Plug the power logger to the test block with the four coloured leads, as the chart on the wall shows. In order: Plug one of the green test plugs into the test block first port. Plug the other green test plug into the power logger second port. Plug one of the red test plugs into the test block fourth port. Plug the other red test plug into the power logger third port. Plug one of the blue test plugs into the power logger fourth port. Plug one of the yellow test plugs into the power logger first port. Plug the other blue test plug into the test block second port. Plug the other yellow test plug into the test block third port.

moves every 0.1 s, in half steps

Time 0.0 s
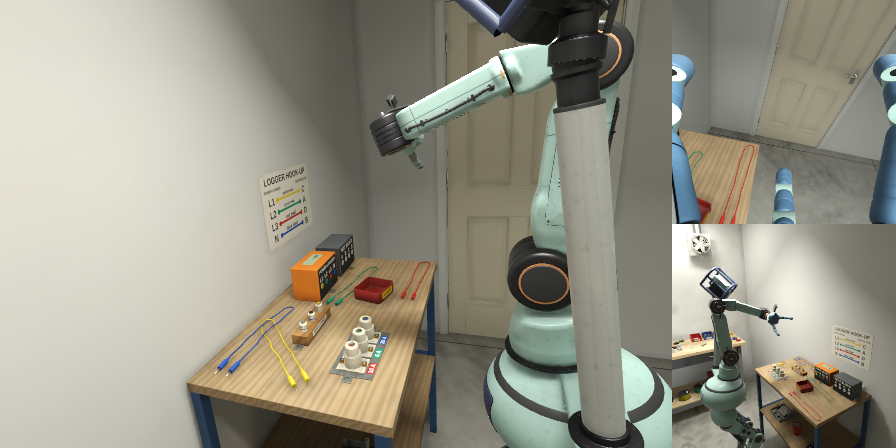C516 R549512502536509593590524463142t500418647i571541647m429541647e601484406

hold
B501498501
B503492503
B506484506
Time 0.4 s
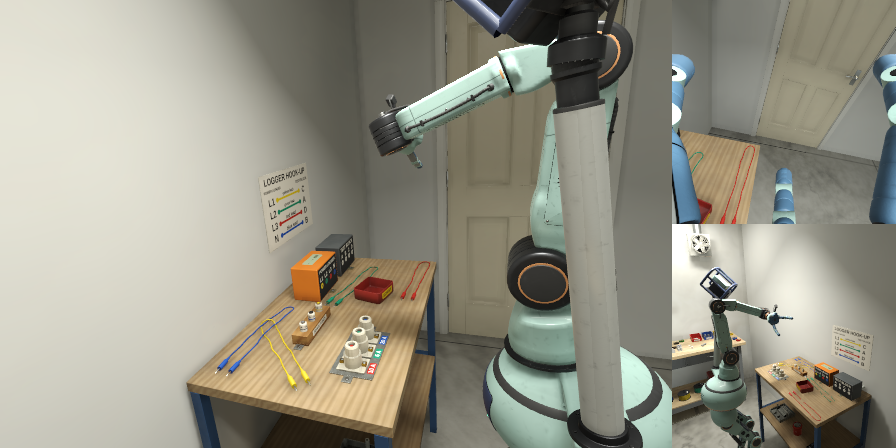C516 R549512503536509593590524463142t500418647i571541647m429541647e601484407

B509477509
B511472511
B512469512
B511469512
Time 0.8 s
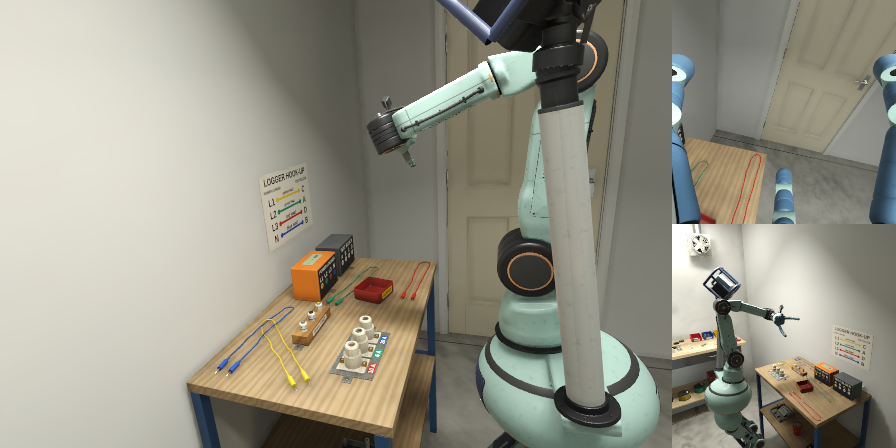C516 R547512514533509594591524466142t500418647i571541647m429541647e602484420

B511472511
B509477510
B507482507
B504489504
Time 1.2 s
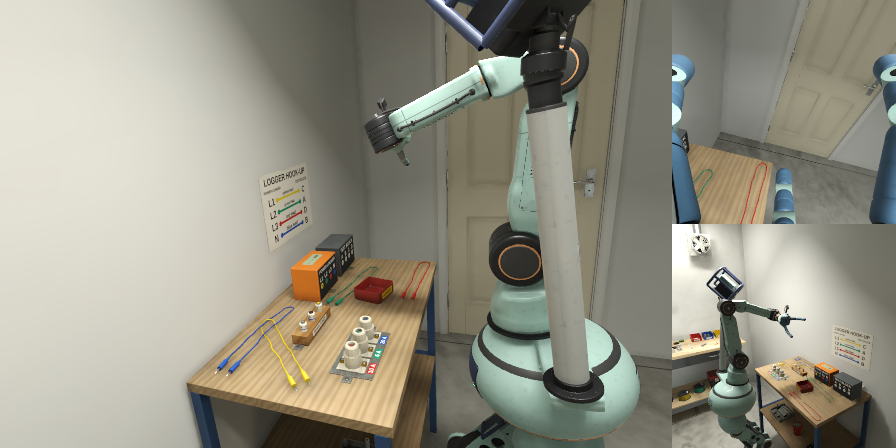C516 R545512526530509595592524469142t500418647i571541647m429541647e603484432

hold
hold
hold
hold
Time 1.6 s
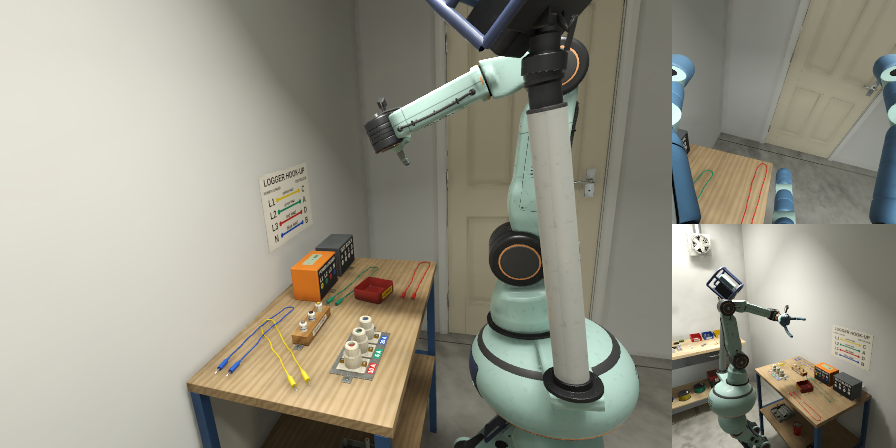C516 R545512525530509595592524469142t500418647i571541647m429541647e603484433

hold
hold
hold
hold
hold
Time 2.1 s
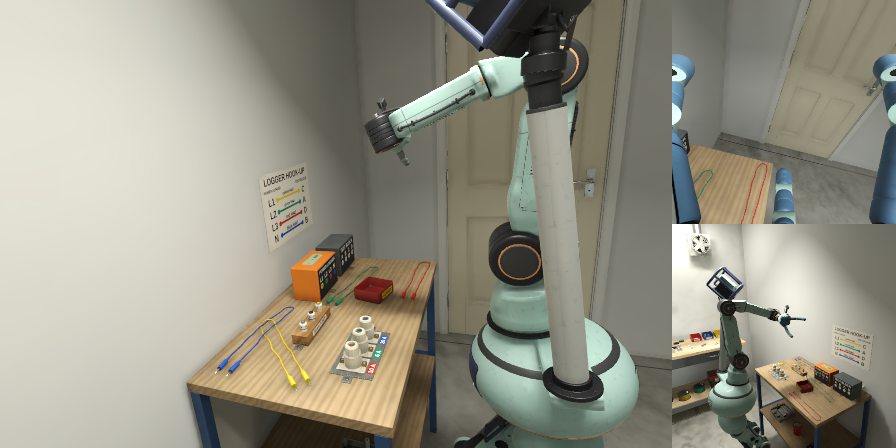C516 R545512525530509595592524469142t500418647i571541647m429541647e603484433

hold
hold
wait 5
R496512505496504505500t500503500i497498500m503498500
R494524510491508511500t500512500i490494500m510494500
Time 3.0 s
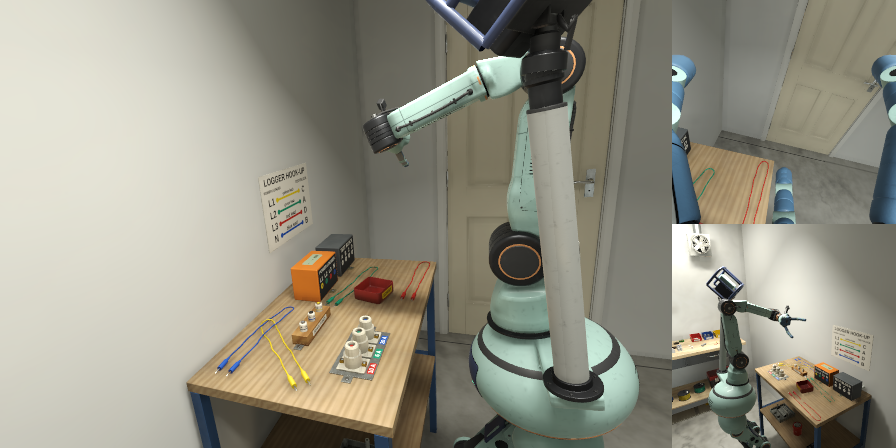C516 R544513526531510595591525467142t500419647i570540647m430540647e602484434

R492540512487512518500i490494500m510494500
R495552512485514524500t500510499i491495499m509495499
R498556511483518525500t500506499i491495499m509495499
R499552510483518525500t500505500i490495500m510495500
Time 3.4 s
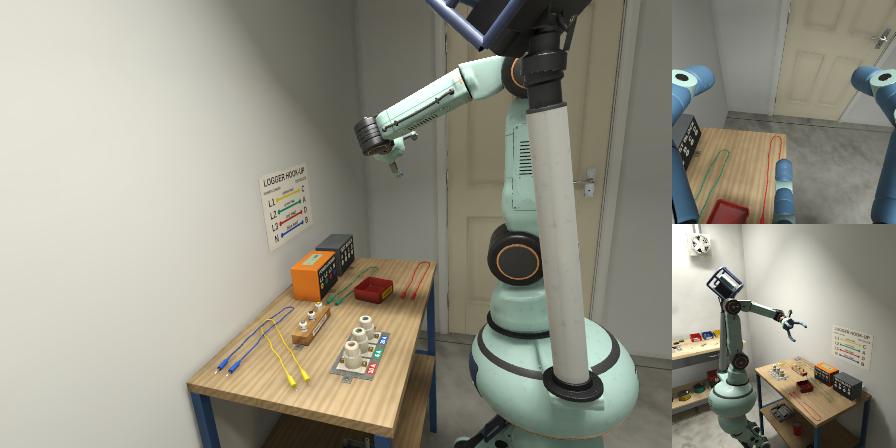C516 R543525528539528588581536453113t500434646i555532646m445532646e594483436

R496552510483520525500t500505500i489494500m511494500
R495550509486520525500t500507500i489494500m511494500
R495546509488520524500t500508500i490494500m510494500
R495546509486522525500t500509500i490494498m510494498
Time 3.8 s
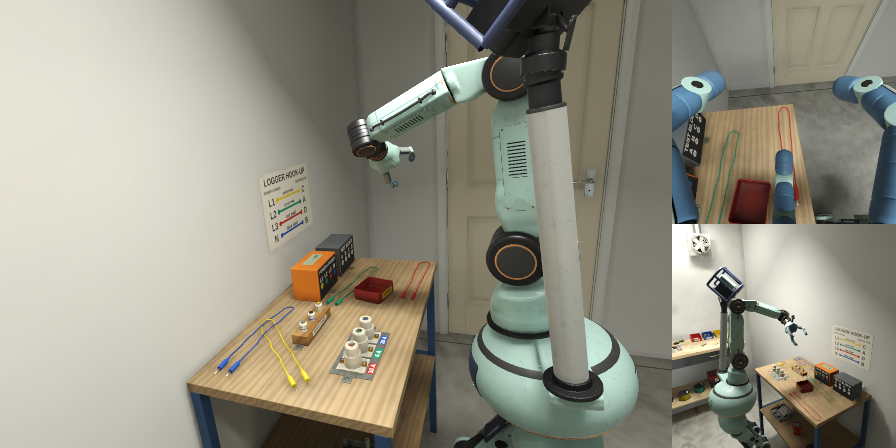C516 R542537530545545577564544437088t500442646i543525646m457525646e587483439

R494544510488524526500t500509500i490494494m510494494
R492542509490522523500t500509500i490494491m510494491
R492542509490522523500t500508500i488493488m512493488
R492540509490524523500t500512495i490494492m510494492
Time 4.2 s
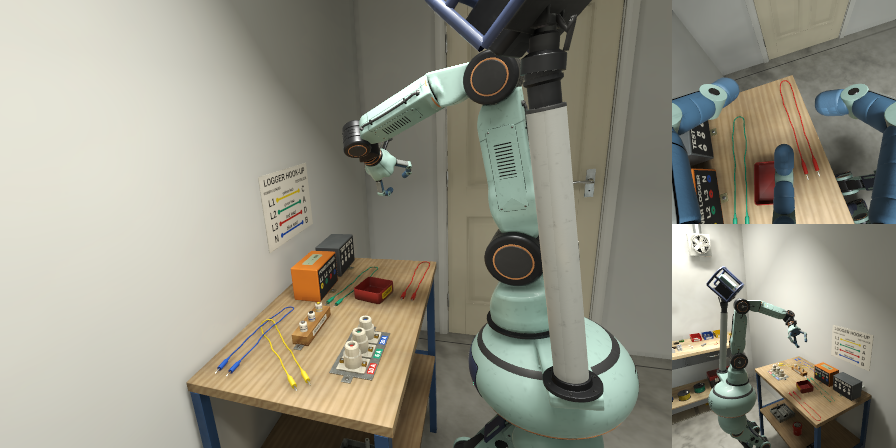C516 R541547532548559565543549424059t500453646i528516635m472516635e580484443

R492538509490526523500t500512491i491494495m509494495
R492538509493526523500t500512489i492495499m508495499
R491540511493526523500t500512491i489494500m511494500
R491538511492524522500t500509495i490495500m510495500
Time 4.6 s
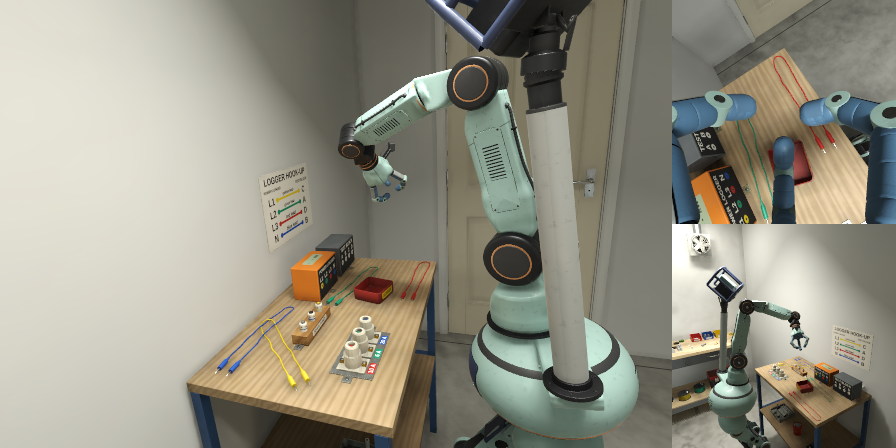C516 R539556534548571551518549415031t500470634i518510633m482510633e574486448

R491536511492524522500t500507497i495497499m505497499
R489536509494526522500t500505499i497498499m503498499
R489536509494528522500t500505500
R489536509494528522500t500507500
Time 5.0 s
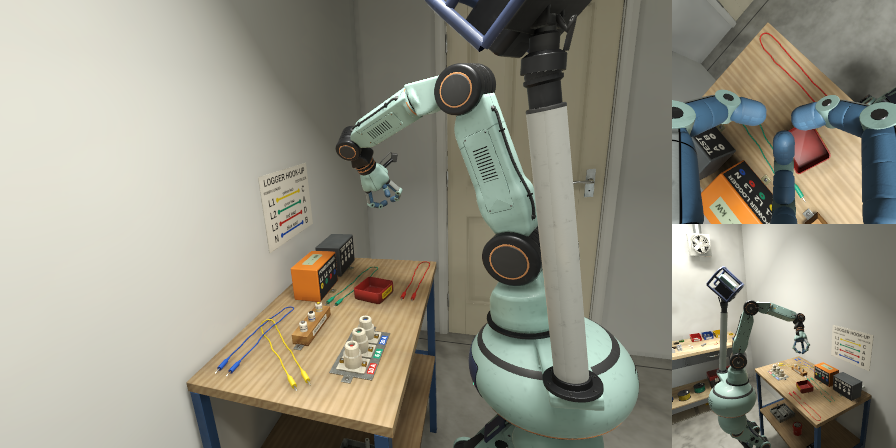C516 R536564536544581538492546411019t500477633i513508632m487508632e569488453

R491536511493528520500t500506500
R491534511493526520500t500506500
R489534509494528519500t500502500
R489534509494530519500t500503498i495497497m505497497
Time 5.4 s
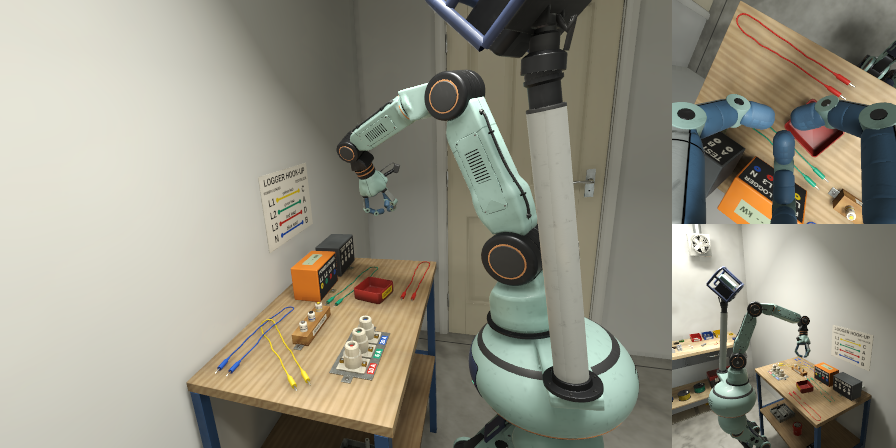C516 R534571537539588527470539413015t500483633i513507632m487507632e565490459

R488534511494528519500t500501500i499500500m501500500
R488534511494528519500t500504498i496498497m504498497
R487534509494528519500t500501501i502501502m498501502
R488534511493530518500
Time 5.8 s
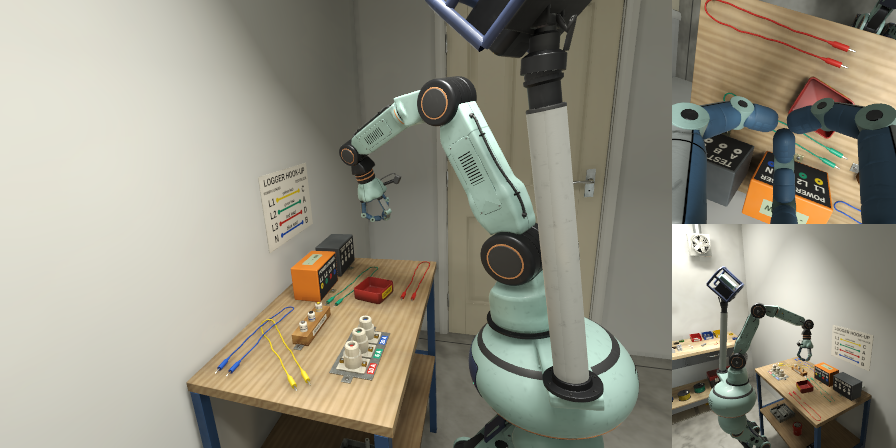C516 R531578539531594515447530421009t500486631i510506631m490506631e563493465

R488534511493530518500
R485534511494530516500
R487534509493530515500
R487536509491530516500
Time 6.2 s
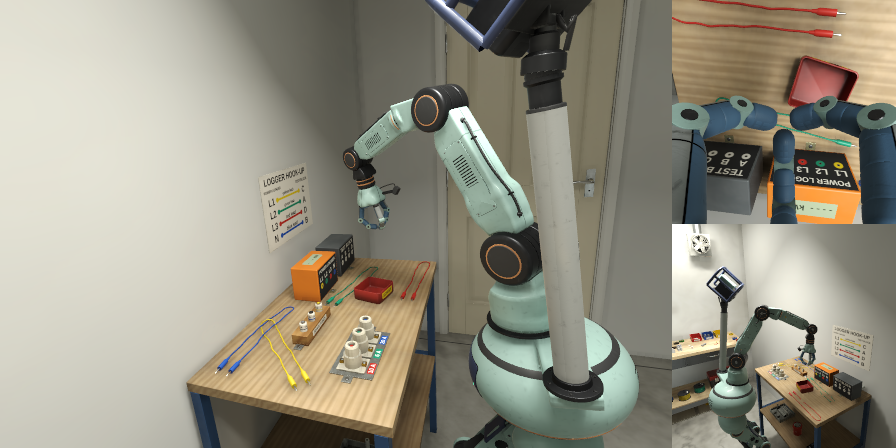C516 R527587542520598502425516436012t500485632i512507633m488507633e560496472

R485534511493530515500
R485534511493530515500
R485534511493530515500
R485534511491532513500
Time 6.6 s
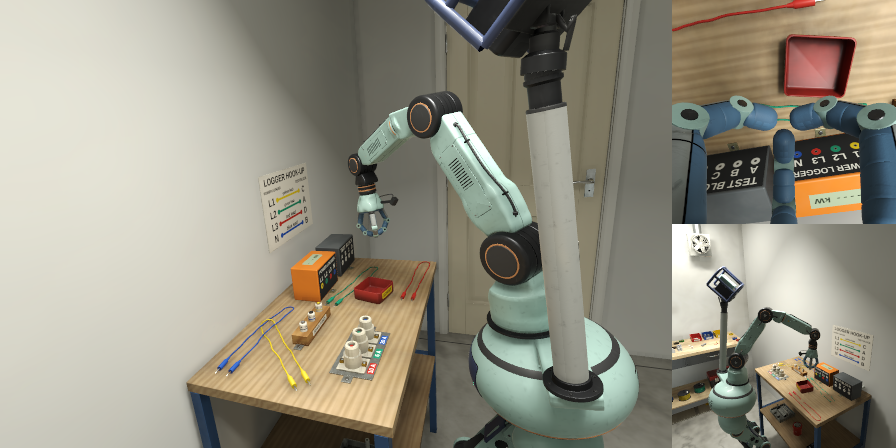C516 R524595544508599492411504455012t500485632i512507633m488507633e559499478

R485536511491530513500
R484536513491530513500
R482534511491532513500
R482534511490532512500
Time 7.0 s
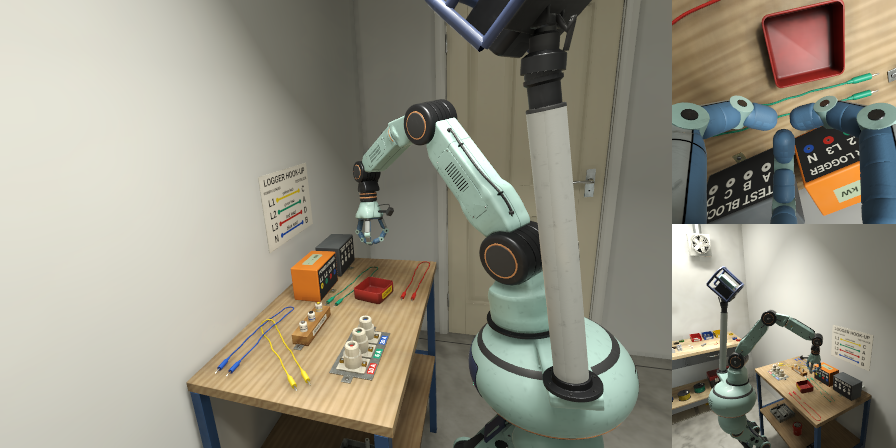C516 R520601546497599485404493475012t500485632i512507633m488507633e558504485

R482536511488532514500
R481536513490530512500
R481538513488530511500
R481538513488532511500
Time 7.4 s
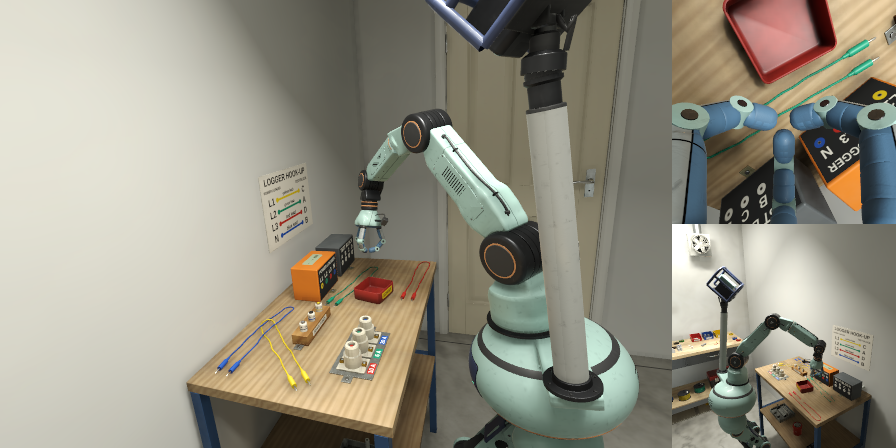C516 R515611549483596478402483502012t500485632i512507633m488507633e557509492

R481538513488532511500
R481534513488528508500
R488522508492518506500
hold
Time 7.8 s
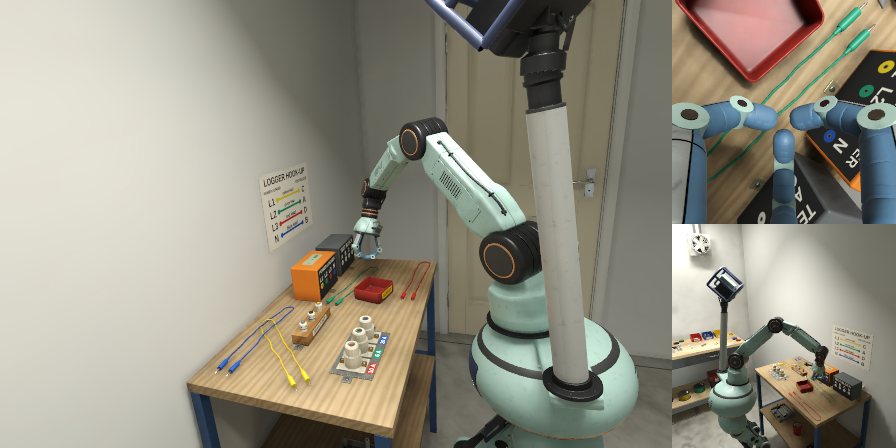C516 R512616551474593475404479520012t500485632i512507633m488507633e557514498

hold
hold
R489518506495512503500
R480536511489526506500
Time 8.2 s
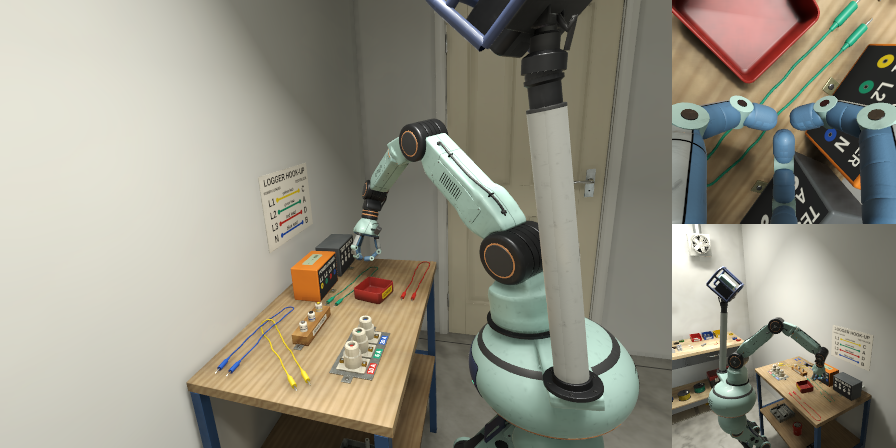C516 R511617551471592474406477524012t500485632i512507633m488507633e557515499

R478542513485530508500
R481538513488528508500
R484532510492520506500
R488526508495510503500
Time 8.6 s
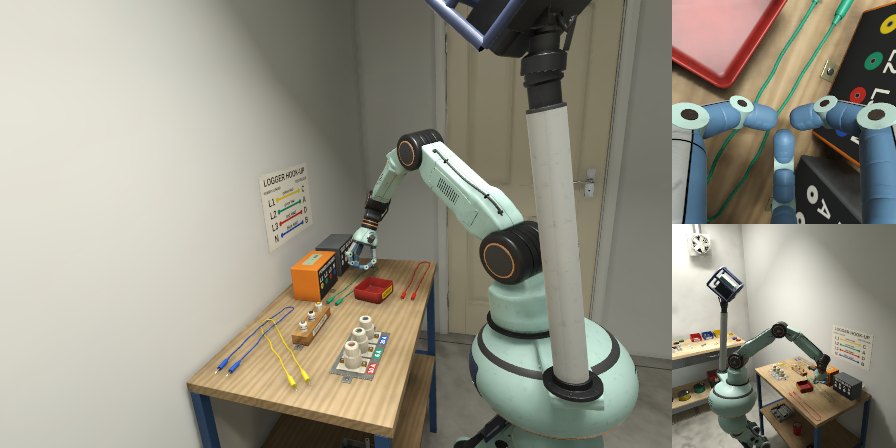C516 R506626554462588472413476544012t500485632i512507633m488507633e556522504

R493516505
R499504502500502500500
hold
hold
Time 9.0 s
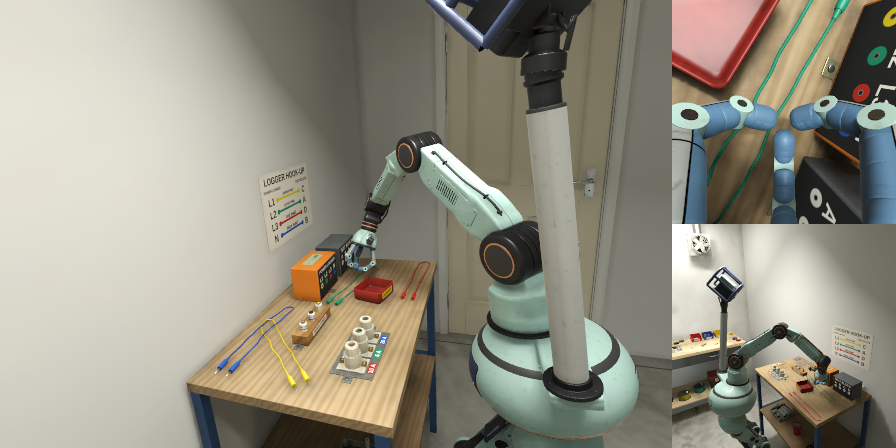C516 R505628555461588472415476546012t500485632i512507633m488507633e555524505

R489514506
R478526516
R474532517
R474530517
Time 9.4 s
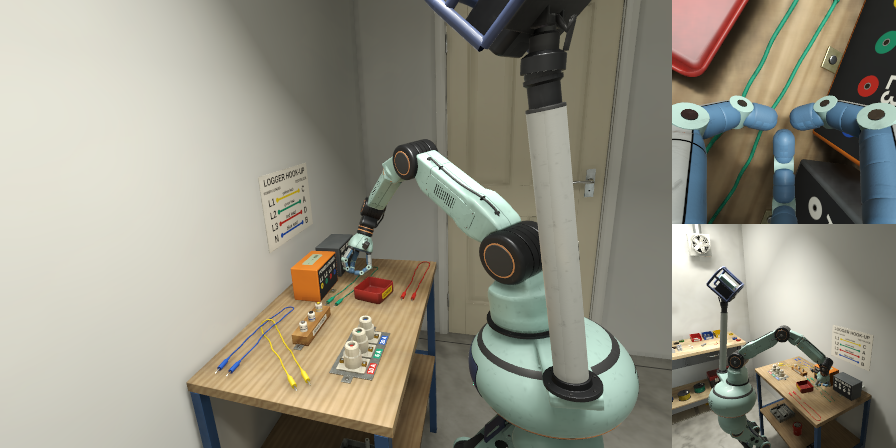C516 R501633558461588472414476546012t500485632i512507633m488507633e553529508

R474530517
R478530516502498501500
R487528509
R495522503
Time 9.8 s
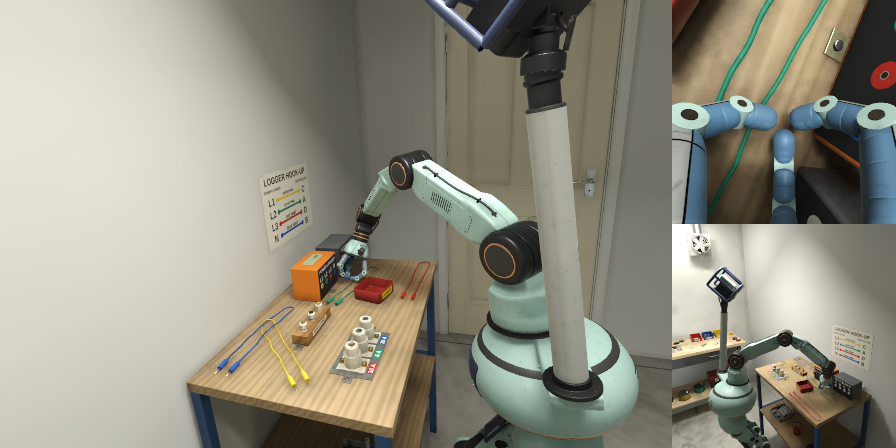C516 R497639560461588472414476545012t500485632i512507633m488507633e551536511

R500516500
R502510501
R508506515
R516504530
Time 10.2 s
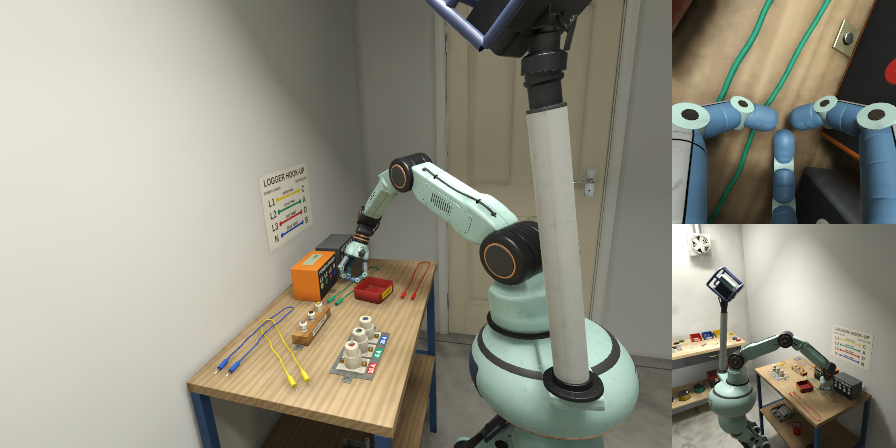C516 R498641562461588472414476545012t500486632i512507633m488507633e551538512

R526504544
R531504553
R532504557t500498502
R531504559
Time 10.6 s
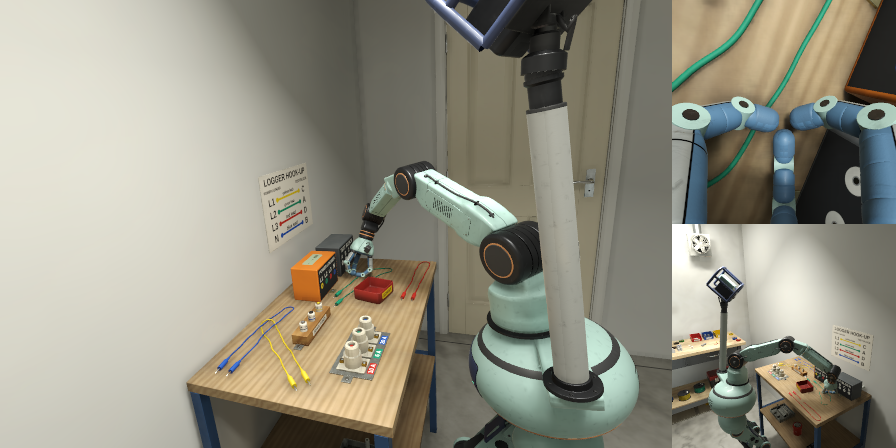C516 R504641573461588472414476545012t500487632i512507633m488507633e555545518

R532504557
R534504559500502500500
R533504560
R531504559t500497503
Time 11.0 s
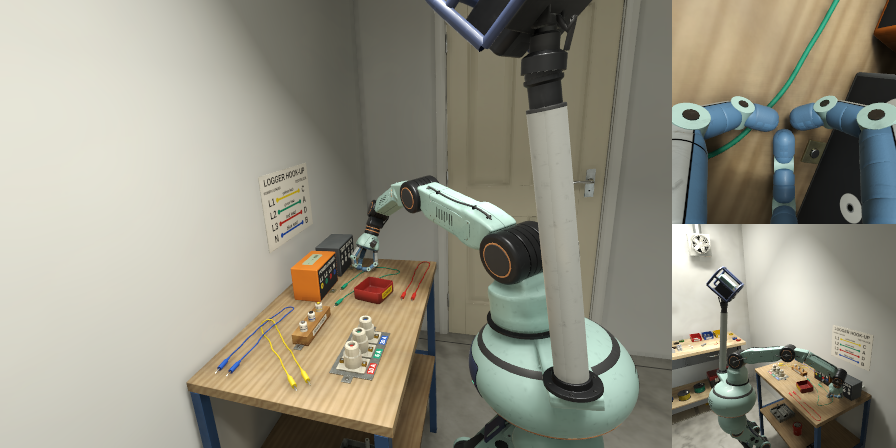C516 R511641586461588472414476545012t500486632i512507633m488507633e560558524

R526504549
R521502537
R513492522t500497502
R505480504t500492502i504503500m496503500
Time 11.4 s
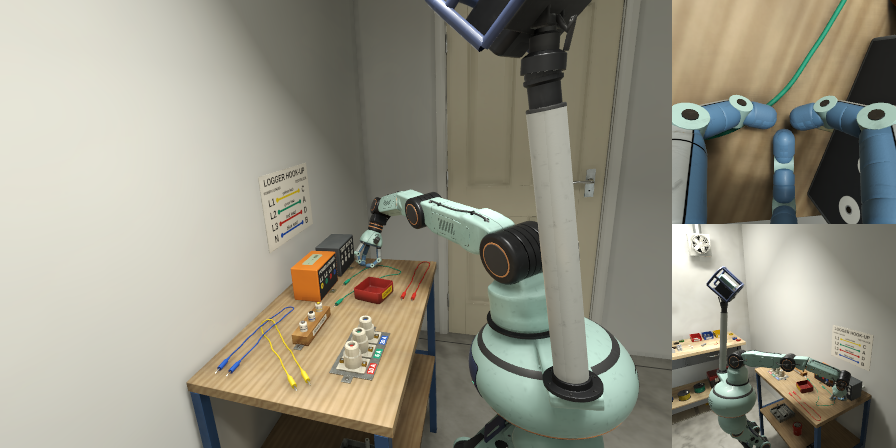C516 R515640592461588472414476545014t500484634i512507633m488507633e564572527

R497466482497496503500t500493500
R490460460493490508500t500498499
R484468433491486511500t500501498
R480480414491484511500t500502499m499500500
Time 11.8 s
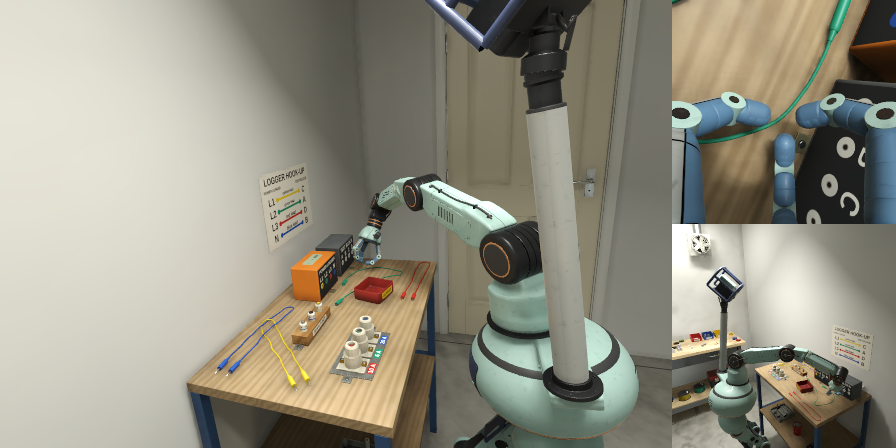C516 R512633581458584465413473540022t500480633i516510633m484510633e562557524

R476488408491482511500
R477498411491482511500
R484506433491488508500
R490510457493492505500
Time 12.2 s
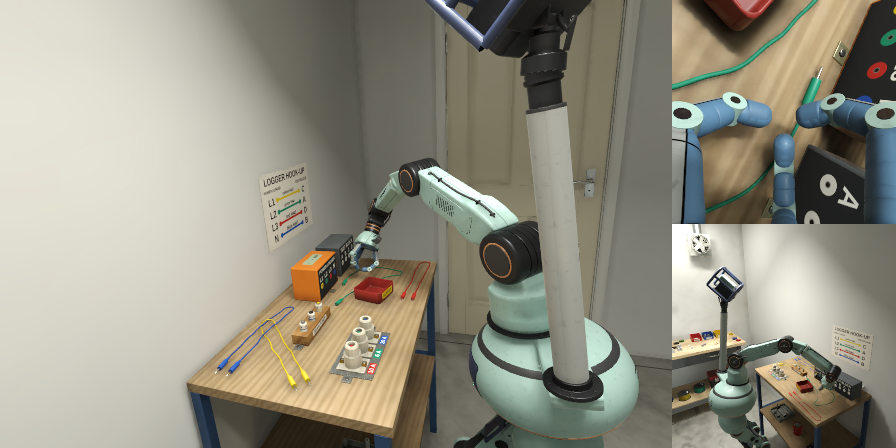C516 R508632565457579457411469533022t500481633i516510633m484509633e558543518

R496508478
hold
hold
hold
R479508506505510494500t500503498i497498498m503498498
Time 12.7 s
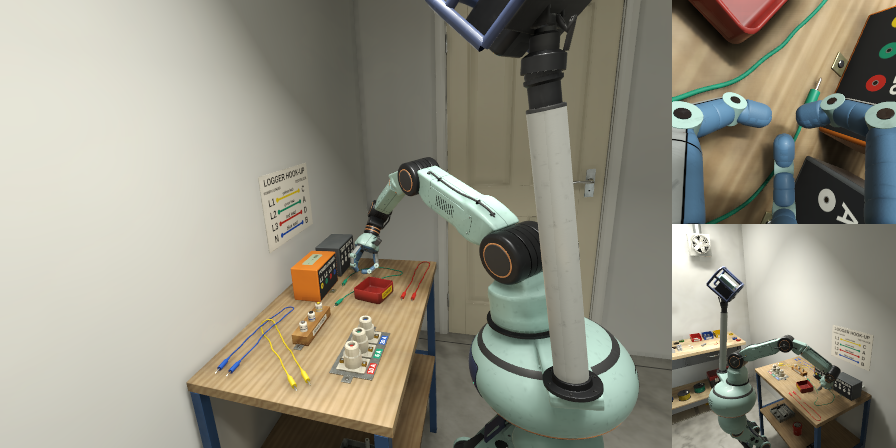C516 R507633562457578455410469531022t500481633i516510633m484509633e558543518

R460514510512522486500t500509495i488493492m512493492
R451518511516526482500t500503498i496497497m504498497
R455518512514524483500t500509495i489493492m512493492
R472520508509514489500t500500501i500500502m500500502
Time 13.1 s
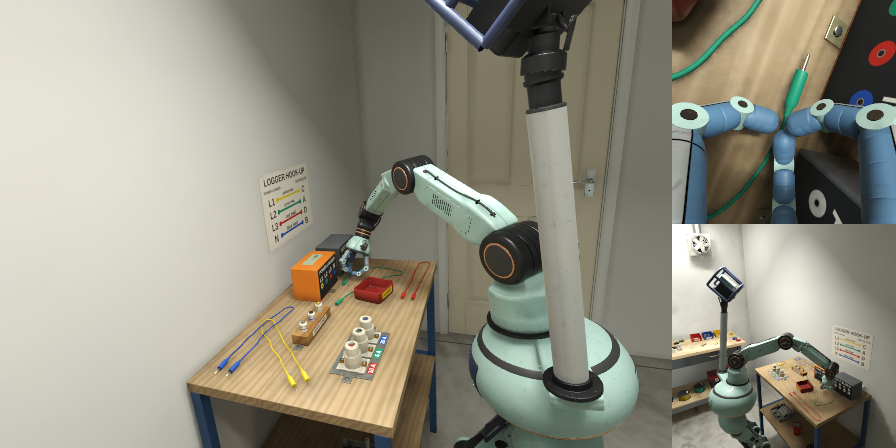C516 R499636565459585468413474542007t500486630i509505628m491505628e552541514

R490522502t500505498i493496497m507496497
R499518502t500496504i506504506m494504505
R503510500
R511506496
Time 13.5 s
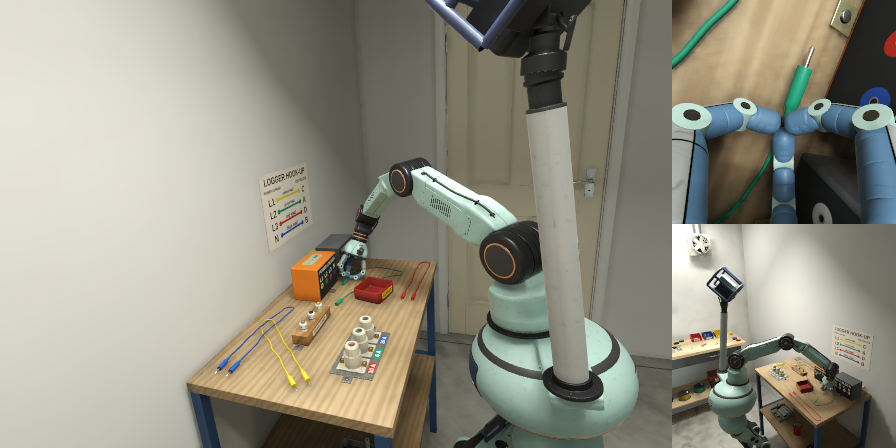C516 R497641565461587472414476545008t500487631i510505631m490506631e551542514

R522502493
R533500489m498500502
R539500486m498500502
R536500486
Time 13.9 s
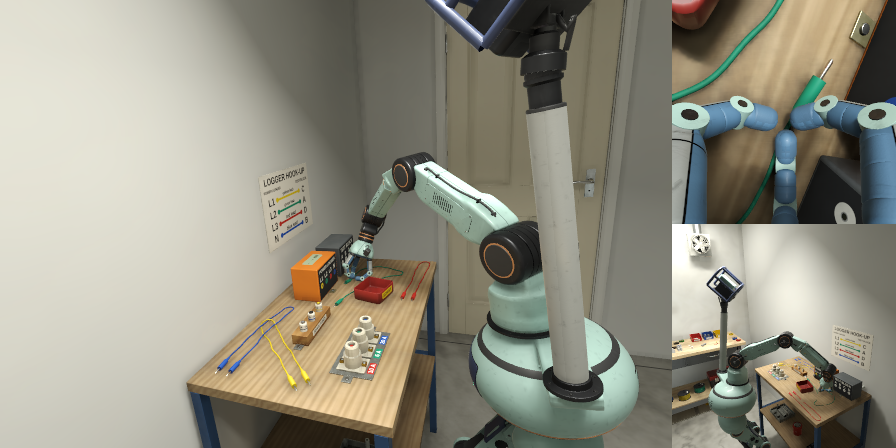C516 R503641563460587472414476545013t500486632i513507633m488508632e554538513

R525500490m497499501
R512490495
R504478498t500495500i504503500m493500501
R502472501496494505500m495501500
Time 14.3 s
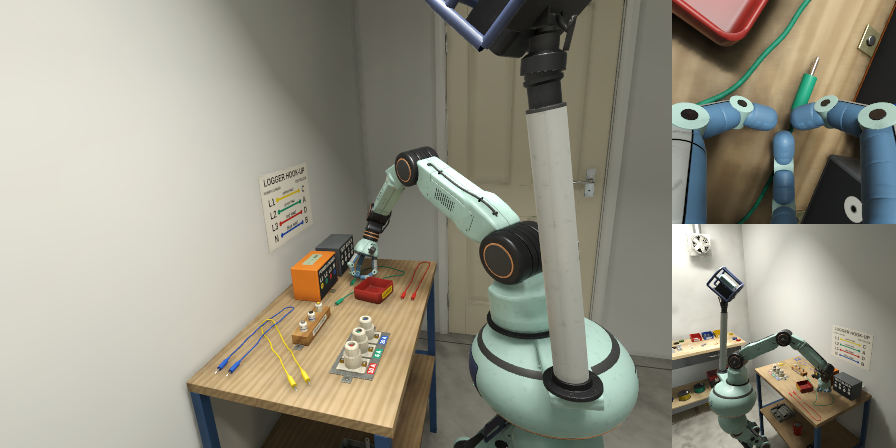C516 R507639562460587472414476545014t500485632i513507633m486508633e555534512

R503474503491486508500i503502500m498502499
R505476504489480509500
R509478502491478511500m501501500
R513484500491478511500
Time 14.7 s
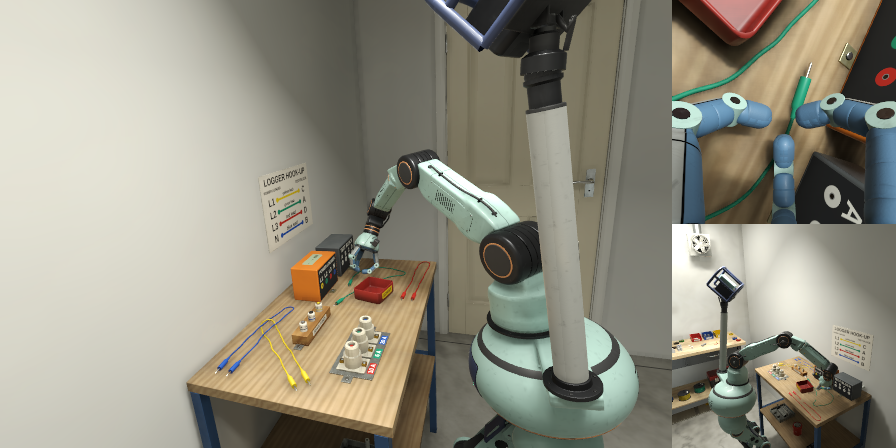C516 R508633562459583461410472535022t500481632i516509633m483510632e557537515

R516494500491480511500
R511504502492486509500
R507510501493490505500
hold
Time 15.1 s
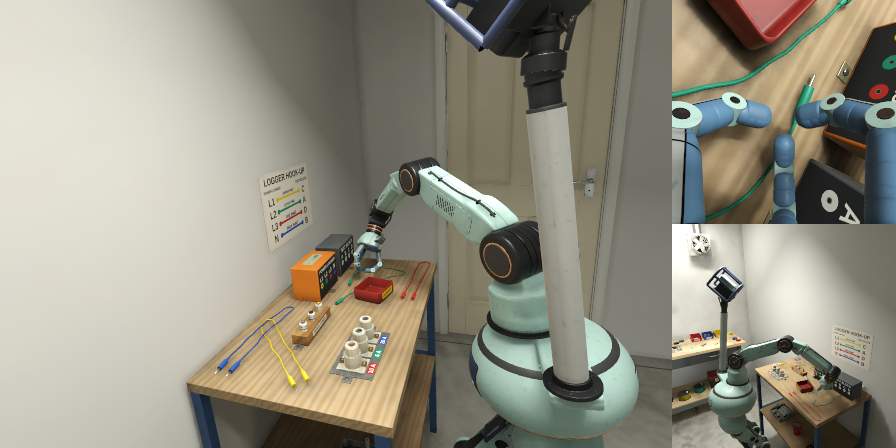C516 R510632562459578452409469527022t500480632i516509633m484510633e558544519

hold
hold
R486492507500504500500
R473486513500508500500
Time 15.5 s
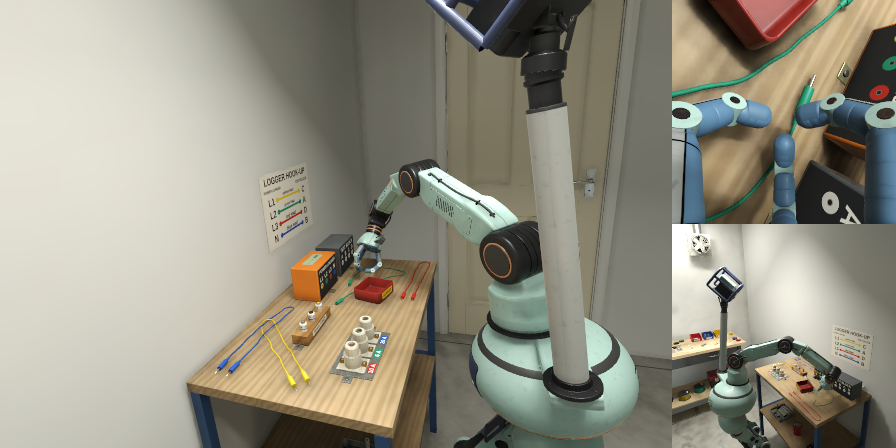C516 R510633562460577451409469526022t500480632i516509633m484510633e558545519

R470496514
R475510510500504500500
R486510507
hold
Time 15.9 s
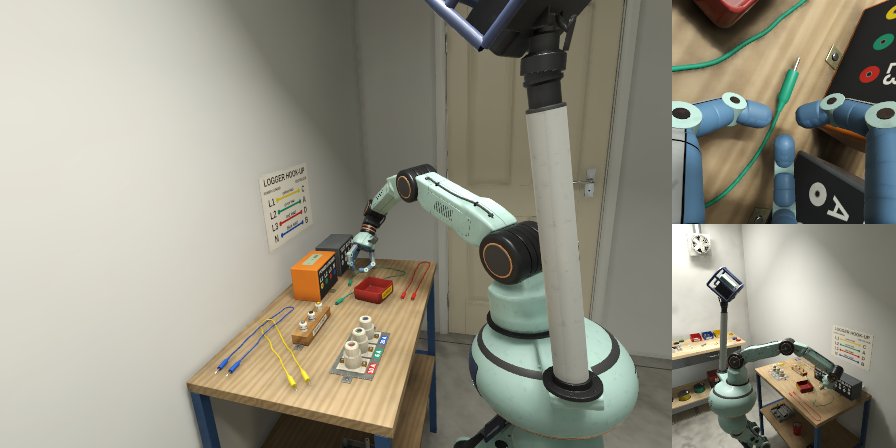C516 R504633565458577453410469530022t500480632i516509633m484510633e556548519

hold
R489508491
R476518485502502501500
R472520481
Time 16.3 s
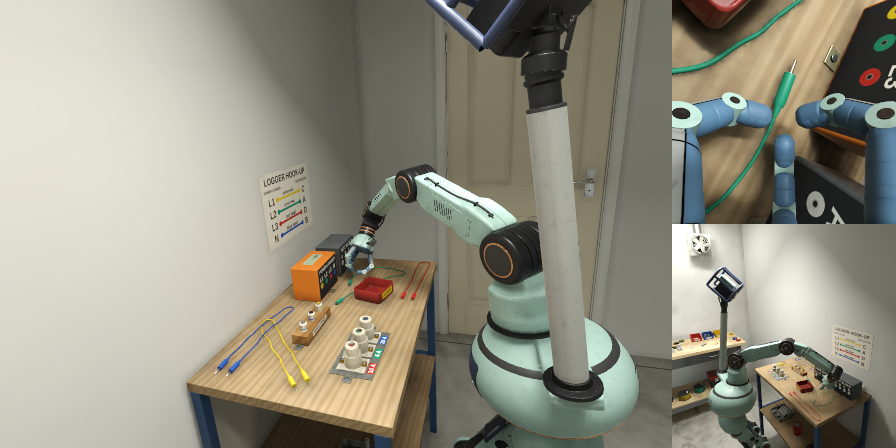C516 R503634563458577453410469530022t500480632i516509633m484510633e555548519

R473520482
R484520488
R495522496
R500518500
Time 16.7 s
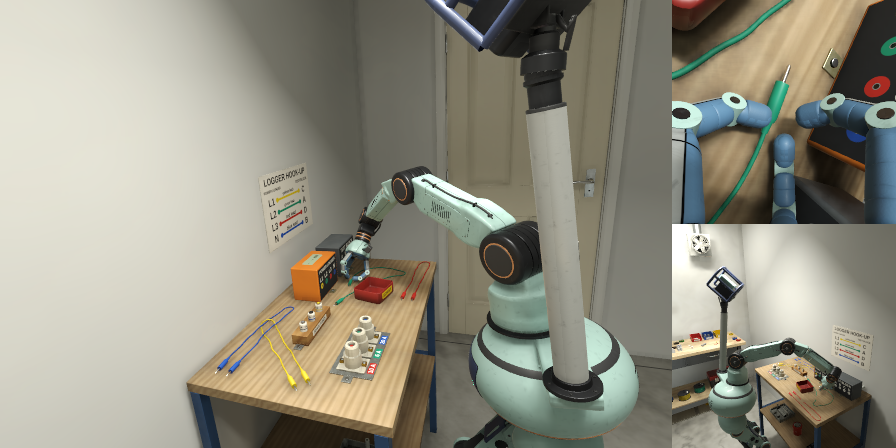C516 R498639560457577454410468530022t500480632i516509633m484510633e553550518

R500512500t500505500i496497500m504497500
R500508500m504497500
Ri496497500m504497500
R500506500500500500500t500504500i495498500m503496500
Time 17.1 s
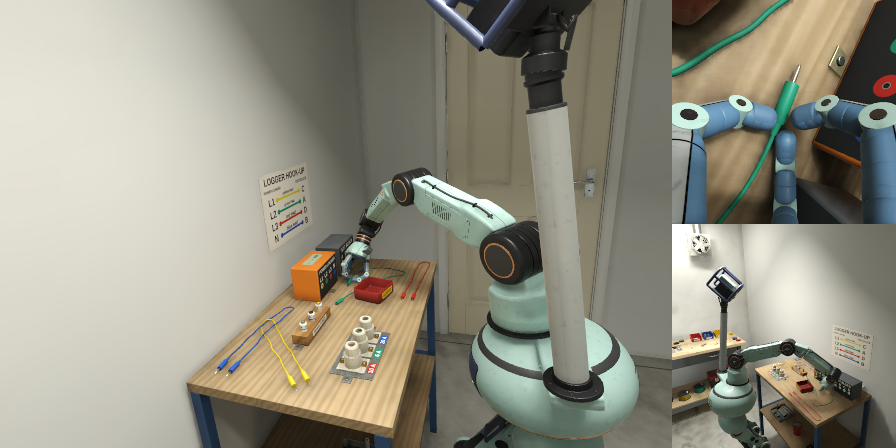C516 R498640561457578454410468530014t500485632i513507633m488509632e553550518

Ri495498500m503496500
R498506499t500504501i495498500m503497501
Rt500499500i499500499m503497500
Rt500501500i498498499m501498499
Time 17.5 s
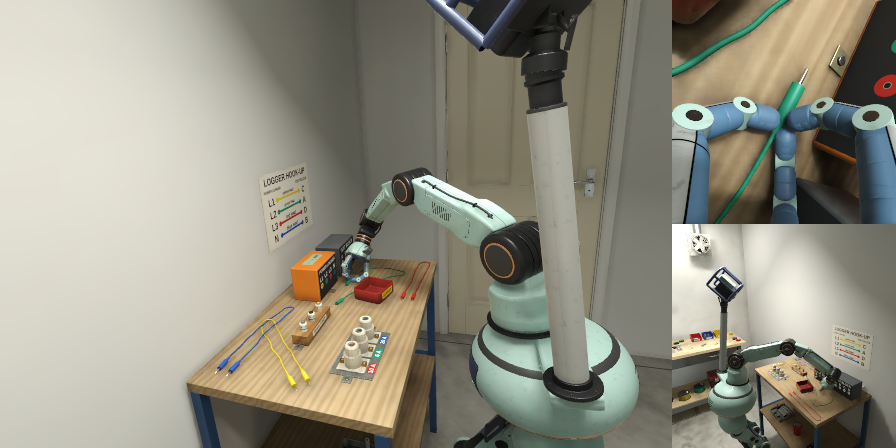C516 R498641561457578454410468530007t500487633i510506633m491506634e553550518

Rt500503498i494496496m504496496
R501500498t500504498m504496496
R501490498
R500472500i496498498
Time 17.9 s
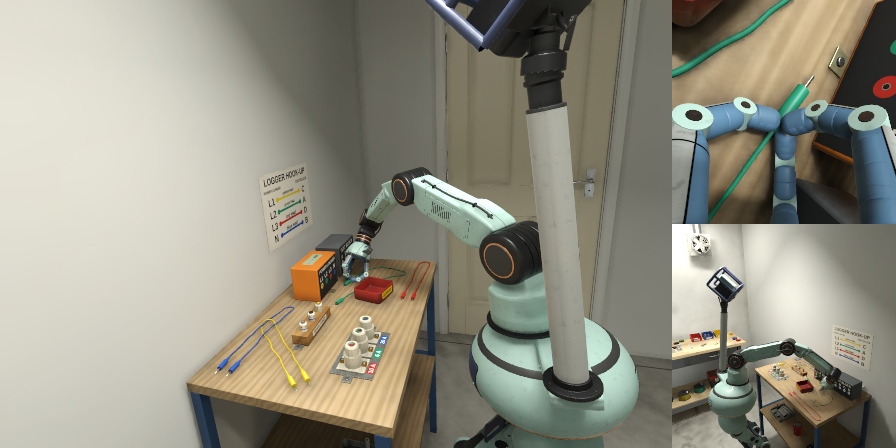C516 R498640560457578454410468530003t500488632i506503630m492506633e553550518

R500456500t500504498i497499499m505496497
R500450500t500503499i499500500m503497498
R500450500
R500470500
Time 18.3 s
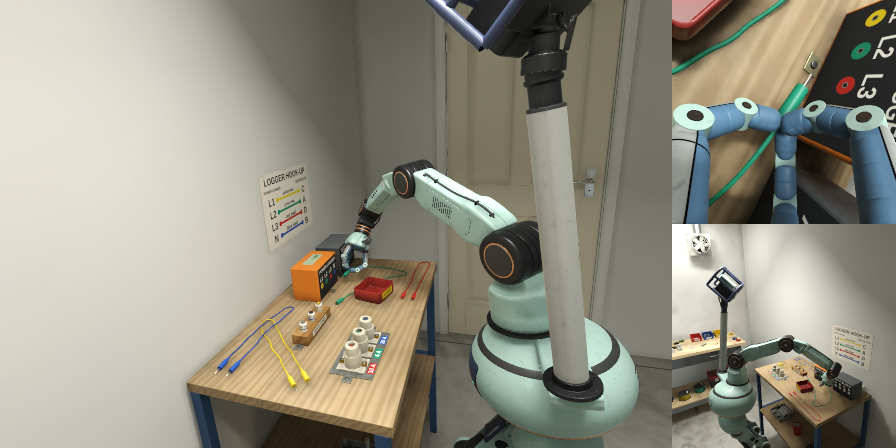C516 R498630560457578454410468530002t500488633i505503631m492506633e554543516

R500490500
hold
hold
R503494503498508499500t500504497i497499498m505496495
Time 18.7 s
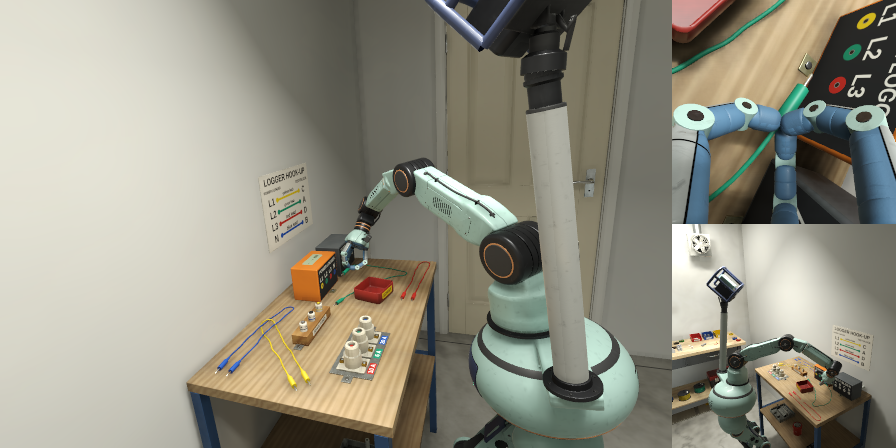C516 R498628561457578454410468531002t500489633i505503631m492506633e554543516

R505488504497516500500m505495495
R508484507497526500500t500505497i496498498m506495495
R512480508497534500500m506494495
R513480509497536500500t500506496i495498497m508493494
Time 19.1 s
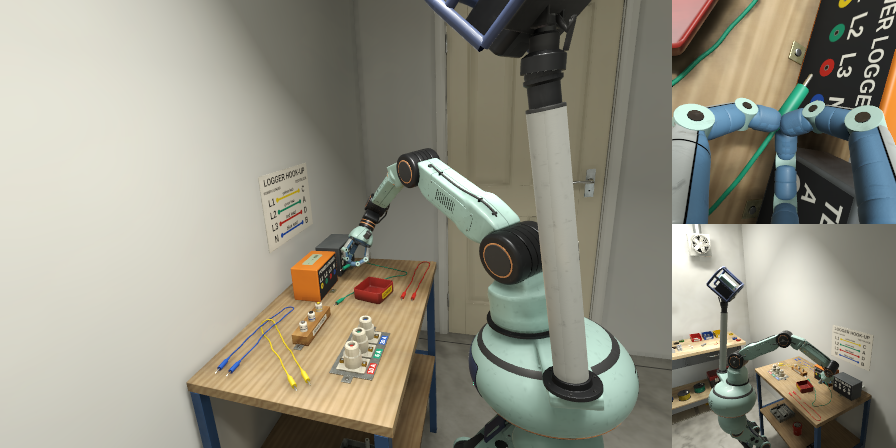C516 R500624562447576463419469550002t500489633i505502631m492506633e557536514

R513480509496536502500t500507495i494497495m509493492
R512484510496536502500
R514486512496536499500
R515488510496536499500
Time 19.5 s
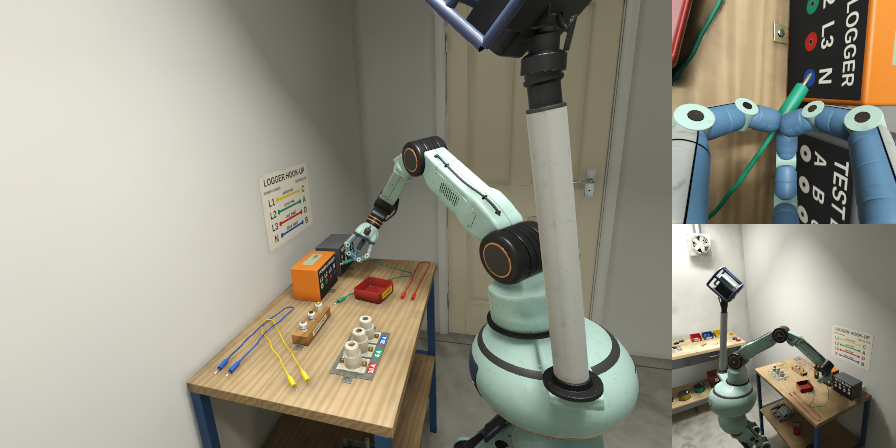C516 R502621565439575474434470569001t500489633i505502630m493507633e560527511

R515490510496536502500
R514494512496536502500
R515498513496536499500
R514504515496536499500
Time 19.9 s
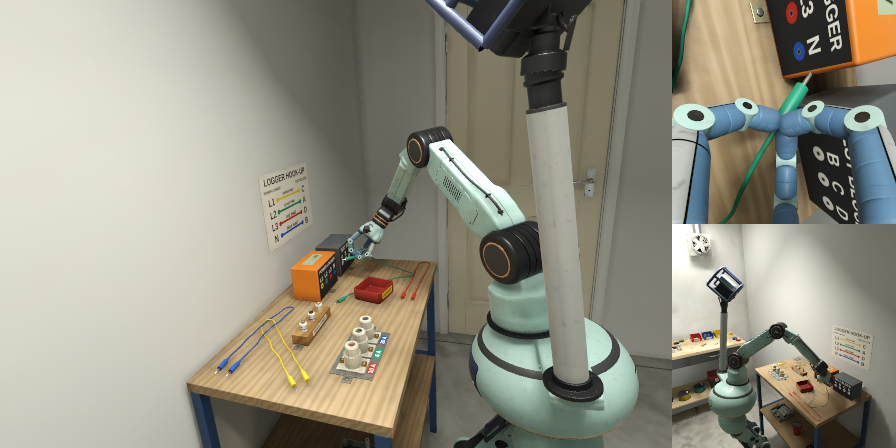C516 R506620568433574491459473587001t500489633i505502630m493507633e563521507

R512510513497536500500
R511512512497536500500
R509514513496536502500
R508518512496536502500
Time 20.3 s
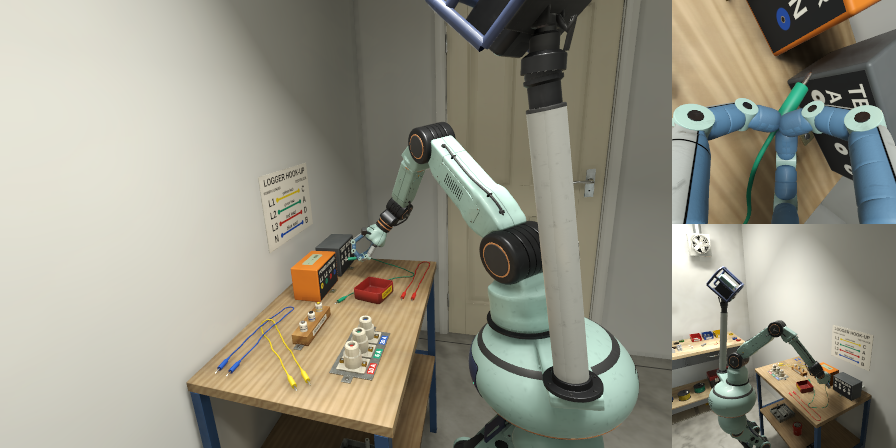C516 R508622572432573506482475595001t500489633i505502630m493507633e564518505

R504520511496536499500i494498496m508492492
R501520511496536499500
R501520511497532500500
R498518511497522500500
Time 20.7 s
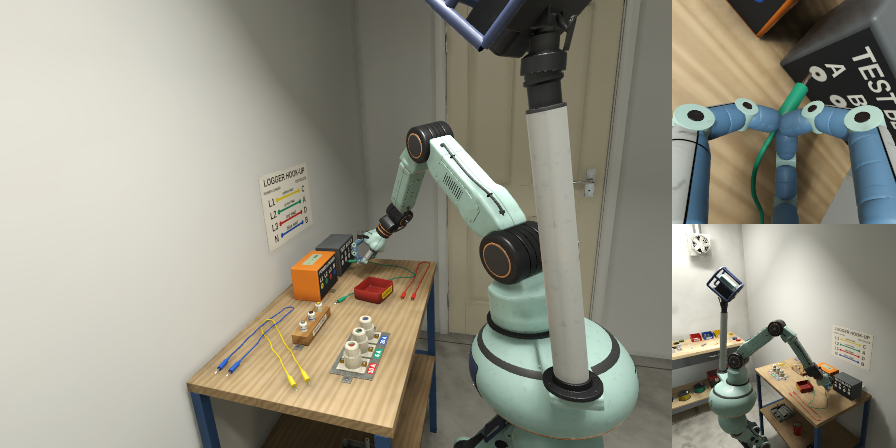C516 R509627575436574522509479597001t500489633i505502630m493506633e562517504

R496516510498514499500
R496508507
R499502502502502501500
hold
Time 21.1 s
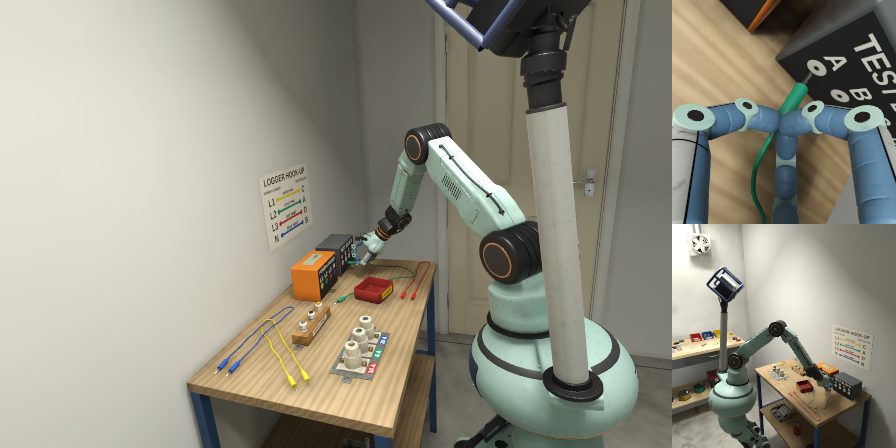C516 R508629576437574525513479597001t500489633i505502630m493506633e561518504

R500500500500500500500
hold
hold
R495504503499504504500
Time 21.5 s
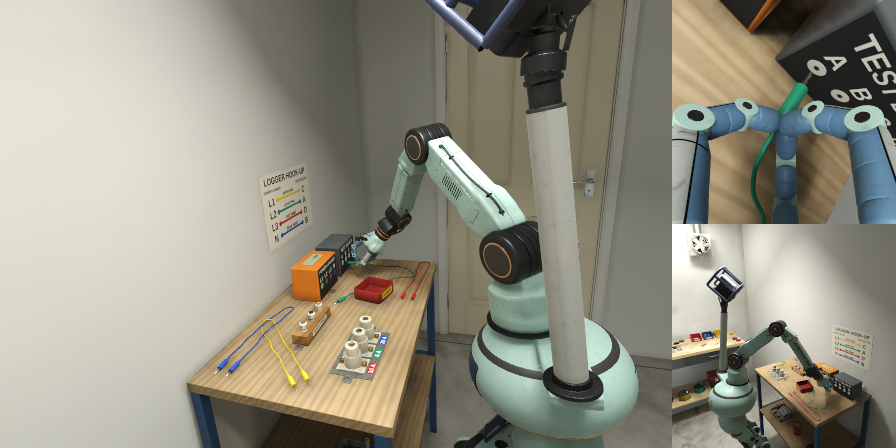C516 R508629576437574525513479597001t500489633i505502630m493506633e561518504

R492506506498506509500
R490506505
R493502502i494499496m508491492
R493500502
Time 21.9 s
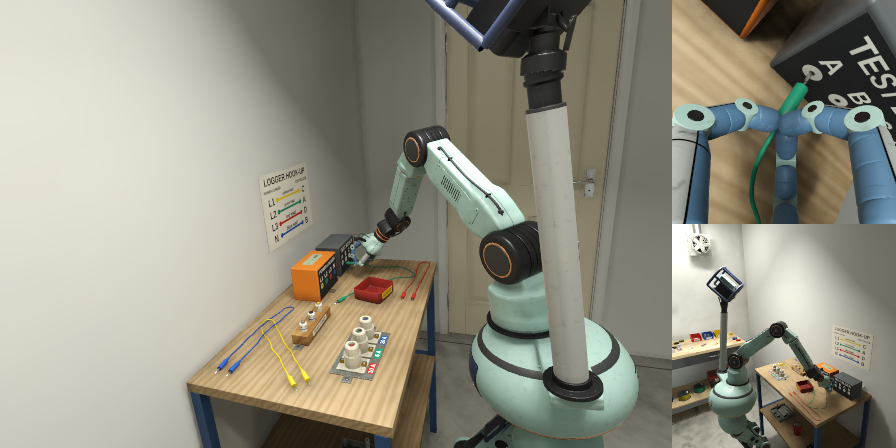C516 R506630577435571525517481597001t500489633i505502630m493506633e561520505

R495500503
R495500503
R495498503
hold
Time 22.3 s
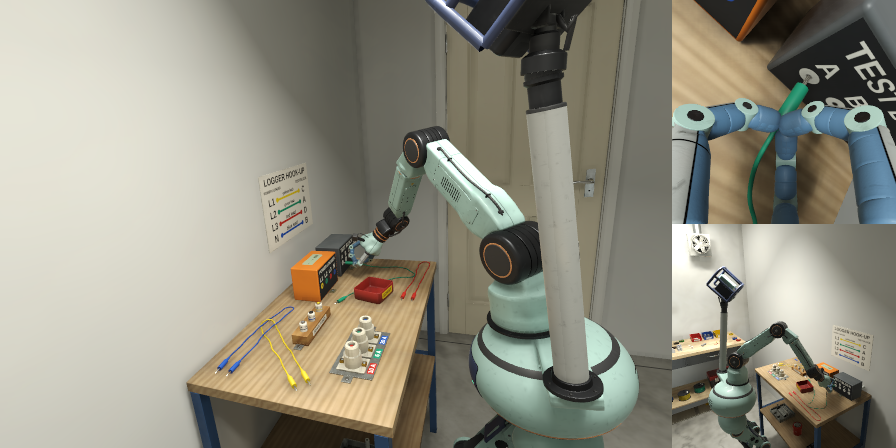C516 R505630578435571525516481597001t500489632i505502630m493506633e560521505

Rt500508495i493499497m508490492
Rt500508494i492498495m510490490
Rt500509493i491498494m511489489
Rt500512492i488496492m514488487
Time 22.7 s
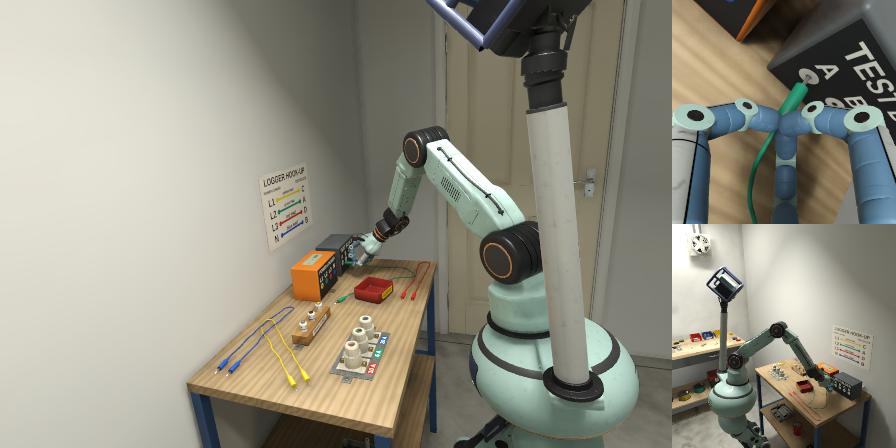C516 R505630578435571525516481597001t500489632i504502630m492506633e560521505

R495500503t500514489i485494488m517486482
R492500503
R489500504t500515489m518485481
Rt500511492i489496491m514489486
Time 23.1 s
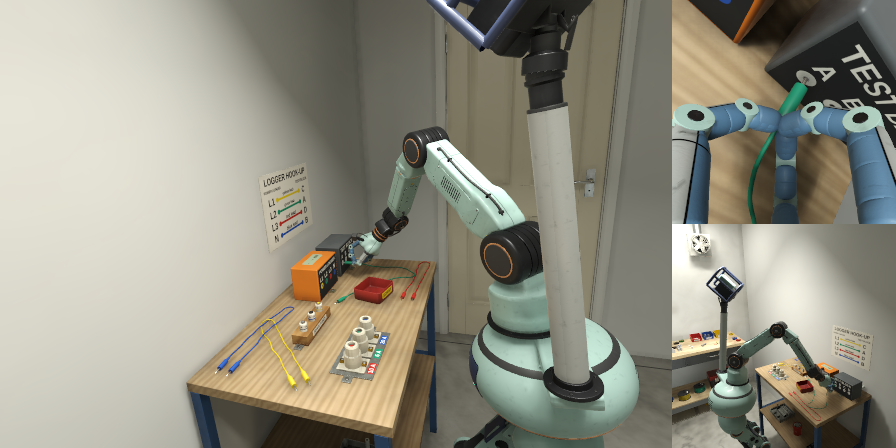C516 R504629578435571526517481597001t500489632i504502630m492507633e560521505

R493502502t500504497i496498497m505496496
Rt500499500i501500500m499500500
R498500499t500497500i503502500m497502500
Rt500495500i507504501m495503500
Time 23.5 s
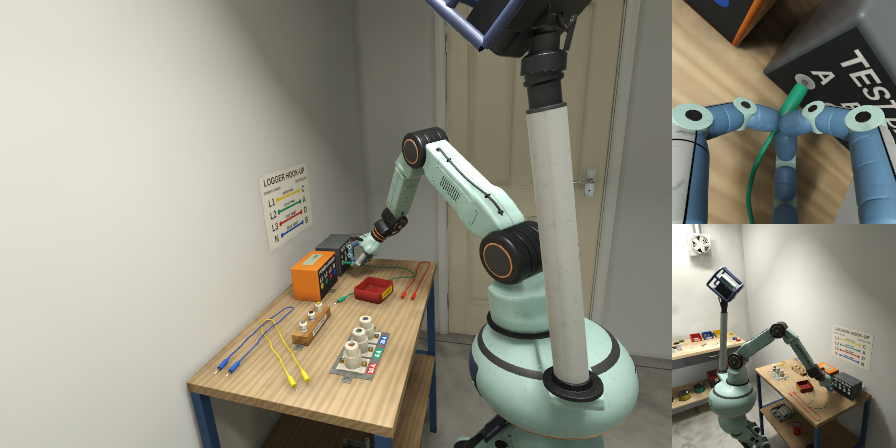C516 R504630578435571526517481597003t500488633i505502630m491507633e560521505

R497502500510492501500i508505502m495502500
R493504502521482500500t500498500m497500500
R493506502524478500500i504503502
R493504502523478498500
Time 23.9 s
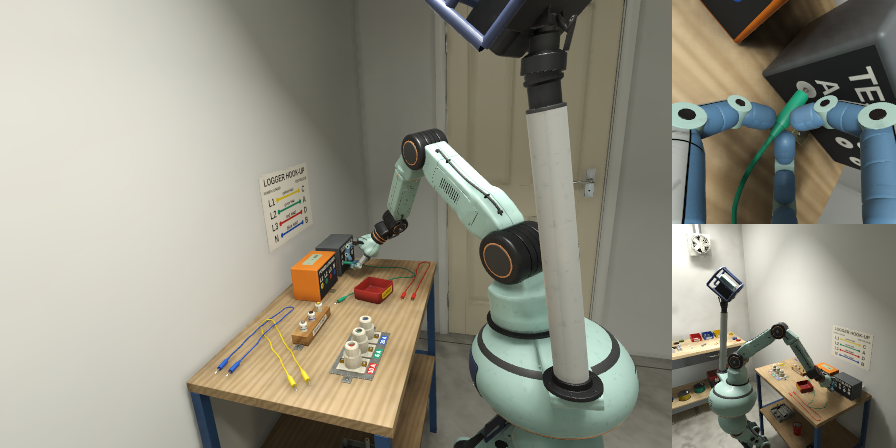C516 R502630579432568527504467594015t500484633i513507632m487508633e559522506

R496502502514486499500
hold
hold
Rt500505500i496498500m505497500
hold
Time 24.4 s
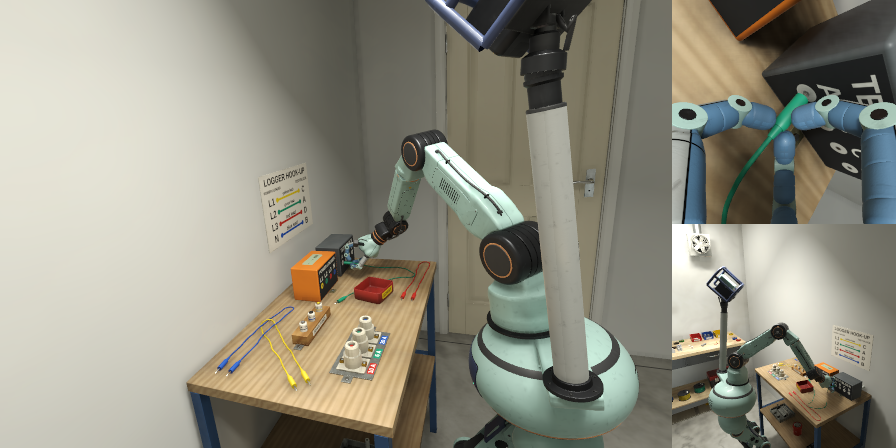C516 R502630579431567527500463593013t500485633i513507633m488508633e559523507

Rt500505500i498499500
Rt500502498i496498497m504497497
Rt500503497i495497496m505496495
hold
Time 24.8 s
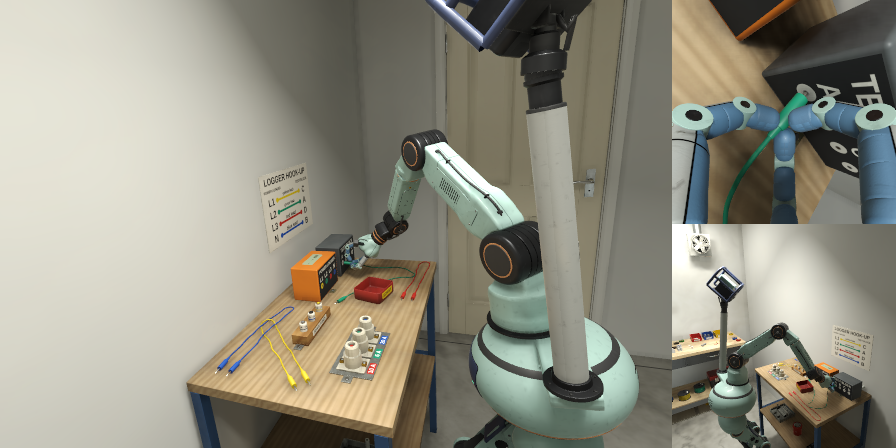C516 R502630579431567527500463593009t500487633i510506632m490506633e559523507

Ri497498498
Rt500504497m505497496
Ri497498499m506496495
R498498499t500505496
Rt500506496i496497499m507495494
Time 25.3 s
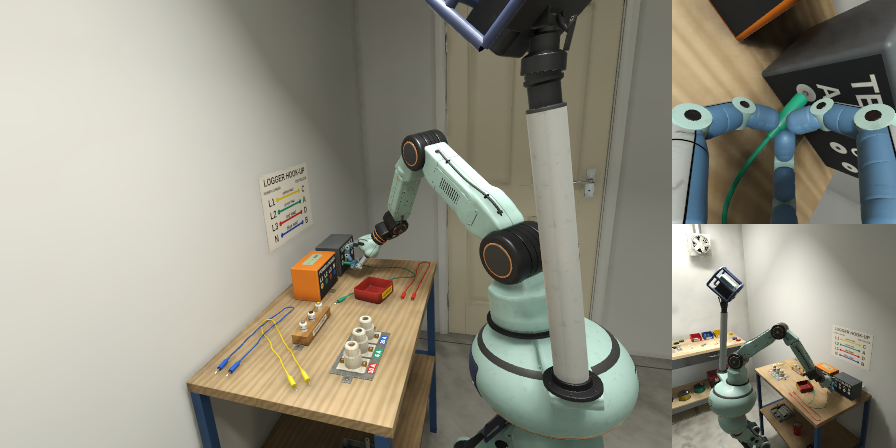C516 R502630579431567527500463593008t500487633i509506631m490506633e559523507

hold
R499500502t500507495i495497498m509494493
R492500503
R488500505t500508494i494496497m510493492
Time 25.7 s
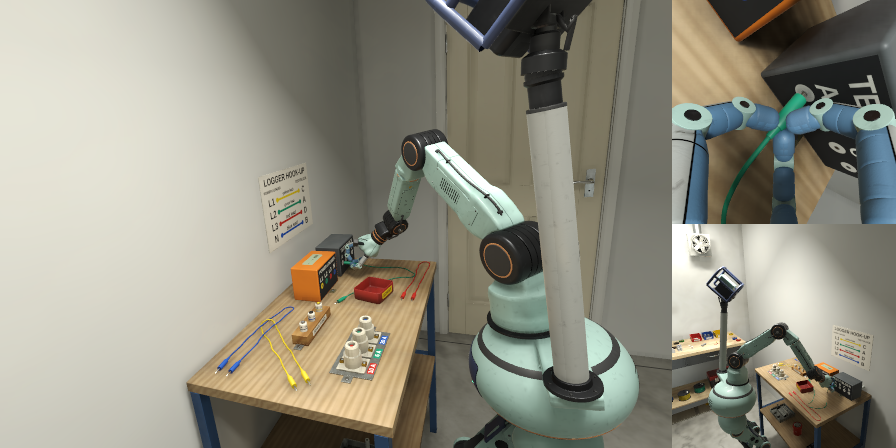C516 R502630579431567527501463593008t500487633i509505631m490506633e559523507

R483500507m511493491
R481500507t500510493i494496497m512493490
R481500507t500511492m513493489
R482502506i496497499m514492488
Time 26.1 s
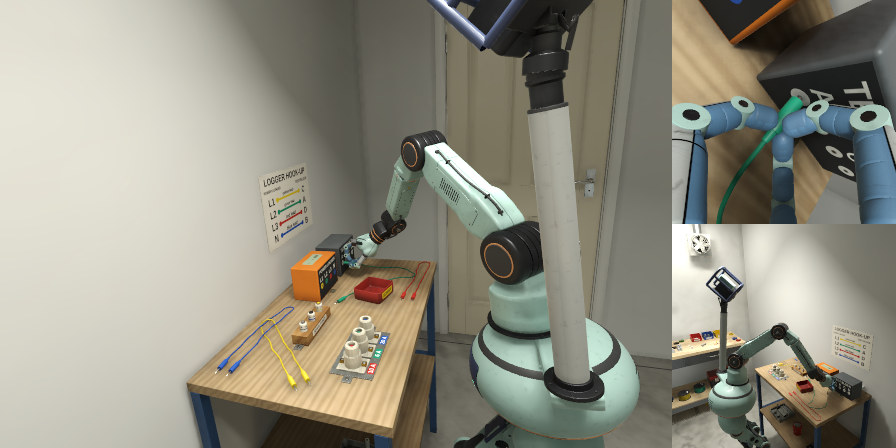C516 R500630580431567527500463593006t500486633i506504628m488505633e559523507

R482502506t500512491m515492488
R486502504t500513491m516491487
R494502500t500514490i498498502m517490486
R501502498
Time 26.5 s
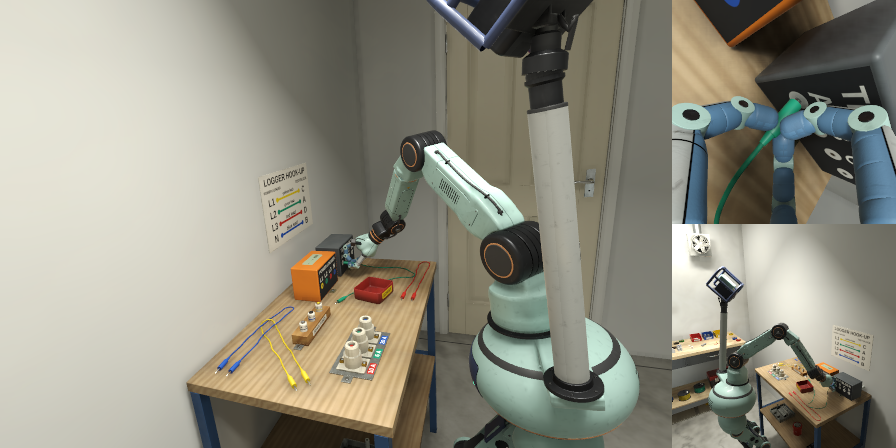C516 R500630580431567527500463593006t500486633i505503627m489506633e558523507

R507502498t500514489m517488484
R508502497t500515488i497497500m518487482
R507502498i496496499m518486481
Rt500515487i495495499m518485480
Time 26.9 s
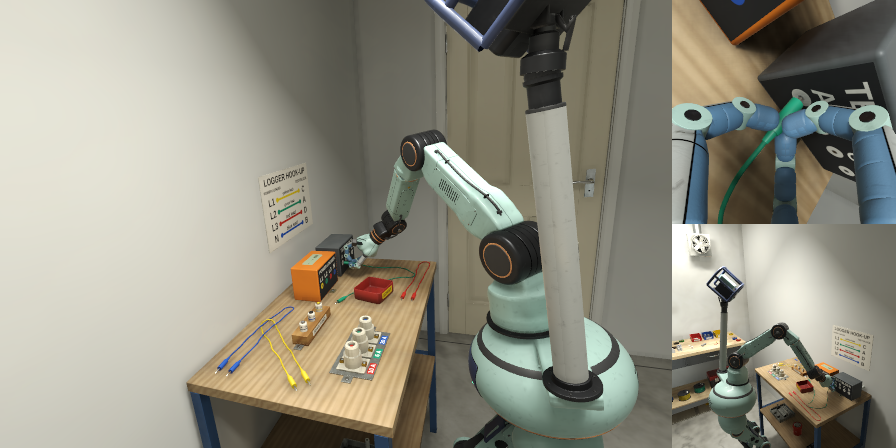C516 R501630579431567527501463593006t500487633i506504629m490508633e559523507

Rt499516486i494495498m518484479
hold
hold
R505500497t500509492i497498499m512490489
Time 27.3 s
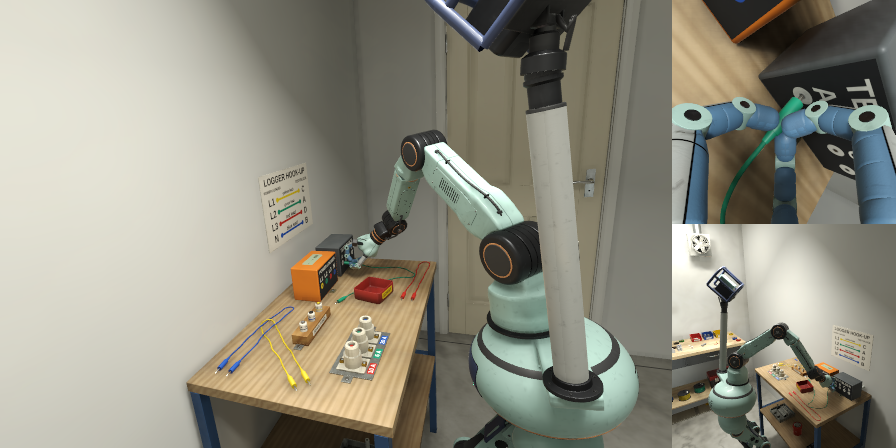C516 R501630579431567527500463593006t500487633i506504629m490507633e559523507

R508500497t500501499i499500500m501499499
R512500495t500498500i502501500m498501500
R512498495t500496500i503502500m496501500
Rm497501500
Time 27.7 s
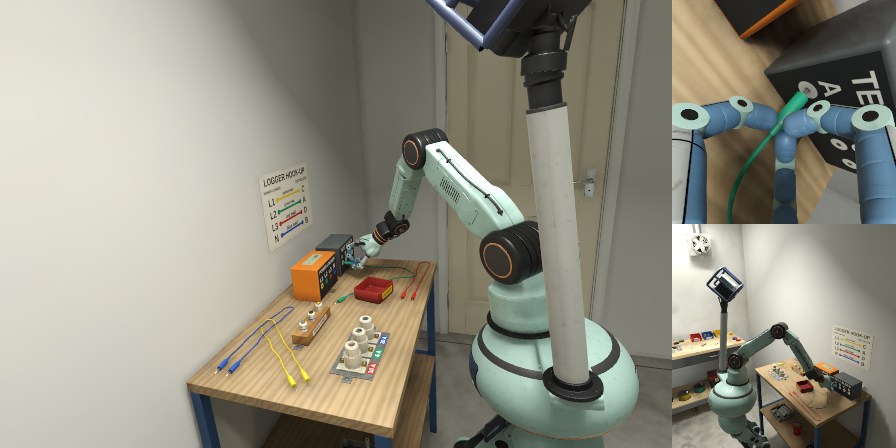C516 R503630578431567527500463593010t500484633i508505629m487508634e560522506

Rt500498500i504502502m498501500
R500504500i504502503m499500499
R500506500t500506500i500500504m505496499
Rm505496499
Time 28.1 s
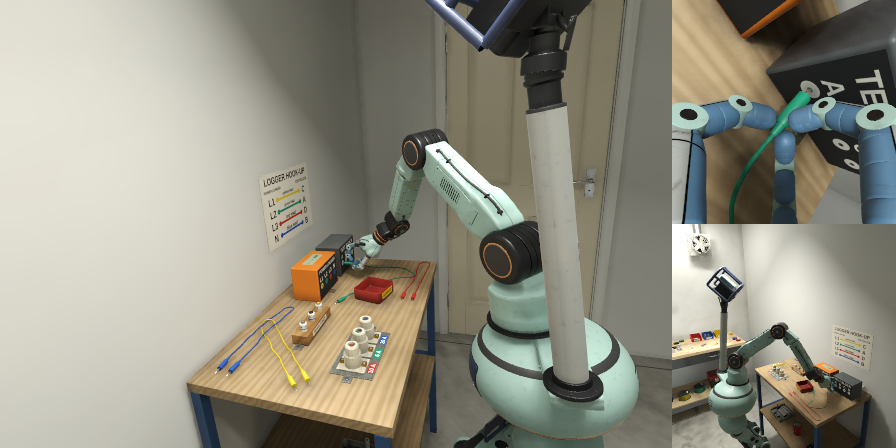C516 R503630578431567527500463593013t500484633i511506632m487508633e560522507

Rt500506500i497498501
Rt500505499i501501500m505497499
Rt500503497i496498497m504497497
Rt500508493i489494491m511493490
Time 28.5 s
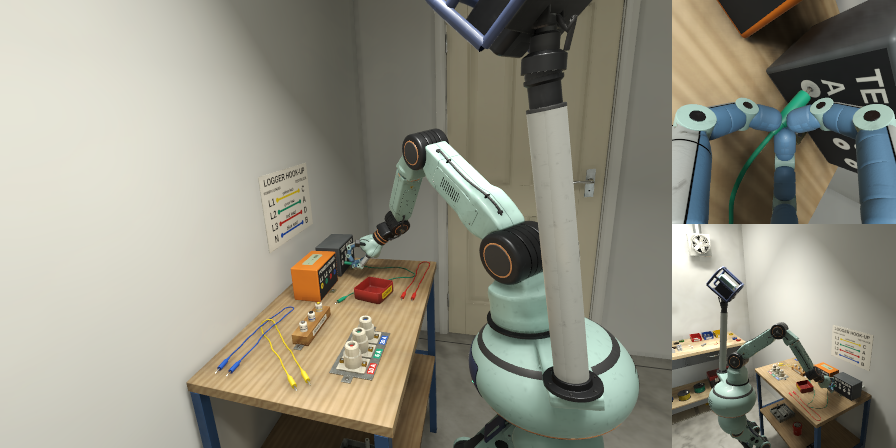C516 R503630578431567527500463593006t500489633i509505632m490506634e560522507

Rt500513489i483490486m517489483
Rt500511492i488493492m515491487
Rt500512492i491495494m515490487
Rt500513491i489494492m517489486
Rt500515489i488493490m518488484
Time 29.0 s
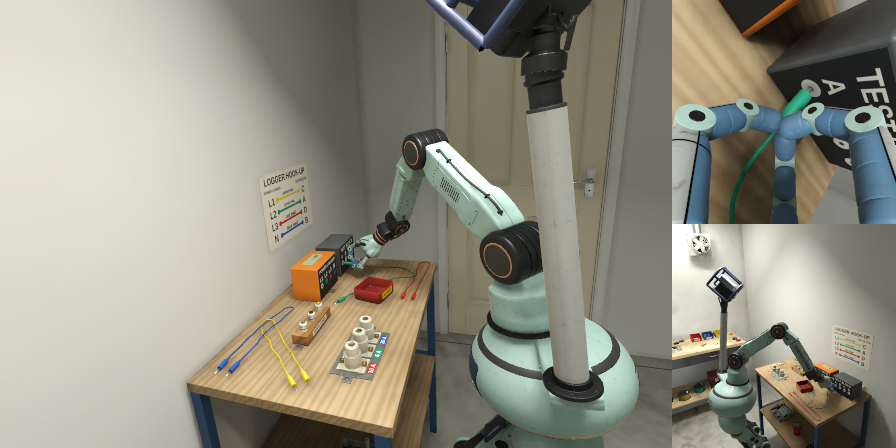C516 R503630578431567527500463593001t500490633i504502628m491506632e560522507

R496498502m519488483
hold
hold
R496498502
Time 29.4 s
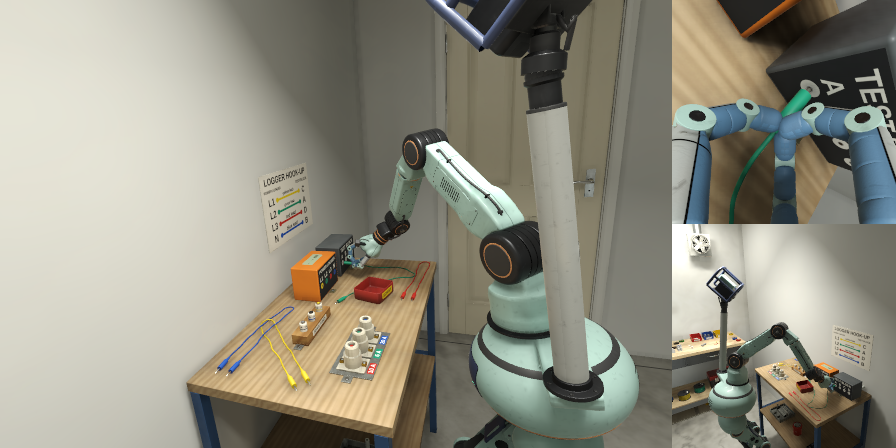C516 R503630578431567527500463593001t500490633i504502628m491506633e560522506

hold
R494498500
R489498504i487492489
R483498507
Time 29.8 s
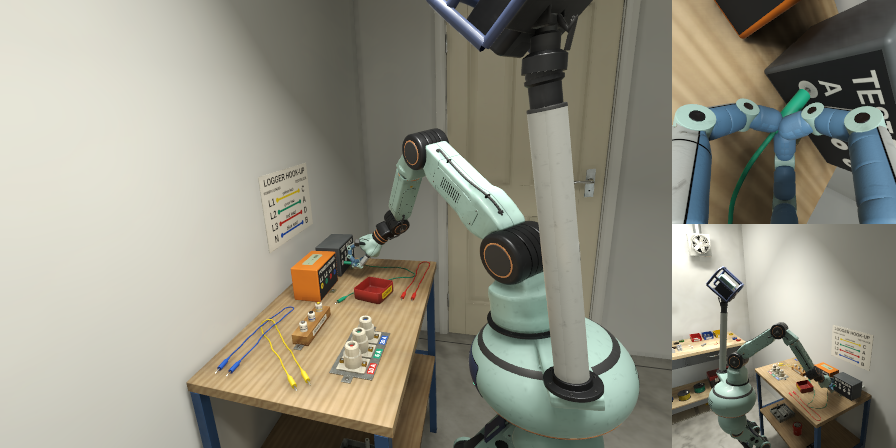C516 R503630578431567527500463593001t500489633i503502628m491506633e560522506

R481500507
R475500507
R474500509
R474500509
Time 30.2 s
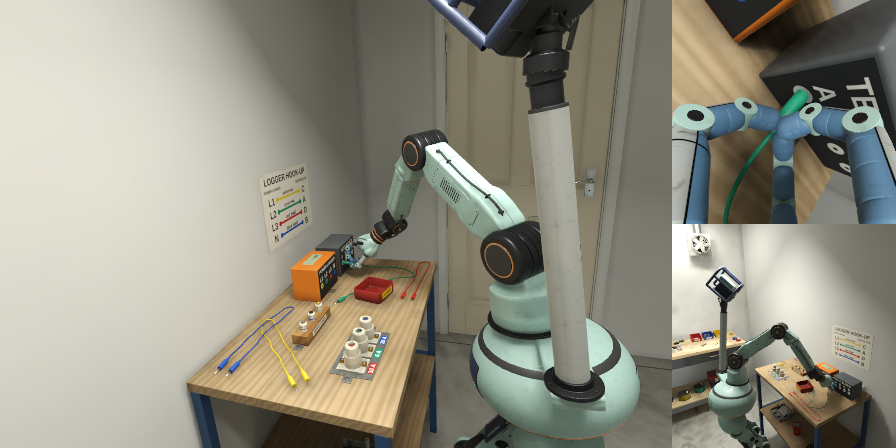C516 R501630579431568527500463593001t500488633i503501628m490505632e559523506

R479502506
hold
R486502504
R494502500
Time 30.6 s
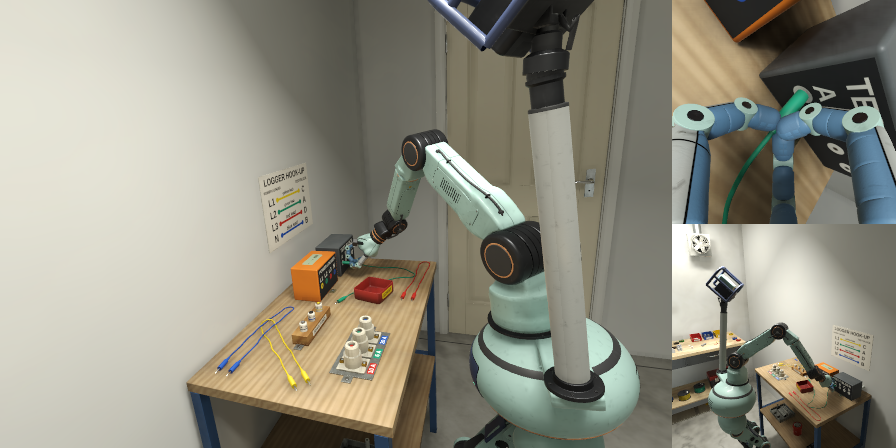C516 R501630579431567527500463593001t500488633i503501628m490505632e559523506

R498502499
R501502498
R501502498
Rt500516487
Rt500513490i491495493m516491487
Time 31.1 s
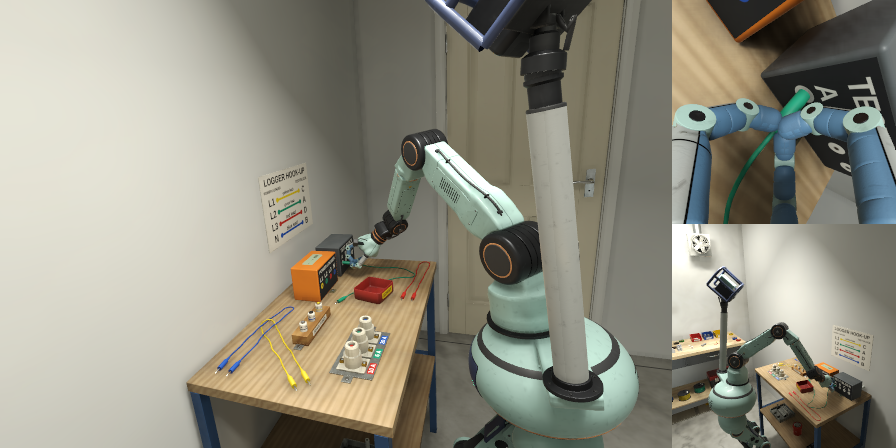C516 R502630579431567527500463593001t500490633i503502629m491506633e559522506

Rm516490486
Rt500514490i490494492m517490486
Rt500509493i494497495m512492490
R499500502t500500497i504502501m502498496
Rt500494499i511506503m494502499
Rt500493500i511506504
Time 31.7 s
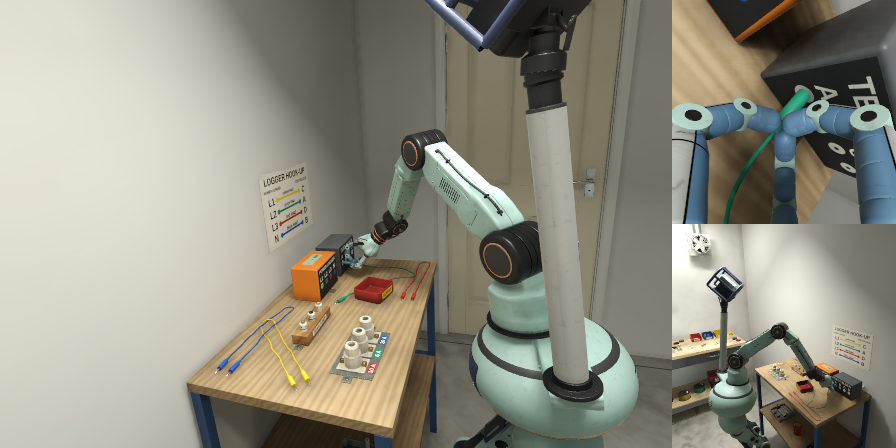C516 R502630579431567527500463593004t500488631i507504629m491506632e559523506

R500498500t500493501m493503501
R501494498t500497501m497502501
R505486497
R510476495
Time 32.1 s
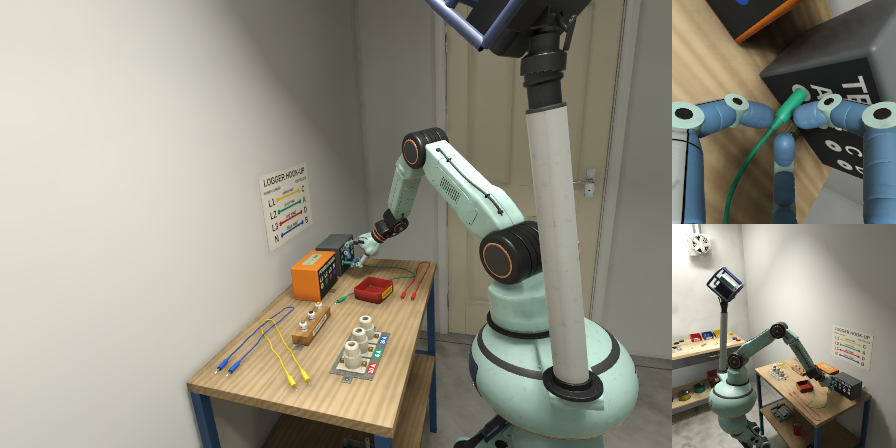C516 R502628579431567527500463593019t500482633i515508633m485509632e560521506

R515462495t500501500
R517454496
R511470496
hold
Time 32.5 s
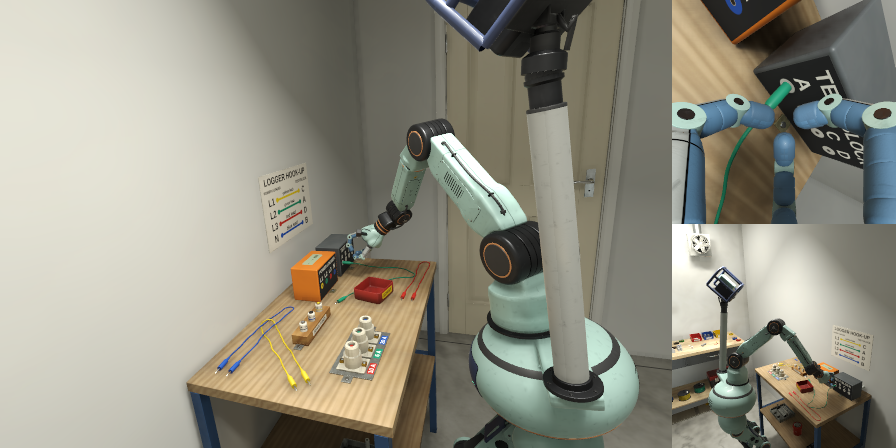C516 R505620577431567527500463593018t500483633i515508633m485509633e562516502

hold
hold
R500486482501494498500t500496500i504502500m496502500
R501476459500486497500
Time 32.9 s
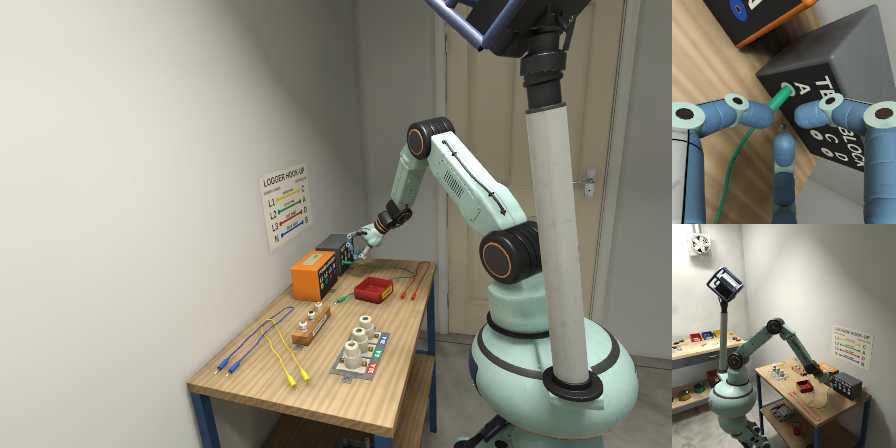C516 R505619575431567525497462593022t500481633i517509633m484510633e562515501

R495476432500476494500i503502500
R485480413500468494500
R479490408500466494500
R478500407499464492500
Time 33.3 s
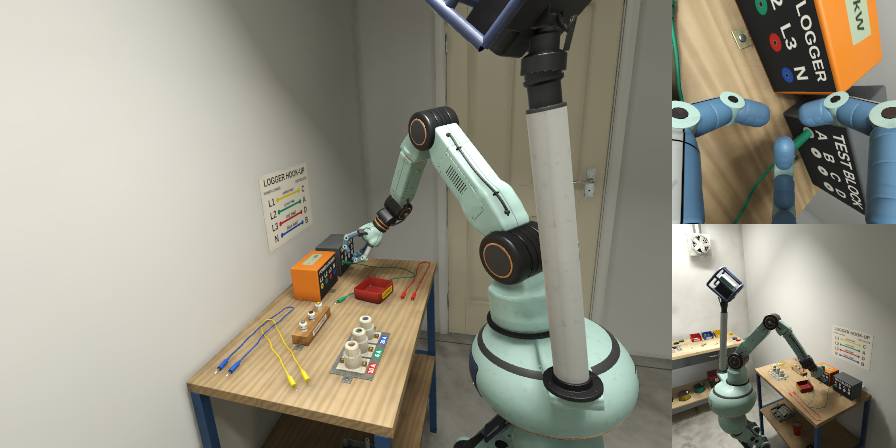C516 R502616556430571509474463589026t500479633i519511633m481511633e562508494

R475512410499464492500
R474520414498464493500
R473528415498464493500
R474536417498466493500
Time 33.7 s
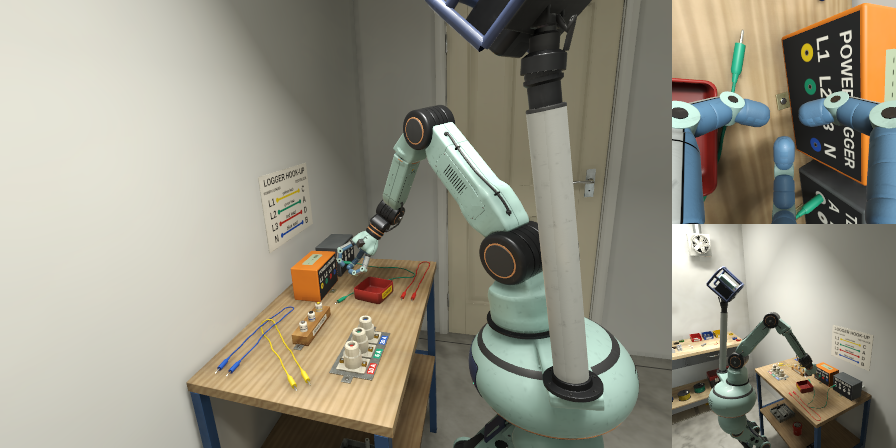C516 R496621536434575491450465579027t500479633i519511633m481511633e558507490

R476548424499466492500
R478554434498470493500
R485546453498480496500
R492538469500488497500
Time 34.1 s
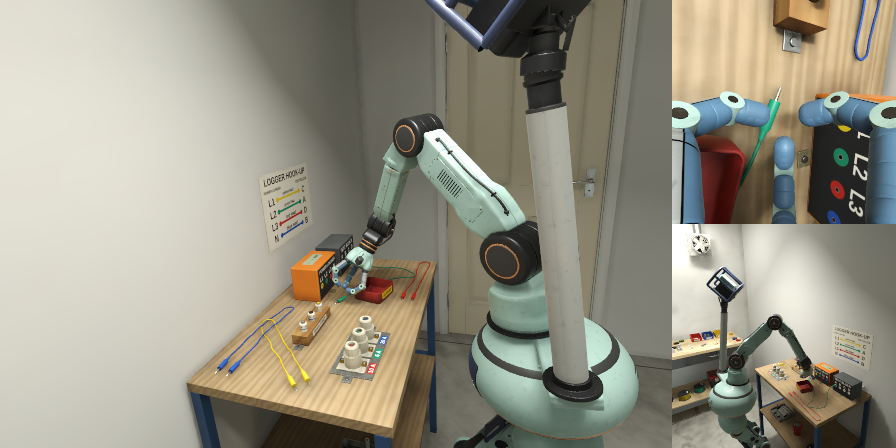C516 R492630524440577479435468569027t500479633i519511633m481511633e552511491

R498520487
R500506497
hold
hold
R478514510500502500500
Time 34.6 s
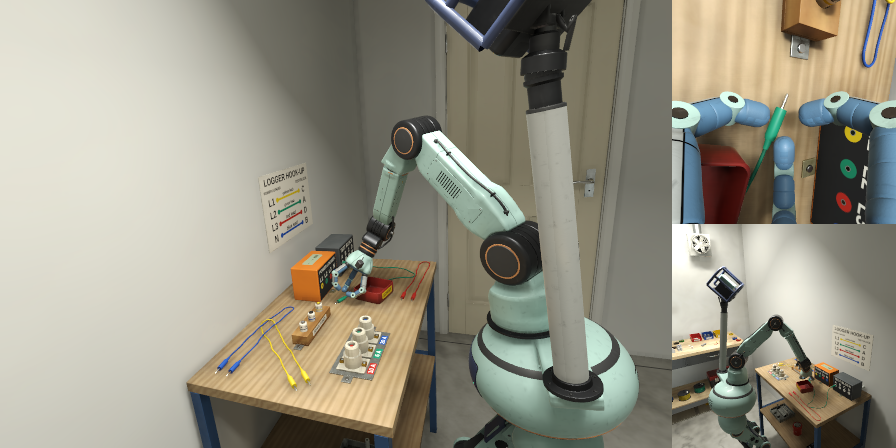C516 R491633522441578478434468568027t500479633i519511633m481511633e551513491

R460530516500504500500
R470532511
R490524505
R502516501
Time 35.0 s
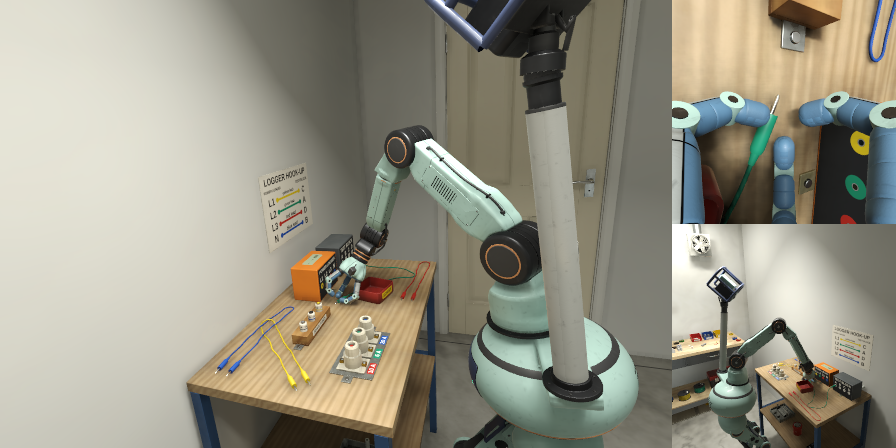C516 R486639524441578479434469569027t500479633i519511633m481511633e546518495

R502512501t500506500i495498500m504497500
R500508500
Rt500506500i495497500m504497500
R500504497t500504500i496497500m504497500
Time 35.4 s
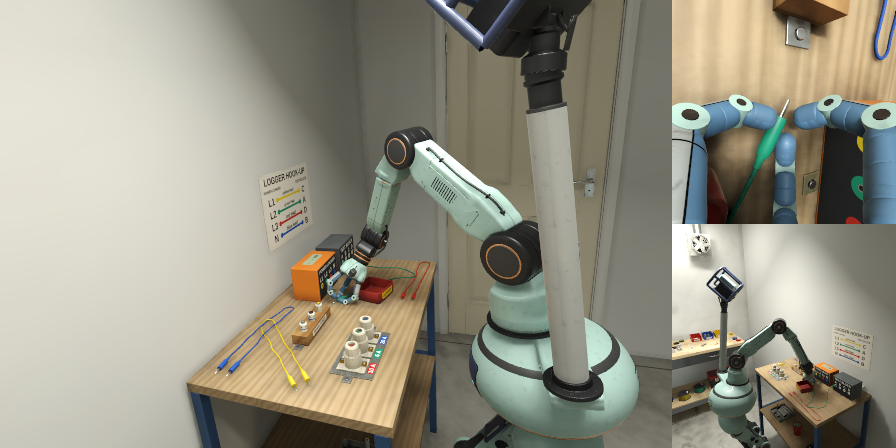C516 R486640524441578480435468569016t500485633i514508633m486509632e546519495

Rt500504500i496497500m503497500
R498504499t500499499i495497499m499499500
Rt500498499i495497500
R495500496i495497500
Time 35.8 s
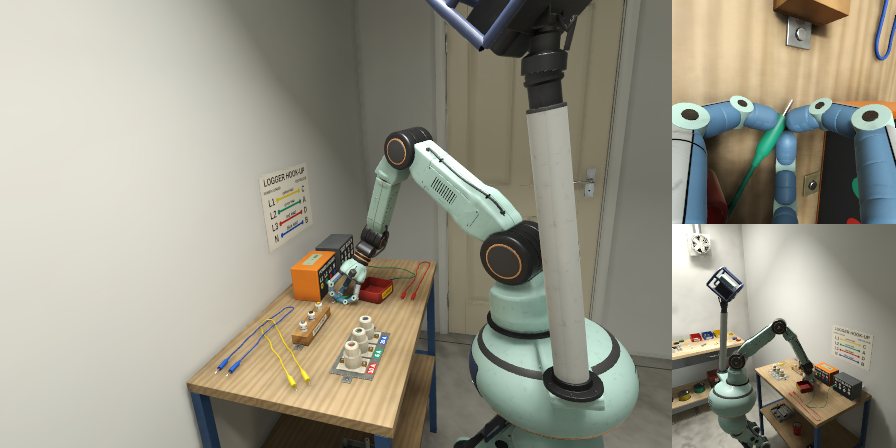C516 R486641524441578480435468569010t500485632i508505633m488509632e546519495

R489498491i496498500
R480498480i499500499m499499500
R474498472t500503499i498499498m503498499
R473500474i498499498
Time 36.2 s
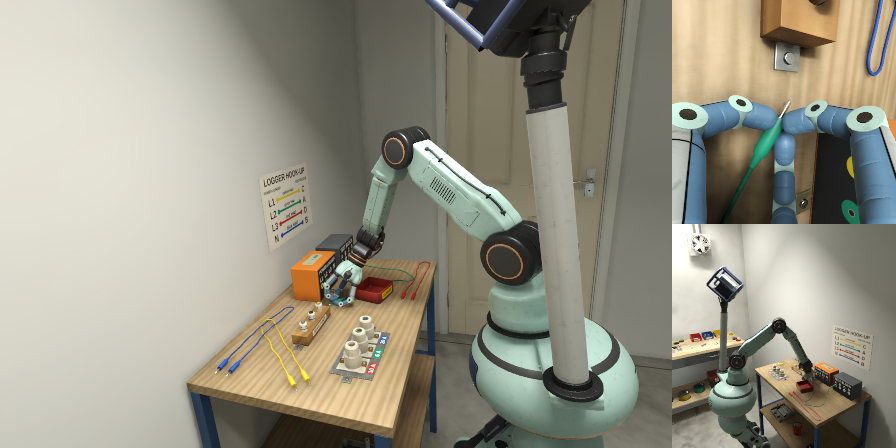C516 R482640521441578479435468569009t500485632i506504632m486508632e544519493

R477504478
R488502487t500500499i502501499m500499499
Rt500496500i508505501m496501500
Rt500494500i513507502m494502501
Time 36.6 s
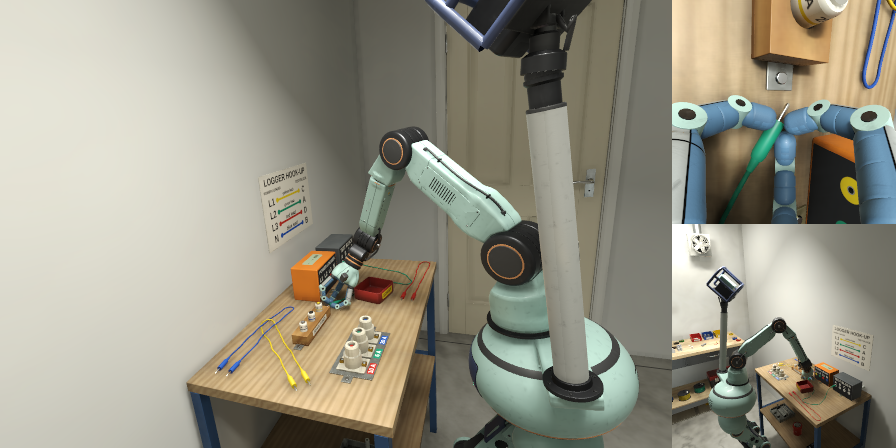C516 R479640517441578479435468569013t500483632i509506631m487509631e542519491

Rt500494500m494503501
Rm494502501
Rm494502501
Rt500499501m495501502
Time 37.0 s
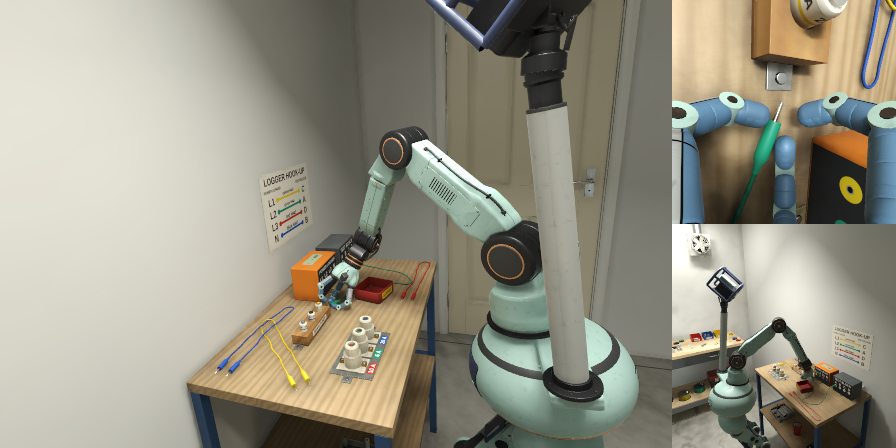C516 R479640517441578479435468569026t500479632i518510633m482511632e542519491

Rm495501502
hold
R499502502
R499500502
R500496500m496500502
R507482501
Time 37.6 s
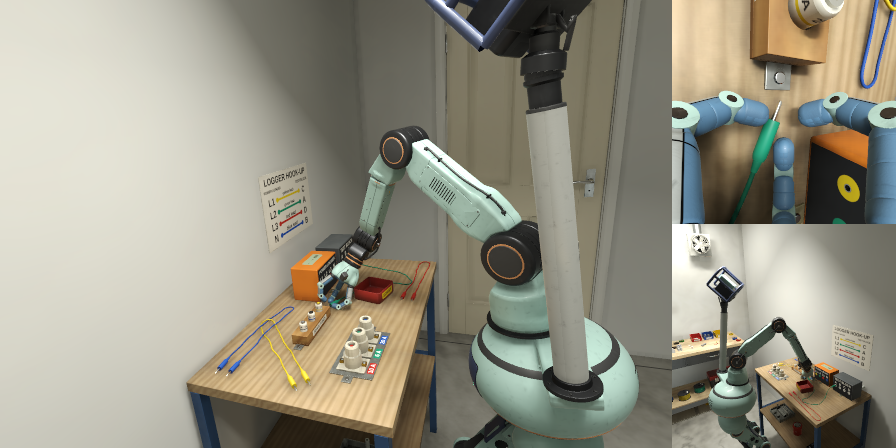C516 R479639518441578479434468569028t500478633i518510633m479511634e543518491

R517472504t500501499i499500499m500499500
R533474508t500503498i496498498m505498497
R546484508499498502500t500503500i499499500m505498499
R550486509t500501499i498499499m504499498
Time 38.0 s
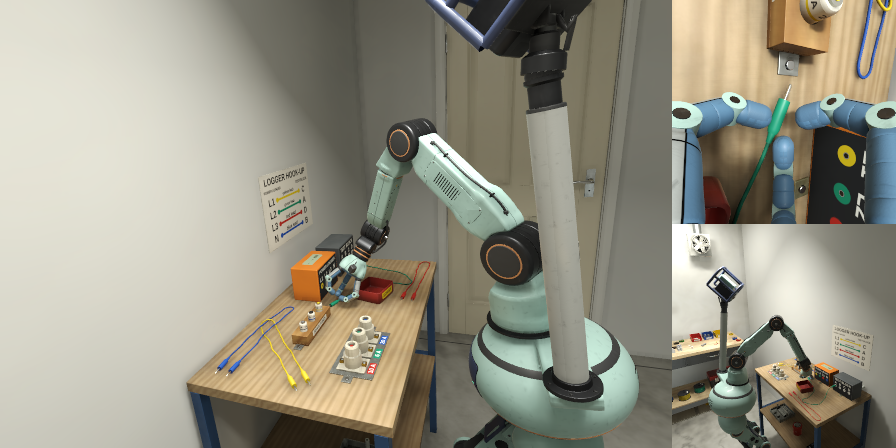C516 R487634519440577479434468568023t500481632i516509632m482510632e547514490

R547488509498498499500t500503499i496497498m505498498
R529494506t500499500i499499500m501500500
R509500502500498500500t500502500i497498499m503498499
Rt500499501i503502501m499501501
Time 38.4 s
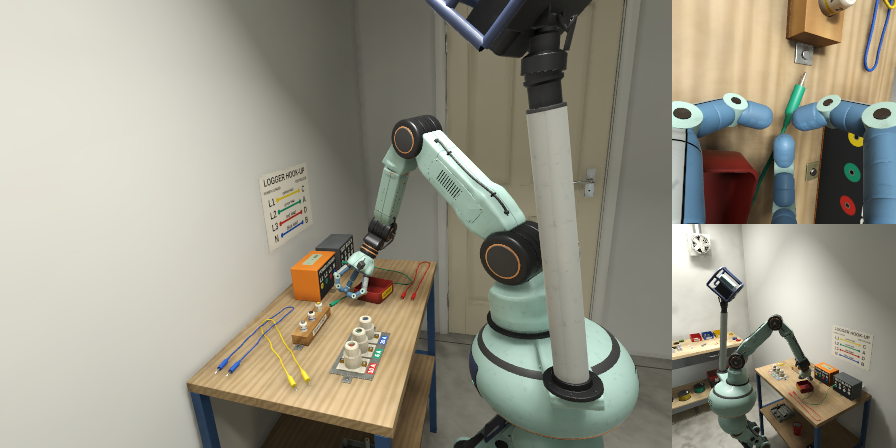C516 R492633520441577478433468568018t500482632i514508631m485509631e551512491

Ri503502501m499501501
R497500500501500498500
R483508507504494493500i501501501
R470516514506486487500
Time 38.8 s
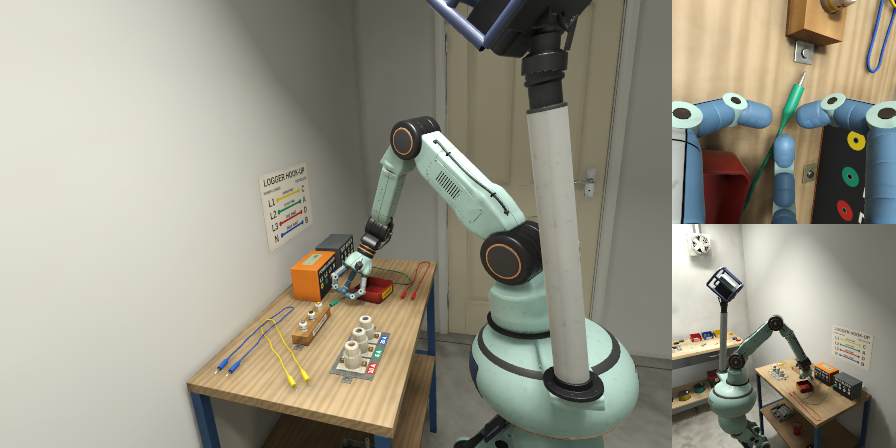C516 R490635521444580477430470565022t500481632i517510632m484510632e550513491

R463520515507484482500
R464520514507484482500
R478520507
R493522502503498497500
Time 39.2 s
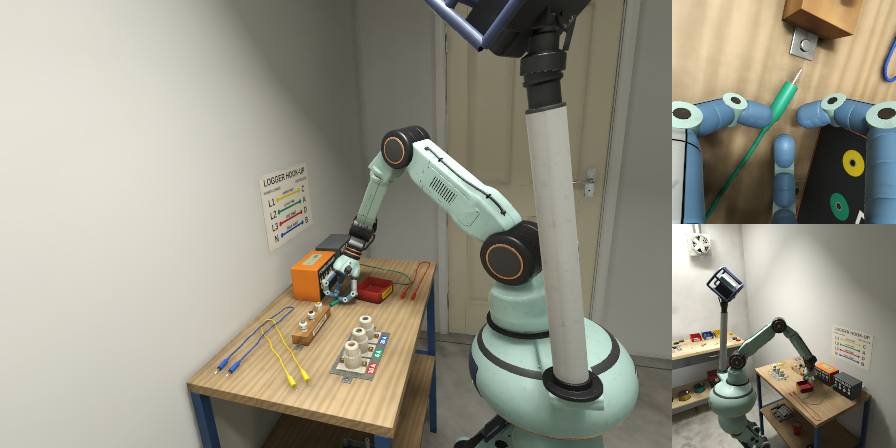C516 R484639523454586476422475557022t500481632i517510633m484510632e544518492

R500518500
R500512500t500505500i496497500m504497500
R500506500
R500506500t500505500i496497500
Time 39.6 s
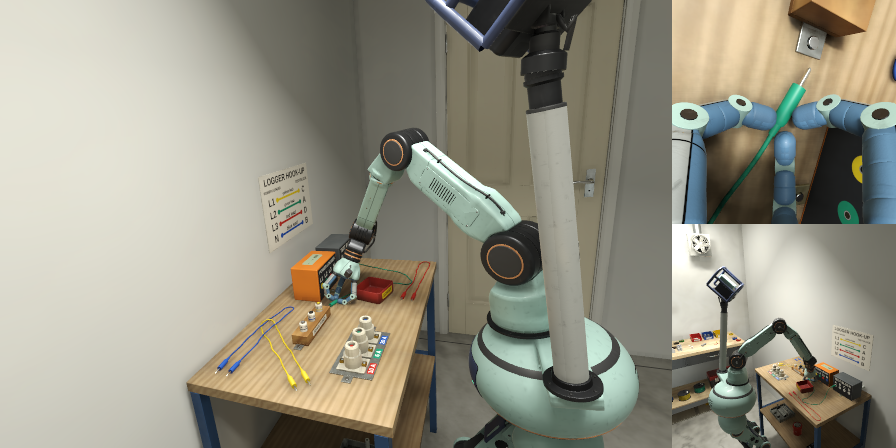C516 R484641523455586477422474557015t500485632i514508633m487508632e543520493

Rt500504500i498499500m503497500
Rt500499500i500499500m503497501
R498506499i500499500m503497501
Rt500500499i499498499m500499500
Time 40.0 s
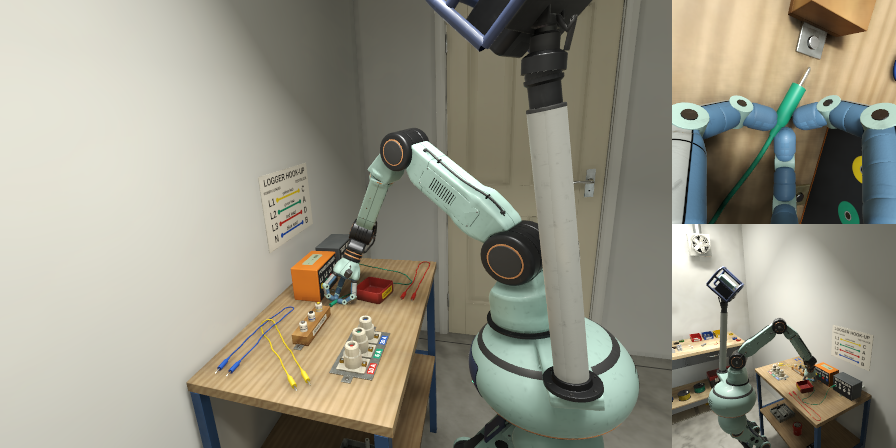C516 R484641523455586477422474557012t500485632i514509633m491506633e543520493

Rt500503499i496497498m501498498
Rt500504499i495496497m502498497
R500498500
R500488500m503497497
R500472500t500505497i496496497m503497497
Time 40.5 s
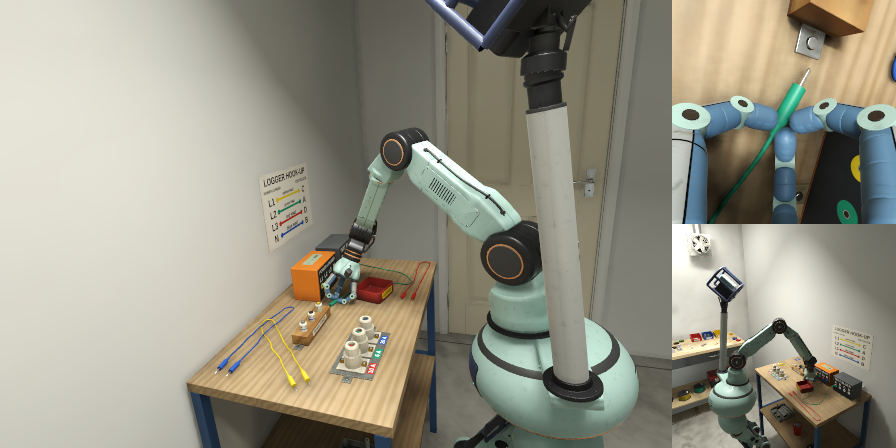C516 R484640523455586476422474557008t500486633i510507631m491506631e543519492

R500458500t500504498i497498499m503497498
R500450500i499499500
R500450500i499499500
R500468500
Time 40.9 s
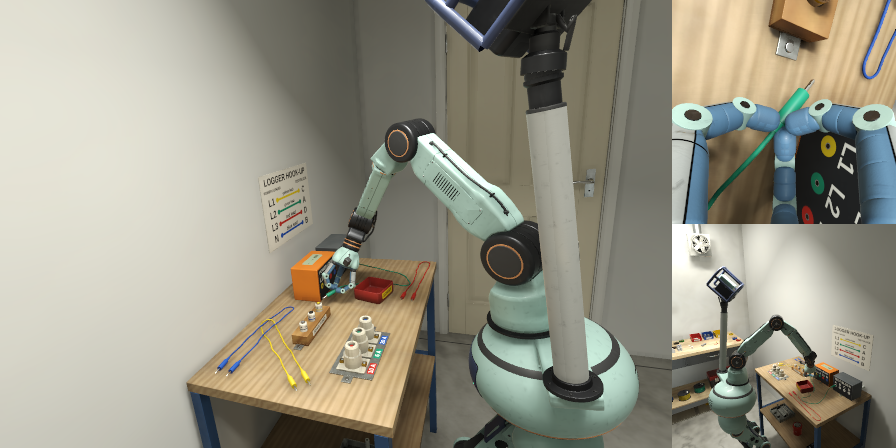C516 R484630523454586477422474557006t500487632i508505630m491506632e546513489

hold
hold
hold
R503494503499508502500t500505497i497498498m506496496
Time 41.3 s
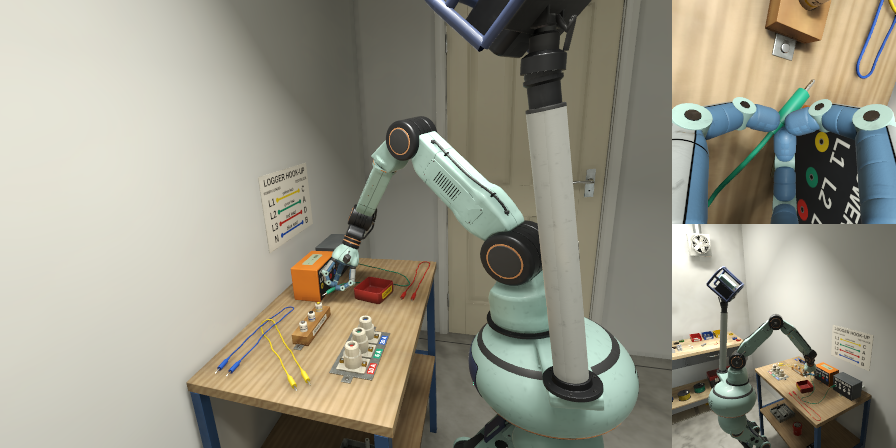C516 R484629523455586476422474557006t500487632i508505630m491506632e547513488

R506486505497516503500t500506496i496497497m507495495
R509480508498526506500t500507496i495497497m508494494
R511476509498534506500
R513476509496536507500
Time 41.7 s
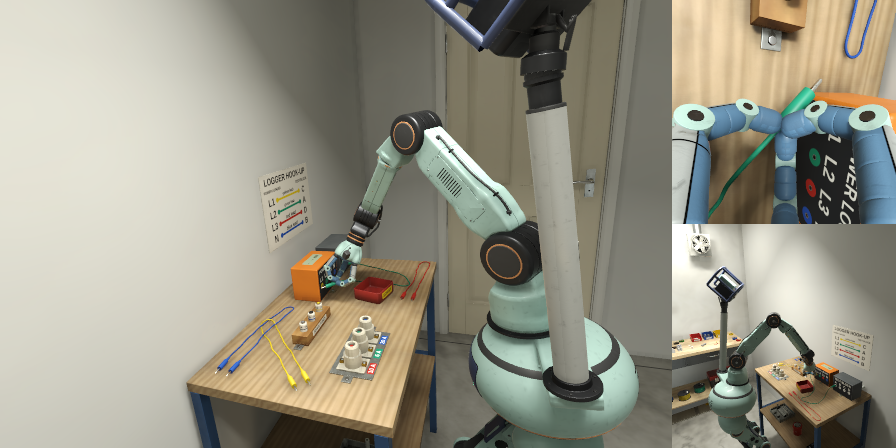C516 R486625525448584484435473571002t500490631i506503628m492506632e550508486

R514480512498536509500t500506497
R515486513499536507500i496498499
R517490514498536506500
R517498517496536507500
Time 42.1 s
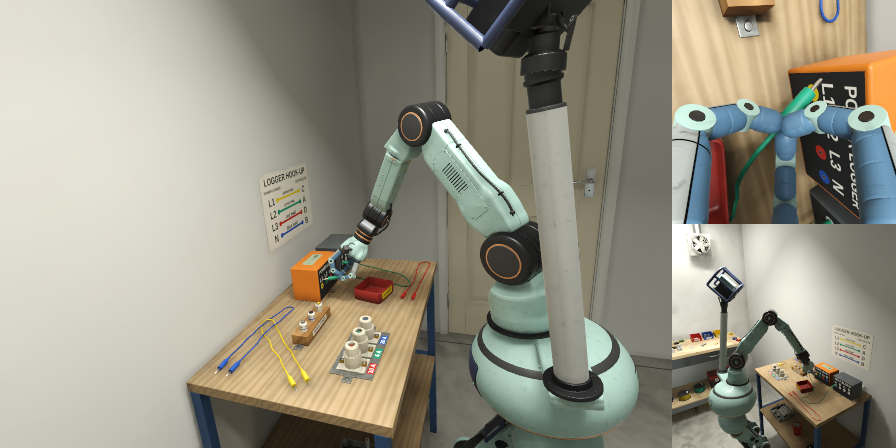C516 R489621528440580498459471586001t500490632i506503629m492506632e554504482

R514506517496536507500
R513514516498538509500
R509518513499538507500
R507522514498534506500
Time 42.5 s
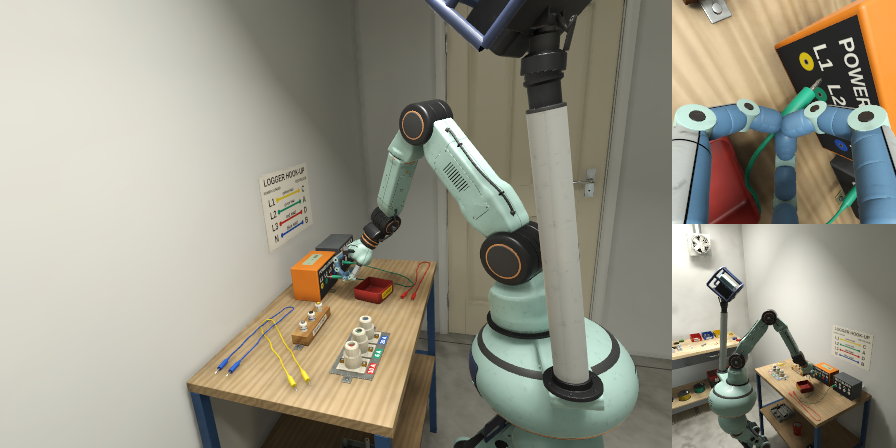C516 R492624533437576514486472595001t500490632i506503629m492506632e554504482

R502524513498532506500
R500524513499524504500
R498520511499514502500
R498512509
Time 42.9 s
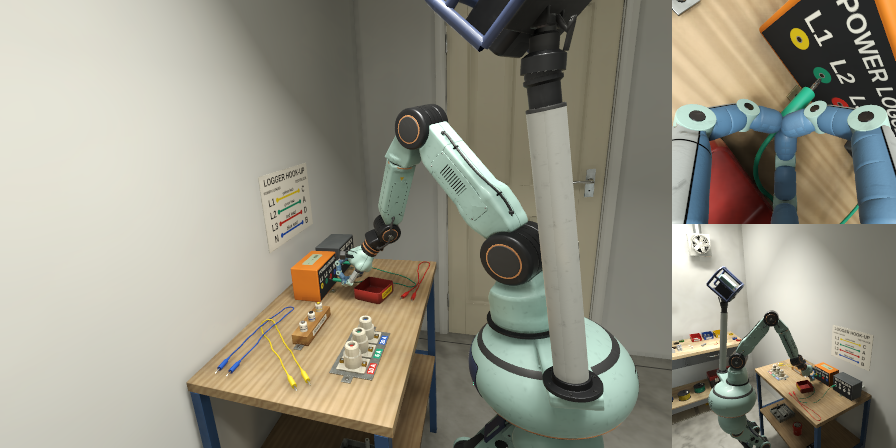C516 R492628535438575523503473596001t500490632i506503629m492506632e552506484

hold
hold
hold
hold
R495502503500498494500
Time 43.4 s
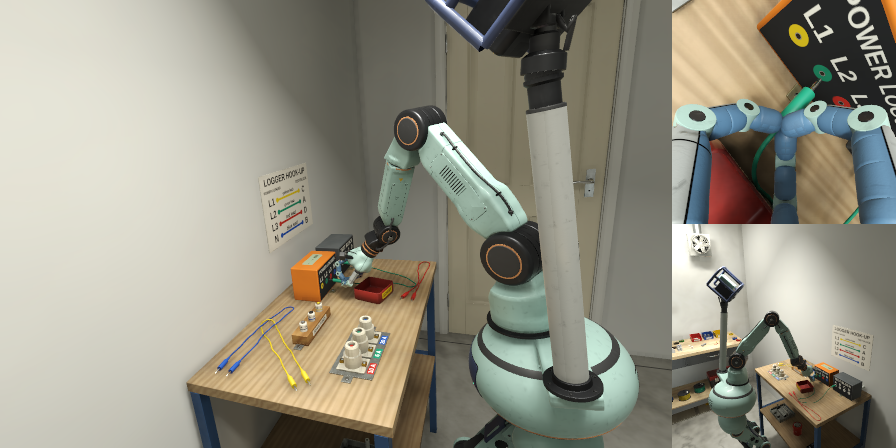C516 R492629536438575523505474596001t500490632i506503629m492506632e552507484

R489504506501498490500
R489502506502498491500
R493500505
R495500503
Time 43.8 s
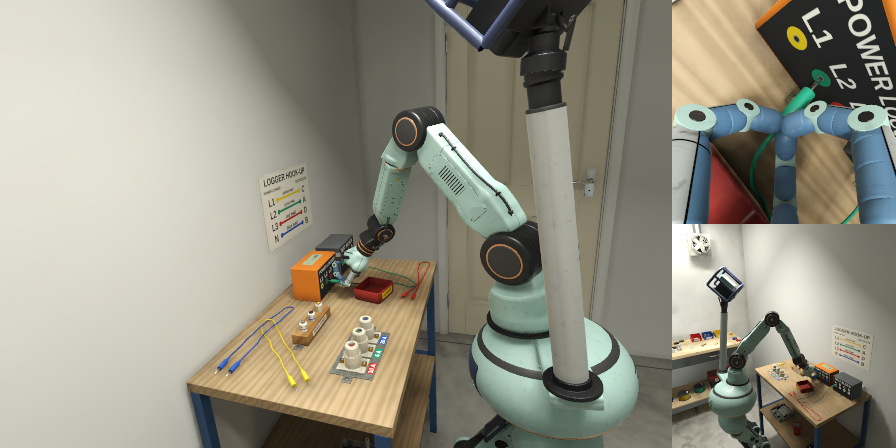C516 R490630537442578523502473596001t500490632i506503629m492506632e550507484

R495500503
R493500502
R494500500
R497500500
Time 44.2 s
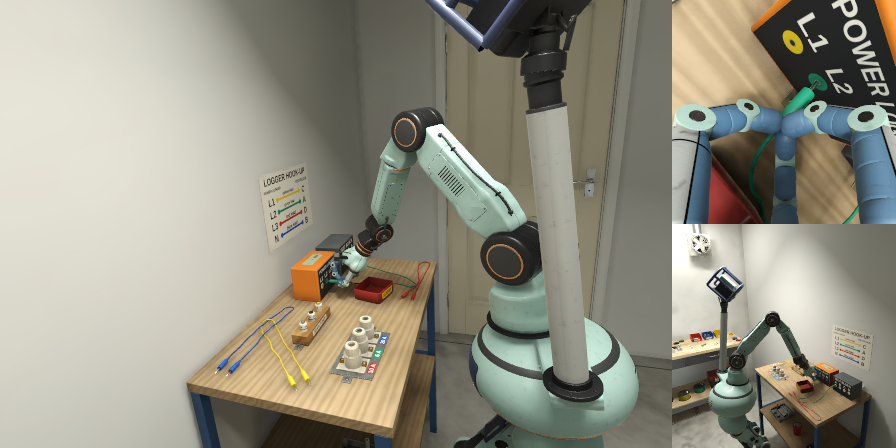C516 R489630538442578523502473596001t500490632i506503629m492506632e550507484

hold
R499500502
hold
Rt500508495i494497496m511492492
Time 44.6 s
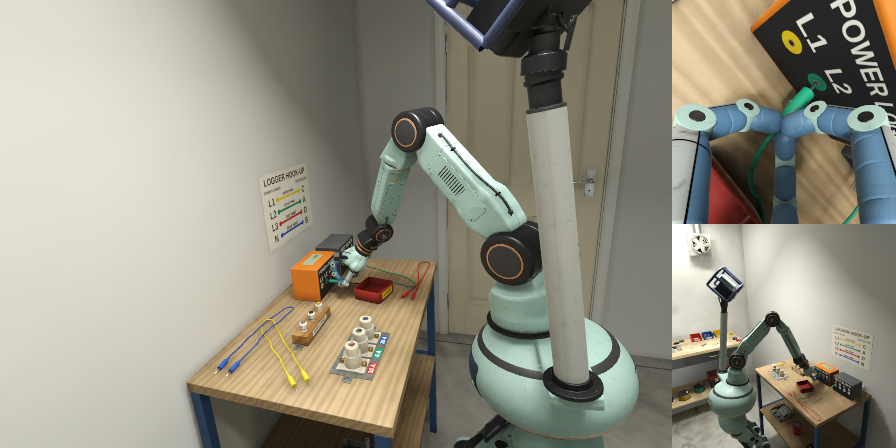C516 R489630538442578523502473596001t500490632i505503629m492506632e550508484

R492500503t500512491i489494491m516489486
R486502507t500514490i487493489m518488483
R483502507i487493489
R483502507m519488482
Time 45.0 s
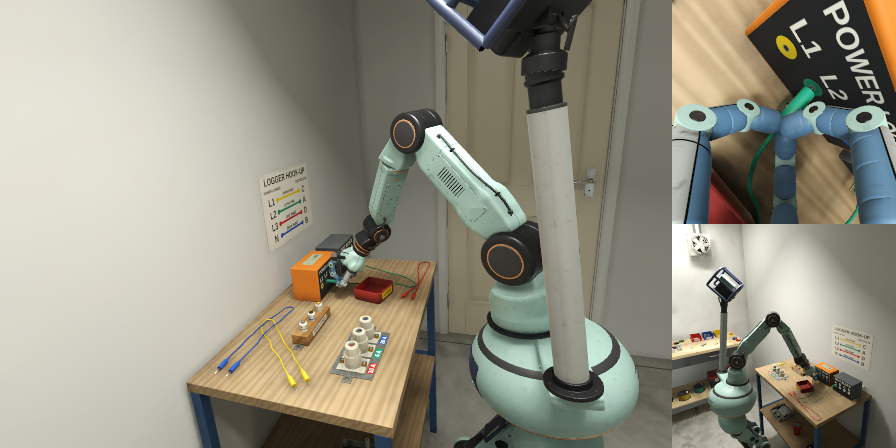C516 R487630538442578523502473596001t500490632i505503628m492506633e549508484

R483500507
R479500509
R479500509
R481502507
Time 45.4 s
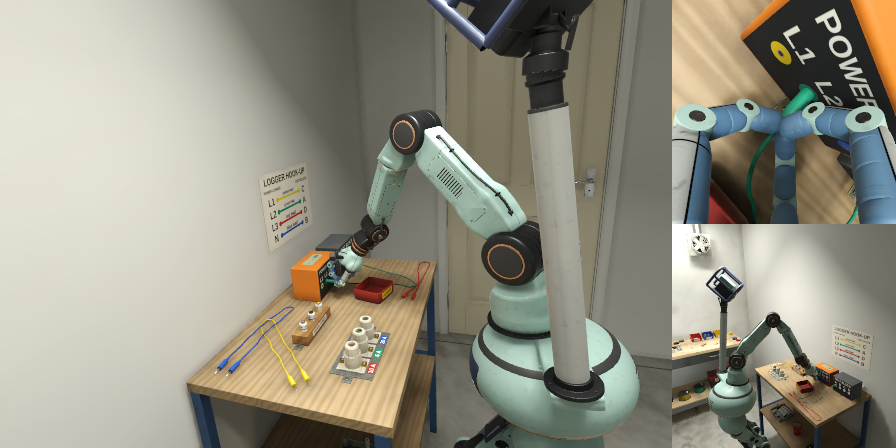C516 R486630539442578523502473596001t500490632i504502628m492506633e548509484

hold
hold
R490502505
R497500503
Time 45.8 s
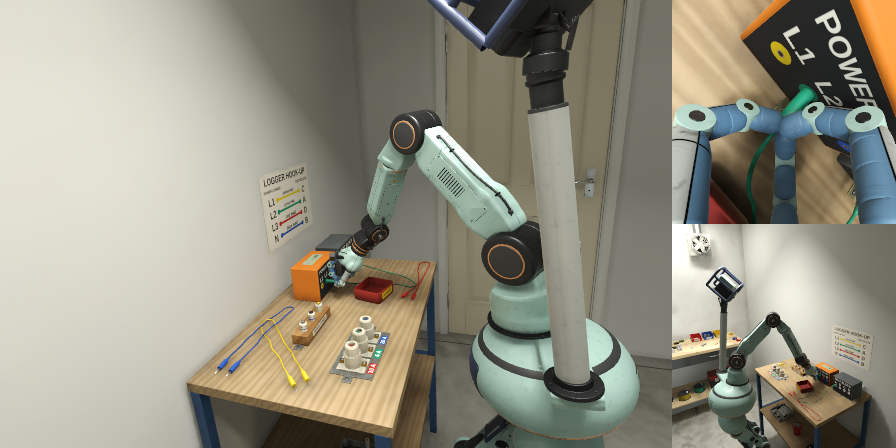C516 R486630539442578523502473596001t500490632i504502628m492506633e548509484

R502502501
R503502500
Rt500515489i487493489
Rt500513491i489493491m517488484
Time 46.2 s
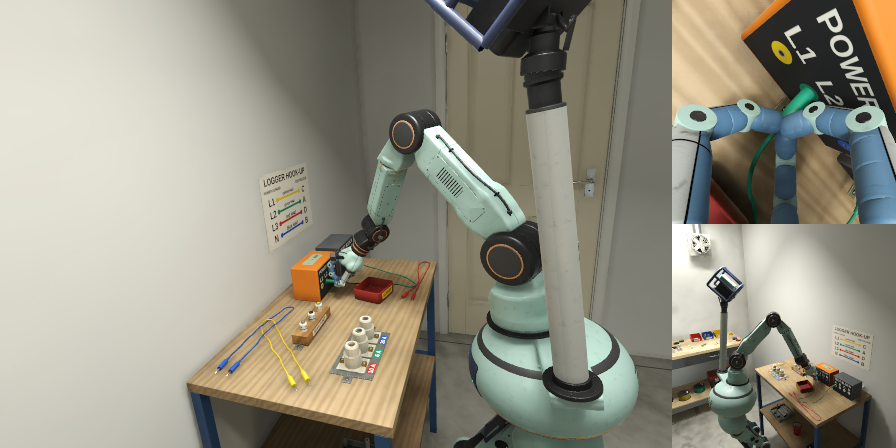C516 R486630539442578523502473596000t500490632i504503629m492506633e548509484

Rt500514490i488493490m518488483
Rt500515489i487492488m519487481
Rt500513490i488493490m517488483
Rt500508493i493496494m512491488
R499500502t500499497i503501500m502497495
Rt500493500i510505503m494502499
Rt500492501i510506504m492503500
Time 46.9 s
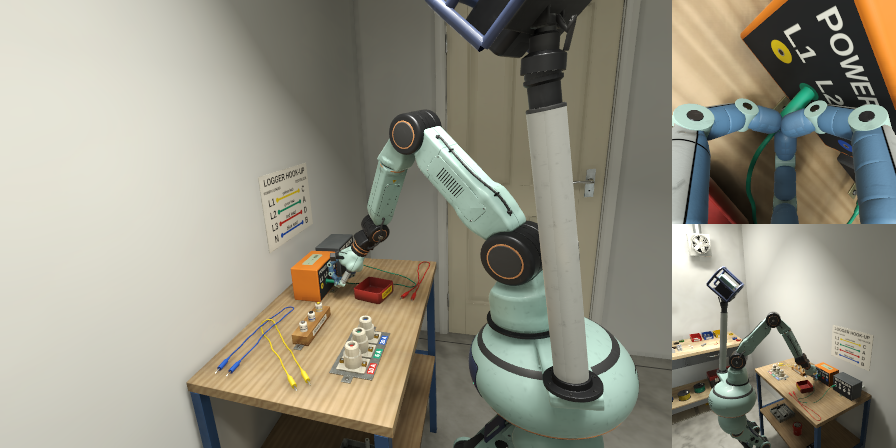C516 R486630539442578523502473596002t500489631i506503629m492506632e548509484

R500496500i509506504m492503501
R501494498m496502501
R507486498i502501501m499500500
R511476496t500501500
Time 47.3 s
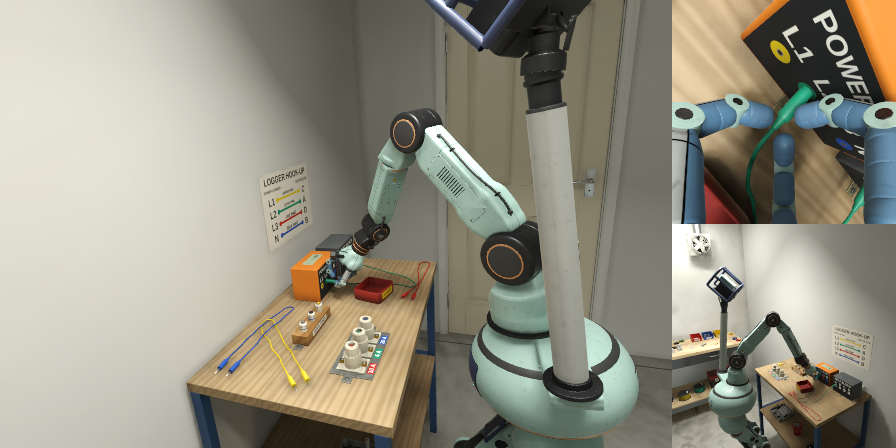C516 R487629539442578523502473596020t500482633i516509633m485509633e549508483

R515462495t500501500i499500500
R517456493
R510470495
hold
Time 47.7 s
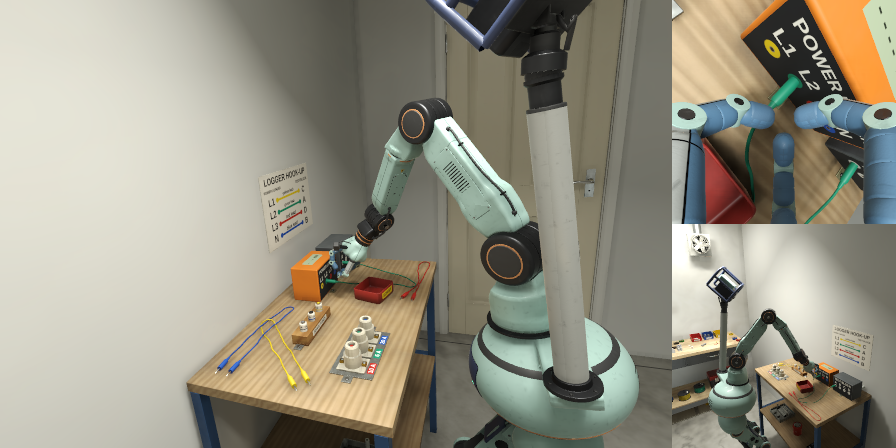C516 R490621538442578523502473596019t500483633i515509633m485509633e554502479

R500500500
hold
R503498500
R518488497500494500500
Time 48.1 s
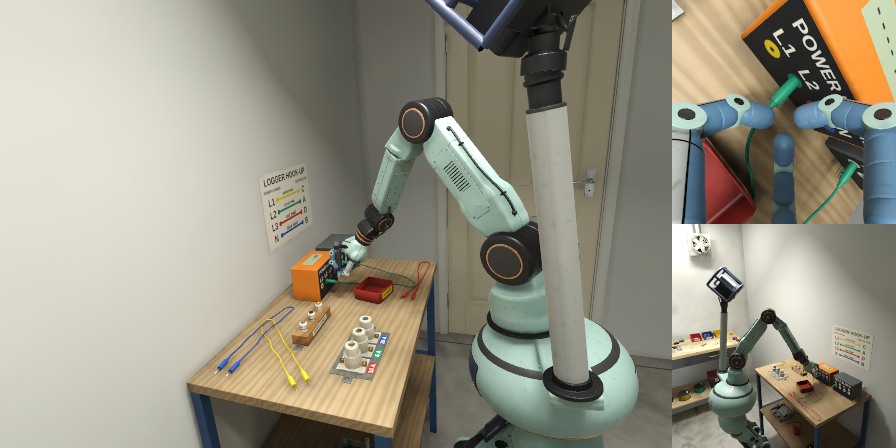C516 R490621538442578523502473596018t500483633i515509633m485509633e554502479

R539478492500486497500
R566470488501476496500
R585468484501468493500
R594476483501466493500t500503498i496498498m504498498
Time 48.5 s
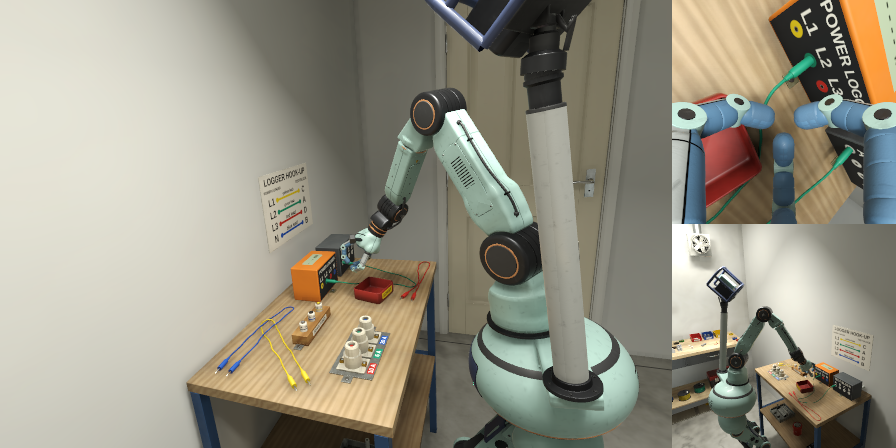C516 R503615535441580514485472595018t500483633i515509633m485508633e562497476

R595488485501466493500t500502500i498498500m503499500
R594500486501464493500t500503498i496497497m504498497
R591510486501462493500t500499501i501500501m499500501
R588520487501464493500t500500501i500500501m500500501
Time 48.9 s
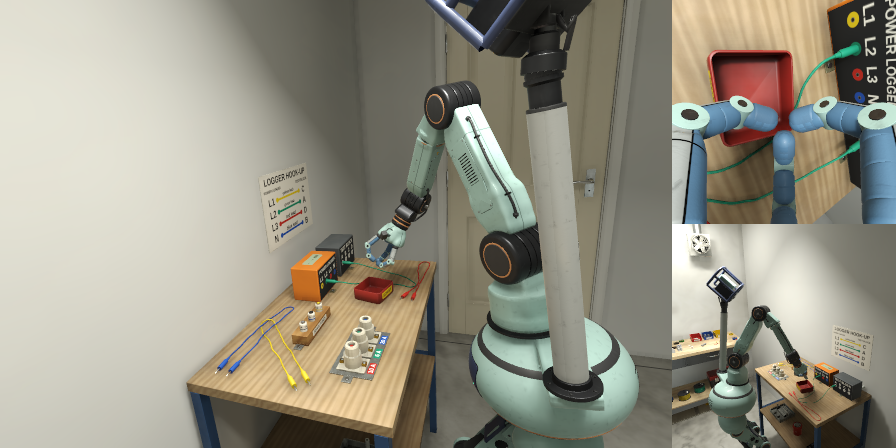C516 R524614531443582500459472587012t500486632i512507631m488507631e570495477

R588530487499464492500t500500501
R586540487499464492500
R583548487501464493500
R577554487502466494500
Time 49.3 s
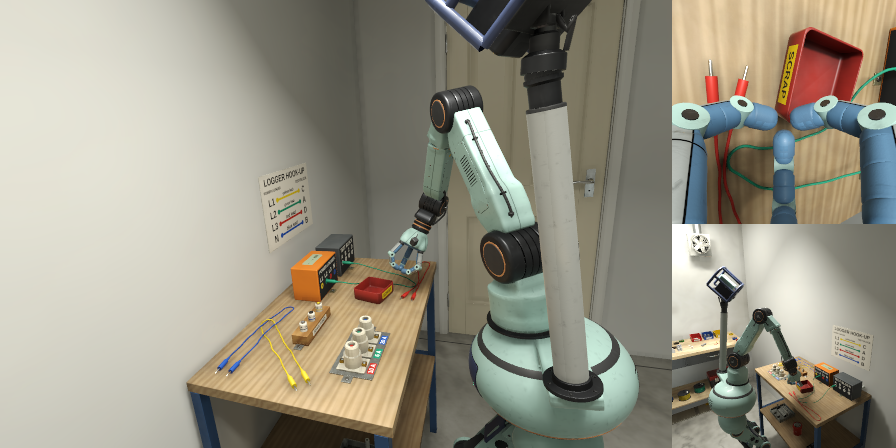C516 R543622528450585486436474572013t500485633i512507633m487507632e575498486

R567556489502470494500
R551550494501478493500
R531536495501488496500
R514518496
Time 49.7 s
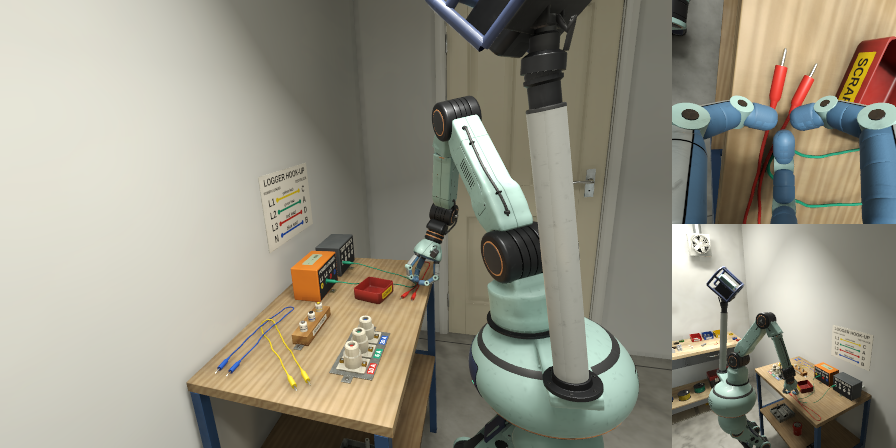C516 R555633526455587480424475560013t500485633i512507633m487507632e577504494

R504506498
hold
hold
R492516503
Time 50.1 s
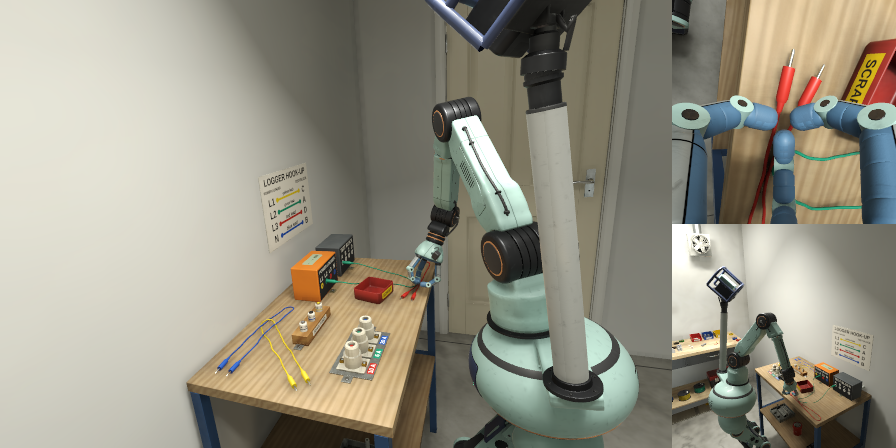C516 R555634526456587480424476560013t500485633i512507633m487507632e578504495

R485532505498498499500
R489534504
R496526502
R500516500
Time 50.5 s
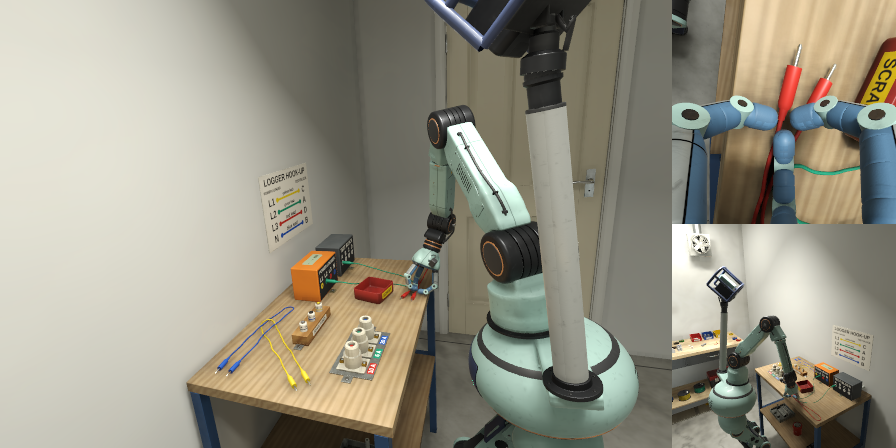C516 R553640526457587478423477560013t500485633i512507633m488507632e576509500

R500510497
R495506488
R490504475
R486502461m499500501
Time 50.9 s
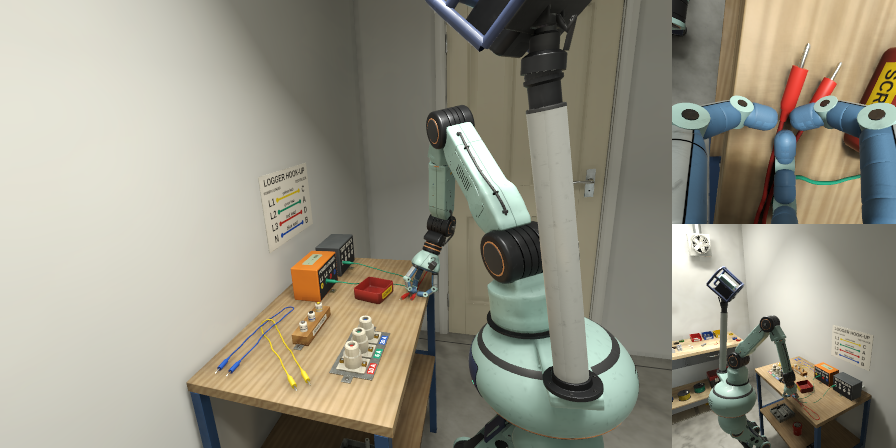C516 R552642523457588479423476560012t500485633i512507633m488508632e575508499

R484502454
R481502452m498499501
R479502450
R479502450
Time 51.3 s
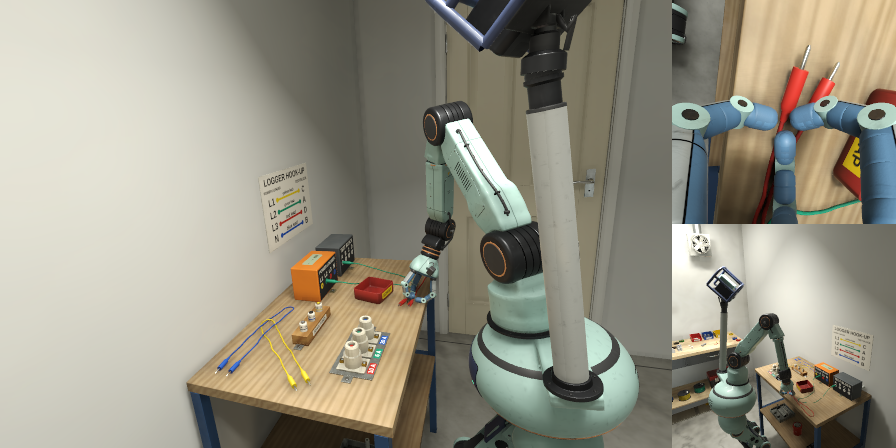C516 R548641514457588479423476560013t500485633i512507633m488508632e572506495

R481502452
R484502457m499498501
R486500467
R493490481m499498502
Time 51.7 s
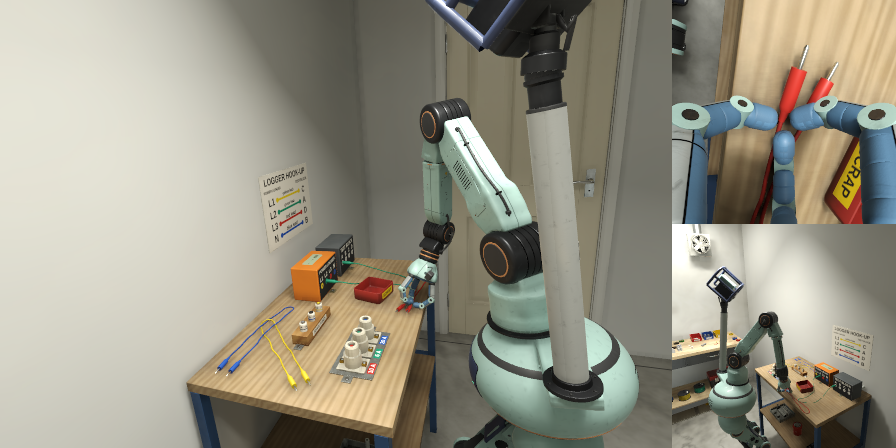C516 R544641505457588479423476560013t500486633i512507633m487507633e569504492

R497478492t500495500i504503500m495501502
R500476500497490503500m495502501
R502480501495480506500m497503499
R502480504492474509500t500499500i502501500m500502499
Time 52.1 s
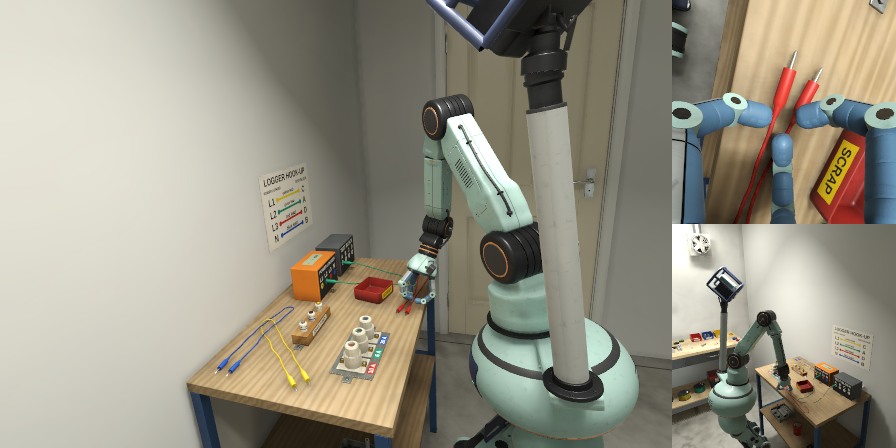C516 R544636505456586473418475552022t500481633i516510633m483509633e570502489

R505480504492472509500m501501499
R509482502492470509500
R511484502492470509500
R515492505492472509500
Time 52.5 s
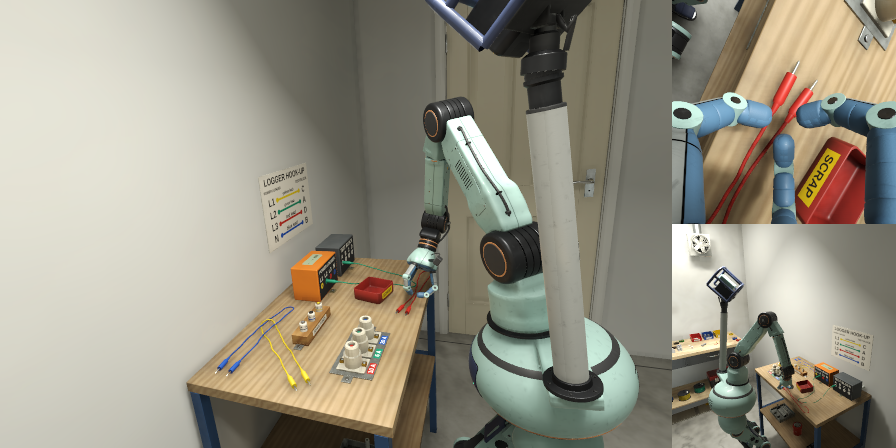C516 R547632505459581458410472534022t500481633i517510633m483509633e571503492

R515500505493474508500
R511508502495480506500
R504510501496486505500
R502506501
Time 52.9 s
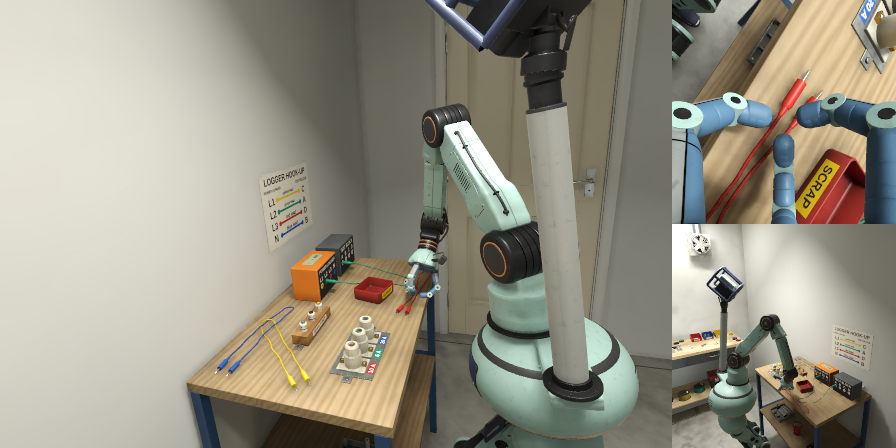C516 R549633505461578450408469524022t500481633i517510633m483509633e572507497

hold
hold
R497504497503512497500t500505500i496497500m504498500
R492506493505526494500t500503499i497498498m504498498
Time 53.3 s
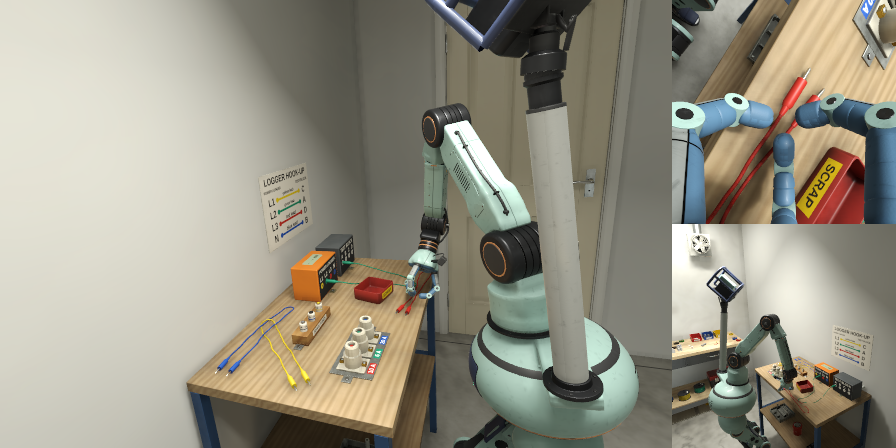C516 R548634505460579454409470528018t500483633i515509633m485509633e572507497

R491506492507530492500t500503500i497498500m503498500
R491506495507530492500t500503498i496498497m504498497
R491508495507530492500t500499500i500500501m500500501
R491508495507530492500t500503498i496498497m504498497
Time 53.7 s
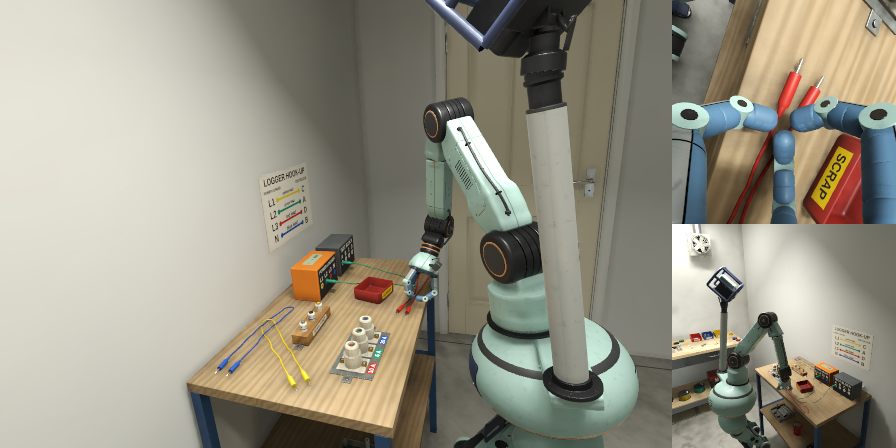C516 R546636504455583467416473548013t500485632i512507631m488507632e572504492

R492508493507530492500t500499501i501501501m499500501
R491508492507530492500t500503499i497498498m503498498
R490508494505530494500t500499501i502501502m498501502
R491508495505526494500
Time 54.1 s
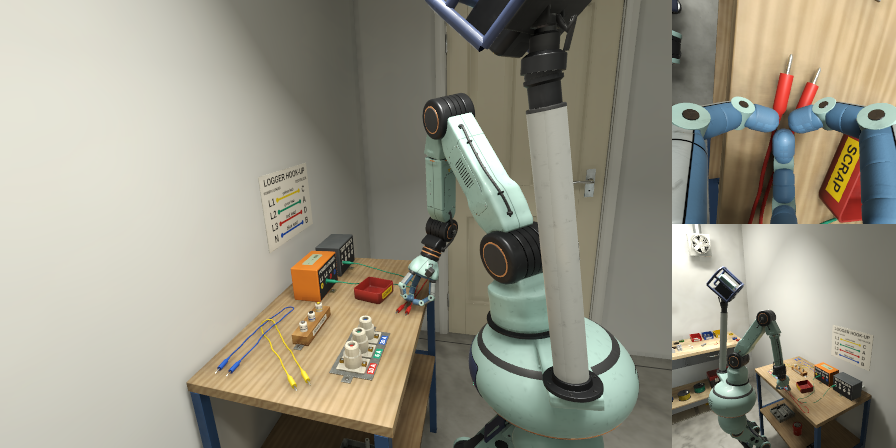C516 R544638503453586481428475564010t500486632i511507631m489506631e570501489

R497512497504516495500i502501502
R498518499
R500518500
R502512501
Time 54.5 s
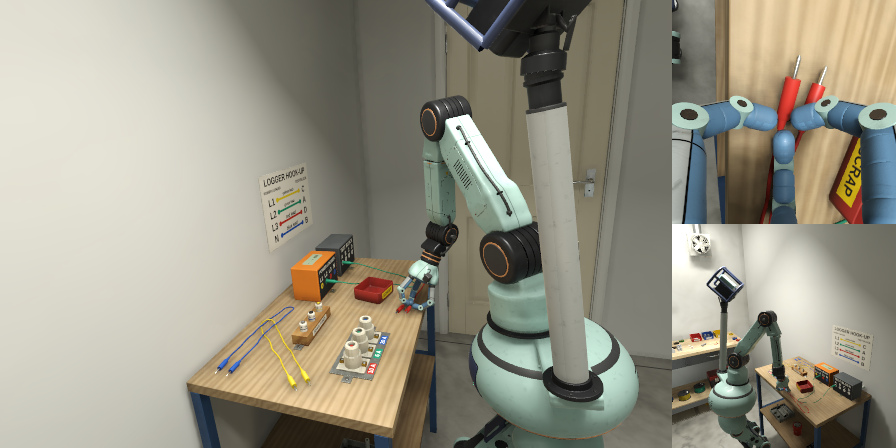C516 R544641503454587484430475567013t500485632i513507633m488507632e569502490

R514506502
R526504501
R531502503
R529500504m497499501
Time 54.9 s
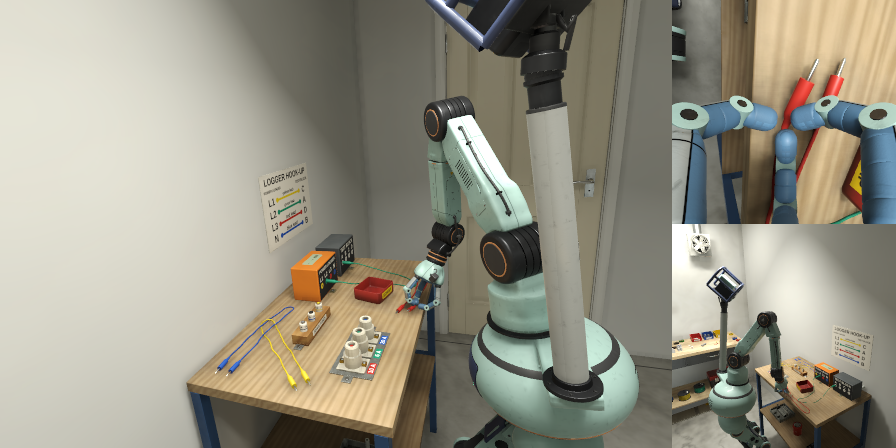C516 R549642504454587485430475567012t500485632i513507632m489508632e572503491

R517490502m497499502
R507478501t500496500i504502500m492502501
R500476500497490503500
R500478500495480506500i503502500m497502500
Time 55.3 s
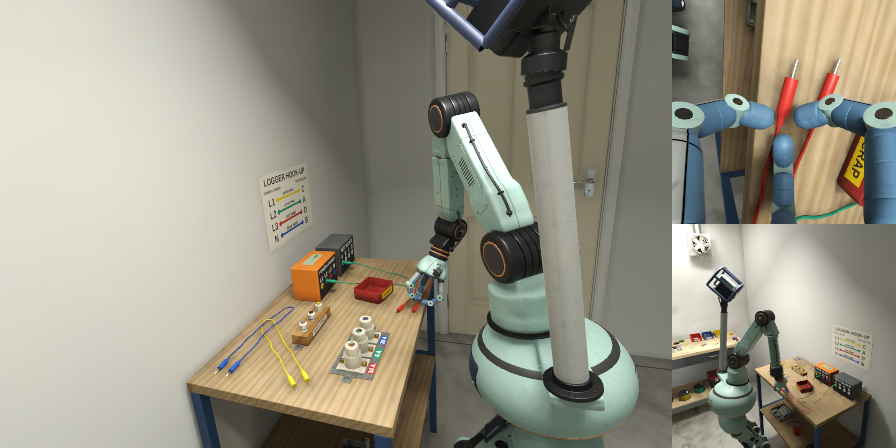C516 R550637504453586481427475564021t500482632i516509632m483509633e574501489

R502480504493476508500
R503482505494474510500
R506482505494472510500
R509484508494472510500
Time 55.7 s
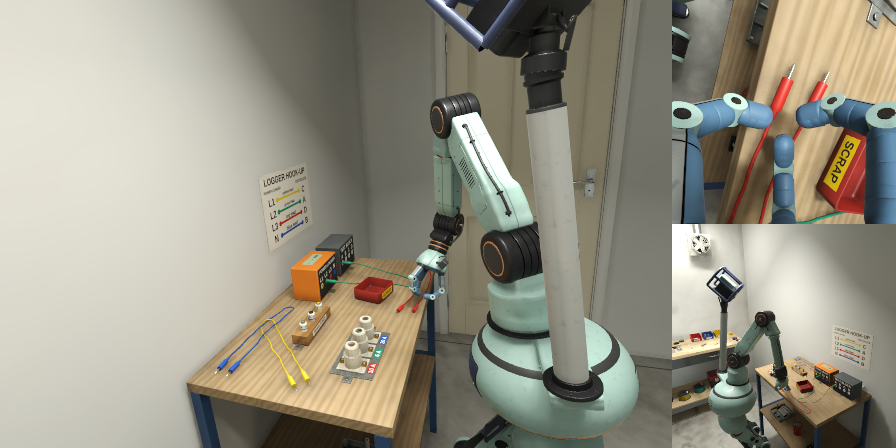C516 R552633505453582468418472549022t500481632i516510633m483509633e576501491

R512494508495472509500
R512502508495474509500
R508506507495480506500
R503508503496488505500
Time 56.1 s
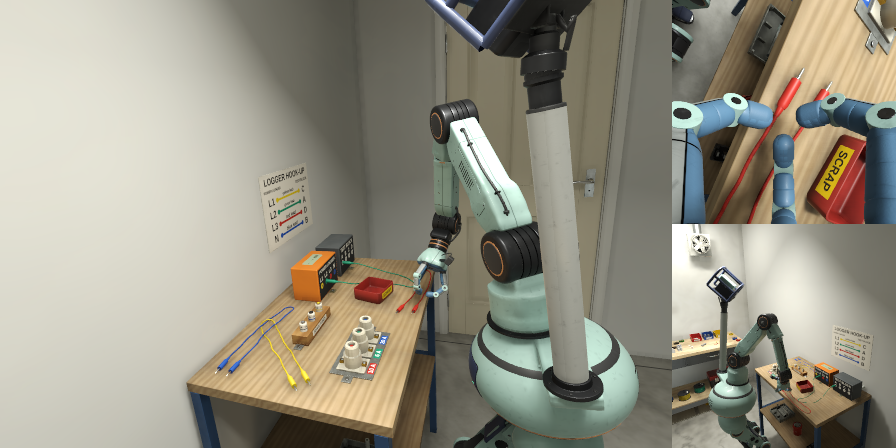C516 R554633506455579458412469537022t500481632i516510633m483509633e576505496

R500506500497494503500
hold
hold
R475516492501494498500
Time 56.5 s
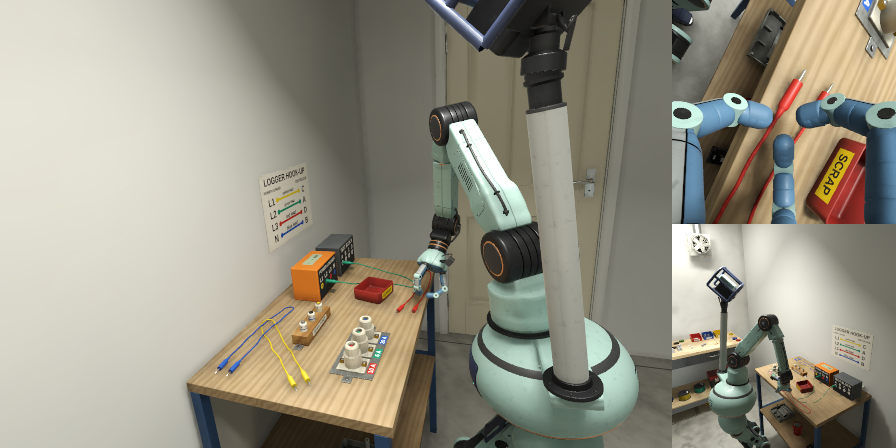C516 R553634505455578456412468534022t500481632i516510633m483509633e576506497

R455530485501488498500
R465530488501490498500
R490524496
R501518498
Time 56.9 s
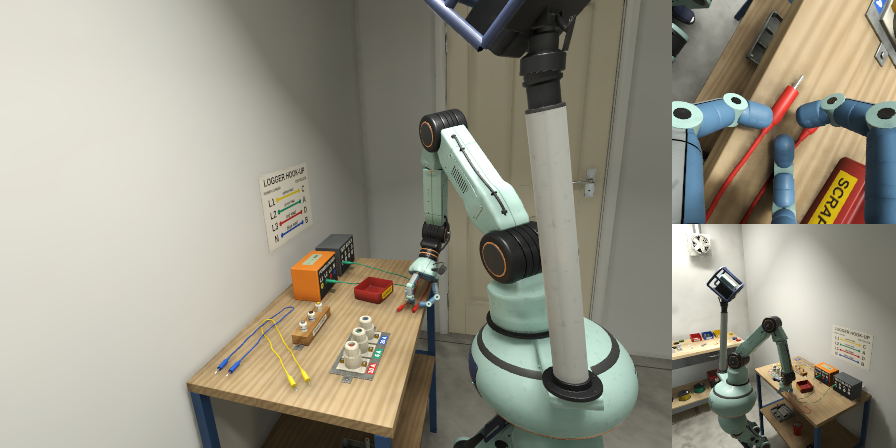C516 R547640503458578454409469529022t500481632i516510633m483510633e571510500

R502512501t500505501i496498500m505498500
R500508500
Rt500505500i496497500m503496500
R500506497t500505500i496497500m503495500
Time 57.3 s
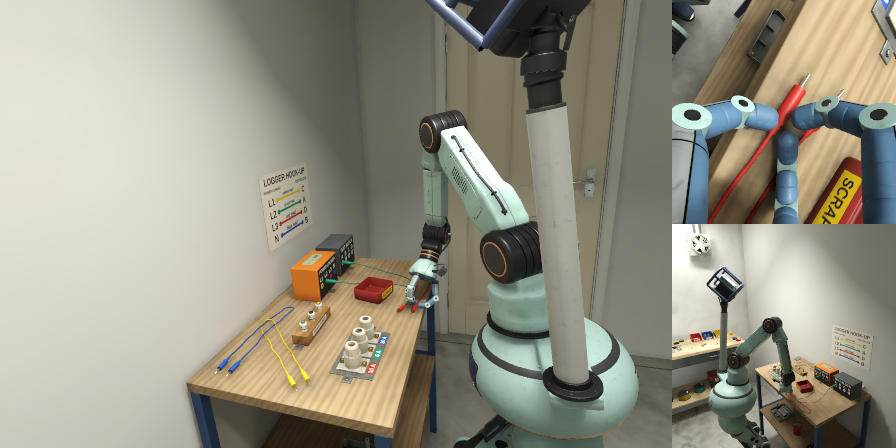C516 R548641504458579454410468528014t500486633i513508633m488510633e571511501

Rt500504500i496497500m503495500
R498506496t500504500i495498500m503495500
Rt500505500i495498500m503494500
Rt500500499i499500500m503495500
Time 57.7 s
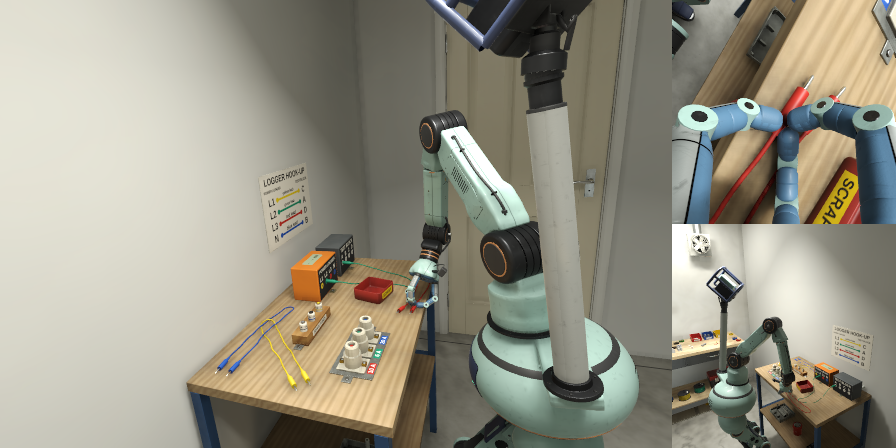C516 R548641504458578454410468528007t500490634i510506633m491509634e571511501

Rt500503498i497498498m502495498
R498500496t500505496i494496496m505493495
R501490496
R500474497i495497497
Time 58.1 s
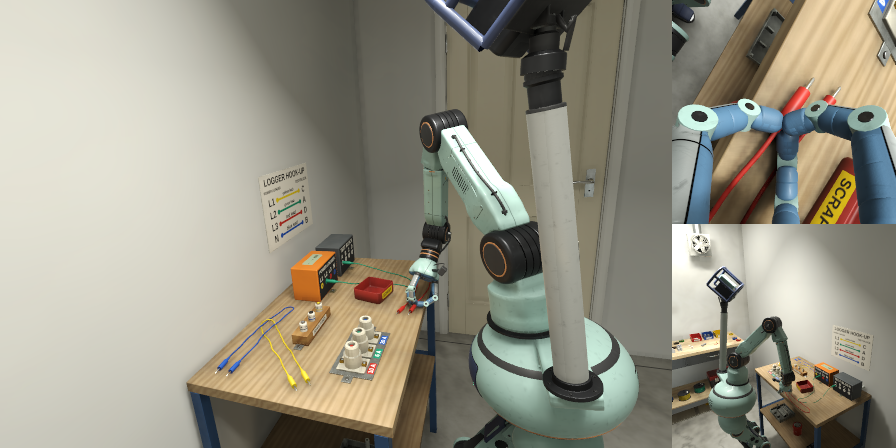C516 R548640503458578454409469529002t500491633i506503630m492508633e571511500

R500458500t500505497
R500450500
R500452500
R500468500
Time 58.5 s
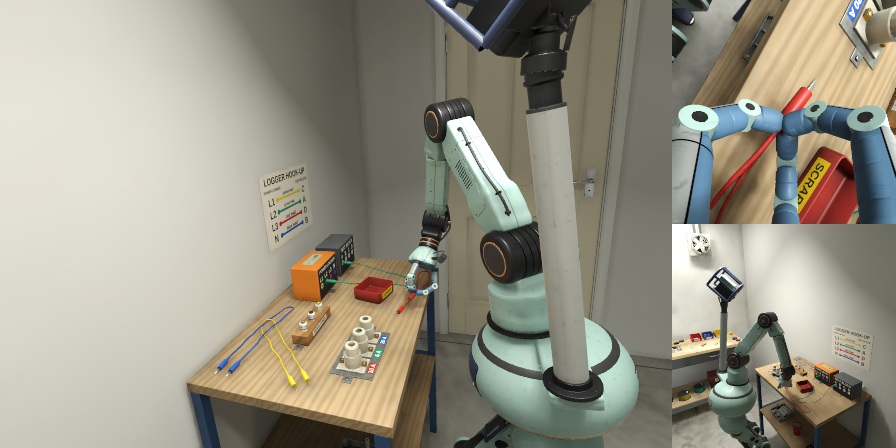C516 R547631503458578454409469529002t500491633i506503630m492508633e572504493

R500488500
hold
hold
R500480500499506502500t500507496i495497497m507493494
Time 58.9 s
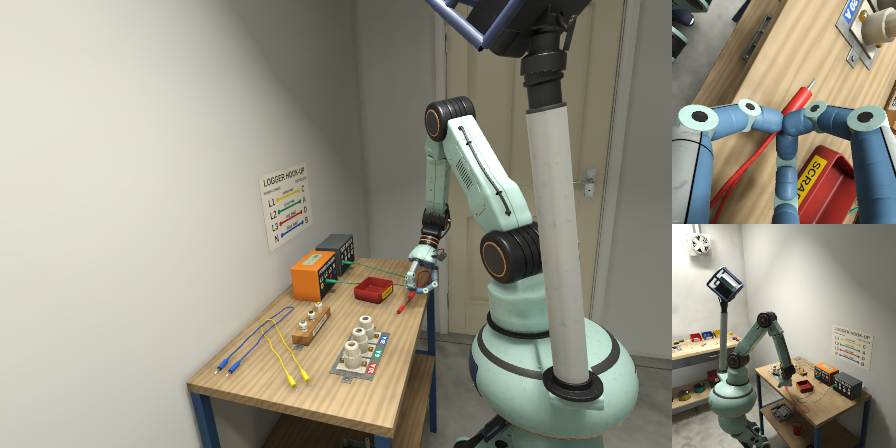C516 R547629503458578454409469529002t500491633i506503630m492508633e572503492

R500456506499512502500t500508495i494497496m508492493
R501438527497518500500i494496496
R500432552497522500500m509492492
R500438574497526500500t500508494i493496495
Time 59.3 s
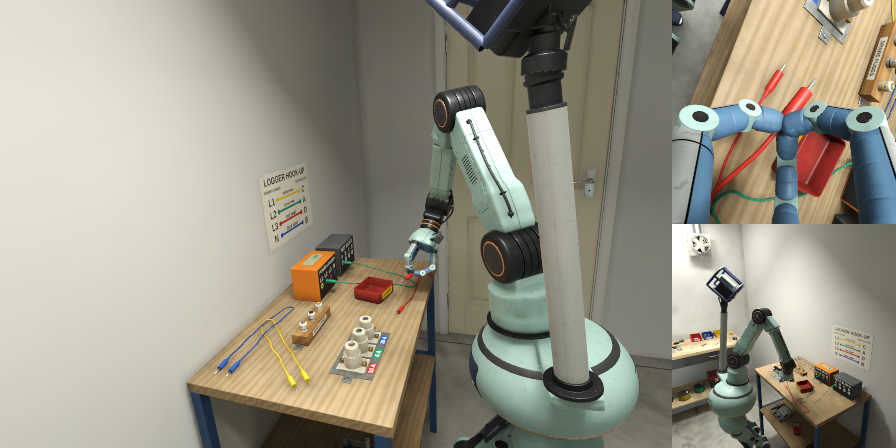C516 R547615512451577460415469543001t500491633i505503630m492508633e576498485

R499448587499528502500t500509493i492495494m511491490
R498458591499528502500t500510493i491494493m512490489
R500462595499530502500
R498468594497532503500t500511493
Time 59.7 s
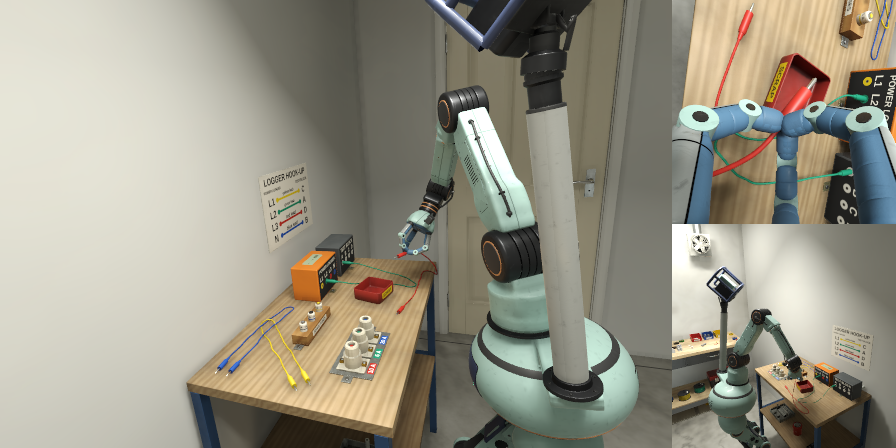C516 R547605532443576470427469561001t500491633i505503630m492508634e579498486

R498472597496532502500
R497478598497532500500
R496486597499532502500
R493492600500534503500
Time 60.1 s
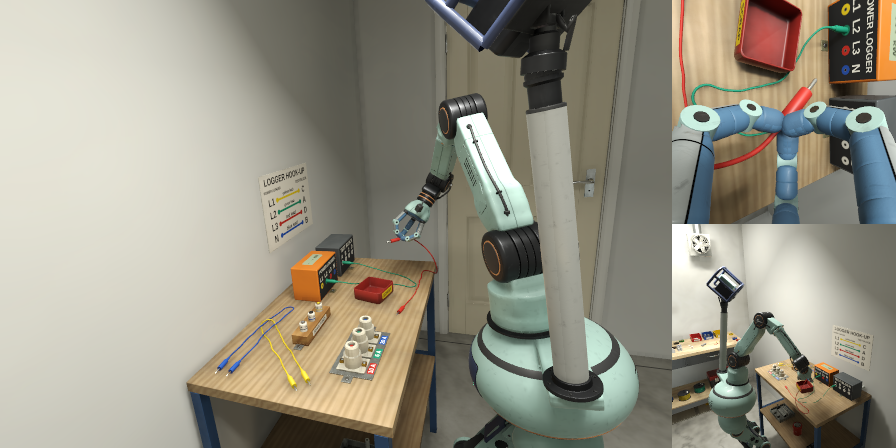C516 R546600554436575483444470577001t500492633i505504631m492508634e581502493

R492500598499532502500
R490510597499532502500
R487522600499534502500
R483532593500532500500
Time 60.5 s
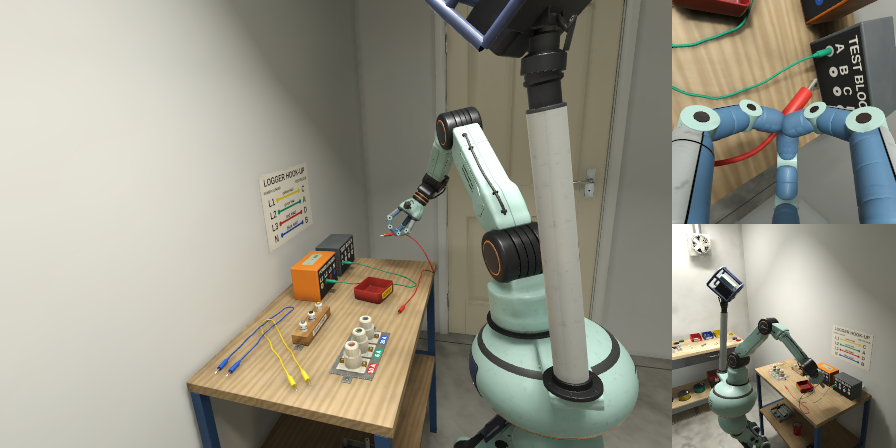C516 R544603576433574497465472589001t500492633i505504631m492508634e582510503

R478540587500530500500
R468548580499530502500
R460556574499532502500
R451560563500530500500
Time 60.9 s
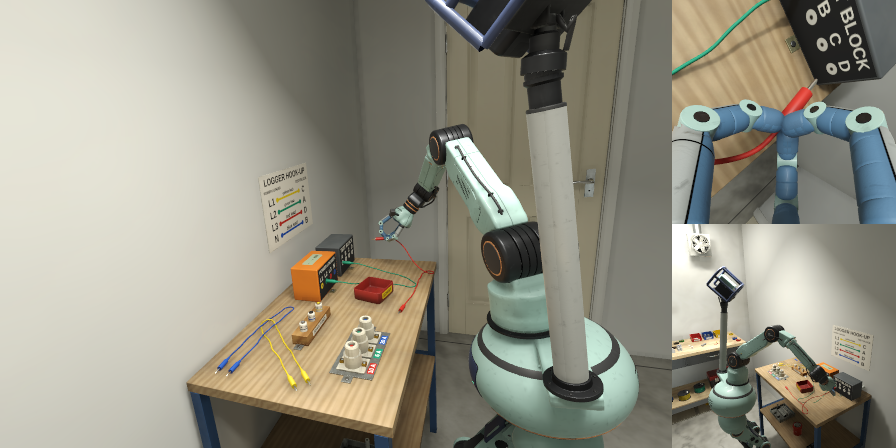C516 R536614594433574511486473595001t500492633i505504631m492508634e580521512

R440562551500528500500
R435564539502526501500
R438560529502524501500
R449546519500518500500
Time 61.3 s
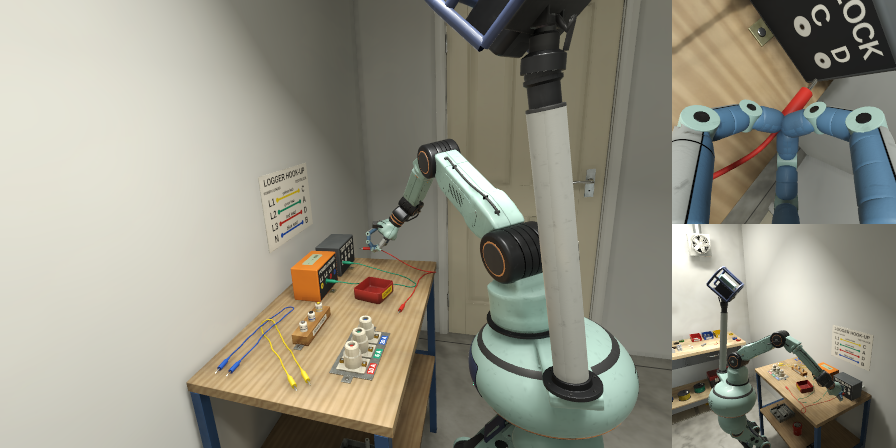C516 R523626603435573522504474597001t500492633i505504631m492508634e572531517

R464532511501510498500
R480518504t500510493i492495494m511490490
Rt500508494i494496495m509491491
hold
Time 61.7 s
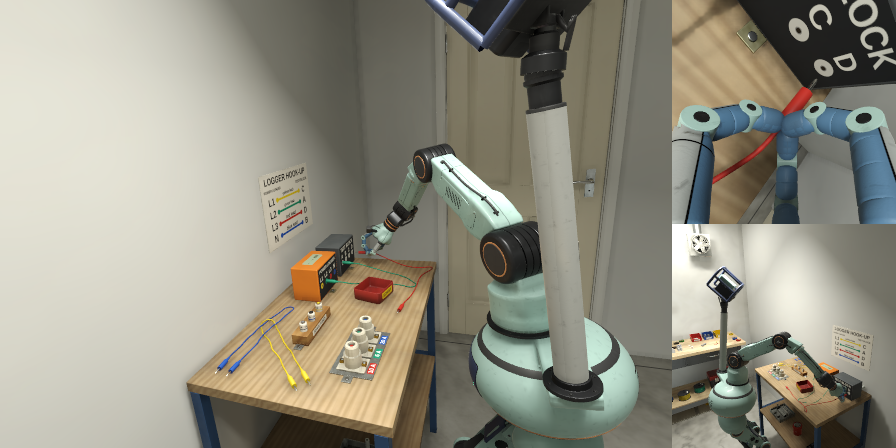C516 R520630604437573524506474596001t500492633i505504631m492508634e569534518

hold
hold
R492500501506498502500
R486500501509494505500
R487500502
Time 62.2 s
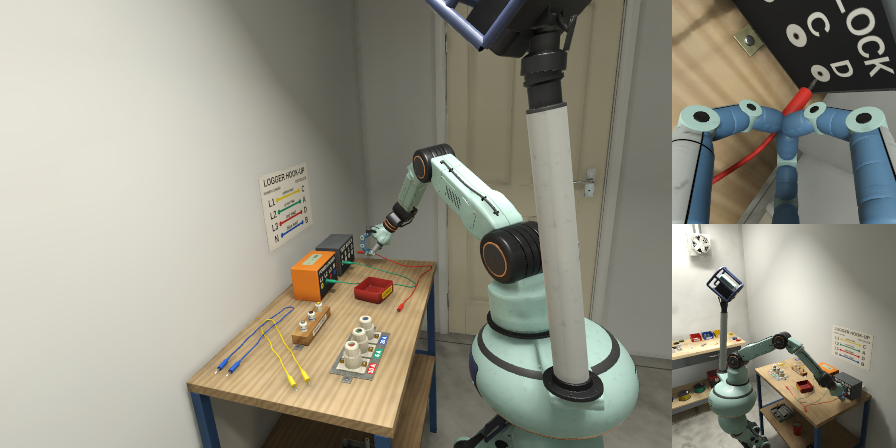C516 R518629604435572526506471596001t500492633i505504631m492508634e569534518

R492500503
R493500502
R493500502
R495500503
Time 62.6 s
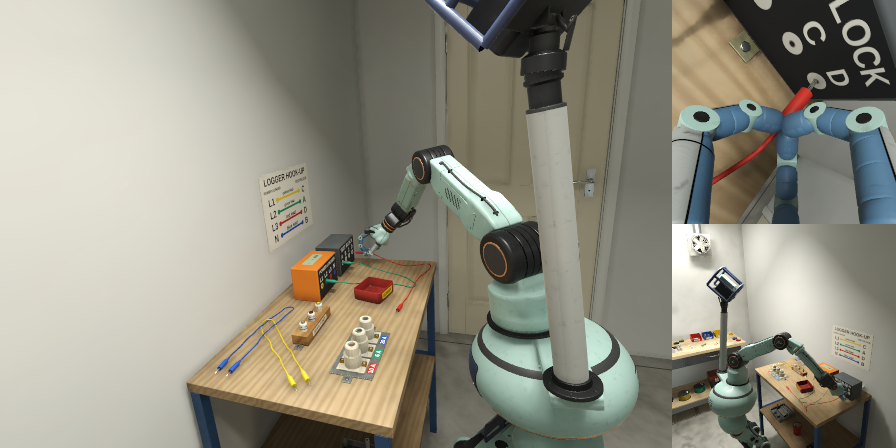C516 R516629604434571525504470595001t500492633i505504631m492508634e568535518

R495500503
hold
hold
R493500502t500509493i492495494m511490490
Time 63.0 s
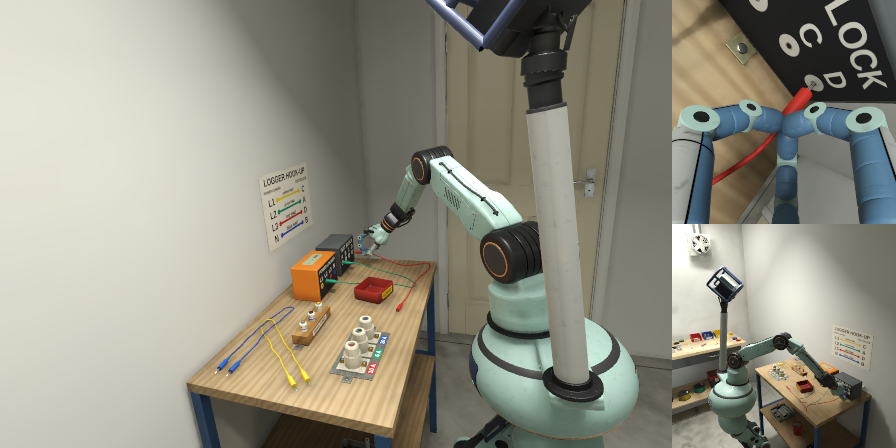C516 R516629605434571525504470595001t500492633i505504630m492508634e568535518

R488500505t500511492i490493492m514489488
R483500507t500513490i488492489m516488485
R483502507t500515489i487491488m518487483
R485500505t500516488i485490486m519486481
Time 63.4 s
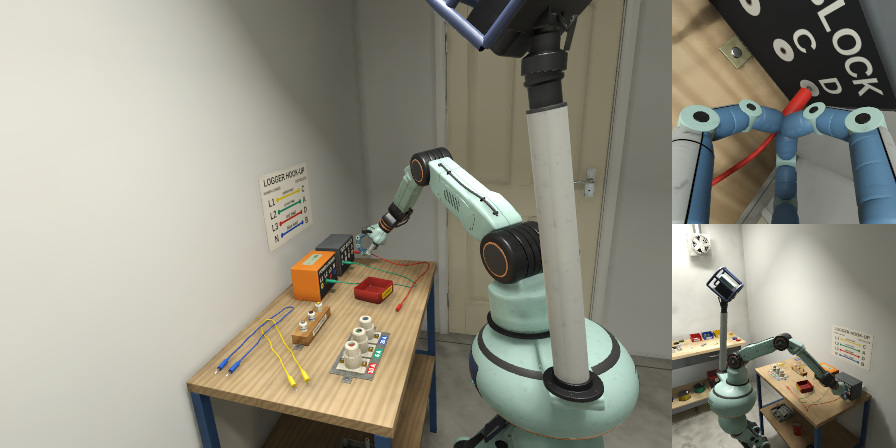C516 R514629606434571525504470595001t500491633i504503630m492507634e567537519

R482500506
R481500507
R478500507
hold
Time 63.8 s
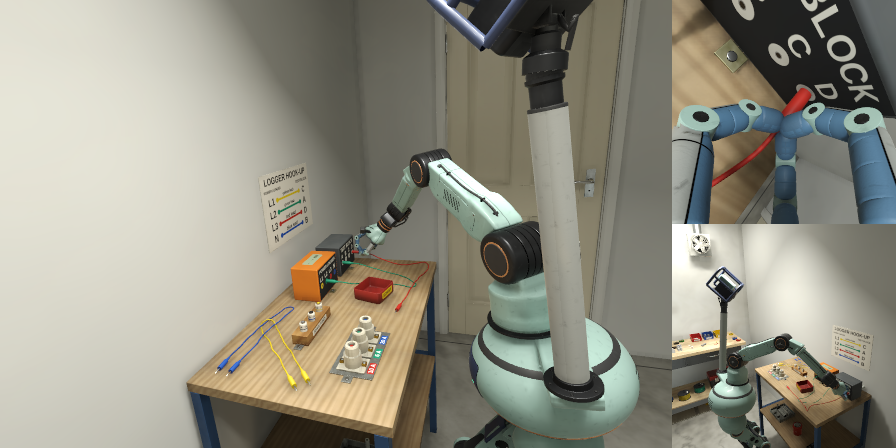C516 R513629606435571525504470595001t500491633i503503630m491507634e566538519

R486500504
R493500502
R500500500
R504500498
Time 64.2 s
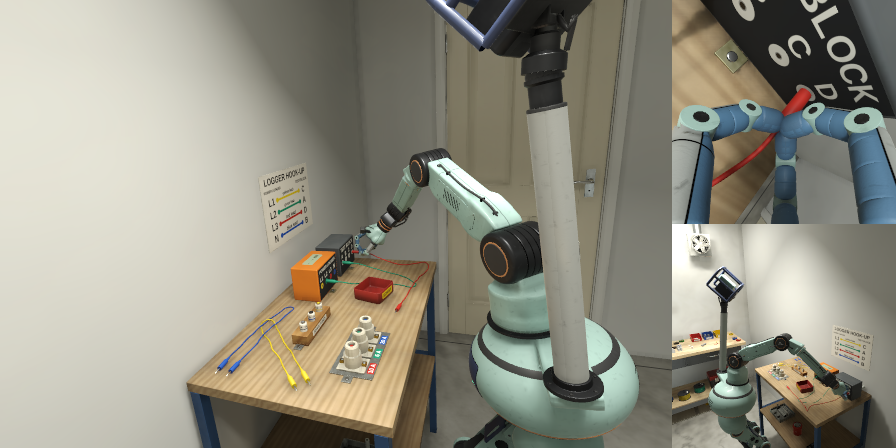C516 R513629606434571525504470595000t500491633i504503630m491507634e567537519

R504500498
Rt500513490i489492490m516489485
Rt500514489m517488484
Rt500515488i487491487m519487482
Rt500516487i485490486m520486480
hold
Rt500511491i491493491m514489486
R501500498t500500496i502500498m503496494
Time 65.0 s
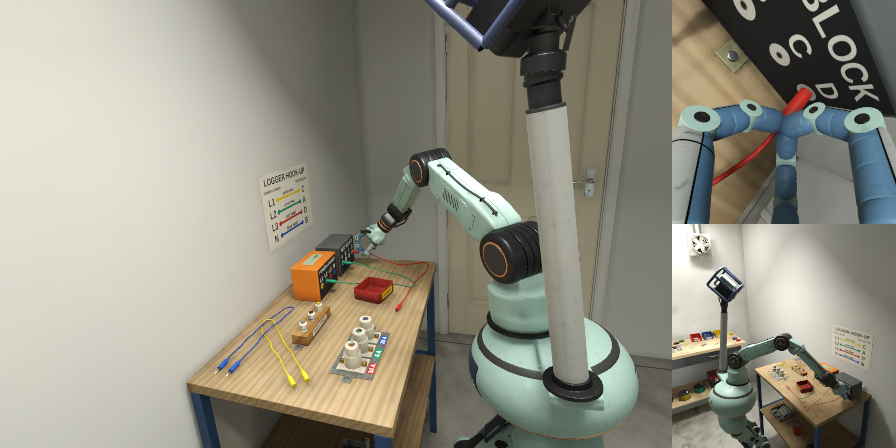C516 R513629606434571525504470595000t500492634i504504631m492507634e567537519

Rt500492499i510504502m494501498
Rt500491500i511505503m493502499
R501496498t500493501m492502500
R503494500m496501500
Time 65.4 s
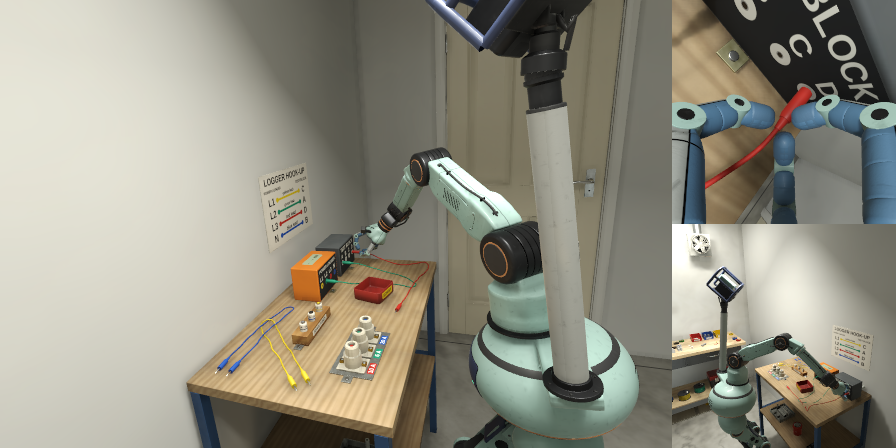C516 R513629606434571525504470595018t500483633i514508633m485508632e567537519

R507486498i501501500m499500500
R511476496
R515462495
R515454495
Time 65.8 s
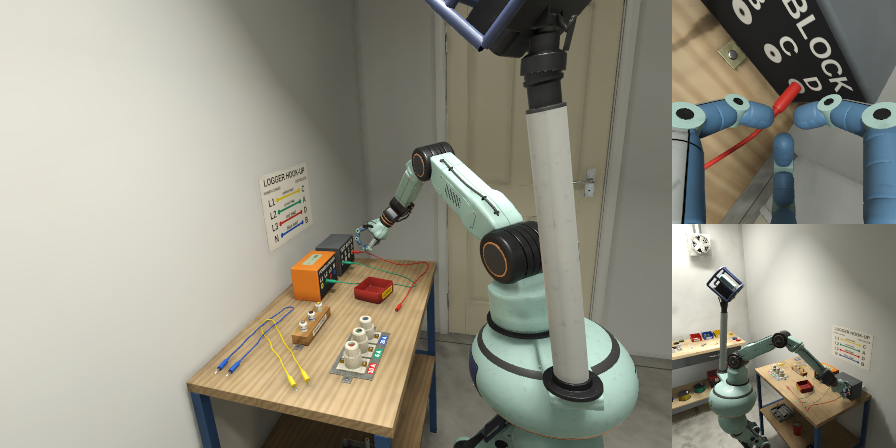C516 R516622605434571526505470595018t500483633i515508633m485508632e568533517

R510470495
hold
R500500500
hold
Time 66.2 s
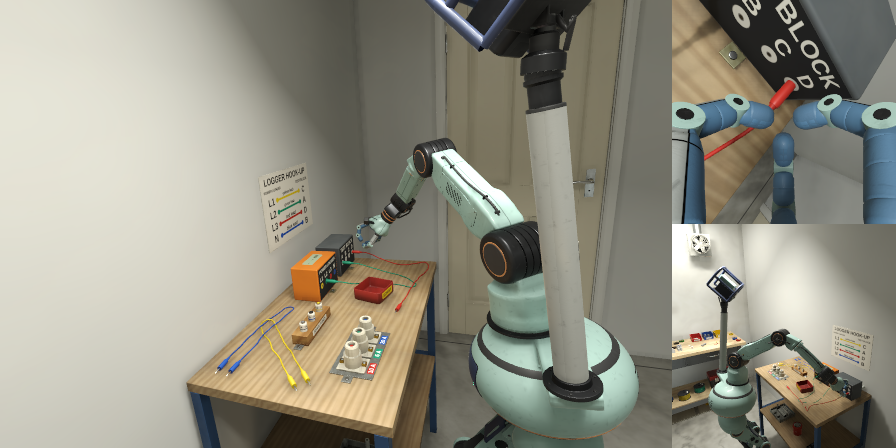C516 R516620604434571525504470595018t500483633i515508633m485508632e569530515

R501498498t500498500i502501500m499501500
R507490482501494498500
R514478465501488498500
R523466440501480498500
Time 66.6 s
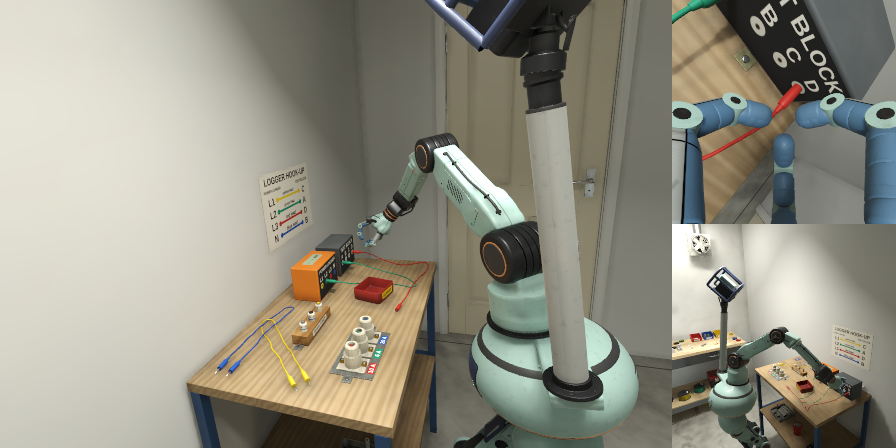C516 R519617599433571522498469595022t500481633i516509633m484509632e570526513

R528460421501474498500
R529460414501470498500
R528466410500468497500
R527474407500466497500
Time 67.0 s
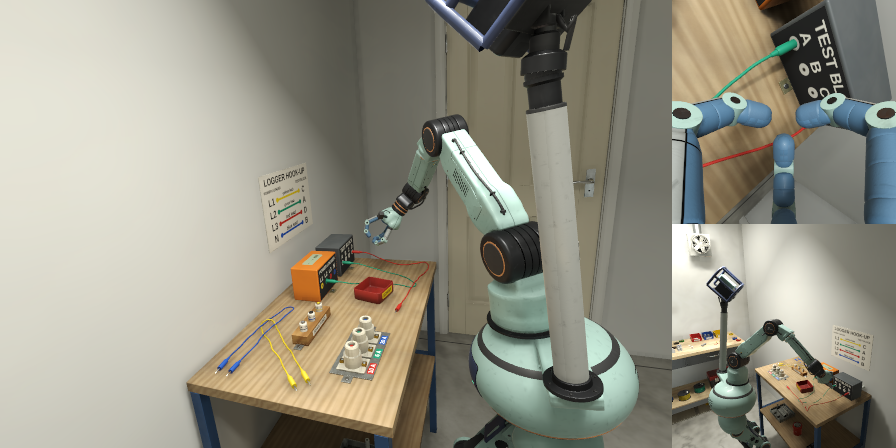C516 R525609579431572508477467592022t500481633i516509633m484509632e573514505

R526480406500466497500
R526488403500466497500
R526498403500464497500
R524506405500464497500
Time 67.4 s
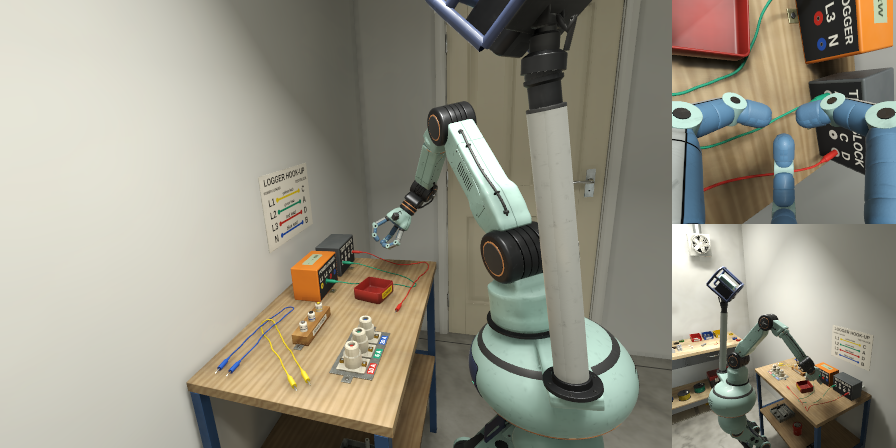C516 R530607558433574492454467582022t500481633i516509633m484509632e575506497

R526514403500464497500
R523524406501464496500
R522532408501464496500
R522540408500464497500
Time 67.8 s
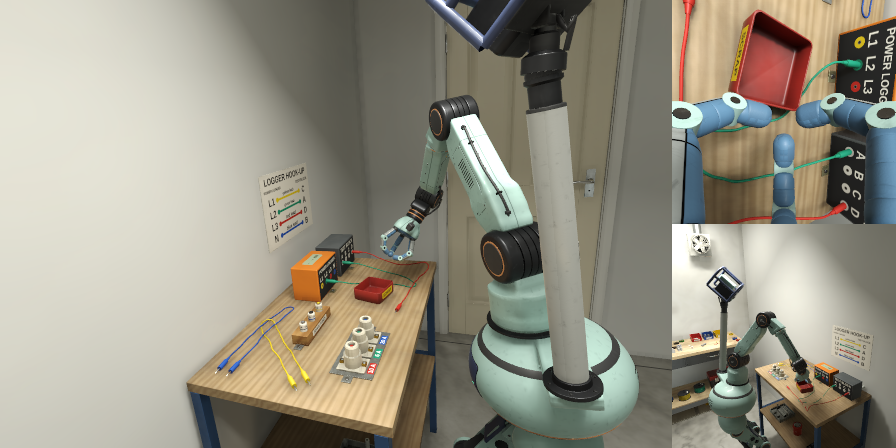C516 R535613537439576477434467567022t500481633i516509633m484509632e575503492

R521546412500466497500
R518552418501468498500
R518556421503468497500
R517558428501470496500
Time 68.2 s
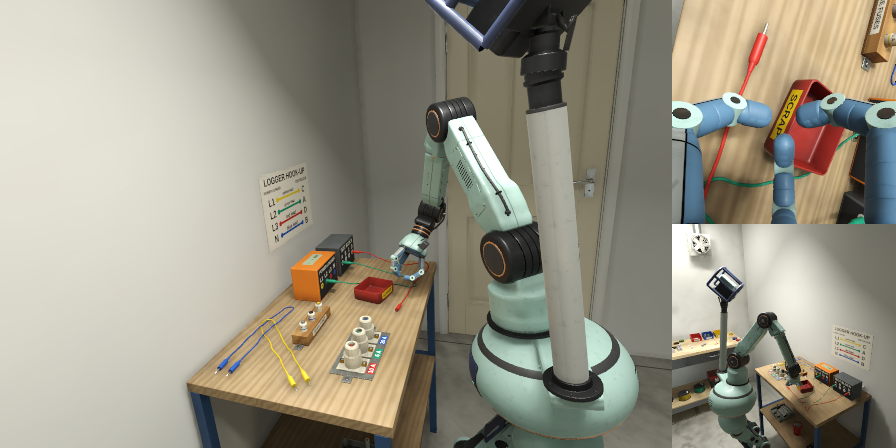C516 R540625519447577464419467548022t500481633i516509633m484509632e573504493

R517558435500474497500
R511546454500484497500
R509532468501490498500
R503516484
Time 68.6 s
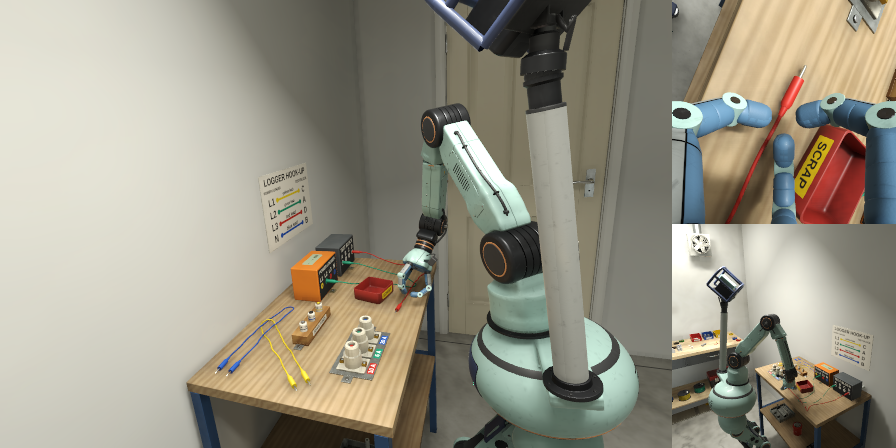C516 R542634510453578459414468539022t500481633i516509633m484509632e571507497

hold
R500500500
hold
R498500499
R487506497
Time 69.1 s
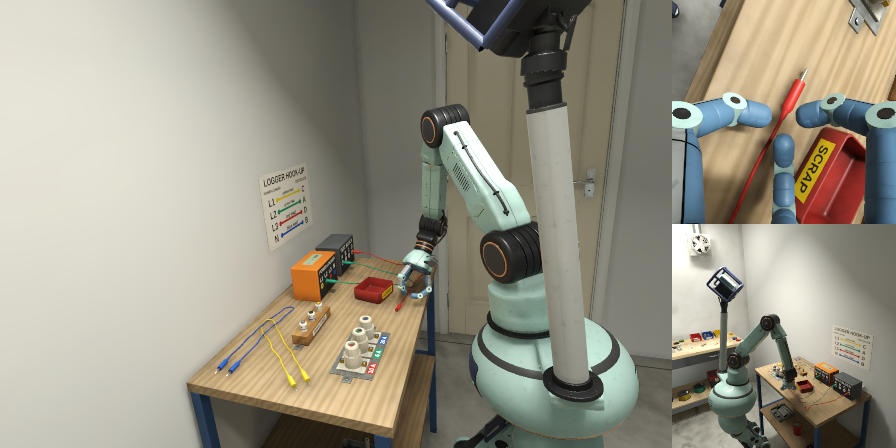C516 R542634509453578459413468539022t500481633i516509633m484509632e571507497

R473512495498500499500
R467516495
R469516497
R481518497
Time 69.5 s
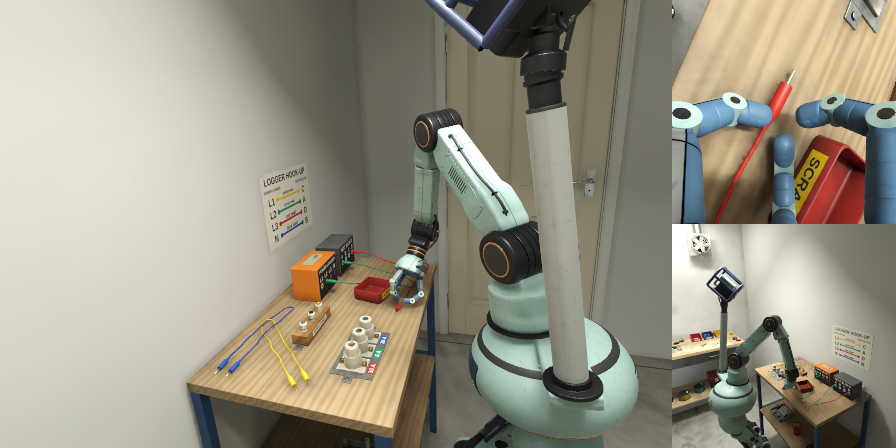C516 R535638508453578458413469539022t500481633i516509633m484509632e567510498

R494520498
R500516500
R500512500t500506500i496498500m504498500
R500508500
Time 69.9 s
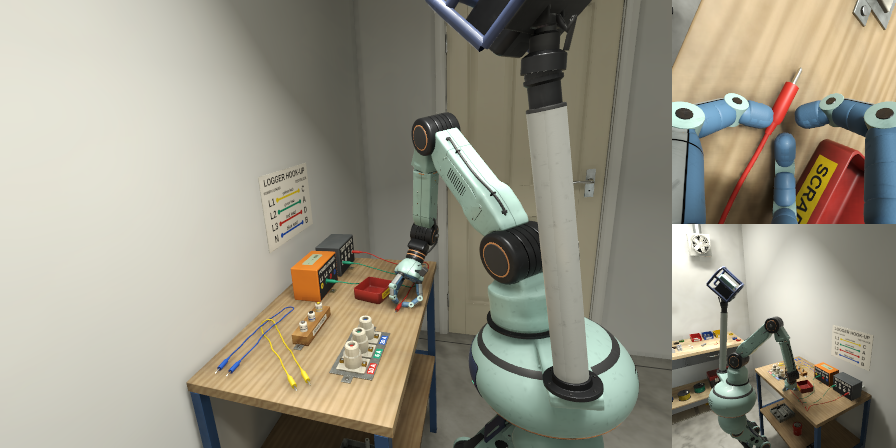C516 R535641508453578459413469539017t500484633i515509633m486509632e565512500

R501506498t500505500i496497500m503497501
Rt500505500i496497500m503497501
Rt500504500i496497500m503496500
R498506499t500505500i495498500m503496500
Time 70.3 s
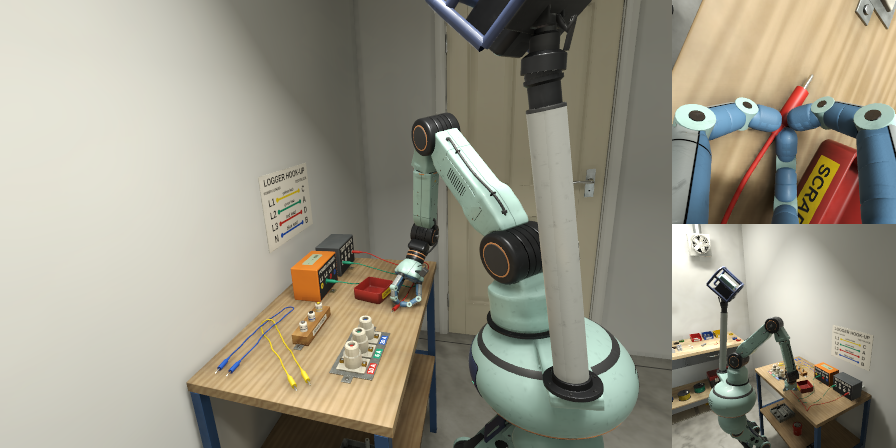C516 R535641508453578459413469539008t500489633i511506633m490508633e565512500

R500504497497500500500t500503500i498499500m501497500
Rt500502498i496498498m502497498
Rt500504496i494496495m505495495
R498498499t500505495i492495493m506494493
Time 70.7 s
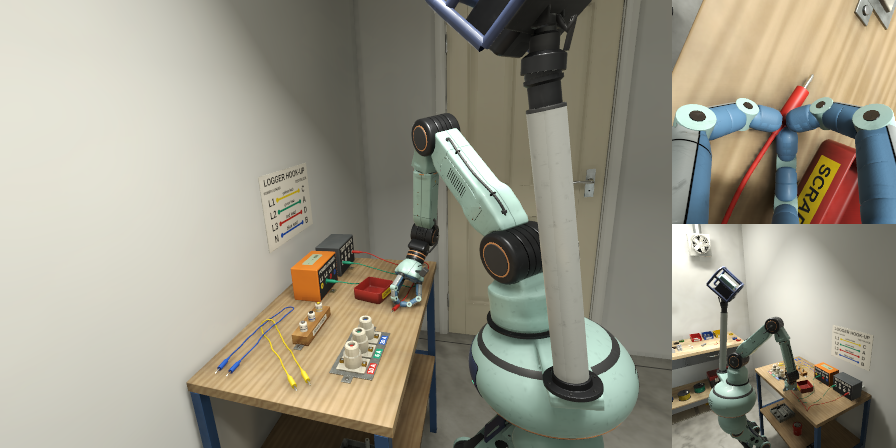C516 R535641508453578458413469539005t500490633i509505631m491508633e565513500

R498488499i493496496m506494494
R498472499t500505497i498499500m505494496
R501458498t500503498m504495497
R500450500
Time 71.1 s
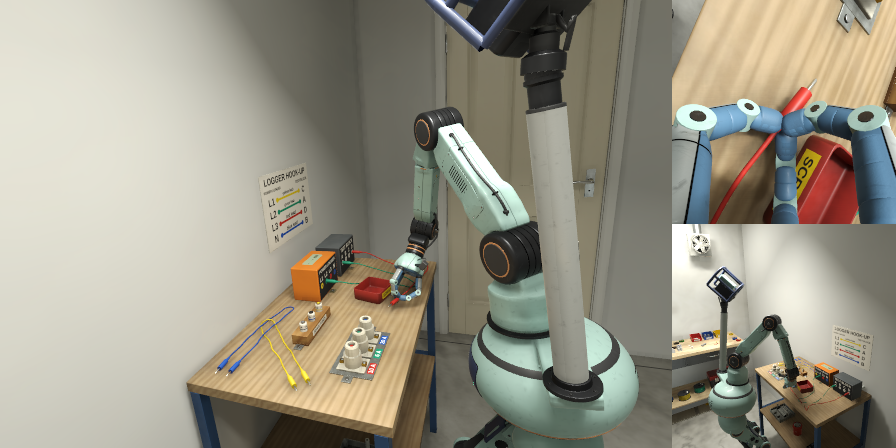C516 R535634508453578458413469539002t500490632i506503630m492507632e566509497

R500450500t500504498i498499500
R500468500
hold
hold
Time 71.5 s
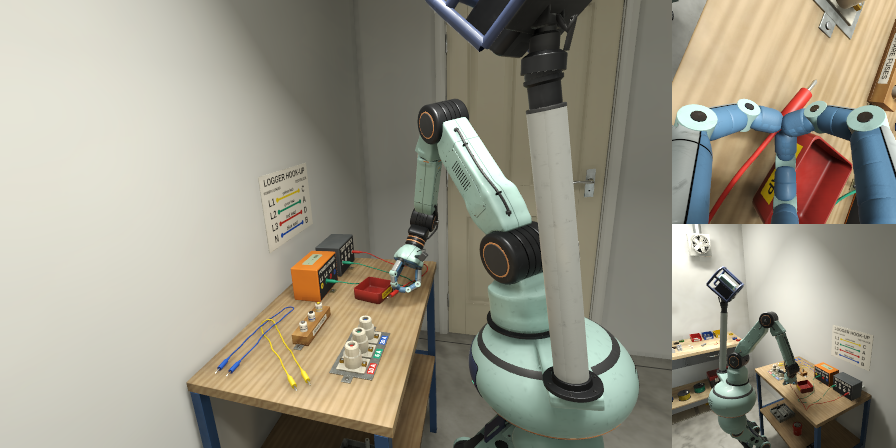C516 R535629508453578458413469539002t500490633i506503630m491507633e568504492

hold
R502478501499506502500t500505497i497498498m506495495
R502452507497514500500t500507495i495497496m508494493
R505432528494522500500m509493493
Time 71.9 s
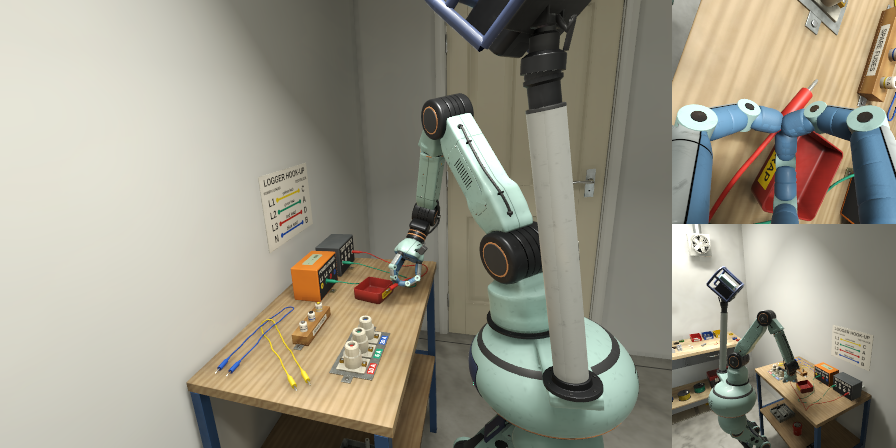C516 R535622509450577460417469546001t500491633i505503630m492507633e570501488

R507424553494530500500
R510432574492534501500t500508495i494497496
R510444586492534501500t500509494i493496495m510492491
R512452593492536501500i492495494m511491490
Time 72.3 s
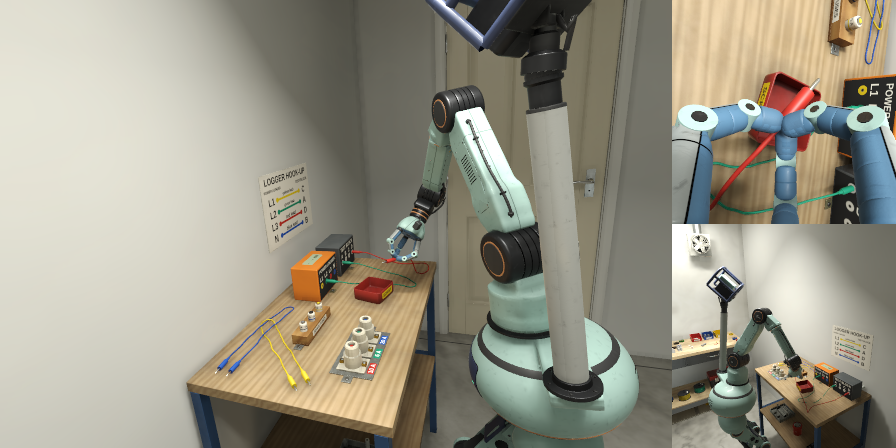C516 R537607526441575470431472567001t500491633i505503630m492507633e575498485

R508458592492536501500t500510493i491495493m512491489
R494466590493536502500
R476480580493538502500
R450506539492538501500
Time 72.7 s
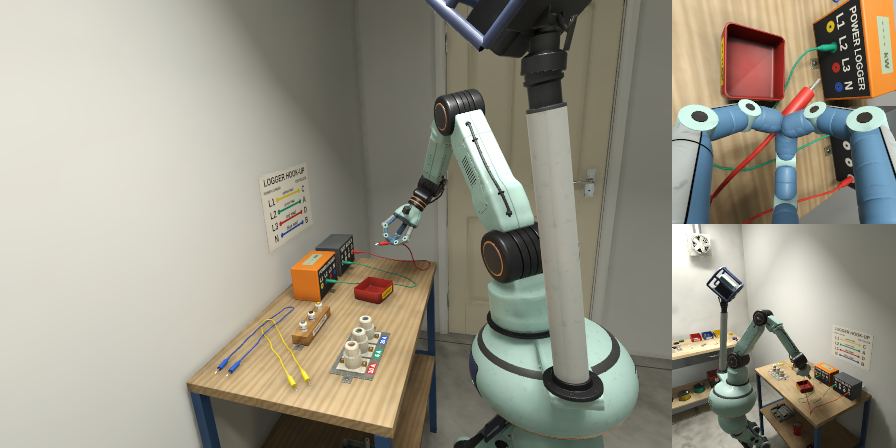C516 R534601544433572483453477585001t500491633i505503629m492507633e577500488

R427534493493536499500
R416550472494536500500
R414560474493538502500
R417566486493538502500
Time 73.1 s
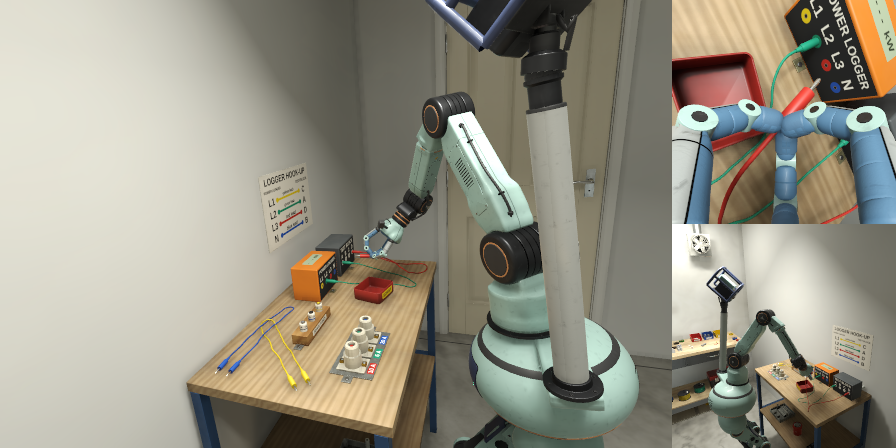C516 R516612541430571497478483596001t500491633i505503629m492507633e570501487

R419568499493536499500
R421570509493534499500
R429564515496528499500
R447550515497520500500
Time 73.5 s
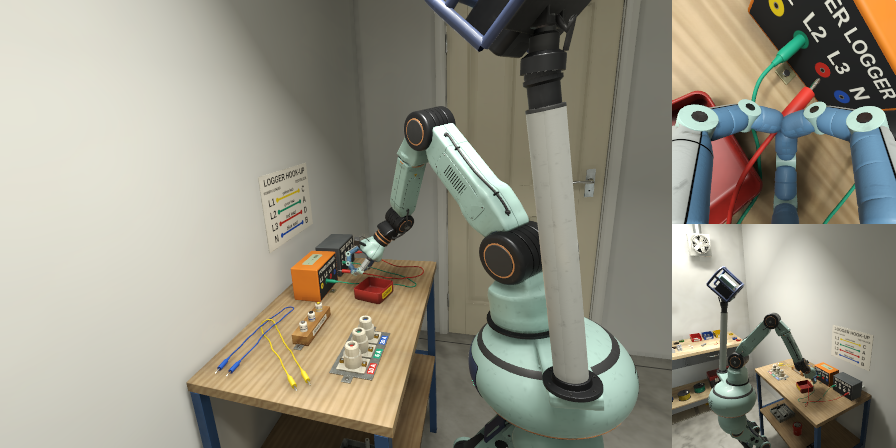C516 R500626544431571509501488599001t500491633i505503629m492507633e559508492

R465536510500512500500
R483518504
Rt500509494i493495495m511492491
R498502499500500500500t500507495i495496497m509493493
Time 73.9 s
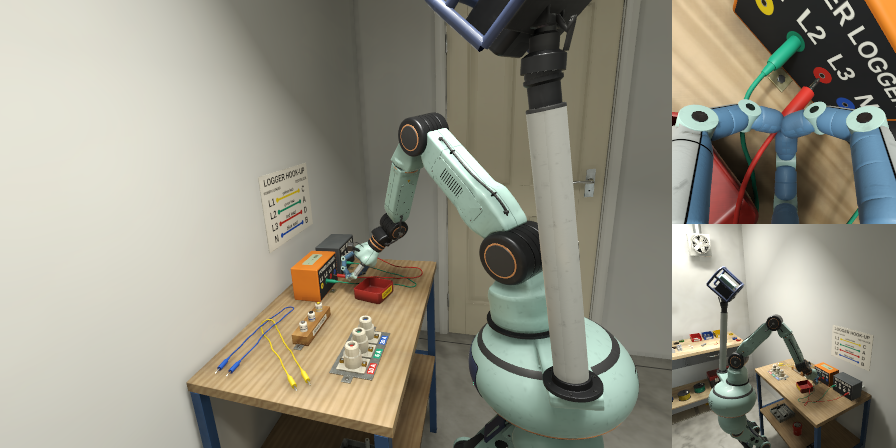C516 R496629545431571512504488599001t500491633i505503629m492507633e556511493

hold
hold
R496502505495502496500
R492506509494502492500
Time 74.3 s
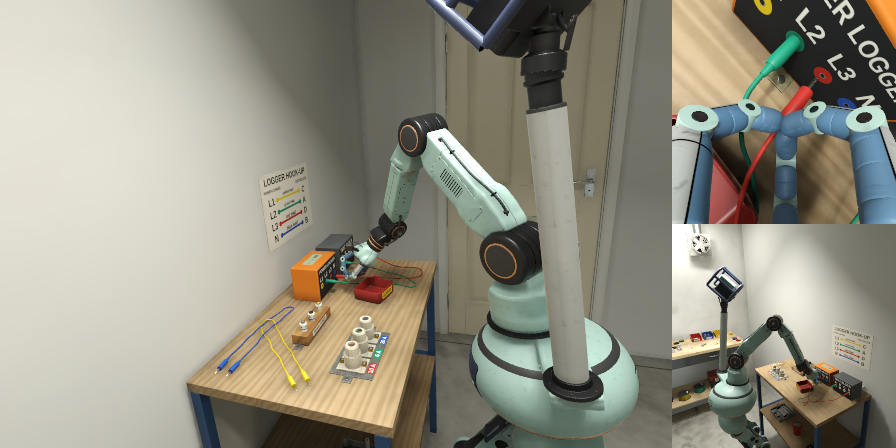C516 R496629545432572511505489599001t500491633i505503630m492507633e555512494

R491506508
R492502503
R493498502
R493498502
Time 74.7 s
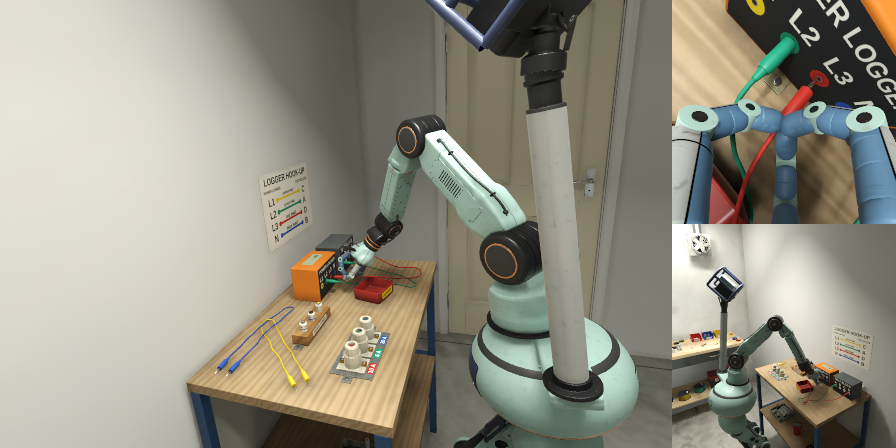C516 R494630546433574510505491599001t500491633i505503630m492507633e554512494

R495500503
R495500503
hold
hold
hold
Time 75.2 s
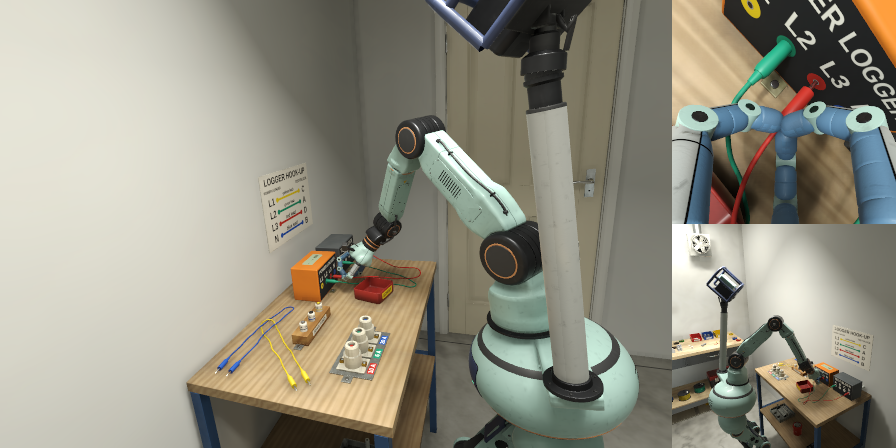C516 R493630547433574510505491599001t500491633i505503630m492507633e554513494

R493500502t500510493i491494493m513491489
R488502505t500511492i490494492m513490488
R485502505t500512491i489493491m515490487
R485500505t500513490i488492490m516489485
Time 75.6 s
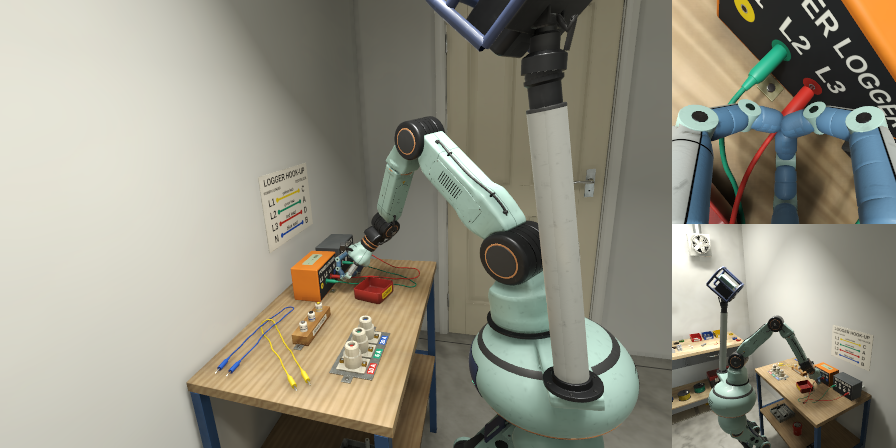C516 R491630548434574510505491599001t500491633i504503630m492507633e553514494

R485500505t500515489i486492488m518488483
R483502507t500515488i486491487m519487482
R483502507
R485500505
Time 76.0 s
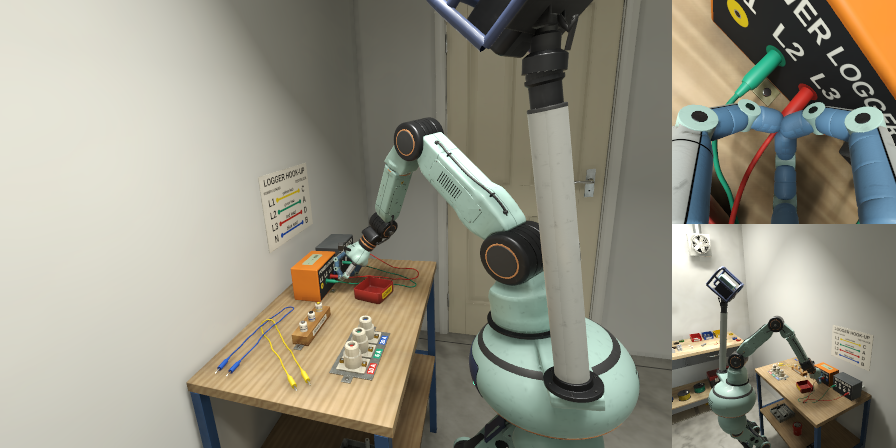C516 R490630548434574510505491599001t500491633i504503629m491506633e552514494

R485502505500500500500
hold
R493502502
R500502500
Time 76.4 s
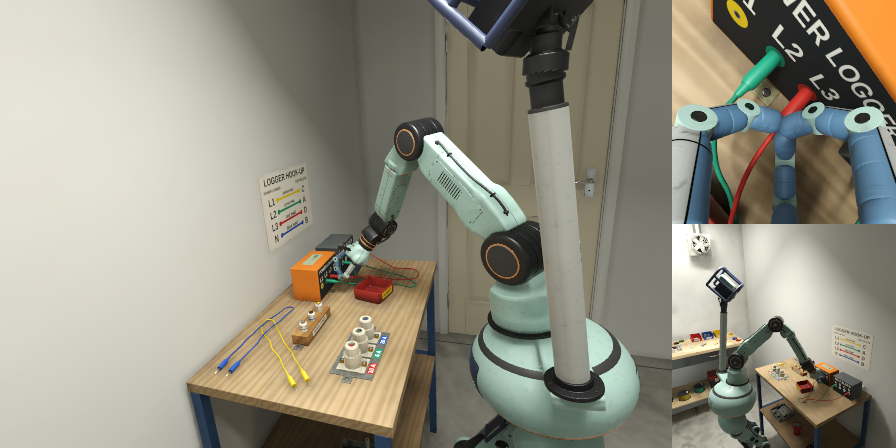C516 R490630548434574510505491599001t500490633i504503629m491506633e552514494

R504502498
R504502498
Rt500512491i490494491m515490486
Rt500513491i489493491m516489485
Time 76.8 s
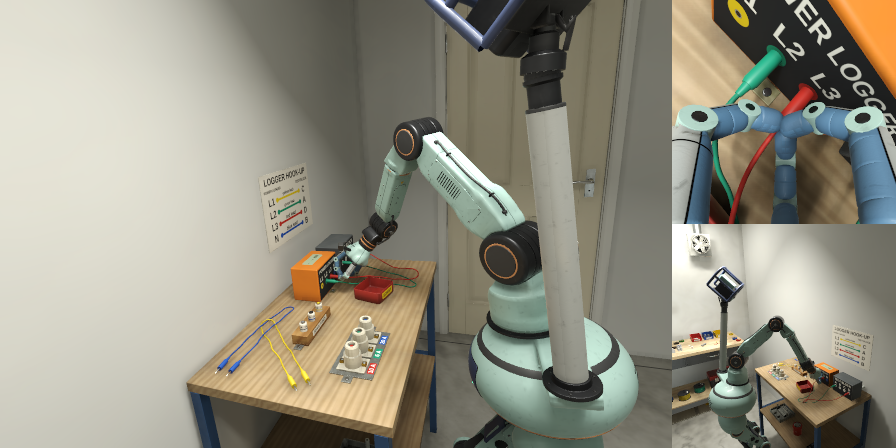C516 R490630548434574510505491599000t500491633i504503630m492506634e552514494

Rt500514489i487492489m518488483
Rt500516488i485491487m519487481
hold
Rt500510491i491494491m513490486
Rt500500496i502500498m502497494
Rt500492499i510505502m494501498
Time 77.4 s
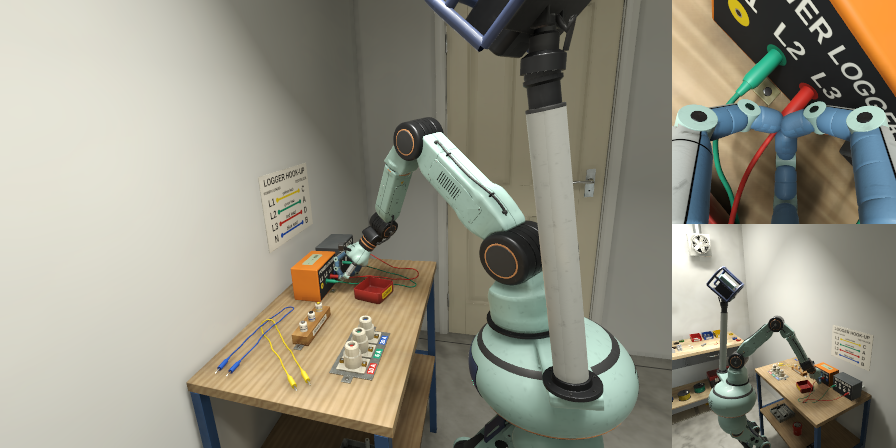C516 R490630548434574510505491599001t500491633i505503629m492507633e553514494

Rt500491500i511506503m492502499
R500496500t500492501m492503501
R500494500t500497501i504502502m496502501
R506486500m499501501
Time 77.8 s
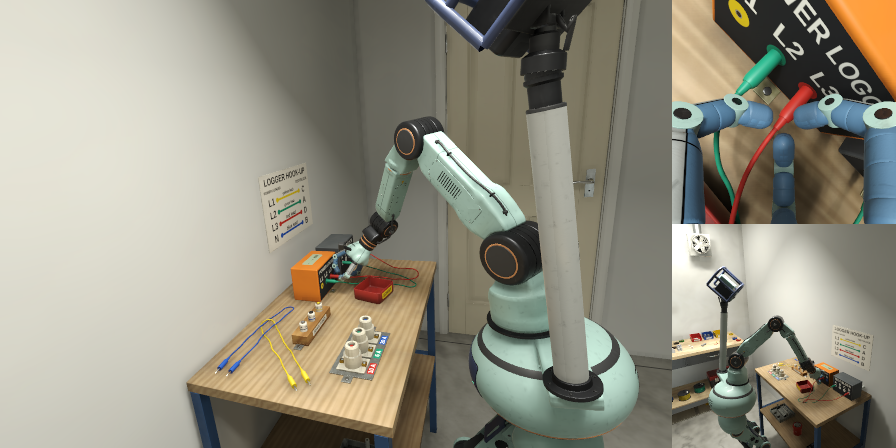C516 R490629548434574510505491599020t500482633i515509632m484509632e553513494

R513476498t500501500
R517462499
R520456499
R511470499
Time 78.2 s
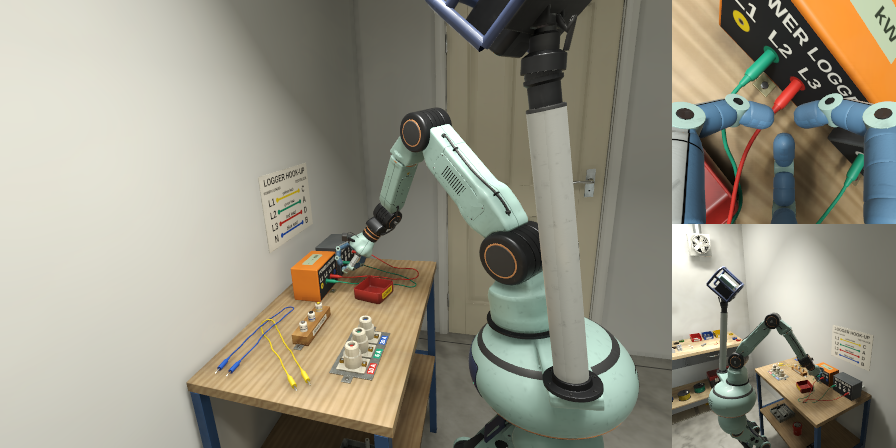C516 R494621548434574510505490599019t500483632i515509633m484509633e556508490

R503490500
hold
hold
R492488482500494500500t500498500i501501500m499501500
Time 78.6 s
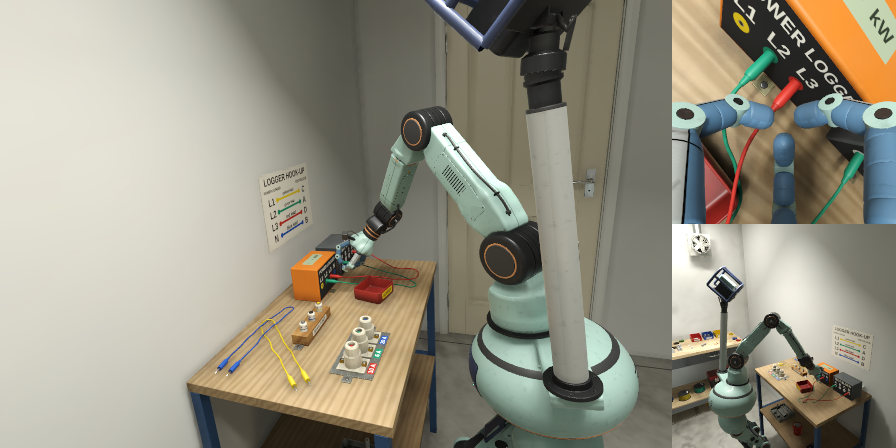C516 R494621548434574510505491599019t500483632i515509633m484509633e557508490

R480476465503488500500
R466466444504480501500
R455460430504474501500
R449462421506470500500
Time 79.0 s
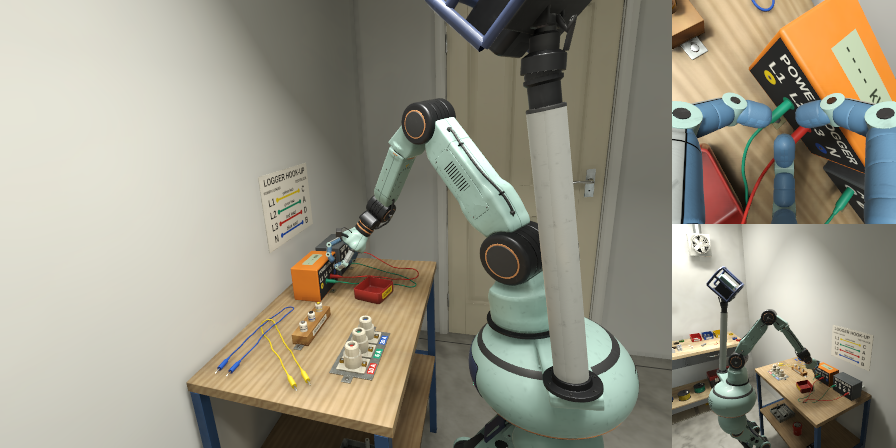C516 R487614536432574503491488599022t500481633i516509633m484510633e556503482

R446466419507468501500
R442474418506468502500
R440480419504466501500
R440486419504464501500
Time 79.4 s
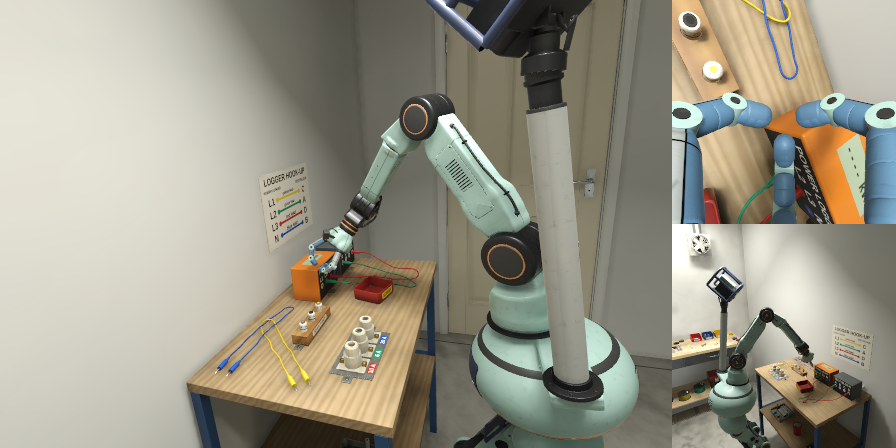C516 R474608517433574490467483593022t500481633i516509633m484510633e554500475

R439492421506466502500
R437500419507466501500
R437506419507464501500
R437514419506464502500
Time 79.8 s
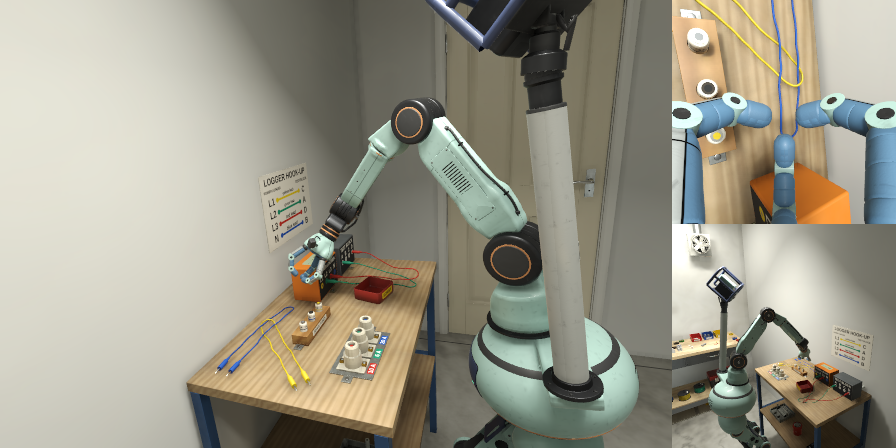C516 R459608497438574475442477578022t500481633i516509633m484510633e547502471

R439520421506464502500
R439526421506464502500
R439532424506466502500
R439538424506466502500
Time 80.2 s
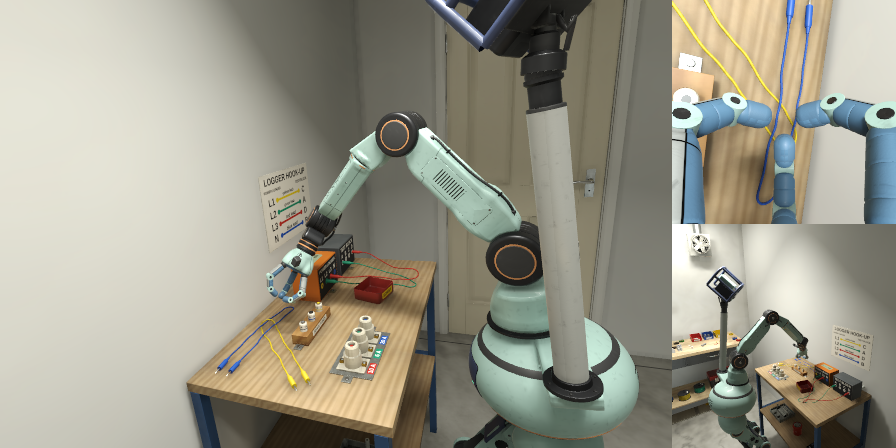C516 R447613481444575465425473561022t500481633i516509633m484510633e537508469

R441542428506468502500
R444548430506470502500
R447552433506470502500
R450554436504472501500
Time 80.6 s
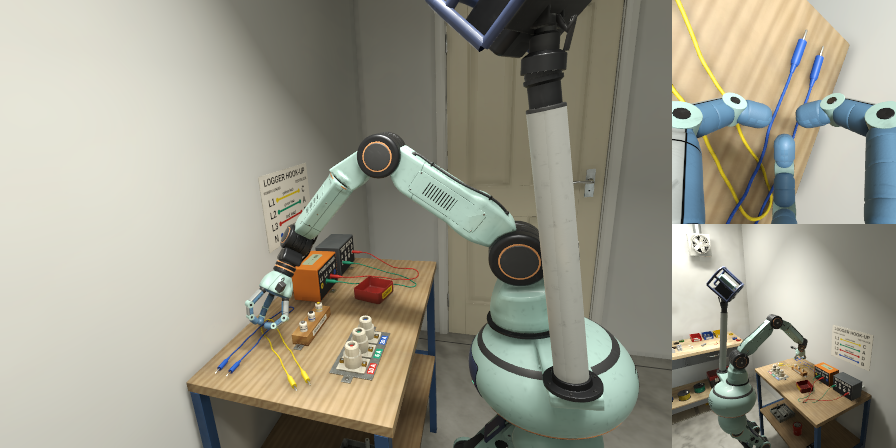C516 R433625463455577455412470537022t500481633i516509633m484510633e525519466

R455554442504476501500
R467544456504484501500
R480530472502492501500
R489516485502496501500
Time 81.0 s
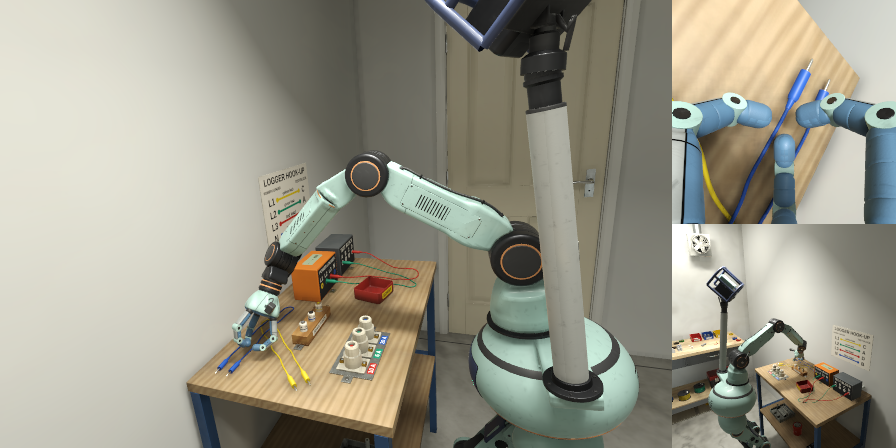C516 R427634454460578452409469527022t500481633i516509633m484510633e516529464

hold
hold
hold
R485506493
R470512482
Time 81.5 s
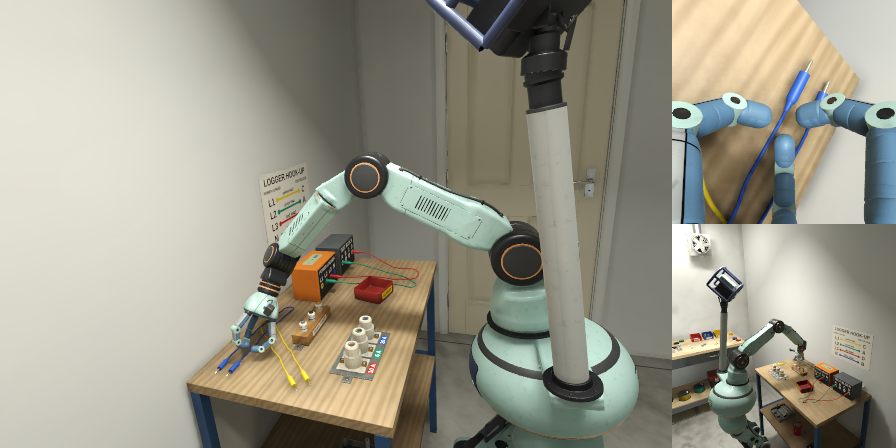C516 R425634454459578452409469526022t500481633i516509633m484510633e515531463

R464516477
R467514480499500502500
R481516489
R494520498
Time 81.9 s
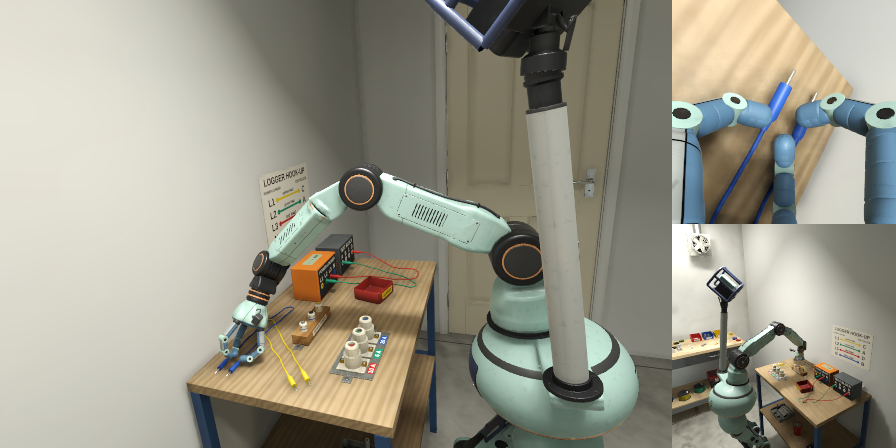C516 R419637450459578452409469526022t500481633i516509633m484510633e511537461

R497518500
R500514500t500505500i495497500m504497500
hold
R501506498t500505500m504497500
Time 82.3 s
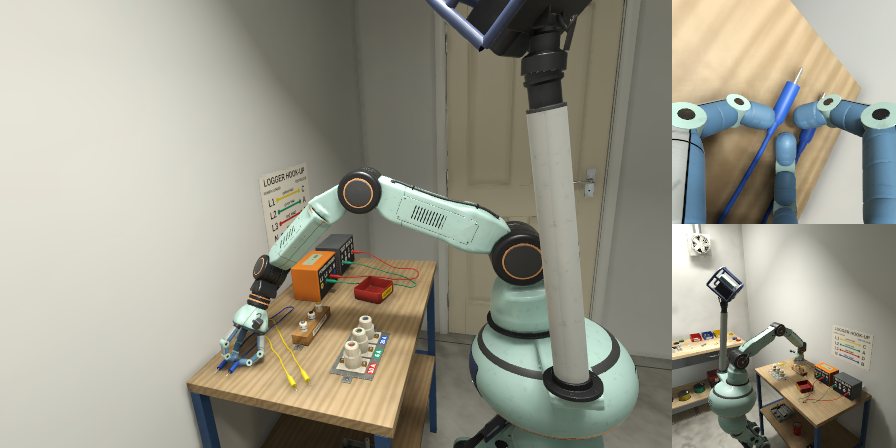C516 R419640450459577452409468526015t500484633i513508633m487509633e511538462

Rt500504500i495497499m504496500
R500506497t500504500i495497499m503496500
Rt500504500m503496500
Rt500499500i499500500m500499500
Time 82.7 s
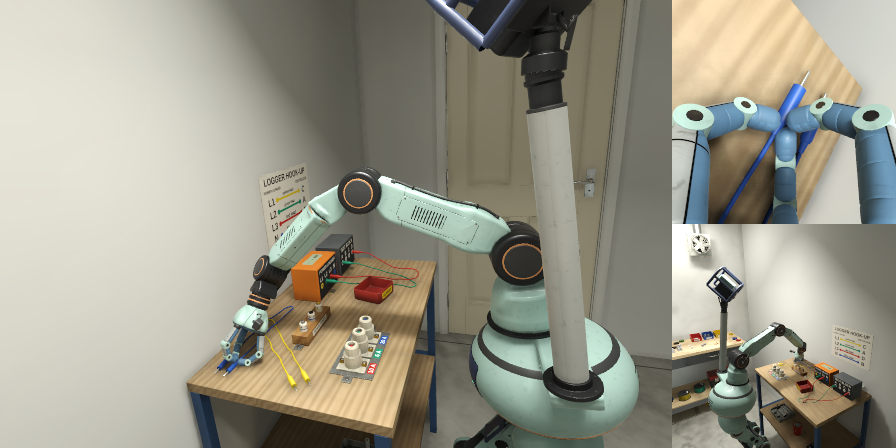C516 R419640450459578452409468526007t500488633i510505632m490507633e511539461

R498506499t500502498i497499498m503497497
Rt500504497i495497497m505496496
R501498498
R501490498
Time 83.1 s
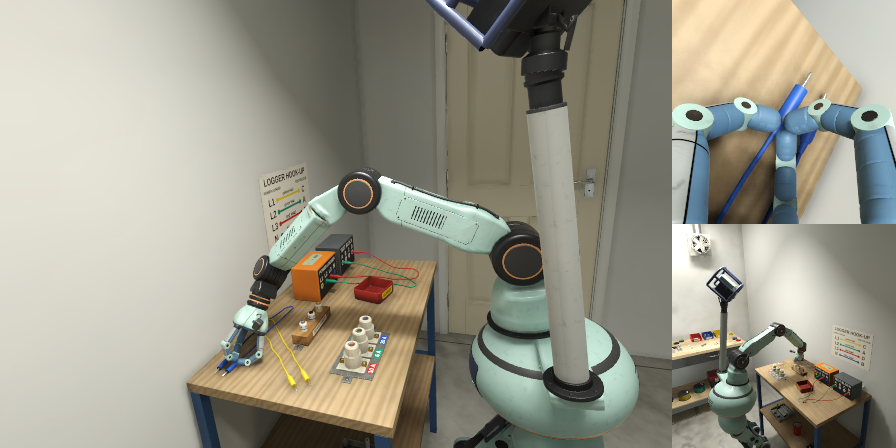C516 R419640450459577452409468526004t500489632i507504630m492507633e511538461

R500472500m504495496
R500456500t500503499i499500500m503496498
R500448500t500502499m502496498
R500452500
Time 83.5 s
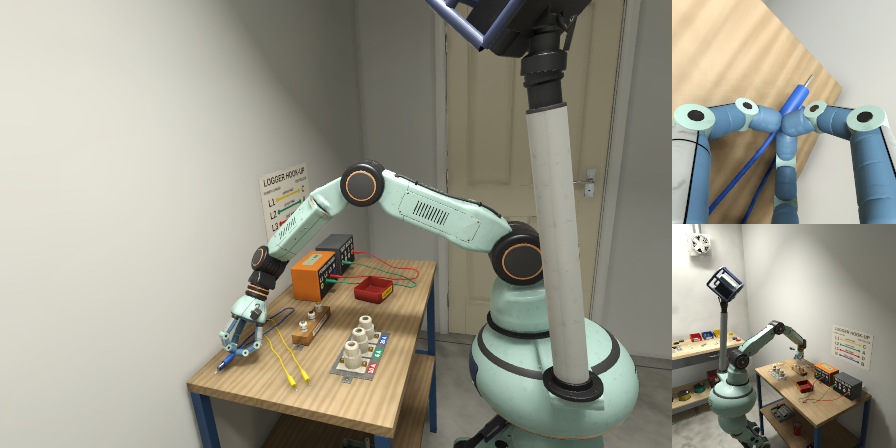C516 R419633450459577452409468526002t500489632i506503630m492507633e513533461

R500470500
hold
hold
hold
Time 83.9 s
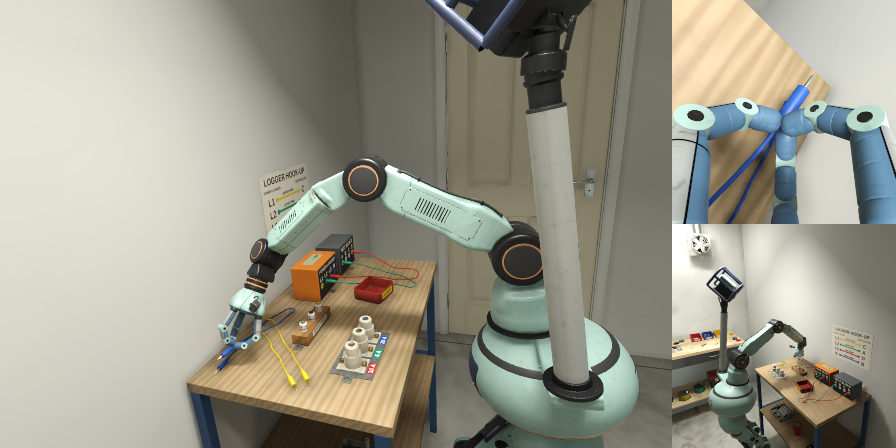C516 R419628450459577452409468526002t500489632i506503630m492507633e514531461

hold
R500478503498502499500t500503498m503496497
R503454505498508499500t500504498i498499499m504495496
R517436526497514500500m505495496
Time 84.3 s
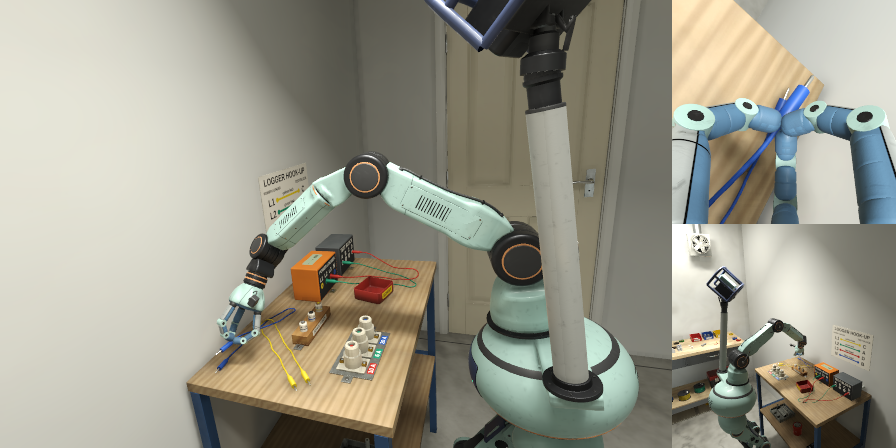C516 R419623450458577452409469529002t500489632i505503630m492506633e516528460

R535432549496518499500i497499499
R545440568496520499500t500505497i496498498m507494495
R549454574496520499500t500506496i495497497m508494494
R552462577494522498500t500507495i494497496m509493493
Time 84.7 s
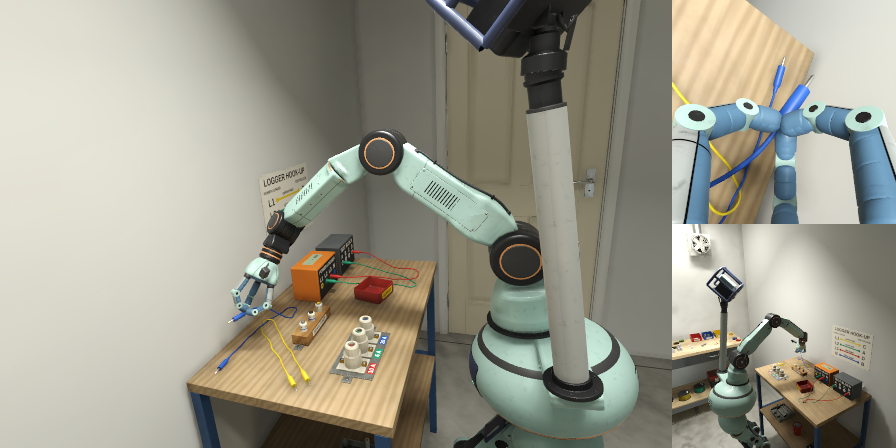C516 R427611462452576456414470541002t500489633i505503630m492506633e526516464

R554466581494522498500
R555470580494522500500
R555472580494522500500
R560472581494524498500i494497496
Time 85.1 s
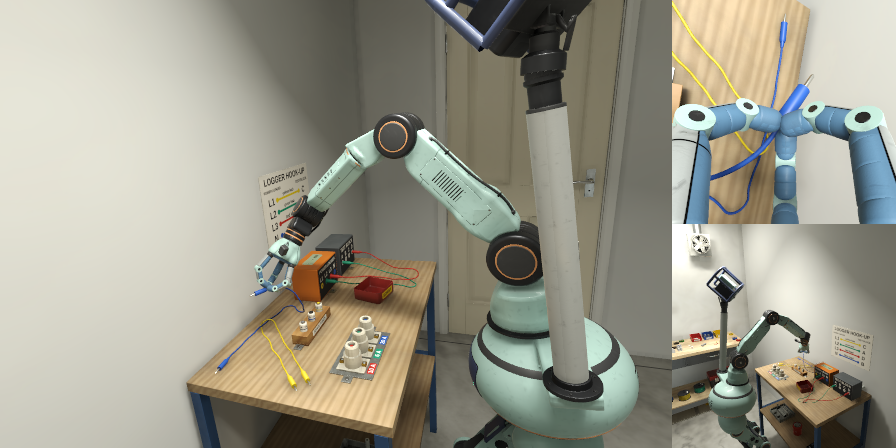C516 R439604480445574461423472557001t500489633i505502630m492506633e537508469

R564476576494524498500t500508495i493497495m510493492
R568478574494524498500t500507495i494497496m509493492
R570480571494524498500
R575482570494526498500t500508495i493497496m510492492
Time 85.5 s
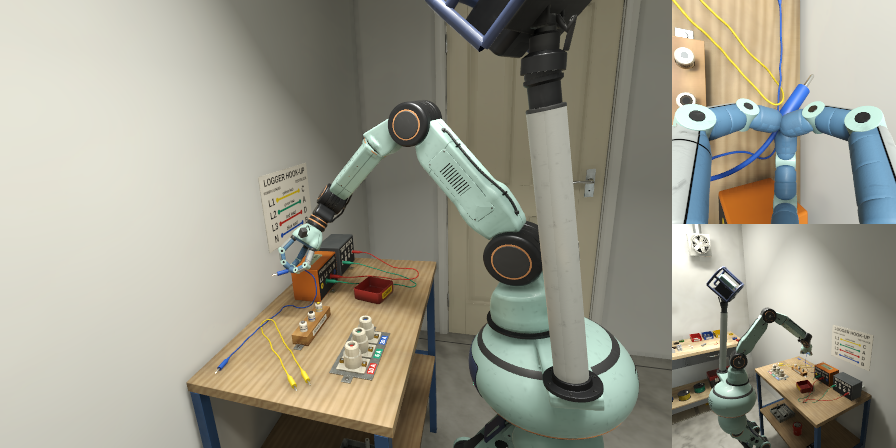C516 R453599497439573468434476571001t500490633i505502630m492506633e547502471

R577486561494524498500
R582490555496524499500t500509494i492496494m511492490
R586492553496526499500t500510493i491495493m513491489
R589496547494524498500t500509494i492496494m512491490
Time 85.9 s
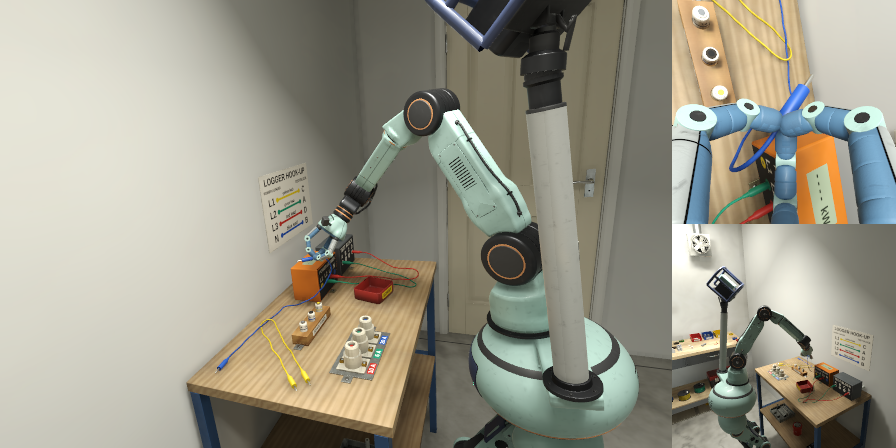C516 R474595512434572479451481585001t500490633i504502630m492507634e557497471

R591502544494524498500t500510493i491495493m513491489
R593506546494526498500i490494492m513490488
R590508546494524498500
R583514551494524498500
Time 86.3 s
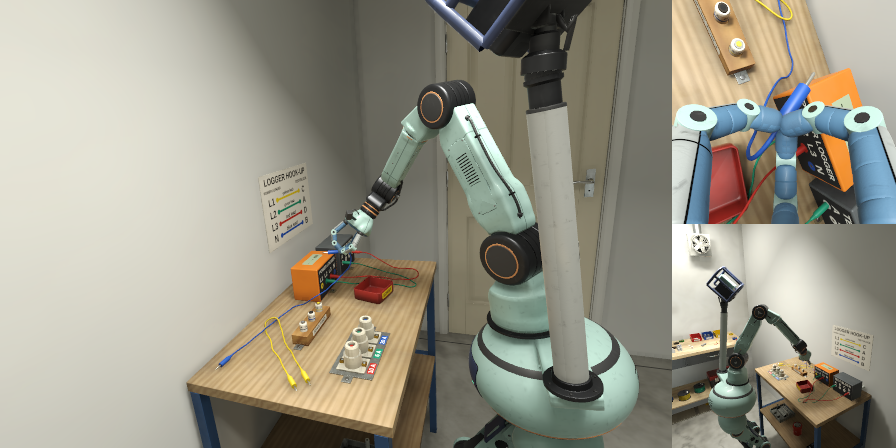C516 R491596521432572487466485593001t500490633i504502630m492507634e565494471

R581522557494524498500
R575532560494524498500
R566538565494522498500t500509494i492495494m511491490
R549552569496522499500t500507495i494496495m510492491
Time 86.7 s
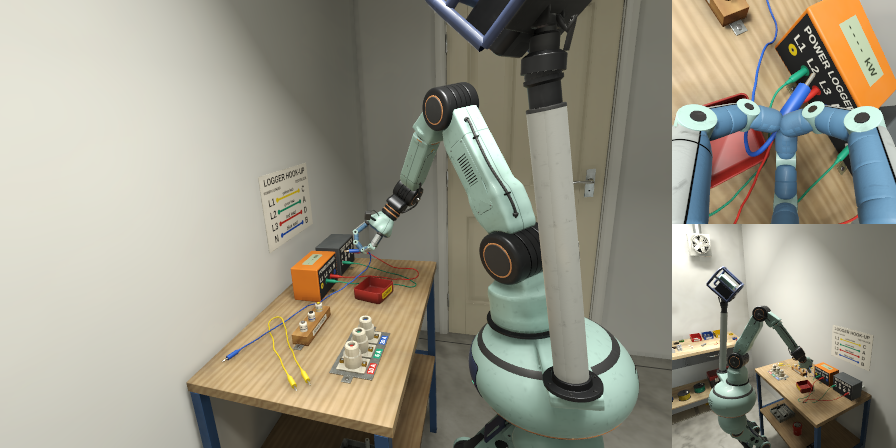C516 R511603536431572497485490598001t500490633i504502630m492507634e569496479

R528562569496522499500
R497570561496522499500t500508494i492496494m511491490
R468574552497522497500t500509493i491495493m512491489
R448570539497520497500t500510493i490494492m513490488
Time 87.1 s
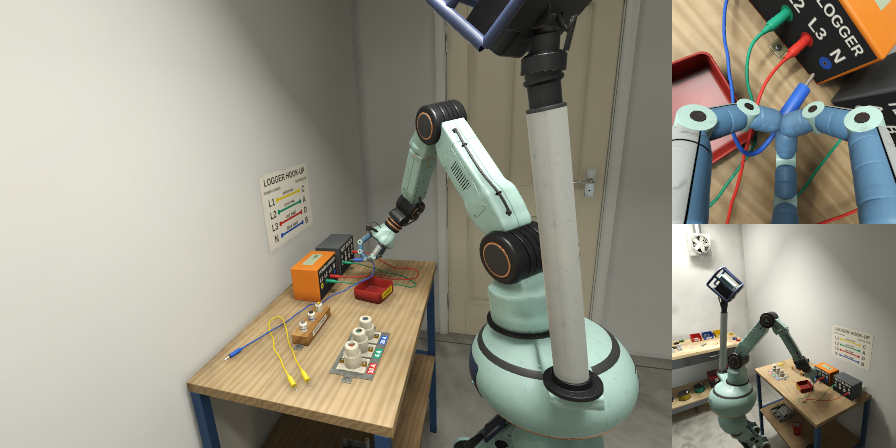C516 R511618551431572505501494600001t500490633i504502630m492507634e565506493

R440560530496518499500
R449546519498514499500
R464530511500508500500
R480514504
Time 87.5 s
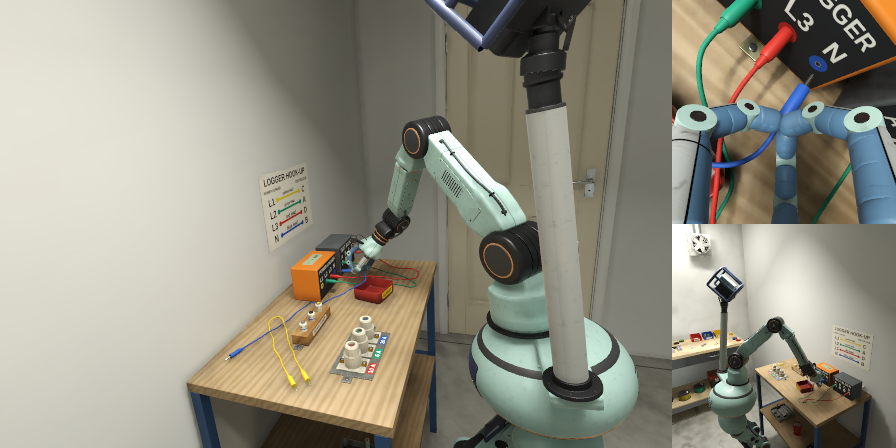C516 R501629556433573510511497599001t500490633i504502630m492507634e558514498

Rt500507495i494496495m510492491
hold
hold
R494502498502502507500
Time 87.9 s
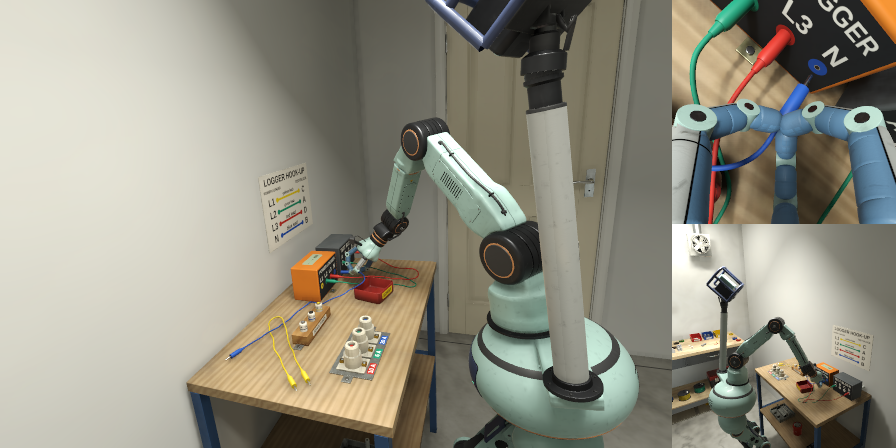C516 R500629556432573510512497599001t500490633i504502631m492507634e558515499

R491504498502506513500
R492504501502506510500
R493500502
R493500502
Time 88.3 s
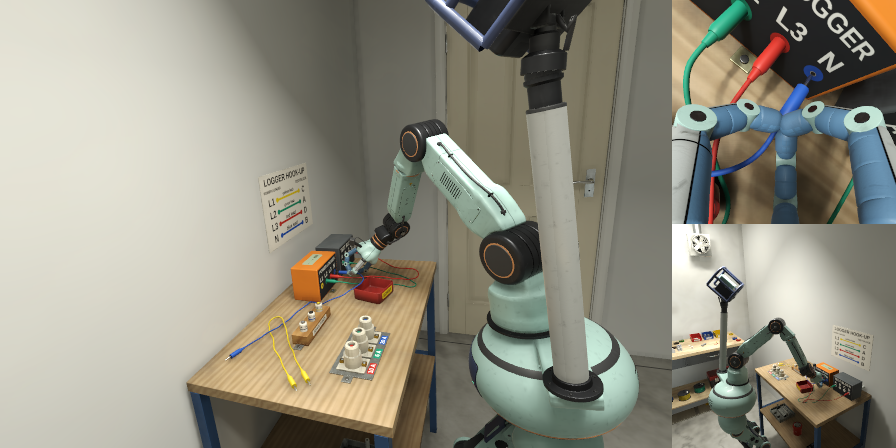C516 R498630556428568514515496599001t500490633i504502631m492507634e557516499

R495500503
R495500503
R494500500
R497500500
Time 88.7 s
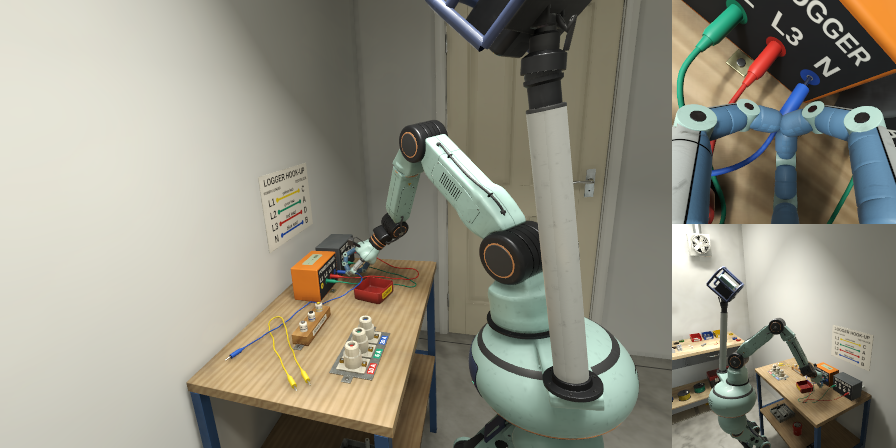C516 R497630556428568514515496599001t500490633i504502631m492507634e557516499

hold
hold
hold
R496500502t500510493i490494492m513490488
R492500503t500511492i489494491m514490487
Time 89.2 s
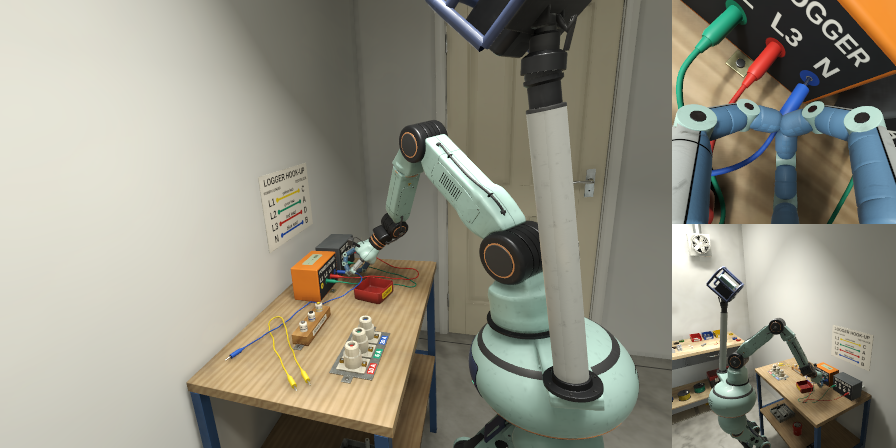C516 R497630557428568514515496599001t500490633i504502631m492507634e557516500

R490500502
R493500502m515489486
Rt500508494i493496494m510492490
Rt500500497i502501499m501497495
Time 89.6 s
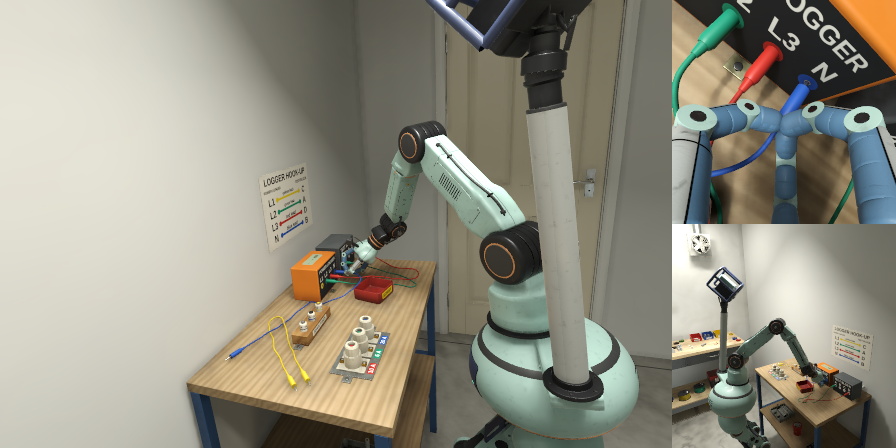C516 R496630557428569514515496599001t500490633i504502630m492507634e556517500

Rt500495500i509505502m495501499
R499500502503498500500t500494500i510506502m494501499
R497502500510492501500t500494502i507505503m494502501
R493504502517486502500t500498500i503502501
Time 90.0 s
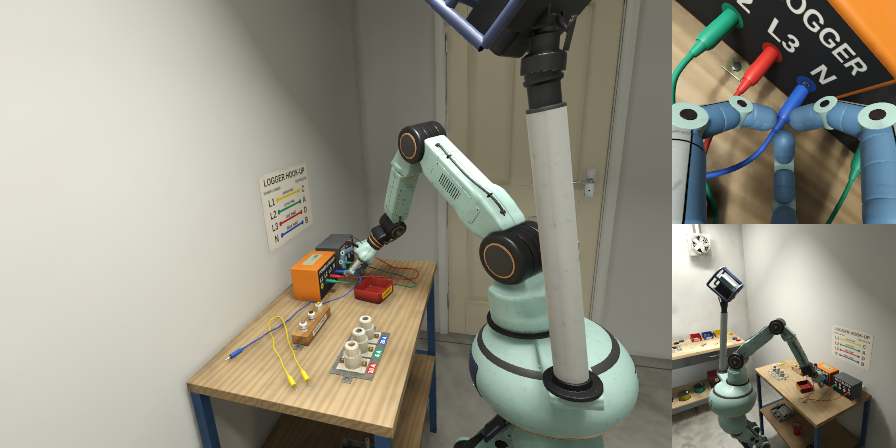C516 R495630557428568514512493599014t500484632i513507632m487507632e556517500

R492506503520484501500m499500500
R492506503520484501500
R495504503513490500500
hold
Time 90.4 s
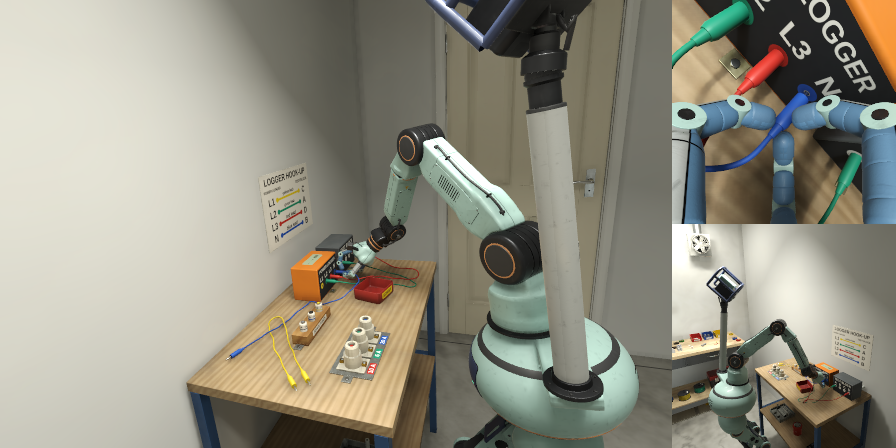C516 R494630558426566515502480598016t500484632i513508632m486508632e555518501

Rt500501501
R500502500t500505500i496498500m504498500
Rt500505500
Rt500505500i496497500m504498500
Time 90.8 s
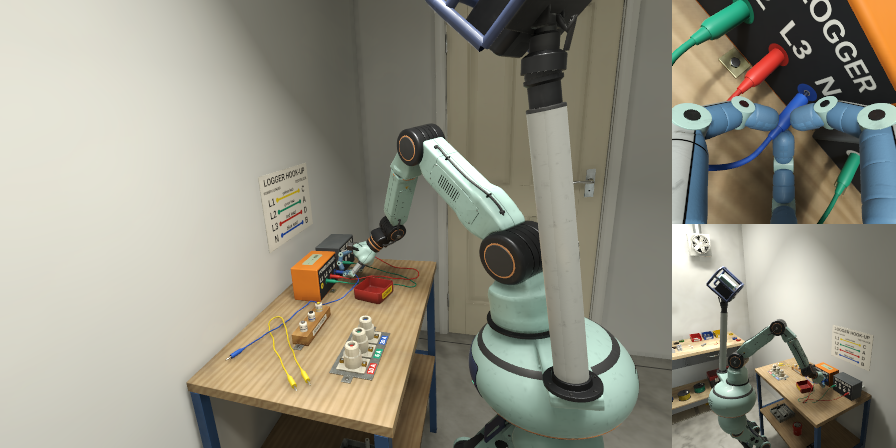C516 R494631558426566515502480598012t500487633i512507633m488507633e555518501

Rt500500499i499499499m501500499
Rt500504497i495496496m506497496
Ri494496496
Ri495497497
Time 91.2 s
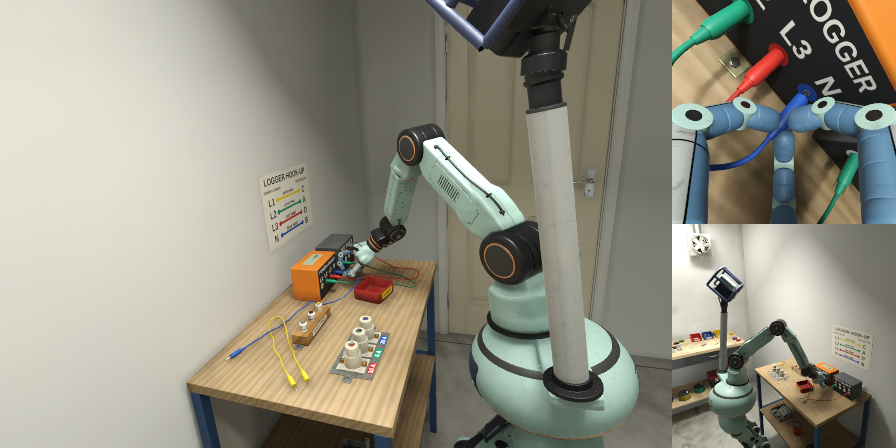C516 R494631558426566515502480598008t500488632i510506631m489506632e555518501

R499500502i495497498
Rt500505497i495497498m507496496
R497500500t500506497i495497497m507496495
R497498500t500506496i494497497m508495494
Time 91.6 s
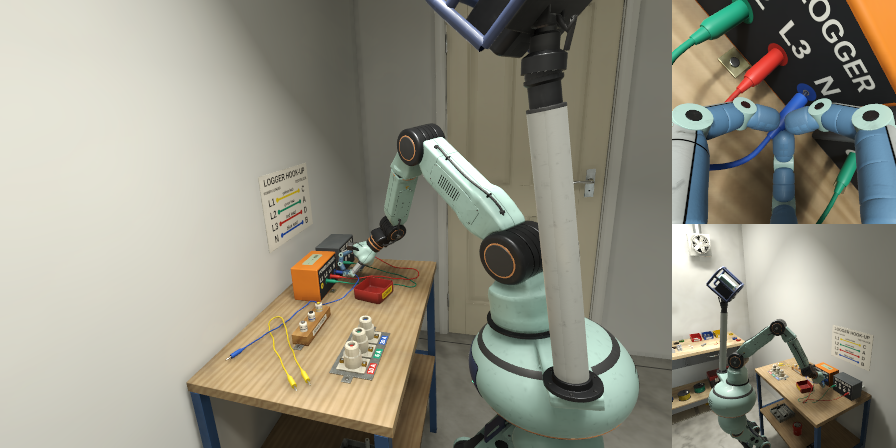C516 R494630558426566515502480598007t500488633i508504630m489506633e555518501

hold
R496500502t500507495i494497497m510495493
R492500503
R486500507t500508495i494497497m511494492
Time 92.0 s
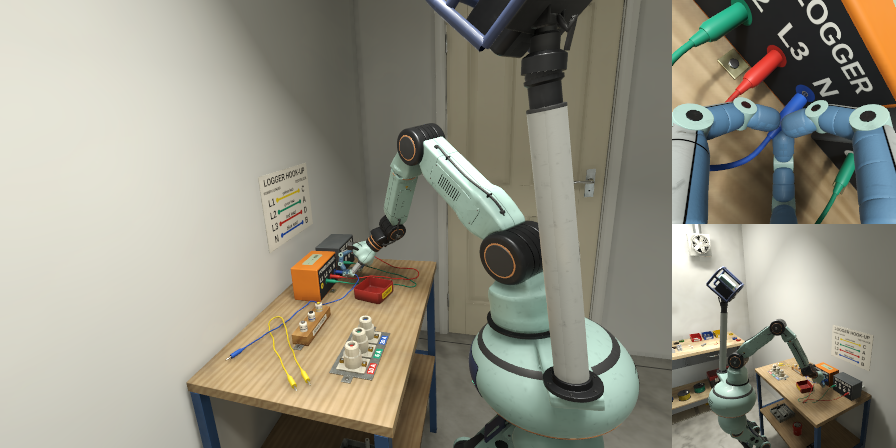C516 R494630558426566515502480598005t500488633i506503628m489506633e555518501

R483502507t500509494m512493491
R483502507m513493490
R482500508t500510493m514492490
R482500508
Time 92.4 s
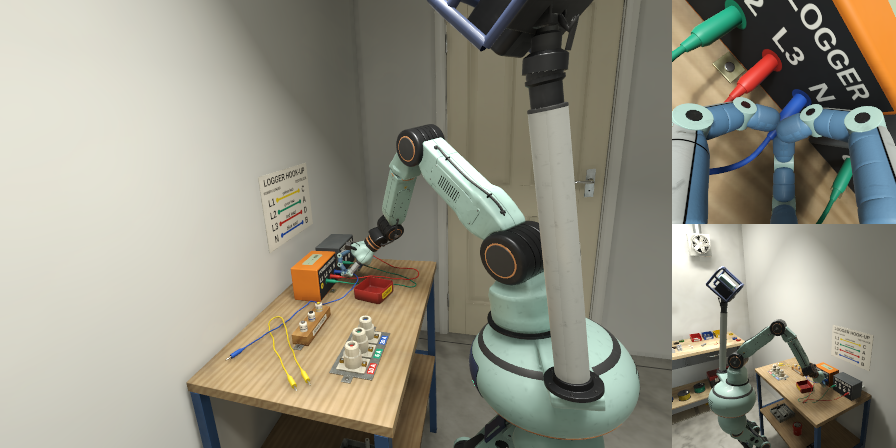C516 R492630558426566515502480598002t500488633i502501625m489506633e555519501

R483502507t500512492i498498501m514491489
Ri495497498m515492488
R492500503
R500500500t500513491i495497498m517492487
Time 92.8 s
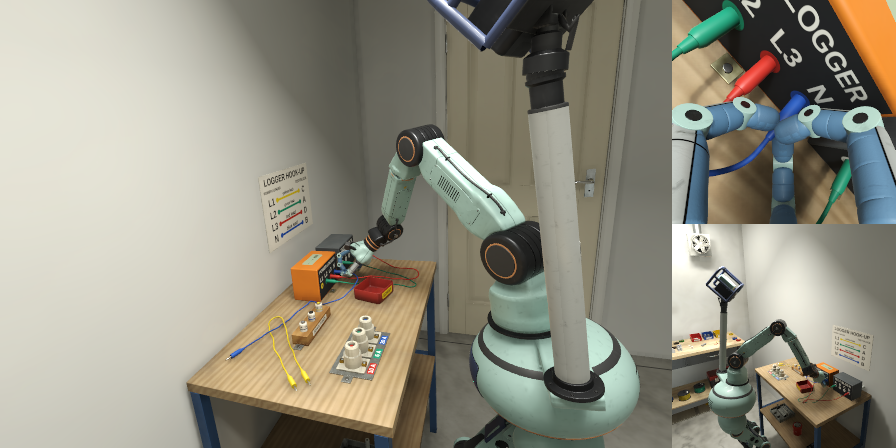C516 R492630559426566515502480598002t500487633i501501625m489506633e555519501

R504500498
R507500498t500514489i494497497m518490485
R507500498t500513490i495497498m517490485
Rt500510492i498498500m513490488
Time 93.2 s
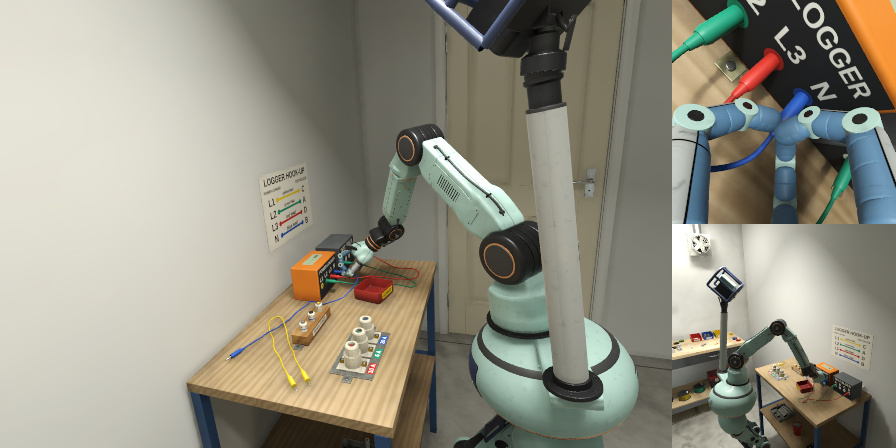C516 R493630558426566515502480598000t500489633i501501624m491507633e555518501

hold
Rt500511492i497497500m513489488
Rt500509494i497498500m510492491
R499500502t500503498i499499500m504497497
Rt500499500i501501500m499501500
Rt500494500i507504503m495503500
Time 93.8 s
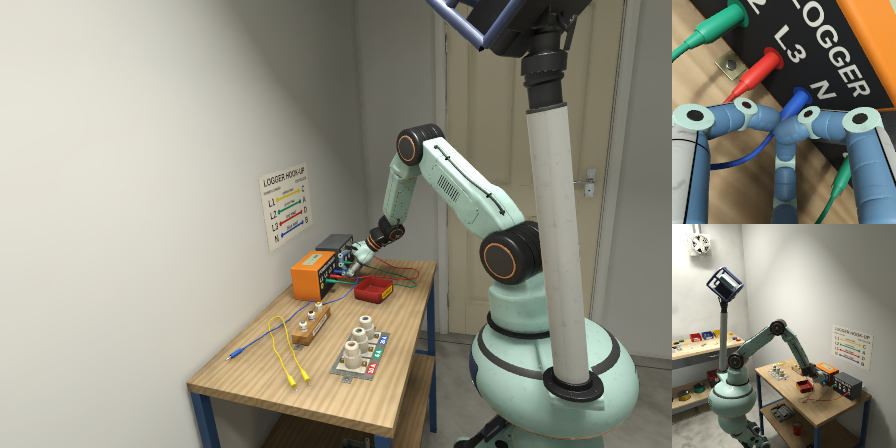C516 R493630558426566515502480598001t500488633i501501624m490507633e555518501

Ri511506505
R500498500i511506506m496501499
R503494500t500498500i508504505
R507486498i505503504
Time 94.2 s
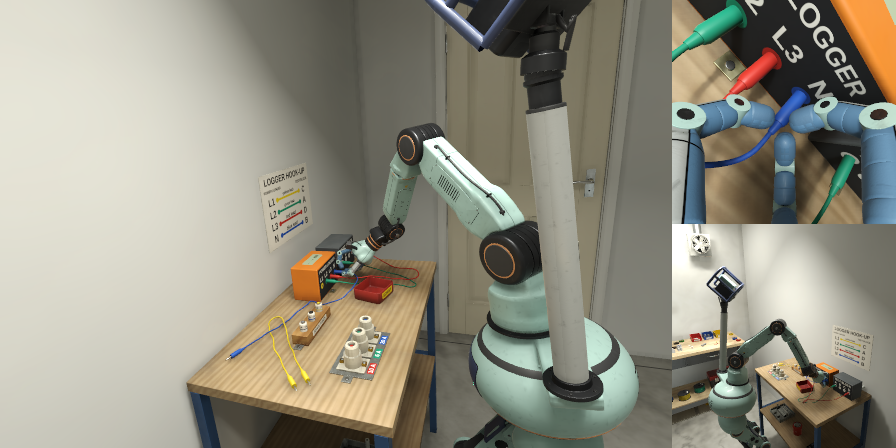C516 R493629558426566515502480598016t500483633i512507631m486509632e555518500

R510476498
R515462497
R518454500
R513470500i501500500
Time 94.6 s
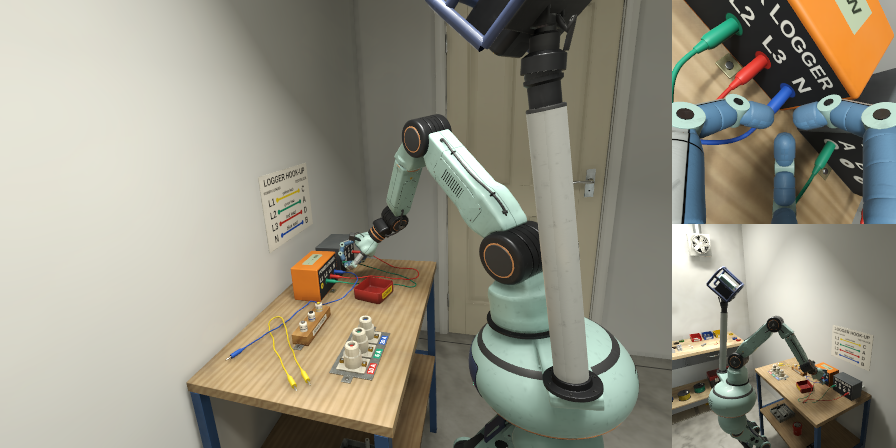C516 R496622558426565515502479598018t500483633i514508632m485509632e558513497

R504492498
hold
hold
R499488480497498495500t500498499i502501500m498501500
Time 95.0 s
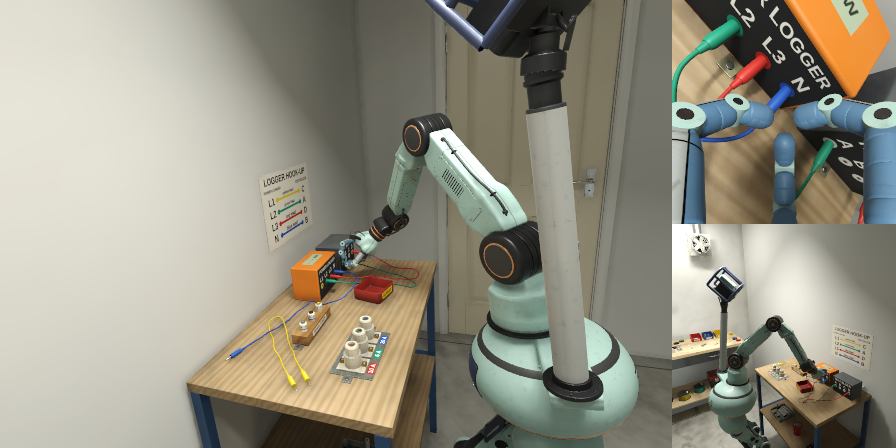C516 R497621558426566515502480598018t500482633i515508632m485509632e559512496

R496476459492496491500
R489464433488496487500t500499500
R484460412483494483500
R480460406482494481500
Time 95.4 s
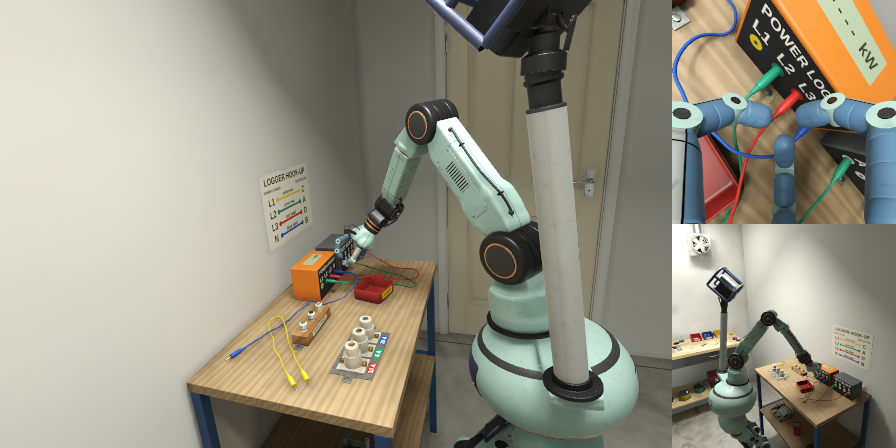C516 R494613541434575505497490599022t500481633i517509632m484510632e559504485

R477464404481494479500
R476472402480492477500
R473478403477492478500
R472484401477492478500
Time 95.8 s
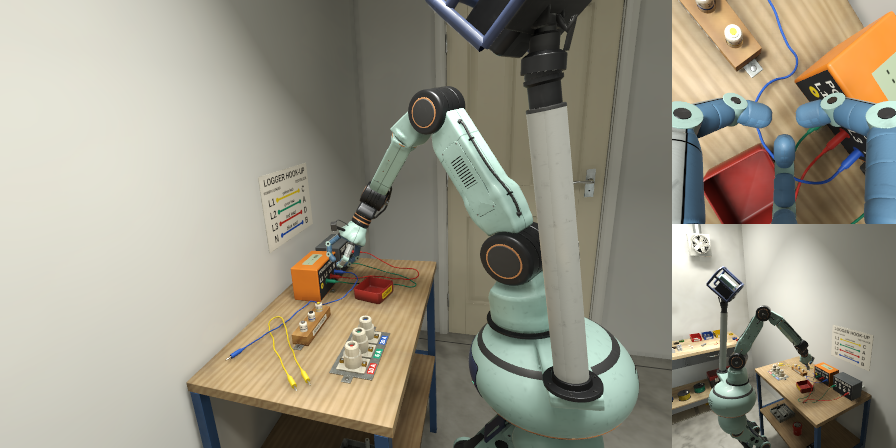C516 R489607519446584490492506599022t500481633i517509632m484510632e559497473

R471490399478492476500
R470498397477492475500
R470506400476492476500
R469512404477494478500
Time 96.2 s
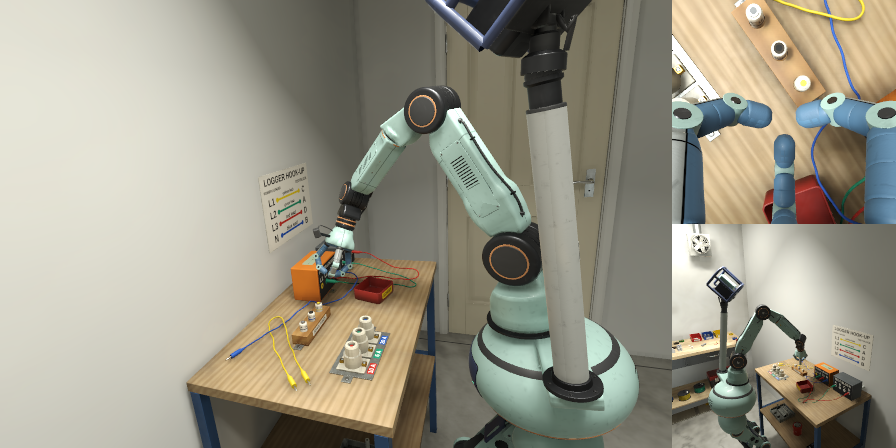C516 R482608496463589473489525596022t500481633i517509632m484510632e555496467

R469520402478494476500
R469526404477492478500
R470532406477492478500
R471538409479494479500
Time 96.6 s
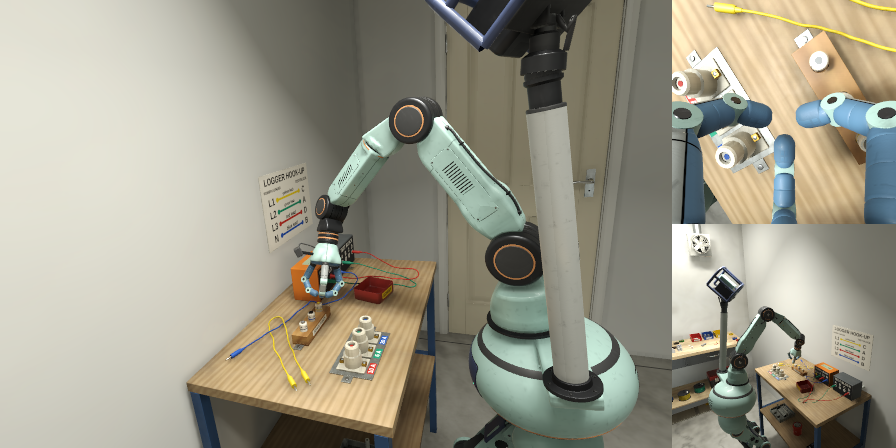C516 R477613477479589459489540591022t500481633i517509632m484510632e545501466

R471542411479494479500
R471548411480494480500
R471554414480494480500
R474558420480494483500
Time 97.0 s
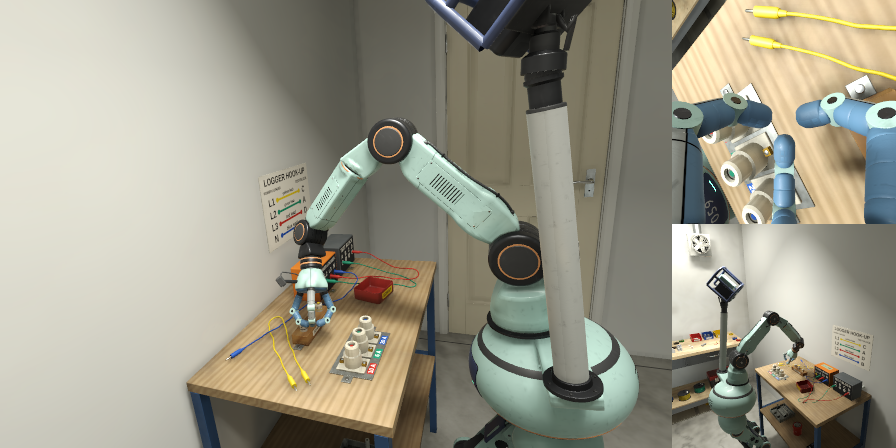C516 R471623457495583445493554584022t500481633i517509632m484510632e531512465

R478556431483496486500
R485546444488498490500
R490534462494498495500
R494516482
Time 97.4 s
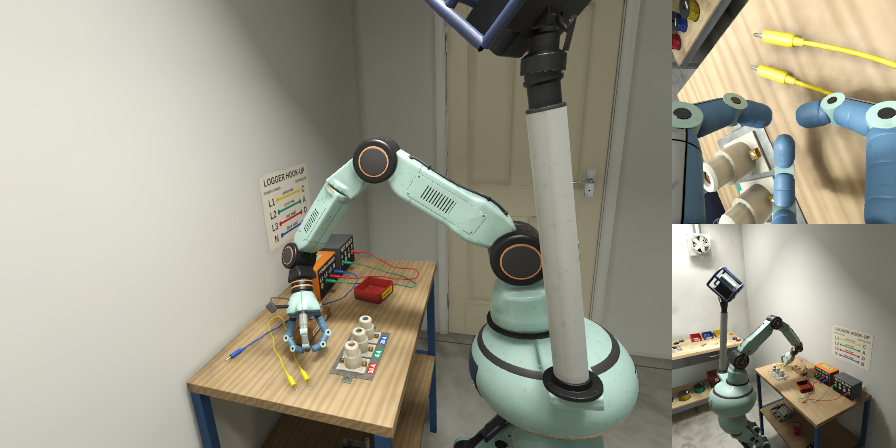C516 R467634444504578438495562578022t500481633i517509632m484510632e522522463

hold
hold
hold
R493508483498514499500
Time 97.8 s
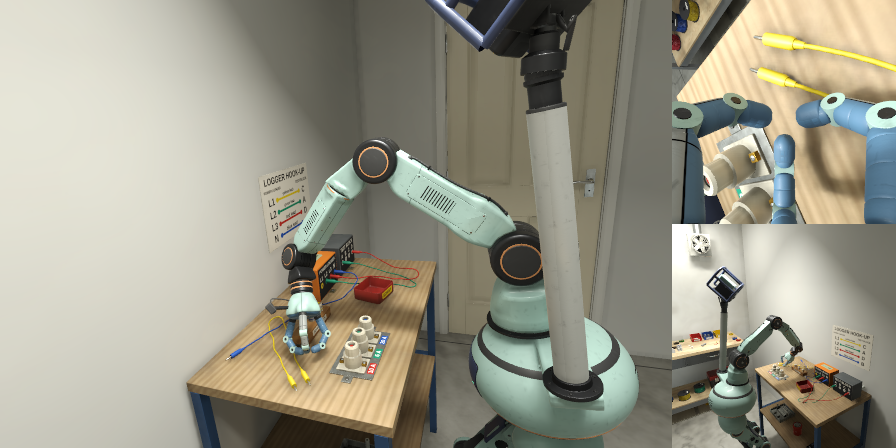C516 R467634443503578438497562578022t500481633i517509632m484510632e521522463

R485514466498528499500
R480516459500534500500
R483516462499532502500
R490518478499520502500
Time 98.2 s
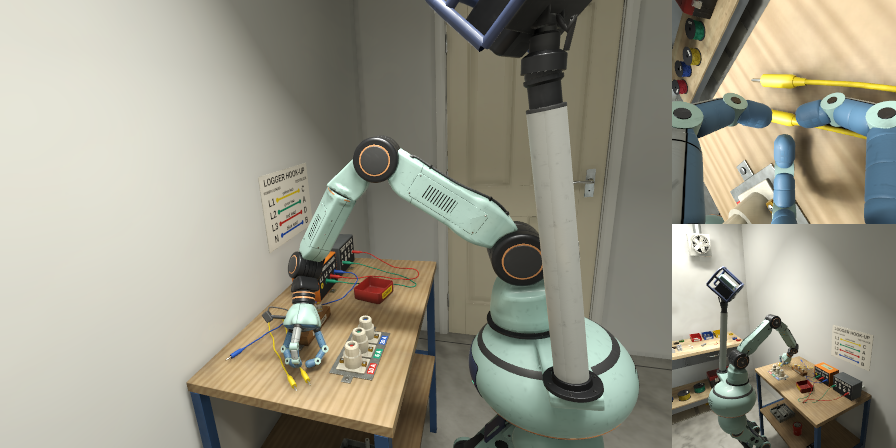C516 R463638435489577438515563576022t500481633i517509632m484510632e521521460

R497520495
R500516500
R500510500500498500500
R501504498500484500500
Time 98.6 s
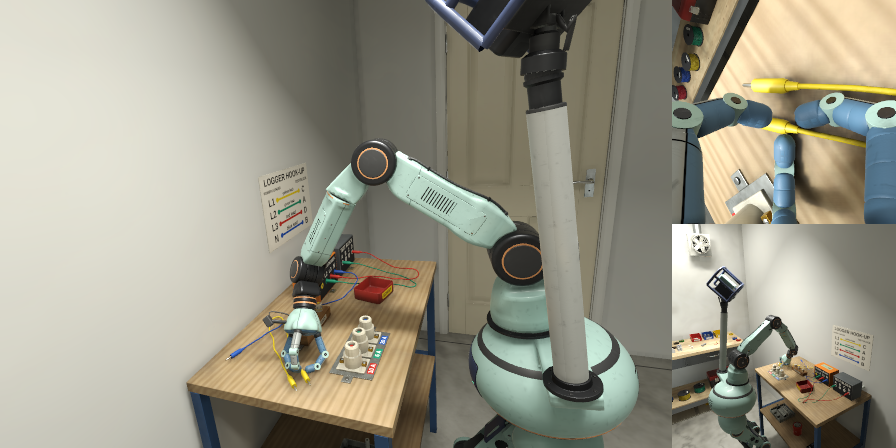C516 R462640435489577438514563576022t500481633i517508632m484510632e520522460

R503502497500470500500i500501501
R501504498500464500500
R501504498500466500500t500505500i496499501m504497500
R501506498498478499500
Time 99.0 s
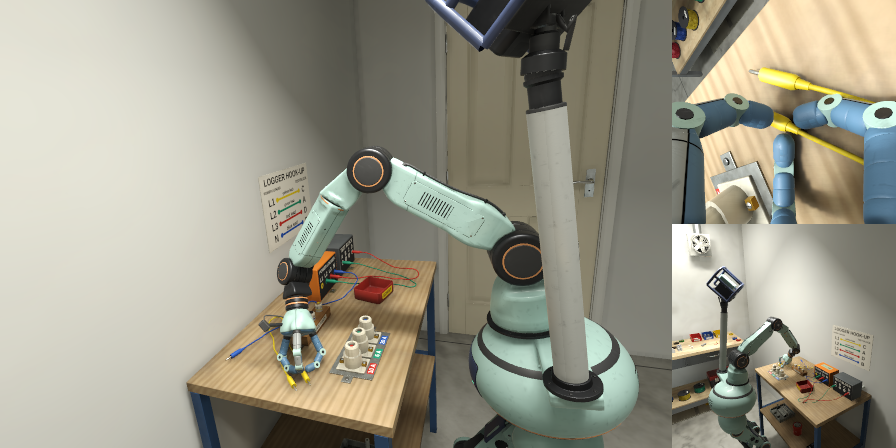C516 R463641434502578437497563578020t500482633i515508632m484509632e517526459

R501506498t500505500i496499501
R503506500t500504500i496499500m504498500
Rt500504500i495499500m504498500
R501506498t500504500i495499500m504498500
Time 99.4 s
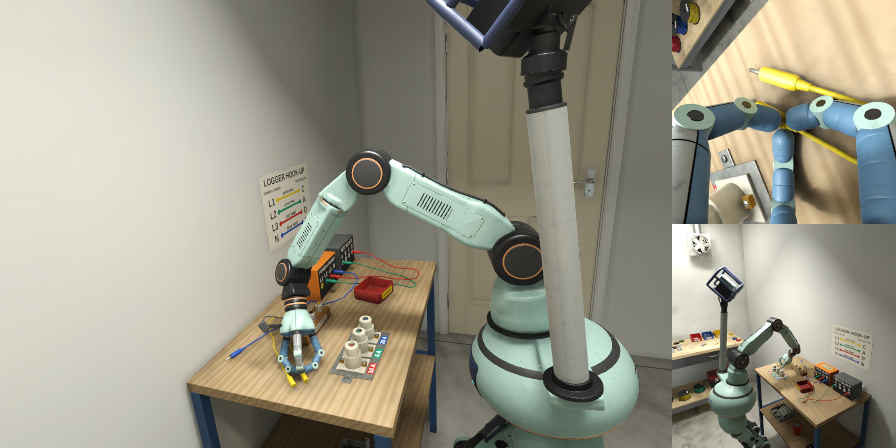C516 R463641434504577437494563577008t500488633i511504632m489506633e516527459

Rt500502500i495499500m502500500
Rt500501498i498501498m502499498
Rt500503497i495499496m505498496
R501500498
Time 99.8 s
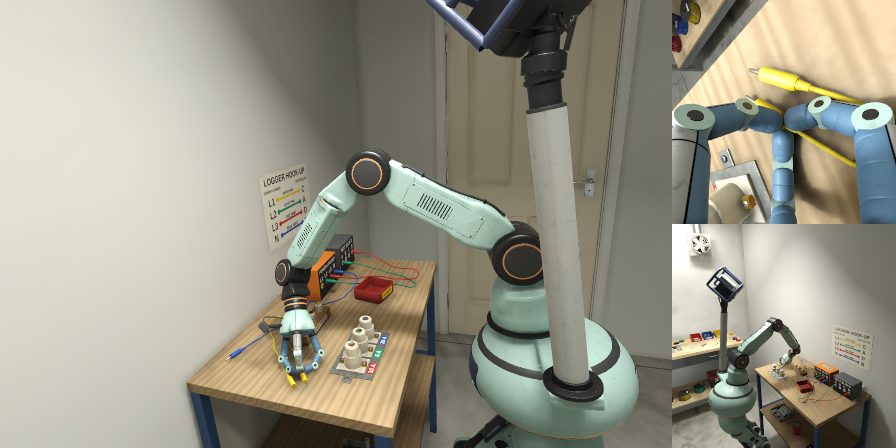C516 R463641434504577437494563577006t500490631i510504632m489505632e516528459

R501488498t500503499m506498497
R500472500i494499496m506498497
R500458500i495499497m504498498
R499448502i496500498
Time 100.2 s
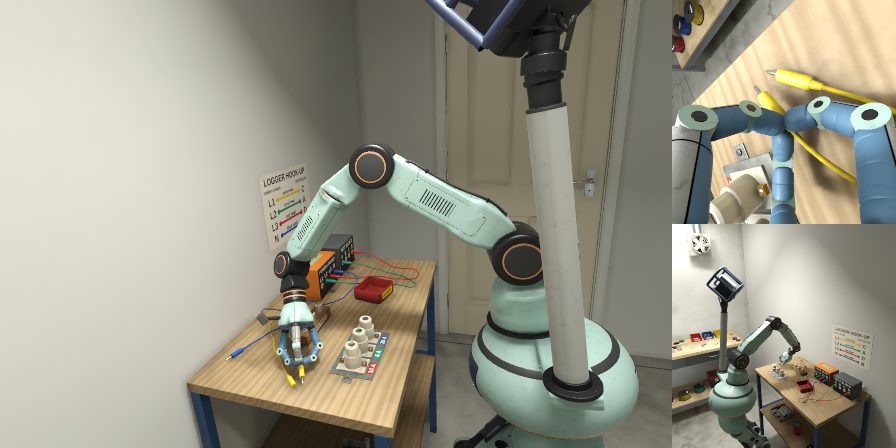C516 R463634434505577437494563577003t500492630i509503632m490504632e518524459

R500450500t500501500i495499497m504499498
R500470500m505498498
R500490500
Rt500501500
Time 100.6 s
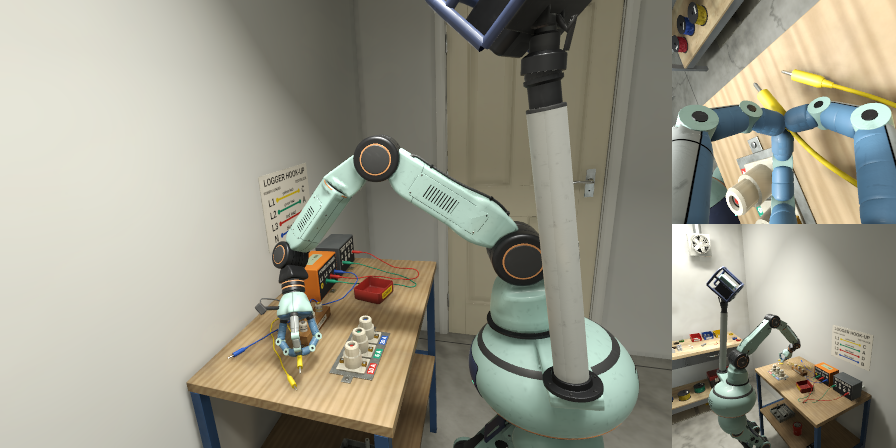C516 R463628434505577437494563577003t500492631i509504632m491504632e521520458

Ri494498497
R502498501t500502499i493498496m506498496
R502480501500506500500t500504498i491496494m508496494
R502458504499516502500m509496494
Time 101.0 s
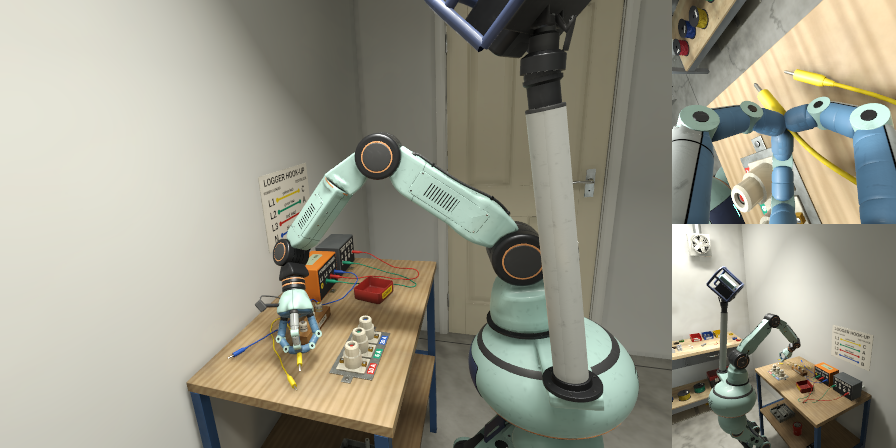C516 R463627434504577437496564577002t500493631i509504632m491504632e522519458

R504440522499526502500t500504498i490496494
R510434543499532502500
R513438559497536503500t500504498i490496493m510496493
R513448567497536503500
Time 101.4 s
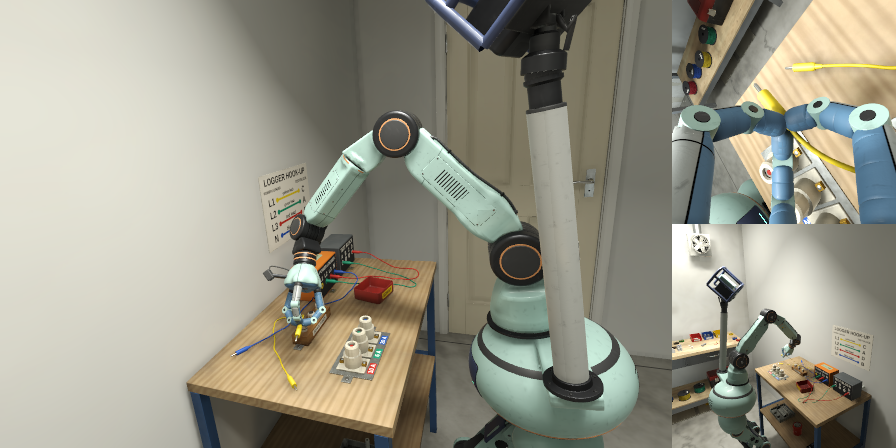C516 R465612445485576437515565574001t500494630i509504633m491504633e533508460

R514458570497536503500
R514466570497536503500
R514470570497536503500
R516474570499536502500
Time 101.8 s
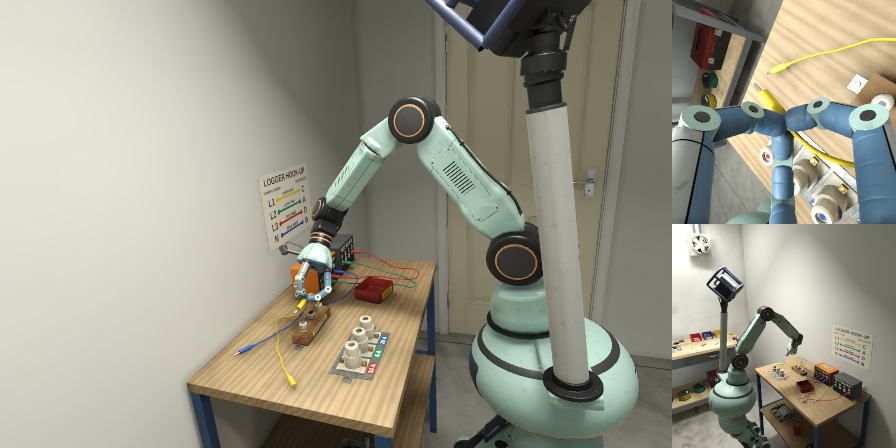C516 R467605459468574441531567567001t500494630i509504633m491504633e544501463

R521478568499534502500t500505497i489495492m511495492
R523480568497536503500i488495491
R525486566497536503500t500506497i488494491m512494491
R530490566499536502500t500506496i487494490m513494490
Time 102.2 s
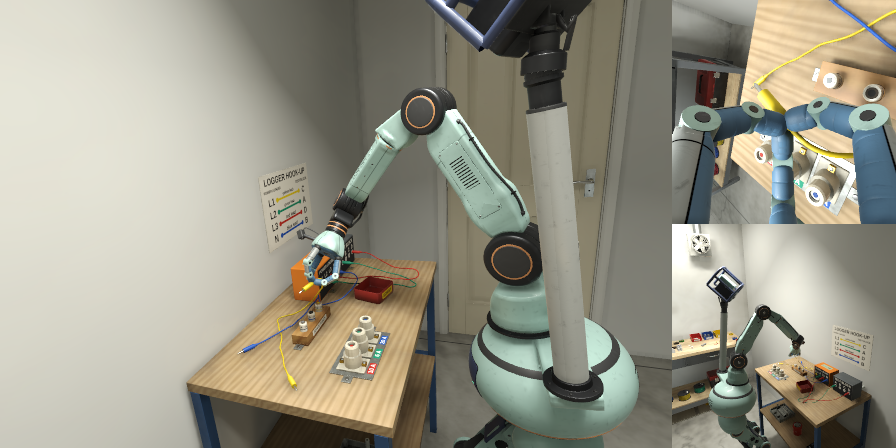C516 R473600476450572452548569554001t500494631i509504633m491504633e552497465

R534494561499536502500t500507496
R538498560497536503500i486493489m514493489
R541504559499536504500
R544508559499536502500
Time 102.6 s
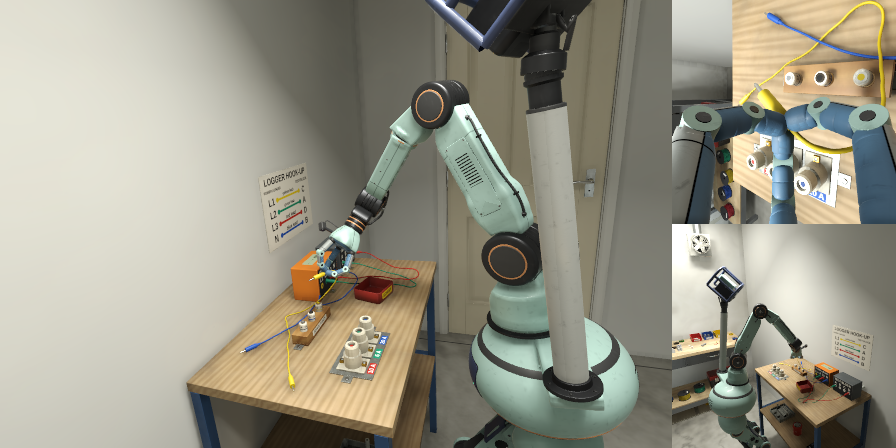C516 R481600490436570467559572537001t500494631i509504633m491504633e559494465

R548510555499536502500
R549514550497536503500
R550518549499536502500
R552522550499536502500
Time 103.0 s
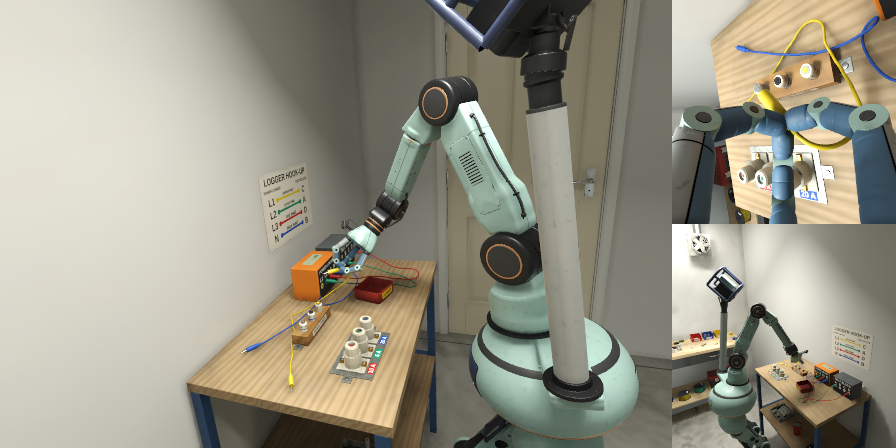C516 R492603503428568484565573518001t500494631i509504633m491504633e564492466

R549526550499536502500
R544530554497536503500
R534538556497536503500
R520546557499536502500
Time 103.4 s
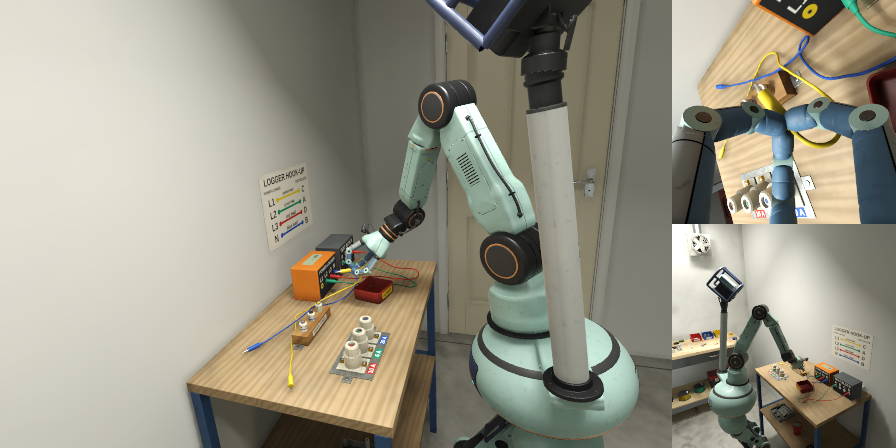C516 R501611515425566503566575498001t500494631i509504633m491504633e565494471

R498554554499536502500
R478560547499536502500
R457558537499534502500
R448552526499530502500
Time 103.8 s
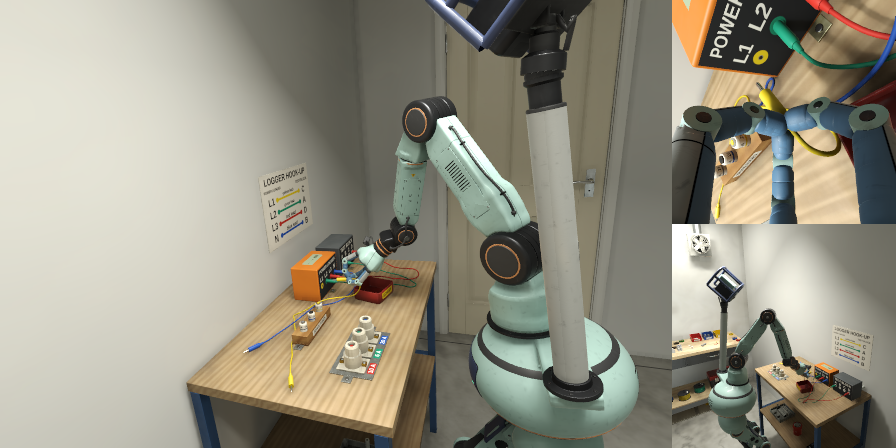C516 R495624525427565521562576480001t500494631i509504633m491504633e556502481

R454542516502522501500
R465530510502514501500
R480514504
hold
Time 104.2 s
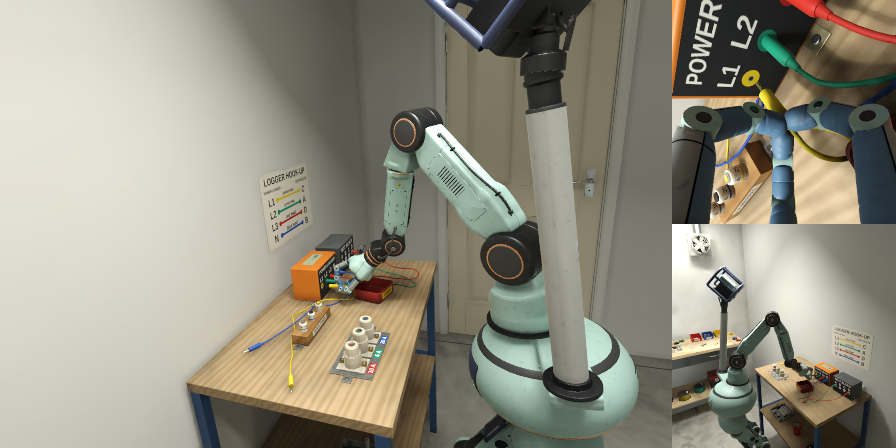C516 R489629528429564527559576475001t500494631i509504633m491504633e549507483

hold
hold
R493502499502500504500
R486506498505500507500
R486506501
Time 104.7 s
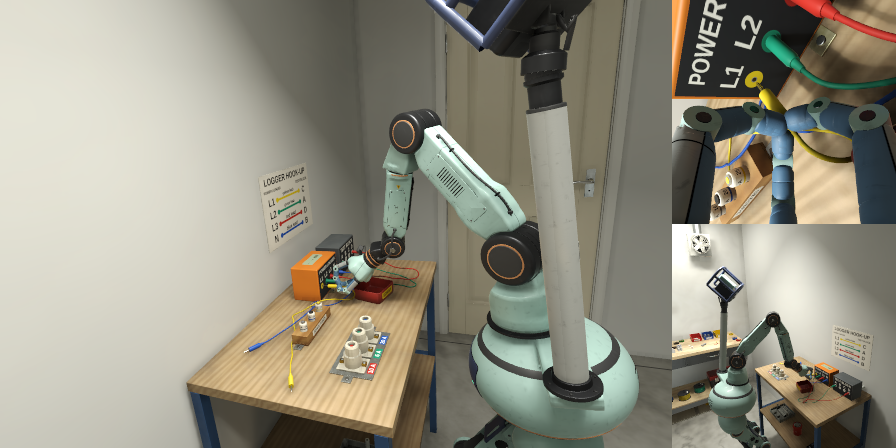C516 R488629527427562528557578476001t500494631i509504633m491504633e548509484

R490502502
R493500502
R495500503
R495500503
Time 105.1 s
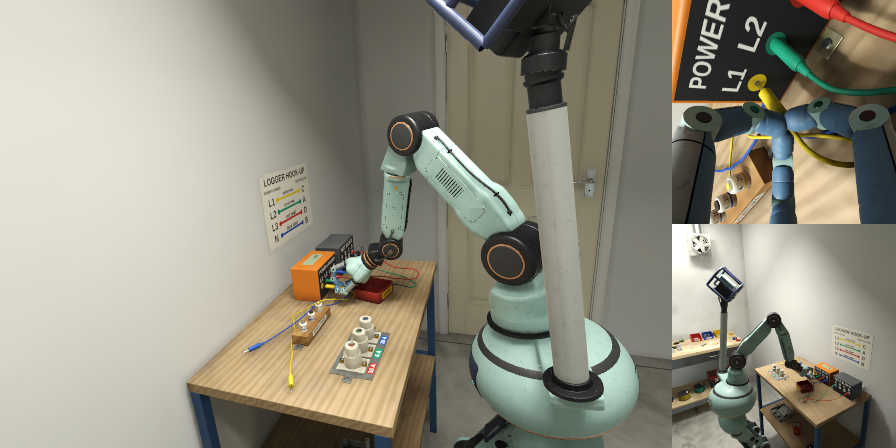C516 R486630528427562529557579477001t500494631i509504633m491504633e547510484

R495500503t500504497i489495492m510495492
hold
R497500500t500505497i488494491m511495491
Rm512494491
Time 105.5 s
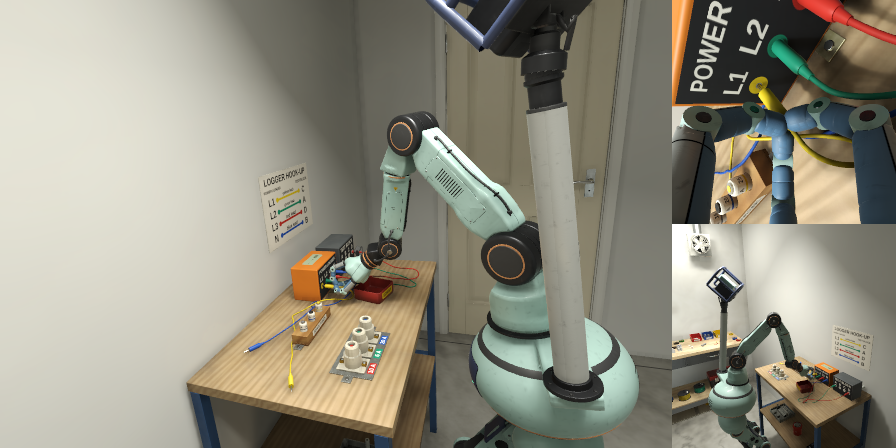C516 R486630528427562529557579477001t500494631i509504633m491504633e547510484

Rt500506496i487494490m513494490
Rt500507496i486493489m514493489
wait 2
R495500503
R489500506t500510492i481490483m519490483
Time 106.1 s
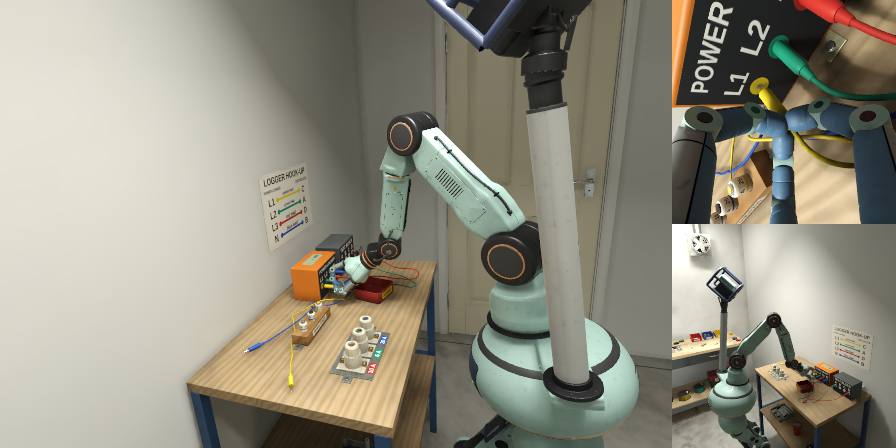C516 R485630529427562529557579477001t500495631i509505633m491505633e547510484

R485500508t500511492i480489482m520489482
R485500505t500511491i479489481
R485500505t500511492
R482500508
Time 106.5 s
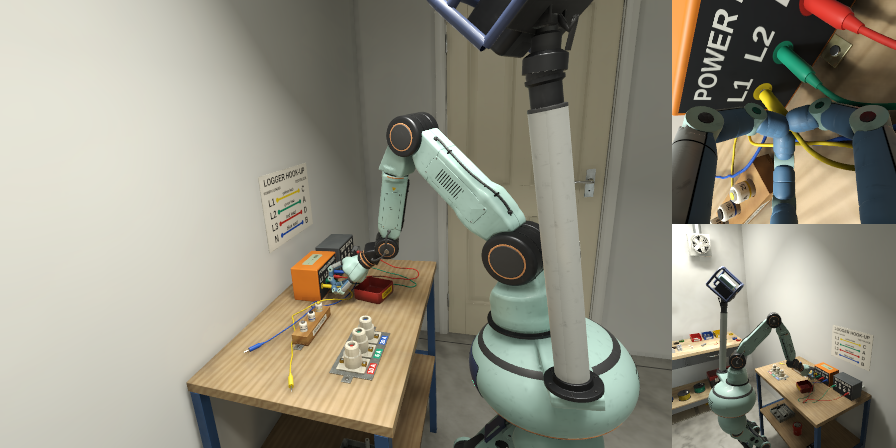C516 R484630529427562529557578476001t500496630i509506633m491506634e546510484

R481500507
R482500506
hold
hold
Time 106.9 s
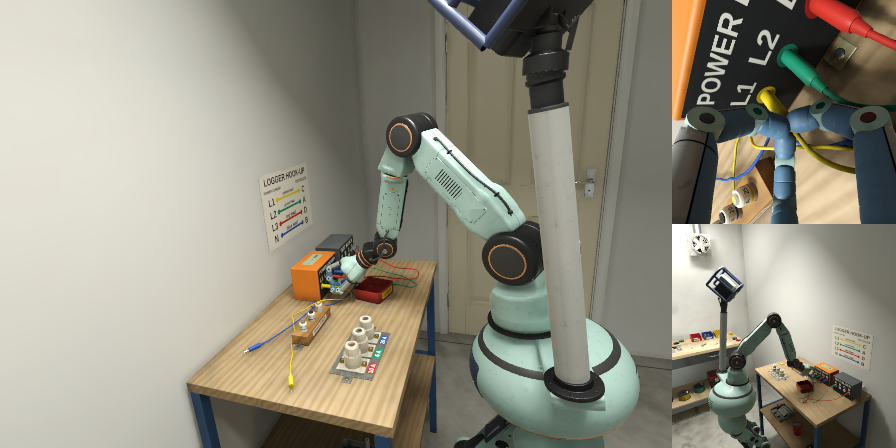C516 R483629530427562529557578476001t500497630i509506634m491506634e546510484

R495502503
R502502501
R504500498
R506500500m521488480
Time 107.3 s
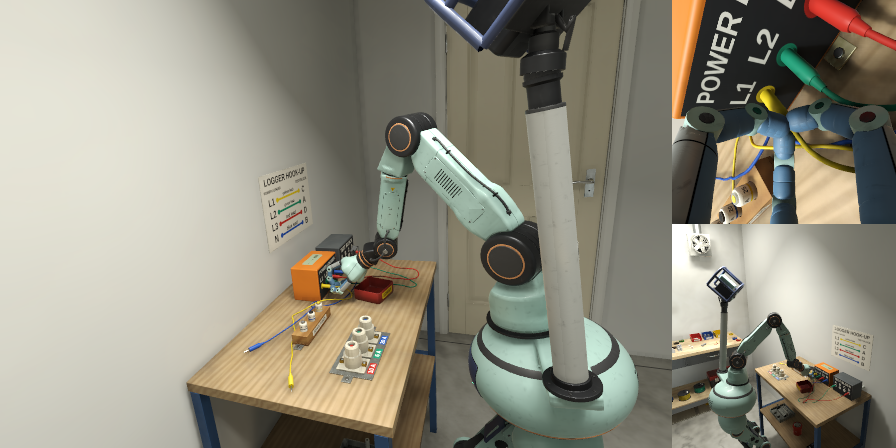C516 R483629529427562529557579477000t500496630i509505634m491505634e546510484

R504500498t500509493i481488483m519489483
R504500498t500510492i480488481m520488481
Rt500511491i479488480m521488480
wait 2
R503500500t500506495i485491486m515492486
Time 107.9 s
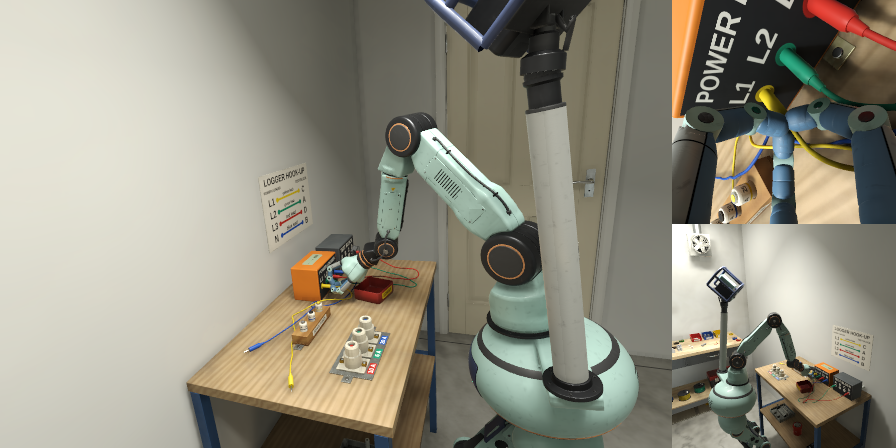C516 R483629529427562529557579477000t500496631i509505634m491505634e546510484

Rt500496499i497498494m504498494
R500500500t500488502i505503498m495503498
Rt500488502i507505499m494505499
R503496500i507506500m493506500
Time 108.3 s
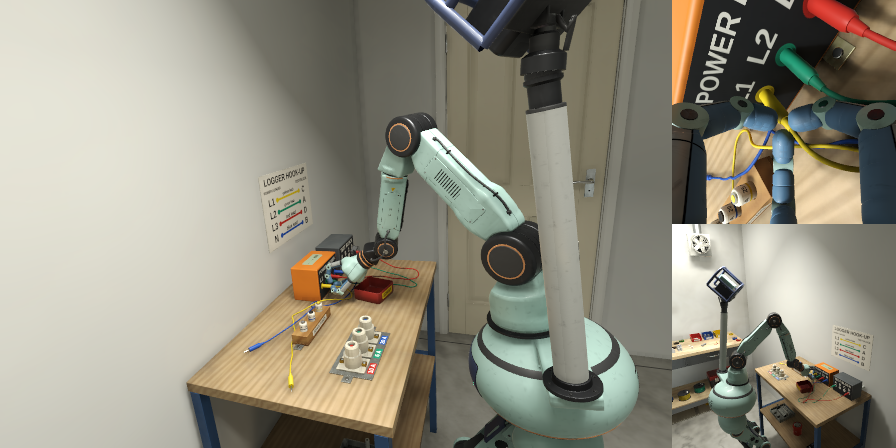C516 R483629529427562529557579477014t500484632i513507632m487507632e546510484

R504494498t500497501i506505501m496503501
R507486498m499501500
R511476496i503502501
R515462495
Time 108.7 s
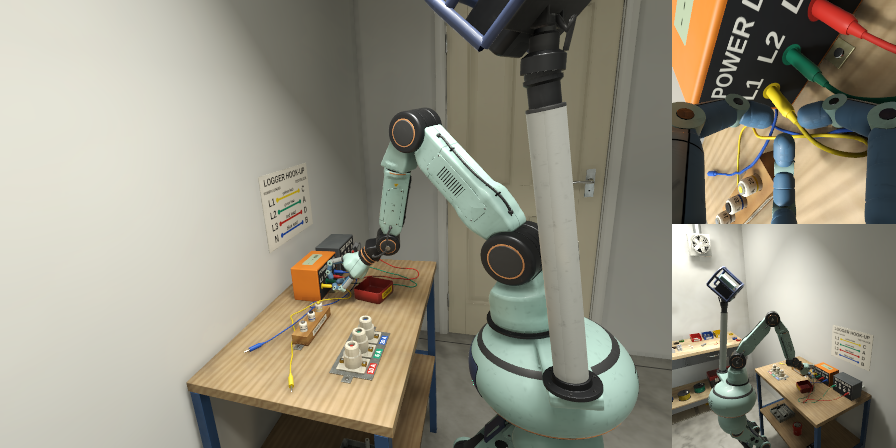C516 R485625529427562529557579477021t500483633i517511632m485509632e548508482

R517456493i499499500
R510470495i498498500
hold
hold
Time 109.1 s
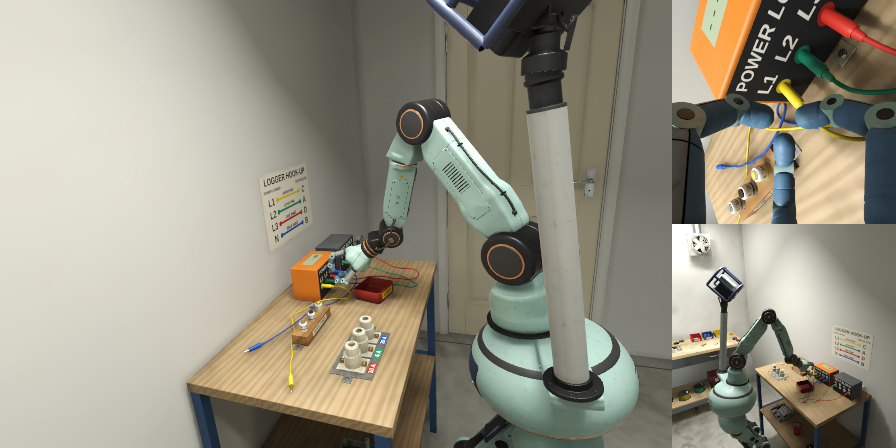C516 R487620528427562529557579477020t500483633i516510632m485509632e552503478

Ri499499500
R501496498t500498499i501500500m499500500
R499478492
R494460482500498500500t500499500
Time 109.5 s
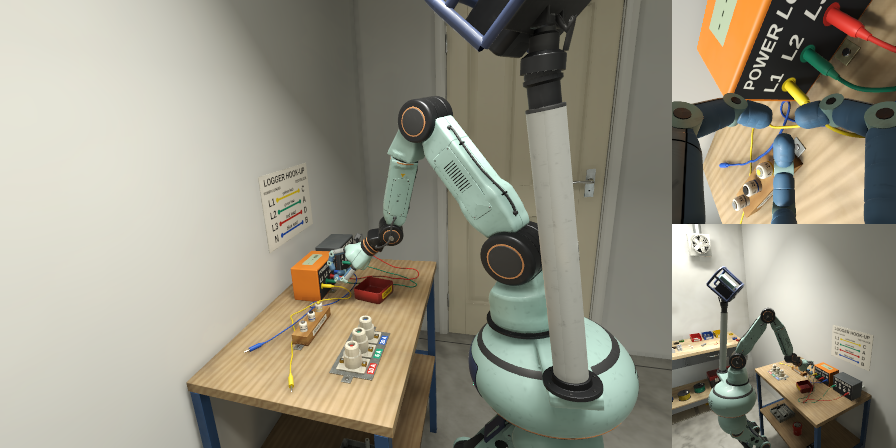C516 R487617527427562528557579477021t500481632i516509633m484509632e553501477

R479448460501488498500
R460446439502478494500
R448458429501470493500
R442474429501464493500
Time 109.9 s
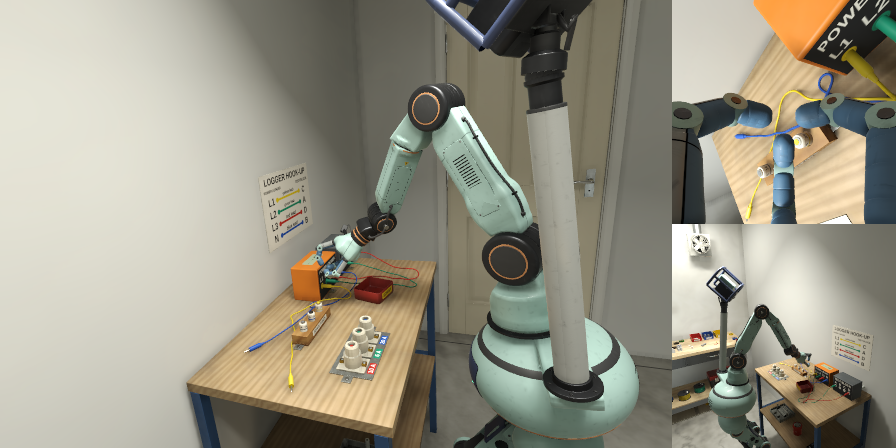C516 R477607513425564516563577489021t500481633i516509633m484509632e557495467

R443488432499462492500
R443498435499464492500
R443504435501462493500
R444508436501462493500
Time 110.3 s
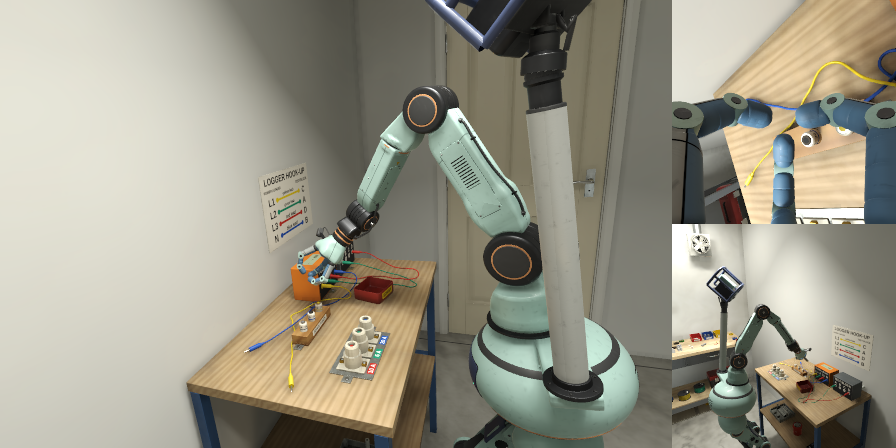C516 R465606498428569496569572508021t500481633i516509633m484509632e553496464

R443514437501462490500
R445520439501464490500
R445528439501464493500
R443534440501462493500
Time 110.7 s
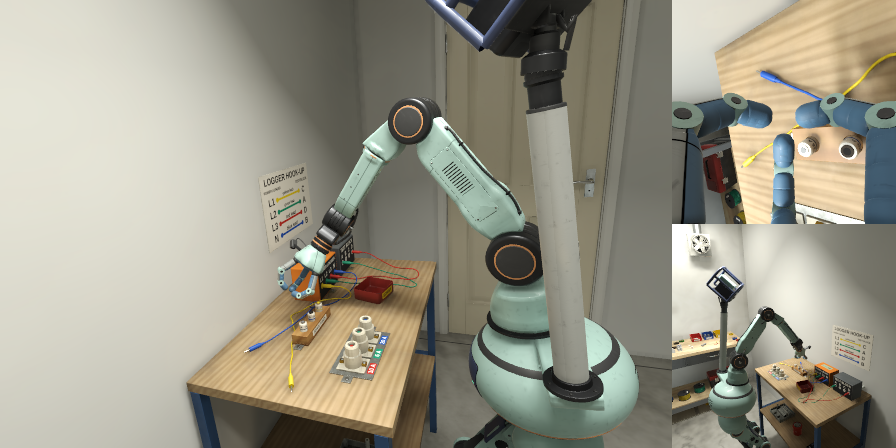C516 R454611485435574480569568525021t500481633i516509633m484509632e544502465

R443544440501462493500
R446554443501464493500
R454568449500470494500
R463574460500480497500
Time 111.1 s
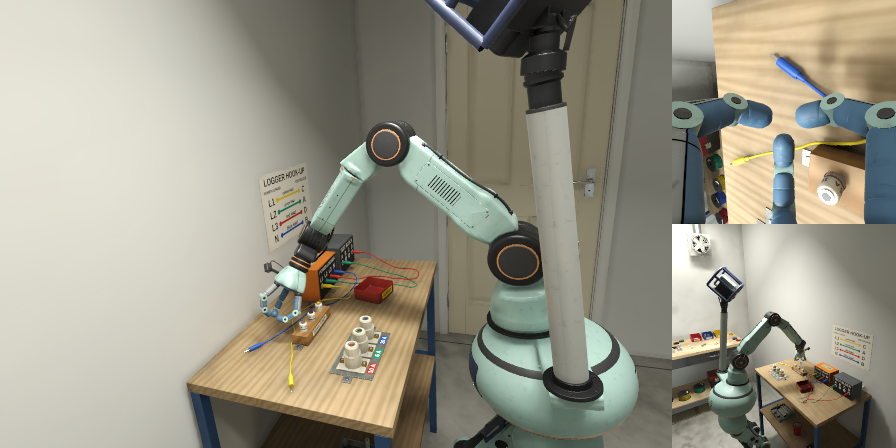C516 R442623472447577465564563544021t500481633i516509633m484509632e531513467

R478564476501490498500
R491544489500496500500
R498524499
hold
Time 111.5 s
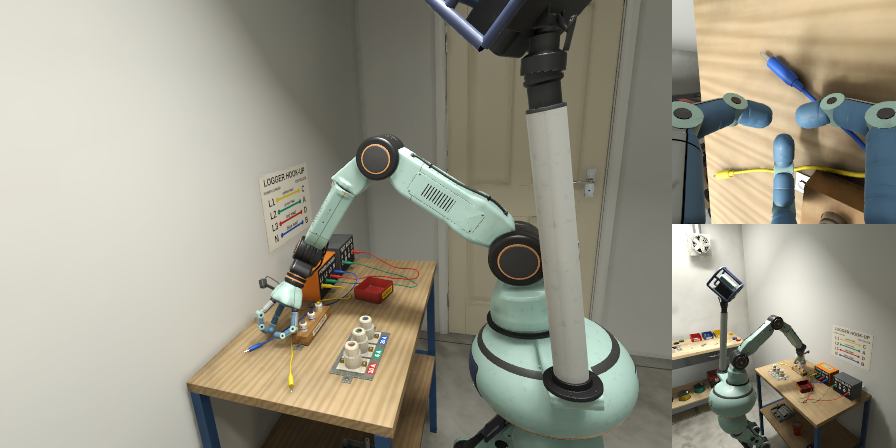C516 R439634469450578462562563547021t500481633i516509633m484509632e524521468

hold
hold
R483506498
R464514495
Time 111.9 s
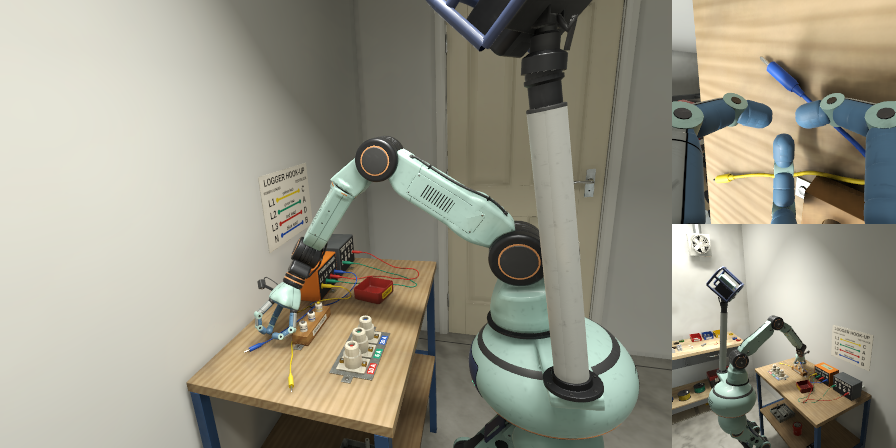C516 R437634469449578462562563547021t500481633i516509633m484509632e523522468

R456516496
R460516497
R476518498
R493520499
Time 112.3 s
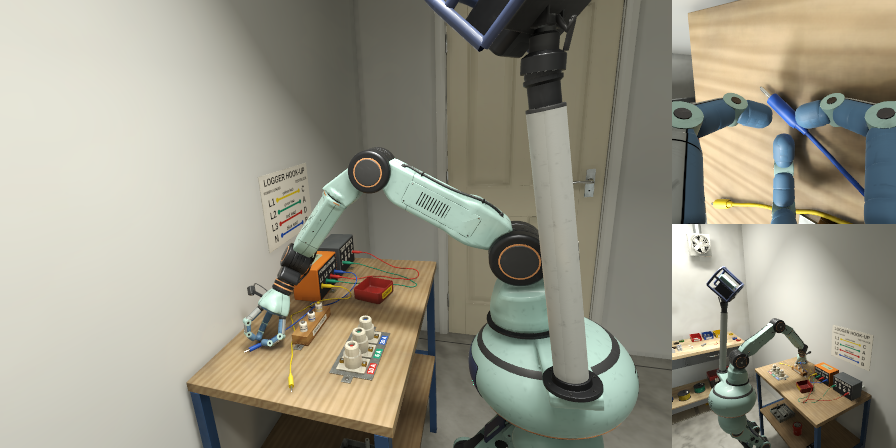C516 R430638468450578462562563547021t500481633i516509633m484509632e519528468

R500518500
R500512500t500505500i496498500m504498500
R500506500
R501506498t500505500i496498500m504498500
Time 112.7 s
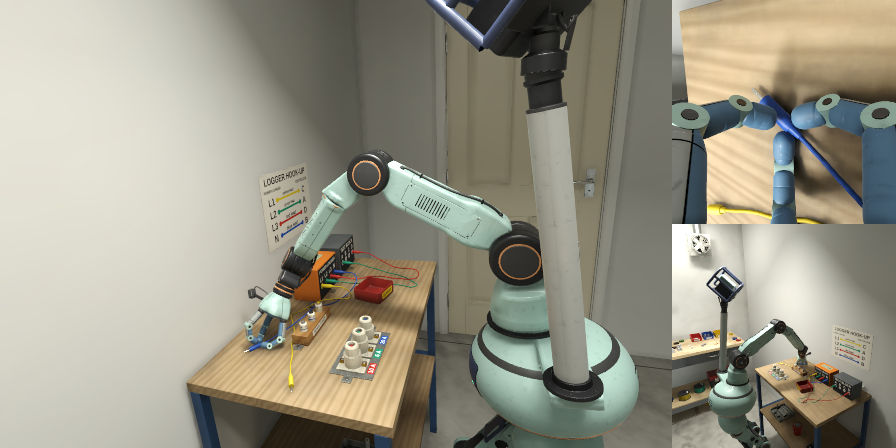C516 R430640468449578463562563547014t500485633i514507632m487508633e518530468

Rt500504500i496498500m504498500
R500506500t500504500i495499500m504498500
Rt500504500i495499500m504498500
Rt500500499i498501499m502500499
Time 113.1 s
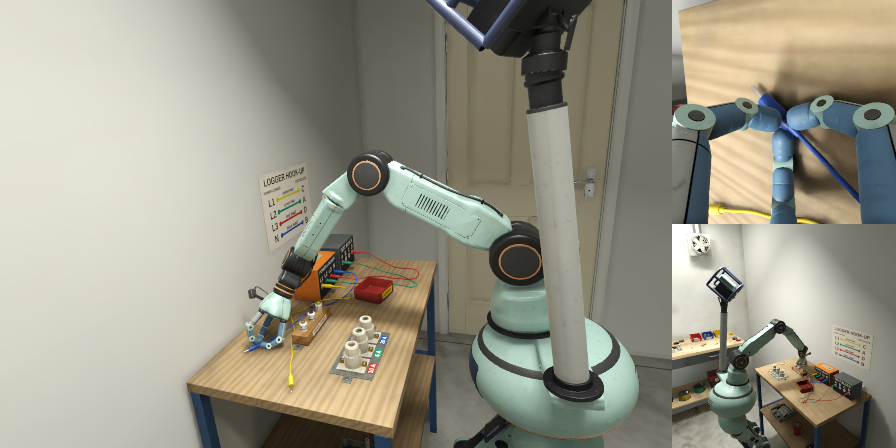C516 R430640468449578463562563547008t500489633i511505633m488506634e518530468

Rt500502498i496499497m505498496
Rt500504497i493498495m508497494
R500498497i493498495m508497494
R500488497
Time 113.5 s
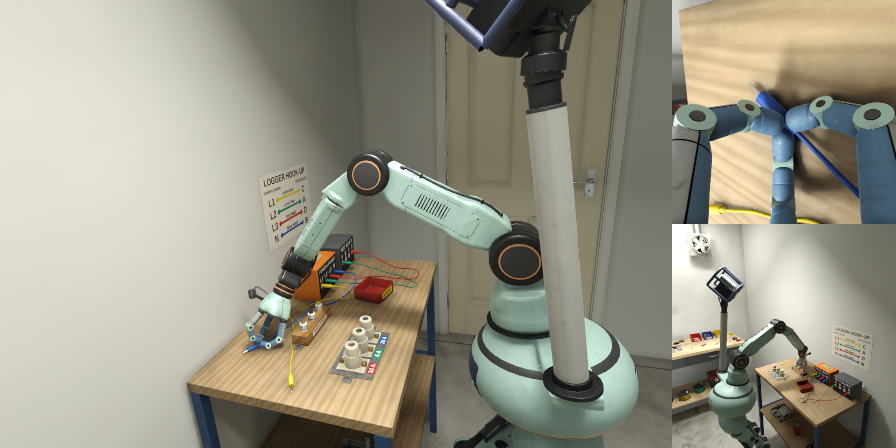C516 R430640468449578463562563547005t500492630i511504632m490505632e518530468

R500472500t500501500i493498495
R500456500t500501500
R500448500t500502499i493498496m506497496
R500452500
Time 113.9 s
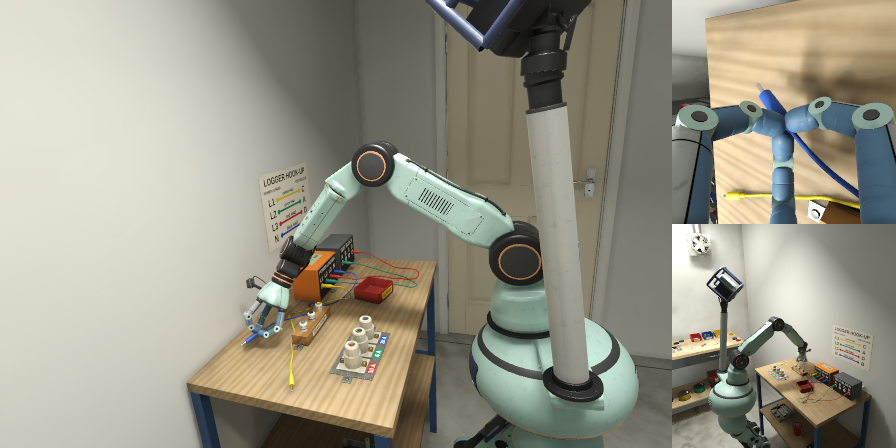C516 R430632468449578462562563547003t500493630i510504631m491504631e521524467

R499470502
Rt500502500m507497496
R500500500
hold
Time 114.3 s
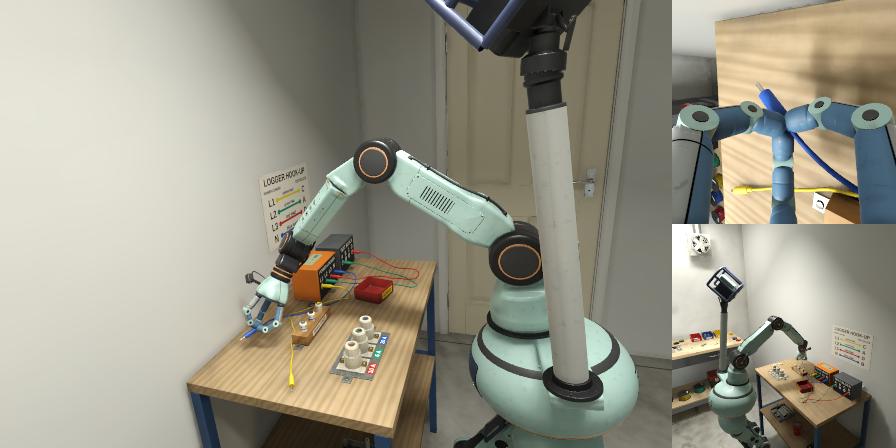C516 R430628468449578462562563547002t500493630i510504632m491504632e522522466

R500496500t500503498i491496494m509496494
R500478500500504500500t500505497i488494492m512494492
R505454504500506500500t500506497i488494491m512494491
R521434521497510500500t500506497i487494491
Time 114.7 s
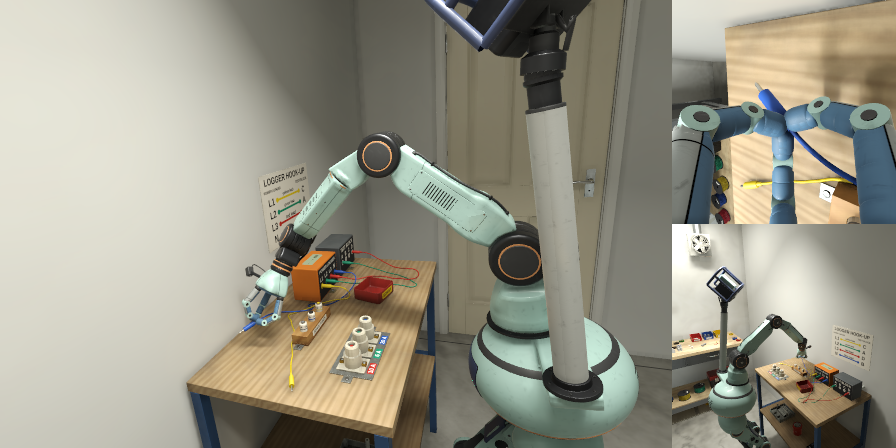C516 R430623468448577464563563545001t500494630i509504632m491504632e525519466

R540426540496514502500i487494490m513494490
R555432553497516503500
R563442562497516503500
R567454566496516502500
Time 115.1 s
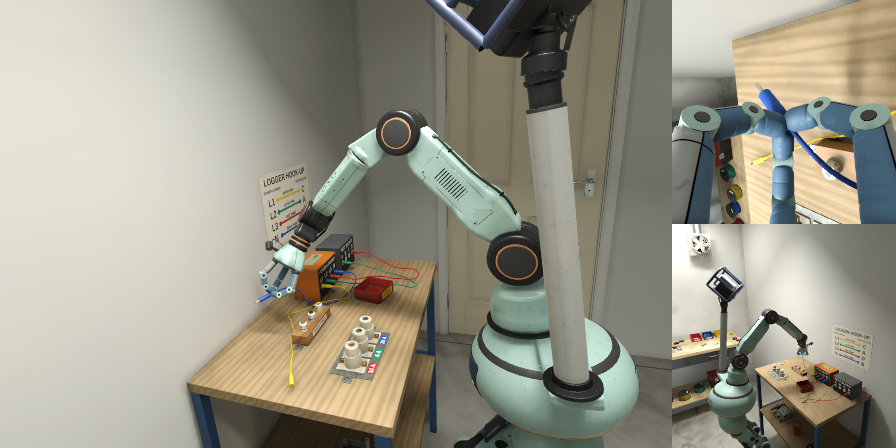C516 R443607481442575469567566535001t500494630i509504633m491504633e537507466

R570460569495516503500
R570466569495516503500
R573468568496516502500
R575472570497518503500
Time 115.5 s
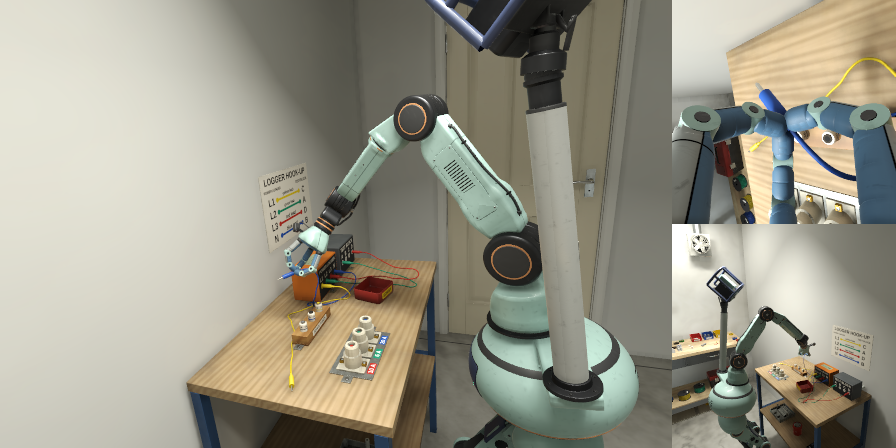C516 R459599497436572474568569524001t500494630i509504633m491504633e549500468

R576478568497518503500
R577482570496518502500
R579486568496518502500
R579492568496518502500
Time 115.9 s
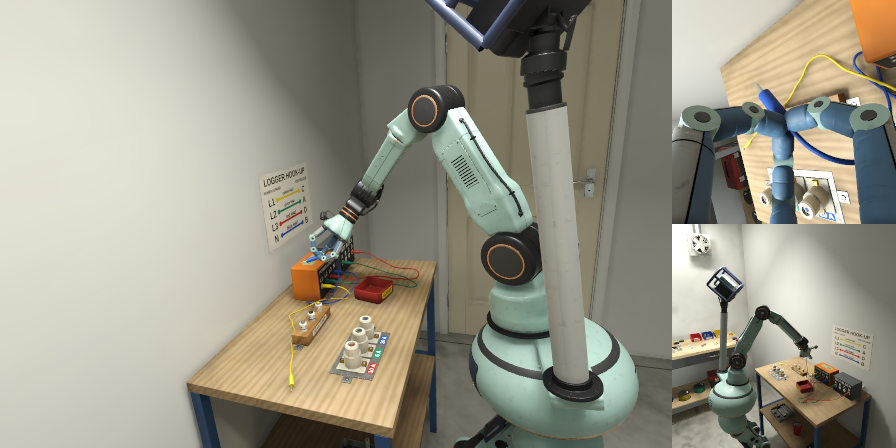C516 R477596512431570481569571512001t500494630i509504633m491504633e558496470

R579496568496518502500
R577500567496518505500
R577506567496518505500
R576510571496518502500
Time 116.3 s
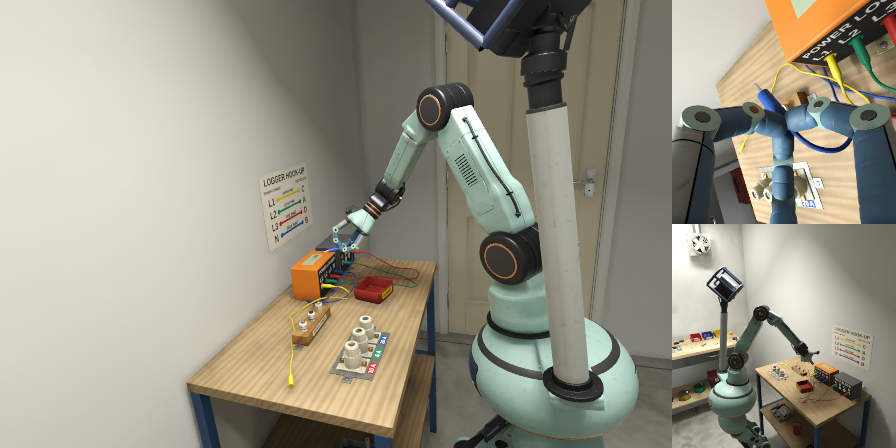C516 R494596528427567489568574500001t500494630i509504633m491504633e564496474

R575512575496520502500
R571514577497520503500
R568518577497518503500
R564522579496518502500
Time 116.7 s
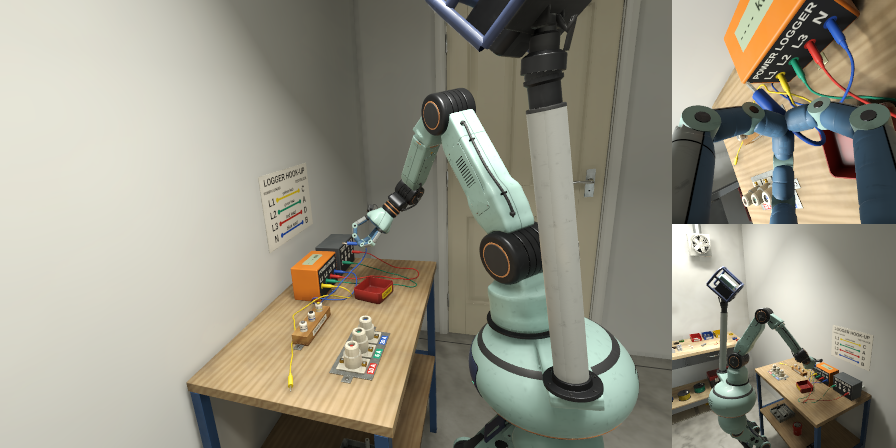C516 R510599545424565497565575488001t500494630i509504633m491504633e569498483

R563526581496518502500
R560528581497518503500
R557532584497518503500
R546540587497518503500
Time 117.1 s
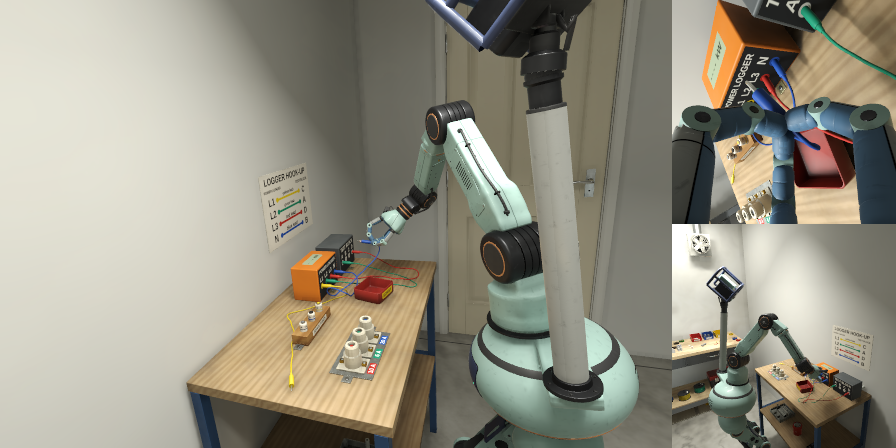C516 R522605561423564504562576479001t500494630i509504633m491504633e574506495

R530548584497518503500
R504558578497518503500
R481566571497516503500
R457568553499514502500
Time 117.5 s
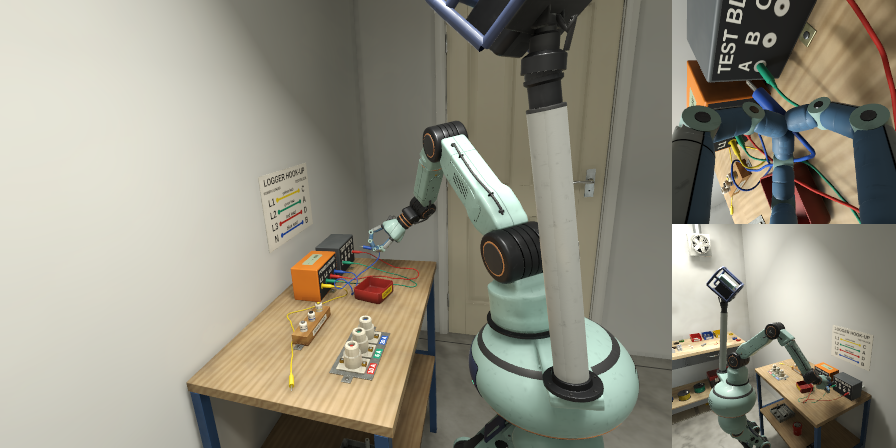C516 R523619581422562512556577468001t500494630i509504633m491504633e574518509

R443564538499514502500
R448548521499510502500
R461532511500506500500
R480514504
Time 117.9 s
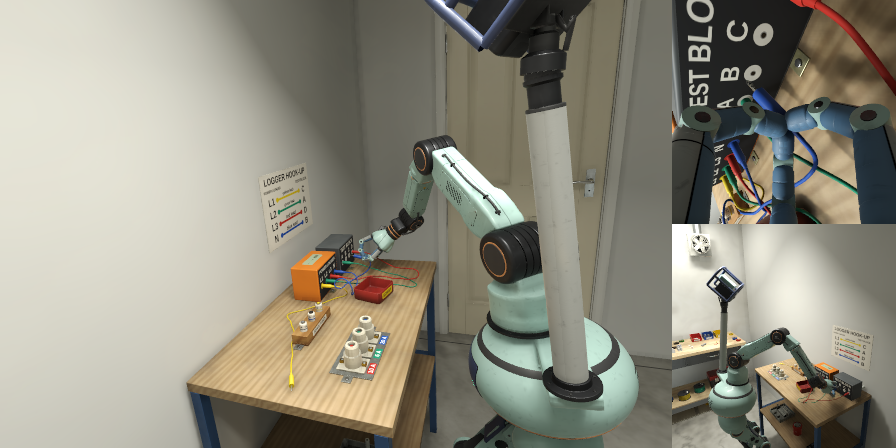C516 R514628585423562516554577464001t500494630i509504633m491504633e569528514

R492506501500502500500
hold
hold
R497500500498498490500
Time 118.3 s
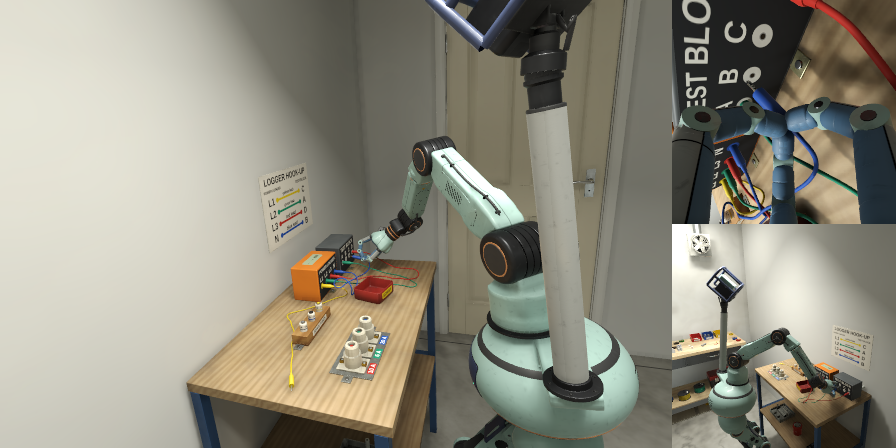C516 R513629585424562517554576464001t500494630i509504633m491504633e568528514

R493502499494496482500
R492502501493494478500
R493504502493496478500
R496502502496498486500
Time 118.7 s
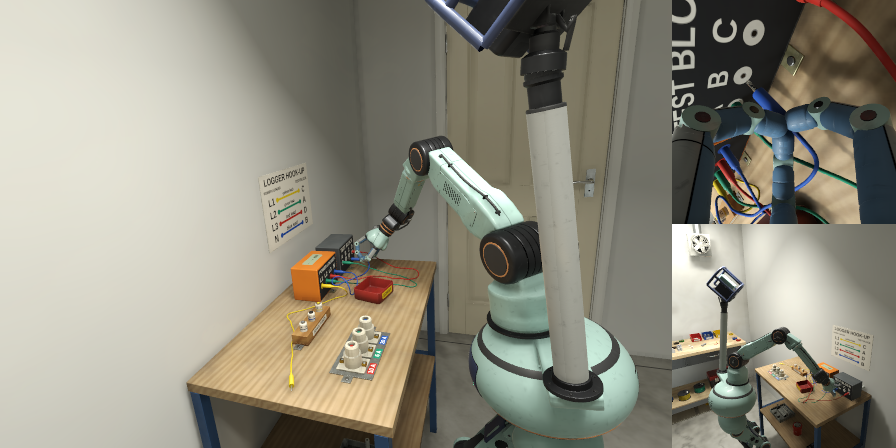C516 R511630585434574511566565462001t500494630i509504633m491504633e565528513

hold
hold
R494500500497500500500
R490500502
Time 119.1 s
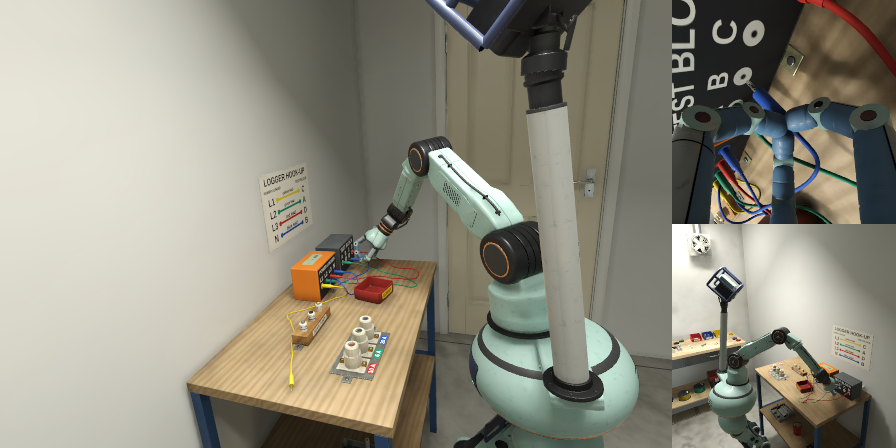C516 R511630585434574510566564461001t500494630i509504633m491504633e565528513

R492500503
R493500502
R493500502
R493500502
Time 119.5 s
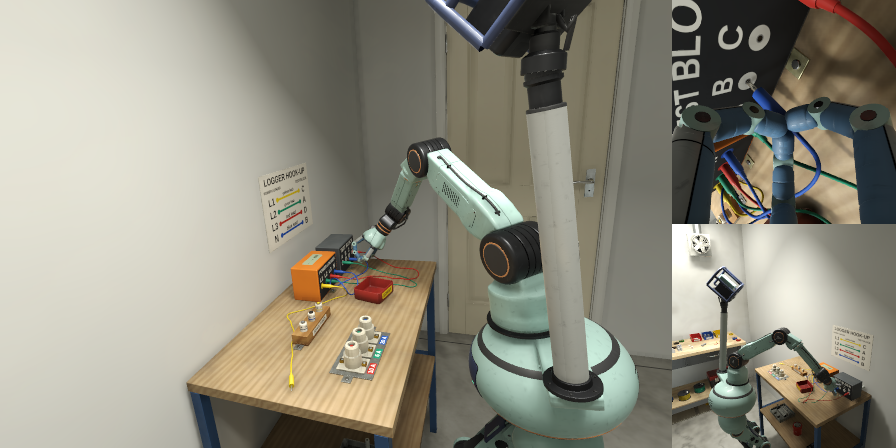C516 R509630586434574510566564461001t500494630i509504633m491504633e564529513

R495500503
R496500502
hold
hold
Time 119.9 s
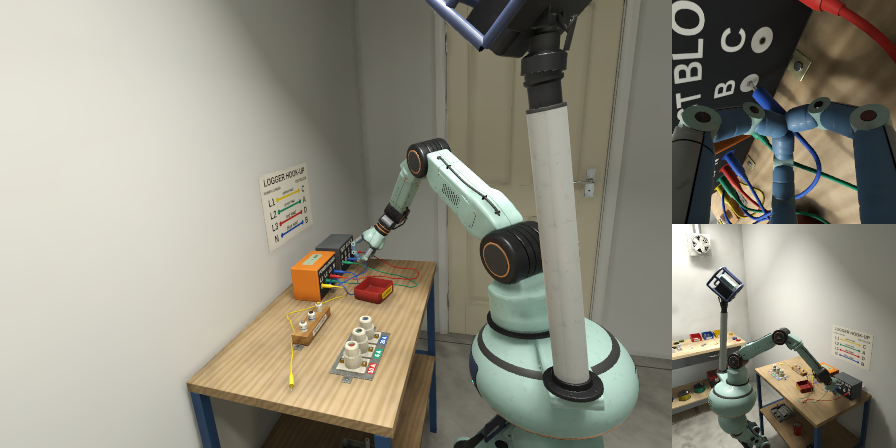C516 R508630586434574510566564461001t500494630i509504633m491504633e564529513

R492500503t500507495i485492487m515492487
R486500507t500510493i481490483m518490483
R483500507m519490483
R483500507
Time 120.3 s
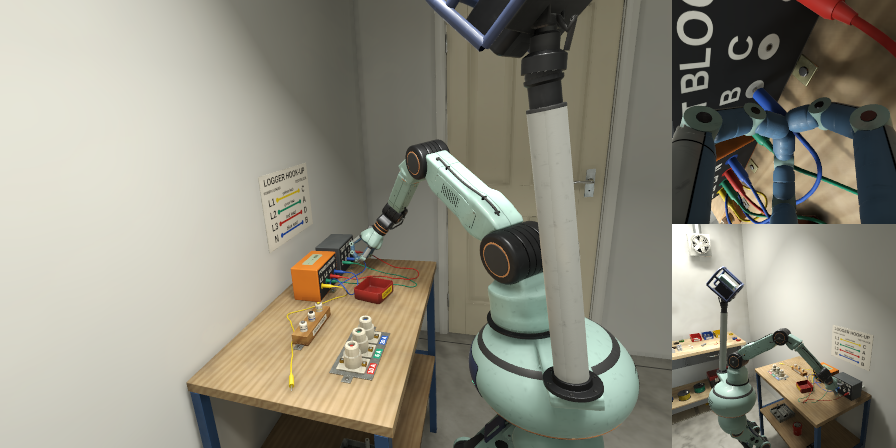C516 R506630587434574510566564461001t500496629i509505633m491505633e563530514

R483500507m519489483
R483500507
R483502507
R485502505
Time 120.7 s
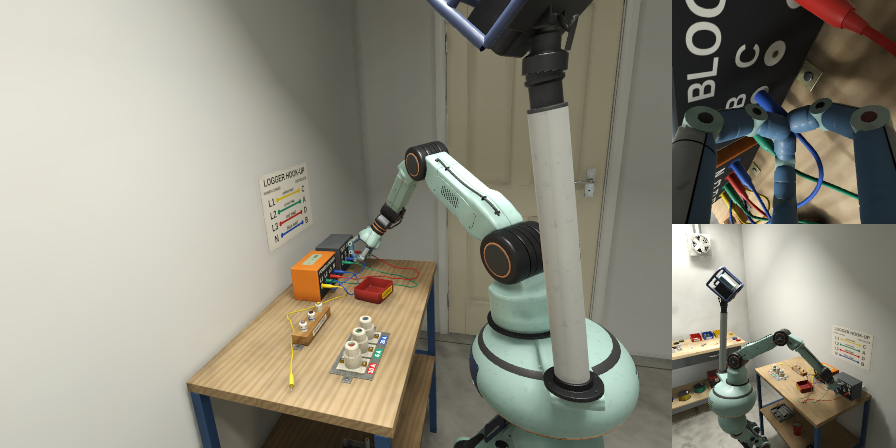C516 R505630588434575510566564461000t500497628i509506633m491506633e562531514

R485502505500500500500
hold
R493502502i481488482
R501502498
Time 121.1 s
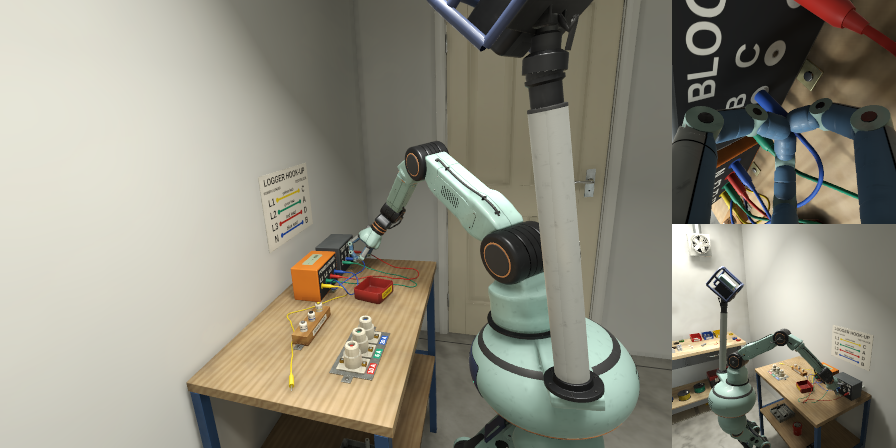C516 R505630588434575510566564461000t500497628i509506633m491506633e562531514

R503502497t500508494
R504500498t500509494m519488482
hold
hold
hold
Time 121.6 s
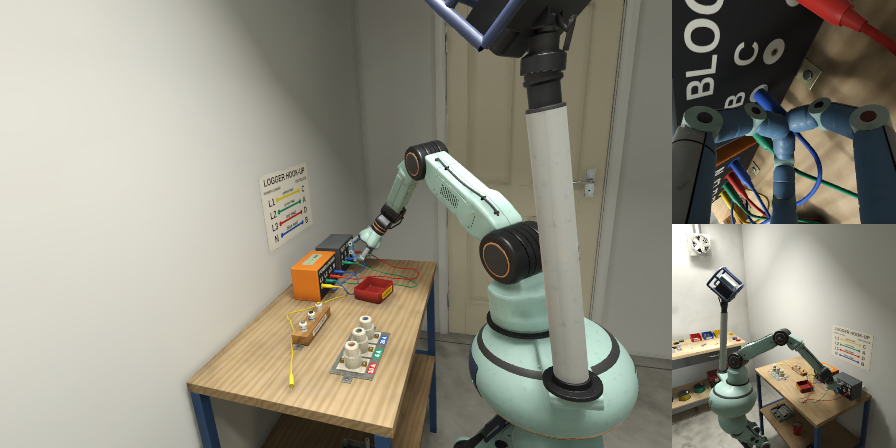C516 R505630588434575510566564461000t500496629i509505633m491505633e563531514

R500500500t500504496i486492487m514492487
Rt500495501i497499495m503498495
Rt500488503i505503499m495503499
R500498500t500488504i506505500m493505500
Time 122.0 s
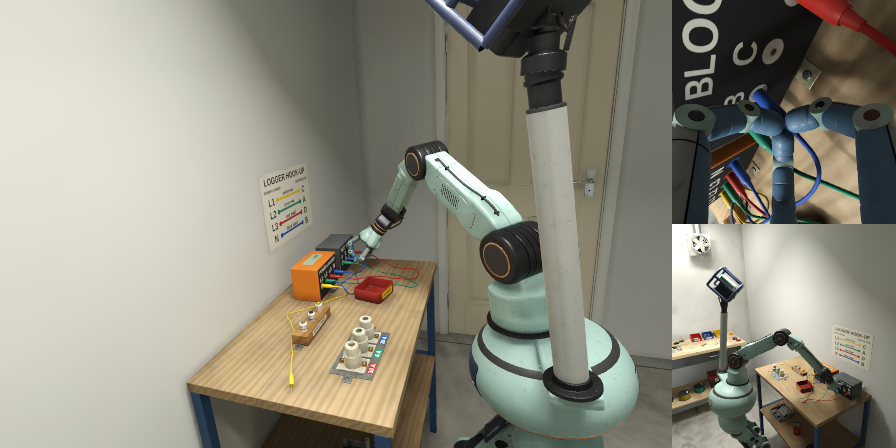C516 R505630588434575510566564461008t500488631i511505631m490506631e563531514

R503494500t500491503i507505501m493505501
R507486498t500497501i503502501m496502501
R511476499m499500500
R517462499
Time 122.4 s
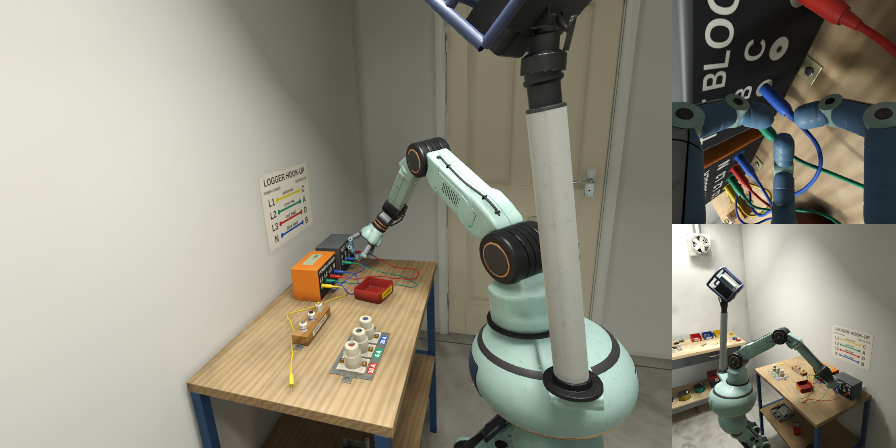C516 R507626588434574510566564461019t500483633i515509633m484509632e563529513

R517454499
R511468499
hold
hold
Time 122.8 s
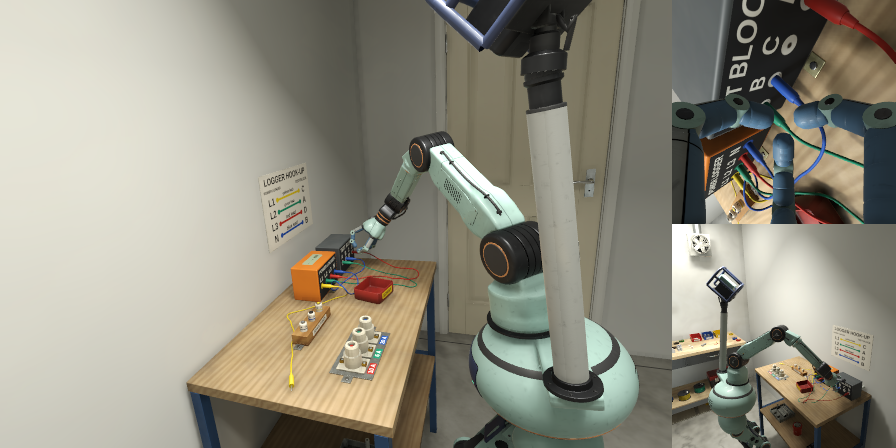C516 R509620587434575510566564461019t500483633i515509633m485508632e565525511

hold
R497490479500494500500t500498500i501501500m499501500
R491480455502486501500
R484470430502480501500
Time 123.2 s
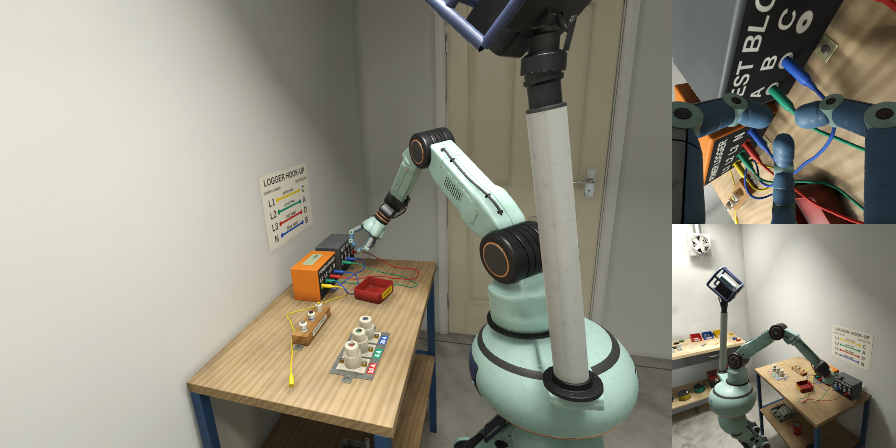C516 R509618583433574507568564465021t500481633i516509633m484509632e565522509

R478466412503474500500
R475466404503470500500i501500500
R472470401503468503500
R470474403503468503500
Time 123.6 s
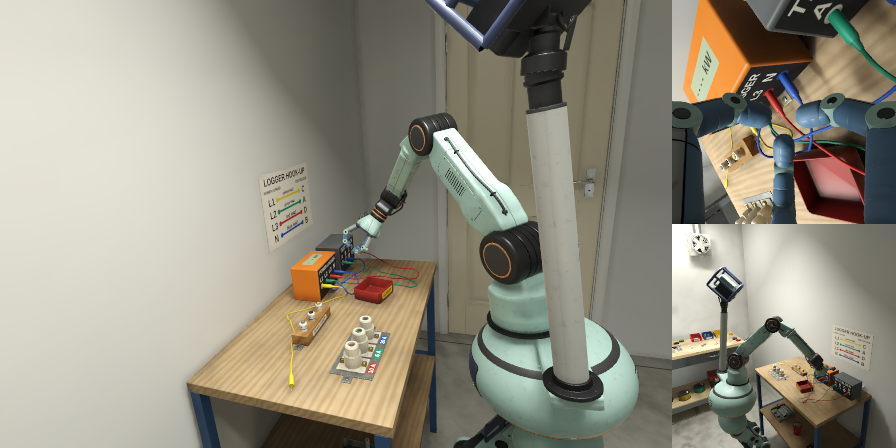C516 R502611559433574494574566484022t500481633i517509633m484509632e563512499

R470476400502466501500
R470482400502464501500
R469486402503464503500
R466488402503464503500
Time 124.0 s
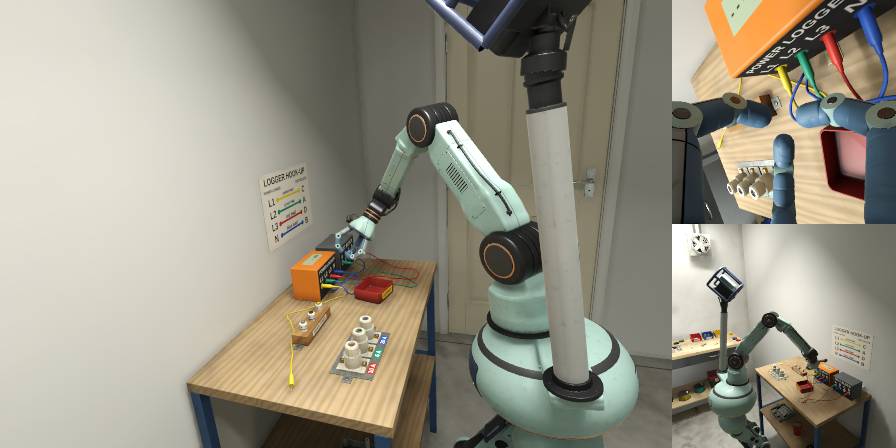C516 R496607540435573480574567503022t500481633i517509633m484509632e560506489

R466492402502464501500
R466496399502464501500
R466500402504464501500
R466504402504464501500
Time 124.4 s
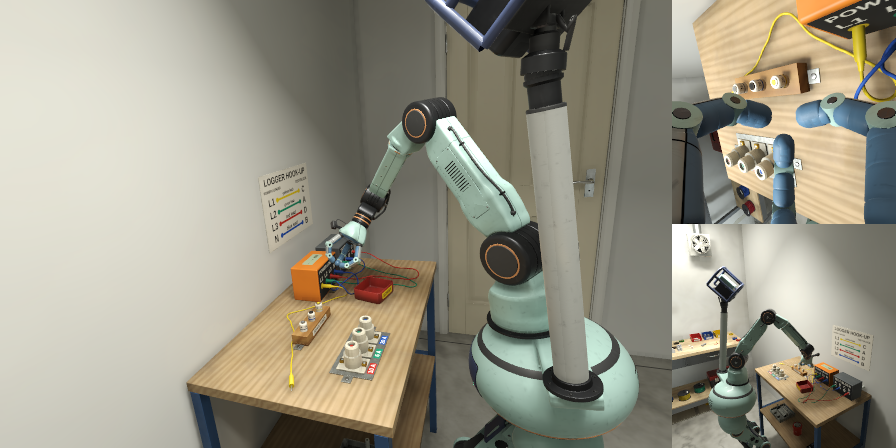C516 R488606514443574464569567528022t500481633i517509633m484509632e557502482

R466508402503464503500
R467514403503464503500
R466516402503464503500
R465520403503464503500
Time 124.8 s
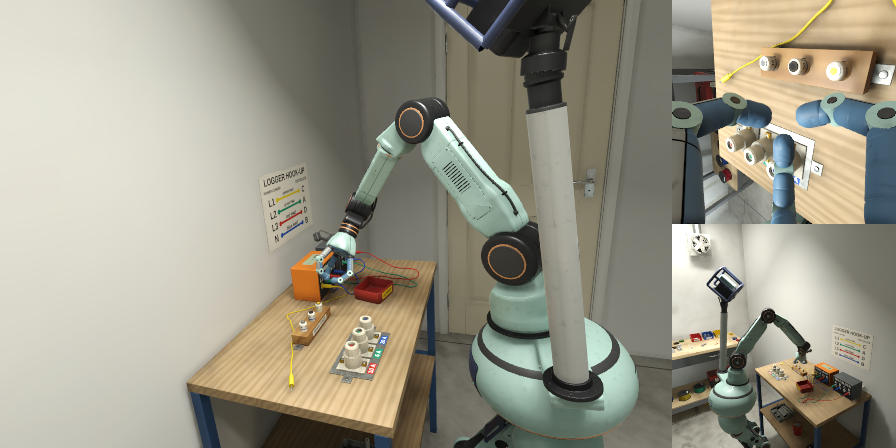C516 R481609495452574454560567545022t500481633i517509633m484509632e551502476

R465524403503464500500
R465528403503466500500
R466530405503468503500
R468534409503468503500
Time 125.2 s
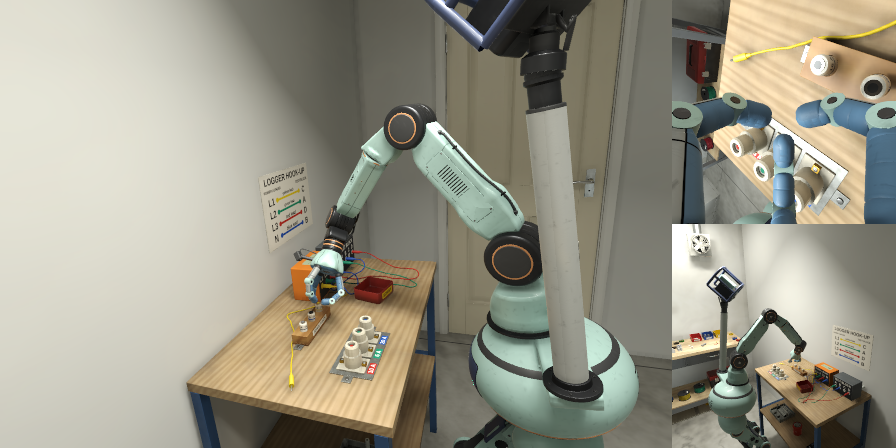C516 R473616471466576444543565562022t500481633i517509633m484509632e543505471

R468538409503468503500
R467540410503468503500
R468544412503470503500
R470548416502472501500
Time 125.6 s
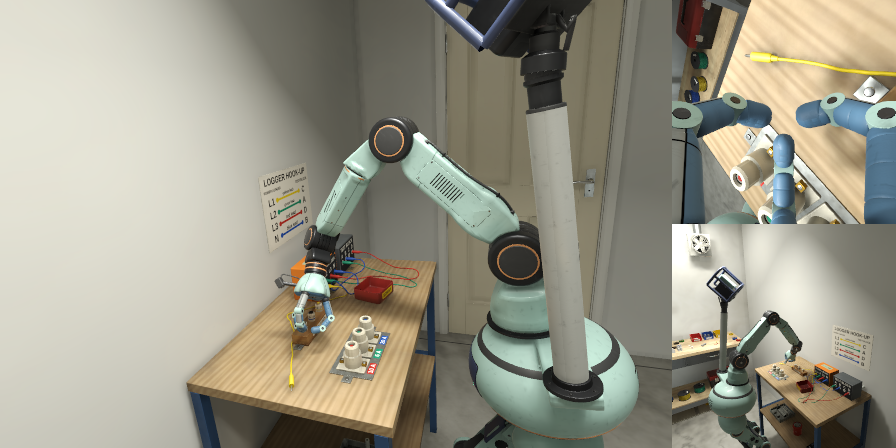C516 R466626450480577440526564572022t500481633i517509633m484509632e532511465

R473546424502476501500
R479536442502484501500
R487524463502492501500
R494512482
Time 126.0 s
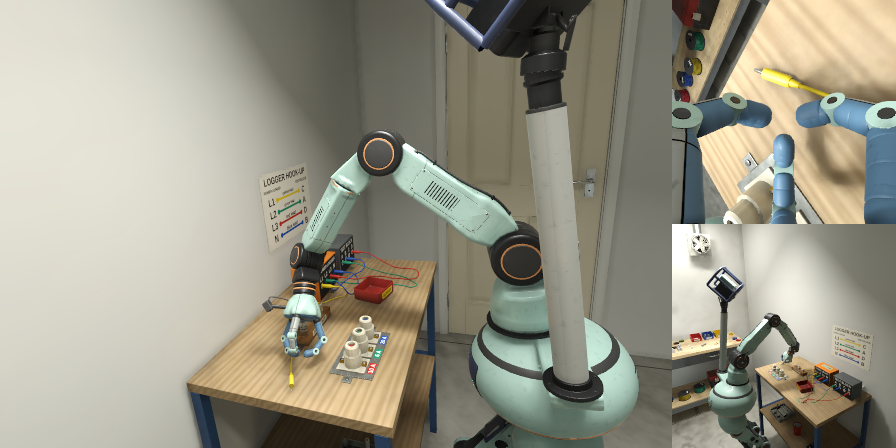C516 R462633439486578439518563576022t500481633i517509633m484509632e524517461

R500504494
hold
hold
R488506487500490500500
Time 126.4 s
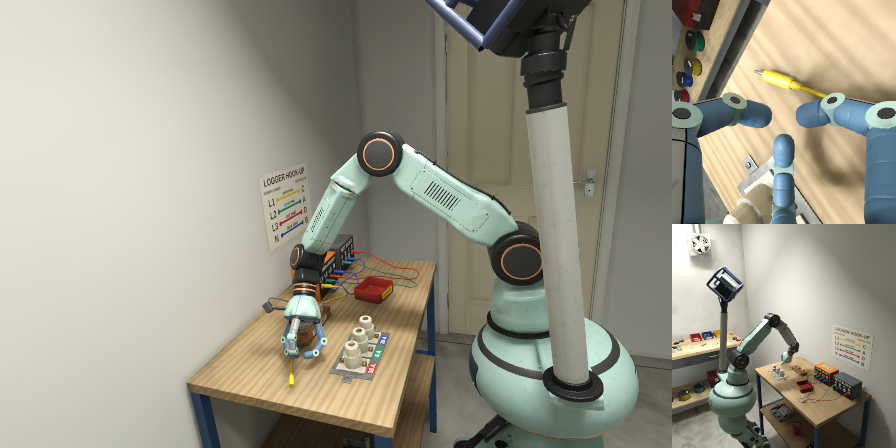C516 R462633439486578439518563576022t500481633i517509633m484509632e524518460

R477514475500482500500
R472520471500480500500
R475518471500482500500
R484520481499488502500
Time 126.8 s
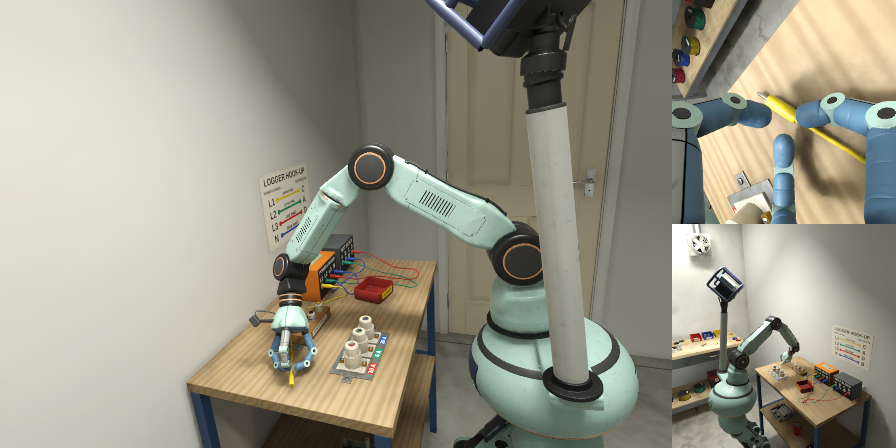C516 R456637432495578437506563578022t500481633i517509633m484509632e518524458

R497520495
R500516500
R499512502t500505500i495498500m504498500
R500508500
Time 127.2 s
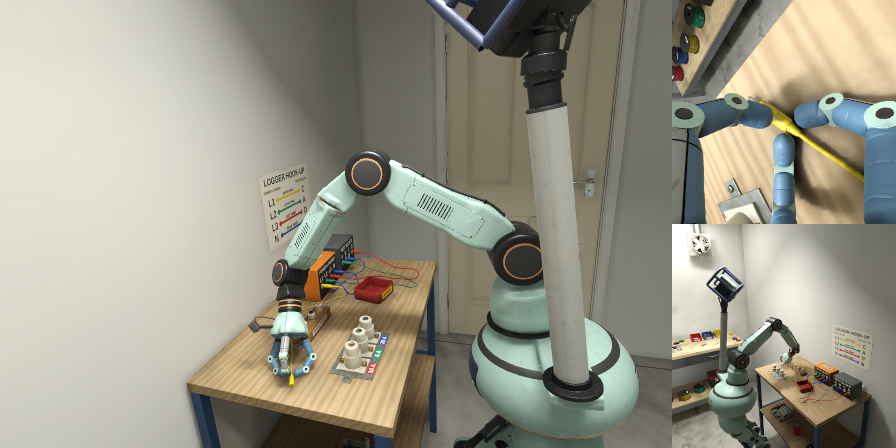C516 R456640432495577437505563577020t500482633i516509633m484509632e516527458

Rt500505500i496498500m504498500
R501504498t500504500i495498500m504497500
Rt500504500m504497500
R500504500t500504500i495498500m504498500
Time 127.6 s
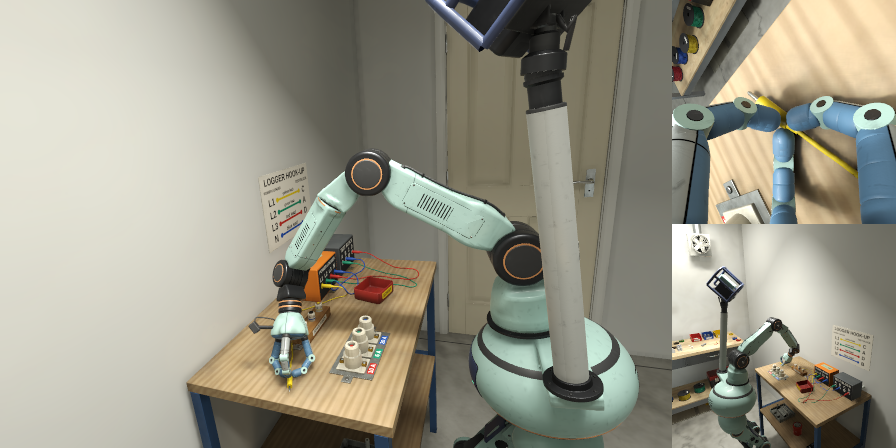C516 R456641432495577437505563577008t500488633i511505633m489506633e516528458

Rt500504500i499501500m501500500
Rt500500499i498500499m502499499
Rt500502498i495499496m505497496
R500496500i494498496m506497496
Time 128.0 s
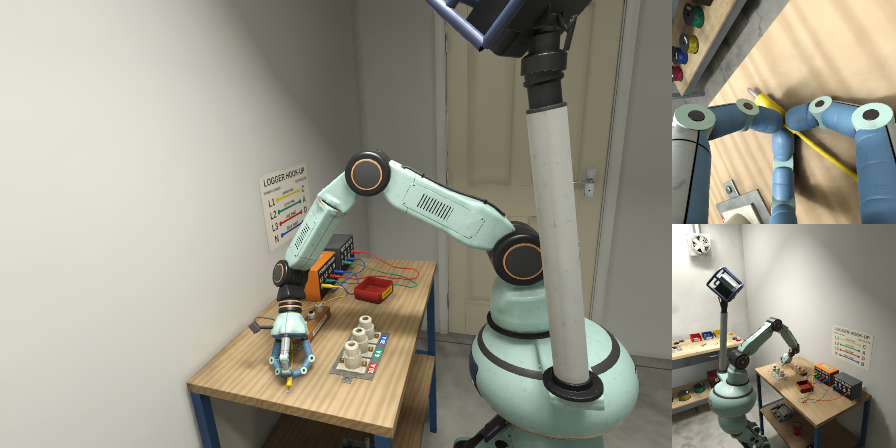C516 R456641432495577437505563577006t500490632i510504633m490505633e516528458

R501486498m506497495
R501470498t500502499i493498495m507497495
R500458500t500503498i493497495
R499450502i492497495m507497495
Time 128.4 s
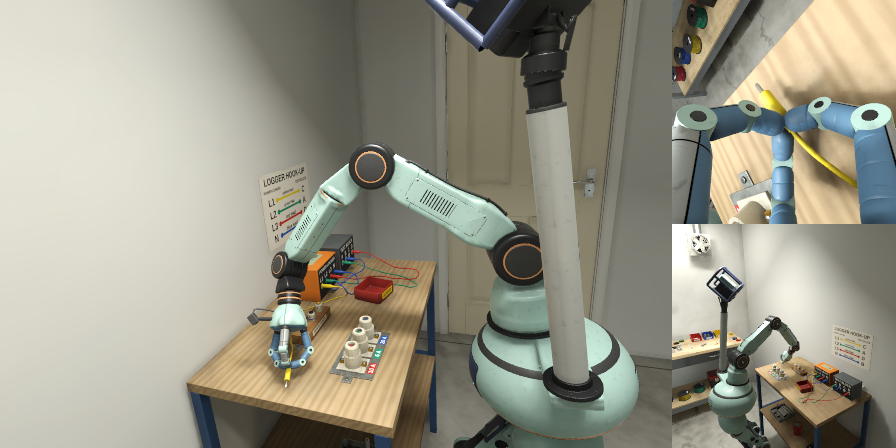C516 R456635432495577437505563577003t500492630i509504632m490504632e518524457

R500452500
R500468500t500502500m508497495
hold
hold
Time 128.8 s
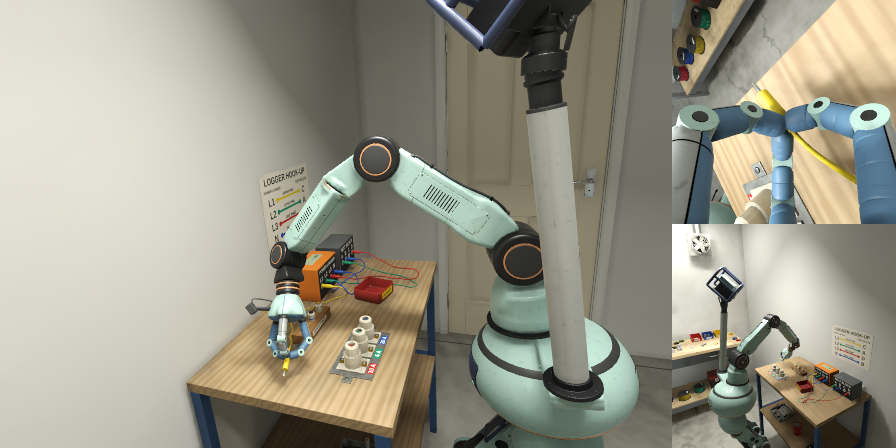C516 R456628432495577437505563577002t500493630i509504632m491504632e521520457

Ri492497495
R500496500t500503499i491496494m510496494
R502476501500506500500t500505497i488494491m513494491
R502456507500510500500t500506497i487494490m513494490
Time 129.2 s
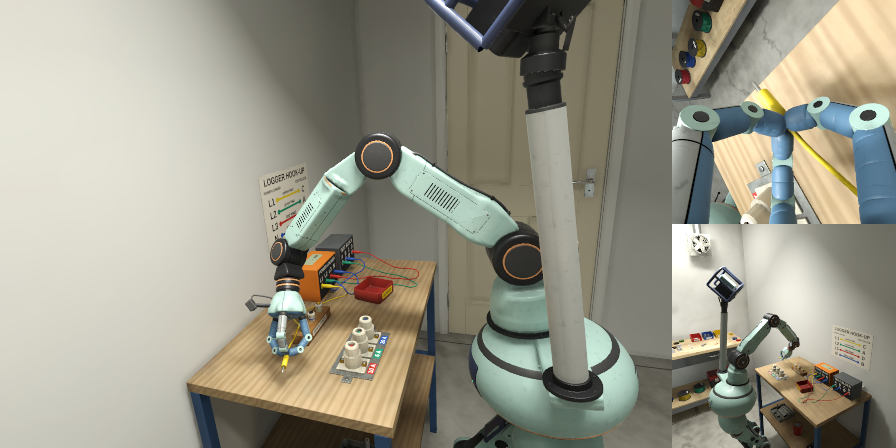C516 R456625432494577437507563577001t500493630i509504633m491504633e522518457

R511438530499516502500m513494489
R520428557499522502500i486494489
R527436576499524502500m514493489
R529448589499526502500
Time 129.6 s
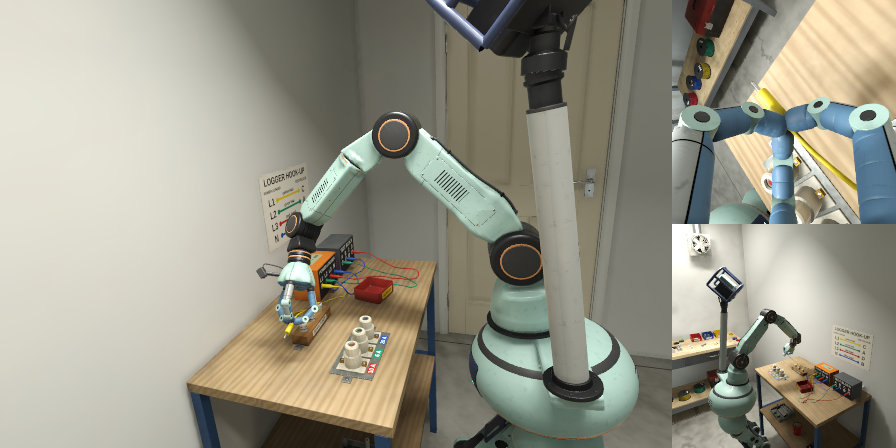C516 R460612443484577438517564575001t500494630i509504633m491504633e533508459

R531458593499526502500
R531464593499526502500
R531468593499526502500
R534470595499528502500
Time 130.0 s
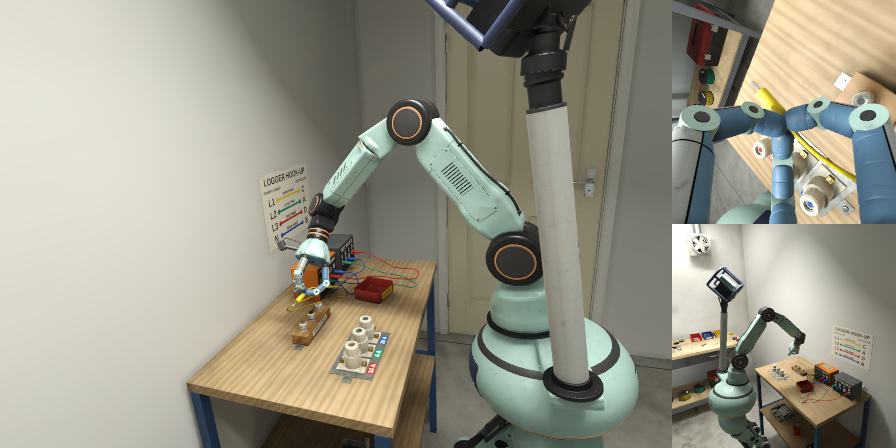C516 R467602467468575442533566568001t500494630i509504633m491504633e543502465

R537474595497528503500
R541478593497528503500
R542480595499530502500
R545484595499530502500
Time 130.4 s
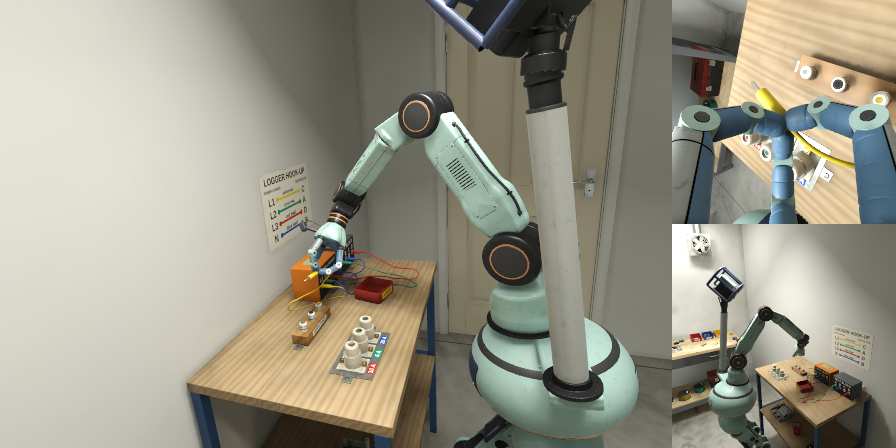C516 R476597488454573450546568558001t500494630i509504633m491504633e552499469

R546488593499530502500
R546490593499530502500
R551492594499530502500
R552494593499530502500
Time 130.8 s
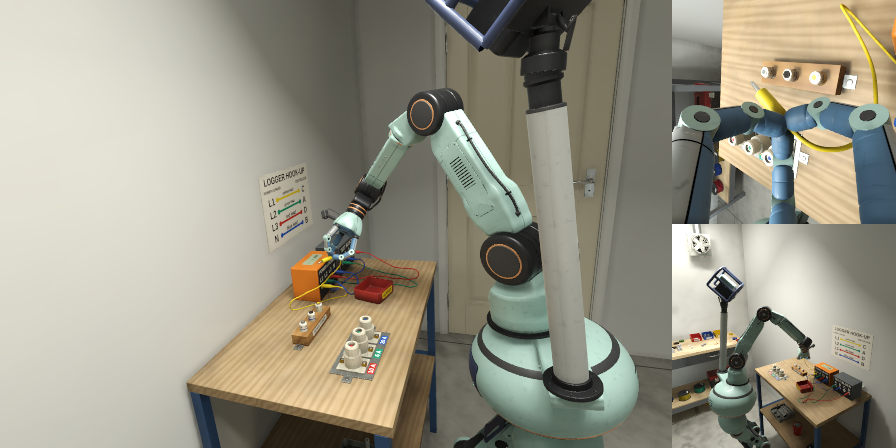C516 R487595509443572460556570545001t500494630i509504633m491504633e558498474

R553498591499532502500
R555500590499532502500
R555502590499530502500
R553504588497530503500
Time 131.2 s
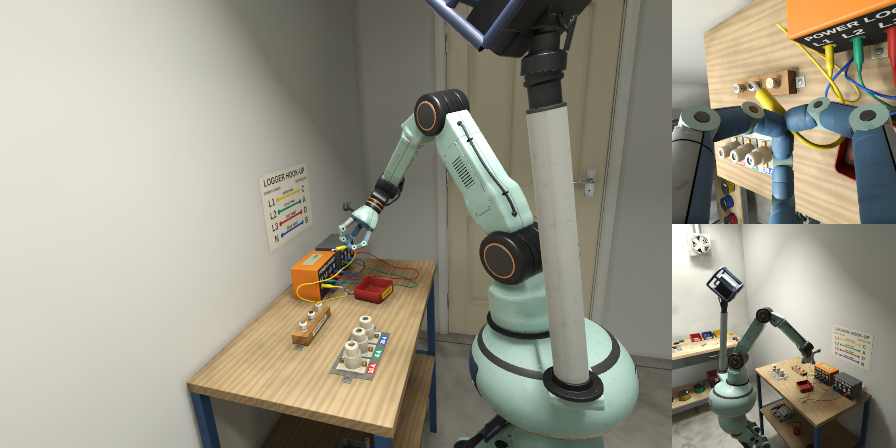C516 R498595527435570472563571531001t500494630i509504633m491504633e564499480

R556506588497530503500
R556506588499530502500
R556510588499530502500
R554514587499530502500
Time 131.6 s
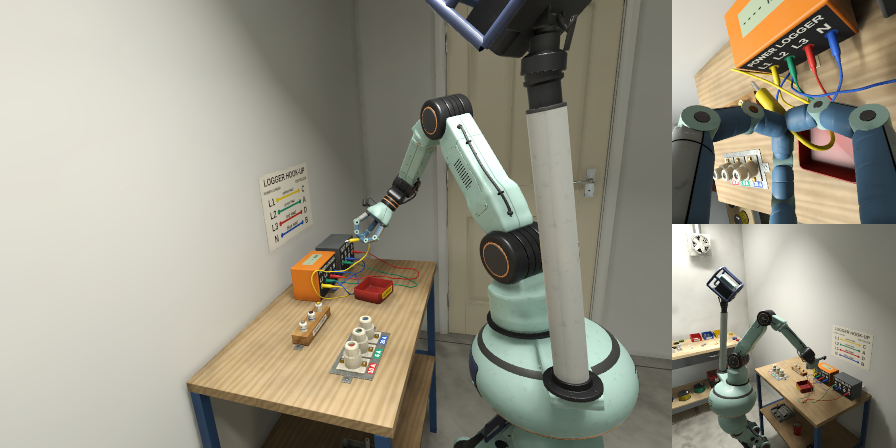C516 R512597550428568488567573513001t500494630i509504633m491504633e569501488

R557518584499530502500
R557522584499530502500
R559528585499530502500
R556532582499530502500
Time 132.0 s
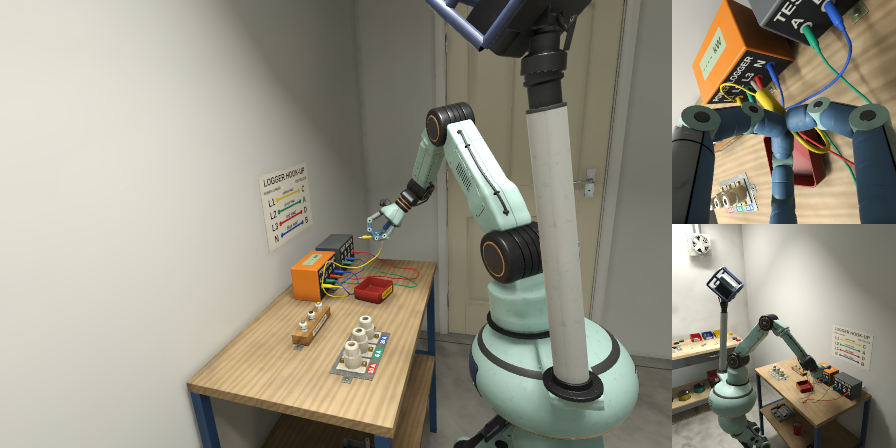C516 R525602569426567503567574496001t500494630i509504633m491504633e574507497

R544542580502528501500
R530552581502526501500
R503562576499526502500
R476570567499526502500
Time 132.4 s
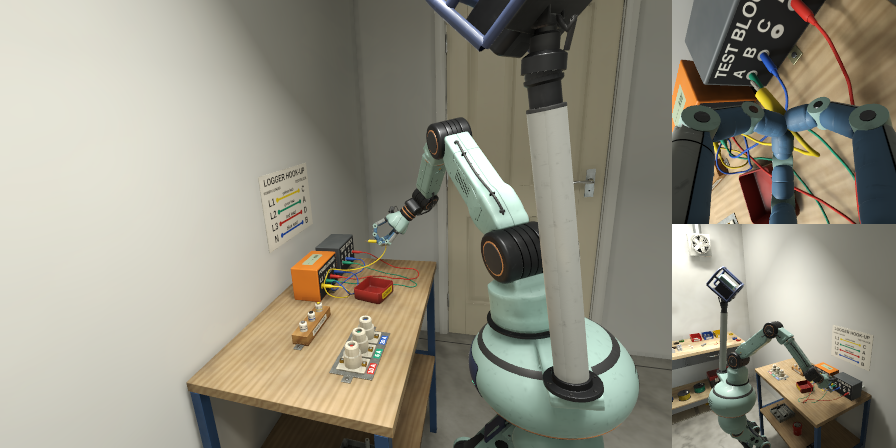C516 R530612585426566516564575484001t500494630i509504633m491504633e577516508

R452570549500524500500
R439564534500522500500
R446548519502516501500
R461532511502510501500
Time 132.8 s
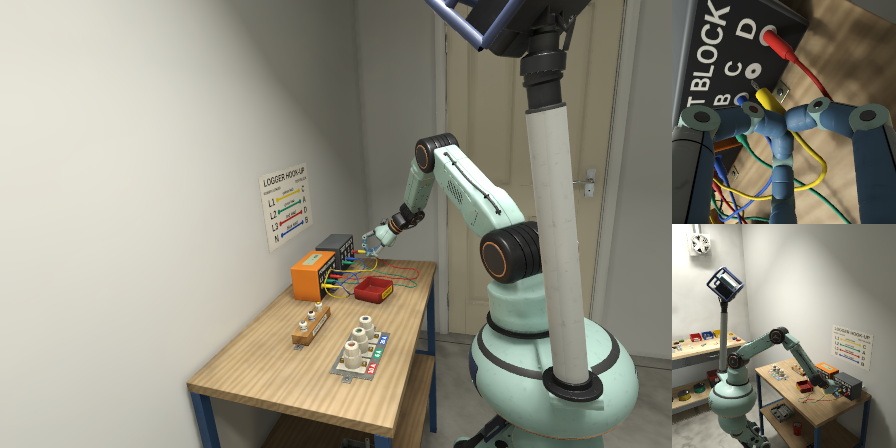C516 R518627594429565527560576474001t500494630i509504633m491504633e570526513

R479516506
hold
R498500499
hold
R498502499
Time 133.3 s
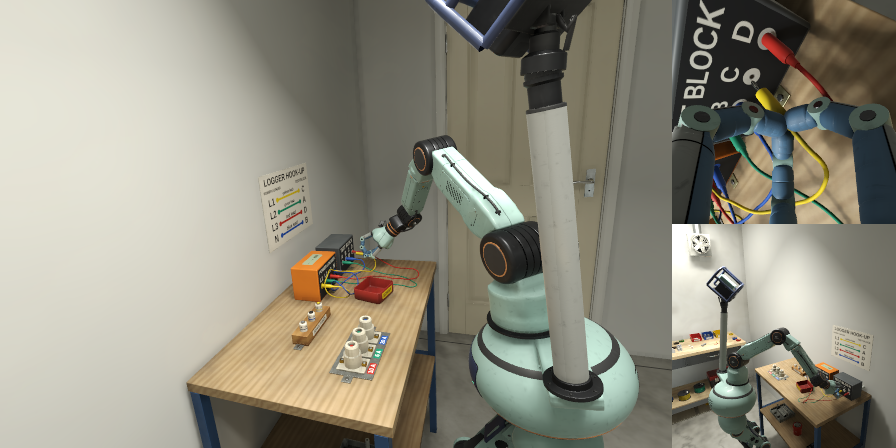C516 R517628595429565528559576473001t500494630i509504633m491504633e569528514

R492508501502496491500
R485512503505492485500
R483508504504494490500
R486504504
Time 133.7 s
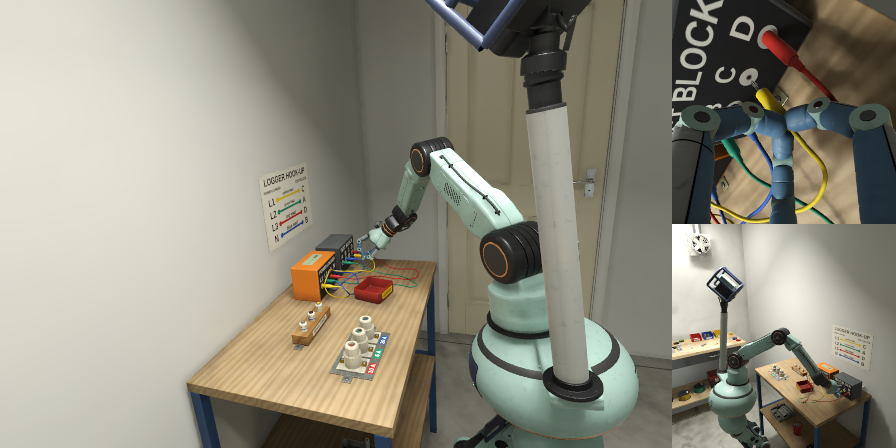C516 R514630595433569526566572477001t500494630i509504633m491504633e566529514

R489500504
R492500503
R495500503
R496500502
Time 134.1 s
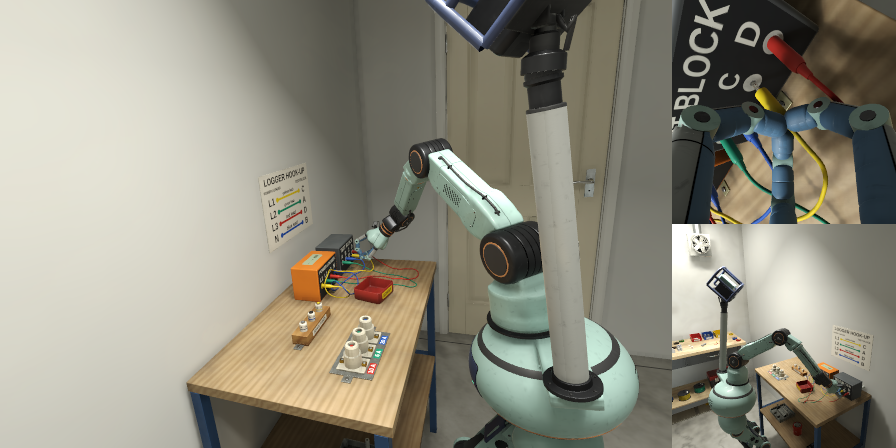C516 R512630596433570526566572477001t500494630i509504633m491504633e566530514

hold
hold
R492498503t500507495i484492487m516492487
R485498505t500510493i481490483m519490483
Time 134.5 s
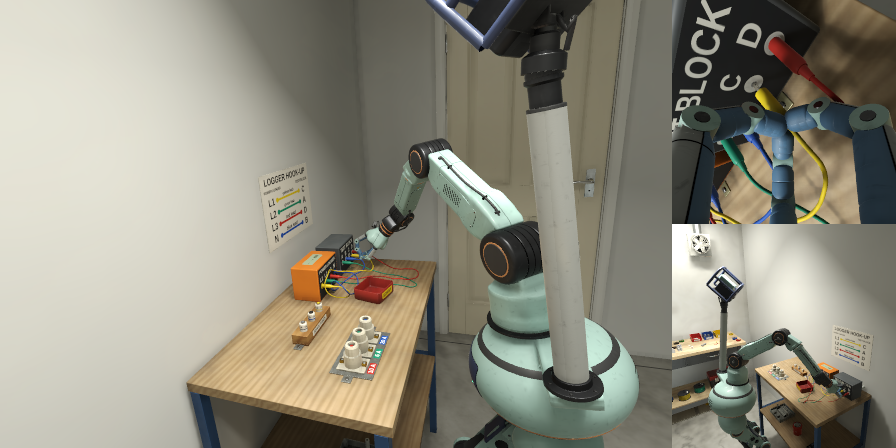C516 R512630596433570526566572477001t500494630i509504633m491504633e565530514

R483500507i480490482m520490482
R483500507t500510493
R483500507t500510493i480489482m520489482
R481500507
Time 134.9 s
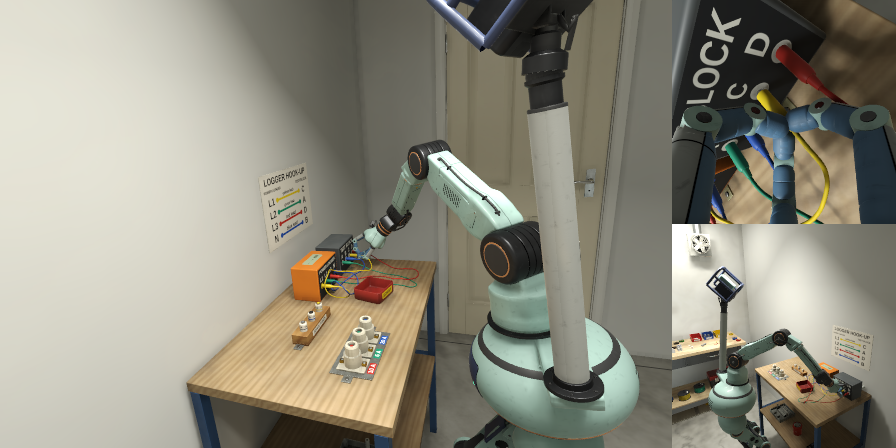C516 R510629597433570526566572477001t500496629i509505633m491505633e564531514

R478502507
R479502506
hold
R485502505
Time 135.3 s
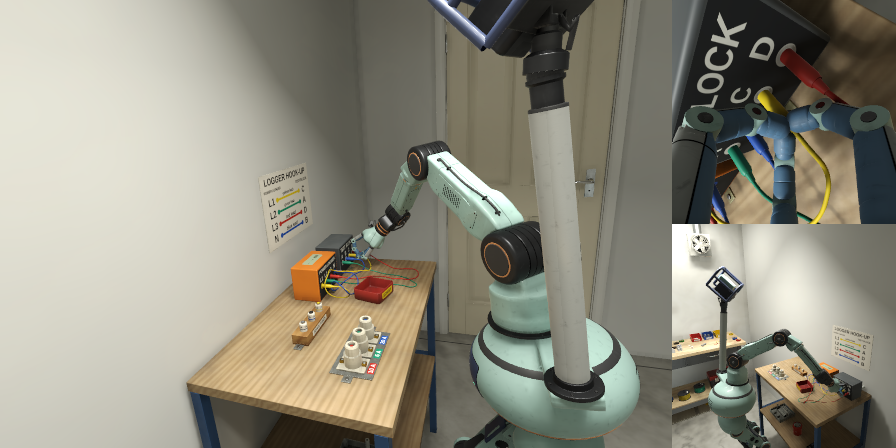C516 R509629597433570526566572477001t500496629i509506633m491506633e564531515

R490502502
R497502500
R501502498
R501502498
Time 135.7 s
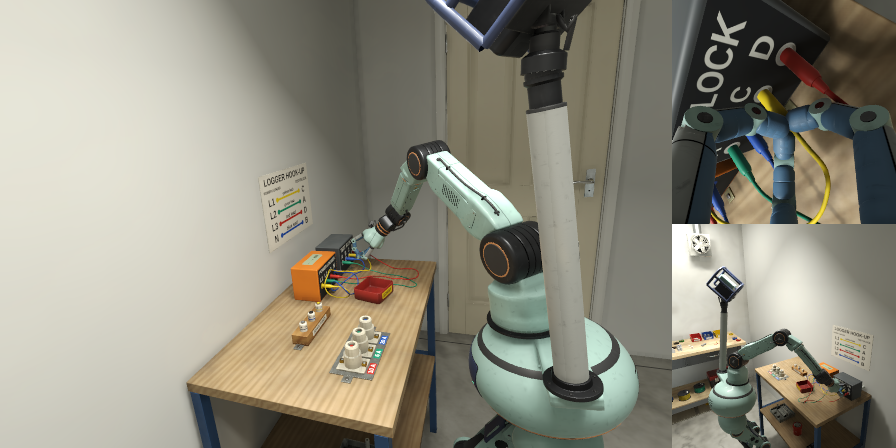C516 R509629597433570526566572477001t500496629i509505633m491505633e564531514

R501502498
hold
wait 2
R500500500t500508494i482490483m518490483
Rt500500498i491495491m509495491
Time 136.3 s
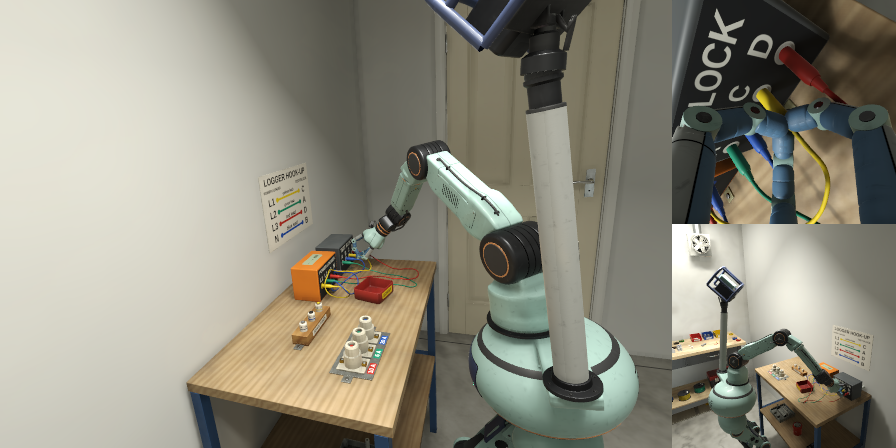C516 R509629597433570526566572477000t500495630i509504634m491504634e564531514

Rt500491502i502502497m498502497
Rt500488503i506504499m494505499
R500496500i507506500m493506500
R501494498i507506502m493505502
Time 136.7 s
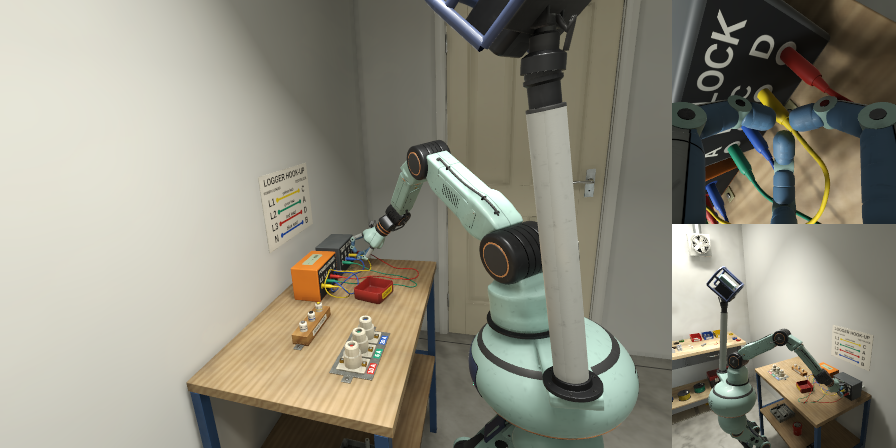C516 R509629597433569526566572477015t500483632i513507631m487508632e564531514

R507486498m495504501
R511476496i504503501m496503501
R515462495i503502501m497501501
R517454493i500500501m501499500
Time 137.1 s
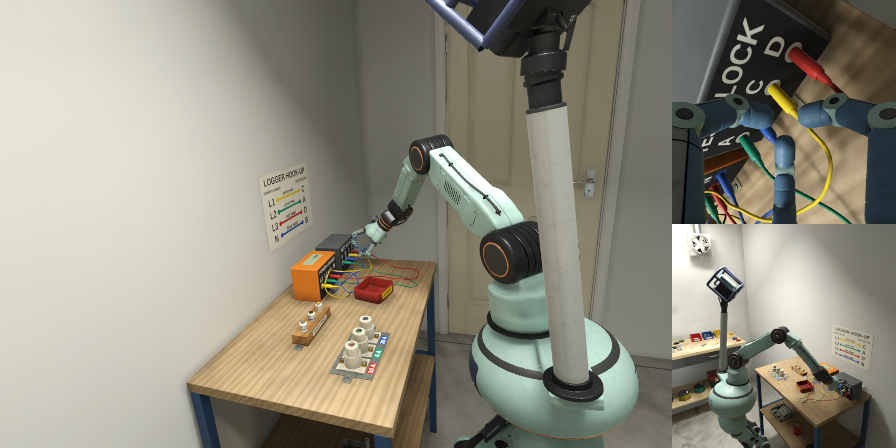C516 R511624596433569527566572477023t500482633i517511633m483511633e566527512

R511468496i498498500m502498500
hold
hold
Rm501499500
R501498498t500499500m499500500
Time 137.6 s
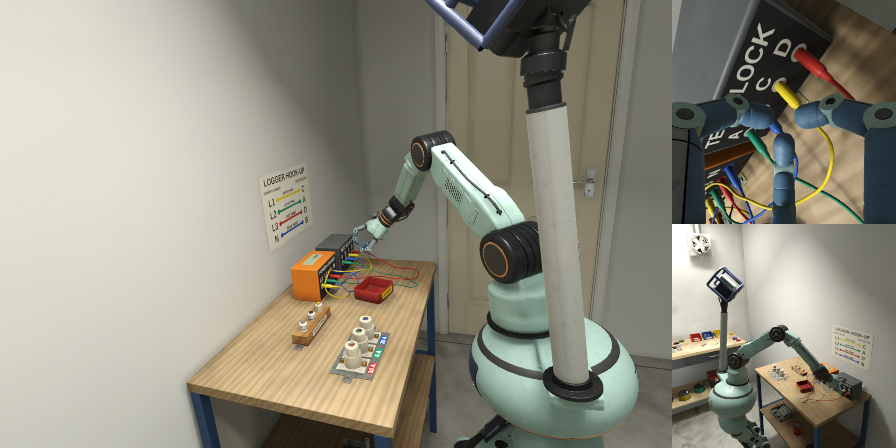C516 R513620596433569526566572477020t500482633i515509633m484509633e567524511

R514490493i501500500
R529478488t500494500i505503500m495503500
R544464483498500499500t500485502i515509504m485509504
R555450479t500483506i516509506m484509506
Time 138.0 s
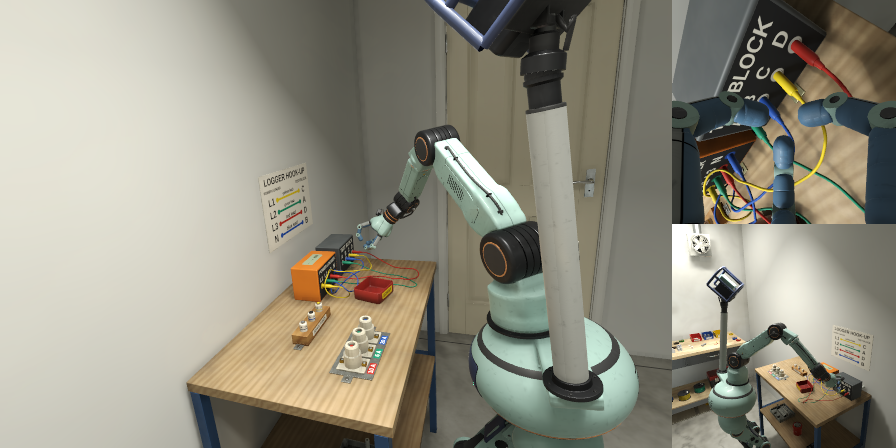C516 R518615593433570526566572477032t500476633i521512634m479512634e569519508

R558442479497500500500
R558442479m495503503
R555446479
R551450481
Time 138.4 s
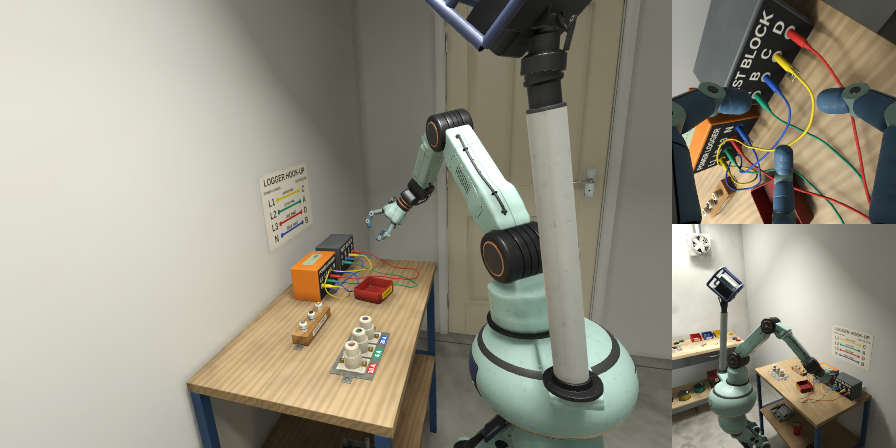C516 R531603589433570526566572476058t500464639i532518639m468518639e576510501

R541464486
R530480489
R517494493t500499501
R506498500
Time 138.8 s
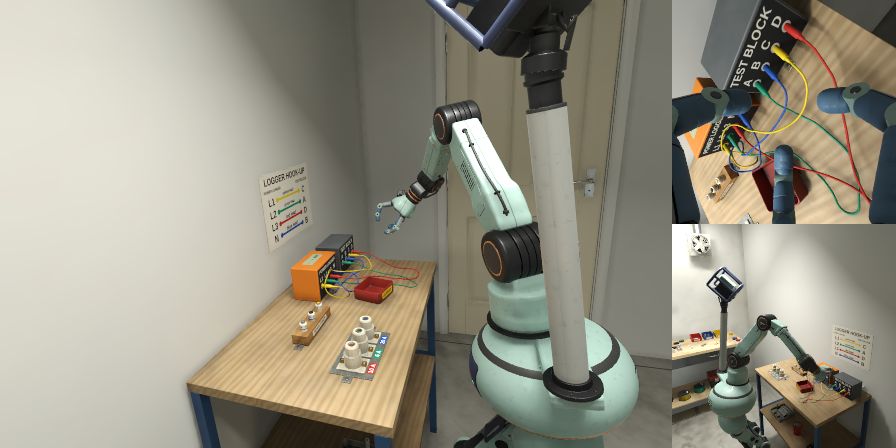C516 R538598586433570526566571476058t500463639i532518639m468519639e579506497

hold
hold
hold
hold
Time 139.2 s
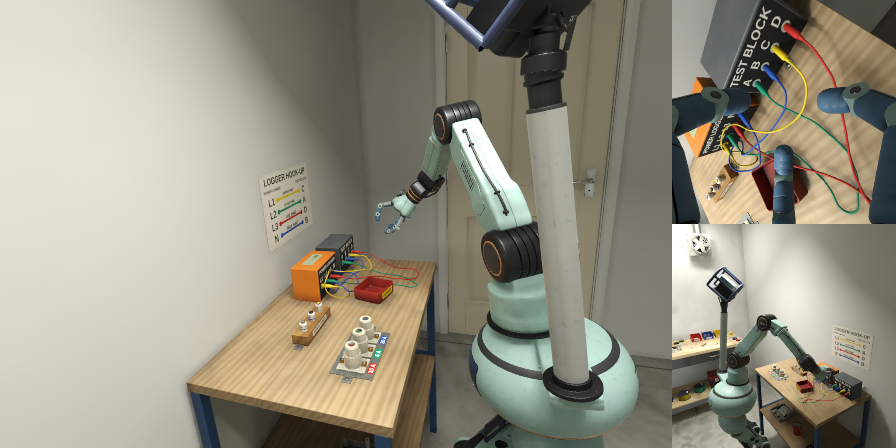C516 R538598586433570526566571476058t500463640i532518639m468519639e579506497

hold
hold
hold
hold
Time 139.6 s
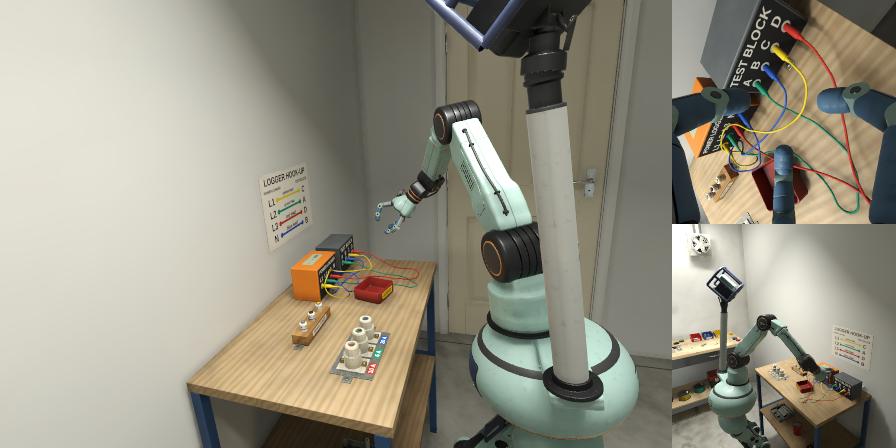C516 R538598586433570526566571476058t500463640i532518639m468519639e579506497

done
